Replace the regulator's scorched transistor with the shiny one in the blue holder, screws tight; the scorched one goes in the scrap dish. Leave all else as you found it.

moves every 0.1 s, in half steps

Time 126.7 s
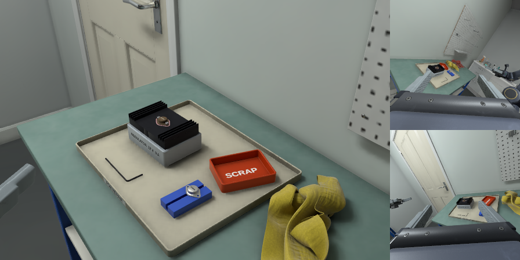C534 R445557325531507595590529469110e382491285 L375554438594507467472463412110e305493405

hold
B504497499
B513490496
L504500499 B525481492
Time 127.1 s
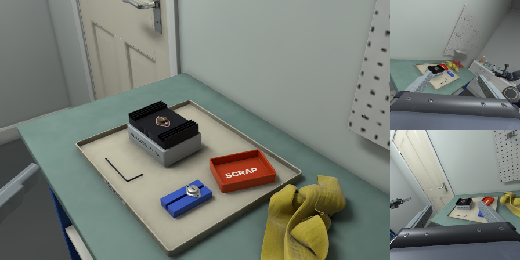C534 R448556325532507595590529468110e384491285 L379553438594507466471463412110e308493405

B535473489
B541468487
R501500499 B544465485
B544465485
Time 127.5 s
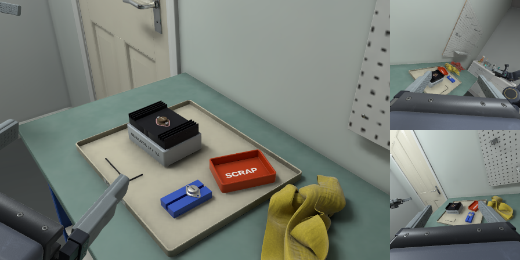C534 R471557321535507593589529464110e403491283 L407554436592507462467463413110e332493407

B538470488
B529478491
B518487494
hold
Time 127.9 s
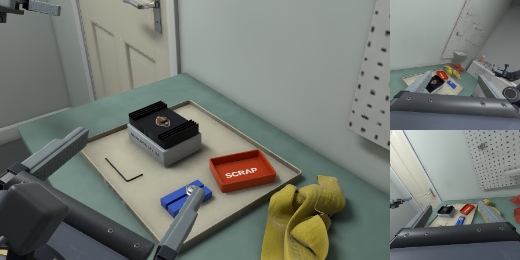C534 R485557318537507592588530462110e418491282 L424554435591507460465463414110e350493407

R492496501
hold
hold
hold
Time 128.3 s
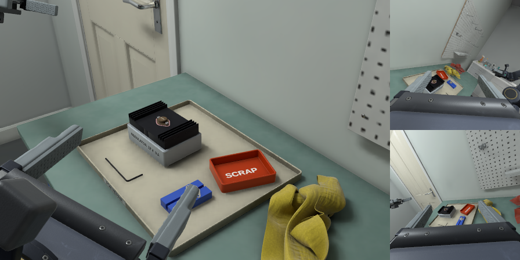C534 R484557318537507592588529462110e418491282 L422554435591507460465463414110e350493407

L500498500
hold
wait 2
E498505
E489522
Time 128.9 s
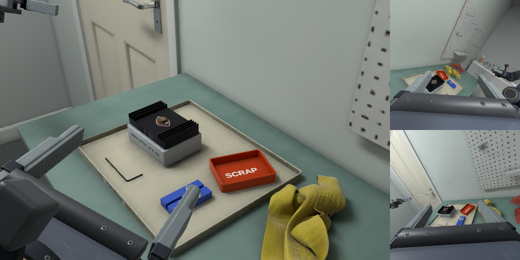C534 R484557318537507592588529462110e418491282 L422553435591507460465463414110e350493407

E478543
E472554
E477544
hold
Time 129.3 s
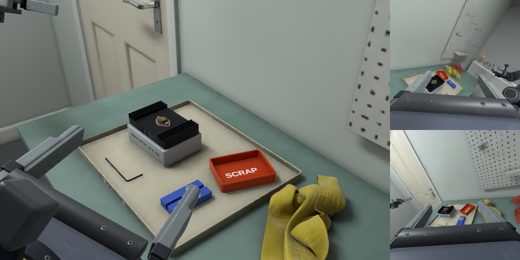C534 R484557318537507592588529462110e418491282 L422553435591507460465463414110e350493407

hold
hold
hold
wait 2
R499500502499498497460 L502504497503502502460
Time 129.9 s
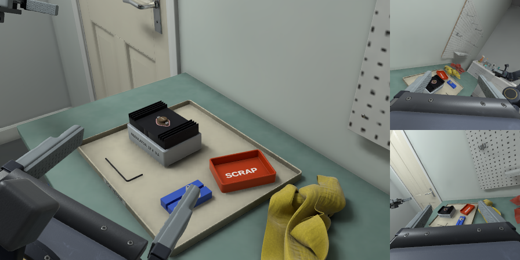C534 R484557318537507592588529462110e418491282 L422553435591507460465463414110e350493407

R498498506497494493460 L507510493507504504460
R498498511496488488460 L513518487512508508460
R497498515495484482500 L517526482517512511500
R497500519494480477460 L523532477521514516500
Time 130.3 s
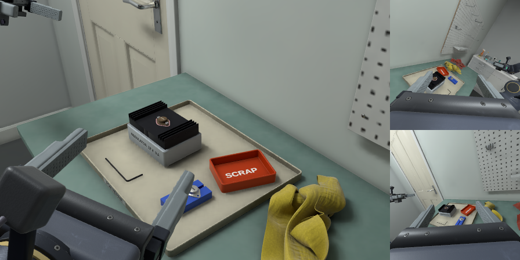C534 R484557320531507595593521468090e421491280 L425557433589515456462468413097e351494408

R497498522493476474460 L525538473522516517460
R496498524493476474460 L525540473524518518460
R495498523493476474473 L524540475525518517461
R493500522492476473500 L524538475525518517500
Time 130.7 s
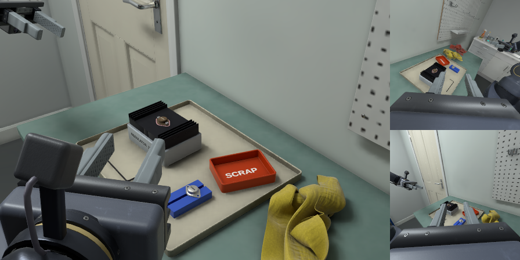C534 R483556325515508599599501485034e426491278 L431566428579534450455478414040e351494409

R496500521492476473500 L527540474526518519500
R496500521492476473500 L525538476524516518500
R496500521492476473500 L523538477525516517500
R496500521493476474500 L523538477525518517500
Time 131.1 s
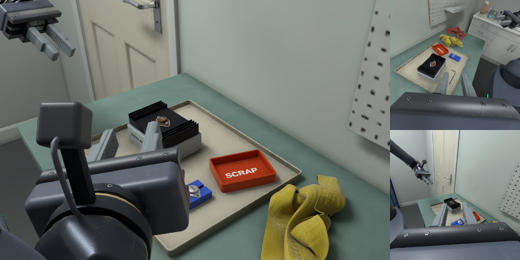C534 R482557330499513599598480504035e430492277 L436574422567553448446487417029e353494410

R496500521493476474500 L523540477526518519500
R496500521493476471500 L523538477524516518500
R496500521493476471500 L523538477525516517500
R496500521493476474500 L522538478525518517500
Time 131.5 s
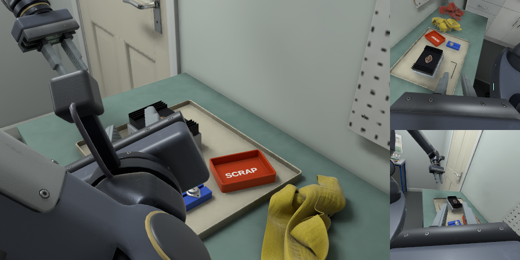C534 R482557335484520597589461522035e433492276 L442583418552571452437494423029e357495414

R497502519493478474500 L523536479524518518500
R497502519492476473500 L523536479524518518500
R495502518492476473500 L522536481525516517500
R495500518492476473500 L520536480525516517500
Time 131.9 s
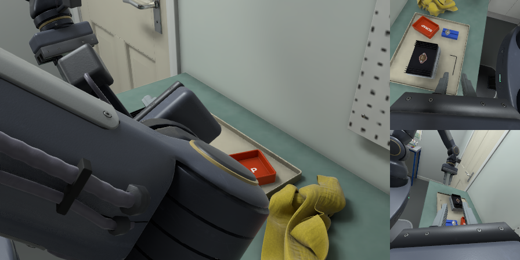C534 R481557339472530591575447540035e436493276 L447591413536584460428498431029e365496417

R497502519492476473500 L522536481525516517500
R497502519492476473500 L519542482522516514500
R498502518492476473500 L515550484517512511500
R497500519492476473500 L511558488510506507500
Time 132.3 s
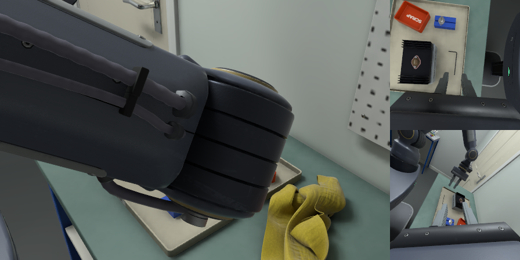C534 R481558344463542583554437555035e438493276 L451601410522593471420500439029e378497419

R497502519493476474500 L506562492505502503500
R498502518493476474500 L503562492
R498502518493476474500 L502552494
R498502518492478473500 L501536496
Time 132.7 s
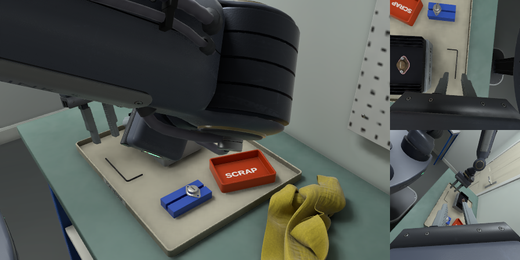C534 R481559348458554573530432567035e440493277 L453613408520594473420500440029e388501422

R499502519493476471500 L499522497
R499502519493476471500 L498510499
R501502517492476473500
R501500517492476473500
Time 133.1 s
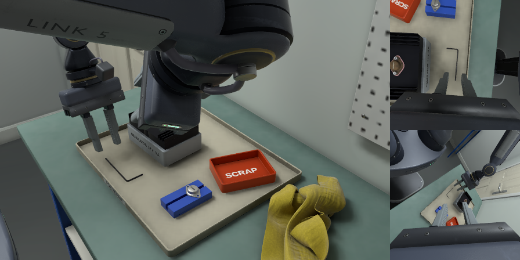C534 R482559352459567562503433574035e442494277 L453617408521594473420500440029e390502423

R501502517493478474500
R502502518493476474500
R501500517492476473500
R502500518492476473500
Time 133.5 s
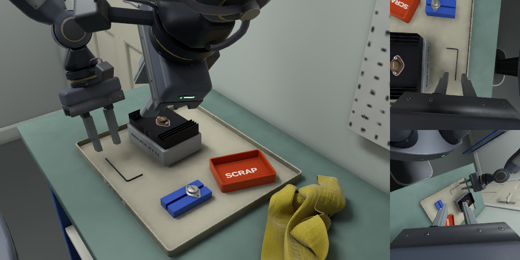C534 R482560356463578551477439576035e445494279 L453617408521594473420500440029e390502423

R502502518493478474500
R503502517492478476500
R501500513494482479500
R499500509496488485500
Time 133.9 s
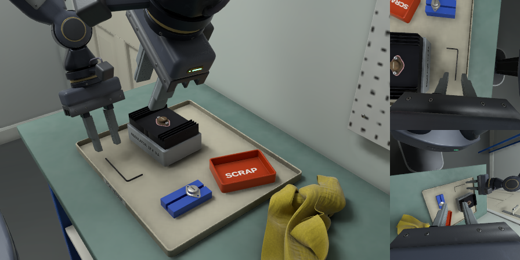C534 R483560360470586541455449573035e447494280 L453617408521594473420500440029e390502423

R498498506498492489500
hold
hold
hold
hold
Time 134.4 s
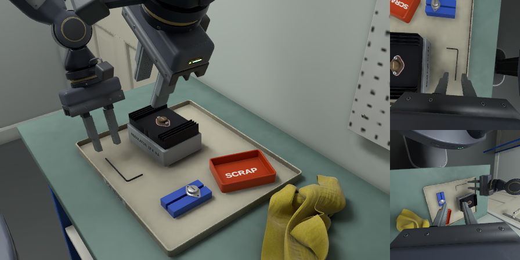C534 R483560360473588540450452572035e447494281 L453617408521594473420500440029e390502423

hold
R497498498
L497498498
hold
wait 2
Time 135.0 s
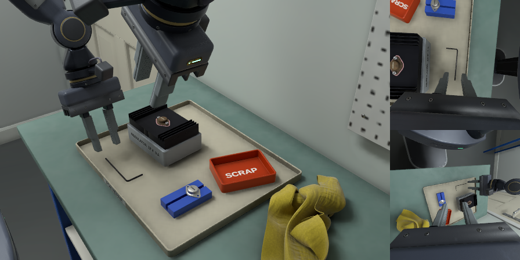C534 R483560360473588540450452572035e447494281 L453616408521594473420500440029e390502423

L497504501500502500485
L497510501
L498514499
L497518498
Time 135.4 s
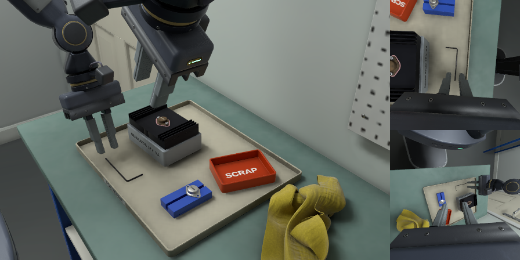C534 R483560360473588540450452572035e447494281 L453619408520594472419500441014e391503424

L497520498
L497522498
L497522498
L498518499
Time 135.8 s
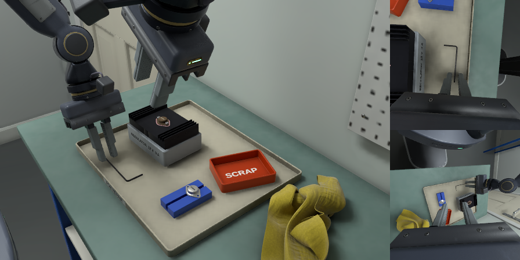C534 R483560360473588540450452572035e447494281 L452624407520594472419500441014e394505425

L498514499
L500510500
hold
hold
L498500499500500500486
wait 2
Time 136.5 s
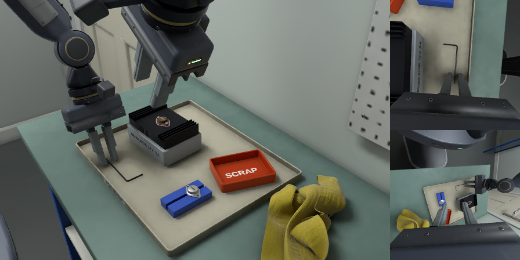C534 R483560360473588540450452572035e447494281 L452626407520594472419500441014e396506426

hold
hold
hold
hold
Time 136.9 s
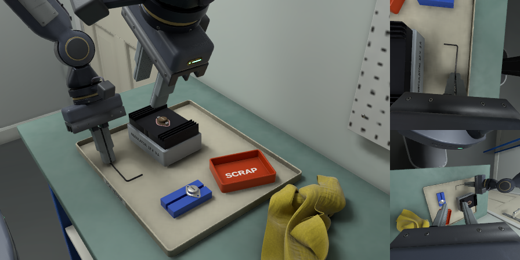C534 R483560360473588540450452572035e447494281 L453626407520594472419500441002e396506426

hold
R494500501 L498496499
R491502506 L498488499
R487504513 L500474500498500499500
R484504521 L499462497496500495500
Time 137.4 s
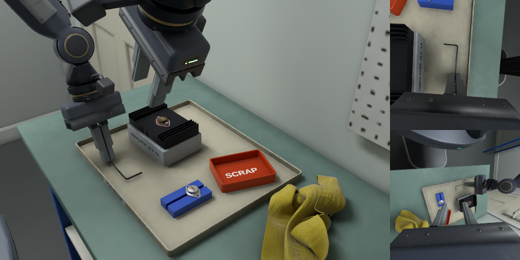C534 R482561362473588540450452572035e447494281 L452623407520594472419500441002e394505426

R477506528 L502452494489500491500
R475508531 L501446491482500488500
R473510533 L504444491475500483500
R473510533 L504444486471502478500
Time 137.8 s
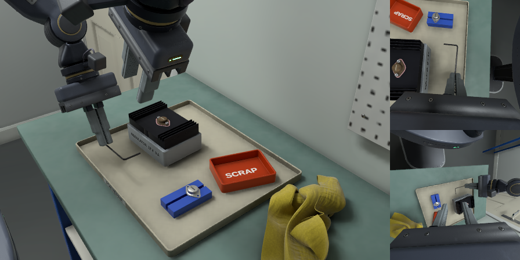C534 R477563368473588539450452572035e449494283 L453612406528588461419500441002e383503428

R473508533 L504448486471502478500e449514533
R475508531 L504450486470502480500
R476510532 L504458486468500479500
R475508531 L504466486469500477500
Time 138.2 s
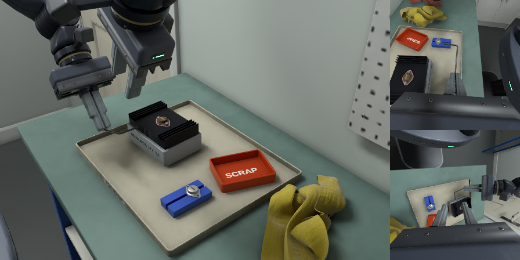C534 R472565376473588539450452572035e452494286 L454602403540571443419499442002e374506434

R473508533 L503476488469502477500
R475508531 L503484488469502477500
R476510532 L502486489468500479500
R477512528500498500500 L502486489470500480500
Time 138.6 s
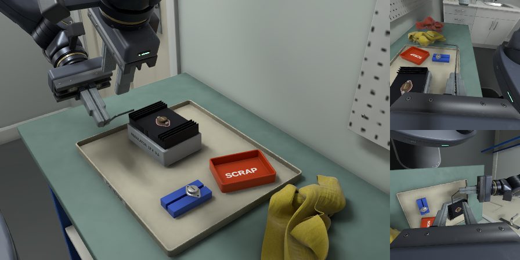C534 R467567383473588539450452572035e454495290 L455598401550550429418499442002e370514444

R480514523 L501486491471502478500
R485516519 L501488491471502478500
R487520516 L501488491473500480500
R488522511 L502488494476500482500
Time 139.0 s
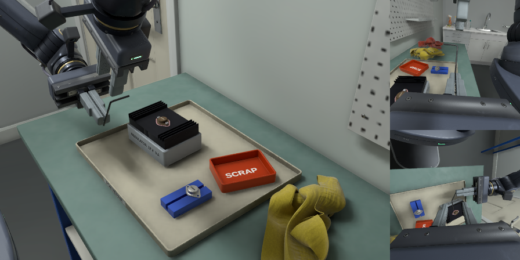C534 R464571388472588539450452572035e457495294 L456595399555526421418500443002e368525453

R491520506 L501490496483500489500
R494516506 L499494494490500493500
R496512502
R497508501
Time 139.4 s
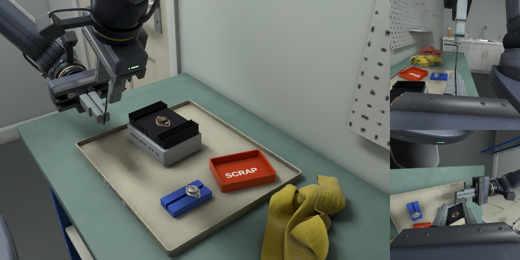C534 R462575389472588539450452572035e458496296 L456594399557515419418500443002e368531457

hold
hold
R498498499
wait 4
L499500497
hold
hold
hold
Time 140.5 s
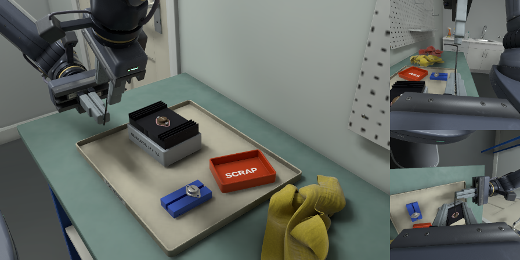C534 R462575390472588539450452572035e459496296 L456594398556515419418500443002e368531457

R496510502500500500484
R493522507
R488536514
R485542519
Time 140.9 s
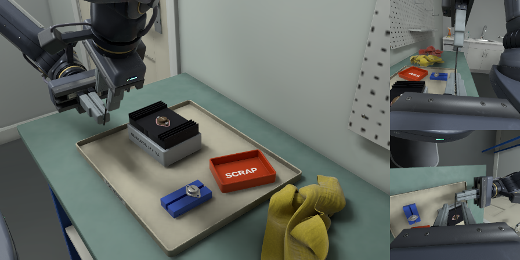C534 R461581392472588539450452572023e460497299 L456594398556515419418500443002e368531457

R485542519501502498500
R487536516
R489528509
R494516506
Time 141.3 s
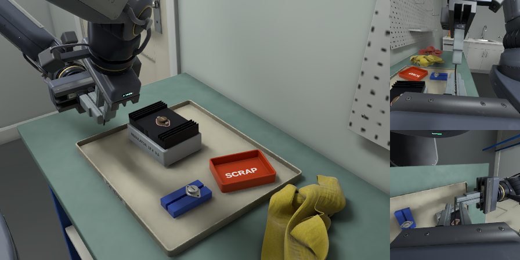C534 R458588396473588539450452572019e463498304 L456594398556515419418500443002e368531457

R497506501
hold
R499498497502500501482
hold
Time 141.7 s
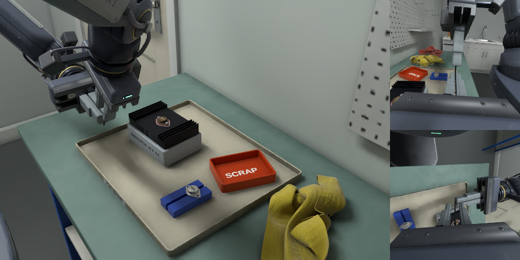C534 R458589396473588540450452572019e464498305 L456594398556515419418500443002e368531457

R498500499500500500500
hold
hold
R499498497
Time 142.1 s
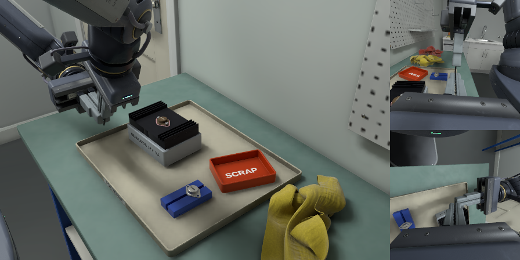C534 R458589396473588540450452572003e464498305 L456594398556515419418500443002e368531457

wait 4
R501498498
hold
hold
hold
L497498498500500500516
hold
hold
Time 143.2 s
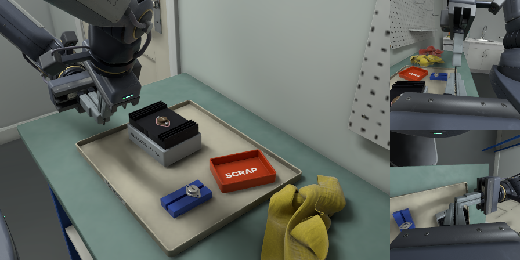C534 R458589396473588539450452572003e464498305 L456594398557515419418500443002e368530457

R502498497
hold
hold
L498498499
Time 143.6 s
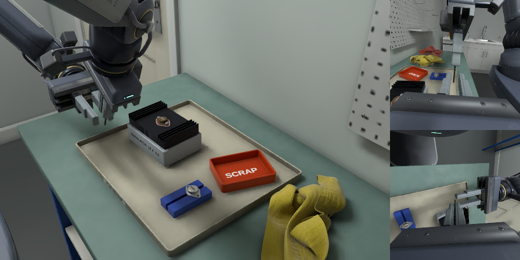C534 R458589396473588540450452572003e464498305 L456594398556515419418500443018e368530456

L497498505
L491496513
L483494522
L482494534500498500494
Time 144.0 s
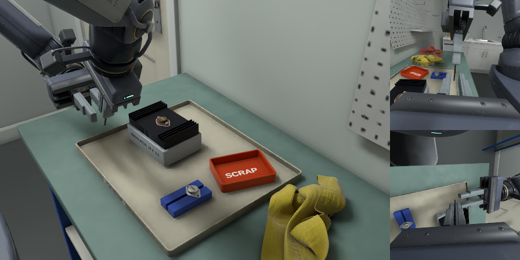C534 R458589396473588540450452572003e464498305 L454593401557515419418500443018e366529456

L488496543503494502500
R504498501498500499500 L503500550505488503500
R515498503495500497500 L520504557507482507500e491494496
R532500507488498492500 L535508564511478509500
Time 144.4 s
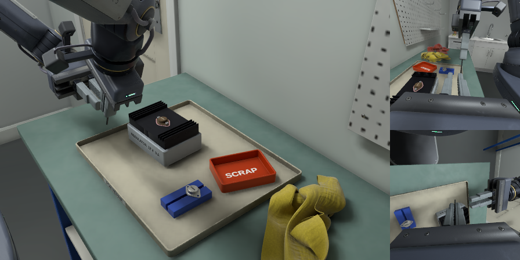C534 R460589396474589538450454573003e464499306 L455594412563520424423499436012e363527454

R548502510484498487500 L542510566512474511500
R565502514479498484500 L545512566511472512500
R574500515476496482500 L541516558511474509500
R580498517474496481500 L537518546509480508500
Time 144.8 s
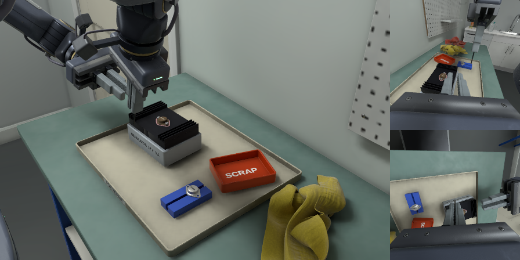C534 R473589399483596524444470577003e466501316 L464597426573530439436499423012e364525453

R580498520473496480500 L531522530506486506500
R575500516474498481500 L520520513503490502500
R568500514478498483500 L511518502
R553498511483498486500 L503510495
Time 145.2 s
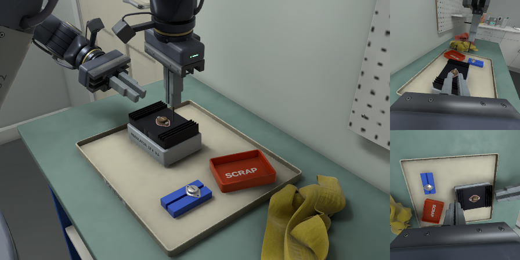C534 R489589403495600505440493579003e468506329 L469601431577534446442500418012e367528455

R534498506489498491500
R518498502
R506498499499500497500 L499498497
hold
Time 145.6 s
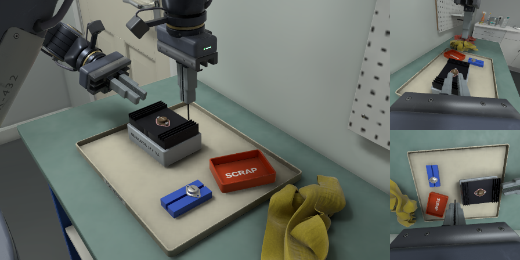C534 R494589405500600500439500579003e468508334 L469602431577534446442500418012e367528455

hold
hold
R498498499500504500500 L499504497
R496500502500508500500e504506505 L499508497
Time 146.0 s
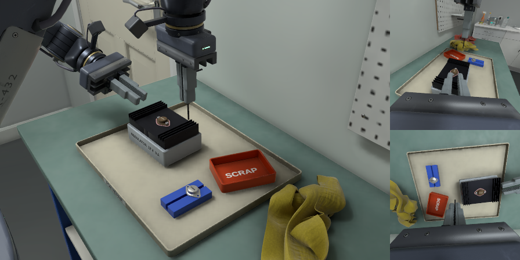C534 R494589405500600500440500580003e468508334 L469602431577534446442500418012e367528455

R492502509500516500500e502508511 L498514499
R486504514500524500500 L498518499
R482504519500532500500 L498518499
R481504521500536500500 L498516499
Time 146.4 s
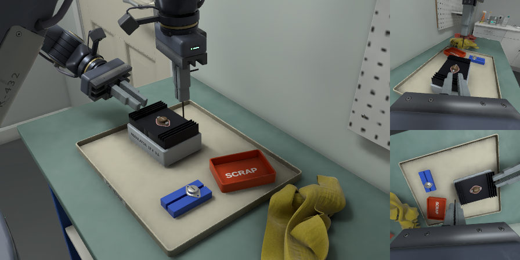C534 R491590409500600500457500590003e467509337 L469606431577534446442500418012e368531457

R480504523500538500500 L499512497
R480504523500538500500 L499506497
R481504521502536501500 L499504497
R483506522503536499500
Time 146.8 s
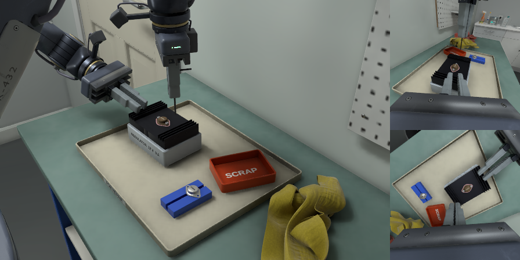C534 R487591414500600500484500599003e464511342 L469607431577533446442500418012e368533458

R483508522501534498500 L499506497
R481510521500532500500
R483514518500528500500
R486514514500524500500
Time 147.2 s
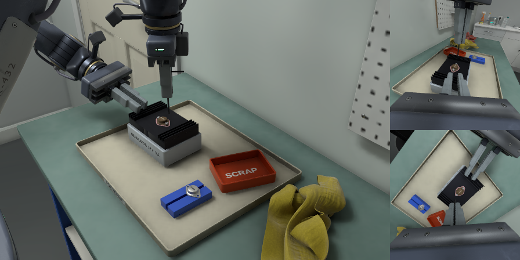C534 R484594419500600500506500600003e461512347 L469607431577533446442500418012e368533458

R490512508500516500500 L498506499502500504500
R495508504500508500500
R497502501
hold
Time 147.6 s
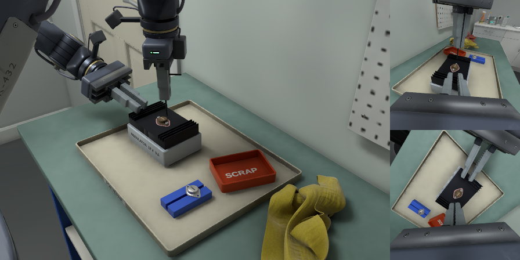C534 R482596420500600500512500599003e460513349 L469607431577533445442500418012e368533458

hold
hold
R501500498502538501500
R501500498500578500500
R499498497500592500500
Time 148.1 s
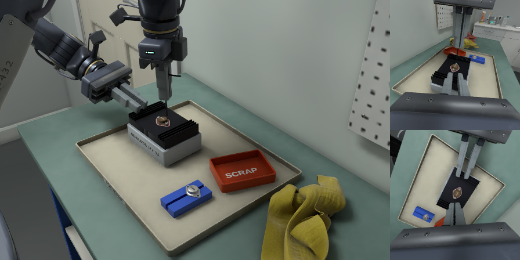C534 R483596420500600500538500593003e458513350 L469607431577533446442500418012e368533458

R499498497501592498500
R499498497501592498500
R499500497500590500500
R499506497500570500500
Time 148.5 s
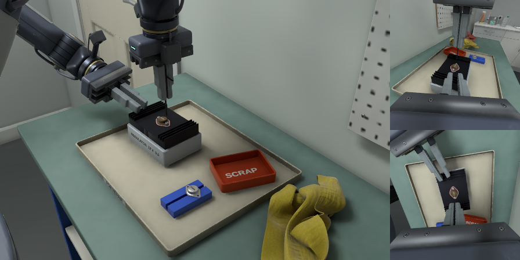C534 R482596420500600500587500548003e453512352 L469607431577533446442500418012e368533458

R499512497500550500500
R498514499500540500500
R501512498500536500500
R499510497500522500500
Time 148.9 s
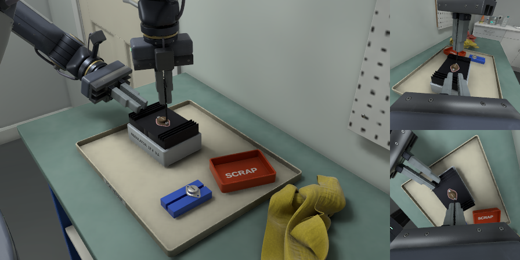C534 R482599421500600500598500517003e451513354 L469607431577533446442500418012e368533458

R499508497
R499506497
R499504497500496500500
R499504497500490500500
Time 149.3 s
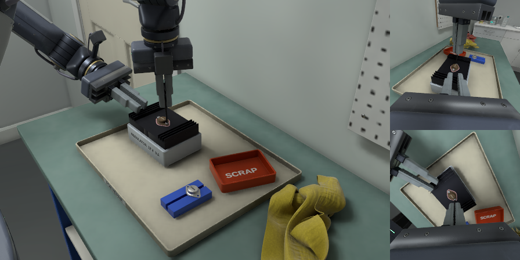C534 R482600420500600500599500515003e451513354 L469607431577533446442500418012e368533458

R499504497500488500500
R499504497500492500500
hold
hold
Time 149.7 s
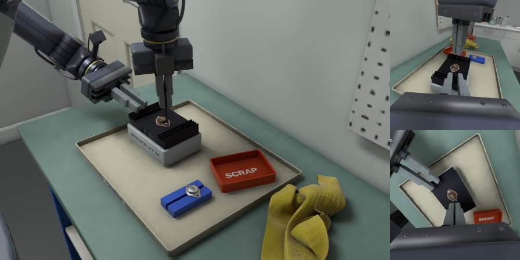C534 R482601420500600500598500521003e451513354 L469607431577533446442500418012e368533458

R499502497500454500500
R499502497502408501500e533504486
R499500497501388503500
R499500497499388502500
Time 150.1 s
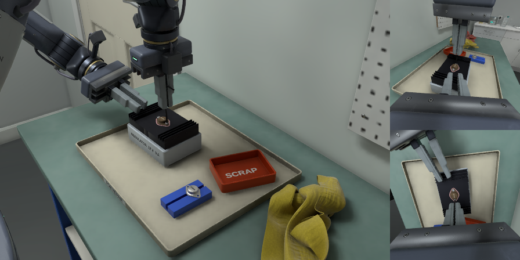C534 R482601420500600500575500566003e456514352 L469607431577533446442500418012e368533458

R499500497500386500500
R499500497502386501500
R501500496502388501500
R499500497500388500500
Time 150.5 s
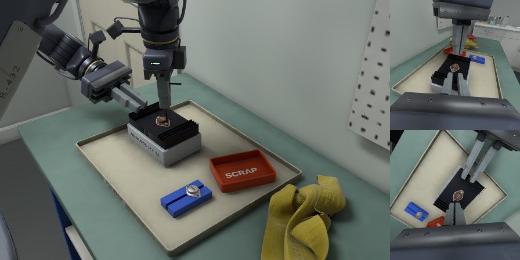C534 R482601420500600500502500600003e461515350 L469607431577533446442500418012e368533458

R499500497500386500500
R499500497500388500500
R501500498501390503500
R501500498499386502500
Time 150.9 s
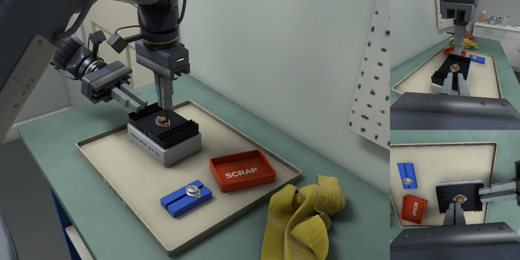C534 R482601420500600500427500569003e467517348 L469607431577533446442500418012e368533458

R501500498500388500500
R499500497502388501500e531516489
R501500498502390501500
R501500498502390501500
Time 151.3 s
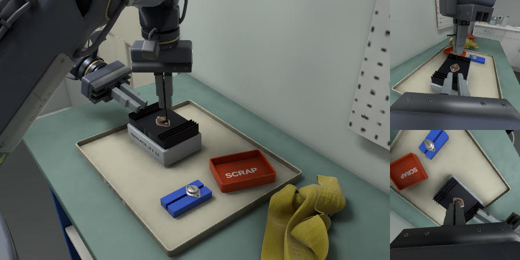C534 R482601420500600500400500494003e472520346 L469607431577533446442500418012e368533458

R501500498500388500500
R501500498500386500500
R501500498502386501500
R499500497502388501500
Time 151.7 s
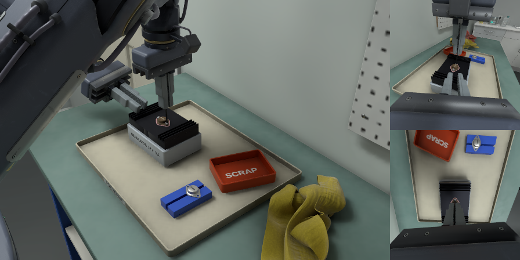C534 R483601420500600499437499423003e477523344 L469607431577533446442500418012e368533458

R499500497503388499500
R499500497501388498500e522522496
R501500498500388500500
R501500498499390502500
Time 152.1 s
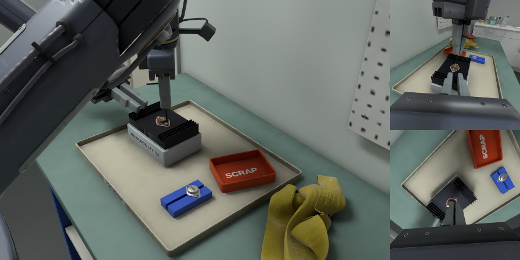C534 R483601420500600500514500401003e481527343 L469607431577533446442500418012e368533458

R499500497500390500500
R499498497501396498500
R499494497502434501500
R499490497499484502500
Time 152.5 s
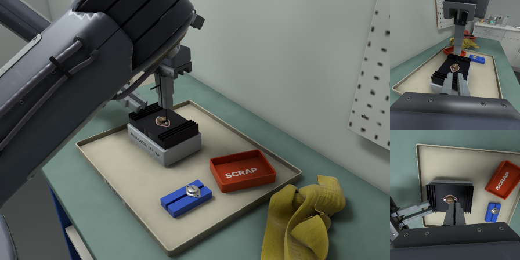C534 R483600420500600500574500432003e484530343 L469607431577533446442500418012e368533458

R499490497500542500500
R498494499501588498500
R499498497500608500500e488486504
R499500497500608500500
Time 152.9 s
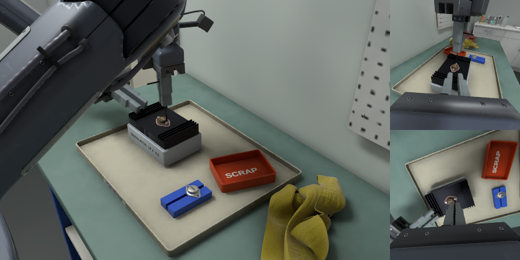C534 R483599420500600500531500405003e481527343 L469607431577533446442500418012e368533458

R501498498500612500500
R499498497500610500500
R499498497500610500500
R499500497500610500500
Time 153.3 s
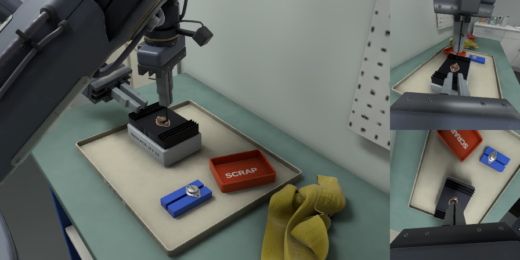C534 R483599420500600500451500413003e477523344 L469607431577533446442500418012e368533458

R499498497500610500500e484490506
R499498497500610500500
R499498497500612500500
R499498497500612500500
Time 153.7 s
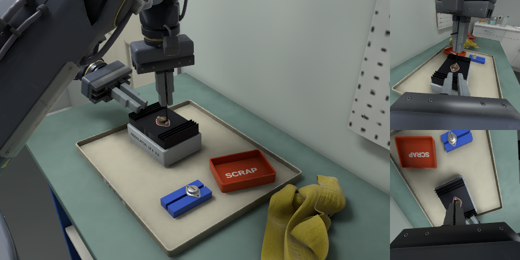C534 R483599420500600500403500475003e473520345 L469607431577533446442500418012e368533458

R498498496500612500500
R498500496500610500500
R499498497500610500500
R498498499500612500500
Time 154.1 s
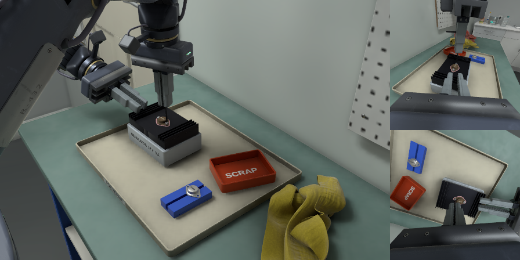C534 R482599420500600500416500555003e468517347 L469607431577533446442500418012e368533458

R498498499500610500500
R499500497500612500500e482494509
R501500498500610500500
R501500498500612500500
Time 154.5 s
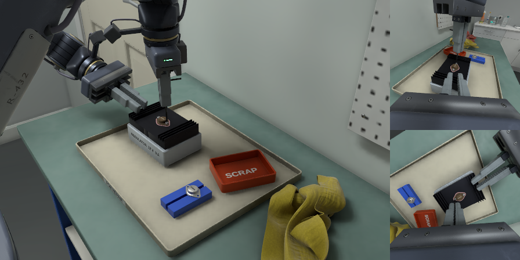C534 R482599420500600500483500599003e463515348 L469607431577533446442500418012e368533458

R498498499500608500500
R499498497500610500500
R499498497500610500500
R499500497500612500500
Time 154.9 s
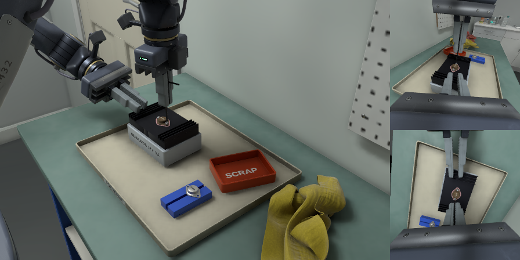C534 R482599420499600500560500580003e457514351 L469607431577533446442500418012e368533458

R499500497498610499500
R501498498498602499500
R501498498501574498500
R499500497501542498500
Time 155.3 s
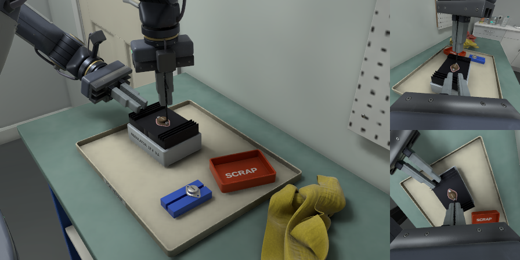C534 R483599421500600500598500521003e452513354 L469607431577533446442500418012e368533458

R499504497
R499506497
R499506497500492500500
R499504497500488500500
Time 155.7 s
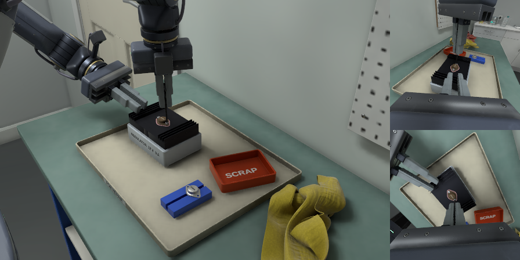C534 R482600420500600500599500517003e451513354 L469607431577533446442500418012e368533458

hold
hold
R499502497500454500500
R499500497500408500500
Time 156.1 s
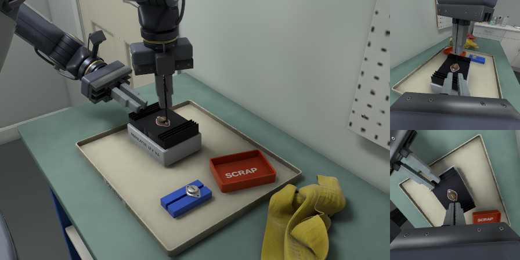C534 R482601420501600500595500532003e452513354 L469607431577533446442500418012e368533458

R499500497501388503500e539506485
R499500497501388503500
R499500497502388501500
R499500497500388500500
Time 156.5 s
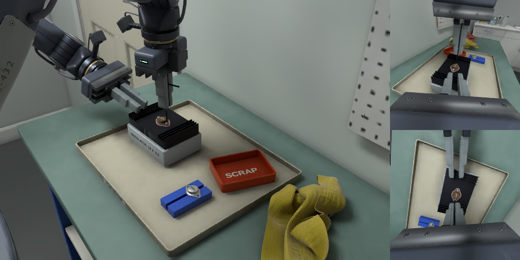C534 R482601420500600500542500591003e459514351 L469607431577533446442500418012e368533458

R499500497500388500500
R499500497500388500500
R501500496502390501500
R499500497502388501500
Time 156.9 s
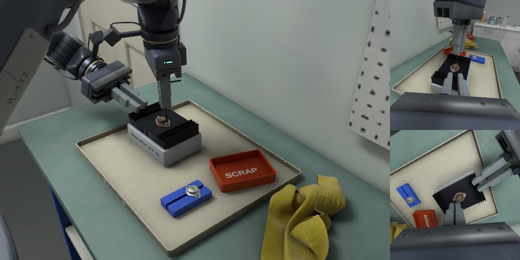C534 R482600420500600500462500592003e464516348 L469607431577533446442500418012e368533458

R499500497500388500500
R501500498500388500500
R501500498500388500500
R501500498500390500500e530518491
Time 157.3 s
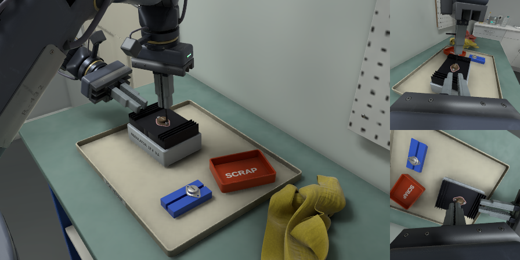C534 R482600420500600500406500534003e470518346 L469607431577533446442500418012e368533458

R501500498500390500500
R501500498502388501500
R501500498502390501500
R501500498500390500500
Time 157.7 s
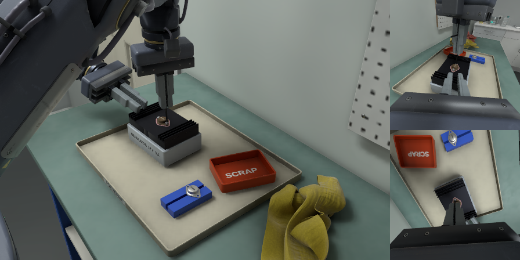C534 R483600420500600500411500455003e475522345 L469607431577533446442500418012e368533458

R501500498500388500500
R499500497500390500500
R499500497502388501500
R499500497502388501500
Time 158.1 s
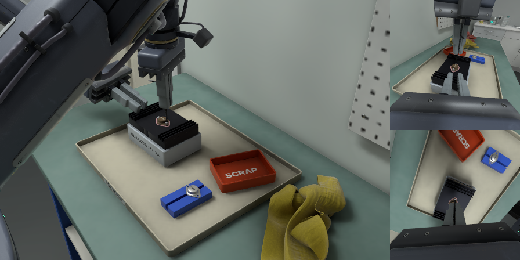C534 R483600420500600500472500404003e479525344 L469607431577533446442500418012e368533458

R499500497500386500500e522524496
R499500497500388500500
R499500497500390500500
R499498497502398501500
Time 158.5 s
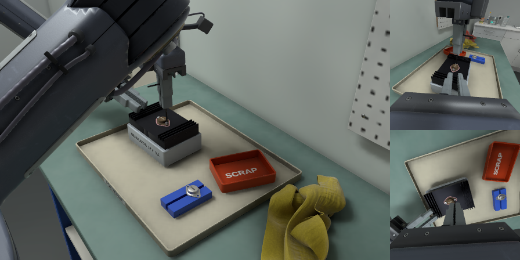C534 R483600420500600500553500415003e483529343 L469607431577533446442500418012e368533458

R499494497500436500500
R499490497500482500500
R499490497500542500500
R499494497500586500500
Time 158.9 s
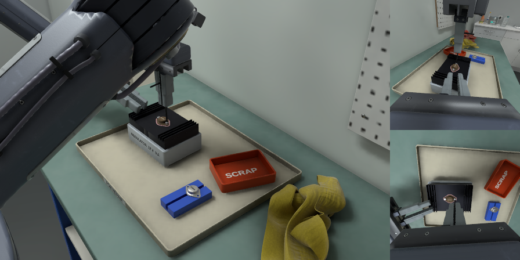C534 R483599420500600500565500424003e483529343 L469607431577533446442500418012e368533458

R498498499500608500500
R501500498500610500500e488488504
R499498497500612500500
R499498497500610500500
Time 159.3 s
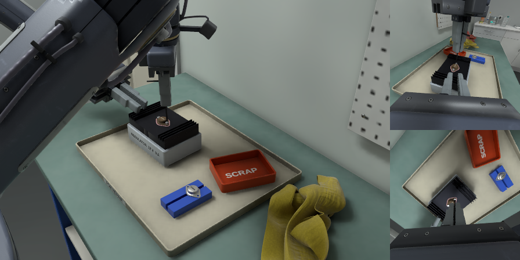C534 R483599420500600500490500400003e480526343 L469607431577533446442500418012e368533458

R499498497500610500500
R499498497500610500500
R499498497500612500500
R498498496500612500500e484488506
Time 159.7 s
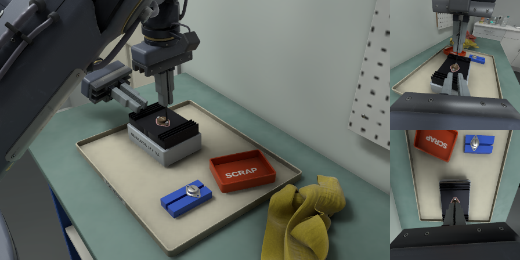C534 R483599420500600500421500439003e475522344 L469607431577533446442500418012e368533458

R499500497500610500500
R499500497500608500500
R499498497500610500500
R499498497500610500500
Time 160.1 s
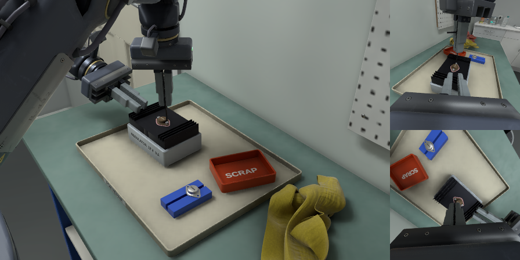C534 R483599420500600500401500516003e471519345 L469607431577533446442500418012e368533458

R499498497500610500500
R499498497500612500500
R498498499500612500500
R498500499500610500500
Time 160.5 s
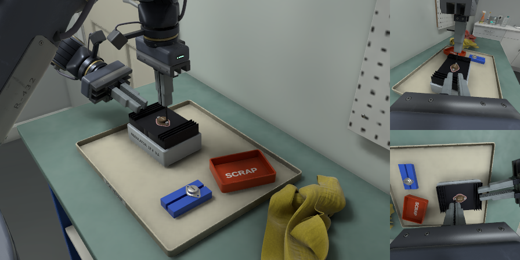C534 R482599420500600500444500583003e466516347 L469607431577533446442500418012e368533458

R499500497500612500500e481496511
R499498497500612500500
R499498497500610500500
R498498499500608500500
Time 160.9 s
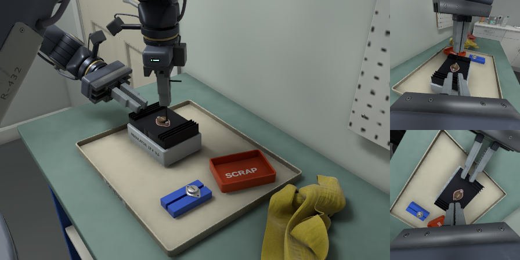C534 R482599420500600500523500597003e461514349 L469607431577533446442500418012e368533458

R501500498500610500500
R501500498500612500500
R499498497500610500500
R499498497498604499500
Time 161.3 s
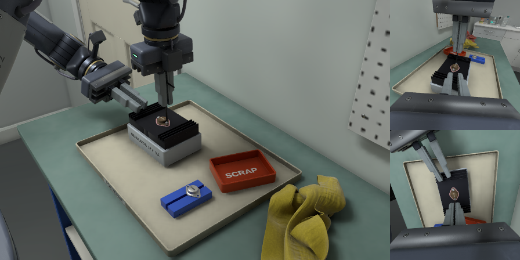C534 R482599420499600500587500549003e455513352 L469607431577533446442500418012e368533458

R499500497498574499500
R499502497501540498500
R499504497
R499504497
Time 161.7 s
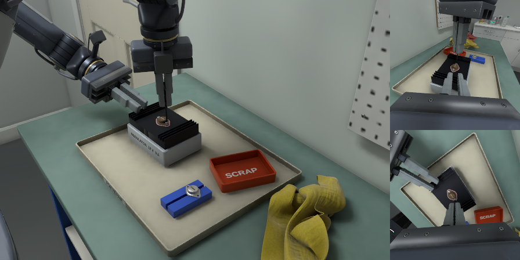C534 R482600420500600500599500515003e451513354 L469607431577533446442500418012e368533458

R501504498500492500500
R499504497499488502500
R499502497
hold
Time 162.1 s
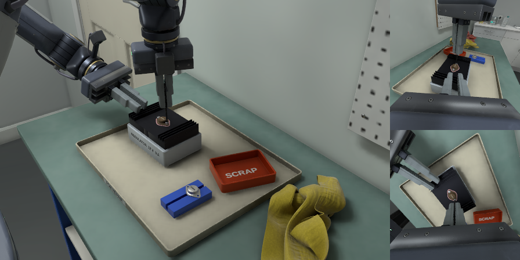C534 R482600420500600500598500520003e452513354 L469607431577533446442500418012e368533458

hold
R499502497500454500500
R499500497500408500500
R499500497502388501500e536504485
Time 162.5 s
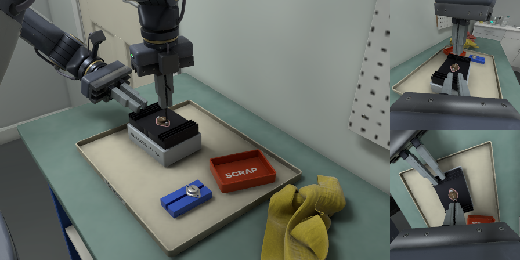C534 R482600420500600500586500551003e454514353 L469607431577533446442500418012e368533458

R499500497502388501500
R499500497500388500500
R499500497500388500500
R499500497500390500500
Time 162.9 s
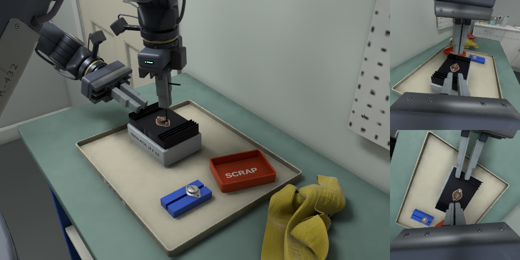C534 R482600420500600500522500598003e461515350 L469607431577533446442500418012e368533458

R501500496502388501500
R501500496501388503500
R499500497499388502500
R499500497500386500500
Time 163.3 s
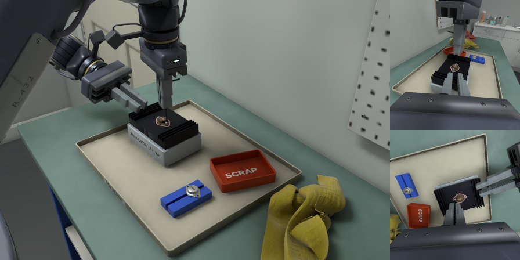C534 R482600420500600500443500582003e466516348 L469607431577533446442500418012e368533458

R499500497500388500500e531516489
R501500498500390500500
R501500498500388500500
R501500498502388501500
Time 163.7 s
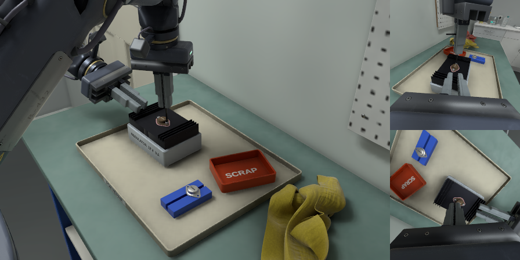C534 R482600420500600500401500514003e472519346 L469607431577533446442500418012e368533458

R501500498502390501500
R501500498500386500500
R501500498500390500500
R501500498502390501500
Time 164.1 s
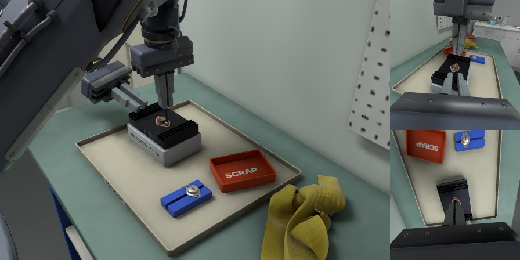C534 R483600420500600499422500437003e476523345 L469607431577533446442500418012e368533458

R499500497502390501500
R499500497501388498500
R499500497501388498500e522524496
R501500498500386500500
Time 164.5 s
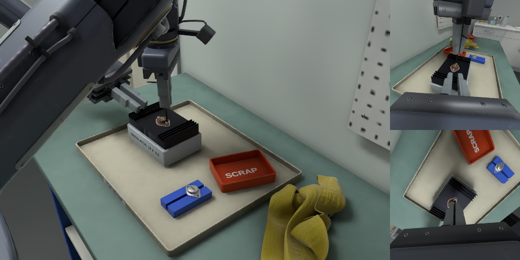C534 R483600420501600500493500400003e480526343 L469607431577533446442500418012e368533458

R501500498499388502500
R499500497500392500500
R499498497502398501500
R499494497502432501500
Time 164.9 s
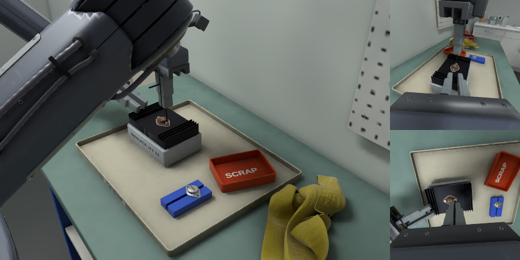C534 R483600420500600500567500426003e484530343 L469607431577533446442500418012e368533458

R499490497500482500500
R499490497500542500500
R499494497500586500500
R499498497500606500500
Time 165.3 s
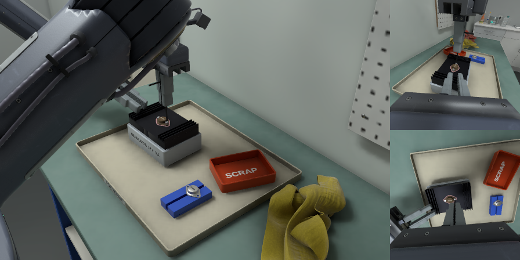C534 R483599420500600500550500413003e483528343 L469607431577533446442500418012e368533458

R499498497500610500500e488486504
R499500497498610499500
R499498497498612499500
R499498497500610500500
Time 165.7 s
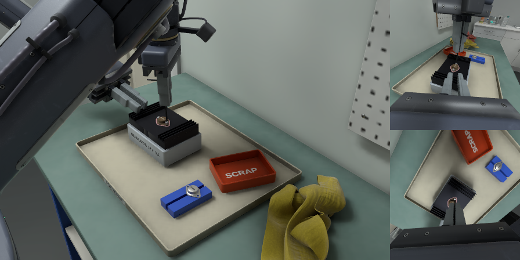C534 R483599420500600499471500404003e479525344 L469607431577533446442500418012e368533458

R499498497500612500500
R499500497500612500500
R498498499500610500500e485488504
R499498497500608500500
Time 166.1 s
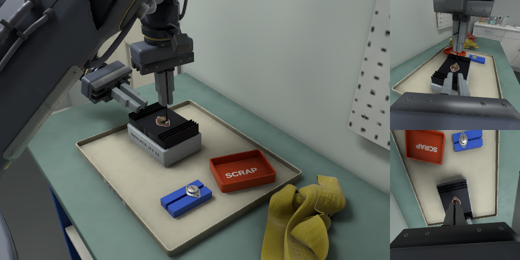C534 R482599420500600500410500456003e475521344 L469607431577533446442500418012e368533458

R499498497500610500500
R499500497500612500500
R499500497498612499500
R499498497498612499500
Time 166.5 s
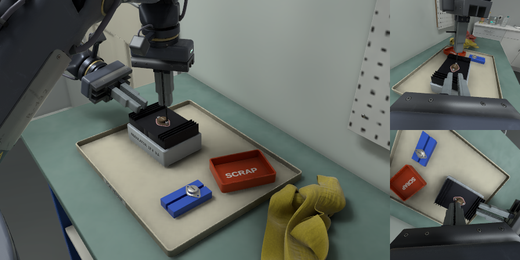C534 R483599420500600500407500536003e470518346 L469607431577533446442500418012e368533458

R499498497501610498500
R499498497501610498500
R498498499500610500500
R498498499500610500500e482496509
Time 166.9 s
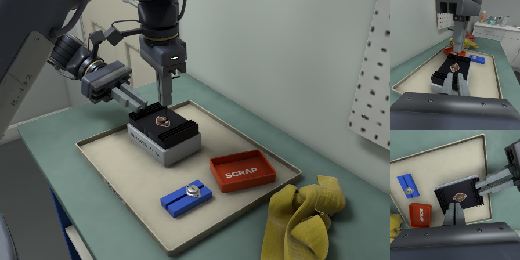C534 R482599420500600500463500593003e464515348 L469607431577533446442500418012e368533458

R499500497500610500500
R499500497500612500500
R499498497500612500500
R498498499501610498500
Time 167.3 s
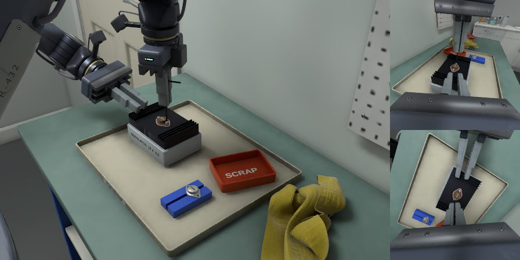C534 R482599420500600500542501591003e460514350 L469607431577533446442500418012e368533458

R501498498501610498500
R501500498500612500500
R501500498500604500500
R499500497500574500500
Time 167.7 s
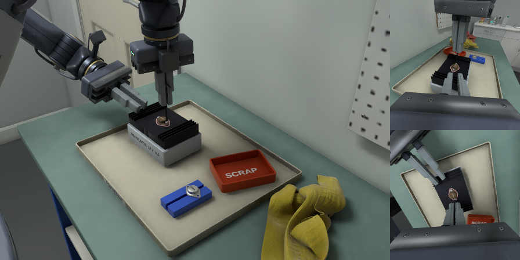C534 R483599421500600500595500533003e454513353 L469607431577533446442500418012e368533458

R499500497500540500500
R499502497
R499504497
R499506497500492500500
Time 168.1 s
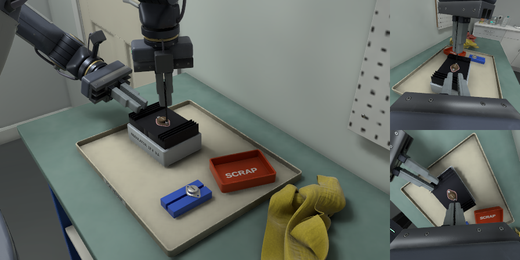C534 R482600420500600500599500515003e452513354 L469607431577533446442500418012e368533458

R499506497500488500500
hold
hold
R499502497500454500500
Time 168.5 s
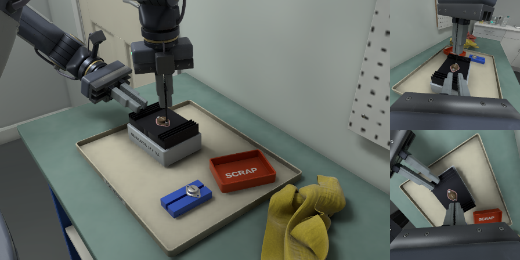C534 R482600420500600500598500520003e453513354 L469607431577533446442500418012e368533458

R499500497500408500500
R499500497502390501500
R499500497502388501500e537508484
R499500497500386500500
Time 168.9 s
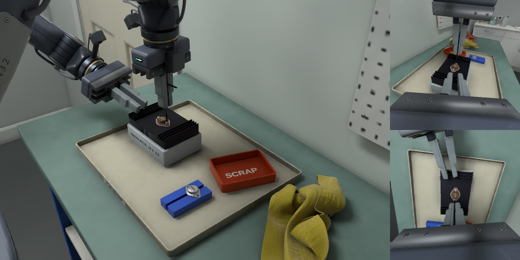C534 R482600420500600500559500581003e458514351 L469607431577533446442500418012e368533458

R499500497500388500500
R501500496502390501500
R501500496501388503500
R499500497499390502500
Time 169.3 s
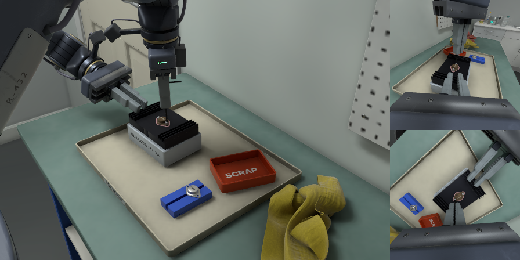C534 R482600420500600500480500598003e464516348 L469607431577533446442500418012e368533458

R499500497500388500500
R499500497500390500500
R499500497500390500500
R501500498500390500500
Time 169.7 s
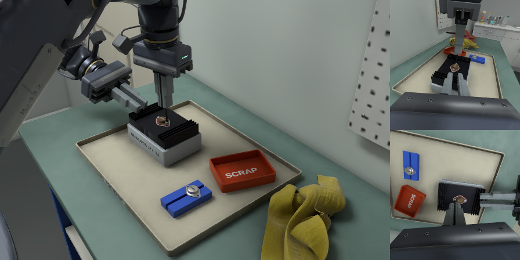C534 R482600420500600500415500553003e469518347 L469607431577533446442500418012e368533458

R501500498502388501500
R501500498502388501500
R501500498500388500500e529520493
R501500498500388500500
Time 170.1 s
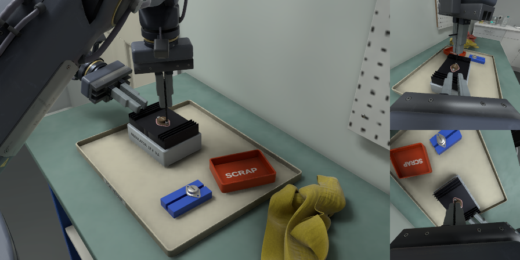C534 R482600420500600500404500473003e474521345 L469607431577533446442500418012e368533458

R501500498502390501500
R501500498502390501500
R501500498500386500500
R499500497501390498500
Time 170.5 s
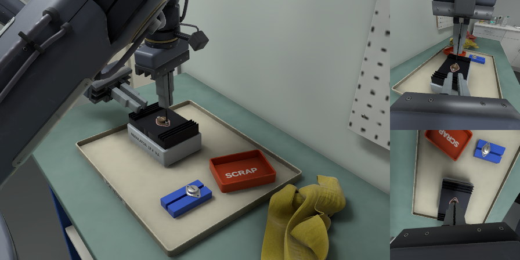C534 R483600420500600499454499411003e479525344 L469607431577533446442500418012e368533458

R499500497503388499500
R499500497500388500500
R501500498500388500500e520524499
R501500498500388500500
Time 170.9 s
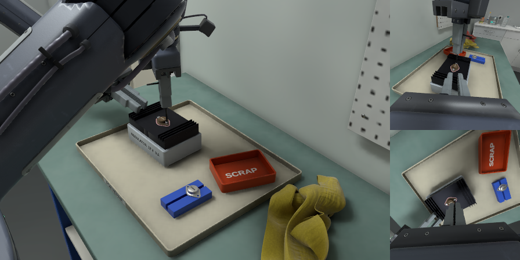C534 R483600420500600500535500406003e482528343 L469607431577533446442500418012e368533458

R499498497500398500500
R499494497500434500500
R499490497500482500500
R499490497500542500500
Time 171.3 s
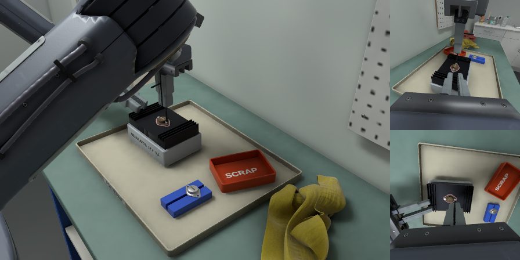C534 R483599420500600500574500432003e484530343 L469607431577533446442500418012e368533458

R499494497500586500500
R499498497500608500500e489488502
R499498497500612500500
R499500497500610500500
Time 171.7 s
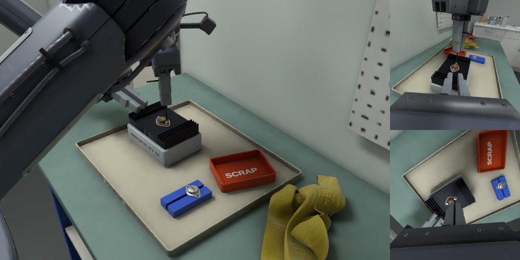C534 R483599420500600500511500401003e481527343 L469607431577533446442500418012e368533458

R499498497501610498500
R499498497501610498500
R499498497500612500500
R499500497499610502500
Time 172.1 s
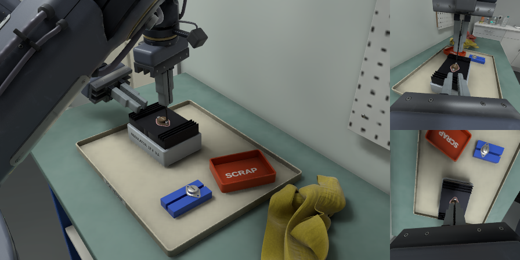C534 R483599420500600500436500423003e477523344 L469607431577533446442500418012e368533458

R499498497500612500500e486490507
R499498497500612500500
R499498497500610500500
R499498497500612500500
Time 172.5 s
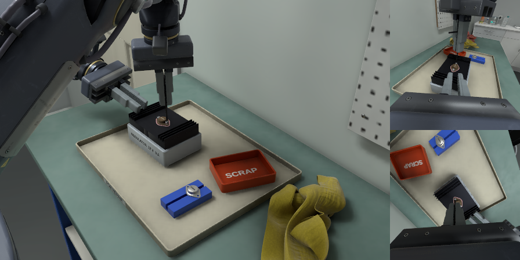C534 R483599420500600500400500496003e473520345 L469607431577533446442500418012e368533458

R498498499500610500500
R498500499500610500500
R499498497500612500500
R499498497500610500500
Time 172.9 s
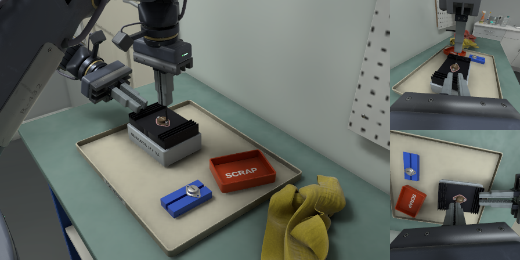C534 R482599420500600500429500570003e468517347 L469607431577533446442500418012e368533458

R499498497500610500500
R498500499500612500500
R498500499500612500500
R499500497500610500500e481496511
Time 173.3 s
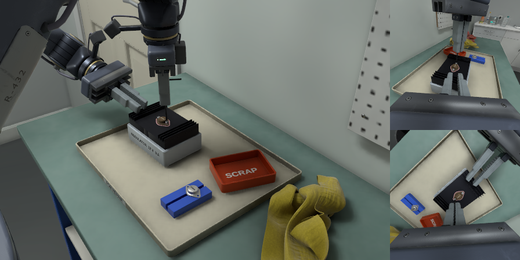C534 R482599420500600500503500600003e462515349 L469607431577533446442500418012e368533458

R499498497500610500500
R499498497500610500500
R499498497500610500500
R501500498498608499500
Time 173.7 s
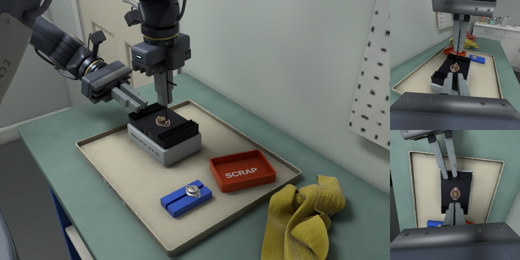C534 R482599420499600500575500566003e457513351 L469607431577533446442500418012e368533458

R501500498498604499500
R499500497501576498500
R499500497501542498500
R499502497500516500500
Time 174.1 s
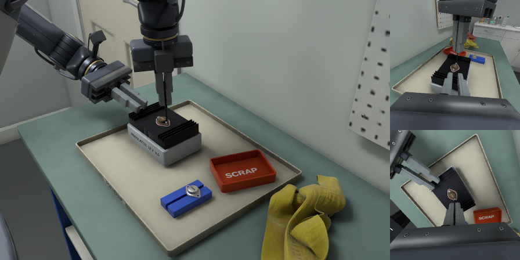C534 R482599420500600500599500516003e452513353 L469607431577533446442500418012e368533458

R501504498500500500500
R499506497500492500500
R499506497500488500500
hold
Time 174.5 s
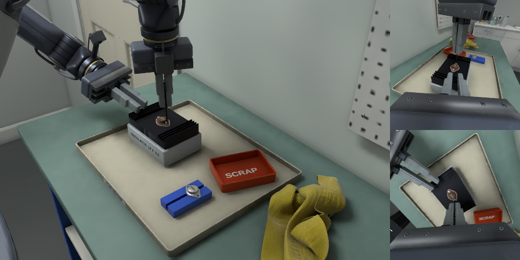C534 R482600420500600500598500520003e453513353 L469607431577533446442500418012e368533458

hold
R499502497500454500500
R499502497500408500500
R499500497502390501500
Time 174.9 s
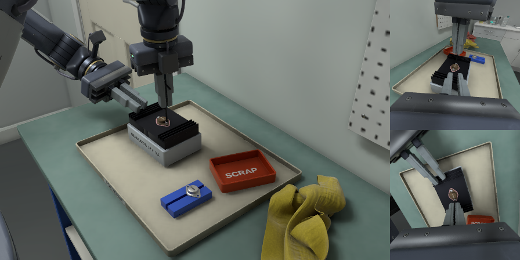C534 R482600420501600500586500551003e455514352 L469607431577533446442500418012e368533458

R499500497501388503500e539508485
R499500497499388502500
R499500497500386500500
R501500496502390501500
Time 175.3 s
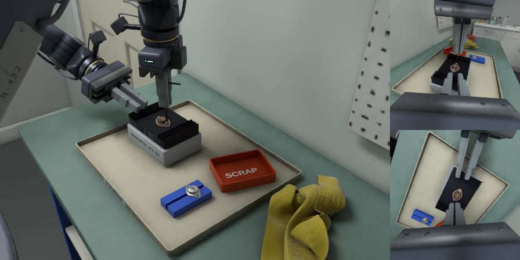C534 R482600420500600500522500598003e462515350 L469607431577533446442500418012e368533458

R501500496502388501500
R501500496500388500500
R499500497500386500500
R501500498500388500500
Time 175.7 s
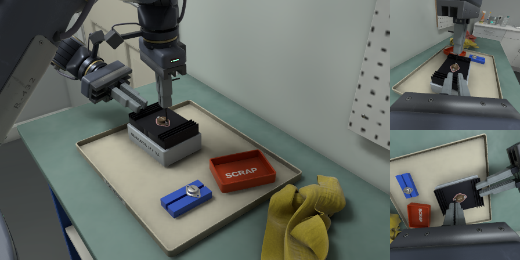C534 R482600420500600500443500582003e467517347 L469607431577533446442500418012e368533458

R501500498500388500500
R501500498500390500500
R501500498500390500500e529520493
R501500498500390500500
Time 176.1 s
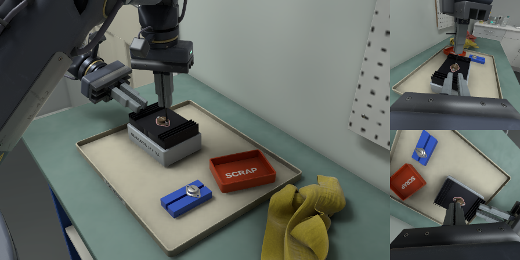C534 R482600420500600500401500514003e472520346 L469607431577533446442500418012e368533458

R501500498502388501500
R501500498502388501500
R501500498500388500500
R501500498501388498500
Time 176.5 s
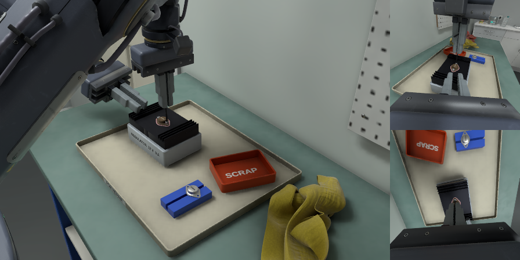C534 R483600420500600499423499436003e477523344 L469607431577533446442500418012e368533458

R499500497502390501500
R499500497502390501500
R499500497500390500500
R499500497500390500500e520524499
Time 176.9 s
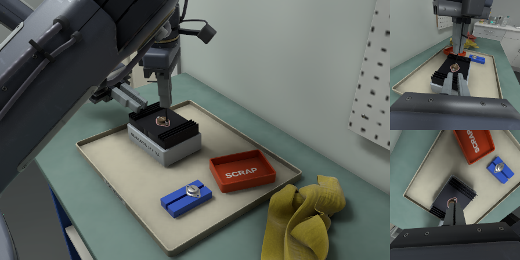C534 R483600420500600500494500400003e481526343 L469607431577533446442500418012e368533458

R499500497500388500500
R499500497500386500500
R499498497500396500500
R499494497500434500500
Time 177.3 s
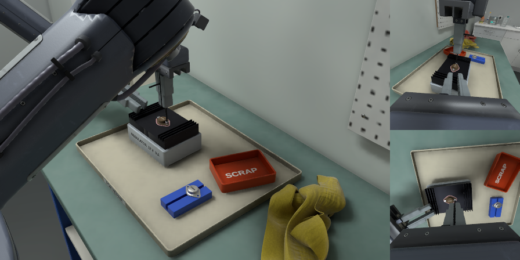C534 R483600420500600500568500427003e484530343 L469607431577533446442500418012e368533458

R499490497500484500500
R499490497500542500500
R499496497500588500500
R501498498500608500500e489488502
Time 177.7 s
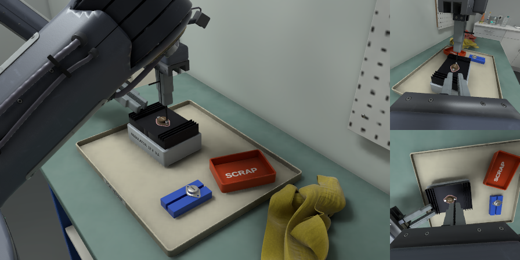C534 R483599420500600500549500413003e483529343 L469607431577533446442500418012e368533458

R499498497500608500500
R499498497500610500500
R499498497500610500500
R499498497501614498500
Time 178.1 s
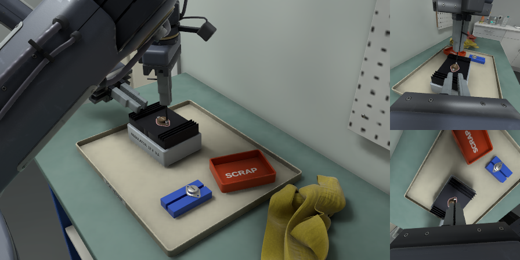C534 R483599420500600500471500404003e479525343 L469607431577533446442500418012e368533458

R499500497501612498500
R499500497500608500500e487490506
R499498497500612500500
R499498497500612500500
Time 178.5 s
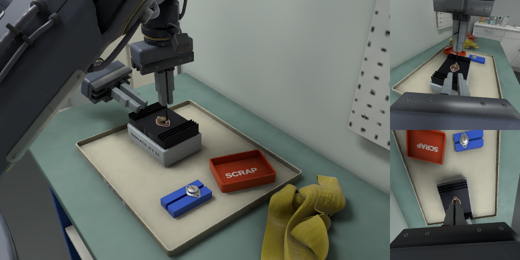C534 R483599420500600500410500456003e476522344 L469607431577533446442500418012e368533458

R498498499500612500500
R499498497500610500500
R499498497500610500500
R499498497500612500500
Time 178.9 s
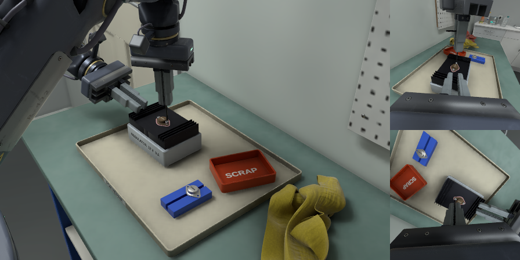C534 R483599420500600500407500536003e471518346 L469607431577533446442500418012e368533458

R498498499500610500500
R498498499500612500500e481492507
R499500497500610500500
R499500497500612500500
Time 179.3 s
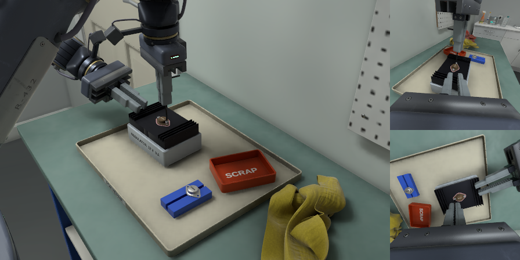C534 R483599420500600500462500592003e466516347 L469607431577533446442500418012e368533458

R499498497500612500500
R499498497500612500500
R499500497501612498500
R499500497501612498500
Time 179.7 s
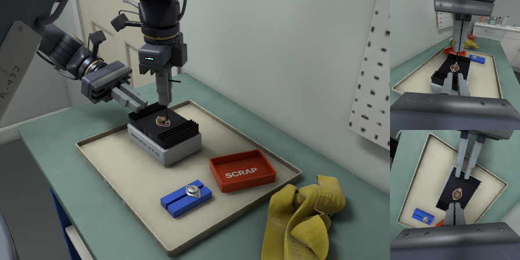C534 R482599420500600500541500591003e460514350 L469607431577533446442500418012e368533458

R498498499500612500500
R499498497500608500500
R501500498500606500500
R501500498500576500500e489502509
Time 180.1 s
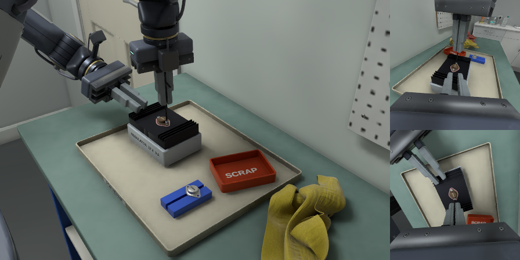C534 R482599420500600500594500533003e454513352 L469607431577533446442500418012e368533458

R499500497500542500500
R499502497
R499504497500500500500
R499506497500492500500
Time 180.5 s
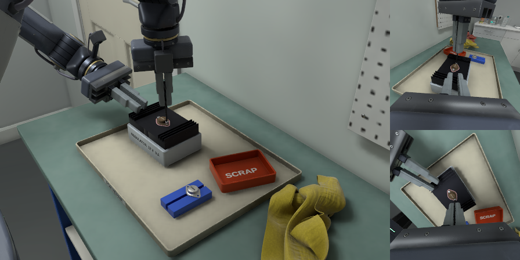C534 R482599420500600500599500516003e454513353 L469607431577533446442500418012e368533458

R499504497500488500500
R499502497
hold
hold
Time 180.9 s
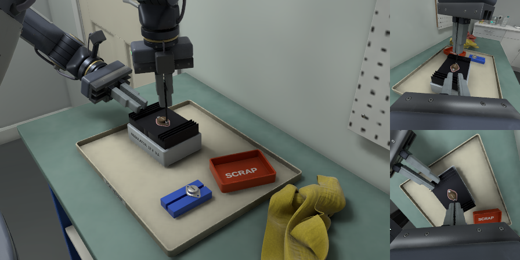C534 R482600420500600500598500521003e454513353 L469607431577533446442500418012e368533458

R499502497500454500500
R499502497500410500500
R499500497500392500500
R499500497502388501500
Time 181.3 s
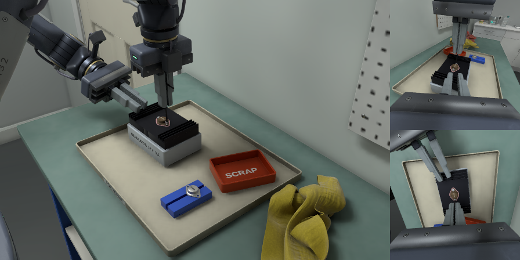C534 R482600420500600500575500567003e457514351 L469607431577533446442500418012e368533458

R501500496502388501500
R499500497500390500500
R499500497500388500500
R499500497499390502500
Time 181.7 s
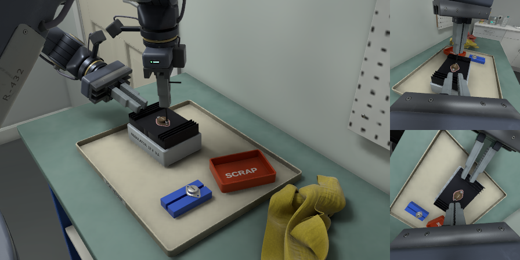C534 R482600420500600500502500600003e463515349 L469607431577533446442500418012e368533458

R501500496500388500500e534514489
R501500496500392500500
R501500496500392500500
R501500498499390502500
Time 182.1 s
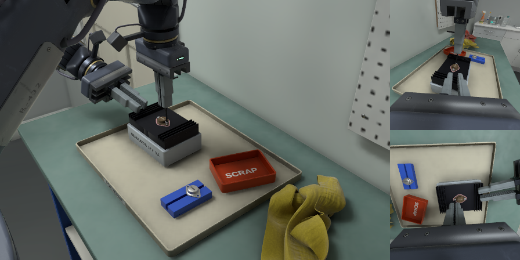C534 R482600420500600500428500570003e469517346 L469607431577533446442500418012e368533458

R501500498500390500500
R501500498500390500500
R501500498500392500500
R501500498500390500500
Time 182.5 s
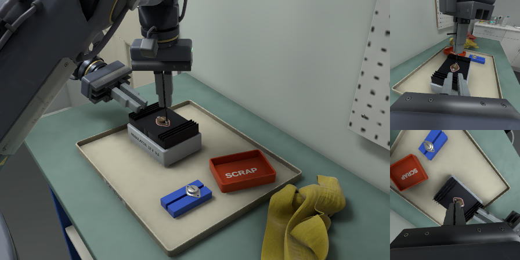C534 R482600420500600499400500496003e473521345 L469607431577533446442500418012e368533458

R501500498502388501500
R501500498502390501500
R499500497500390500500e526522493
R499500497501388498500
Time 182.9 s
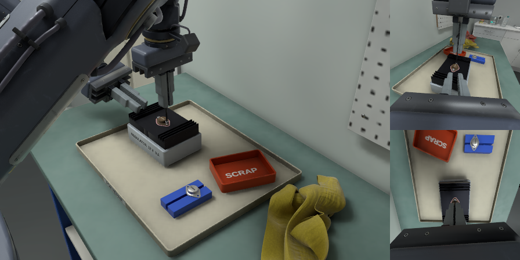C534 R483600420500600500434500425003e478524344 L469607431577533446442500418012e368533458

R501500498502388501500
R501500498502388501500
R501500498500392500500
R499500497501390498500
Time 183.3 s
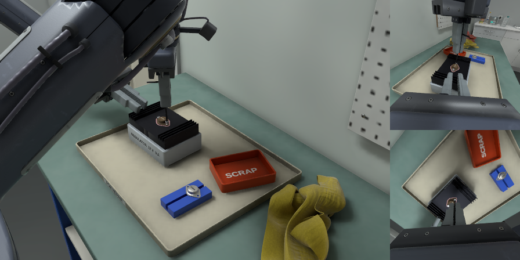C534 R483600420500600500511500401003e482528343 L469607431577533446442500418012e368533458

R499500497500408500500
R499498497500430500500
R499496497500460500500
R499490497
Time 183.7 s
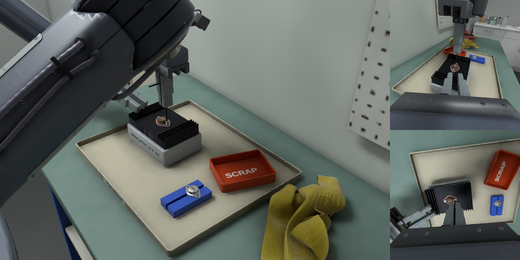C534 R483600420500600500559500419003e484530343 L469607431577533446442500418012e368533458

R499482497
R498478499500502500500
R495482504500516500500
R491490511500530500500
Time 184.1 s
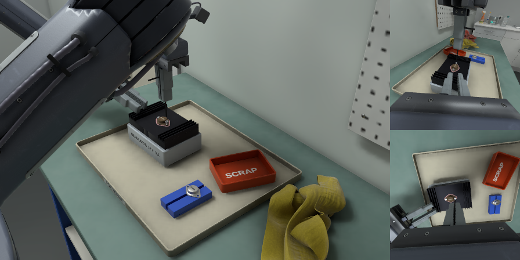C534 R482596421500600500556500417003e483529343 L469607431577533446442500418012e368533458

R483494518500538500500
R480496520500538500500e487506523
R482498517500536500500
R487500513500542500500
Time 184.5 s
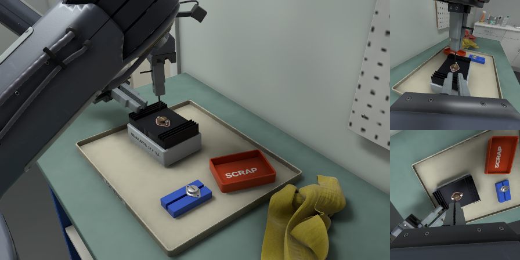C534 R479596425500600500531500405003e480529347 L469607431577533446442500418012e368533458

R493498507501564498500
R497498501501590498500
R499498497500600500500
R501500496500606500500
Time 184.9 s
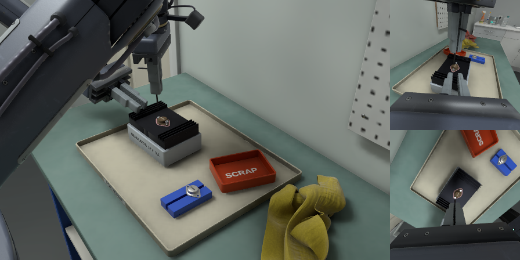C534 R478596426500600500473500404003e476526348 L469607431577533446442500418012e368533458

R499498497500604500500
R498498496500602500500e489492502
R499498497500604500500
R501500496500604500500
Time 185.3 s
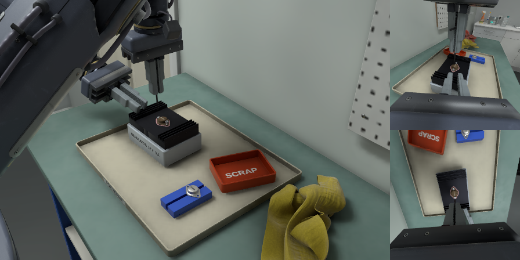C534 R478596426500600500414500450003e473524349 L469607431577533446442500418012e368533458

R499498497500604500500
R497498498500604500500
R499498497500604500500
R499498497500606500500
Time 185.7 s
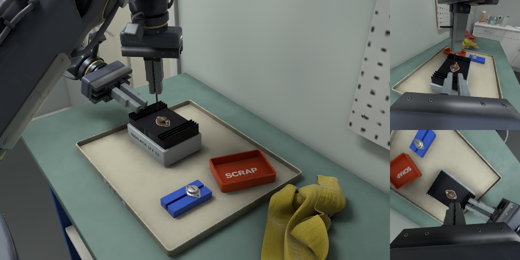C534 R478595426500600500403500524003e469521350 L469607431577533446442500418012e368533458

R499500497500606500500
R498498499501604498500
R499498497500604500500
R499498497500602500500e487496506
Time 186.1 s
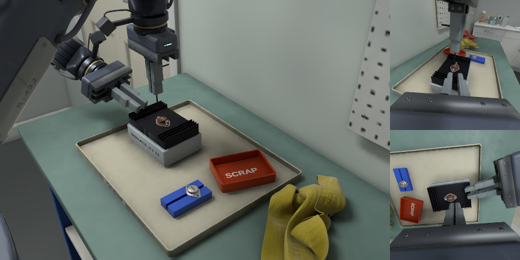C534 R478596426500600500448500585003e464518351 L469607431577533446442500418012e368533458

R499498497500604500500
R499500497500606500500
R501498498501602498500
R501498498501604498500
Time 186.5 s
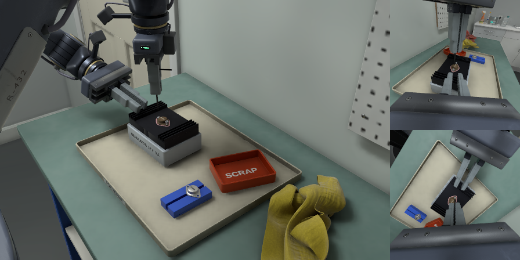C534 R478596426500600500521500598003e460516352 L469607431577533446442500418012e368533458

R498498499500606500500
R499500497500602500500
R499500497500582500500
R499498497500558500500
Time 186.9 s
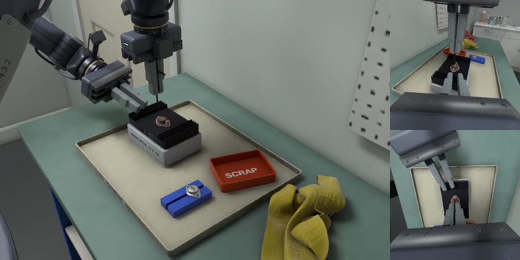C534 R478596426500600500580500560003e455515354 L469607431577533446442500418012e368533458

R499498497500532500500
hold
hold
hold
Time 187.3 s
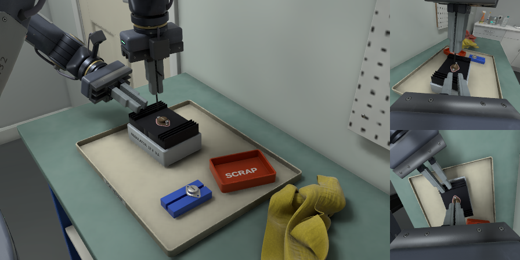C534 R478596426500600500588500548003e454515354 L469607431577533446442500418012e368533458

R501506498500514500500
R501512498500530500500
R499514497500534500500
R499514497500532500500
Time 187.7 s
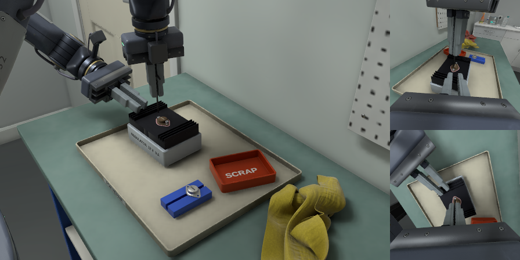C534 R478598426500600500595500532003e453515355 L469607431577533446442500418012e368533458

R499510497501520498500
R499508497
R499506497500498500500
R501506498500496500500
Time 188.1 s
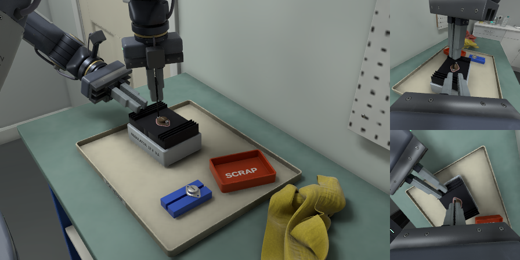C534 R478600426500600500597500524003e453516356 L469607431577533446442500418012e368533458

R501504498500492500500
R499504497500488500500
hold
R499502497
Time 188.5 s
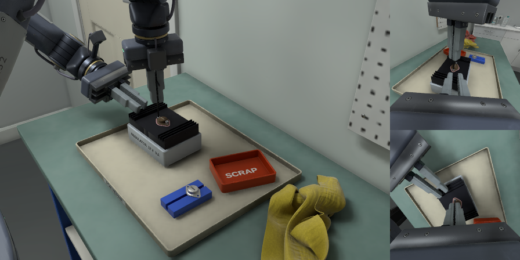C534 R478601426500600500595500530003e453516356 L469607431577533446442500418012e368533458

hold
hold
R499502497500454500500
R499500497502408501500e531506489
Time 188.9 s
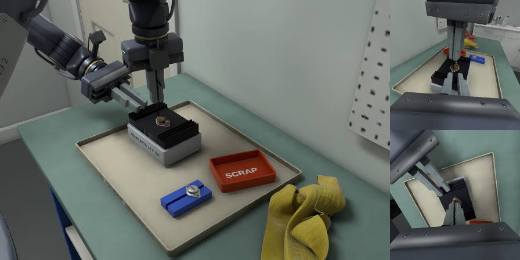C534 R478601426500600500586500550003e454516356 L469607431577533446442500418012e368533458

R499500497502392501500
R499500497500390500500
R499500497500388500500
R499500497500390500500
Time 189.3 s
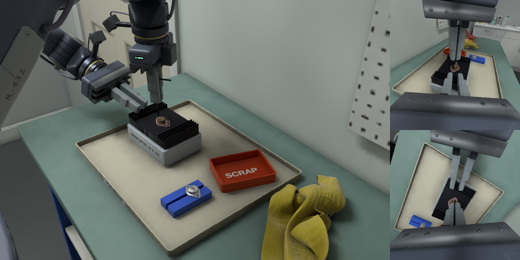C534 R477601426500600500523500597003e460517354 L469607431577533446442500418012e368533458

R499500497500392500500
R499500497500390500500
R501500498499390502500
R501500498499390502500
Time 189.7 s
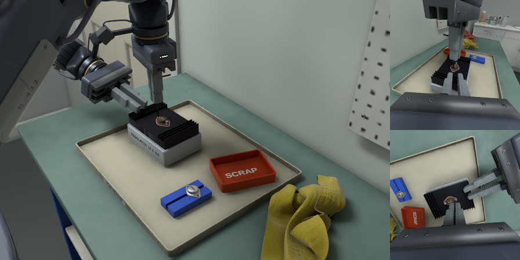C534 R477601426500600499445501584003e465519352 L469607431577533446442500418012e368533458

R501500498502388501500e532516492
R502500497502392501500
R501500498502392501500
R501500498500390500500
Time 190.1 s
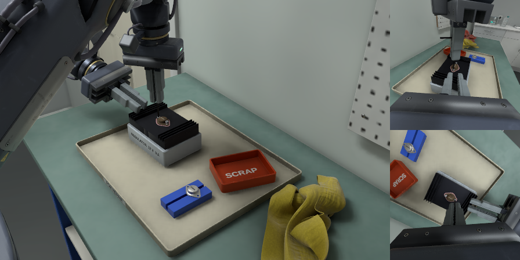C534 R478601426500600500402500518003e470522350 L469607431577533446442500418012e368533458

R501500498501390498500
R501500498503388499500
R501500498502390501500
R501500498500390500500
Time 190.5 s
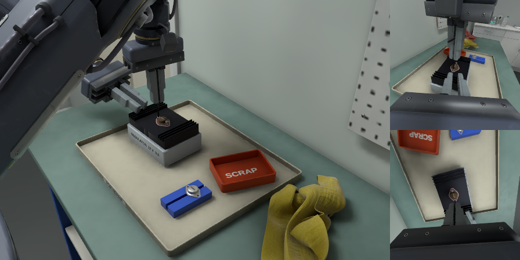C534 R478601426500600500420500440003e474525349 L469607431577533446442500418012e368533458

R501500498500390500500e521522497
R501500498500392500500
R501500498502388501500
R501500498503388499500
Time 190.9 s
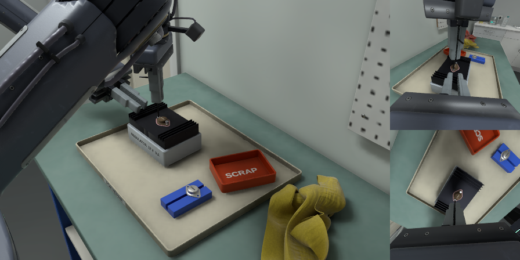C534 R478601426499600500487500401003e478529349 L469607431577533446442500418012e368533458

R499500497503390499500
R499500497501390498500
R501500498500390500500e516524501
R501498498500396500500
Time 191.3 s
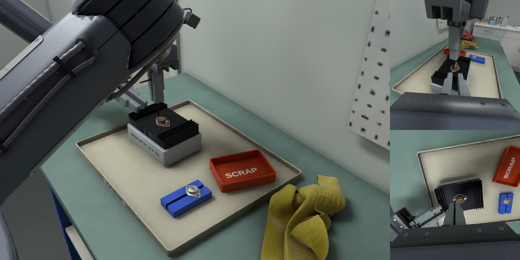C534 R478601426500600500563500422003e481532348 L469607431577533446442500418012e368533458

R501494498500434500500
R499490497501484498500
R499490497501542498500
R499494497500588500500
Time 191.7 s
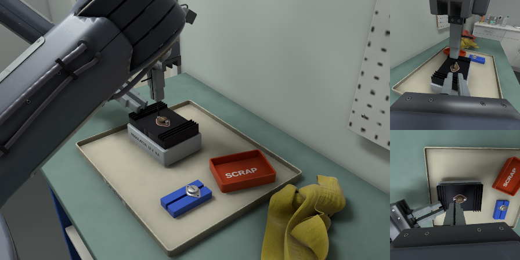C534 R478599426500600500561500421003e481533348 L469607431577533446442500418012e368533458

R499498497500606500500
R499498497500610500500e489488502
R499498497500610500500
R499498497500612500500
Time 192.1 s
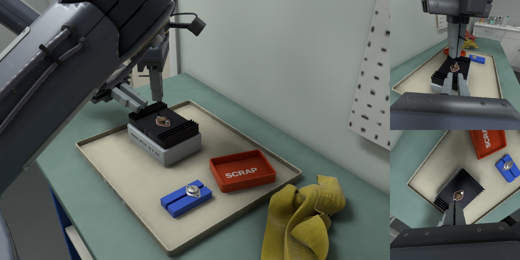C534 R478599426500600500483500401003e479529348 L469607431577533446442500418012e368533458

R499498497500610500500
R499498497500610500500
R499500497500612500500
R499498497500610500500e486488503
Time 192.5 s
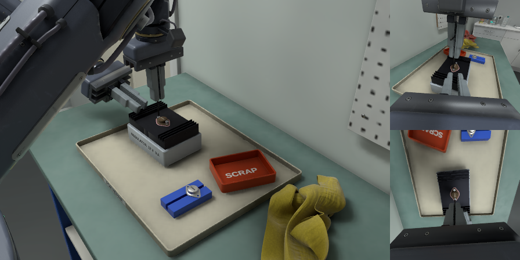C534 R478599426500600500417500445003e475525349 L469607431577533446442500418012e368533458

R498498496500612500500
R498498496500610500500
R499500497500610500500
R499500497500610500500
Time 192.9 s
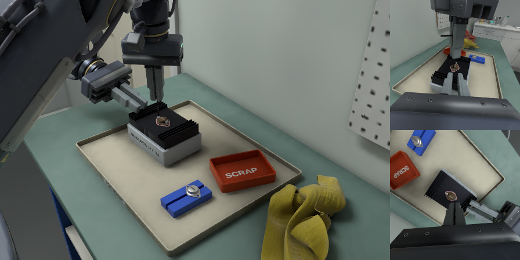C534 R478599426500600500403500523003e471522350 L469607431577533446442500418012e368533458

R498498499500610500500
R498498499500612500500e483492508
R499498497500612500500
R501498496500610500500
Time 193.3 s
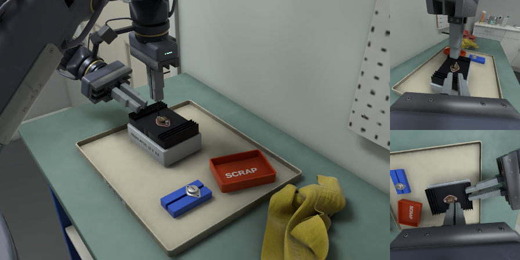C534 R478599426500600500450500587003e466520351 L469607431577533446442500418012e368533458

R498498499500610500500
R498500499500612500500
R499500497500610500500
R499498497500608500500
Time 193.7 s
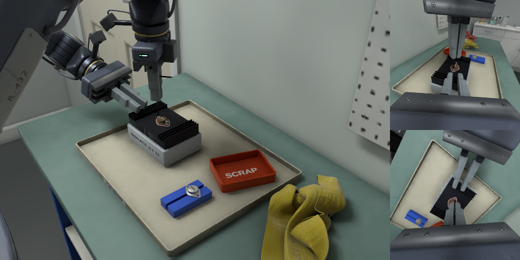C534 R478599426500600500530500595003e461517353 L469607431577533446442500418012e368533458

R501498498501612498500
R501498498501610498500e479496510
R499498497500608500500
R499500497500606500500
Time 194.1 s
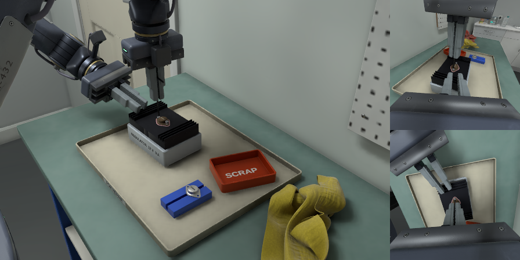C534 R478599426500600500590500544003e456516355 L469607431577533446442500418012e368533458

R498500499500574500500
R499500497500542500500
R502502497
R499506497500500500500
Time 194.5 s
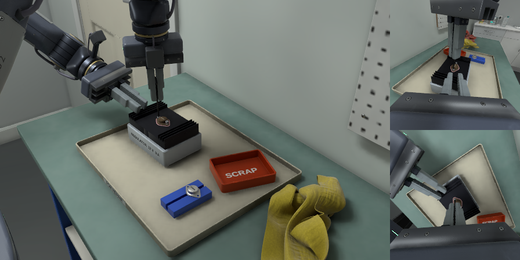C534 R478600426500600500598500518003e453516356 L469607431577533446442500418012e368533458

R499506497500492500500
R499504497500488500500
hold
hold
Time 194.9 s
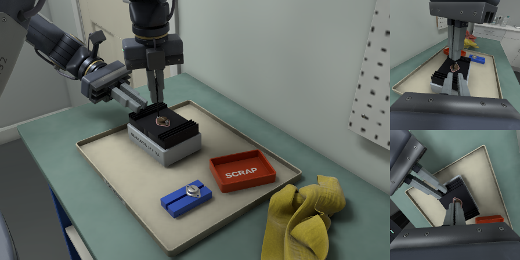C534 R478600426500600500597500523003e453516356 L469607431577533446442500418012e368533458

R499502497500454500500
R499502497500408500500
R499500497500388500500
R499500497500388500500
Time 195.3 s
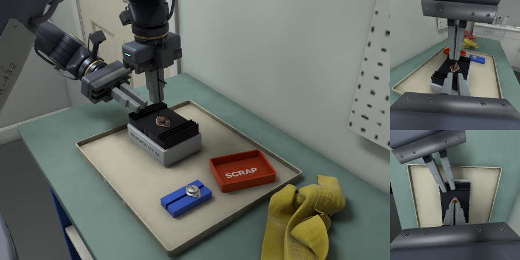C534 R477600426501600500565500576003e457517355 L469607431577533446442500418012e368533458

R499500497500386500500e535510490
R499500497501388503500
R501500496501386503500
R499500497500390500500
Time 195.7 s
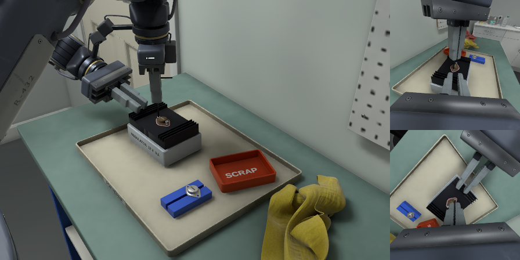C534 R477600426500600500488500599003e463518352 L469607431577533446442500418012e368533458

R499500497500388500500
R501500498500388500500
R501500498500388500500
R501500498500388500500
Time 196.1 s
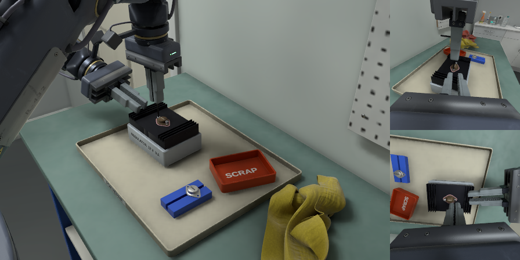C534 R478600426500600500419501559003e468521351 L469607431577533446442500418012e368533458

R501500498502388501500
R501500498502388501500
R501500498500388500500e526520493
R501500498500386500500
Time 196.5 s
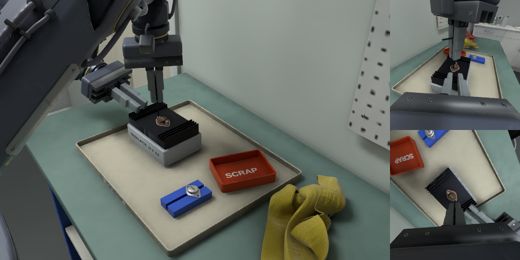C534 R478600426500600499402500481003e472524350 L469607431577533446442500418012e368533458

R501500498502388501500
R501500498502388501500
R501500498501390498500
R501500498501388498500
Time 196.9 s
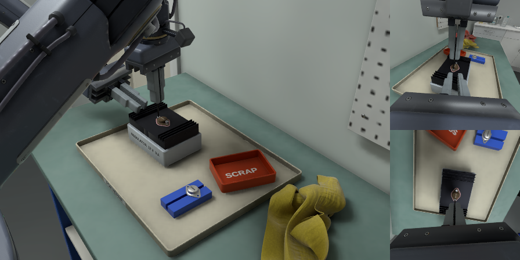C534 R478600426500600500448500415003e476527349 L469607431577533446442500418012e368533458

R501500498500390500500
R501500498500388500500e520524499
R501500498500388500500
R501500498502388501500
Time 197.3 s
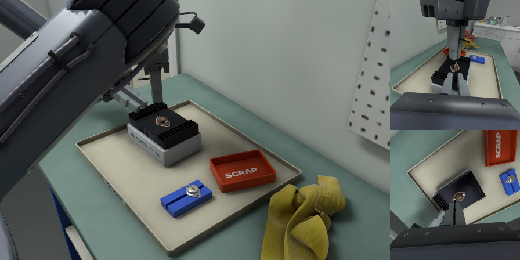C534 R478600426500600499527499404003e480531349 L469607431577533446442500418012e368533458

R501500498502390501500
R499498497501394498500
R499494497501434498500
R501490498500484500500
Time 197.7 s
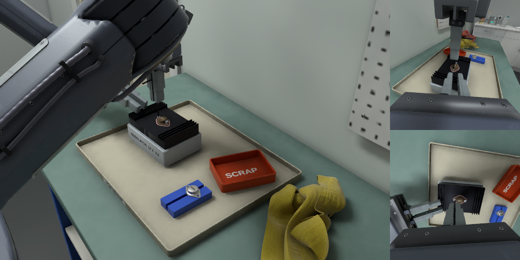C534 R478600426500600500576500435003e482533348 L469607431577533446442500418012e368533458

R501490498500542500500
R499494497500586500500e492490502
R498498496500608500500
R498498496500612500500
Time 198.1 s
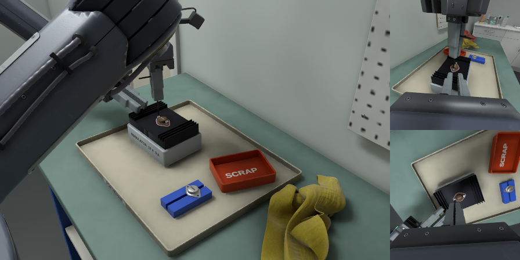C534 R478599426500600500525500403003e480531348 L469607431577533446442500418012e368533458

R499498497501612498500
R499498497500612500500
R499498497500610500500e488490504
R499498497500612500500
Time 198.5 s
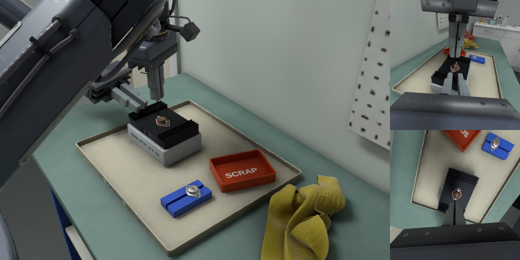C534 R478599426500600500446500416003e477527349 L469607431577533446442500418012e368533458

R499500497500612500500
R499500497500610500500
R499498497500612500500
R499498497500610500500
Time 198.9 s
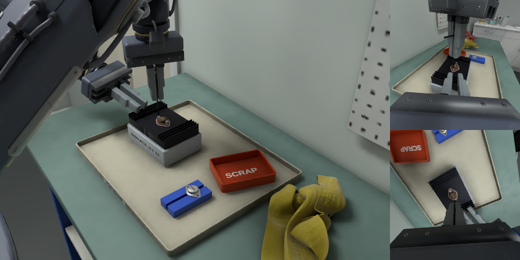C534 R478599426500600500402500482003e473524349 L469607431577533446442500418012e368533458

R499498497500612500500
R499498497500610500500e484490506
R499498497500612500500
R499500497500612500500
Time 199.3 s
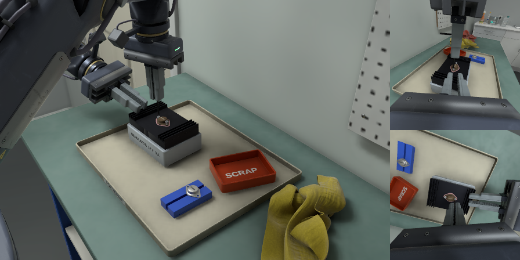C534 R478599426500600500420500560003e469521350 L469607431577533446442500418012e368533458

R499498497500612500500
R498498499500610500500
R498498499500610500500
R499500497500612500500e480494508
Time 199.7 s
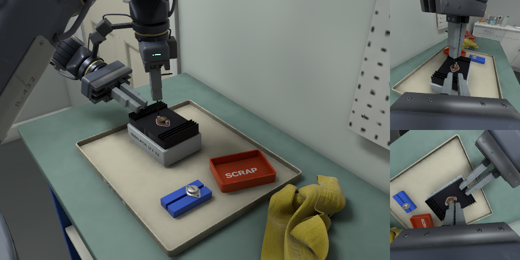C534 R477599426500600500489500599003e464519352 L469607431577533446442500418012e368533458

R499498497501612498500
R499500497500610500500
R498498499500612500500
R501498498500612500500
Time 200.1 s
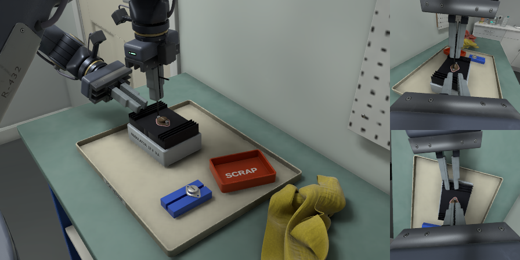C534 R478599426500600500566500575003e458517354 L469607431577533446442500418012e368533458

R501498498500610500500
R499500497500604500500e482498509
R499500497500576500500
R499502497500540500500
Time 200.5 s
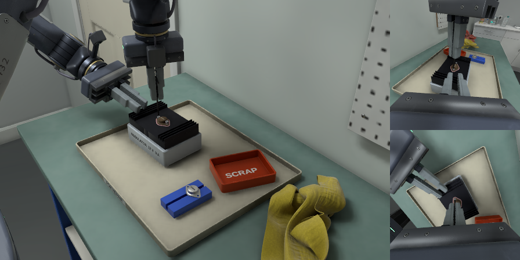C534 R478599426500600500598500521003e454516355 L469607431577533446442500418012e368533458

R499504497
R499504497500500500500
R499504497500492500500
R499504497500490500500
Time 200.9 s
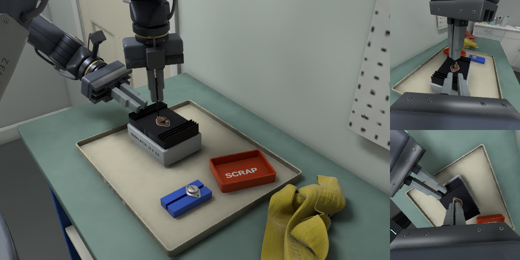C534 R478600426500600500598500522003e454516356 L469607431577533446442500418012e368533458

R499504497500492500500
hold
hold
R499502497500454500500
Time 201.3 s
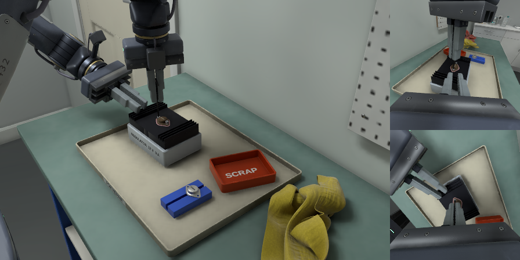C534 R478600426500600500596500527003e454516356 L469607431577533446442500418012e368533458

R499502497500408500500
R499500497500390500500
R499500497502388501500
R499500497502388501500
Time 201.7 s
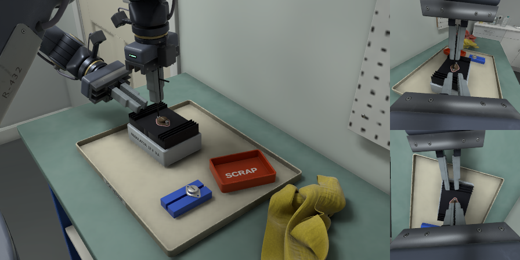C534 R478600426500600500548500588003e459517354 L469607431577533446442500418012e368533458

R499500497500390500500
R499500497500388500500e532512492
R499500497500388500500
R502500497502388501500
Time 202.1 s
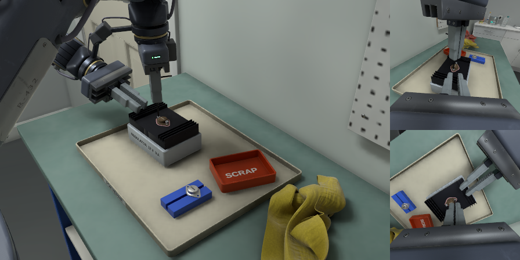C534 R477600426500600500467500594003e464519352 L469607431577533446442500418012e368533458

R501500498502388501500
R501500498500390500500
R501500498500388500500
R501500498500388500500
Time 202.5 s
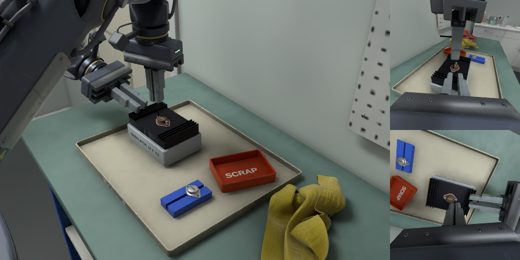C534 R478600426500600500408500540003e469521351 L469607431577533446442500418012e368533458

R501500498500388500500
R501500498500390500500e526520493
R501500498502388501500
R501500498502388501500
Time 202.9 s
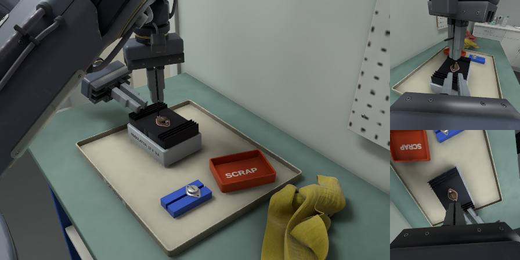C534 R478600426500600500409499460003e474525350 L469607431577533446442500418012e368533458

R501500498502390501500
R501500498501392498500
R501500498501390498500
R501500498500388500500
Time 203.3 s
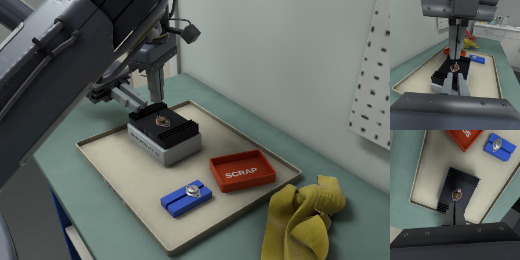C534 R478600426500600500467500406003e477528349 L469607431577533446442500418012e368533458

R501500498502390501500e518522498
R501500498502388501500
R499500497501388498500
R499500497501388498500
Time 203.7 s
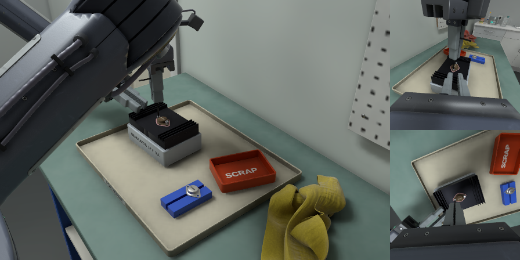C534 R478600426500600500546500411003e481532348 L469607431577533446442500418012e368533458

R499498497500398500500
R501494498500434500500
R501490498500484500500
R501490498500542500500e500500500
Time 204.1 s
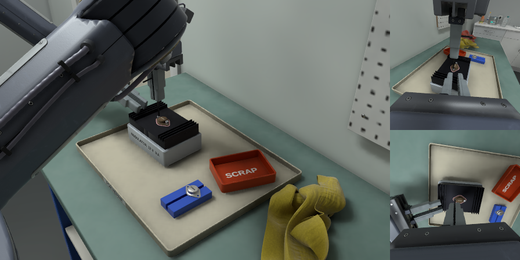C534 R478599426500600500573500432003e482533348 L469607431577533446442500418012e368533458

R499494497500586500500
R499498497500608500500
R498498496501610498500
R498498496501610498500
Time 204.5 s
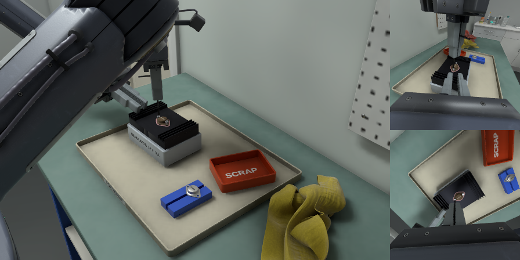C534 R478599426500600500505500400003e480530348 L469607431577533446442500418012e368533458

R499498497500612500500
R499498497500612500500
R499498497500610500500e489490502
R498500496500610500500
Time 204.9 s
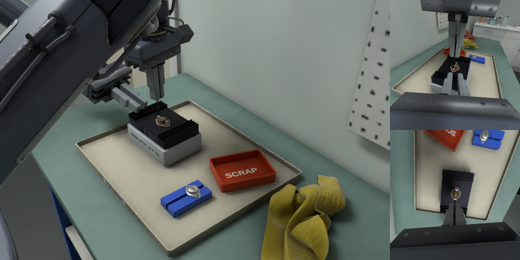C534 R478599426500600500430500428003e476527349 L469607431577533446442500418012e368533458

R499500497500612500500
R498498499500612500500
R499498497500610500500
R499498497500612500500
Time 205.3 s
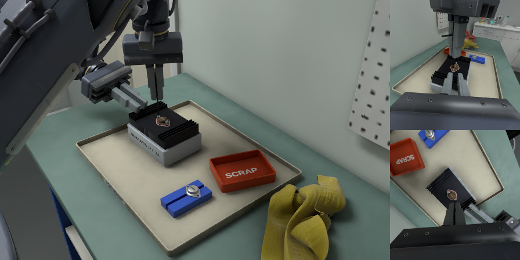C534 R478599426500600500400500502003e472524350 L469607431577533446442500418012e368533458

R499498497500612500500
R499498497500612500500
R499498497501612498500e482490505
R499500497501610498500
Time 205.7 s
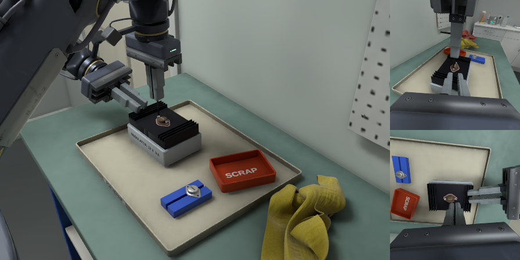C534 R478599426500600500434500575003e468520351 L469607431577533446442500418012e368533458

R499500497500610500500
R498498499500610500500
R498498499500610500500
R499498497500612500500
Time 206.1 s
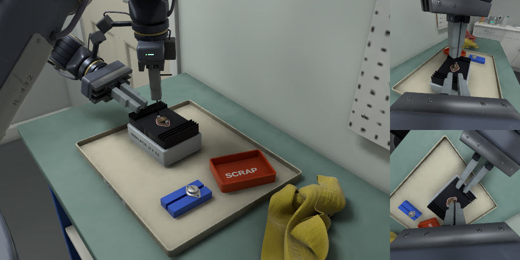C534 R478599426500600500510500600003e463518352 L469607431577533446442500418012e368533458

R501498498500612500500
R499498497501610498500e480494508
R499500497501610498500
R499500497500610500500
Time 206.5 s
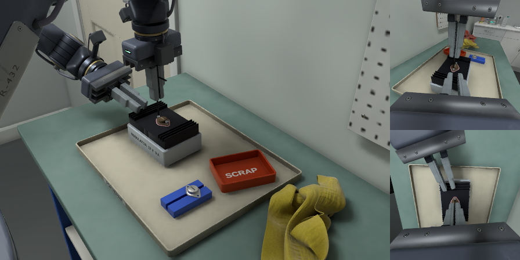C534 R478599426500600500579500561003e458517354 L469607431577533446442500418012e368533458

R500500500500606500500
R501500498500576500500
R499500497500542500500
R499502497
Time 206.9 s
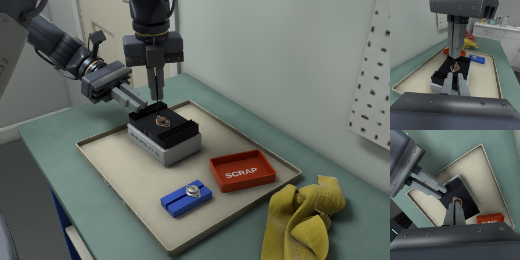C534 R478599426500600500598500518003e454516356 L469607431577533446442500418012e368533458

R499504497501500498500
R499504497501492498500
R499504497500488500500
hold
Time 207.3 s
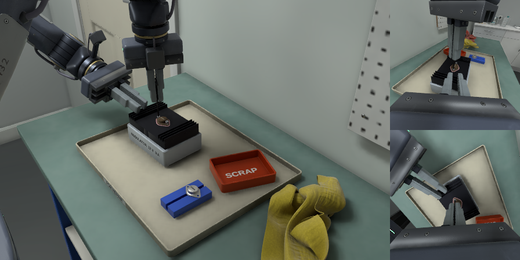C534 R478600426500600500597500523003e454516356 L469607431577533446442500418012e368533458

R499502497
hold
hold
R499502497500454500500
R499500497500408500500
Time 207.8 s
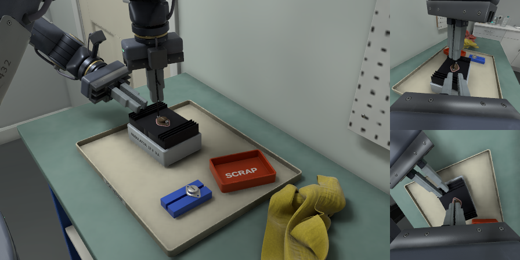C534 R478600426500600500590500544003e455516356 L469607431577533446442500418012e368533458

R499500497502386501500
R499500497502386501500
R499500497500388500500e533512490
R499500497500390500500
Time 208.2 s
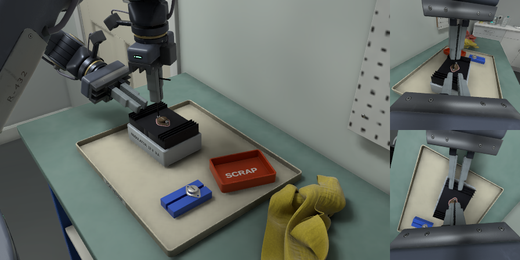C534 R477600426501600500529500596003e461518353 L469607431577533446442500418012e368533458

R499500497499390502500
R499500497500388500500
R499500497500390500500
R502500497502388501500
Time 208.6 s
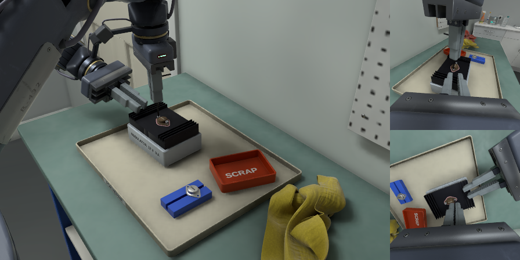C534 R477600426501600500449500586003e466520352 L469607431577533446442500418012e368533458

R501500498501388503500
R501500498500388500500
R501500498500388500500
R501500498500388500500e528518494
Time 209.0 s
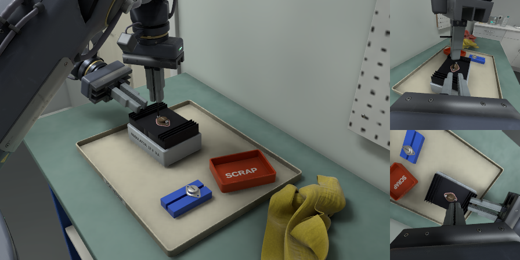C534 R478600426500600499402500520003e470523350 L469607431577533446442500418012e368533458

R501500498502388501500
R501500498502390501500
R501500498503388499500
R501500498501388498500
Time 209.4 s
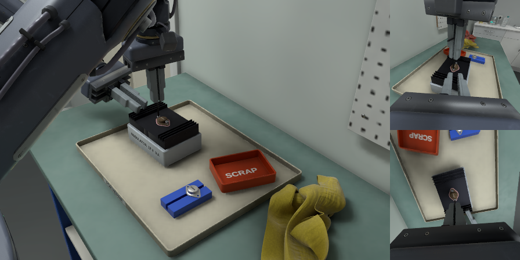C534 R478600426500600500418500442003e475526349 L469607431577533446442500418012e368533458

R501500498500390500500
R501500498500388500500
R501500498503390499500e519520496
R501500498503388499500
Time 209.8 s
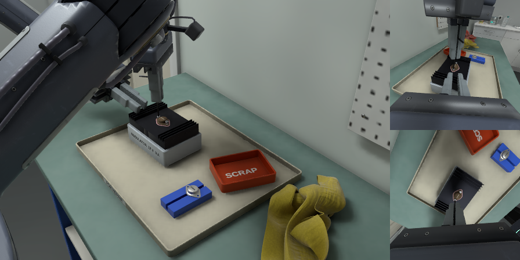C534 R478600426500600500486500401003e479529349 L469607431577533446442500418012e368533458

R501500498500388500500
R501500498500388500500
R499500497500388500500
R499498497501398498500e514520500
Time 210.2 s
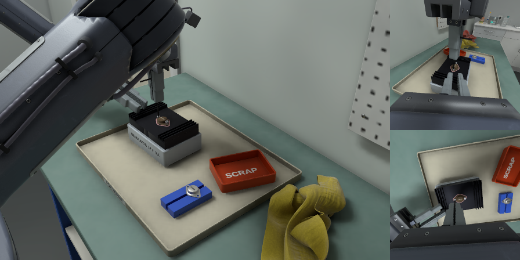C534 R478600426500600500563500422003e481533348 L469607431577533446442500418012e368533458

R499494497501434498500
R501490498502482501500
R501490498500542500500
R499494497500586500500
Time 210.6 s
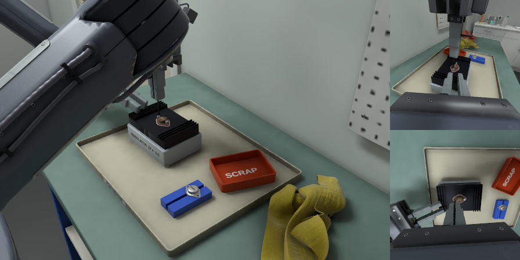C534 R478599426500600500561500421003e482534348 L469607431577533446442500418012e368533458

R497498498500606500500
R499498497500612500500
R499498497500612500500
R499498497500612500500
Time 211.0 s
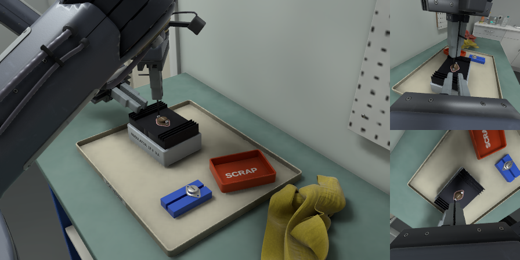C534 R478599426500600500484500401003e479529348 L469607431577533446442500418012e368533458

R498500496500608500500e489488502
R499498497500610500500
R501498496500612500500
R499498497500610500500
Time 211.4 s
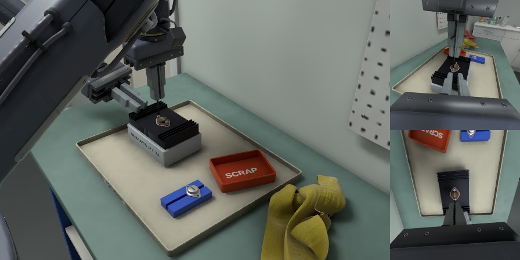C534 R478599426500600500417500444003e476526349 L469607431577533446442500418012e368533458

R497500498500610500500
R499498497500612500500e485490504
R499498497500612500500
R499500497500610500500
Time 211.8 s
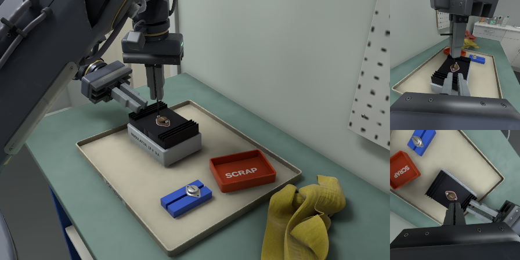C534 R478599426500600500403500523003e472523350 L469607431577533446442500418012e368533458

R499498497500610500500
R499498497500610500500
R498498499500610500500
R498498499500612500500
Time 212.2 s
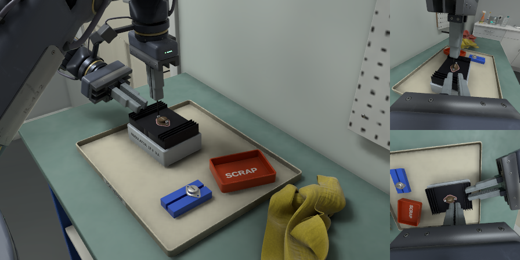C534 R478599426500600500451500587003e467520351 L469607431577533446442500418012e368533458

R499498497500612500500e481492507
R499500497500610500500
R499500497500610500500
R499498497500612500500
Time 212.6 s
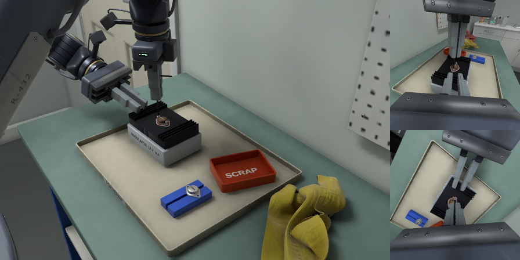C534 R478599426500600500529500596003e462518352 L469607431577533446442500418012e368533458

R499498497501610498500
R501498498500612500500
R501498498500608500500e481498511
R501500498500604500500
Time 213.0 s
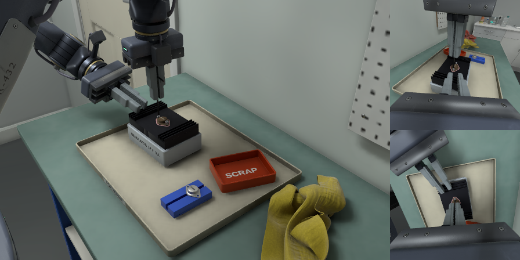C534 R478599426500600500590500544003e457516354 L469607431577533446442500418012e368533458

R499500497500574500500
R498500499500540500500
R499504497
R499506497
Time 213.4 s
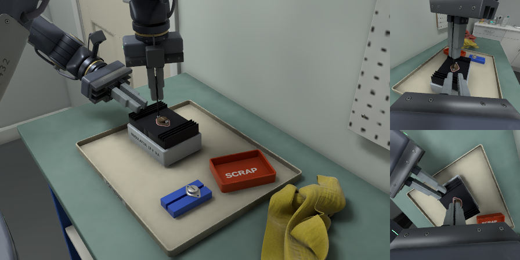C534 R478600426500600500598500518003e454516355 L469607431577533446442500418012e368533458

R499504497500492500500
R499504497500488500500
hold
R499502497
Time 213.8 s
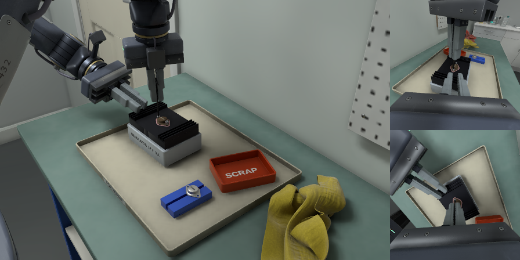C534 R478600426500600500597500523003e455516356 L469607431577533446442500418012e368533458

hold
R499502497500498500500
hold
hold
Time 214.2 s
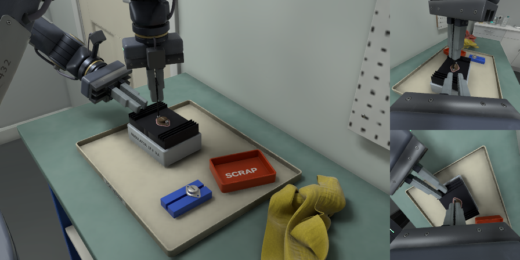C534 R478600426500600500597500524003e455516356 L469607431577533446442500418012e368533458

R499502497500454500500
R499500497500408500500
R499500497500390500500
R499500497502388501500
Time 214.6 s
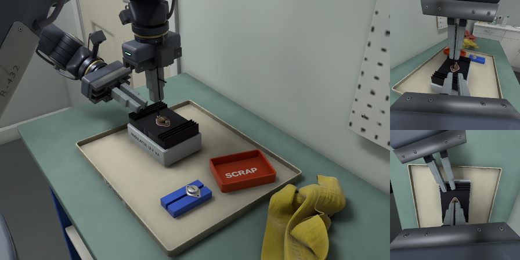C534 R477600426500600500564500577003e458517354 L469607431577533446442500418012e368533458

R499500497502388501500e534510489
R499500497500392500500
R499500497500386500500
R499500497500388500500
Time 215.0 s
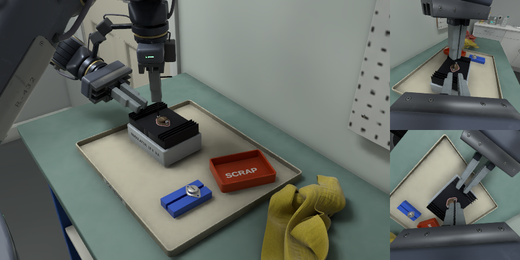C534 R477600426500600500487500599003e464519352 L469607431577533446442500418012e368533458

R501500498500388500500
R501500498500388500500
R502500497501390503500
R501500498502390501500
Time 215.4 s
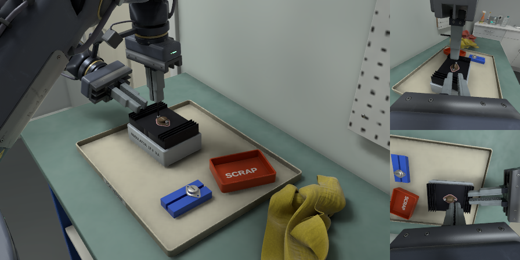C534 R478600426500600500419500558003e468521351 L469607431577533446442500418012e368533458

R501500498500388500500e528520494
R501500498501390498500
R501500498502388501500
R501500498502388501500
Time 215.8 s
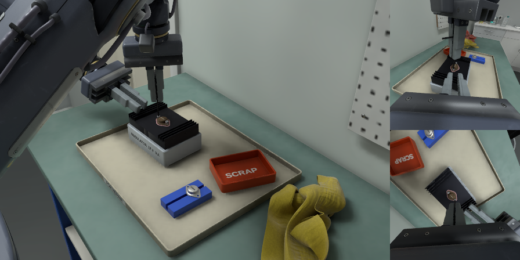C534 R478600426500600500402500480003e473524349 L469607431577533446442500418012e368533458

R501500498500386500500
R501500498501388498500
R501500498501390498500
R501500498500390500500
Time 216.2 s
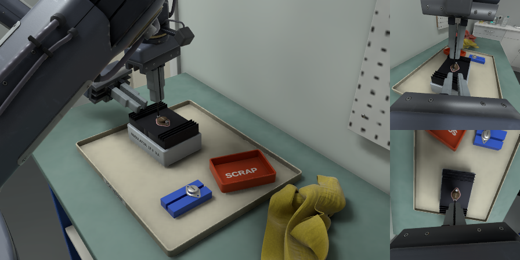C534 R478600426500600500448500414003e477527349 L469607431577533446442500418012e368533458

R501500498500388500500e520524499
R501500498502388501500
R501500498502390501500
R501500498500390500500
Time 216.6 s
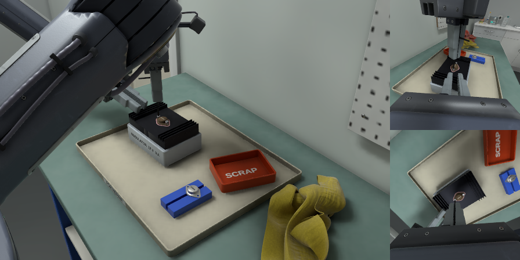C534 R478600426499600500527500404003e480532348 L469607431577533446442500418012e368533458

R499500497501386498500
R499498497501394498500
R501494498500432500500
R501490498500484500500
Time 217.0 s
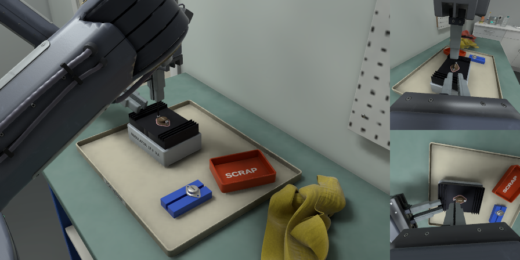C534 R478600426500600499577500436003e482534348 L469607431577533446442500418012e368533458

R499490497501542498500e498496499
R499494497501586498500
R499498497500608500500
R499498497500610500500
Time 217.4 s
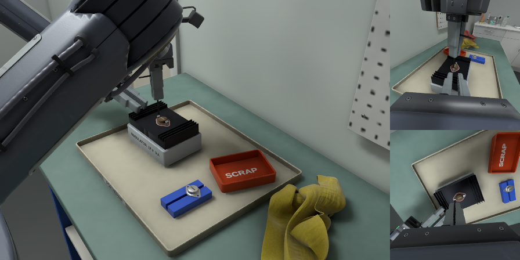C534 R478599426500600500524500403003e481532348 L469607431577533446442500418012e368533458

R499498497500610500500
R499498497502610501500
R499498497500612500500e490488501
R498498496500608500500
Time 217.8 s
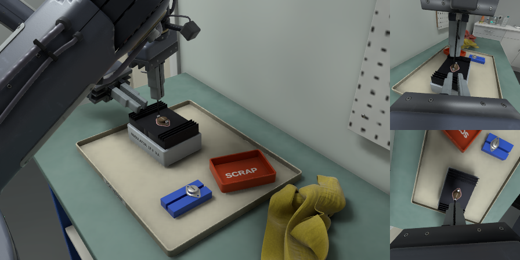C534 R478598426500600500447500415003e478528348 L469607431577533446442500418012e368533458

R498500496500610500500
R499500497500612500500
R499498497500612500500
R499498497500612500500
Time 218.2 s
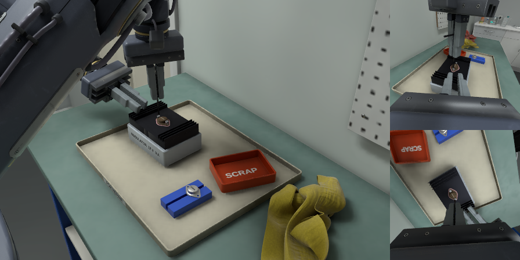C534 R478599426500600500402500481003e474524349 L469607431577533446442500418012e368533458

R498498496500610500500e485490504
R498500499500612500500
R499500497500610500500
R499498497500612500500
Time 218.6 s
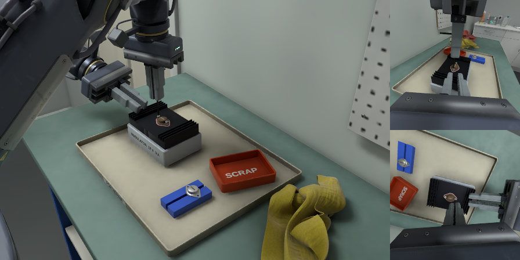C534 R478599426500600500419500559003e470522350 L469607431577533446442500418012e368533458

R499498497500610500500
R500498500500612500500
R498498499500612500500
R499498497501612498500e481492507
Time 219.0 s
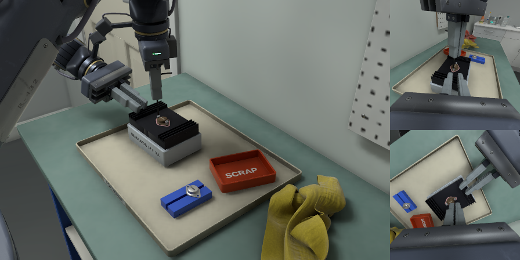C534 R477599426500600500488500599003e465519352 L469607431577533446442500418012e368533458

R499498497501612498500
R499500497500612500500
R499498497500610500500
R501498498500612500500
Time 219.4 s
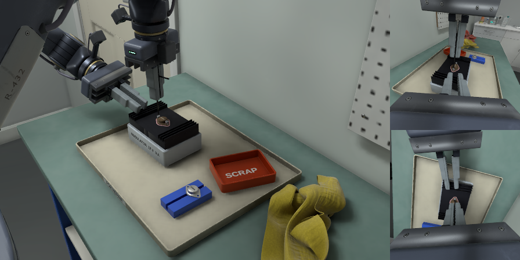C534 R478599426500600500565500576003e460517353 L469607431577533446442500418012e368533458

R501498498500610500500
R499500497500604500500
R499500497501576498500
R498502499500542500500
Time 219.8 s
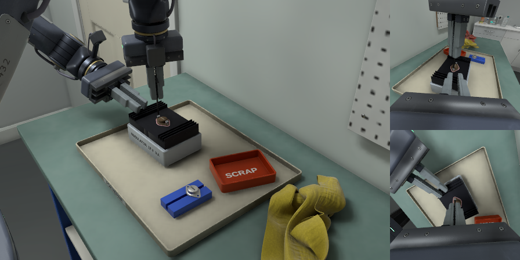C534 R478599426500600500598500522003e455516355 L469607431577533446442500418012e368533458

R499502497500516500500
R499504497500500500500
R499504497500492500500
R499506497500488500500
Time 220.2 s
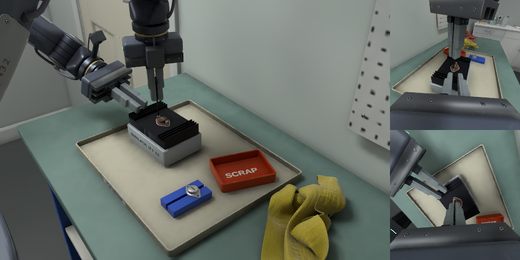C534 R478600426500600500598500521003e454516355 L469607431577533446442500418012e368533458

hold
hold
R499502497500454500500
R499500497500408500500e530508491
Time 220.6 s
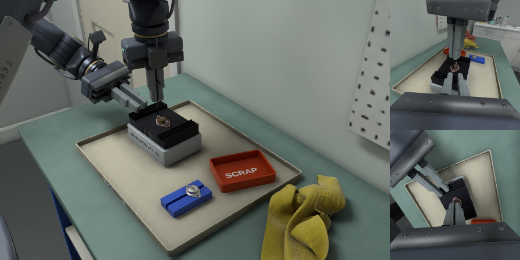C534 R477600426501600500590500544003e455516355 L469607431577533446442500418012e368533458

R499500497500390500500
R499500497501386503500
R499500497502388501500
R499500497502386501500
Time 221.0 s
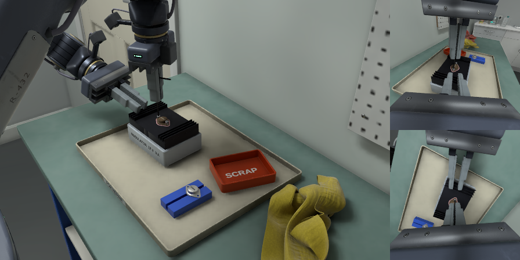C534 R477600426500600500528500596003e462518353 L469607431577533446442500418012e368533458

R499500497500386500500
R499500497500386500500
R499500497500388500500
R501500498500388500500
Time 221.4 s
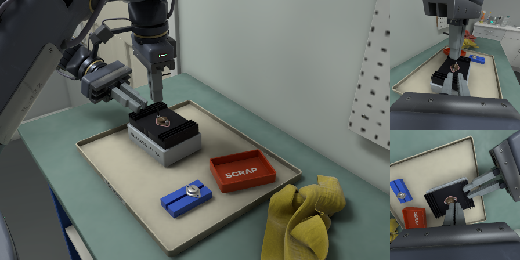C534 R477600426501600500448500585003e466520351 L469607431577533446442500418012e368533458

R501500498499388502500e530520494
R501500498499388502500
R502500497502388501500
R501500498502390501500
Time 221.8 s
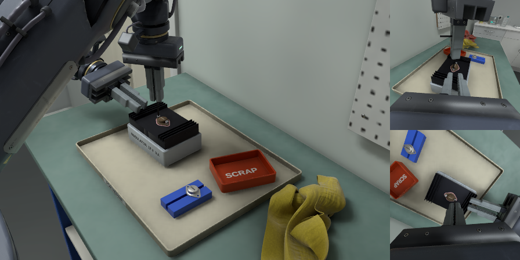C534 R478600426500600500402500520003e472523350 L469607431577533446442500418012e368533458

R501500498500390500500
R501500498500386500500
R501500498502388501500
R501500498502386501500
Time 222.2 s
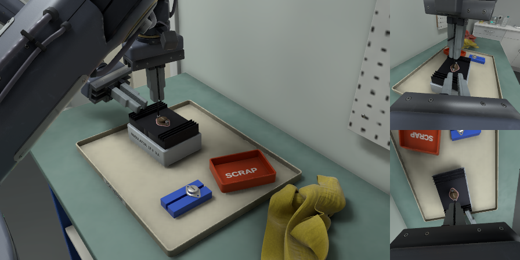C534 R478600426499600500420499441003e475526349 L469607431577533446442500418012e368533458

R501500498501390498500e519520496
R501500498501390498500
R501500498502388501500
R501500498502390501500
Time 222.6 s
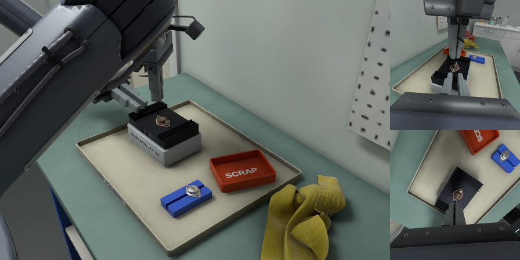C534 R478600426499600500488500401003e479530349 L469607431577533446442500418012e368533458

R501500498500386500500
R499500497501390498500
R499500497501404498500e516518498
R501500498500426500500
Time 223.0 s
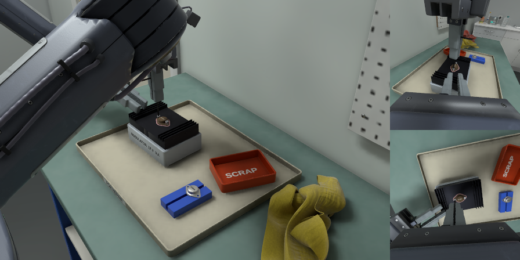C534 R478600426500600500558500419003e482533348 L469607431577533446442500418012e368533458

R501496498500460500500
R501490498500486500500 L498504499
R499482497 L498502499
R499476497 L499496497
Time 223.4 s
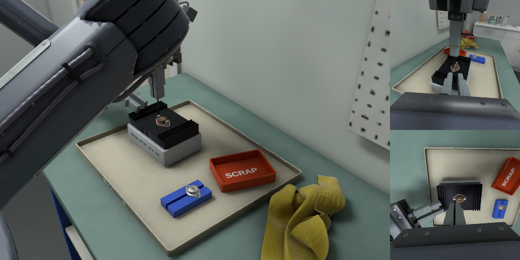C534 R478598426500600500567500426003e482534348 L469607431577534446442500418012e368532458

R498476496500504500500 L497482498
R499478494500508500500 L494468501502502501506
R505474482502514501500 L494464501505504503500
R514472464502520501500 L496470499512506508500
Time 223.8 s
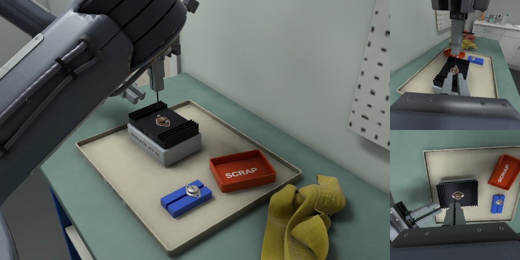C534 R479592424500600500561500421003e482531346 L468602432575537445441501419012e367527454

R524474442500522500500 L502480494517508514500
R532478423500522500500 L504492493522512517500
R538484410500522500500 L508502491524514518500
R540490404500522500500 L509504489526514519500
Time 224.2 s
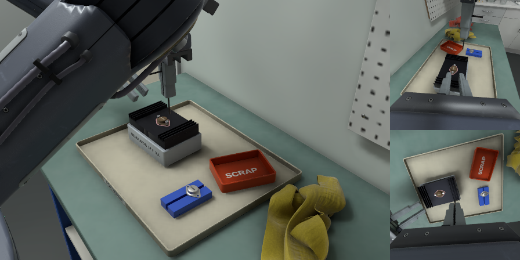C534 R486589408500600500547500412003e486523331 L469600431564555446433506426018e373518448

R538492403500522500500e515476412 L508504491527514520500
R540490399500522500500 L508504491527514520500
R542490401499520502500 L509504494527514520500
R539490401499520502500 L509504494527516520500
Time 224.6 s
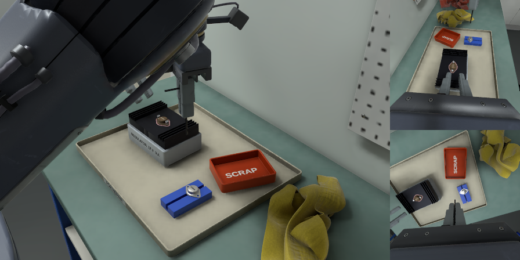C534 R495587387500600501533501406003e487517311 L471601429549574453425509435018e381512440

R537492407501522498500 L509504494529516522500
R535492415502524497500 L507504493527514520500
R532492423505528496500 L507504493528514519500
R531492427508530496500 L508504496527514520500
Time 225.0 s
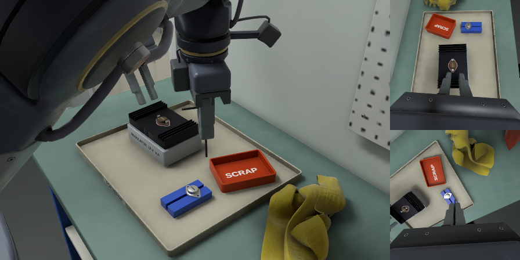C534 R503585369502600504514503401003e482511295 L473603428532588465417509446018e390508432

R531492432509532494500 L508502496527514520500
R530494436510532492500 L508502496527514520500
R528492437510534492500 L508502496527516520500
R528492437510534492500 L507500497527516520500
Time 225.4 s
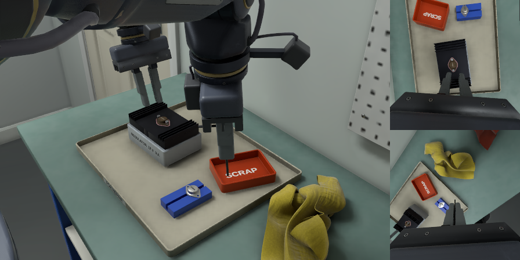C534 R509584355509599510490511401003e472505283 L475603428515597481410506457018e399507425

R528492437512532493500 L507500500528514519500
R530492436512532493500 L508502498527512518500
R529492438510532492500 L507508497521510516500
R528492437510532492500 L503512499514508512500
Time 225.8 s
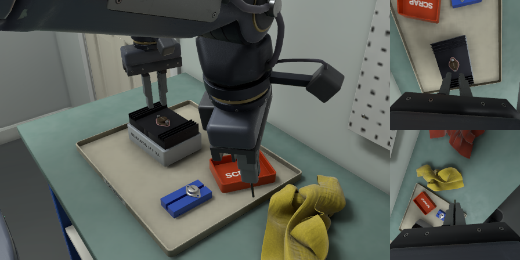C534 R516583342517597515468520407003e460500277 L477604427501600497406500465018e408507418

R523492443510530492500 L500512500508504506500
R520492451509526494500 L498508499
R515494467505518496500
R509496479502510497500 L497502501
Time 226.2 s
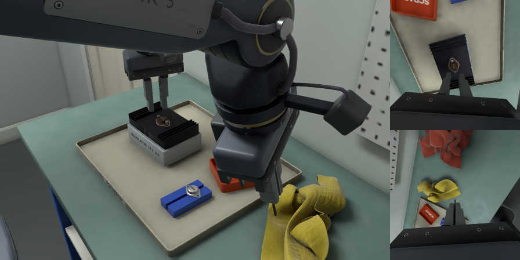C534 R520582333524596517454526415003e451497275 L477606427500600500406500466018e410508416

R502498489 Le499504509
R498498496500502500500
hold
L498498499500502500500
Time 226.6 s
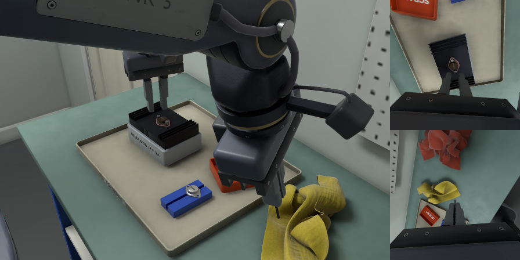C534 R521582332524596517453526416003e450497275 L477606427500600500406500466018e410508417

hold
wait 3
R497498501 L497498501
R496498502 L496498502
hold
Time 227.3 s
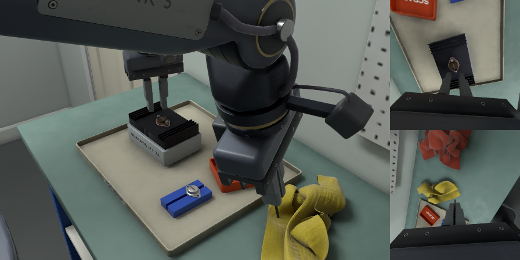C534 R521582332524596517453526416003e450497275 L477606428500600500406500467018e410508417

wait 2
L498502499
L498508499
L497514501
L497516501
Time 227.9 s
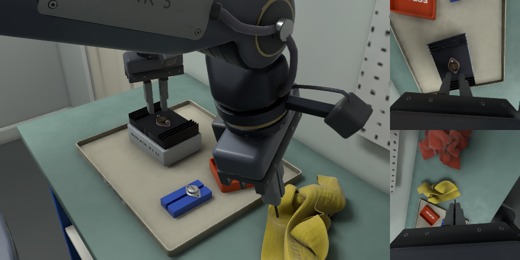C534 R521582332524596517453526416003e451497275 L477608428500600500406500467018e410509418

L497514501
L498510499
L498506499
hold
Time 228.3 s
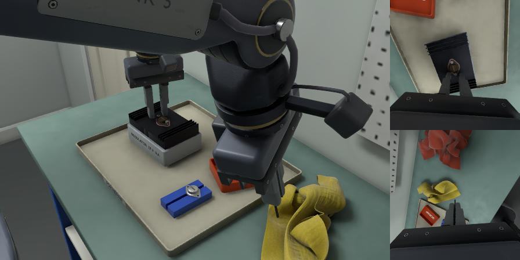C534 R521582332524596517453526416003e450497275 L477610428500600500406500467018e411510418

hold
L497498501500500500482
hold
hold
hold
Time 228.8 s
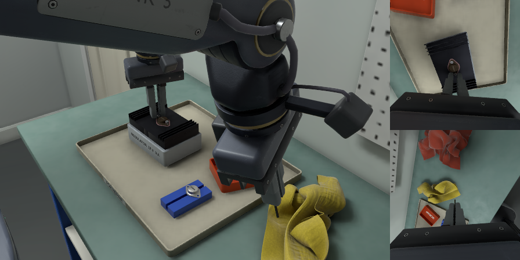C534 R521582332524596517453526416003e450497275 L477611428500600500406500467006e412510418

hold
hold
hold
hold
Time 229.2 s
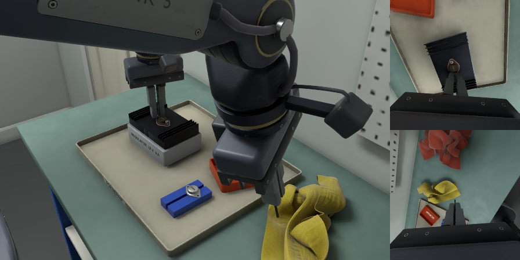C534 R521582332524596517453526416003e451497275 L477611428500600500406500467005e412510418

L497498501500484500500
L496498499500468500500
L496498499500462500500
L497498498500464500500
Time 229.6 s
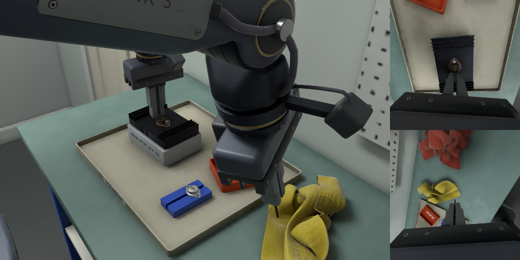C534 R521582332524596517453526416003e451497275 L477610427500600500415500447005e412509416

L497498498500464500500
L497498498501462498500
L496500499501462498500
L497500498500462500500
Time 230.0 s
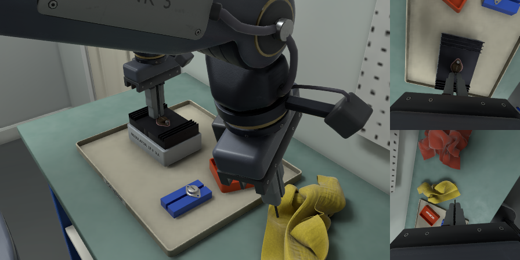C534 R521582332524596517453526416003e451497275 L476610427500600500433500426005e412508413

L497498498500462500500
L497496498500466500500
L497496498500478500500
L497494501
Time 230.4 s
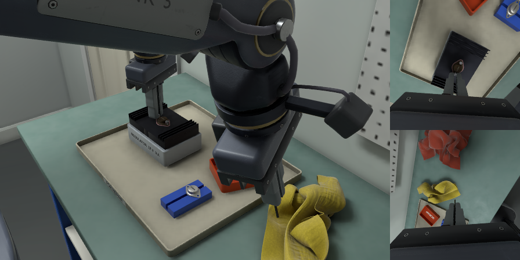C534 R521582332524596517453526416003e451497275 L476610427499600500449500414005e413508411

L497490501
L498486499
L499484494
L499484490500504500500
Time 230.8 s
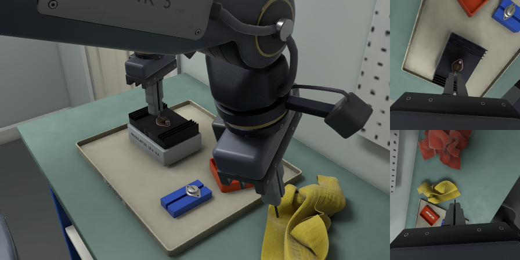C534 R521582332524596517453526416003e451497275 L476607426500600500449500414005e412507411

L502482472500510500500
L508482452500518500500
L513488430500524500500
L516494415500530500500
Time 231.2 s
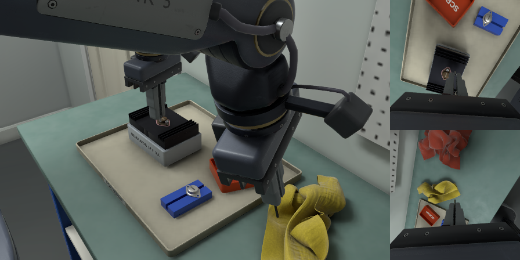C534 R521582332524596516453526416003e451497275 L479605415499600500437500422005e412505407

L517498406500532500500e513500477
L515500405498532499500e517504475
L517508406498526499500e521506468
L517516406498520499500e527510463
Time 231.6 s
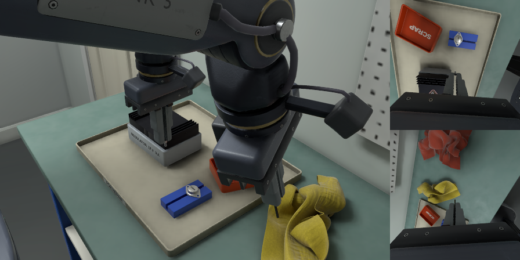C534 R521582332524596516453526416003e451497275 L483606394500600500422500437005e415506401

L516524415500512500500e530516462
L514530421e533518462
L510534435
L506532451
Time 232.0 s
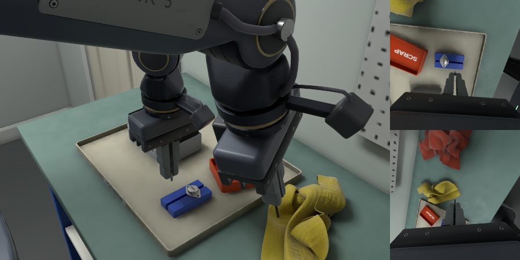C534 R521582332524596517453526416003e451496275 L486613378499600500420500440005e422509392

L502524475
L501514491
L498506499
hold
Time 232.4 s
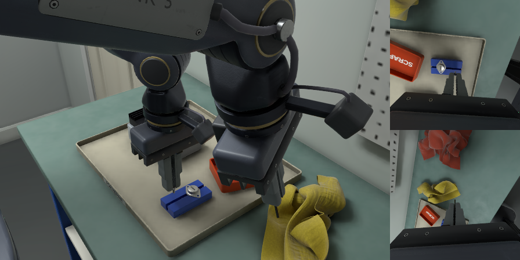C534 R521582332524596517453526416003e451496275 L486616376500600500420500440005e424511390

hold
hold
L499502502
L502508501500502500500
L502516501
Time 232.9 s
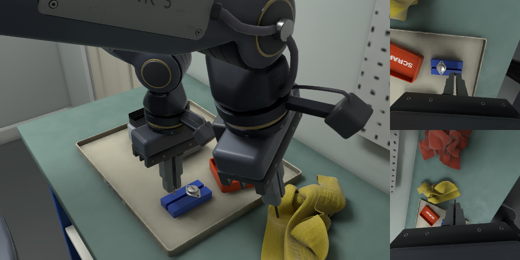C534 R521582332524596517453526416003e451496275 L487617376499600500420500441005e425512390

L502518501
L502514501
L500510500
L497508501
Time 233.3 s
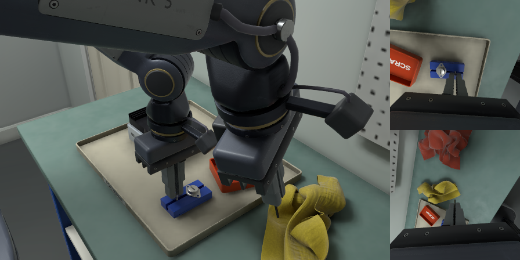C534 R521582332524596517453526416003e451496275 L488620376499600500420500441005e427514390

L497504501
hold
hold
L497500501
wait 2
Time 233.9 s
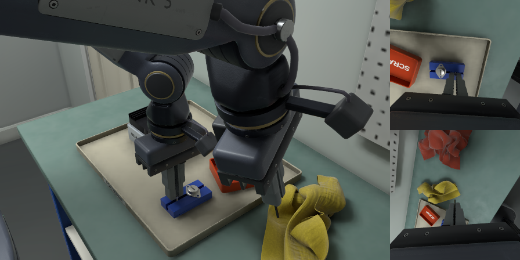C534 R521582332524596517453526416003e451496275 L488621376499600500420500441005e427514390

hold
L497500501
L497502501
L497504501
L497506501501500498510
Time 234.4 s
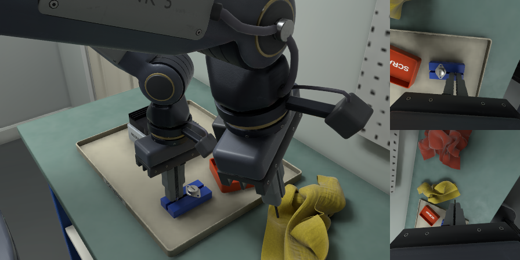C534 R521582332524596517453526416003e451496275 L488622376500600500420500441005e428514390

hold
hold
hold
hold
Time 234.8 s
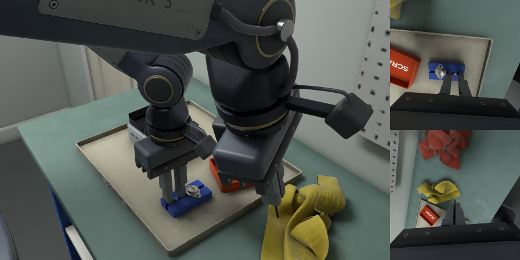C534 R521582332524596517453526416003e451496275 L487622376500600500420500441015e428514389

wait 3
L499494502
L498486503
L496474514
L494466527
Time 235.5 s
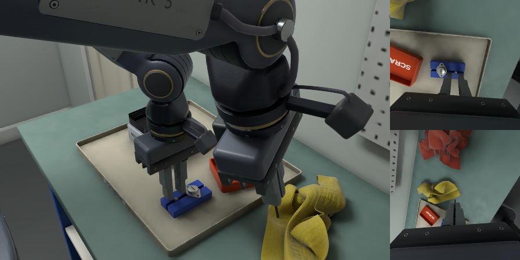C534 R521582332524596517453526416003e451496275 L487619377500600500420500441015e426513390

L492456548
L490450563500502500503
L489450574500506500500
L487458580500510500500
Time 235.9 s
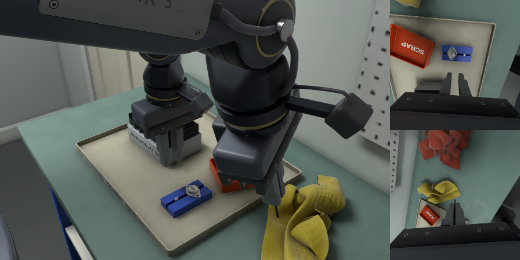C534 R521582332524596517453526416003e451496275 L486610390500600500418500442016e420509397

L490468584500516500500
L490476587500522500500
L489484586500526500500
L487492580500526500500e486510551
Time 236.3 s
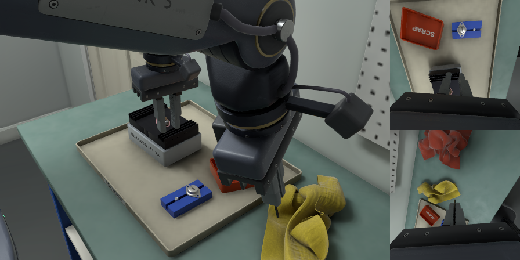C534 R521582332524596517453526416003e451496275 L484605408500600500411500455018e415508407

L491500564500522500500
L492506548500516500500
L496508524500508500500
L496508509
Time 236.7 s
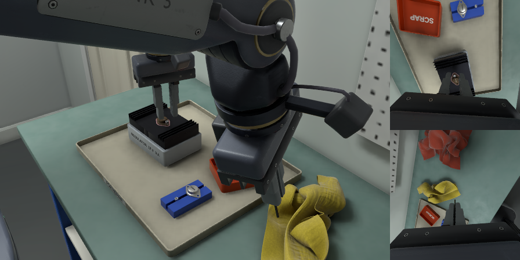C534 R521582332524596517453526416003e450497275 L483605418500600500406500466018e414509414

hold
hold
hold
L498504499
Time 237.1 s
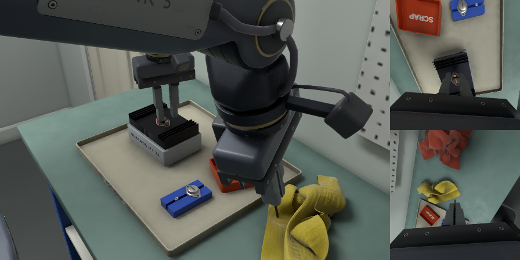C534 R521582332524596517453526416003e450497275 L483606419500600500406500466018e414510414

L498508499
L497514501
L497516501
L497514501
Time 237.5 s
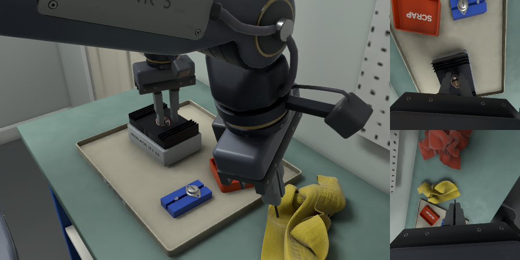C534 R521582332524596517453526416003e450497275 L483609418500600500406500466018e415511414

L498510499
hold
hold
L497498501500502500482
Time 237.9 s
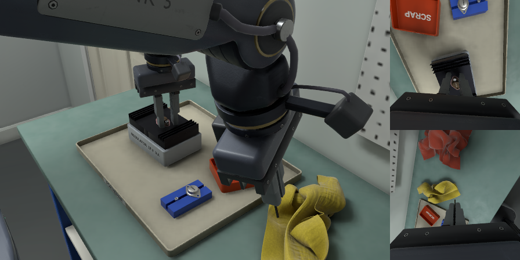C534 R521582332524596517453526416003e450497275 L483610418500600500406500466018e416511414

hold
L499498502500500500500
hold
hold
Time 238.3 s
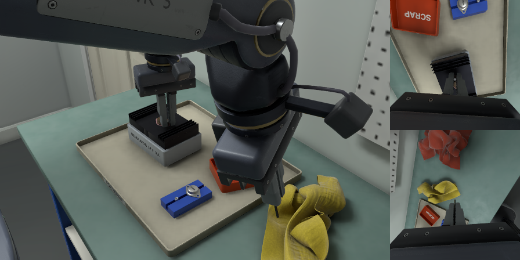C534 R521582332524596517453526416003e450497275 L483610418500600500406500467005e416511414

hold
hold
hold
L500500500500484500500
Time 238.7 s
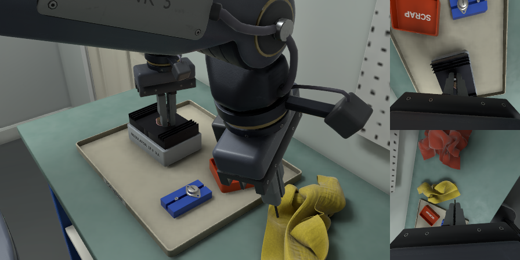C534 R521582332524596517453526416003e451497275 L483610418500600500406500465005e416511414

L500500500501468498500
L500500500501464498500
L500500500500462500500
L499498502500462500500
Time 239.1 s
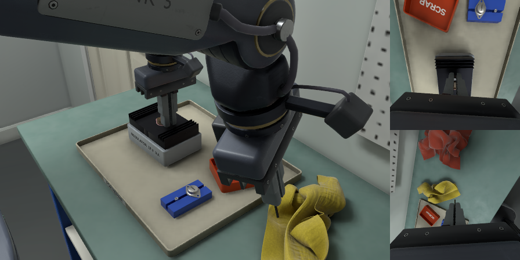C534 R521582332524596517453526416003e451497275 L484610419500600500419500441005e417511412

L499498502500462500500
L499498502500462500500
L499500502500462500500
L499498502501462498500
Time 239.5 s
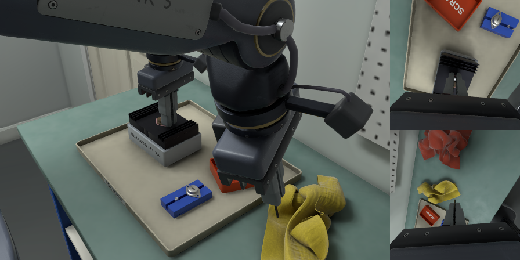C534 R521582332524596517453526416003e450497275 L484610419500600500439500421005e418510409

L499498502501466498500
L499496502500480500500
L500494500
L498490499
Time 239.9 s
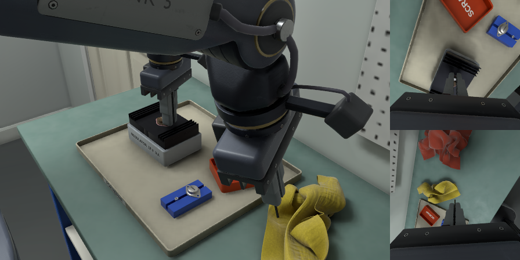C534 R521582332524596517453526416003e450497275 L484610419500600500449500414005e418510407

L497486501
L498482499
L498482496500504500500
L497484486500512500500
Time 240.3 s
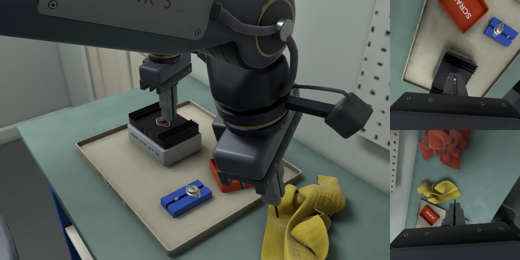C534 R521582332524596517453526416003e450497275 L484606419500600500447500415005e417509407

L497484479500518500500
L497488472500526500500
L499492466500532500500
L499496461500536500500
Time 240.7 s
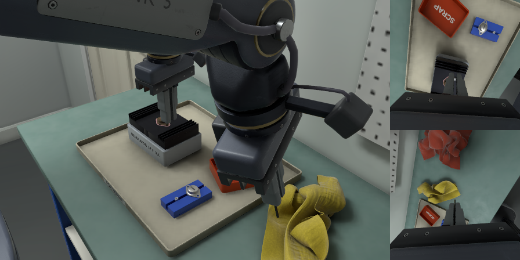C534 R521582332524596517453526416003e450497275 L484604412500600500431500428005e416508406

L499498461500536500500
L498500463500536500500
L498500460498536499500e501502503
L498498460498536499500e502502501
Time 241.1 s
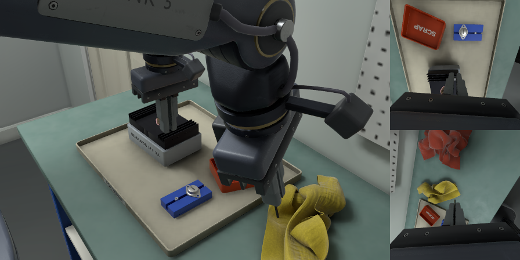C534 R521582332524596517453526416003e450497275 L484605403500600500414500449005e416507405

L498498463500534500500e504500498
L499498461500534500500
L499500458500536500500
L499500461500536500500
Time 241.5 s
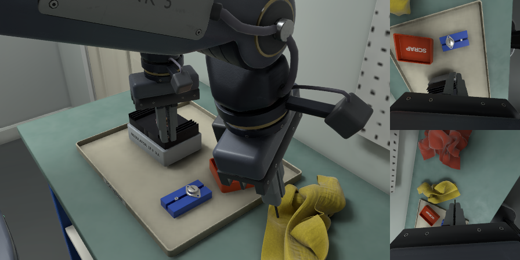C534 R521582332524596517453526416003e451496275 L485605395500600500404500473005e417507404

L498500460500536500500
L498504456500530500500
L499512444500526500500
L499524432500516500500
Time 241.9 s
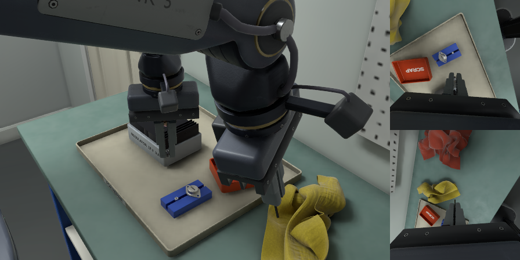C534 R521582332524596517453526416003e451496275 L485607384500600500400500494005e419508401

L501534426498510499500
L500538435
L499536451
L497526472
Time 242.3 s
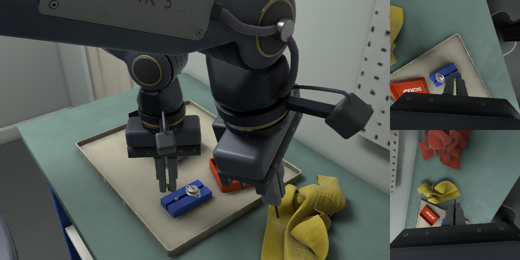C534 R521582332524596517453526416003e451496275 L485615372500600500400500497005e424511394

L497516486
hold
L497502501
hold
hold
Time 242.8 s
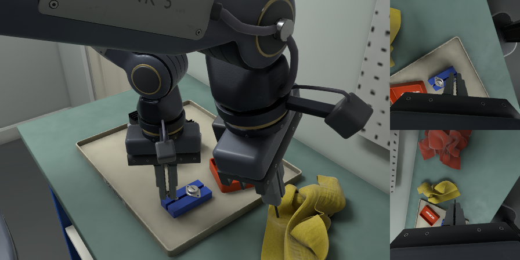C534 R521582332524596517453526416003e451496275 L485616371500600500400500497005e425512393

L497502501
L497508501
L497512501
L497514501
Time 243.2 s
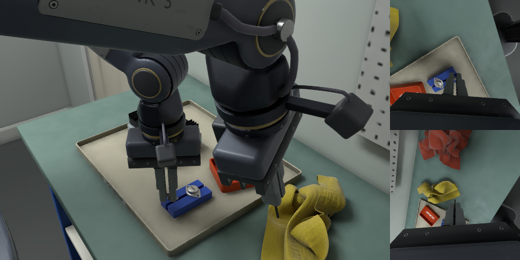C534 R521582332524596517453526416003e451496275 L485618371500600500400500497005e426513393

L497512501
L497510501
L497506501
L497504501
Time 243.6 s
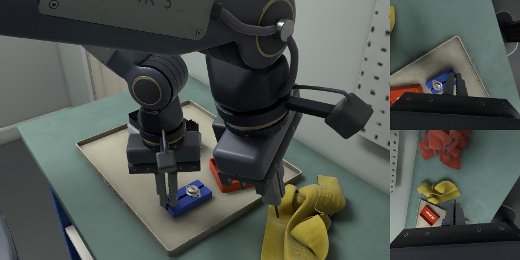C534 R521582332524596517453526416003e451496275 L485620371500600500400500497005e427514392

hold
hold
hold
L497500501
L497504501
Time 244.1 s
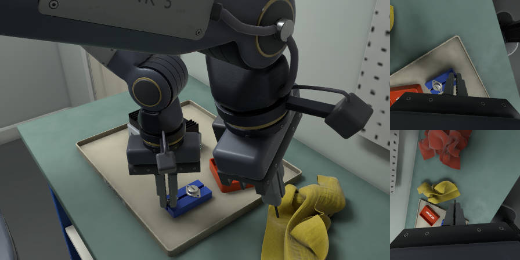C534 R521582332524596517453526416003e451496275 L485621371500600500400500497005e427514392

L497506501
L497506501500498500510
hold
hold
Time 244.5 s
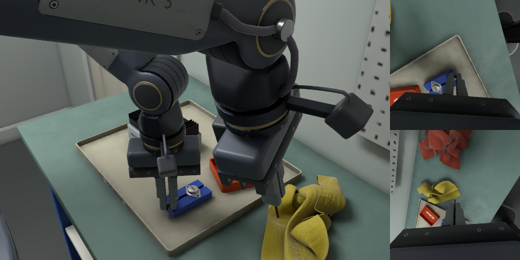C534 R521582332524596517453526416003e451496275 L485622371500600500400500496005e428515392

hold
hold
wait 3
L499492502
L498486506
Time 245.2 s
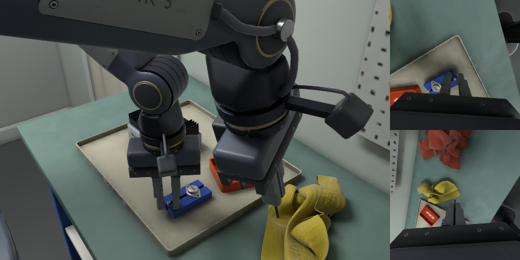C534 R521582332524596517453526416003e451496275 L485622371500600500400500496015e427514392

L495474518
L494464534
L492454555
L490450573500500500521e466482547
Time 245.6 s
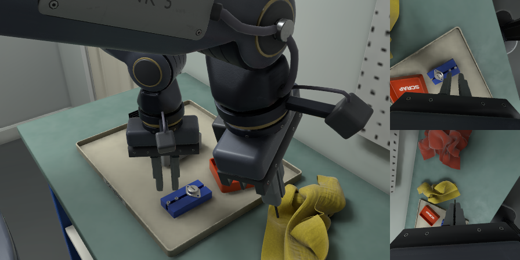C534 R521582332524596517453526416003e451496275 L485615378500600500400500496015e423511397

L489454579498496499500
L491462575497490498500
L491472568492484497500
L491480561488476497500
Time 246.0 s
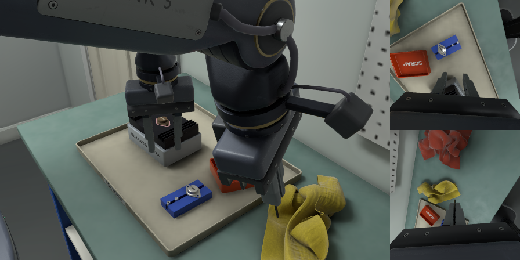C534 R521582332524596517453526416003e451497275 L483606394502600496401501489036e415508406

L492486555486472496500
L493488550486470493500
L494490549486470493500
L495490552484468494500
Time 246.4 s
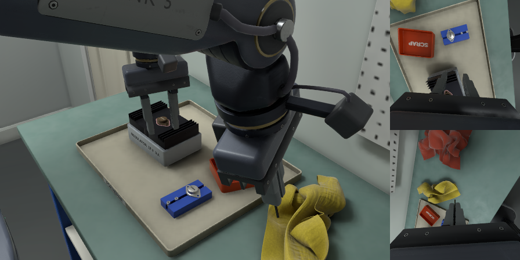C534 R521582332524596517453526416003e451497275 L482604405508599487405503468036e409507414

L495490552483470493500
L496488550483470493500
L495490547486470493500
L495494544487472494500
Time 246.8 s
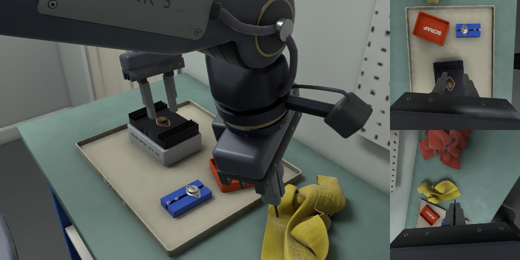C534 R521582332524596517453526416003e451497275 L481602416516596478415502447036e404507421

L495502537489478495500
L497508527492484497500
L497510515496490499500
L498510506498496499500
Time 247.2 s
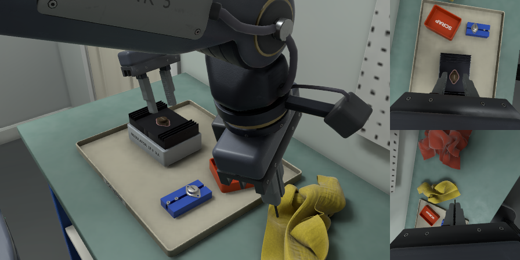C534 R521582332524596516453526416003e451497275 L481603422521594474423500436036e402508424

hold
hold
hold
L497506501500500500490
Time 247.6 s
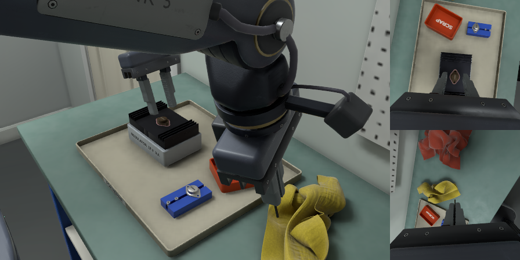C534 R521582332524596517453526416003e450497275 L481604422522594474423500436036e402508425

L497516501
L497522498
L497524498
L497520501
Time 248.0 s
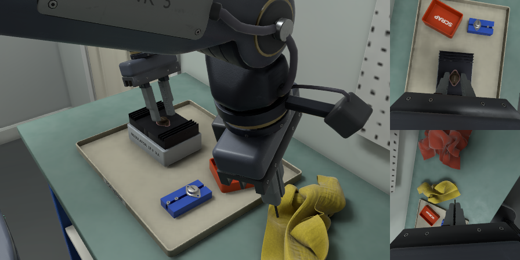C534 R521582332524596517453526416003e451497275 L481609422522594474423500436026e404510425

L497512501
hold
L498500499
L498498499500500500474
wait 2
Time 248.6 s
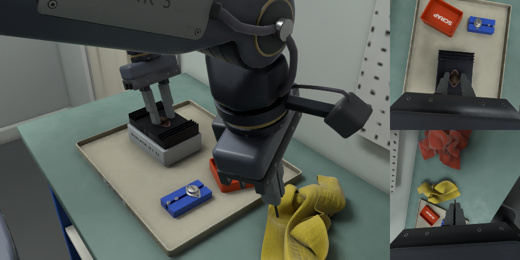C534 R521582332524596517453526416003e450497275 L481610422521594474423500436026e405510426

hold
L497500501
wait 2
L497498501
L497496501
L497490501
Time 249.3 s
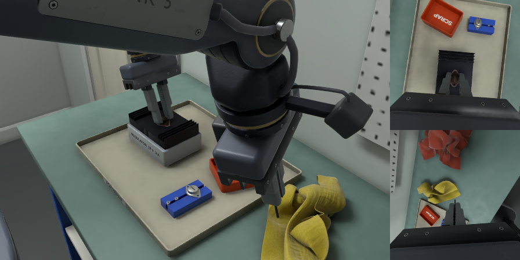C534 R521582332524596517453526416003e451497275 L481610422521594474423500436018e405510426

L497486501
L497482501
L497482501
L497484501
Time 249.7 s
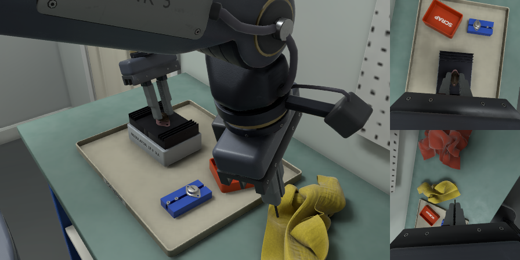C534 R521581332524596517453526416003e450497275 L481607422522594474423500436018e404509425

L498490499
L498496499
hold
hold
L498494499
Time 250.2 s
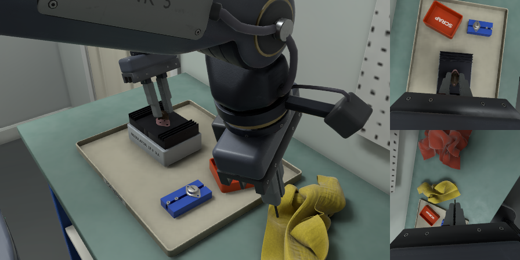C534 R521582332524596517453526416003e451497275 L481607422521594474423500436018e403509425

L499488497
L504482493503504499500
L511480488506508502500
L524484478511514505500
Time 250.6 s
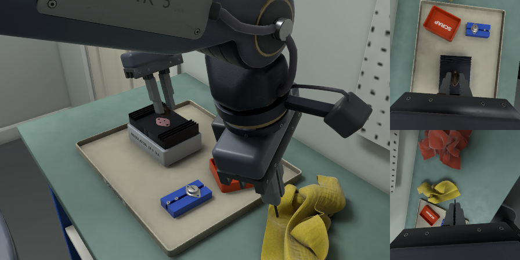C534 R521582332524596516453526416003e451497275 L483603420520595476420501440018e404508423

L535490468514518507500
R498500499 L543494461519524508500e550514468
L545498458522526507500
L548500457522526507500
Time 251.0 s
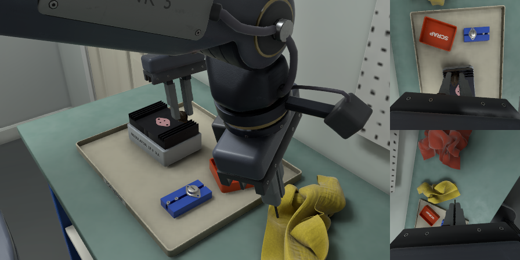C534 R521582332524596516453526416003e451497275 L492603412510599487411503455018e414511416

L546500459520524506500
L548502457520526506500
L548508457521526509500
L551520455521524509500
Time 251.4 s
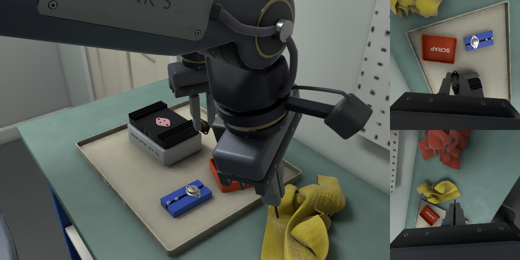C534 R521582332524596516453526416003e451497275 L503604403503600500404503473018e426517406

L554532454522524507500
L550536457518524505500
L545536460516520506500
L530528472511514505500
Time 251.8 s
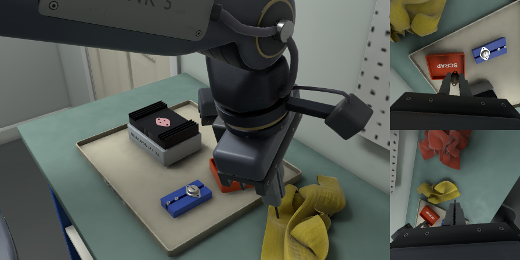C534 R521582332524596517453526416003e451497275 L514612394499599513401500489018e439529393

L518518483506508502500
L507506493503504499500
hold
hold
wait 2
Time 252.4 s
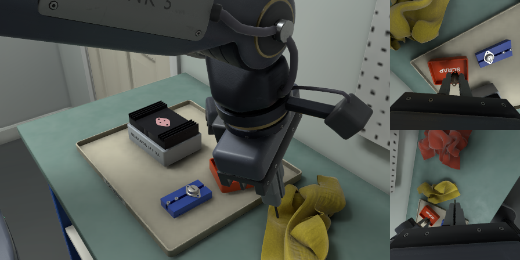C534 R521582332524596517453526416003e451497275 L516613392499599515400500491018e441533390

L499506502
L502516504
L502526504
L501530503
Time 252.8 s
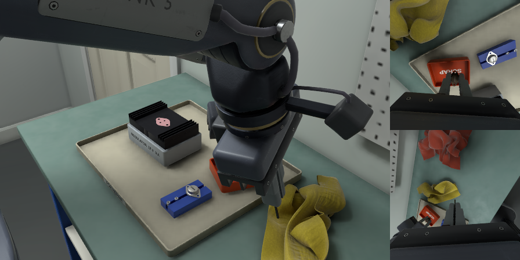C534 R521582332524596517453526416003e451497275 L517617393499599515400500491018e442536390

L499528502
L497520501
L498512499
L498508499500500500510
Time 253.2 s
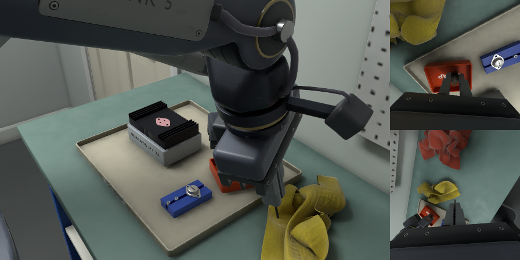C534 R521582332524596517453526416003e451497275 L517622393499599515400500491018e444538390

hold
hold
hold
hold
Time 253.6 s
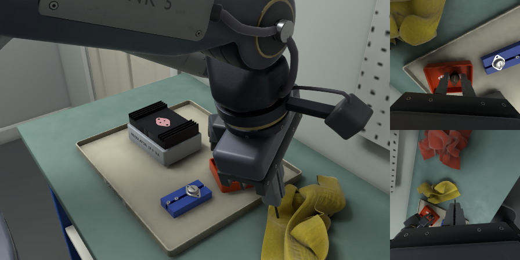C534 R521582332524596517453526416003e451497275 L517622393498599515400500491028e444538390

hold
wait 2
L497492501
L497484501
L496474499498500499500
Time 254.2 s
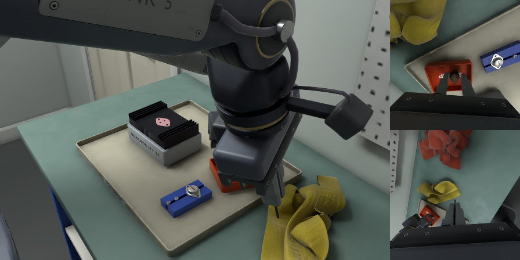C534 R521582332524596517453526416003e451497275 L517620393499599515400500491028e443538390

L492466497497498498508
L487464494494492498500
L481470490491488496500
L474482485484482494500
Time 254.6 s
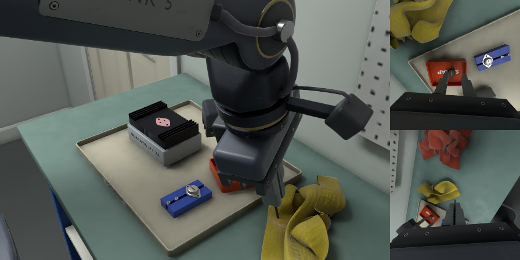C534 R521582332524596517453526416003e451497275 L514614391500600509401502485036e440532392

L469490482481478492500
L466494480479478491500
L467494478478478493500e470466535
L466494480478476493500
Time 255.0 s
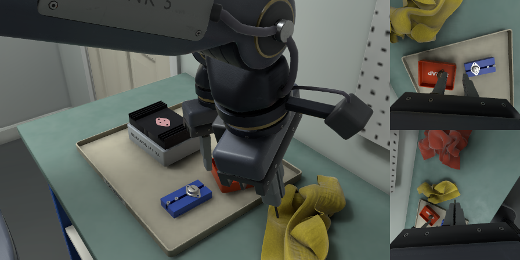C534 R521582332524596517453526416003e451497275 L508613386505600495405503468036e434523398

L467496481478476493500
L466494480479476491500
L467494478479476491500
L468496479478478493500
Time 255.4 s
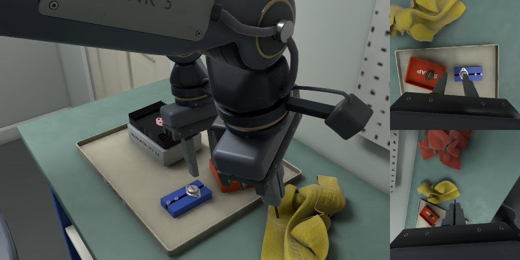C534 R521582332524596517453526416003e451496275 L501612382514597481413503451036e427516403

L471500483480478494500
L476506486484482494500
L481508490489488495500
L487512494
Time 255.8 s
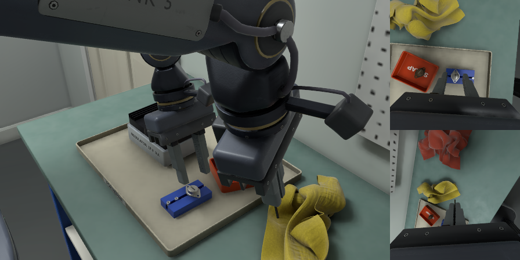C534 R521582332524596517453526416003e451497275 L497614379520594473419500441036e422513407

L495510497498498499500
hold
hold
hold
L497506501500500500490
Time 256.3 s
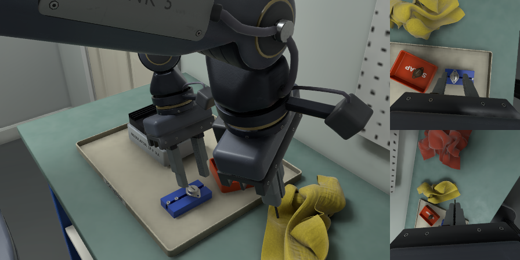C534 R521582332524596517453526416003e451496275 L496615379520594473420500440036e422514408

L497514501
L497522501
L497524501
L497520501
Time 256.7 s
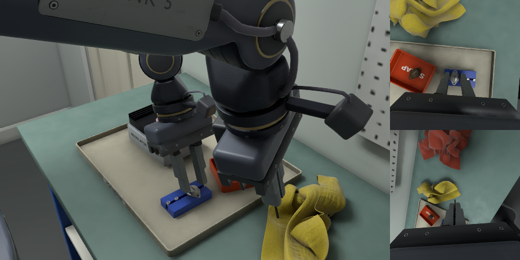C534 R521582332524596517453526416003e451496275 L496619379520594473420500440026e424516408

L500512500
hold
L497500501
L496498499498500499474
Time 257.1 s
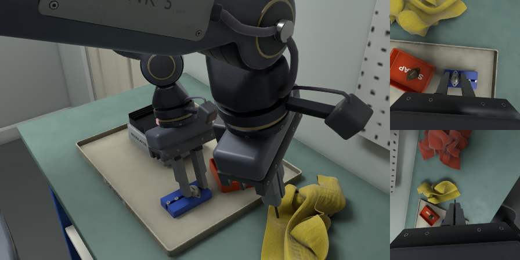C534 R521582332524596517453526416003e451496275 L497621379520594473420500440026e425516408

hold
L497498501
hold
hold
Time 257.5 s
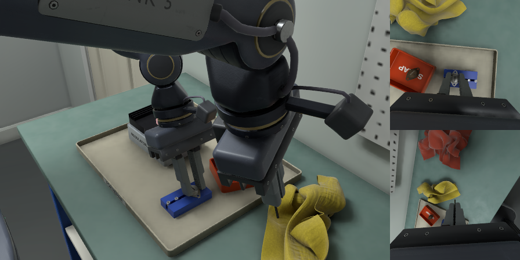C534 R521582332524596517453526416003e451496275 L497621379520594472420500440018e425516408

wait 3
L497496501
L497494501
L497490501
L498488499
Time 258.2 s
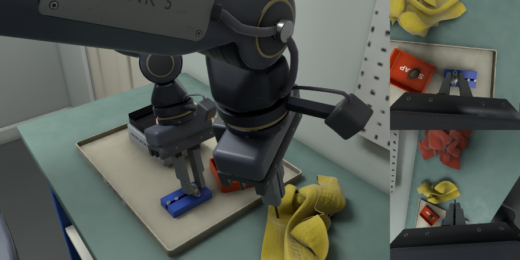C534 R521582332524596517453526416003e451496275 L497620379520594472420500440018e424516408

L498486499
L497484501
L499482502
L497482501
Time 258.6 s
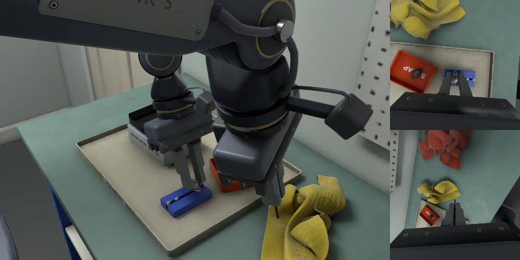C534 R521582332524596517453526416003e451496275 L497617379521594472420500440018e423515408

L496482502
L495482504
L492474516
L487466530
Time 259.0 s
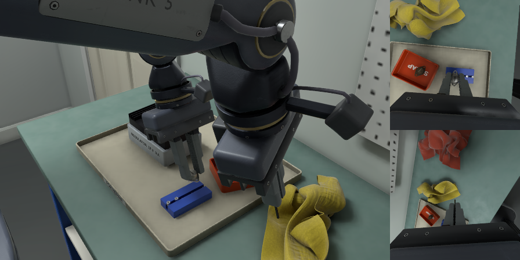C534 R521582332524596517453526416003e451497275 L496612381521594472420500440018e421513408

L480462552500498500500
L476462566500496500500e460484536
L470466578500496500500
L466474583500496500500
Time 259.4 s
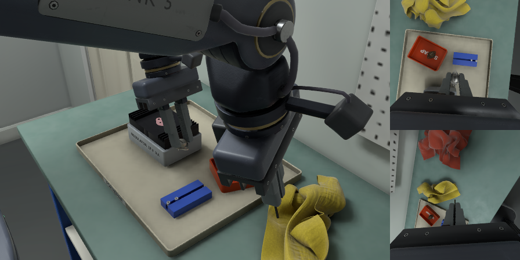C534 R521582332524596517453526416003e451497275 L491605396521594473421500438018e412509415

L467484586
L467494586502498501500
L467500586500498500500
L468504577500498500500
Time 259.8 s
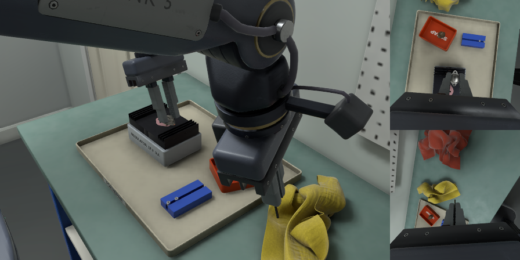C534 R521582332524596517453526416003e451497275 L484604414522594473422500437018e405508422

L474508564500498500500
L482510546
L490510522
L494508508
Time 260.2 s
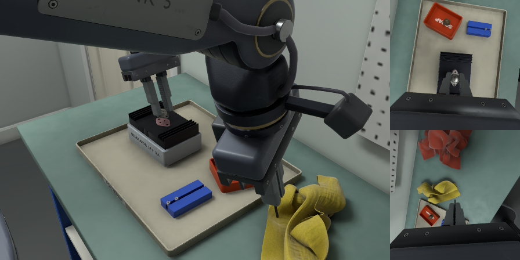C534 R521582332524596516453526416003e451497275 L481606422522594473423500437018e402509426

hold
hold
hold
L498502499500498500500
L499506497
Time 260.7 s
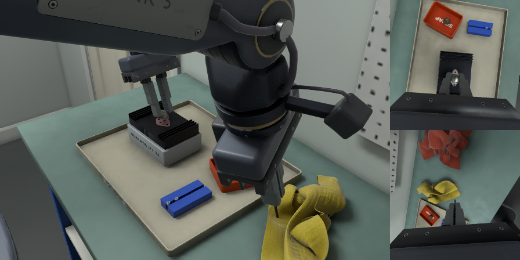C534 R521582332524596517453526416003e451497275 L481607422522594473423500436018e403509427

L499506497
L498506499
L497506501
L497506501
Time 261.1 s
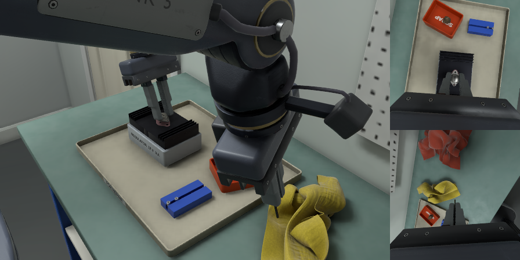C534 R521582332524596517453526416003e451497275 L481608422522594473423500436018e403510427

L498506499
hold
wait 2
L498504499
L498506499
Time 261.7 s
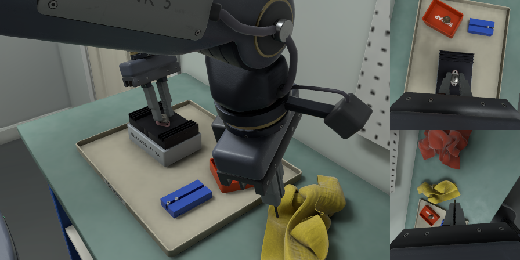C534 R521582332524596517453526416003e451497275 L481609422522594473423500436018e404510427

L497508501
L498512499
L498514499
L498514499
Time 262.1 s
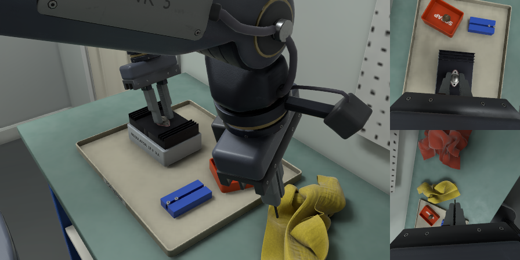C534 R521582332524596517453526416003e451497275 L481610422522594473423500436018e404511427

L498512499
L498514499
hold
hold
L498506499
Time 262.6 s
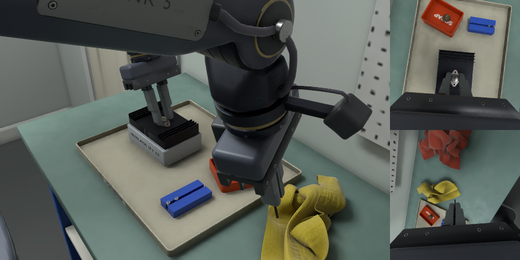C534 R520582332524596517453526416003e451497275 L481610422522594473423500436018e404511427

L498500499500498500512
hold
hold
hold
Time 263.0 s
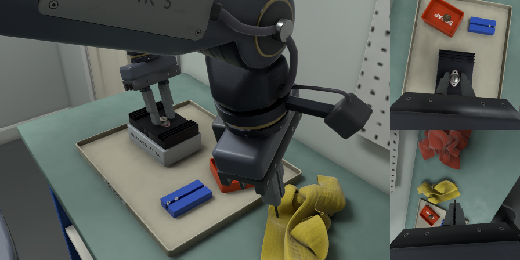C534 R521582332524596516453526416003e451497275 L481611422522594474424500435030e404511427

hold
hold
L497496501
L497492501
L499490497
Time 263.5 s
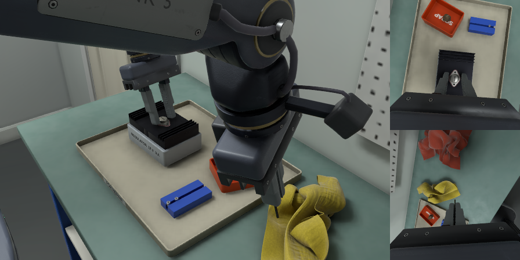C534 R521582332524596517453526416003e451497275 L481610422522594474424500435030e404511427

L501486484
L502482468
L505484441
L507490421e508490474
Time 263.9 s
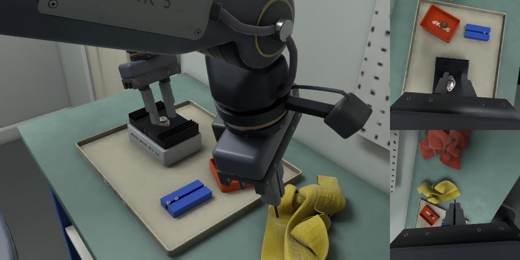C534 R521582332524596516453526416003e451496275 L482607415522594474424500435030e404508424

L507494406
L509494400500502500485
L508496405503506499500
L506502418504510501500
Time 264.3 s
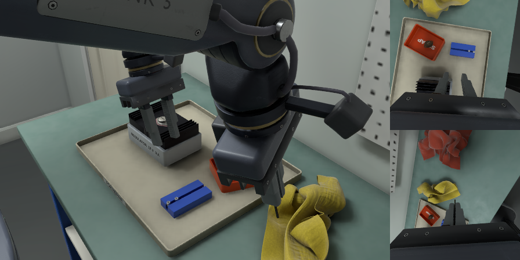C534 R521582332524596516453526416003e451497275 L484606395522594474423500437029e407506415

L503508437508518503500
L500510452511524505500
L498512463516528506500
L498514467516530506500
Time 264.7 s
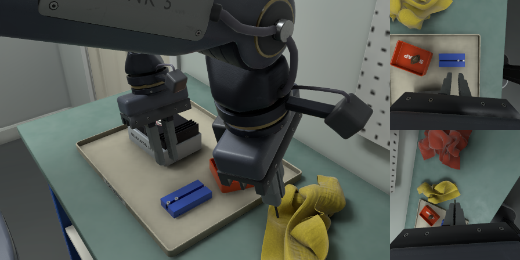C534 R521582332524596516453526416003e451497275 L485609383515597479413502450015e413507408

L497514472516530506500
L499514473516532506500
L499514473516532506500
L500514471516530506500
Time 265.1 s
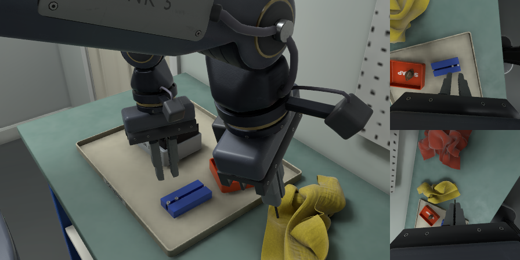C534 R521582332524596517453526416003e451497275 L485612377506599488404503472015e419509401

L500514471516530506500
L498514474514528507500
L497518479511524505500
L497518486508516503500
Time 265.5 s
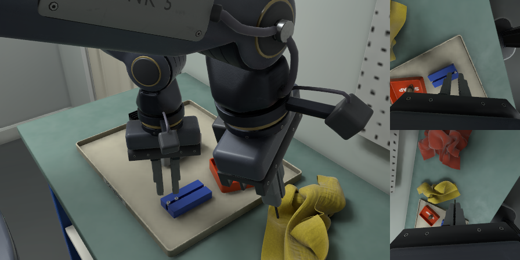C534 R521582332524596517453526416003e451497275 L485615372500600498400500492015e424512394

L497514493504508501500
L498510496
L498506499500502500500
hold
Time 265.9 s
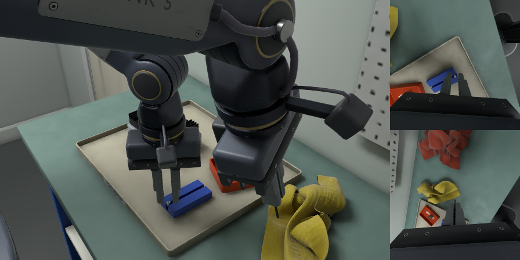C534 R521582332524596517453526416003e451497275 L485618371500600500400500496015e426513392

hold
hold
L496502502e503504507
L496508502e504506508
L496514502
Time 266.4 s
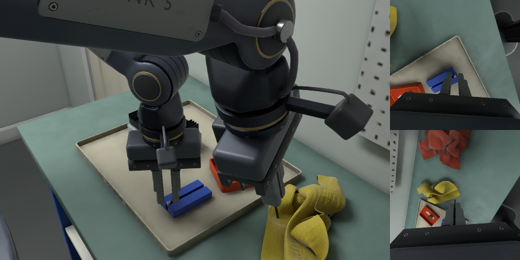C534 R521582332524596517453526416003e451497275 L485619371500600500400500497015e426514393

L496514499
L497512501
L497510501
hold
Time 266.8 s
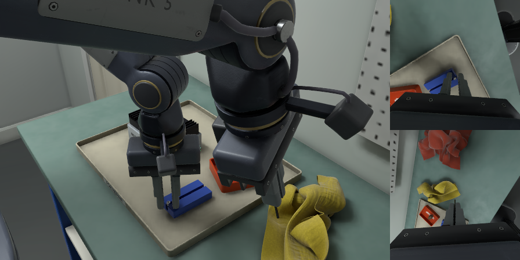C534 R521582332524596517453526416003e451497275 L485622371500600500400500497015e428515393

hold
L498498499501500498485
hold
L497498501500500500500
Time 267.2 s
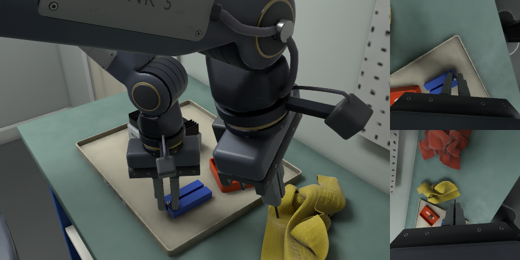C534 R521582332524596517453526416003e451497275 L485622371500600500400500497006e428515393

hold
hold
hold
L497496501
L497492501
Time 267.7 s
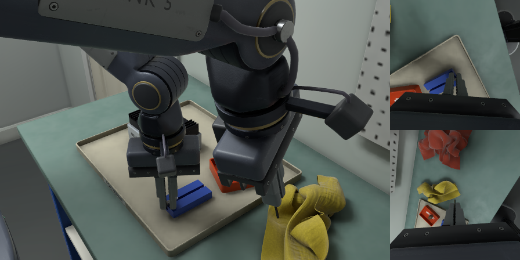C534 R521582332524596517453526416003e451497275 L485622371500600500400500496005e427515393

L498486499
L498480499
L497478501500498500500
L498476503
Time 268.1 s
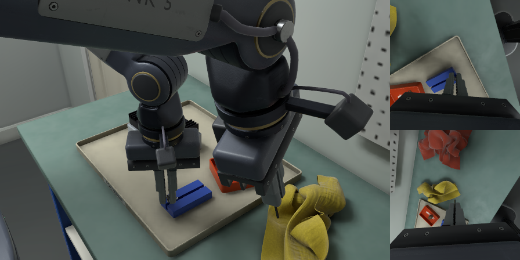C534 R521582332524596517453526416003e451497275 L485618371500600500400500496005e426513393

L497470508500492500500
L498466513500484500500
L498470521500476500500
L498474525500470500500
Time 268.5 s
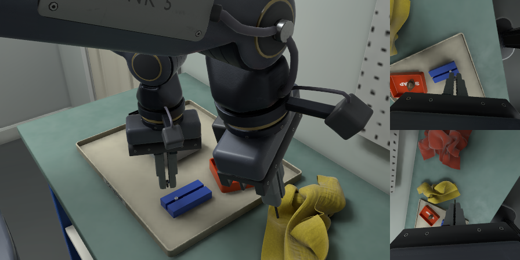C534 R521582332524596517453526416003e451497275 L485612374500600500402500482005e423511394

L497480527500468500500
L497482529500466500500
L497484529500466500500
L498484532501464498500
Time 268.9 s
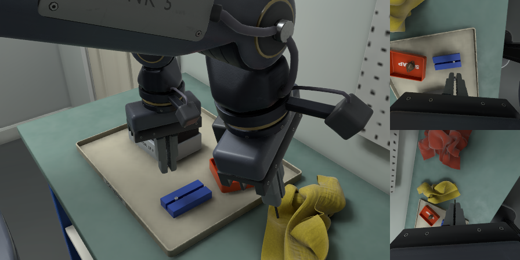C534 R521582332524596517453526416003e451497275 L485608380500600500409500458005e420508395

L497484529501464498500
L497484529500464500500
L497484529500466500500
L500484533500466500500
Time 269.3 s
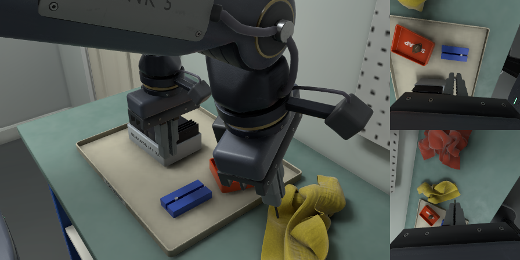C534 R521582332524596517453526416003e451497275 L485605387500600500423500436005e418507395

L497486541500470500500
L496488553500476500500e493498524
L493492572500484500500
L493496587500490500500
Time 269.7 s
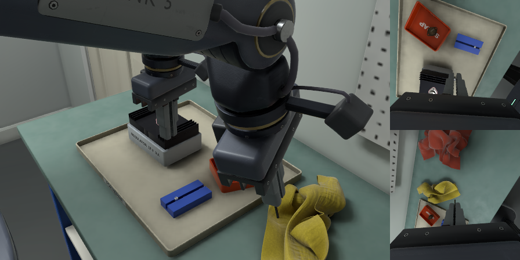C534 R521582332524596517453526416003e451497275 L485603400500600500434500425005e416506400

L492500591
L494502589
L495506573
L495510552
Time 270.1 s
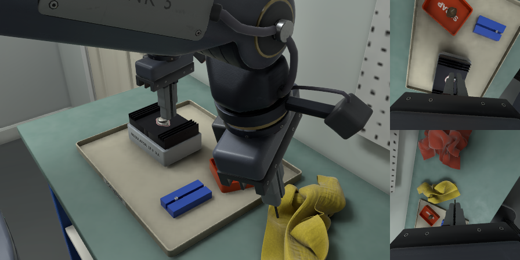C534 R521582332524596517453526416003e451497275 L484604417500600500435499424005e416508407

L496512528
L496508509
L496504502
hold
hold
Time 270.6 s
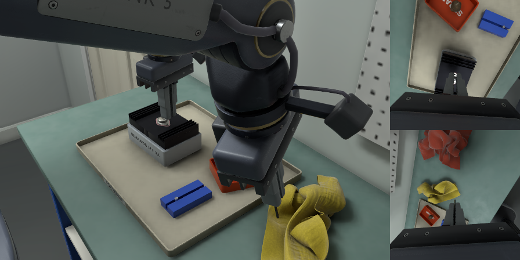C534 R521582332524596517453526416003e451497275 L484606419500600500435500424005e416509409

hold
L498502499
L498508499
L498510499
L498512499
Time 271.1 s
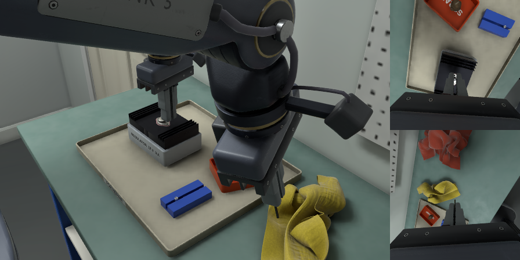C534 R521582332524596517453526416003e451497275 L484608419500600500435500424005e417509409

L498510499
L497506501
L497504501
hold
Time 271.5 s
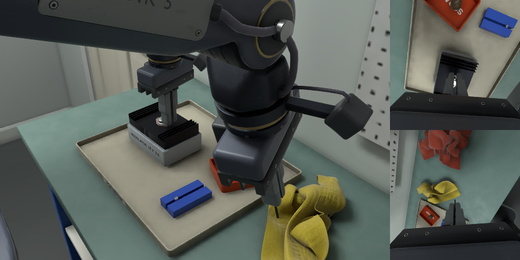C534 R521582332524596517453526416003e451497275 L484609419500600500435500424005e417510409

hold
hold
L497500501
L497502501
L497504501
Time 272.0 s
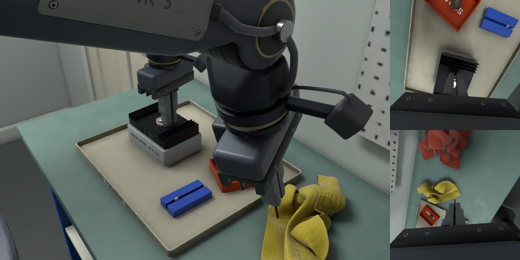C534 R521582332524596517453526416003e451497275 L484610419500600500435500424005e418510409

L497504501500502500500
L497500501500514500500
L497500501500526500500
L497500501500532500500
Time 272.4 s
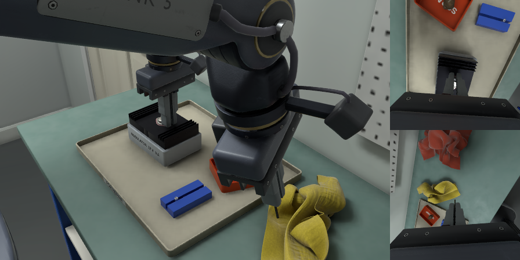C534 R521582332524596517453526416003e451497275 L484610419500600500426500433005e418511410

L497500501500532500500
R497498501 L497500501501532498500
L497500501501530498511
L497500501500520500500
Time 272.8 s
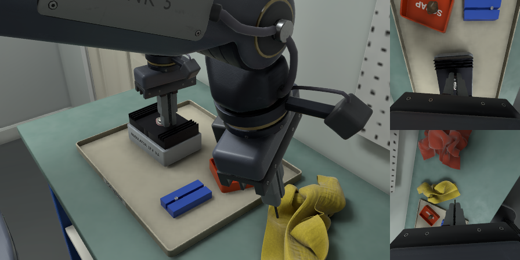C534 R521582332524596517453526416003e451497275 L483610419500600500413500451005e417511412

hold
hold
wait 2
L498494496
L498490492
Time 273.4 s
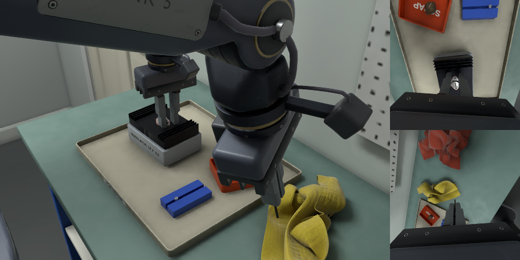C534 R521582332524596517453526416003e451496275 L483610419500600500412500452016e417511412

L500486474
L502484453
L507486428e503494473
L509490410
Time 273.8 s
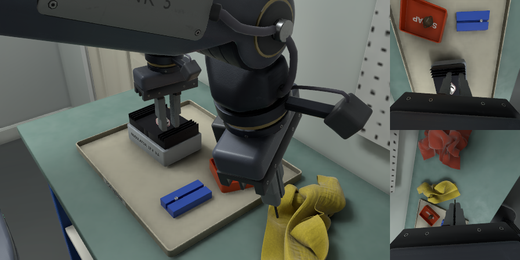C534 R521582332524596516453526416003e451497275 L484607409500600500412500452016e417509408

L510498398500498500500
L509508400500494500500
L508522402498490499500
L504534411498486499500
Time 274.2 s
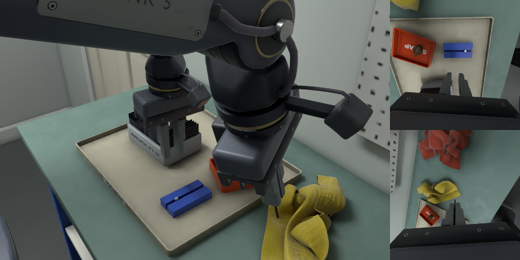C534 R521582332524596517453526416003e450497275 L487609388500600500414500448016e421509397

L502538432500486500500
L499538454500488500500
L499528476501492498500
L498516489
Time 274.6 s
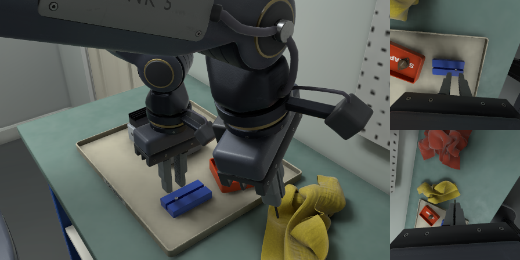C534 R521582332524596517453526416003e451497275 L488617377500600500419500441016e425512390

hold
L497500501498500499500
hold
hold
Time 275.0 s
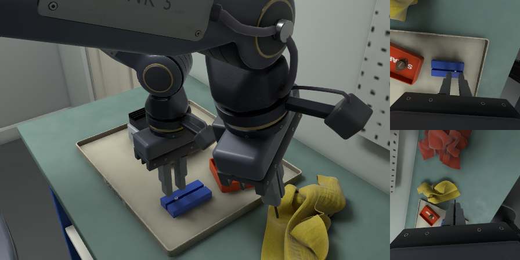C534 R521582332524596517453526416003e450497275 L487618376500600500419500441016e426513390

L497502501
L497508501
L497514501
L497516501
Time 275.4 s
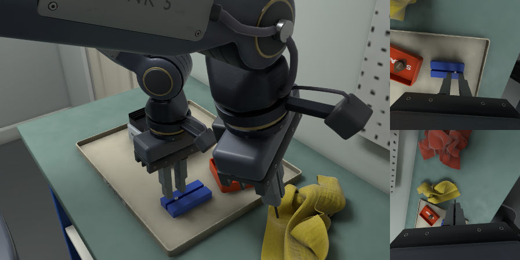C534 R521582332524596517453526416003e450497275 L488620376500600500419500441016e426513390

L496514502
L496508502
L497504501
hold
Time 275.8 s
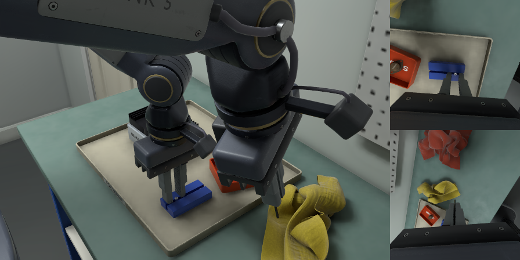C534 R521582332524596517453526416003e450497275 L487622376500600500419500441016e427514389

hold
L497498501500500500484
hold
hold
hold
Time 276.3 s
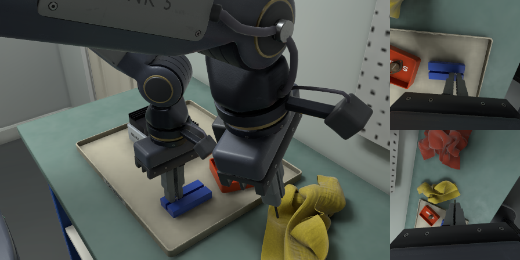C534 R521582332524596517453526416003e450497275 L487622376500600500419500441005e427514389

hold
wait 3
L497494501
L497492501
L497486501
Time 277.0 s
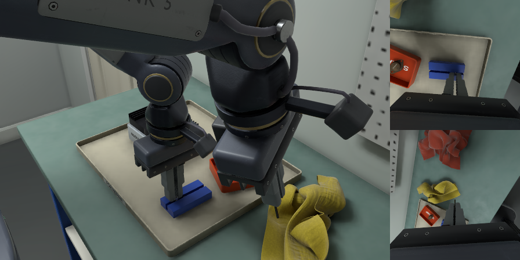C534 R521582332524596517453526416003e450497275 L487622376500600500419500441005e427514389

L497480501
L499476502
L496474507500498500500
L493464522500492500500
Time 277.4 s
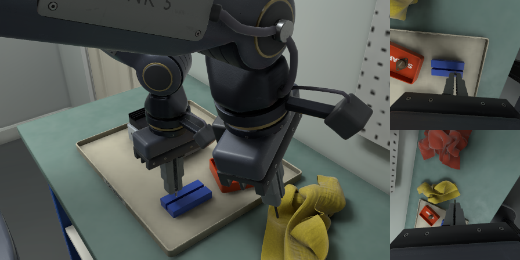C534 R521582332524596517453526416003e450497275 L487617377500600500420500440005e425512390

L489454538500486500500e475480527
L484450561500480500500
L479454579500478500500
L478460591500478500500
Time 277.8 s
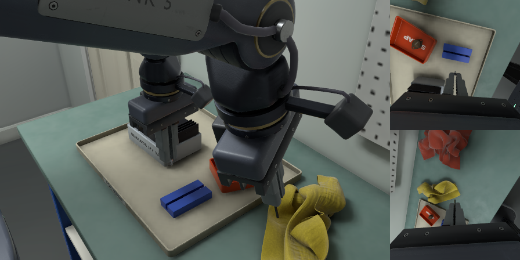C534 R521582332524596517453526416003e451497275 L485607389500600500428500430005e418507396

L476472594500482500500
L475484599500490500500
L475492599500496500500
L478498598
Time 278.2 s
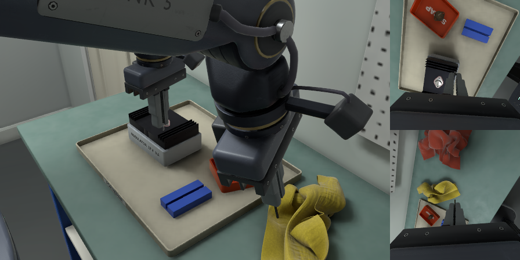C534 R521582332524596517453526416003e451497275 L480603410500600500435500424005e412505405

L479502589
L482508574502500501500
L486512551
L491512528
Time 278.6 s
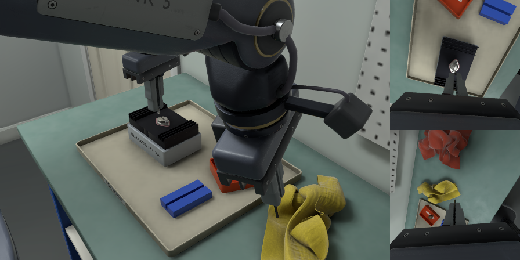C534 R521582332524596517453526416003e450497275 L476605426500600500435500424005e411506412

L497508512
hold
L498500499
hold
hold
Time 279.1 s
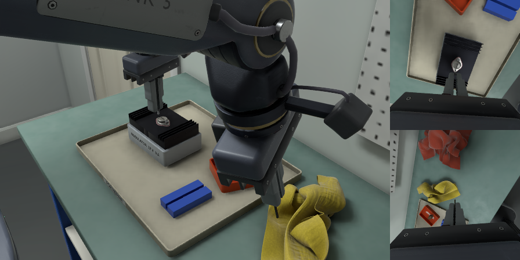C534 R521582332524596517453526416003e450497275 L476606427500600500435500424005e411507412

L498502499
L498506499
L498510499
L498512499
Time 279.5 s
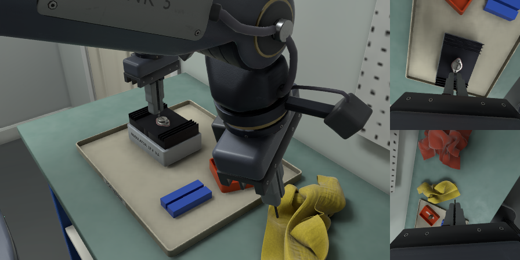C534 R521582332524596517453526416003e451497275 L476608427500600500435500424005e412507412

L498510499
L497508501
L497504501
L498504499
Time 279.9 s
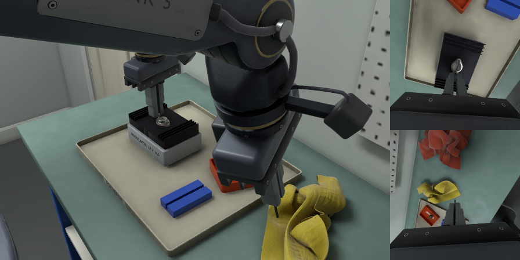C534 R521582332524596517453526416003e451497275 L476610427500600500435500424005e412508412

hold
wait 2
L498500499
L498502499
hold
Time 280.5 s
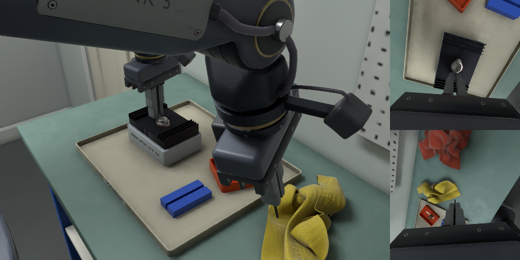C534 R521582332524596517453526416003e451497275 L476610427500600501435500424005e413508412

L498502499498502499500
L500500500498512499500
L500500500498524499500
L500500500500532500500
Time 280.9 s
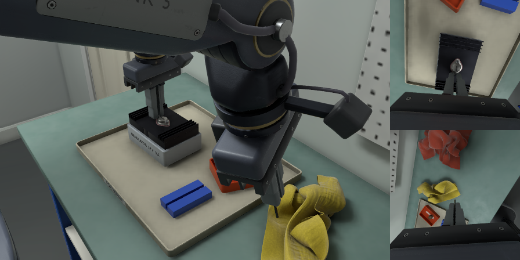C534 R520582332524596517453526416003e451497275 L476611427500600500426500432005e413508413

L500500500500534500500
L500500500498532499500
L500500500498530499511
L500500500500520500500
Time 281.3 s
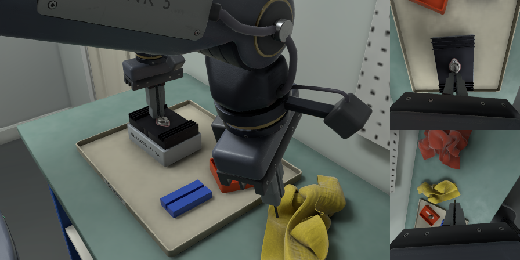C534 R520582332524596517453526416003e451497275 L477611428500600500413500451005e412509415

hold
hold
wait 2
R494498506500498500500 L497492501
R490500515500494500500 L497484501498500499496
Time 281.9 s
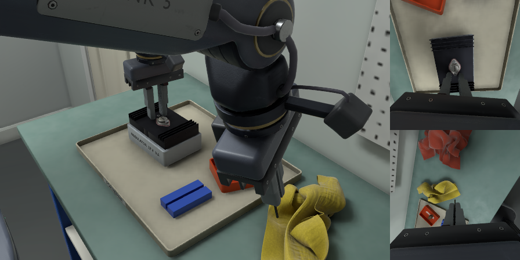C534 R520582333524596517453526416003e451497275 L477610427500600500412500452016e412509416

R486502529497490501500 L496476499496498495500e482494512
R480504542496486502500 L496474499493496493500
R476504554496484502500e542516502 L494478501487494487500
R473504559496482502500 L493484500481492482500
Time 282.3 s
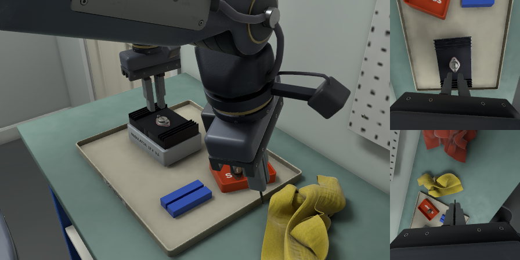C534 R517583341521596517461524411003e456499276 L477606427505600495414502450012e407507418

R471506562493480503500 L491490503476490479500
R471506562493478503500 L490496501474490478500
R472506563496478502500 L490496501474488478500
R472504561496480502500 L490494501474488478500
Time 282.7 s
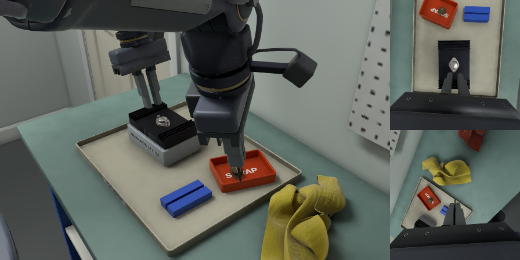C534 R511584354517597515475519405003e466502280 L475604428522595478418505442012e398506426

R471504562495480504500 L492494502475488476500
R472504563493480503500 L491496503475490476500
R473506559494480501500 L492494502474490478500
R472506561496480502500 L492494502472490477500
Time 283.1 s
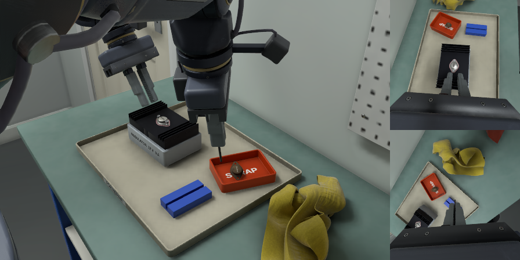C534 R505586368512598513489514402003e475507288 L473603428540584463425507435012e388508434

R473506559496480502500 L492492502475490476500
R472506561495480504500 L489494502475488476500
R472506561493480503500 L489492502474488478500
R474506562493480503500 L491492503472488477500
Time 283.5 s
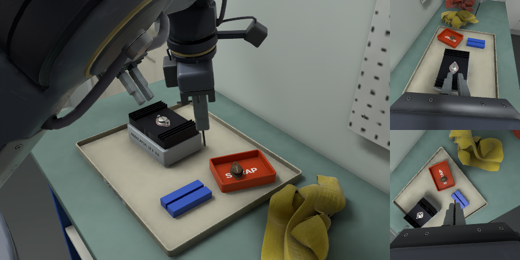C534 R500587381508599510504510401003e482511299 L472602429556568453432506427012e379513442

R474506562496480502500e527530561 L491492503473490475500
R473504559496480502500e522532560 L489492505475490476500
R473506559495480504500 L491492503476490479500
R473506559495480504500 L492496504477490480500
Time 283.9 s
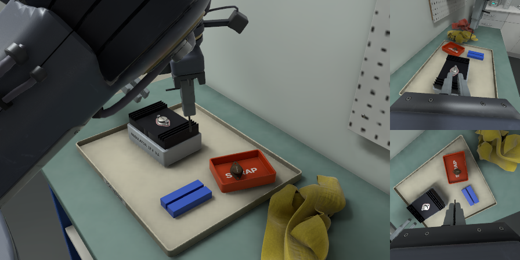C534 R494589394504600507518506402003e487518313 L470601430570548447438503421012e371521450

R473506559496480502500 L492508502481492482500
R472504561494478501500 L492518502487494487500
R474504557494480501500 L496524499493498493500
R475506556496480502500 L499528497
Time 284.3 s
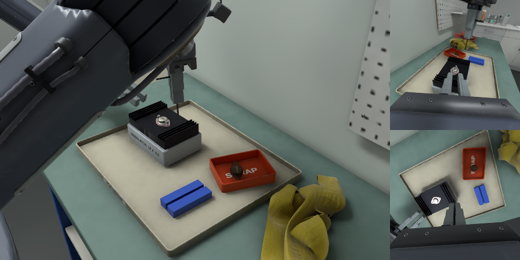C534 R489590408502600503533502406003e487523328 L469604431577535446442500418012e367530456

R476508554496478502500 L499522497
R478510548496476502500 L499514497
R478514536497476501500 L499508497
R483516525500478500500 L499506497
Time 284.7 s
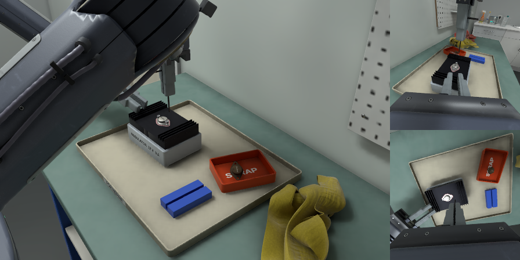C534 R484592418500600500549500413003e485529340 L469607431577534445442500419012e367533458

R491512513500484500500
R494508506500490500500
R497502501
R498500499502498501500 L498506499
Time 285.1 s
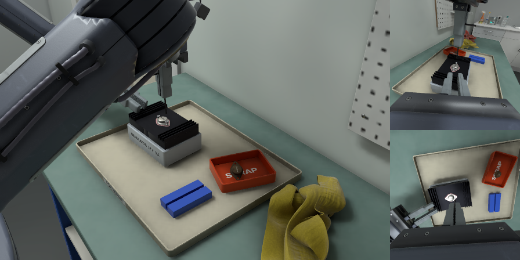C534 R482595421500600500556500417003e484530342 L469607431577533445442500419012e367534458

hold
hold
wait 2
R501498496
R503498495
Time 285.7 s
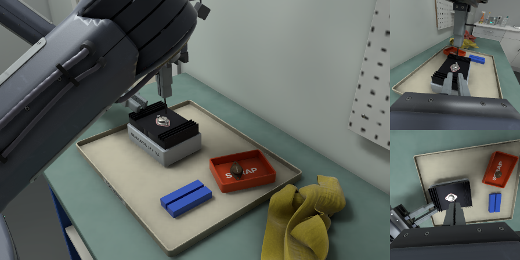C534 R482595421500600500556501417003e484530342 L469607431577533445442500419012e367534458

hold
R499498497
hold
hold
R499504497500486500500
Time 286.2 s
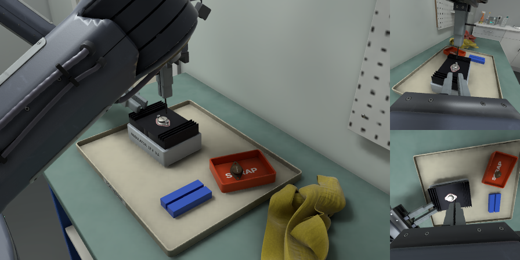C534 R483595420500600501557501418003e485530342 L469607431577533445442500419012e367534458

R499512497500472500500
R499516497500466500500
R499514497500468500500
R499510497500478500500
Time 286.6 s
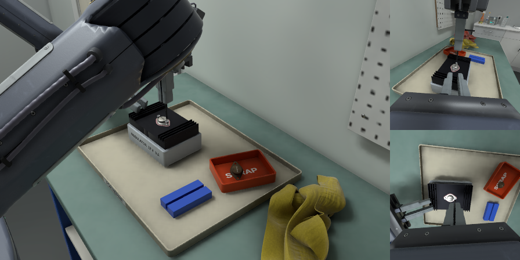C534 R483598420500600500575500433003e486532342 L469607431577533445442500419012e367534458

R499506497
R499506497500502500500
R499506497500506500500e506510502
R501506498500508500500 Le498506503
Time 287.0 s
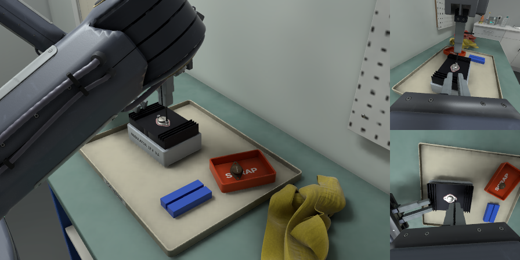C534 R483599420500600500574500433003e486534342 L469607431577533445442500419012e367534458

R501504498500510500500
R499504497500508500500
hold
hold
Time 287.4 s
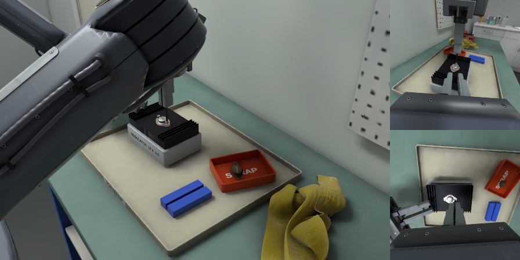C534 R483600420499600500571500429003e487534342 L469607431577533445442500419012e366535459

R499500497500544500500
R499500497500588500500
R499500497498606499500
R499500497498604499500
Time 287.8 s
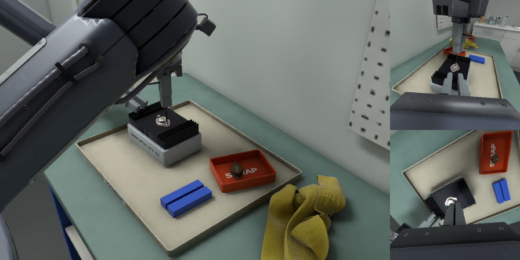C534 R483600420500600500517500402003e484531342 L469607431577533445442500419012e366535459

R499500497500604500500
R499500497500604500500e492488502
R499500497500606500500
R499500497500606500500
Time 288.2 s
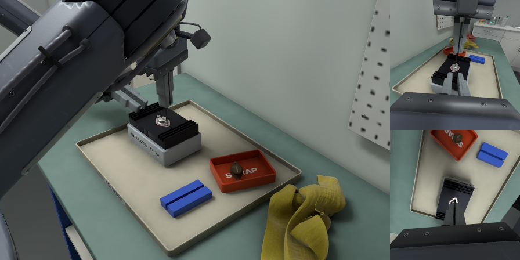C534 R483600420499600500444500417003e482527343 L469607431577533445442500419012e367534459

R499500497500606500500
R499500497498606499500
R499500497498604499500
R499500497500606500500e485490504
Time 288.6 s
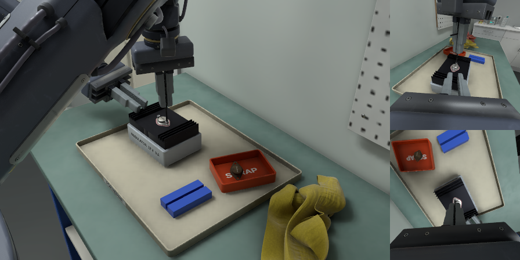C534 R483600420500600500402500481003e477523344 L469607431577533445442500419012e366535459

R499500497500608500500
R499500497500606500500
R499500497500604500500
R499500497500606500500
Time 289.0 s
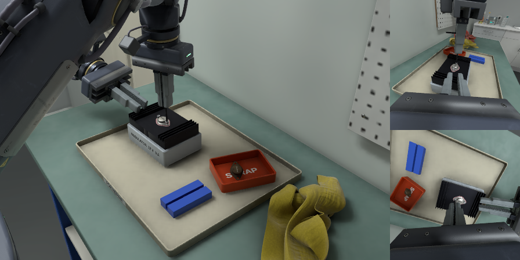C534 R482600420499600500417499555003e474520345 L469607431577533445442500419012e366535459

R499500497498606499500
R499500497498608499500e482490509
R499500497500606500500
R499500497500606500500
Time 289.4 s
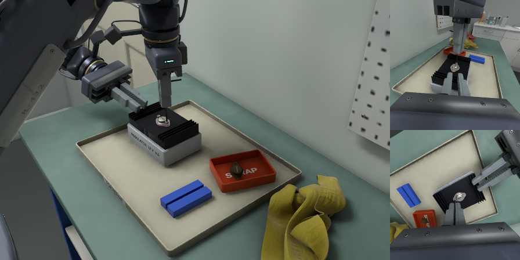C534 R482600420499600500481500598003e469518346 L469607431577533445442500419012e366535459

R499500497498604499500
R499500497498604499500
R499500497500604500500
R499500497500606500500
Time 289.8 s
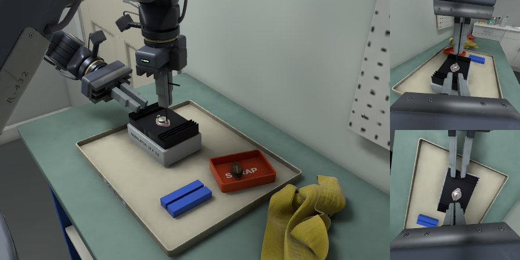C534 R482600420499600500555500583003e464515348 L469607431577533445442500419012e366535459

R501500498498606499500e479496510
R501498498498598499500
R499494497500562500500
R499490497501516498500
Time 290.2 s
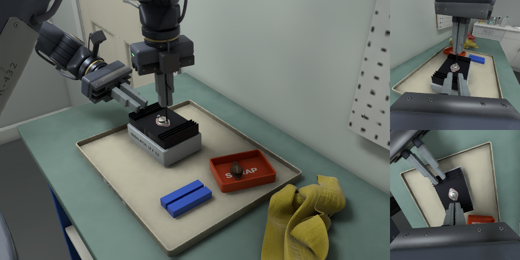C534 R482600420499600500591500541003e460514350 L469607431577533445442500419012e366535459

R499490497501458498500
R499494497500414500500
R499498497499392502500
R499498497500388500500
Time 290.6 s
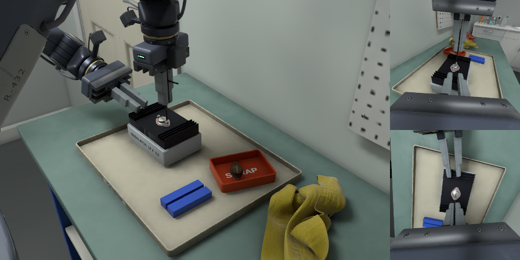C534 R482599420500600500550500587003e463515349 L469607431577533445442500419012e366535459

R499500497502390501500
R499500497502392501500
R499500497500388500500e530516491
R499498497500390500500
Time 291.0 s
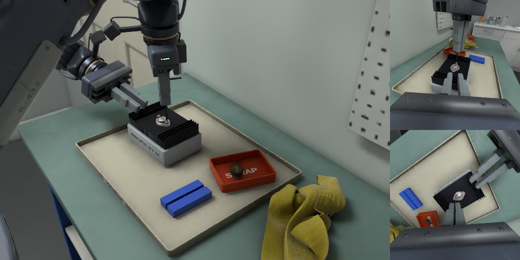C534 R482599420500600500471500596003e468517347 L469607431577533445442500419012e366535459

R499498497500390500500
R501498496500392500500
R499498497500390500500
R501498498502388501500
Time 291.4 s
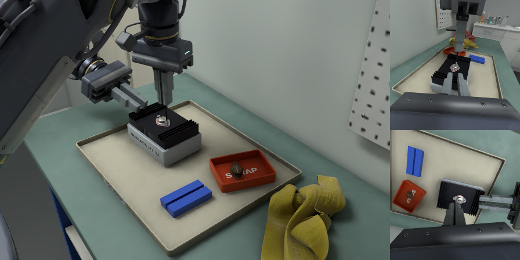C534 R482598420500600500411500545003e473520345 L469607431577533445442500419012e366535459

R501500498502390501500
R501500496500388500500e526522493
R499500497500388500500
R499498497500388500500
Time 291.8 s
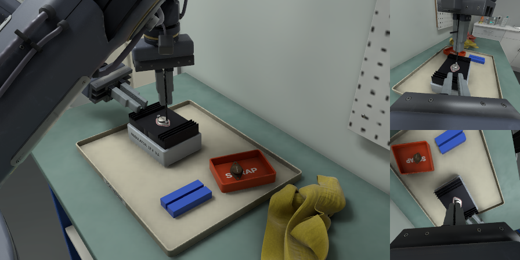C534 R483599420500600500406499465003e478524344 L469607431577533445442500419012e366535459

R501498498500388500500
R499500497500390500500
R498500499502390501500
R499498497502388501500
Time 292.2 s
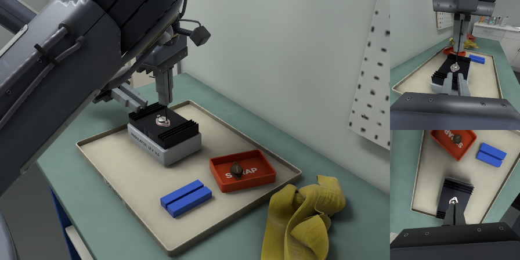C534 R483599420499600500461500408003e481527343 L469607431577533445442500419012e366535459

R501498498503386499500e521524497
R501500498501388498500
R499500497500390500500
R498498499500390500500
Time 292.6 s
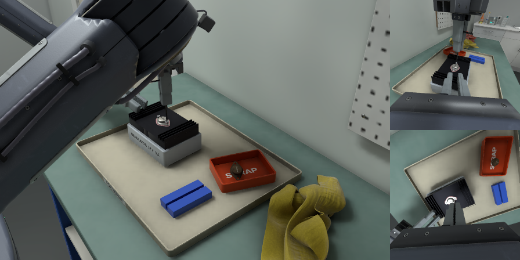C534 R483599420500600500541500409003e485531342 L469607431577533445442500419012e366535459

R499498497502390501500
R499498497502394501500
R499500497500424500500e512518501
R498502499500460500500
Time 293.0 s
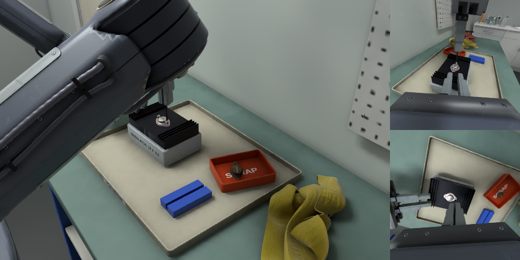C534 R483599420500600500588500452003e487534342 L469607431577533445442500419012e366535459

R499504497
R499504497500500500500
R499504497500508500500
R499504497500510500500
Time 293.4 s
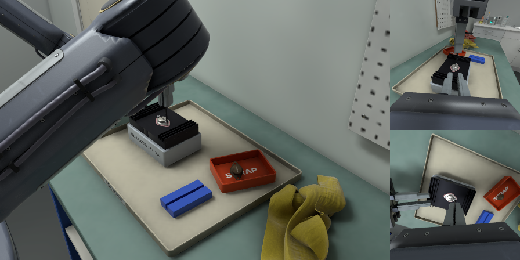C534 R483600420499600500588500452003e487535342 L469607431577533445442500419012e366535459

R499502497500508500500
hold
hold
R499500497500546500500
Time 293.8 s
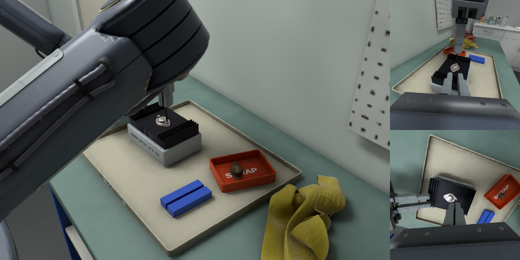C534 R483600420499600500585500447003e487535342 L469607431577533445442500419012e366535459

R499500497500592500500
R499500497500610500500
R499500497498610499500e489486502
R499500497498610499500
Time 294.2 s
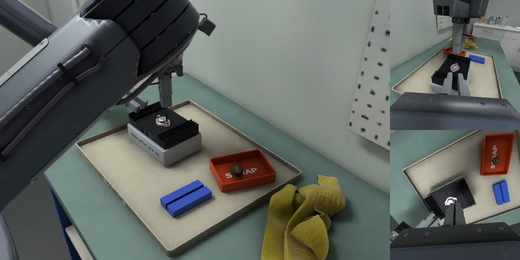C534 R483600420500600500521500402003e485531342 L469607431577533445442500419012e366535459

R499500497498610499500
R499500497500612500500
R499500497500610500500
R499500497500610500500e486488503
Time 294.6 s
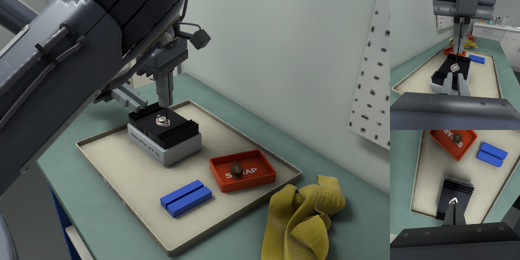C534 R483600420500600500442500418003e481527343 L469607431577533445442500419012e366535459

R499500497500610500500
R499500497500610500500
R499500497500610500500
R499500497498612499500
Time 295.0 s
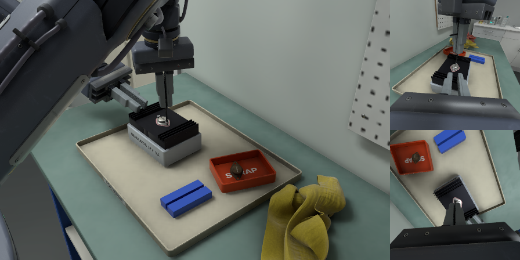C534 R483600420499600500401500486003e478523344 L469607431577533445442500419012e366535459

R499500497498612499500e484488506
R499500497500612500500
R499500497500612500500
R499500497500614500500
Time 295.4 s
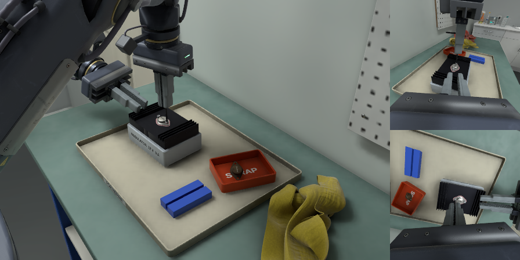C534 R482600420499600500423500563003e473520345 L469607431577533445442500419012e366535459

R499500497498610499500
R499500497498612499500
R499500497500610500500
R499500497500612500500e481492507
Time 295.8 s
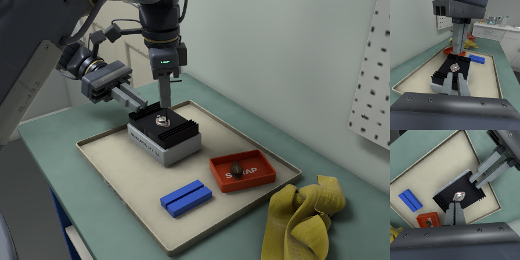C534 R482600420499600500494500600003e468517347 L469607431577533445442500419012e366535459

R499500497498612499500
R499500497498612499500
R499500497498612499500
R499500497500612500500
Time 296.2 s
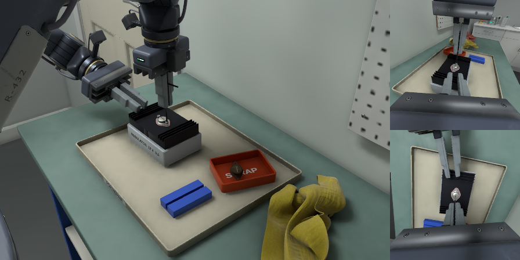C534 R482600420499600500569501572003e463515349 L469607431577533445442500419012e366535459

R501498498500604500500
R499494497498564499500
R499490497499516497500
R499490497501458498500
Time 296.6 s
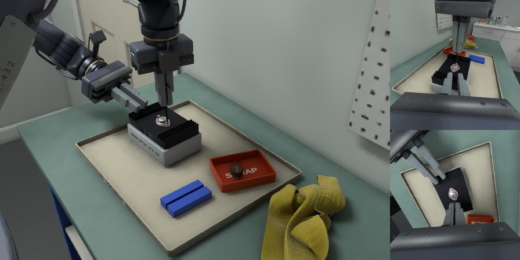C534 R482599420500600500589500545003e459514350 L469607431577533445442500419012e366535459

R499494497502412501500e529508488
R502498497499392502500
R501500498500390500500
R497500498502388501500
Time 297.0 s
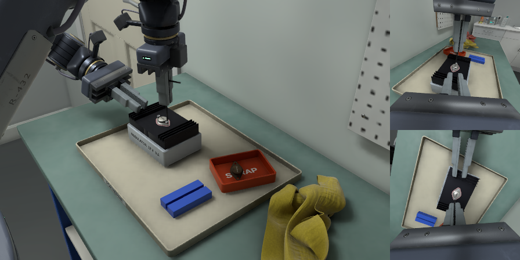C534 R482599420500600500532500595003e464516348 L469607431577533445442500419012e366535459

R498498496502390501500
R501498496500390500500
R499500497500390500500
R499500497500388500500e529518493
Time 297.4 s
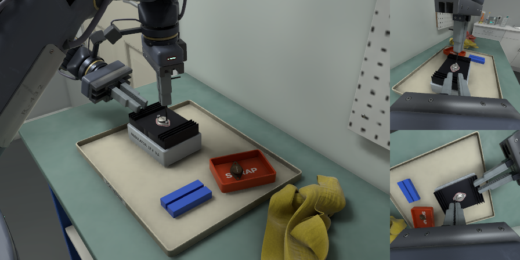C534 R482599420500600500453500588003e469518346 L469607431577533445442500419012e366535459

R499498497500388500500
R501498498502388501500
R501498498502390501500
R501500496500390500500
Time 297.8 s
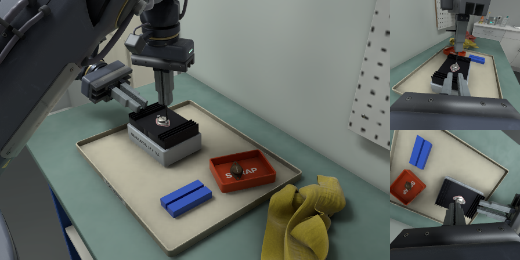C534 R483599420500600500403499525003e474521344 L469607431577533445442500419012e366535459

R499500497500388500500
R499498497500388500500
R501498498500388500500e523520494
R501498498502390501500
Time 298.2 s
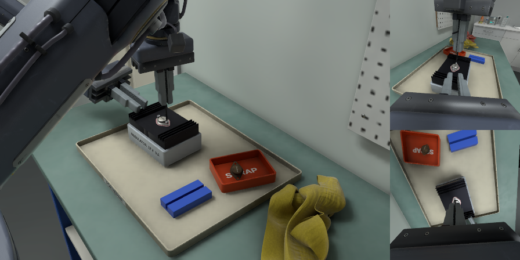C534 R483599420500600500415499447003e479524344 L469607431577533445442500419012e366535459

R501500498502390501500
R499500497501388498500
R499500497501388498500
R499498497500388500500e518524498
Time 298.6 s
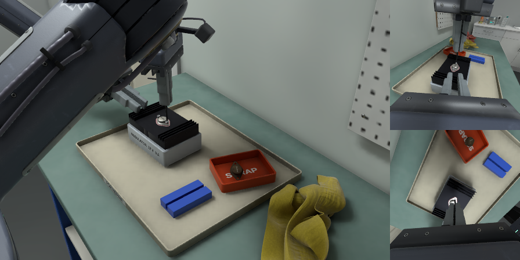C534 R483599420500600500481500402003e482528343 L469607431577533445442500419012e366534459

R499498497500390500500
R498498499502388501500
R498500499502388501500
R501500498500390500500
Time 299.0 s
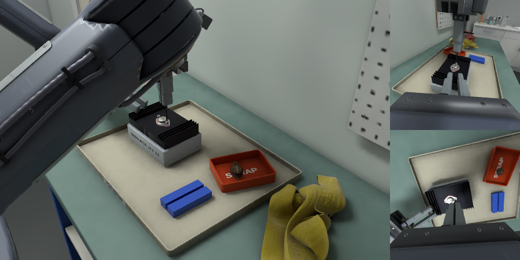C534 R483599420500600500559500419003e485532342 L469607431577533445442500419012e366535459

R499498497500396500500
R499500497500426500500e512520501
R499502497500458500500
R499504497
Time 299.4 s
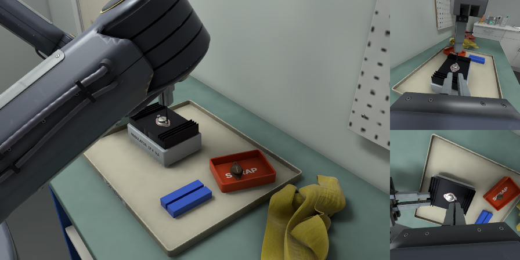C534 R483599420500600500589500455003e487535342 L469607431577533445442500419012e366535459

R498504499502500501500
R499504497500508500500
R499504497500512500500
hold
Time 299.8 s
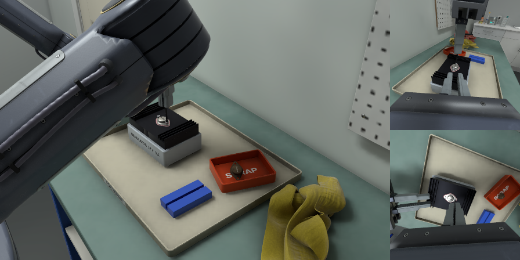C534 R483600420499600500587500450003e488535342 L469607431577533445442500419012e366535459

hold
R499500497500546500500
R499500497500592500500
R499500497500612500500
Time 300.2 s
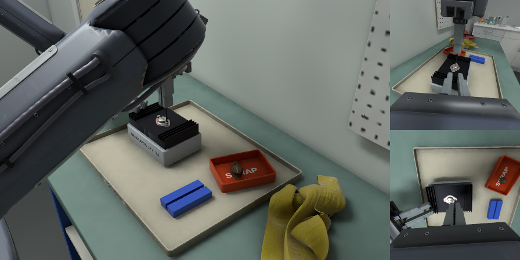C534 R483600420499600500558500419003e486533342 L469607431577533445442500419012e366535459

R499500497500610500500
R499500497498610499500e488486504
R499500497498612499500
R499500497500610500500
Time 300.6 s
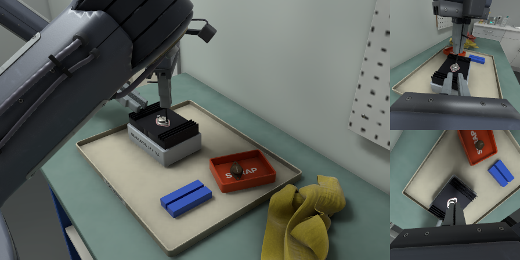C534 R483600420500600500480500402003e483529343 L469607431577533445442500419012e366535459

R499500497500610500500
R499500497500612500500
R499500497500612500500e485488504
R499500497500610500500
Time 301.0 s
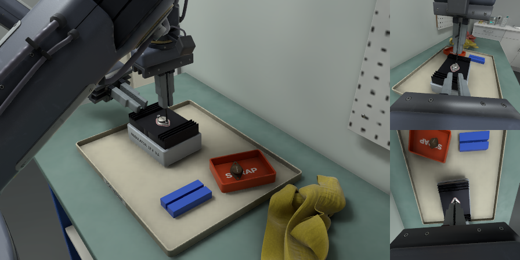C534 R483600420500600500415500448003e480525343 L469607431577533445442500419012e366535459

R499500497500612500500
R499500497500612500500
R499500497498612499500
R499500497498610499500e484490509
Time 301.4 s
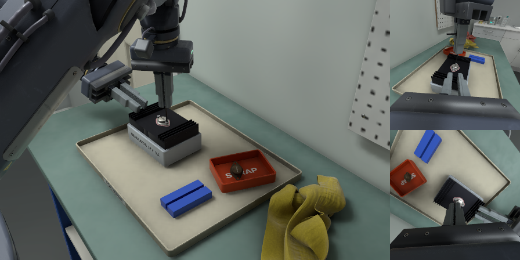C534 R482600420500600500404500527003e475522344 L469607431577533445442500419012e366535459

R499500497500612500500
R499500497500614500500
R499500497500610500500
R499500497500612500500
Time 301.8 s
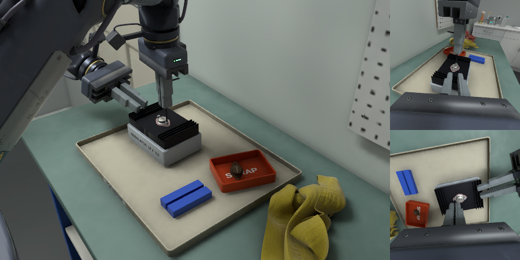C534 R482600420499600500455500589003e471519346 L469607431577533445442500419012e366535459

R499500497500612500500
R501500498498610499500
R501500498498610499500
R501500498500612500500e479494510
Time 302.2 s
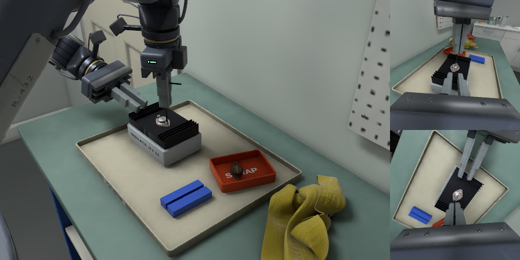C534 R482600420499600500534500594003e465516348 L469607431577533445442500419012e366535459

R499500497500612500500
R499500497498612499500
R499500497498604499500
R499494497498566499500
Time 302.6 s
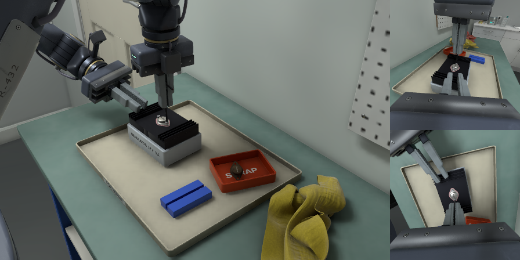C534 R482600420499600500590501544003e460515350 L469607431577533445442500419012e366535459

R499490497501518498500
R499490497500458500500
R499494497500414500500
R501498498500392500500e534512489
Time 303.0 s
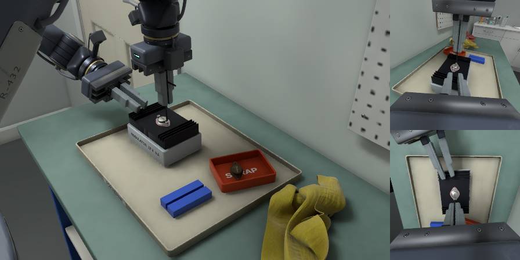C534 R482599420500600500567500574003e461515349 L469607431577533445442500419012e366535459

R499500497502390501500
R499500497502390501500
R498498496500388500500
R499498497500386500500
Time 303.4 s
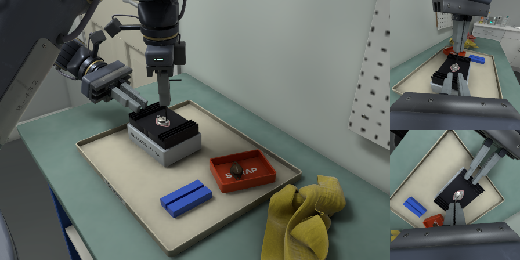C534 R482599420500600500491500600003e467517347 L469607431577533445442500419012e366535459

R501500498500390500500
R499498497500392500500
R501498496500392500500
R501498496502390501500
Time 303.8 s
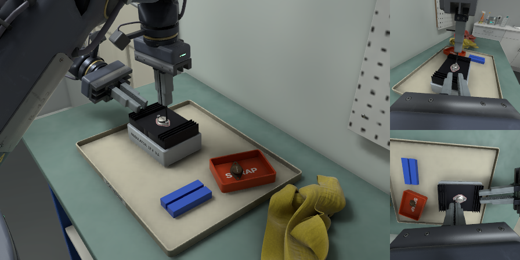C534 R483599420500600500422500562003e472519345 L469607431577533445442500419012e366535459

R501500498502390501500e529520493
R501500498500388500500
R499500497500390500500
R499498497500388500500
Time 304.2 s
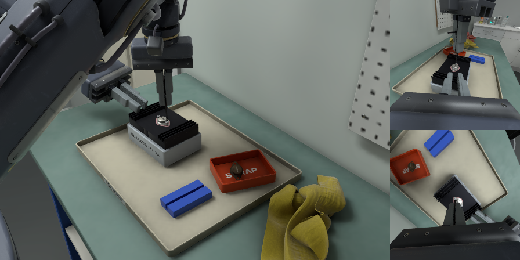C534 R483599420500600500401500485003e477523344 L469607431577533445442500419012e366535459

R499498497500388500500
R501498498502390501500
R499500497502390501500e522522496
R499500497500388500500
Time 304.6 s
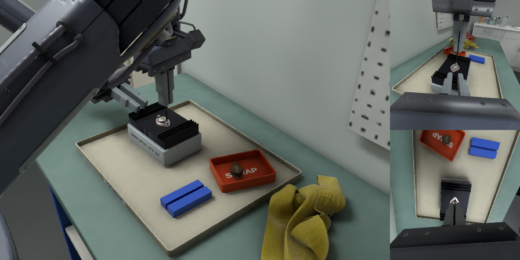C534 R483599420499600500444499417003e481526343 L469607431577533445442500419012e366535459

R501498498501390498500
R498498499502390501500
R499500497502390501500
R501500498500390500500e517524499
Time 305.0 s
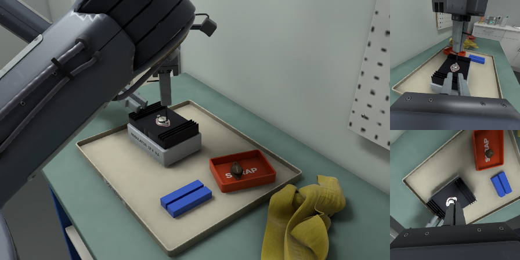C534 R483599420500600500522500402003e484530342 L469607431577533445442500419012e366535459

R499498497500392500500
R498498499500388500500
R498498499503396499500
R499500497502424501500
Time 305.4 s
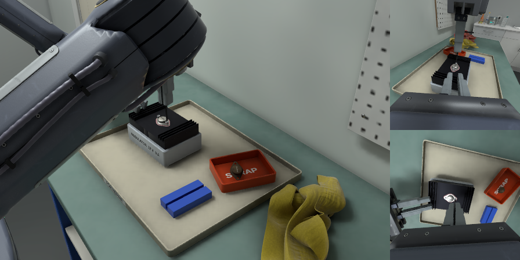C534 R483599420500600500584500446003e487534342 L469607431577533445442500419012e366535459

R499502497500460500500
R499504497
R498504499500500500500
R499504497500508500500
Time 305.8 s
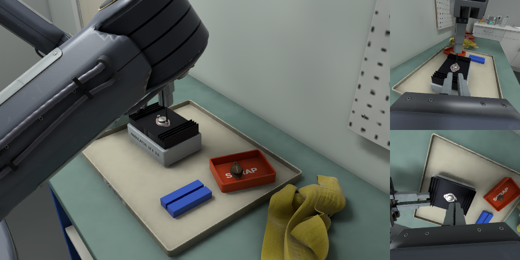C534 R483600420500600500589500454003e487535342 L469607431577533445442500419012e366535459

R499504497500510500500
R499504497500508500500
hold
hold
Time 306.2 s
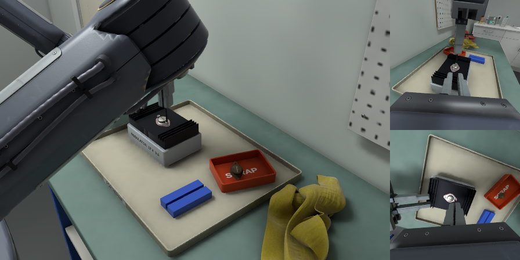C534 R483600420500600500587500450003e487535342 L469607431577533445442500419012e366535459

R499500497500546500500e500502500
R501500498500592500500
R499500497500610500500
R499500497500612500500
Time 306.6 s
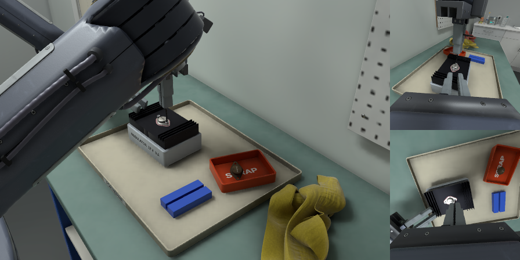C534 R483600420499600500540500408003e486533342 L469607431577533445442500419012e366535459

R499500497500612500500
R499500497498612499500e488486504
R499500497498612499500
R499500497500610500500
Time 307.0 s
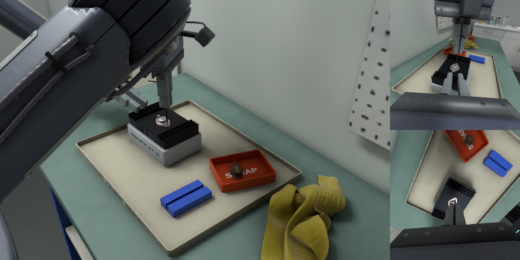C534 R483600420500600500460500408003e483529343 L469607431577533445442500419012e366535459

R499500497500612500500
R499500497500612500500
R499500497498610499500
R499500497498608499500e485490504
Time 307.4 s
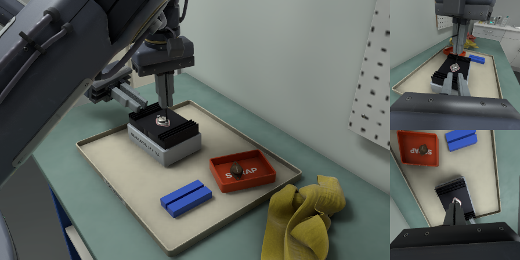C534 R483600420500600500406500467003e479524344 L469607431577533445442500419012e367535459

R499500497500610500500
R499500497500612500500
R499500497500612500500
R499500497500612500500
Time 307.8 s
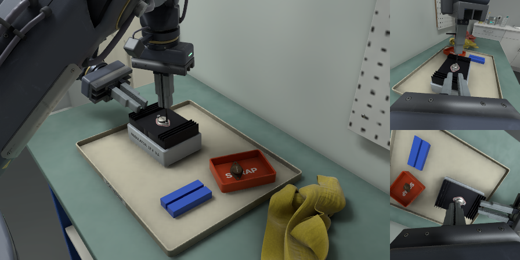C534 R482600420499600500412499547003e475521345 L469607431577533445442500419012e366535459

R499500497500610500500
R498500499498610499500
R498500499498612499500e481492511
R499500497500610500500
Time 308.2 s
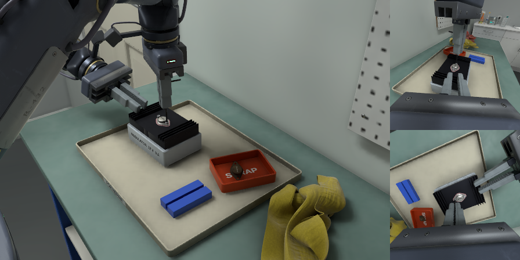C534 R482600420500600500474500597003e470518347 L469607431577533445442500419012e366535459

R499500497500614500500
R501500498500612500500
R501500498498612499500
R499500497498608499500
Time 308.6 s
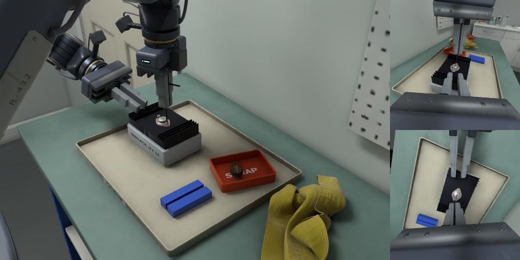C534 R482600420499600500553501585003e464516349 L469607431577533445442500419012e366535459

R499500497501610498500
R499500497501604498500
R499494497500566500500
R499490497500516500500e503502499
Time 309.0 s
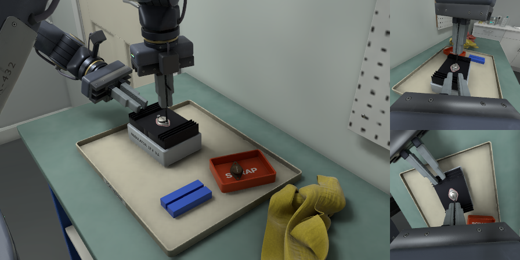C534 R482600420500600500591500540003e459514350 L469607431577533445442500419012e366535459

R499490497500458500500e517504492
R502494497500412500500
R501498498500392500500
R499500497500388500500
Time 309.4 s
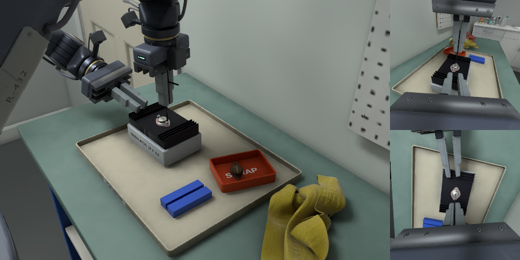C534 R483599420500600500551500586003e463515349 L469607431577533445442500419012e366535459

R498498496500388500500
R498498496500388500500
R499498497502388501500
R501500498502390501500
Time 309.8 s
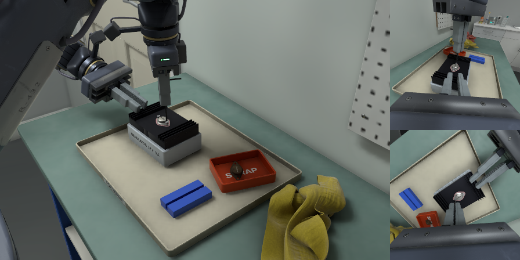C534 R482599420500600500471500596003e468517347 L469607431577533445442500419012e366535459

R501500498500390500500e529518493
R499498497500392500500
R501498496500388500500
R499500497500390500500
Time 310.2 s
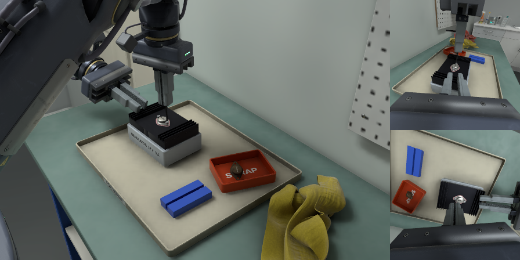C534 R483599420500600500410500544003e474520345 L469607431577533445442500419012e366535459

R499500497500390500500
R501498498500390500500
R502498497502388501500e524522492
R499498497502388501500
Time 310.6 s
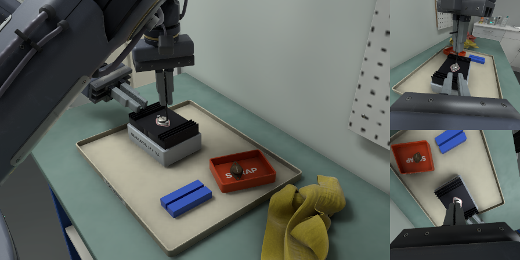C534 R483599420499600500406499465003e478524344 L469607431577533445442500419012e366535459

R499500497500388500500
R499500497501390498500
R501500498500390500500
R501498498500390500500e520522499
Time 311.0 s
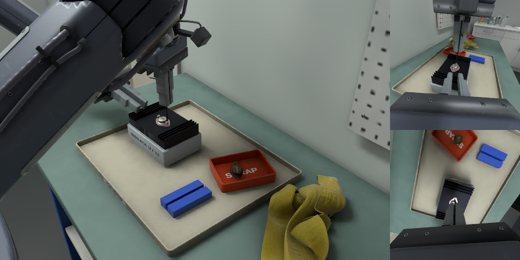C534 R483599420500600499462499408003e481527343 L469607431577533445442500419012e366535459

R498498499502390501500
R499500497502390501500
R499500497500390500500
R499498497500388500500
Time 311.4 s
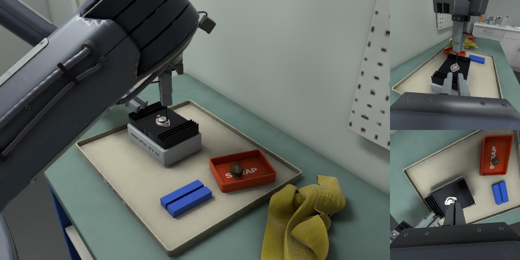C534 R483599420500600500541500409003e485531342 L469607431577533445442500419012e366535459

R498498499502388501500e514524500
R498498499502394501500
R499500497500422500500
R499502497501460498500
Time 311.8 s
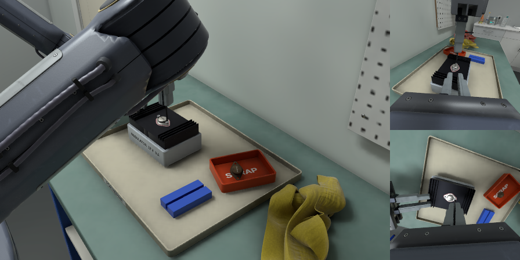C534 R483599420500600500588500452003e487535342 L469607431577533445442500419012e366535459

R499504497
R499504497
R501504498500508500500
R501504498500512500500
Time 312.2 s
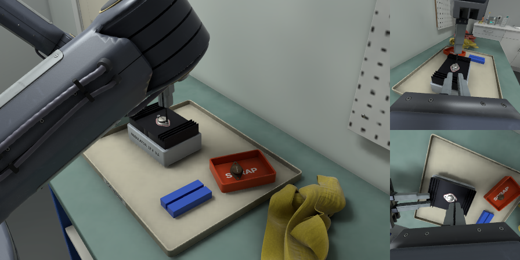C534 R483600420500600500588500452003e487535342 L469607431577533445442500419012e366535459

R501504498500508500500
hold
hold
R499500497500546500500
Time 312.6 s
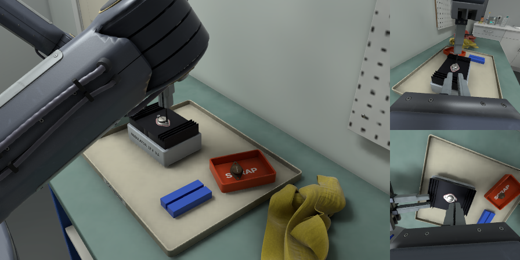C534 R483600420499600500585500447003e487535342 L469607431577533445442500419012e366535459

R499500497500592500500e494490501
R499500497498610499500
R499500497498612499500
R499500497500612500500
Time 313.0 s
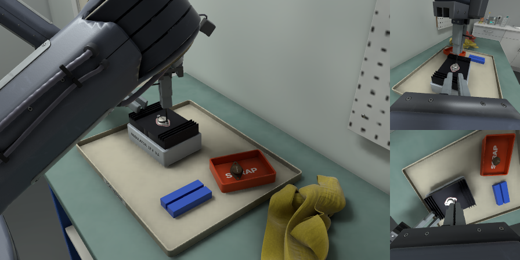C534 R483600420499600500521500402003e485532343 L469607431577533445442500419012e366535459

R499500497501612498500
R499500497500612500500e486484503
R499500497500612500500
R499500497500614500500
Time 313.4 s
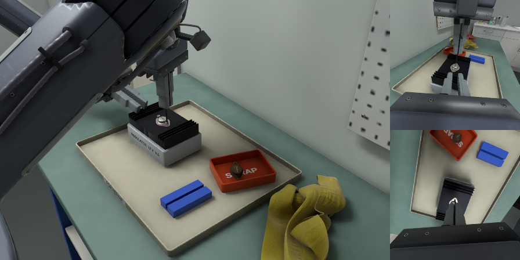C534 R483600420500600500442500418003e482528343 L469607431577533445442500419012e366535459

R499500497498612499500e485488504
R499500497498612499500
R499500497500610500500
R499500497500610500500
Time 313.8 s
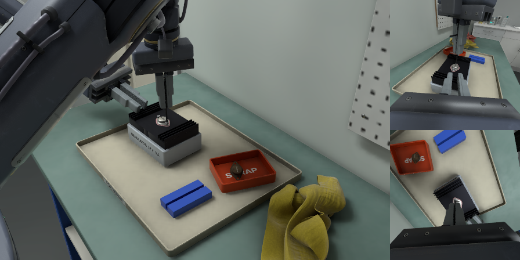C534 R483600420500600500401500487003e478524344 L469607431577533445442500419012e366535459

R499500497500612500500
R499500497500610500500
R499500497500612500500
R499500497500612500500e483490508
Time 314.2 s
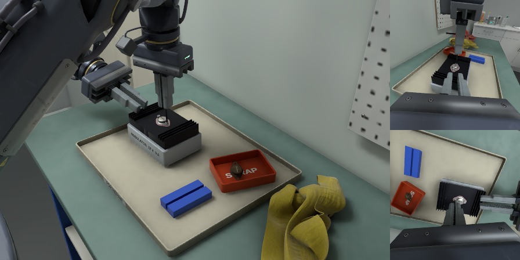C534 R482600420499600500423499564003e473520345 L469607431577533445442500419012e366535459

R499500497498612499500
R499500497498610499500
R499500497500612500500
R501500498500612500500
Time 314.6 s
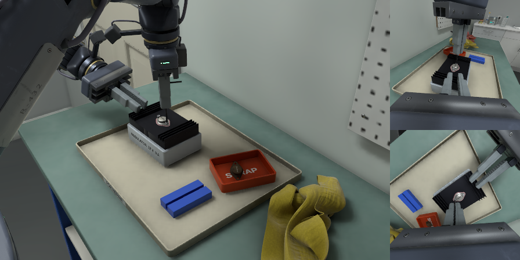C534 R482600420499600500494500600003e468518347 L469607431577533445442500419012e366535459

R501500498500612500500
R501500498498612499500e479492510
R499500497499612497500
R499500497498610499500
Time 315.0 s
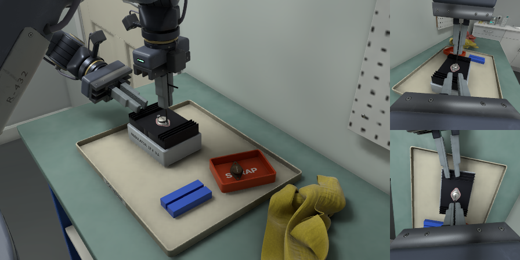C534 R482600420500600500569500572003e463515349 L469607431577533445442500419012e366535459

R501500498500602500500
R499494497500566500500
R499490497501518498500
R499490497501458498500
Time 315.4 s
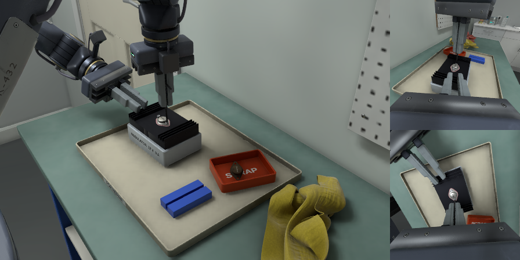C534 R482599420500600500589500545003e460514350 L469607431577533445442500419012e366535459

R499494497500414500500
R499498497500394500500
R499500497500390500500e533514490
R499500497500388500500
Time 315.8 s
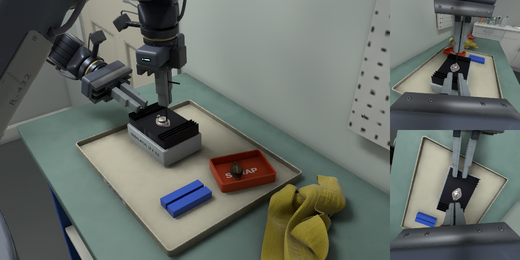C534 R482599420500600500533500595003e465516348 L469607431577533445442500419012e366535459

R499498497500390500500
R499498497500388500500
R499498497500390500500
R499500497502388501500
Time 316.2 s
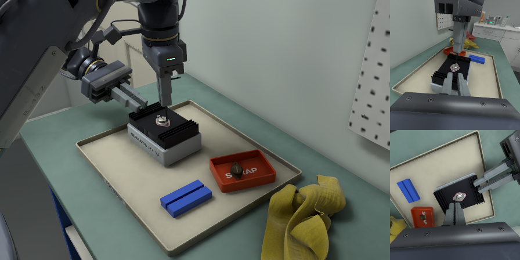C534 R482599420500600500453500588003e470518346 L469607431577533445442500419012e366535459

R501498496502388501500
R501498496500390500500
R499498497500388500500e527522496
R501500498500390500500
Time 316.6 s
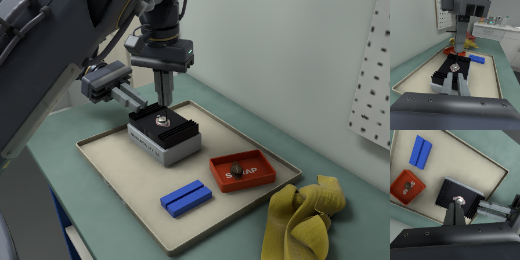C534 R482599420500600500403500525003e475521344 L469607431577533445442500419012e366535459

R501500498500390500500
R499498497500390500500
R499498497500390500500
R501500498500390500500
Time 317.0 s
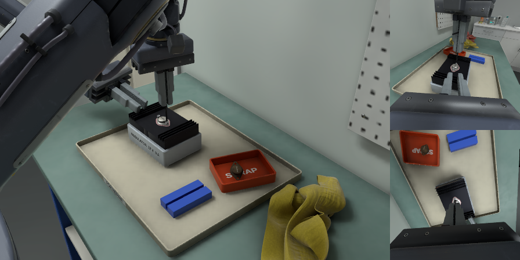C534 R483599420500600500415500447003e479524343 L469607431577533445442500419012e366535459

R501500498500388500500e522522496
R499498497502390501500
R499498497502388501500
R498500499500388500500
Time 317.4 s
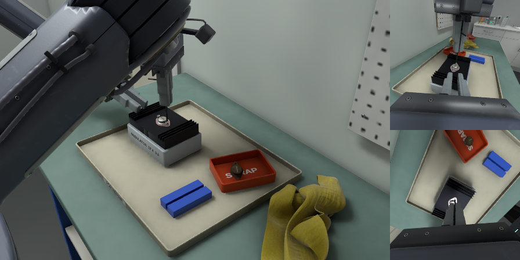C534 R483599420499600500480500402003e483528343 L469607431577533445442500419012e366534459

R498500499501388498500
R499498497502388501500e517524497
R499498497502390501500
R501500498500388500500
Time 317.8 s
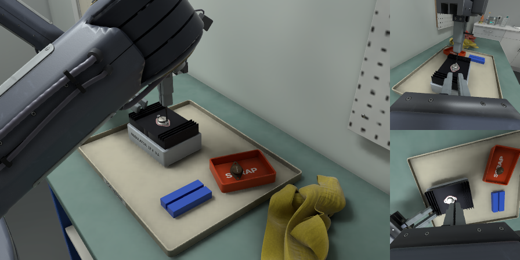C534 R483599420500600500558500419003e486533342 L469607431577533445442500419012e366535459

R498498499500394500500
R499500497500424500500
R499502497500458500500
R499504497
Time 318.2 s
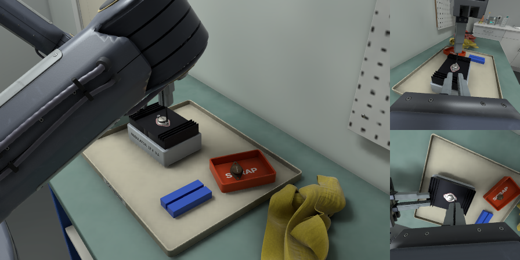C534 R483600420500600499589500455003e487535342 L469607431577533445442500419012e366535459

R498504499502500501500
R499504497502508501500
R499504497501510498500
R501502498501508498500
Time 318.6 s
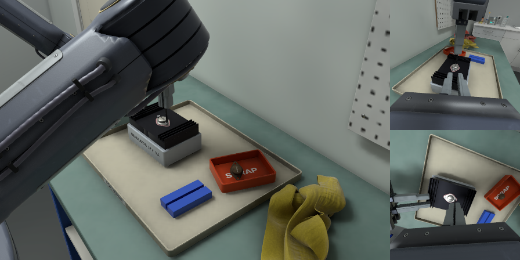C534 R483601420500600500587500451003e487535342 L469607431577533445442500419012e366535459

R501500498500504500500
hold
hold
R499500497500546500500e499498502
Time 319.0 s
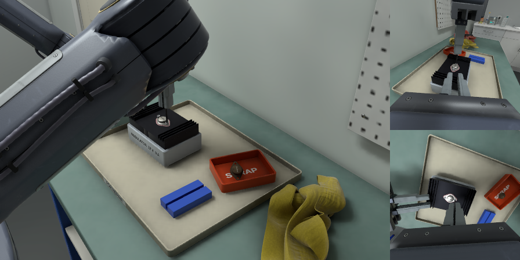C534 R483601420499600500585501447003e487535342 L469607431577533445442500419012e366535459

R499500497500592500500
R499500497498610499500
R499500497498610499500e488486504
R499500497500610500500
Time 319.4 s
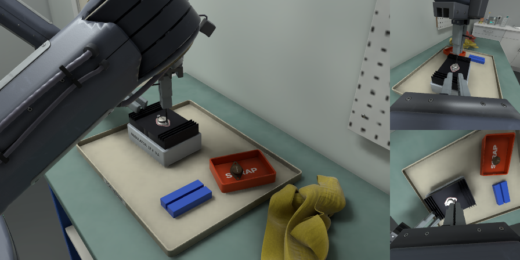C534 R483601420499600500521500402003e485532343 L469607431577533445442500419012e366535459

R499500497500610500500
R499500497498612499500
R499500497498614499500
R499500497500612500500e488486504
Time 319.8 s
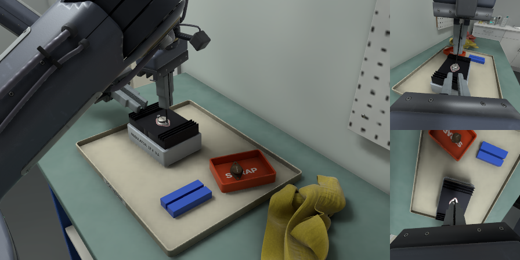C534 R483601420500600500441500419003e482528343 L469607431577533445442500419012e366535459

R499500497500610500500
R499500497500610500500
R499500497500612500500
R499500497498610499500
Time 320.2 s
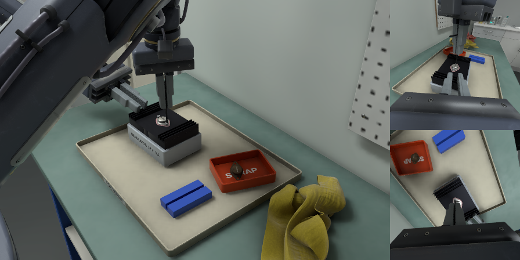C534 R483601420499600500401499487003e478524344 L469607431577533445442500419012e366535459

R499500497498610499500e483490508
R499500497500612500500
R499500497500610500500
R499500497498610499500
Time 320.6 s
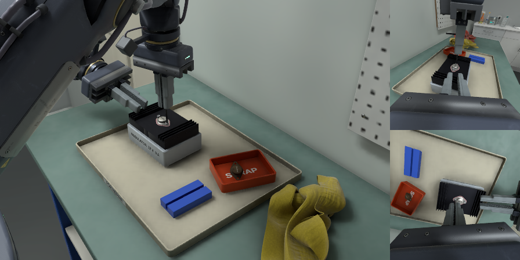C534 R482601420499600500423500563003e474521345 L469607431577533445442500419012e366535459

R499500497498612499500
R499500497500612500500
R499500497500612500500e480490508
R499500497498610499500
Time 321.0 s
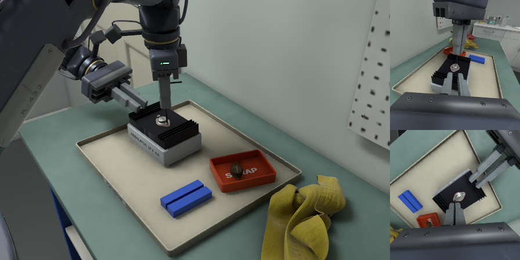C534 R482601420499600500494500600003e469518347 L469607431577533445442500419012e366535459

R501500498498610499500
R501500498500612500500
R499500497501610498500
R499500497499612497500e479492510
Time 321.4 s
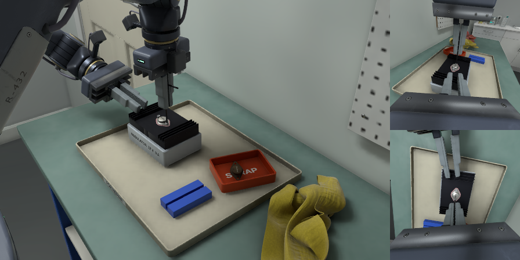C534 R482601420500600500570500572003e463515349 L469607431577533445442500419012e366535459

R501500498498604499500
R501494498500564500500
R499490497500518500500
R499488497500464500500
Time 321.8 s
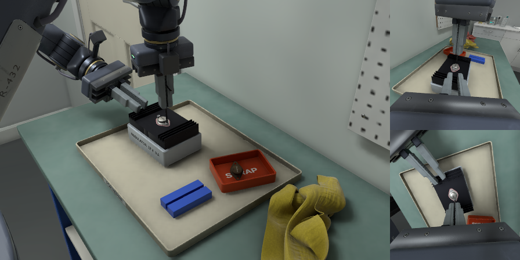C534 R482600420500600500590501544003e460515350 L469607431577533445442500419012e366535459

R499488497500424500500
R499498497502404501500
R499500497502400501500
R499500497500402500500
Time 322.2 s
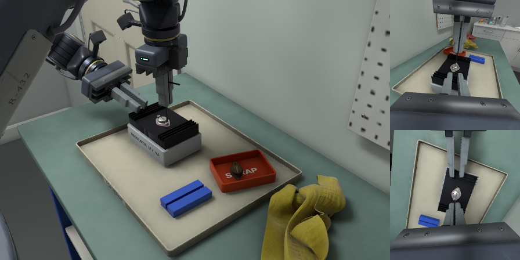C534 R482599420499600500541500591003e464515348 L469607431577533445442500419012e366535459

R499500497500400500500
R499500497500402500500
R499498497502402501500
R499498497502402501500e525514491
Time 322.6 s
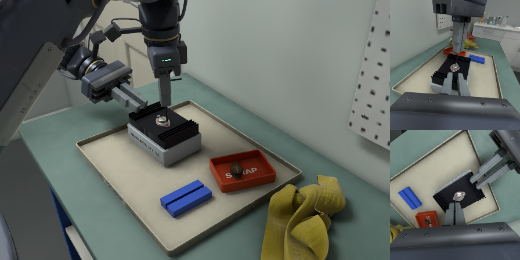C534 R482599420500600500470500595003e469517347 L469607431577533445442500419012e366535459

R499498497500402500500
R501500496500400500500
R499500497500406500500
R499500497500432500500
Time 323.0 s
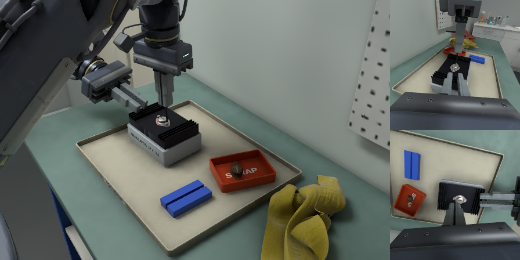C534 R482599420500600500416500555003e473520345 L469607431577533445442500419012e366535459

R499500497500460500500
R499502497
R499504497500500500500
R499506497500508500500
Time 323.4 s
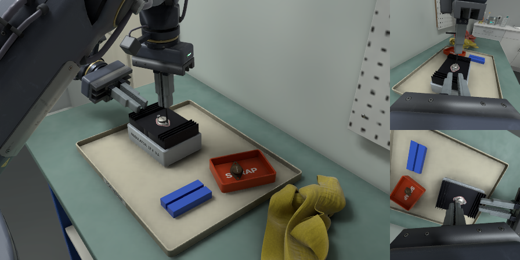C534 R482600420500600500411500546003e474521345 L469607431577533445442500419012e366535459

R499506497500512500500
hold
hold
R499502497500540500500e497500501
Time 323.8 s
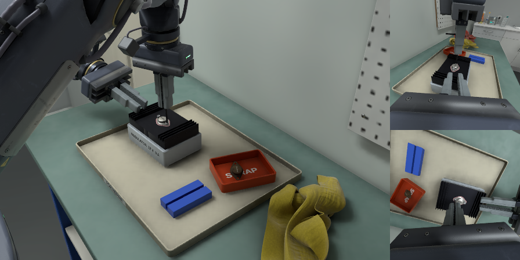C534 R482601420500600500415500553003e474521345 L469607431577533445442500419012e366535459

R499500497501580498500
R499500497501596498500
R501500498500598500500
R501500498500598500500
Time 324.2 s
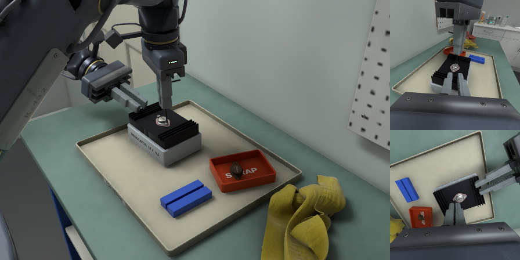C534 R482601420500600500468500595003e470519346 L469607431577533445442500419012e366535459

R501500498500596500500
R501500498500586500500
R501500498500576500500e489496505
R501500498500564500500
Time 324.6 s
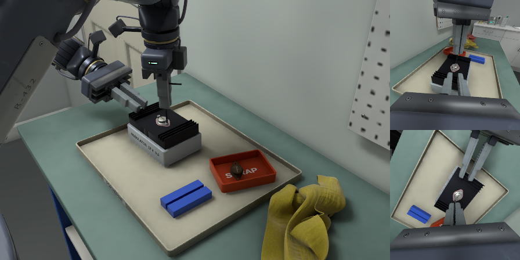C534 R482601420500600500526500597003e466517348 L469607431577533445442500419012e366535459

R501500498500552500500
R501500498501544498500
R501500498501534498500
R501500498502520501500
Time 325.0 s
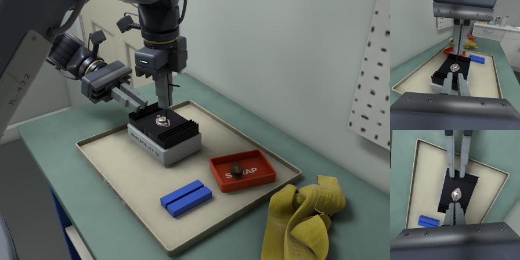C534 R482601420500600500551500586003e464516349 L469607431577533445442500419012e367535459

hold
hold
R499500497501476498500
R499498497501454498500
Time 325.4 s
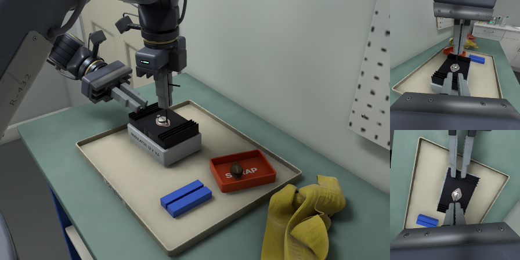C534 R482601420500600500542500591003e464516349 L469607431577533445442500419012e367535459

R501496498502464501500
R501490498502484501500
R499484497
R498478499501496498500
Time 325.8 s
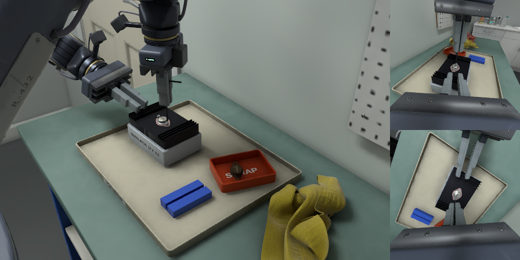C534 R483598420500600501530500595003e465516347 L469607431577533445442500419012e366535459

R493478503500484500500
R489480509500472500500
R485486516500464500500
R481490521500462500500
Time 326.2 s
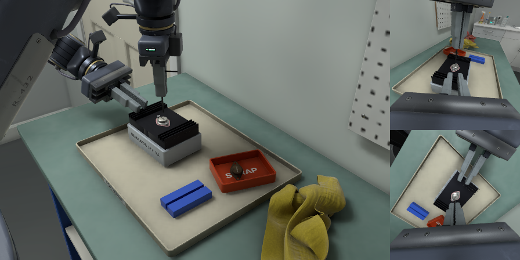C534 R480595423500600500509500600003e465516348 L469607431577533445442500419012e366535459

R481494518500462500500
R485498512500458500500
R492500504500434500500
R498498499500410500500e524516497
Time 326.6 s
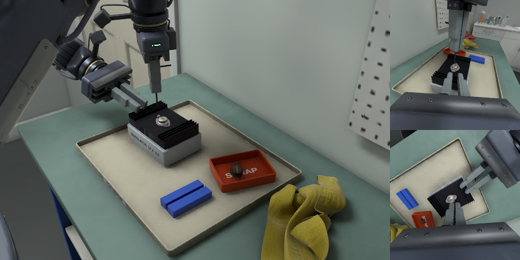C534 R477595426500600500467500595003e465518351 L469607431577533445442500419012e366535459

R502498497500398500500
R502500497502392501500
R499500497502392501500
R499500497500392500500
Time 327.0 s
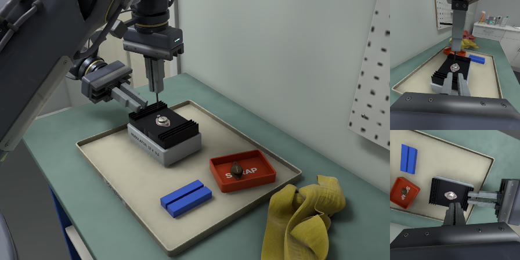C534 R478595426499600500410499544003e470521349 L469607431577533445442500419012e366535459

R499498497500392500500
R499498497500392500500
R499498497500392500500
R499498497500394500500e519518496
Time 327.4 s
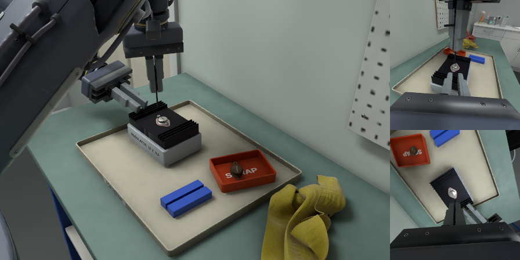C534 R478594426500600500406500466003e474524349 L469607431577533445442500419012e366535459

R501500498502390501500
R501500498502392501500
R501498498501392498500
R499498497501392498500
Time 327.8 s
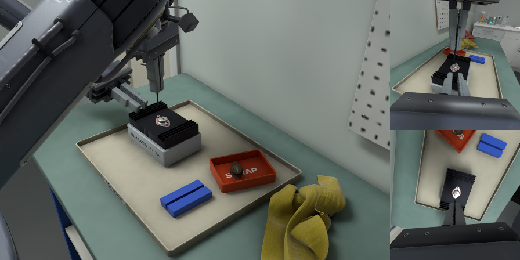C534 R478594426500600500459500409003e477527348 L469607431577533445442500419012e366535459

R499500497500390500500
R499500497500392500500e519524501
R498498499502392501500
R499498497502396501500
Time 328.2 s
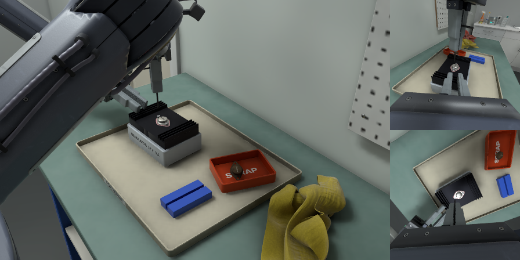C534 R478595426500600500536500407003e481531348 L469607431577533445442500419012e366535459

R499498497500412500500
R499500497500438500500
R498498499500468500500
R501498498500490500500
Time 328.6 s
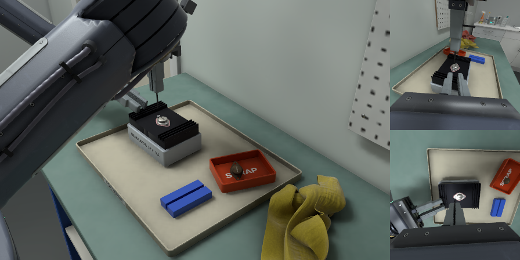C534 R478594426500600500568500427003e482533348 L469607431577533445442500419012e366535459

hold
hold
R499506497500488500500
R499512497500476500500
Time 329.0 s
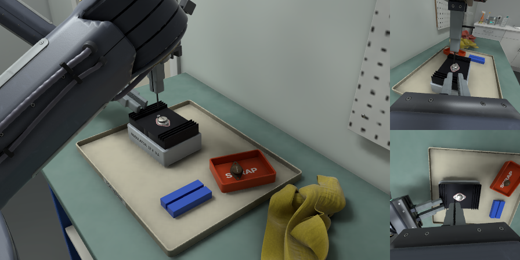C534 R478595426500600500573500431003e482533348 L469607431577533445442500419012e366535459

R499516497500470500500
R499514497500472500500
R499510497502484501500
R499506497
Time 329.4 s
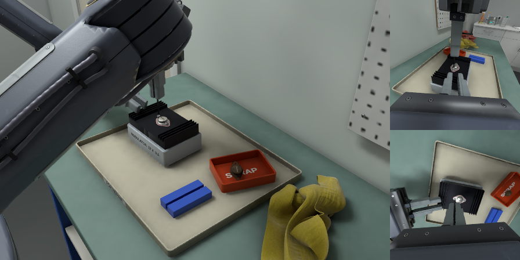C534 R478598426499600500583500444003e483535348 L469607431577533445442500419012e366535459

R499504497501502498500
R499504497501504498500
R498504499500508500500
R499504497500512500500
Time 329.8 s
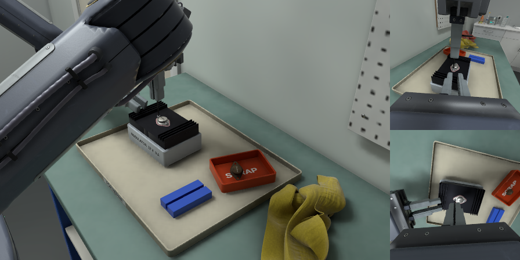C534 R478599426500600500580500440003e483535348 L469607431577533445442500419012e366535459

R499504497500508500500
hold
hold
hold
R501500498500544500500
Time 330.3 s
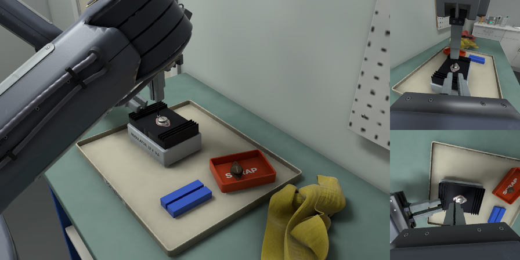C534 R478600426500600500579500438003e483535348 L469607431577533445442500419012e366535459

R501500498500590500500e494492501
R499500497500608500500
R499500497501608498500
R499500497499608497500
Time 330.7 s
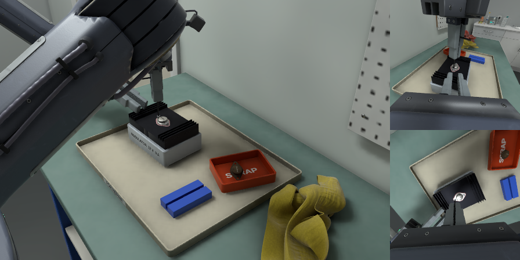C534 R478600426499600500518500402003e481532348 L469607431577533445442500419012e366535459

R499500497498606499500e488490504
R499500497500608500500
R499500497500608500500
R499500497500608500500
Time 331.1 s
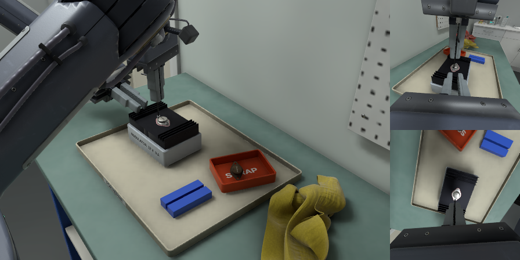C534 R478600426500600500442500418003e478529349 L469607431577533445442500419012e366535459

R499500497500606500500
R499500497500610500500
R499500497500608500500e486490503
R499500497500608500500
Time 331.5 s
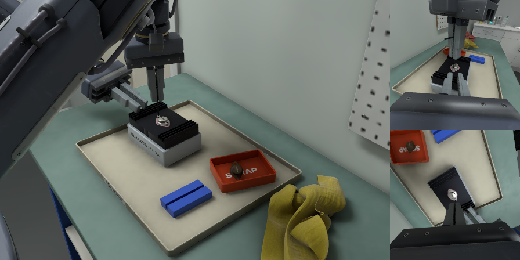C534 R478600426500600500401500483003e475525349 L469607431577533445442500419012e366535459

R499500497500608500500
R499500497500606500500
R499500497500606500500
R499500497498608499500
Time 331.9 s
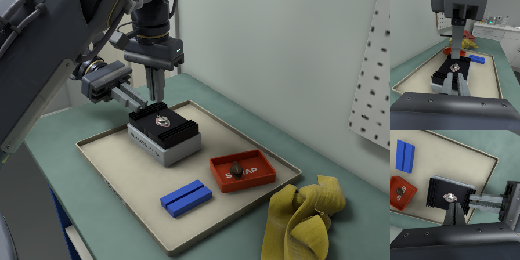C534 R478600426499600500419499558003e470522350 L469607431577533445442500419012e366535459

R499500497498610499500e483492508
R499500497500610500500
R499500497500608500500
R499500497500608500500
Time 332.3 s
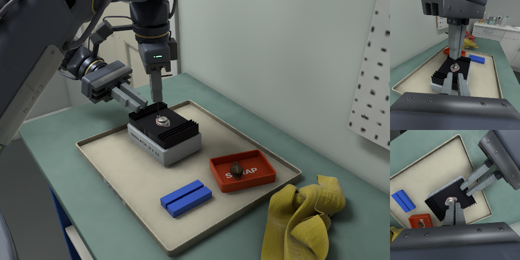C534 R478600426499600500485500599003e466520351 L469607431577533445442500419012e366535459

R498500499498608499500
R499500497500606500500
R499500497500608500500
R499500497500610500500
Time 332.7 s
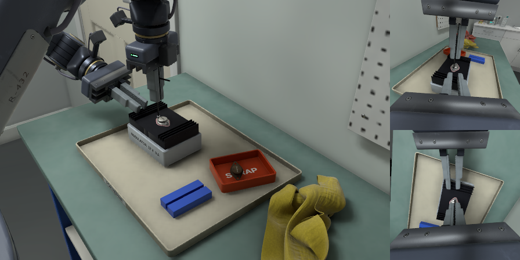C534 R478600426499600500560500580003e461517353 L469607431577533445442500419012e366535459

R501498498498602499500e482498509
R499494497498562499500
R499490497500514500500
R499490497501458498500
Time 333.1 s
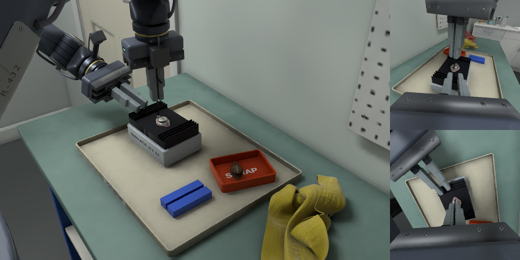C534 R478599426499600500590501544003e458517354 L469607431577533445442500419012e366535459

R499494497500414500500
R499498497500394500500
R501500498502390501500
R499498497502388501500
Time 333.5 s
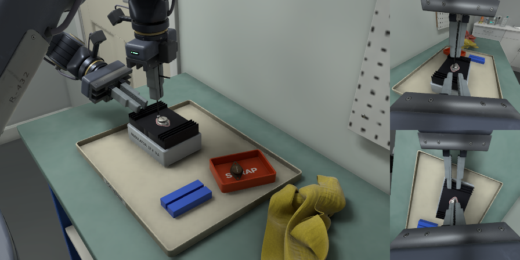C534 R478599426500600500539500592003e462518352 L469607431577533445442500419012e366535459

R501498496500392500500
R499498497500392500500
R499500497500390500500e528516494
R499500497500390500500
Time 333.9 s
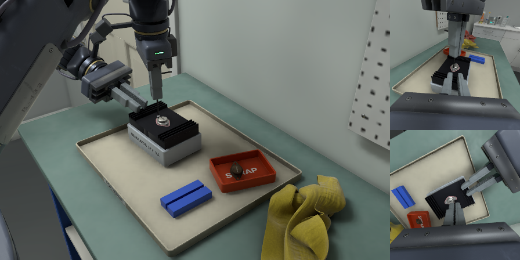C534 R478599426500600500459500591003e467520351 L469607431577533445442500419012e366535459

R501500496500390500500
R499498497502388501500
R499498497500390500500
R501498498500392500500
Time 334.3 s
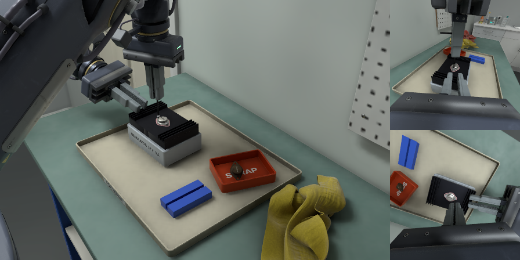C534 R478599426500600500406500534003e472523350 L469607431577533445442500419012e366535459

R501498498500388500500
R501500498502386501500e525522495
R499500497500388500500
R501498496500390500500
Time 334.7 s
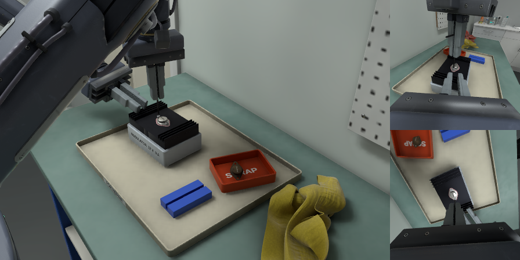C534 R478599426500600500412499453003e476527349 L469607431577533445442500419012e366535459

R499498497500390500500
R501500498502390501500
R500500500502390501500
R501498498503388499500e520522499
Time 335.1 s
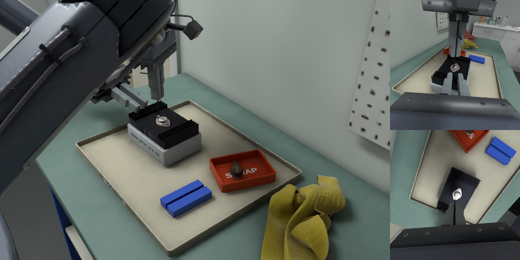C534 R478599426499600500473500404003e479530348 L469607431577533445442500419012e366535459

R499498497501388498500
R499500497500388500500
R498498499500390500500
R499498497502390501500
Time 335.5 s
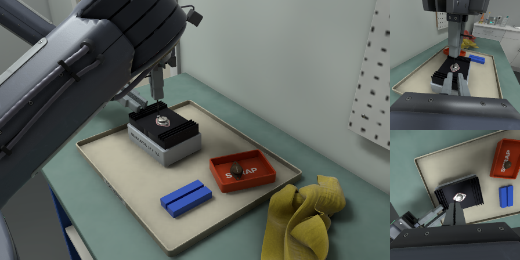C534 R478599426500600500553500415003e482533348 L469607431577533445442500419012e366535459

R499498497502398501500
R499500497500424500500e511518502
R499502497500458500500
R499504497
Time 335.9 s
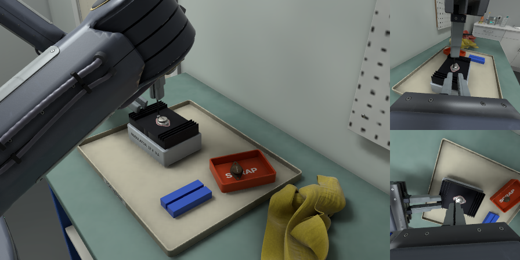C534 R478599426500600500590500456003e484536348 L469607431577533445442500419012e366534459

R499504497
R499504497500508500500
R499504497500512500500
hold
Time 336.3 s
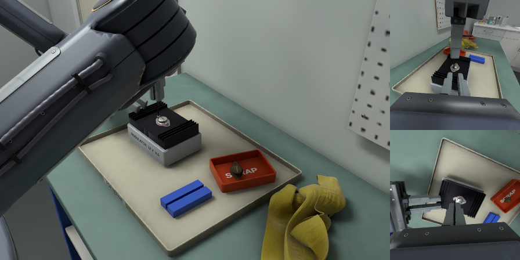C534 R478600426499600500588501453003e484536348 L469607431577533445442500419012e366535459

hold
R499500497501502498500
hold
hold
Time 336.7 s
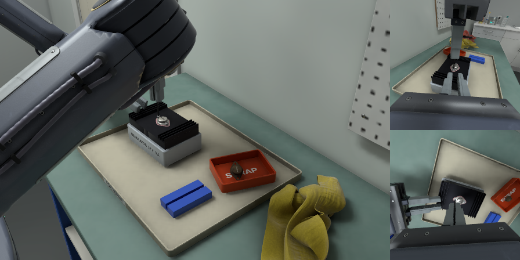C534 R478600426500600500587500452003e484536348 L469607431577533445442500419012e366535459

R501500498500546500500
R501500498500592500500
R501500498500610500500
R499500497500610500500e489488502
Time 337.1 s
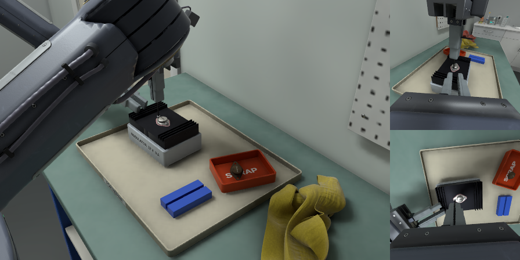C534 R478600426499600500552500414003e482534348 L469607431577533445442500419012e366535459

R499500497500612500500
R499500497500610500500
R499500497500610500500
R499500497498612499500
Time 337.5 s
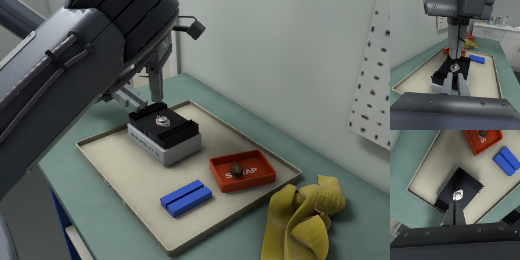C534 R478600426499600500472500404003e479530348 L469607431577533445442500419012e366535459

R499500497498612499500e488488504
R499500497500610500500
R499500497500610500500
R499500497500610500500
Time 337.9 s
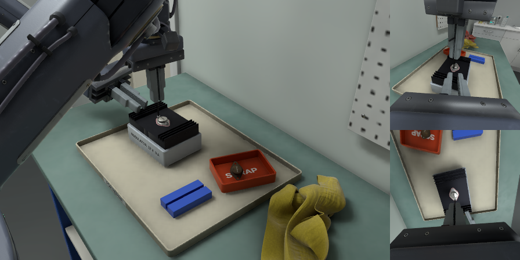C534 R478600426500600500410500456003e476527349 L469607431577533445442500419012e366535459

R499500497500610500500
R499500497500614500500
R499500497500612500500e484490506
R499500497500610500500
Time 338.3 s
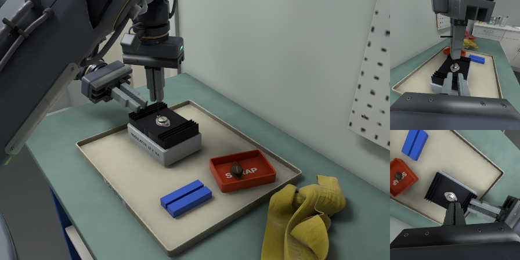C534 R478600426500600500406500535003e472523350 L469607431577533445442500419012e366535459

R499500497500614500500
R499500497498612499500
R499500497498612499500
R499500497500610500500
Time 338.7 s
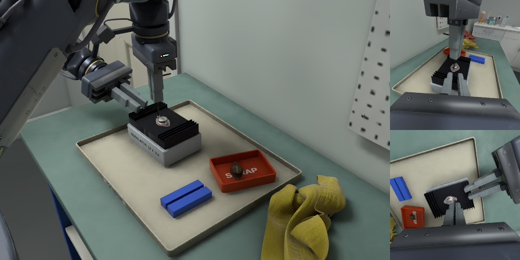C534 R478600426500600500463500593003e467520351 L469607431577533445442500419012e366535459

R499500497500610500500e484494506
R499500497500612500500
R499500497500612500500
R499500497498612499500
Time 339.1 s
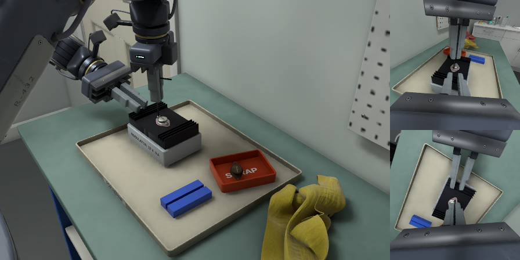C534 R478600426499600500542500591003e463518352 L469607431577533445442500419012e366535459

R499500497498612499500
R501498498500604500500
R499494497500568500500
R499490497500516500500
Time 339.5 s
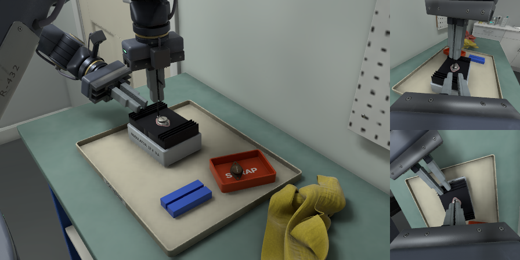C534 R478600426499600500590501543003e458517354 L469607431577533445442500419012e366535459

R499490497500458500500
R499494497500412500500
R501498498500392500500e530510491
R499498497500390500500
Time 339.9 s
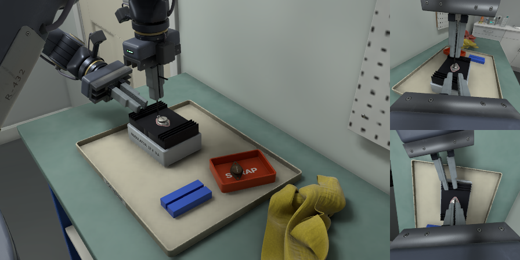C534 R478599426500600500557500582003e461517353 L469607431577533445442500419012e366535459

R499500497502390501500
R499500497502390501500
R499498497500392500500
R499498497500388500500
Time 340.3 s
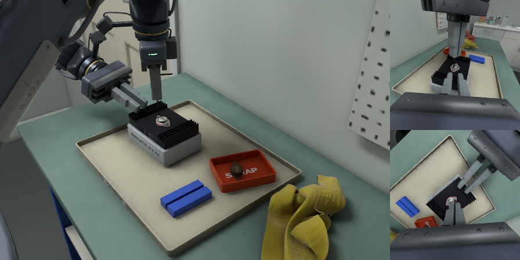C534 R478599426500600500480500598003e466519351 L469607431577533445442500419012e366535459

R501500496500388500500
R501500496502390501500e527518492
R499498497502388501500
R501498498500388500500
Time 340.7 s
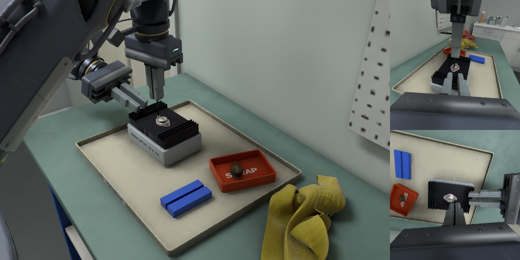C534 R478599426499600500415499553003e471522350 L469607431577533445442500419012e366535459

R501498498501388498500
R499500497500388500500
R499498497500388500500
R501498498500388500500e522520496
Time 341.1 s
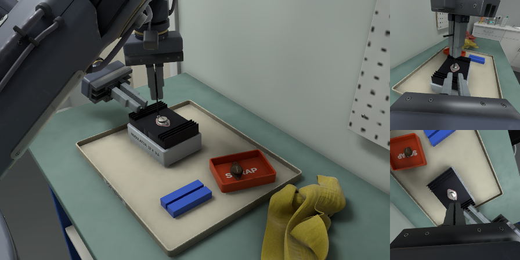C534 R478599426500600500404500472003e474525349 L469607431577533445442500419012e366535459

R501498498502390501500
R499500497502392501500
R499500497500390500500
R499500497501388498500
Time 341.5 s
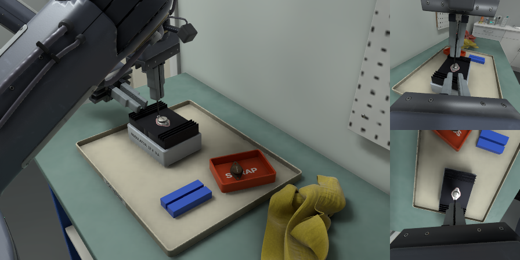C534 R478599426500600500454500411003e478529348 L469607431577533445442500419012e366535459

R498498499502390501500
R499498497500390500500e517524499
R501498498500390500500
R501500498500388500500
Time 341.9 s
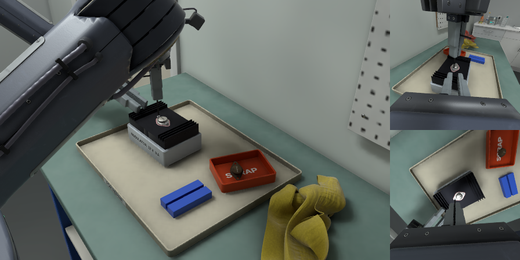C534 R478599426500600500533500406003e482533348 L469607431577533445442500419012e366535459

R499498497502388501500
R499500497502394501500
R498500499500424500500
R498500499500460500500
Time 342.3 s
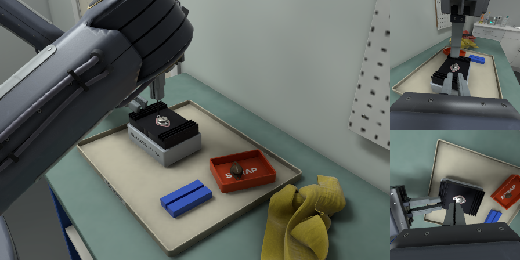C534 R478599426500600500587500451003e483536348 L469607431577533445442500419012e366535459

R499502497
R501504496
R499506497500506500500
R499506497500512500500
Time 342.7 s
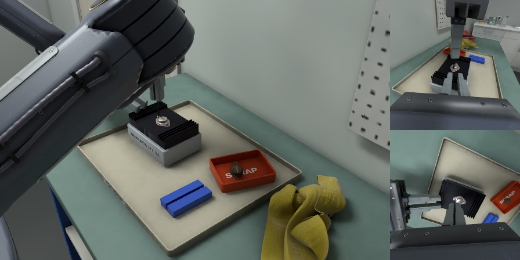C534 R478600426499600500589500455003e484536348 L469607431577533445442500419012e366535459

hold
hold
R499500497501546498500e500500500
R499500497500592500500
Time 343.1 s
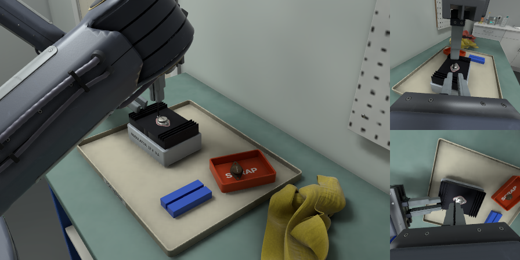C534 R478600426500600500581500441003e483536348 L469607431577533445442500419012e366535459

R501500498500610500500
R501500498500612500500
R499500497500612500500
R499500497500612500500e489486502
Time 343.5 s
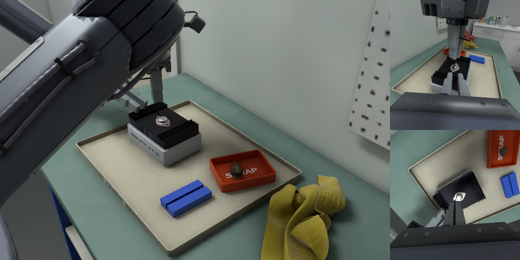C534 R478600426499600500513500401003e481532348 L469607431577533445442500419012e366535459

R499500497498612499500
R499500497498610499500
R499500497500612500500
R499500497501612498500e489486502
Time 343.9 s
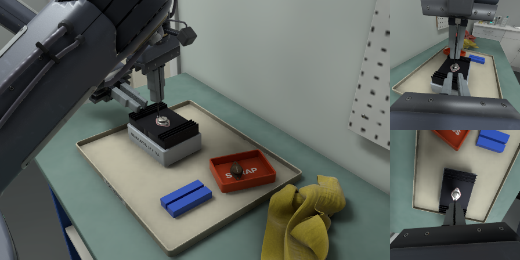C534 R478600426499600500436500423003e478528349 L469607431577533445442500419012e366535459

R499500497498612499500
R499500497500610500500
R499500497500612500500
R499500497500612500500
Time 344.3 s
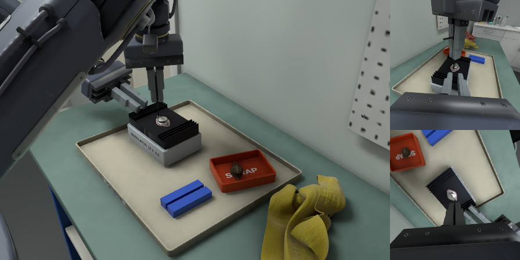C534 R478600426500600500400500495003e474525349 L469607431577533445442500419012e366535459

R499500497500612500500
R499500497500612500500
R499500497500608500500e484492506
R499500497500612500500
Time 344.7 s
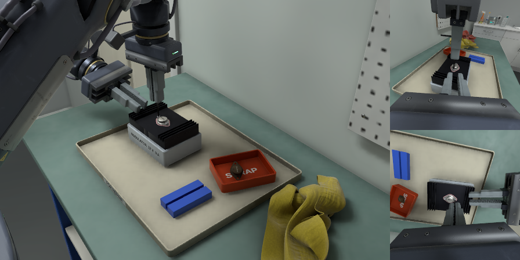C534 R478600426500600500428500570003e470522350 L469607431577533445442500419012e366535459

R499500497500612500500
R499500497498610499500
R499500497498610499500
R499500497500612500500
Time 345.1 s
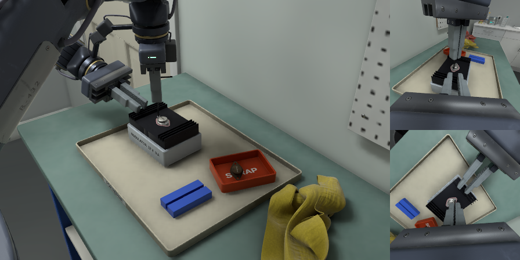C534 R478600426500600500503500600003e465519352 L469607431577533445442500419012e366535459

R499500497500610500500e483494508
R499500497500610500500
R499500497498612499500
R499500497498606499500
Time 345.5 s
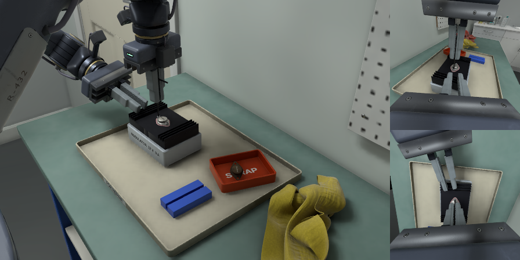C534 R478600426500600500575500566003e460517353 L469607431577533445442500419012e366535459

R499494497500564500500
R499490497500516500500
R499490497500458500500
R499494497500414500500
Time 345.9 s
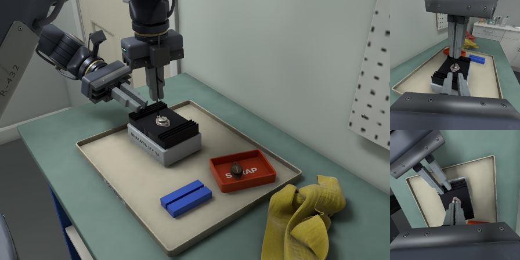C534 R478599426500600500584500554003e458517354 L469607431577533445442500419012e366535459

R499498497502394501500
R499498497502390501500
R499498497500388500500e532514492
R501498498500390500500
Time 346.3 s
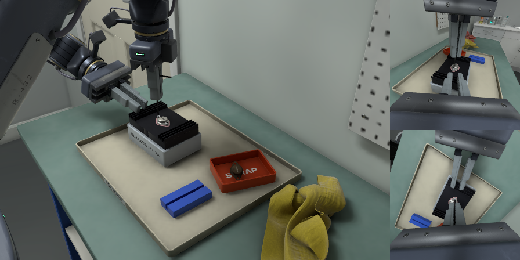C534 R477599426500600500521500598003e464518352 L469607431577533445442500419012e366535459

R501500498500388500500
R499500497500388500500
R498500496500390500500
R501498496502390501500
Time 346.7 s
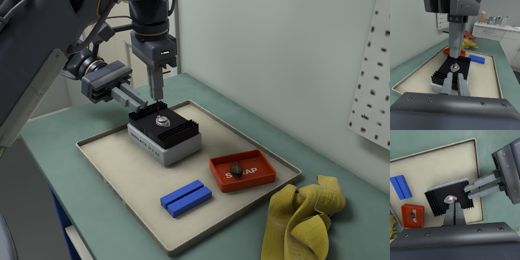C534 R478599426500600500443500582003e468521351 L469607431577533445442500419012e366535459

R499498497502388501500
R501498498500390500500
R499500497500390500500e523520498
R502500497500388500500
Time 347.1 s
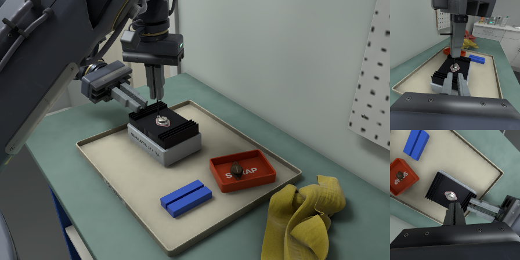C534 R478599426500600500401500514003e473524349 L469607431577533445442500419012e366535459

R501500498500388500500
R499498497500388500500
R499498497502388501500
R499498497502390501500e521520497
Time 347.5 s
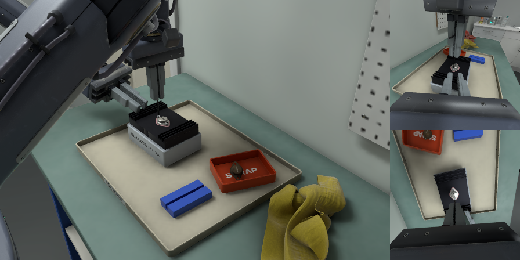C534 R478599426500600500422500437003e477527349 L469607431577533445442500419012e366535459

R499500497500388500500
R501500498501390498500
R498498499503388499500
R499498497502390501500
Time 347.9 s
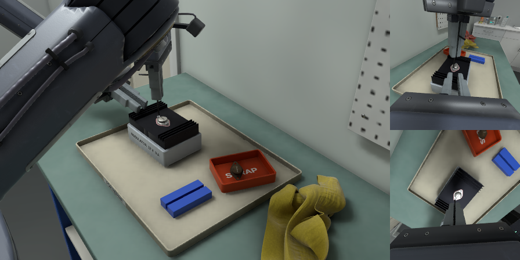C534 R478599426500600500493500400003e480531348 L469607431577533445442500419012e366535459

R499500497500388500500e516524501
R501498498500388500500
R499498497500388500500
R498498499500394500500
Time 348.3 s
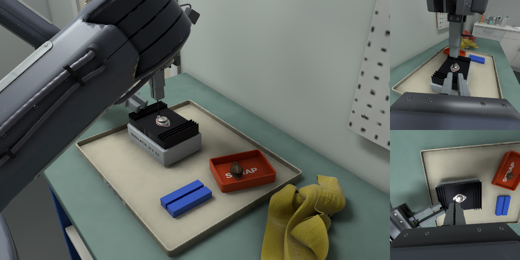C534 R478599426500600500568500427003e483535348 L469607431577533445442500419012e366535459

R499500497500424500500
R499502497502460501500
R499504497
R499504497
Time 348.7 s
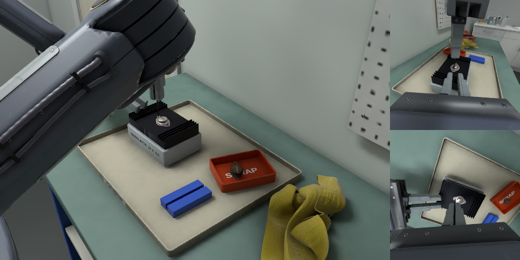C534 R478599426499600500590501457003e484536348 L469607431577533445442500419012e366535459

R499504497500508500500
R499504497500512500500
hold
hold
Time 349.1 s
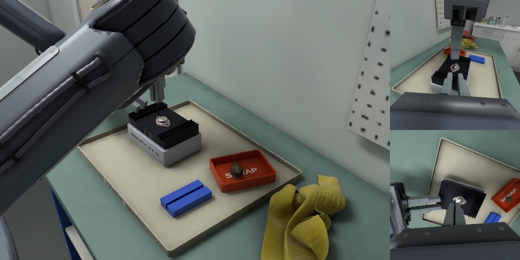C534 R478600426499600500588501452003e484536348 L469607431577533445442500419012e366535459

R499500497500546500500e499500502
R499500497500592500500
R499500497498610499500
R499500497498612499500
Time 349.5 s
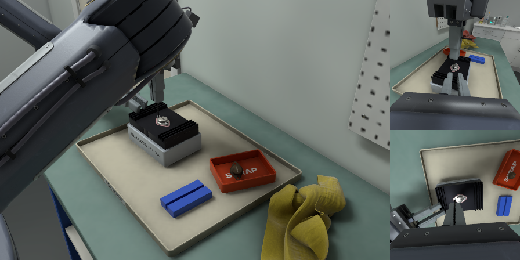C534 R478600426499600500551500414003e482534348 L469607431577533445442500419012e366535459

R499500497500612500500e489488502
R499500497500612500500
R499500497500614500500
R499500497498612499500
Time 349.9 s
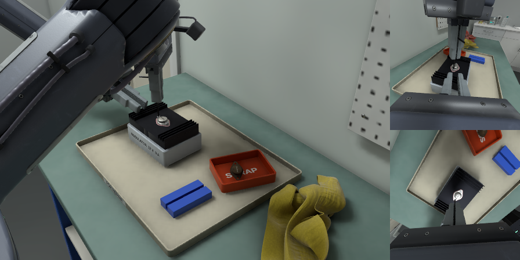C534 R478600426499600500471500404003e479530348 L469607431577533445442500419012e366535459

R499500497500610500500
R499500497500612500500e489488502
R499500497500612500500
R499500497500610500500
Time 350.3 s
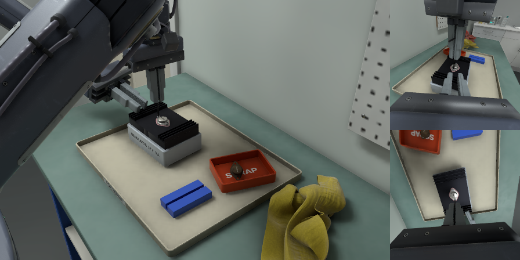C534 R478600426499600500410500456003e476527349 L469607431577533445442500419012e366535459

R499500497498610499500
R499500497498614499500
R499500497500612500500
R499500497500610500500e486490503
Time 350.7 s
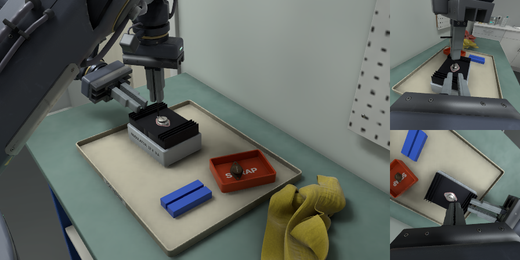C534 R478600426500600500407500536003e472523350 L469607431577533445442500419012e366535459

R499500497500610500500
R499500497500610500500
R499500497500610500500
R499500497498612499500
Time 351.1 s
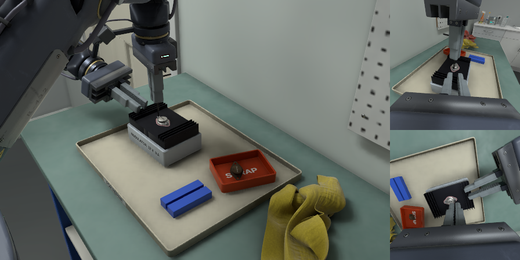C534 R478600426499600500462500593003e468521351 L469607431577533445442500419012e366535459

R499500497498610499500
R499500497500610500500e481492507
R499500497500610500500
R499500497500614500500
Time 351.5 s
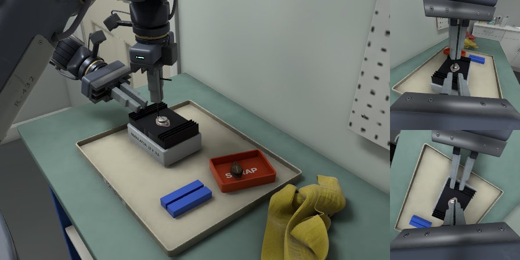C534 R478600426499600500542500591003e463518352 L469607431577533445442500419012e366535459

R499500497498612499500
R499500497498602499500
R499494497500566500500
R499490497500516500500
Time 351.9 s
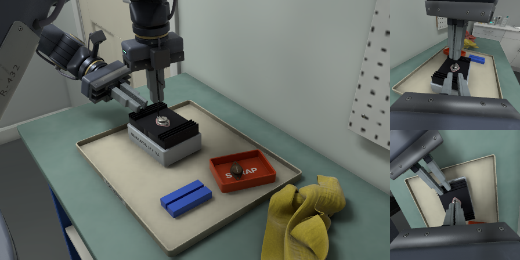C534 R478600426500600500590500543003e458517354 L469607431577533445442500419012e366535459

R499490497500458500500
R499496497500414500500e526508493
R501498498500394500500
R501498498502392501500
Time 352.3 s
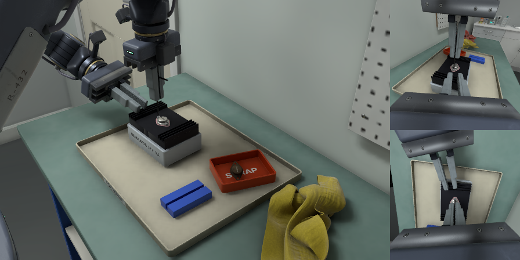C534 R478599426500600500558500582003e461518353 L469607431577533445442500419012e367534459

R499498497502388501500
R501498496500388500500
R501498496500390500500
R499500497500390500500
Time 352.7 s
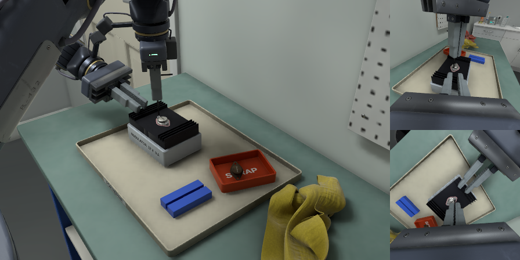C534 R478599426500600500479500598003e466519351 L469607431577533445442500419012e366534459

R499500497500390500500e526518493
R499500497502388501500
R501498498502390501500
R499498497500388500500
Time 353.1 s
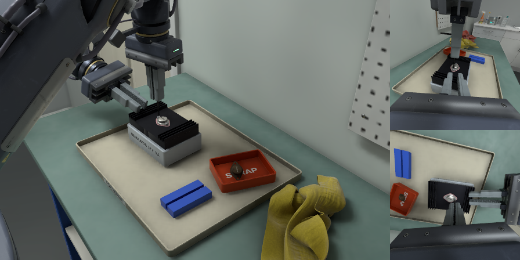C534 R478599426499600500414499551003e471523350 L469607431577533445442500419012e366535459

R499498497500392500500
R499498497500388500500
R499500497502388501500
R499500497502388501500e524522497
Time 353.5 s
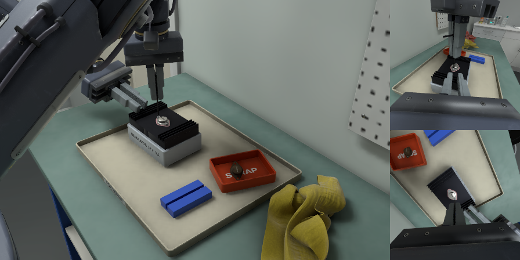C534 R478599426499600500404499473003e475525349 L469607431577533445442500419012e366535459

R501498498501390498500
R501498498501390498500
R499498497500390500500
R499500497500390500500
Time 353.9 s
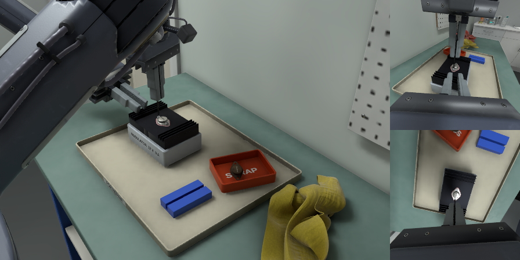C534 R478599426500600500454500411003e479529348 L469607431577533445442500419012e366535459

R498498499500388500500
R499500497500390500500e517524499
R501500498502390501500
R499498497502390501500
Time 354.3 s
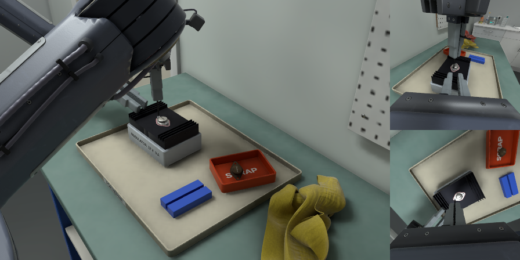C534 R478599426500600500533500406003e482533348 L469607431577533445442500419012e366535459

R498498499500388500500
R498500499500396500500
R499500497500424500500
R501500496502460501500
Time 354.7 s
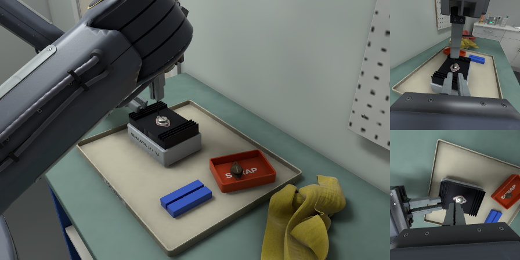C534 R478599426500600500587500450003e483536348 L469607431577533445442500419012e366535459

R499502497
R499504497500500500500
R499504497500508500500
R499504497500510500500
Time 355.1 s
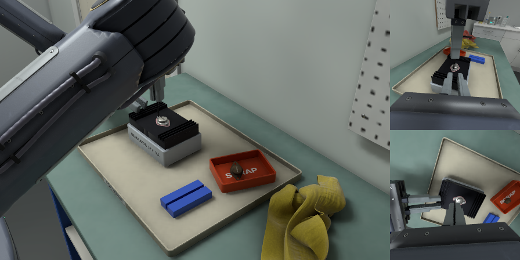C534 R478600426499600500589500454003e484536348 L469607431577533445442500419012e366535459

R499504497500508500500
hold
hold
R499500497500546500500e501502503
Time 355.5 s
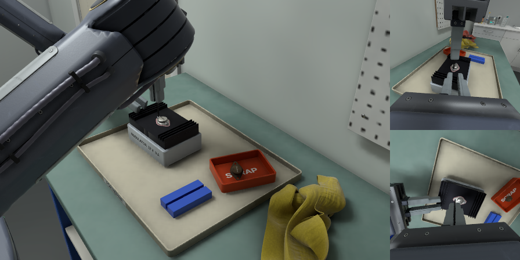C534 R478600426500600500587500451003e484536348 L469607431577533445442500419012e366535459

R499500497500592500500
R499500497500612500500
R499500497500612500500
R499500497498610499500
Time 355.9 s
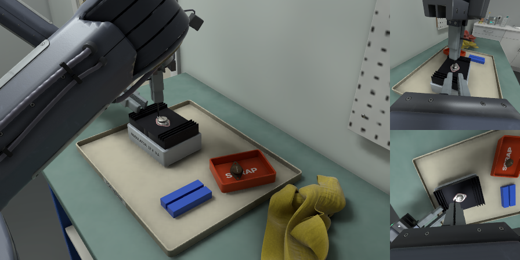C534 R478600426499600500532501405003e482533348 L469607431577533445442500419012e366535459

R499500497498612499500e488488504
R499500497500612500500
R499500497500610500500
R499500497500610500500
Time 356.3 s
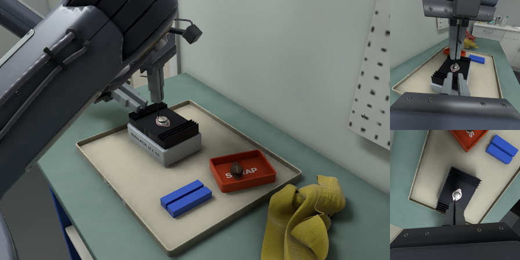C534 R478600426500600500453500412003e479530348 L469607431577533445442500419012e366535459

R499500497500614500500
R499500497500614500500e486488503
R499500497500612500500
R499500497500612500500
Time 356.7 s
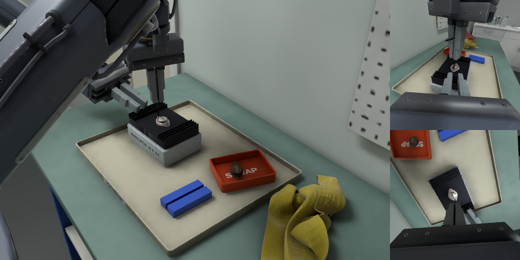C534 R478600426500600500403500475003e476526349 L469607431577533445442500419012e366535459

R499500497500610500500
R499500497500610500500
R499500497498612499500
R499500497498610499500e484492509
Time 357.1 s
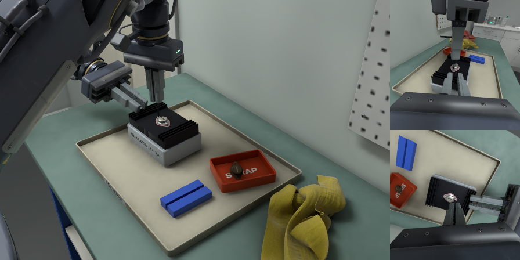C534 R478600426500600500416500554003e471522350 L469607431577533445442500419012e366535459

R499500497500610500500
R499500497500612500500
R499500497500610500500
R499500497500610500500
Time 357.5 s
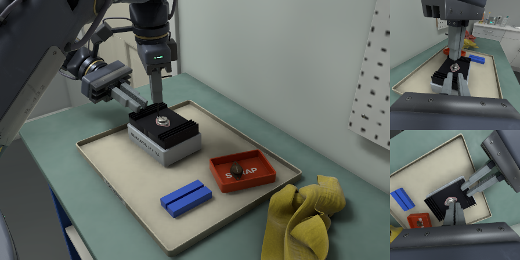C534 R478600426500600500482500598003e467520351 L469607431577533445442500419012e366535459

R499500497500610500500
R499500497500612500500
R499500497498612499500
R499500497498612499500e479498510
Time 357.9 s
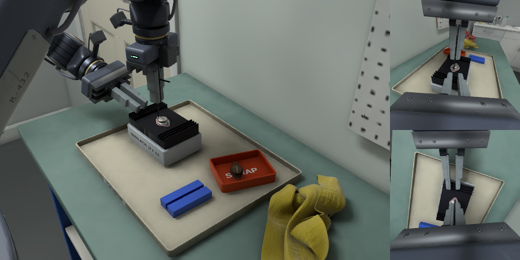C534 R478600426500600500560500580003e461518353 L469607431577533445442500419012e366535459

R499500497500602500500
R499494497500566500500
R499490497500518500500
R499490497500458500500
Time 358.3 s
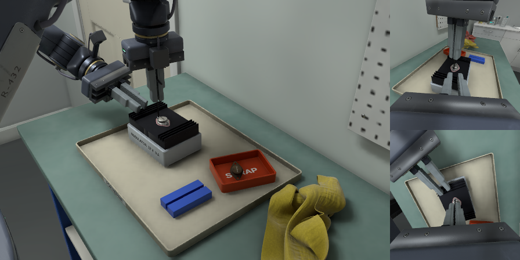C534 R478600426500600500590500543003e458517354 L469607431577533445442500419012e366535459

R499494497500412500500
R501498498500392500500
R501500498500388500500
R499500497502388501500
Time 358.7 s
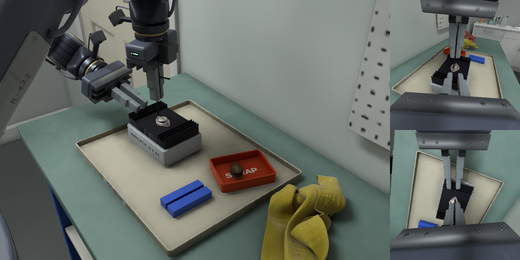C534 R478599426500600500540500592003e462518353 L469607431577533445442500419012e366535459

R501498496502388501500
R501498496500388500500e530514491
R499498497500390500500
R499500497500390500500
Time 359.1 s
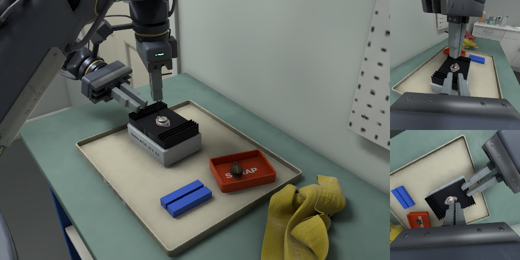C534 R478599426500600500460500591003e468521351 L469607431577533445442500419012e366535459

R499500497500390500500
R499498497500388500500
R501498498502390501500
R499498497502390501500
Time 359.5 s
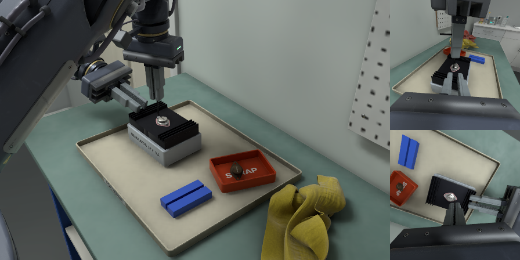C534 R478599426500600500406500533003e472523350 L469607431577533445442500419012e366535459

R499500497500390500500e524520497
R499500497500388500500
R501500498500390500500
R501498498502390501500
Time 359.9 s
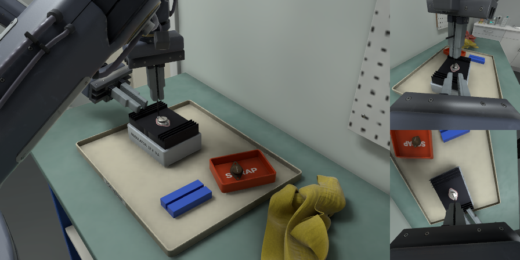C534 R478599426500600500412500453003e476527349 L469607431577533445442500419012e366534459

R499498497502392501500
R499498497501390498500
R499498497501388498500e517522499
R498498499500388500500
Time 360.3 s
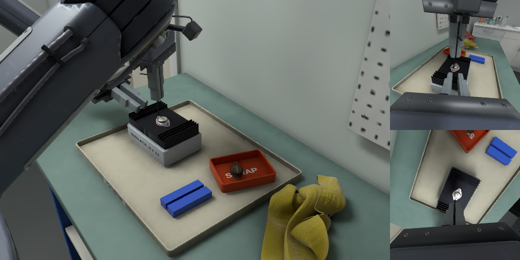C534 R478599426500600500474500404003e480530348 L469607431577533445442500419012e366535459

R501500498500390500500
R498500499502390501500
R499498497502388501500
R499498497500388500500
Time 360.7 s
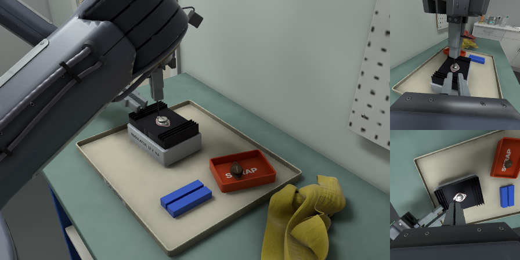C534 R478599426500600500552500415003e482534348 L469607431577533445442500419012e366535459

R499500497500396500500e511520502
R499500497500424500500
R501500498500460500500
R499502497500484500500
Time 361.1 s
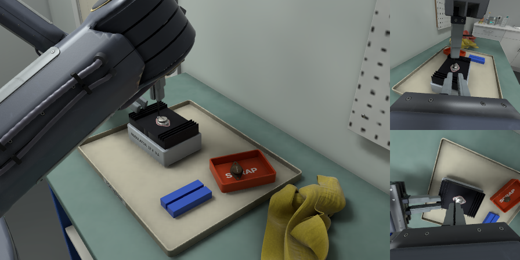C534 R478599426500600500589500455003e484536348 L469607431577533445442500419012e366535459

R499504497502498501500
R499506497502508501500
R499504497500512500500
R499504497
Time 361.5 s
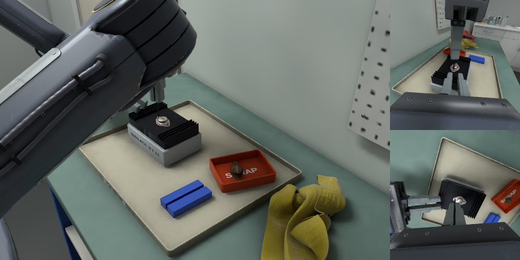C534 R478600426499600500588501453003e484537348 L469607431577533445442500419012e366535459

R499502497501504498500
hold
hold
R501500498500546500500
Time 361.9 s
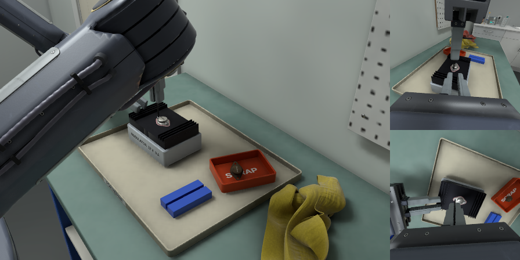C534 R478601426500600500587500451003e484536348 L469607431577533445442500419012e366535459

R501500498500592500500
R501500498500610500500e491488503
R499500497500612500500
R499500497500612500500
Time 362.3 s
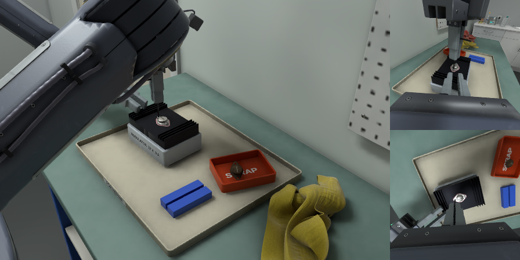C534 R478601426499600500533500406003e482533348 L469607431577533445442500419012e366535459

R499500497500612500500
R499500497500612500500e489488502
R499500497498610499500
R499500497498612499500
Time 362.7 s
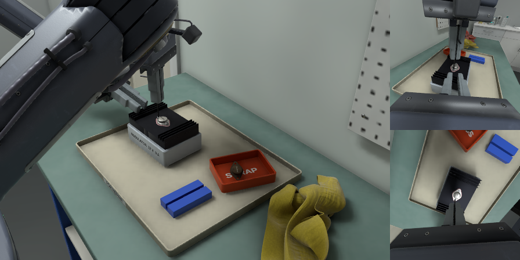C534 R478601426500600500452500412003e479530348 L469607431577533445442500419012e366535459

R499500497500610500500
R499500497500612500500
R499500497500610500500e488488504
R499500497500612500500
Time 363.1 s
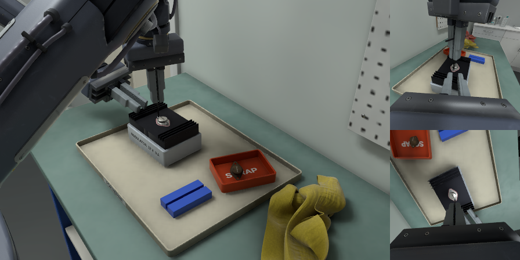C534 R478601426500600500403500474003e475526349 L469607431577533445442500419012e366535459

R499500497500612500500
R499500497500610500500
R499500497500610500500
R499500497500612500500
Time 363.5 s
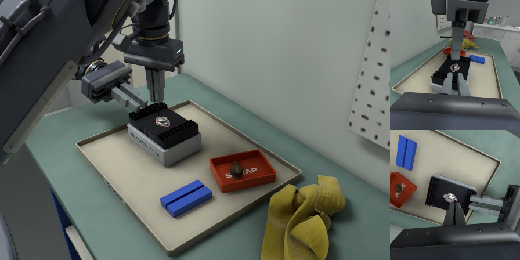C534 R478601426500600500416499554003e471523350 L469607431577533445442500419012e367535459

R499500497498612499500e483492508
R499500497498612499500
R499500497500610500500
R499500497500612500500
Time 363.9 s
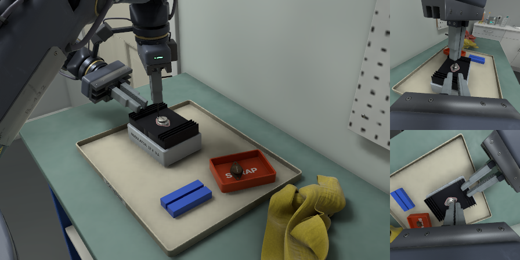C534 R478601426500600500483500598003e467520351 L469607431577533445442500419012e367534459

R499500497500610500500
R499500497500614500500
R499500497498610499500
R499500497498612499500e479498510
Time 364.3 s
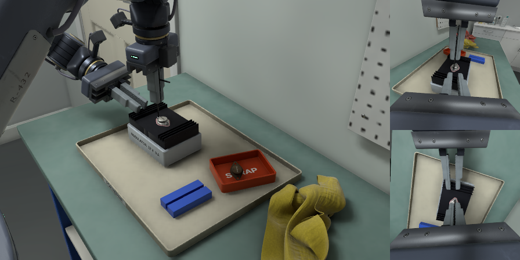C534 R478601426499600500561500579003e461518353 L469607431577533445442500419012e367535459

R499500497500602500500
R499494497500566500500
R499490497500518500500
R499488497500464500500
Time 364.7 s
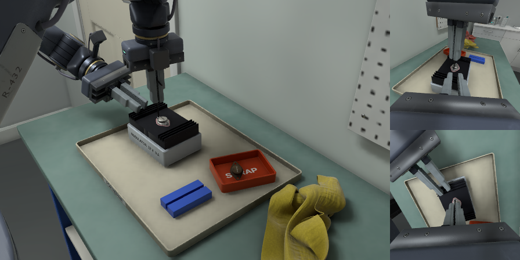C534 R478601426500600500590500543003e458517354 L469607431577533445442500419012e366535459

R499488497500424500500
R499496497500406500500
R501502498500402500500
R499500497500400500500
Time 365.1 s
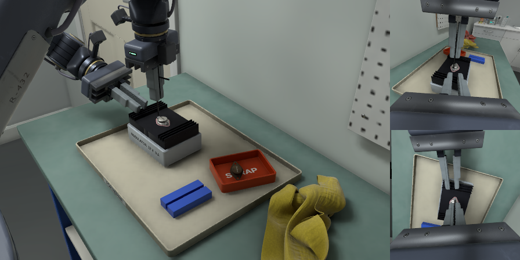C534 R478599426500600500548500588003e462518353 L469607431577533445442500419012e366535459

R501500496500400500500
R501498496502400501500
R499500497502402501500e529514493
R499498497500404500500
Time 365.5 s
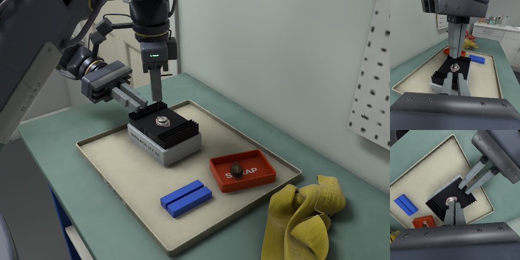C534 R478599426500600500477500597003e467520351 L469607431577533445442500419012e366535459

R499500497500402500500
R499498497500400500500
R499498497500404500500
R501500498500434500500
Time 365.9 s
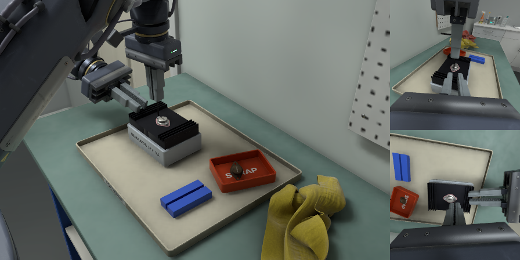C534 R478599426500600500419500558003e471522350 L469607431577533445442500419012e366535459

R499502497500462500500
R499502497500486500500
R499504497500498500500
R499506497500508500500
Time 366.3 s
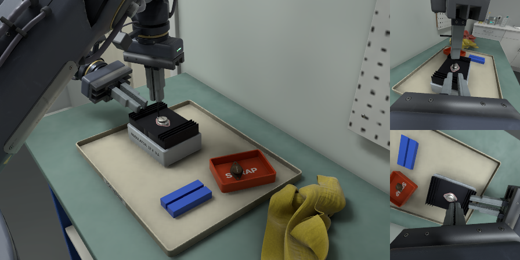C534 R478600426500600500410500544003e472523350 L469607431577533445442500419012e366535459

R499506497500512500500
hold
hold
R499500497500538500500
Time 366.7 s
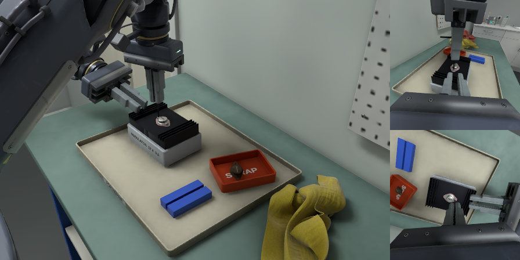C534 R478601426500600500412500548003e471523350 L469607431577533445442500419012e366535459

R499500497500576500500
R499500497500592500500e488492504
R499500497500590500500
R499500497500592500500
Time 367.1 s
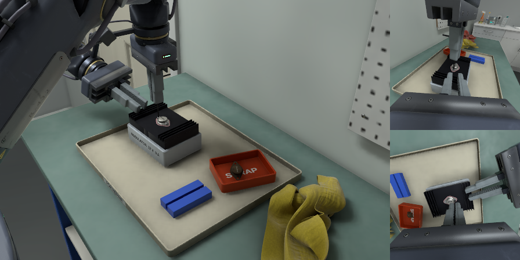C534 R478601426500600500455500589003e469521351 L469607431577533445442500419012e367535459

R499500497500590500500
R501500498500580500500
R501500498500568500500
R501500498502558501500
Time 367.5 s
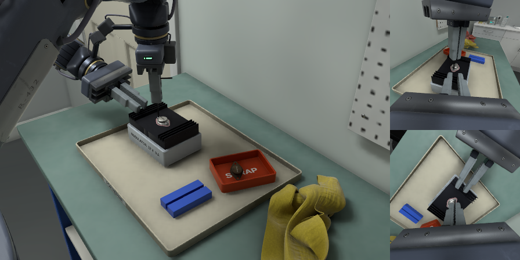C534 R477601426500600500510500599003e464519352 L469607431577533445442500419012e367535459

R501500498502552501500
R501500498500540500500
R499500497500532500500
R499500497502520501500
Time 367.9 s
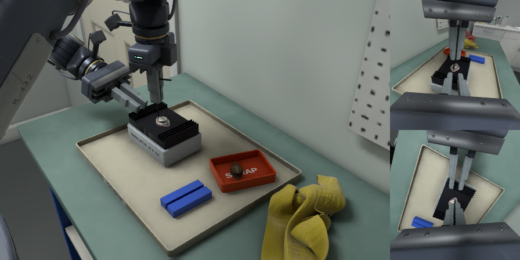C534 R478601426500600499539501592003e462518353 L469607431577533445442500419012e367535459

hold
hold
R499500497502474501500e512506496
R499498497502452501500
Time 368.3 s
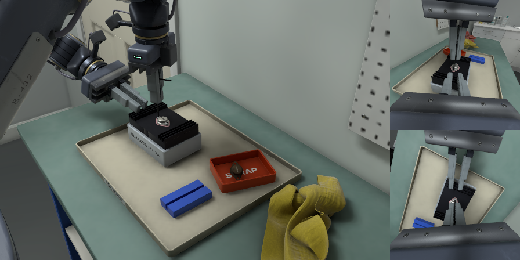C534 R478601426500600500535500594003e463519353 L469607431577533445442500419012e367535459

R499496497502464501500
R499490497500486500500
R499482497 L498504499
R499478497 L498502499
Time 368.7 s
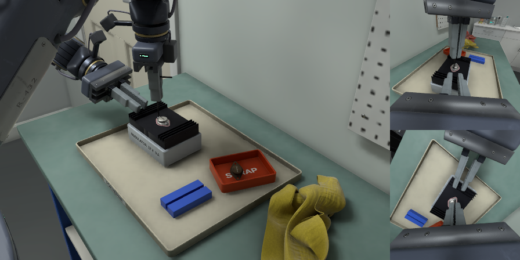C534 R478599426500600500519500598003e464519352 L469607431577533445442500419012e366534459

R499476497 L497494501
R498476496 L496482499
R494470491504494501500 L492468497
R489468483509488501500 L489462495500502500518
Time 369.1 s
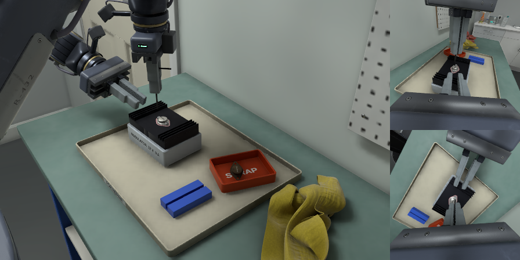C534 R477594426500600501517499598003e463516350 L468604431576534445442500419012e366531457

R484474473512482503500 L483464489497504498500
R482484466515478503500 L479472481496508495500
R478492461517474504500 L477480473496512495500
R476496460517472504500 L477486466496514495500
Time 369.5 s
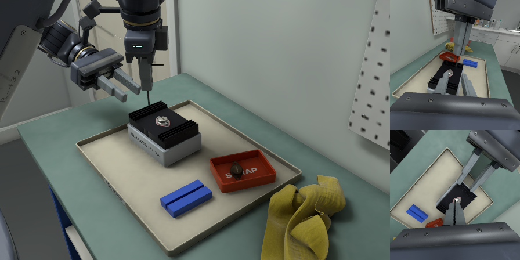C534 R473590419497599511502489599003e465509338 L464598428574531440437500422030e363527454

R476498460518472505500 L479488462494514494500
R474498459518472505500 L478490461494514494500
R474496459518474505500 L477490463494514494500
R474496459518472505500e516490439 L477490463494514494500
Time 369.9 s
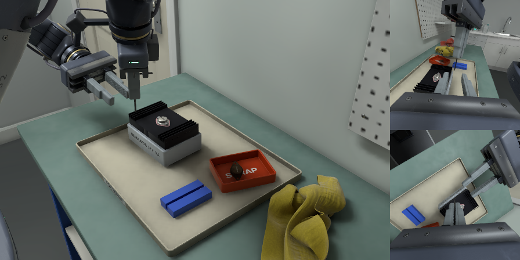C534 R468590411490597523482475595003e467504325 L459596421569525432430499429030e362527455

R474496459519472503500e518494440 L477490463493514496500
R474498459519472503500 L477490463493514496500
R473496458518472505500 L477490463494514494500
R474496459517472504500 L477492466496512495500
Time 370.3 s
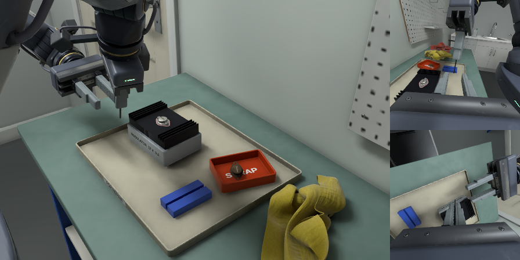C534 R462589403482592534464462585003e470503312 L454594413562519424423499436030e361528455

R477496463515474503500 L478492468496512495500
R481498468514478504500 L481492471496510495500
R485498476509484504500 L487494480497508498500
R491498484506492502500 L492496487498506499500
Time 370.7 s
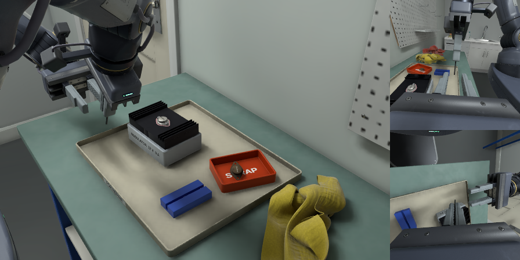C534 R459589396474588539452453574003e472503303 L451593408557516419419500442030e361529455

hold
L498498496
hold
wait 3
L501500496
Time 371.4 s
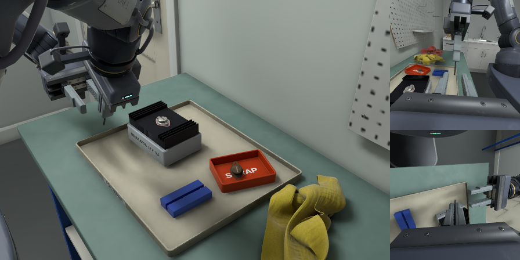C534 R458589396473588540451452573003e471503302 L450592407556515419418500443030e361529455

hold
hold
hold
L504500491500500500488
L509500482
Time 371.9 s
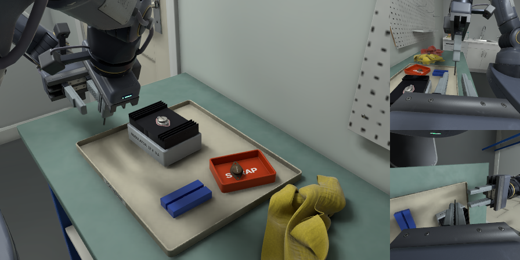C534 R458589396473588540451452573003e471503302 L451593406556515419418500443030e362529456

L515502474
L518504469
L520504470501500498500
L517502475
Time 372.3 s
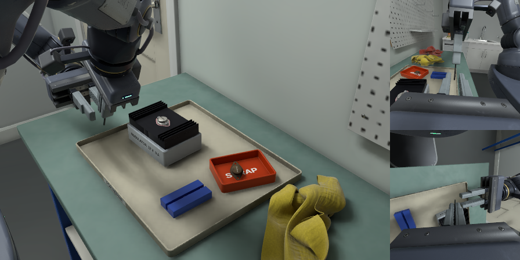C534 R458589396473588540451452573003e471503302 L455594401556515419418500443018e365531457

L510502481
L506500487
hold
hold
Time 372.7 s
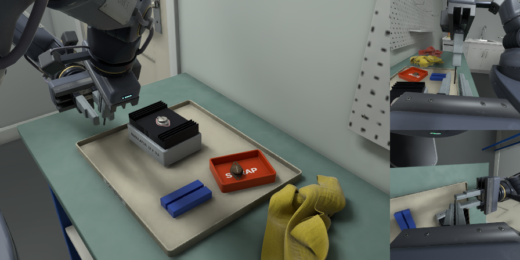C534 R458589396473588540451452573003e471503302 L456594398556515419418500443018e367532458

L499500497500500500482
hold
hold
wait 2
L498498499
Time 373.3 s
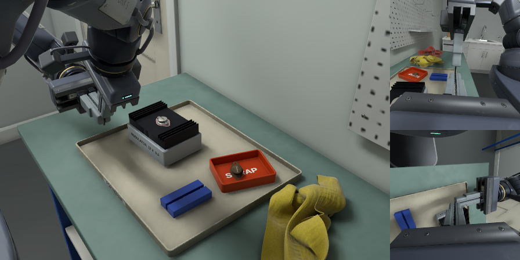C534 R458589396473588540451452573003e471503302 L456594398556515419418500443002e367532458

hold
R498498496500498500500
hold
hold
R498500499500500500518
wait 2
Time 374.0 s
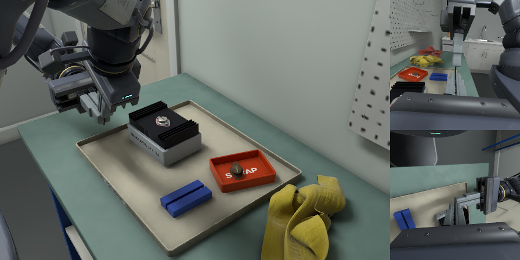C534 R458589396473588540451452573003e472503302 L456594398556515419418500443002e367532458

hold
R499498497
hold
R499498497500500500510
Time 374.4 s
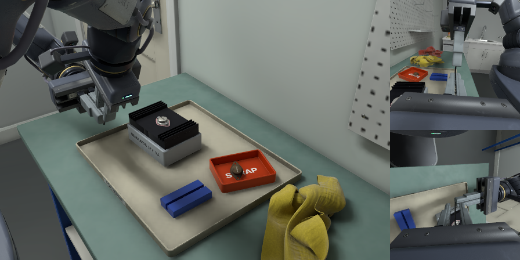C534 R458589396473588539451452573027e472503302 L456594398556515419418500443002e367532458

R501492496
R503484492
R507472486
R512460479
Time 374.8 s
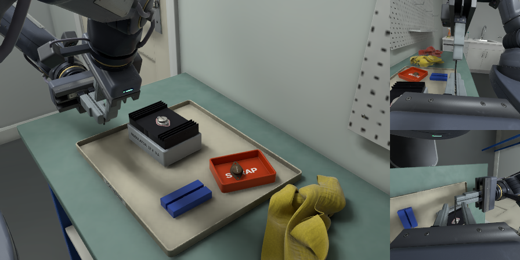C534 R459585394473588539451452573031e470502300 L456594398556515419418500443002e367532458

R516450472 L498500499503500502500
R522446467500500500540 L498504499508500506500
R529448457 L497506501515500510500
R535454447 L499510502521500516500
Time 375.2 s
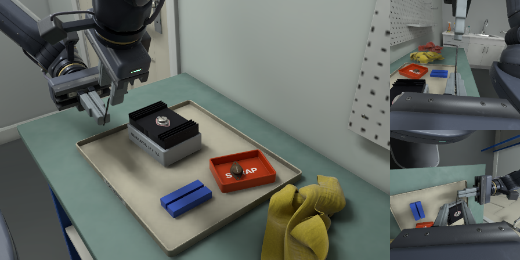C534 R465574386473588540451452573037e464499291 L456595399555524420418500443002e367528455

R540460436 L498512503526498519500
R545462429 L497512505528498519500
R548464428 L496514507528500519500
R549464427 L496514507529500522500
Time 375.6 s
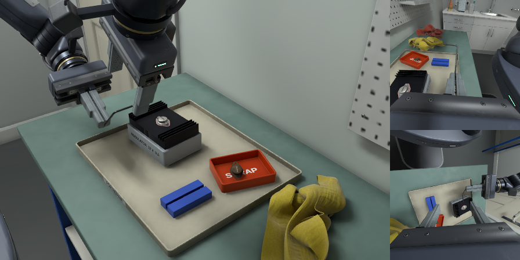C534 R475566371473588540451452573071e455496282 L456598400550547428418500443002e370517447

R544468433 L496514507529498522500
R535472444 L496512507528498519500
R528480458 L494512508530500520500
R517488475 L494512508529500522500
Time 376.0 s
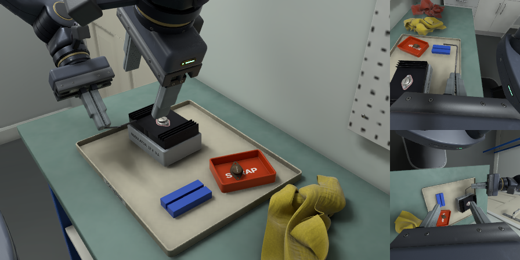C534 R482561361473588540451452572071e448495279 L455601402542569441418500442002e373508437

R506496487 L493516510529500522500
L492524512530498520500
L492538512528498519500
R497498501 L492550512528500519500
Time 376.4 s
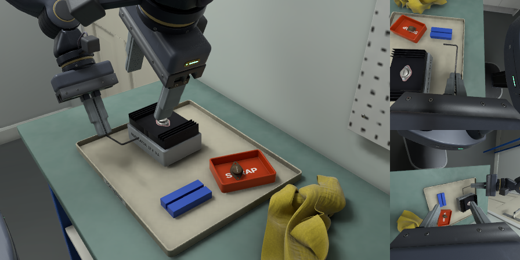C534 R482560360473588539451452573071e448495278 L454608404531585457419500441002e379503430

L494560513527500518500
L493562510523498515500
L493558507517498514500e555512493
L494548506512500508500e543516500
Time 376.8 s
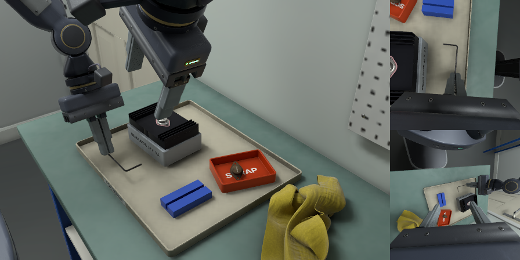C534 R483560360473588539451452573071e448495279 L453621407521593471419500441002e390504427

L498534503507500504500e529514503
L497522501e518510505
L498512499e509506504
L498504499e503504502
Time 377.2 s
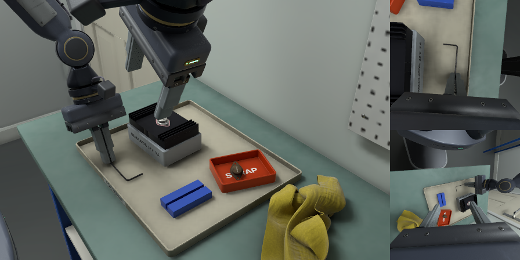C534 R483560360473588539451452573071e448495278 L453625407520594473420500441002e395507428

L498502499e502502501
Le502500501
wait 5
R497500501
hold
hold
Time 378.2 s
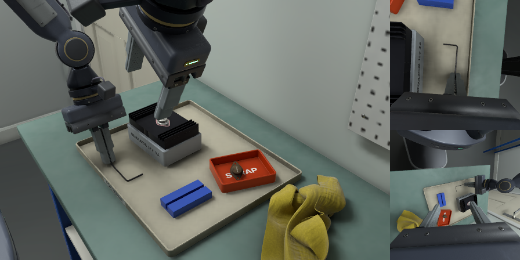C534 R482560360473588539451452573071e448495279 L453625407520594472419500441002e395507428

hold
L498498499500500500522
hold
hold
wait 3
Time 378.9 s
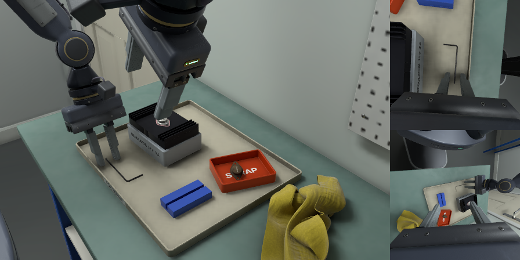C534 R482560360473588539451452573071e448495279 L453625407520594472419500441024e395507428

L497498501
L497494501
L496484499
L493472500
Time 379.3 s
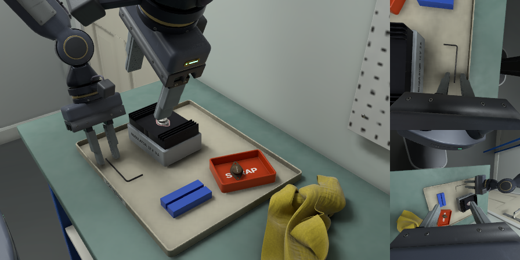C534 R482560360473588539451452573071e448495279 L452624407520594472419500441024e394506427

L483458503501500498540
L468446508500500500540
L453436512500500500540
L445430514500500500540
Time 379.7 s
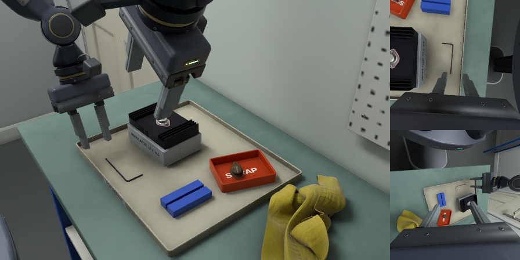C534 R482560360473588539451452573071e448495279 L446613409520594473420500441043e382500423

L442432515500500500526
L446438512
L457450510
L472468506
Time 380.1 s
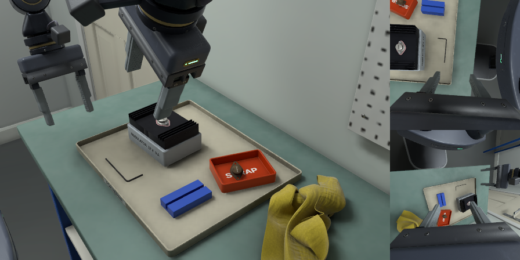C534 R482560360473588539451452573071e448495279 L436600412521594473420500441069e364495416

L485484504
L493494500
hold
L498498499
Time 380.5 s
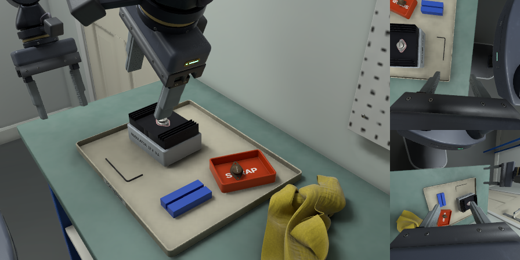C534 R483560360473588539451452573071e448495279 L434598412520594473420500441069e362494414

hold
hold
hold
hold
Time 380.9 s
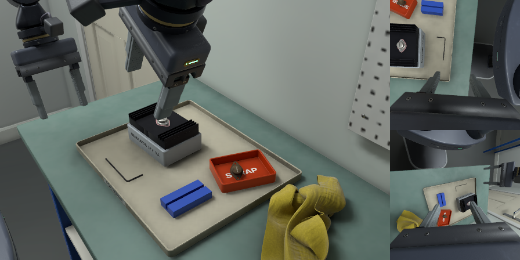C534 R482560360473588539451452573071e448495279 L434598412520594473420500441069e362494414

hold
hold
hold
hold
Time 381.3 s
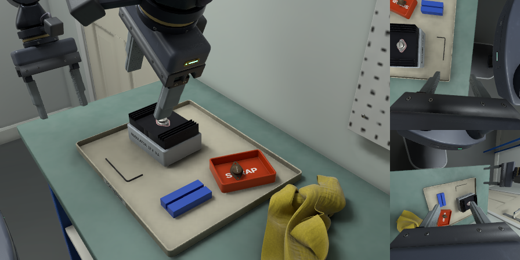C534 R482560360473588539451452573071e448495279 L434598412520594473420500441069e362494414

done
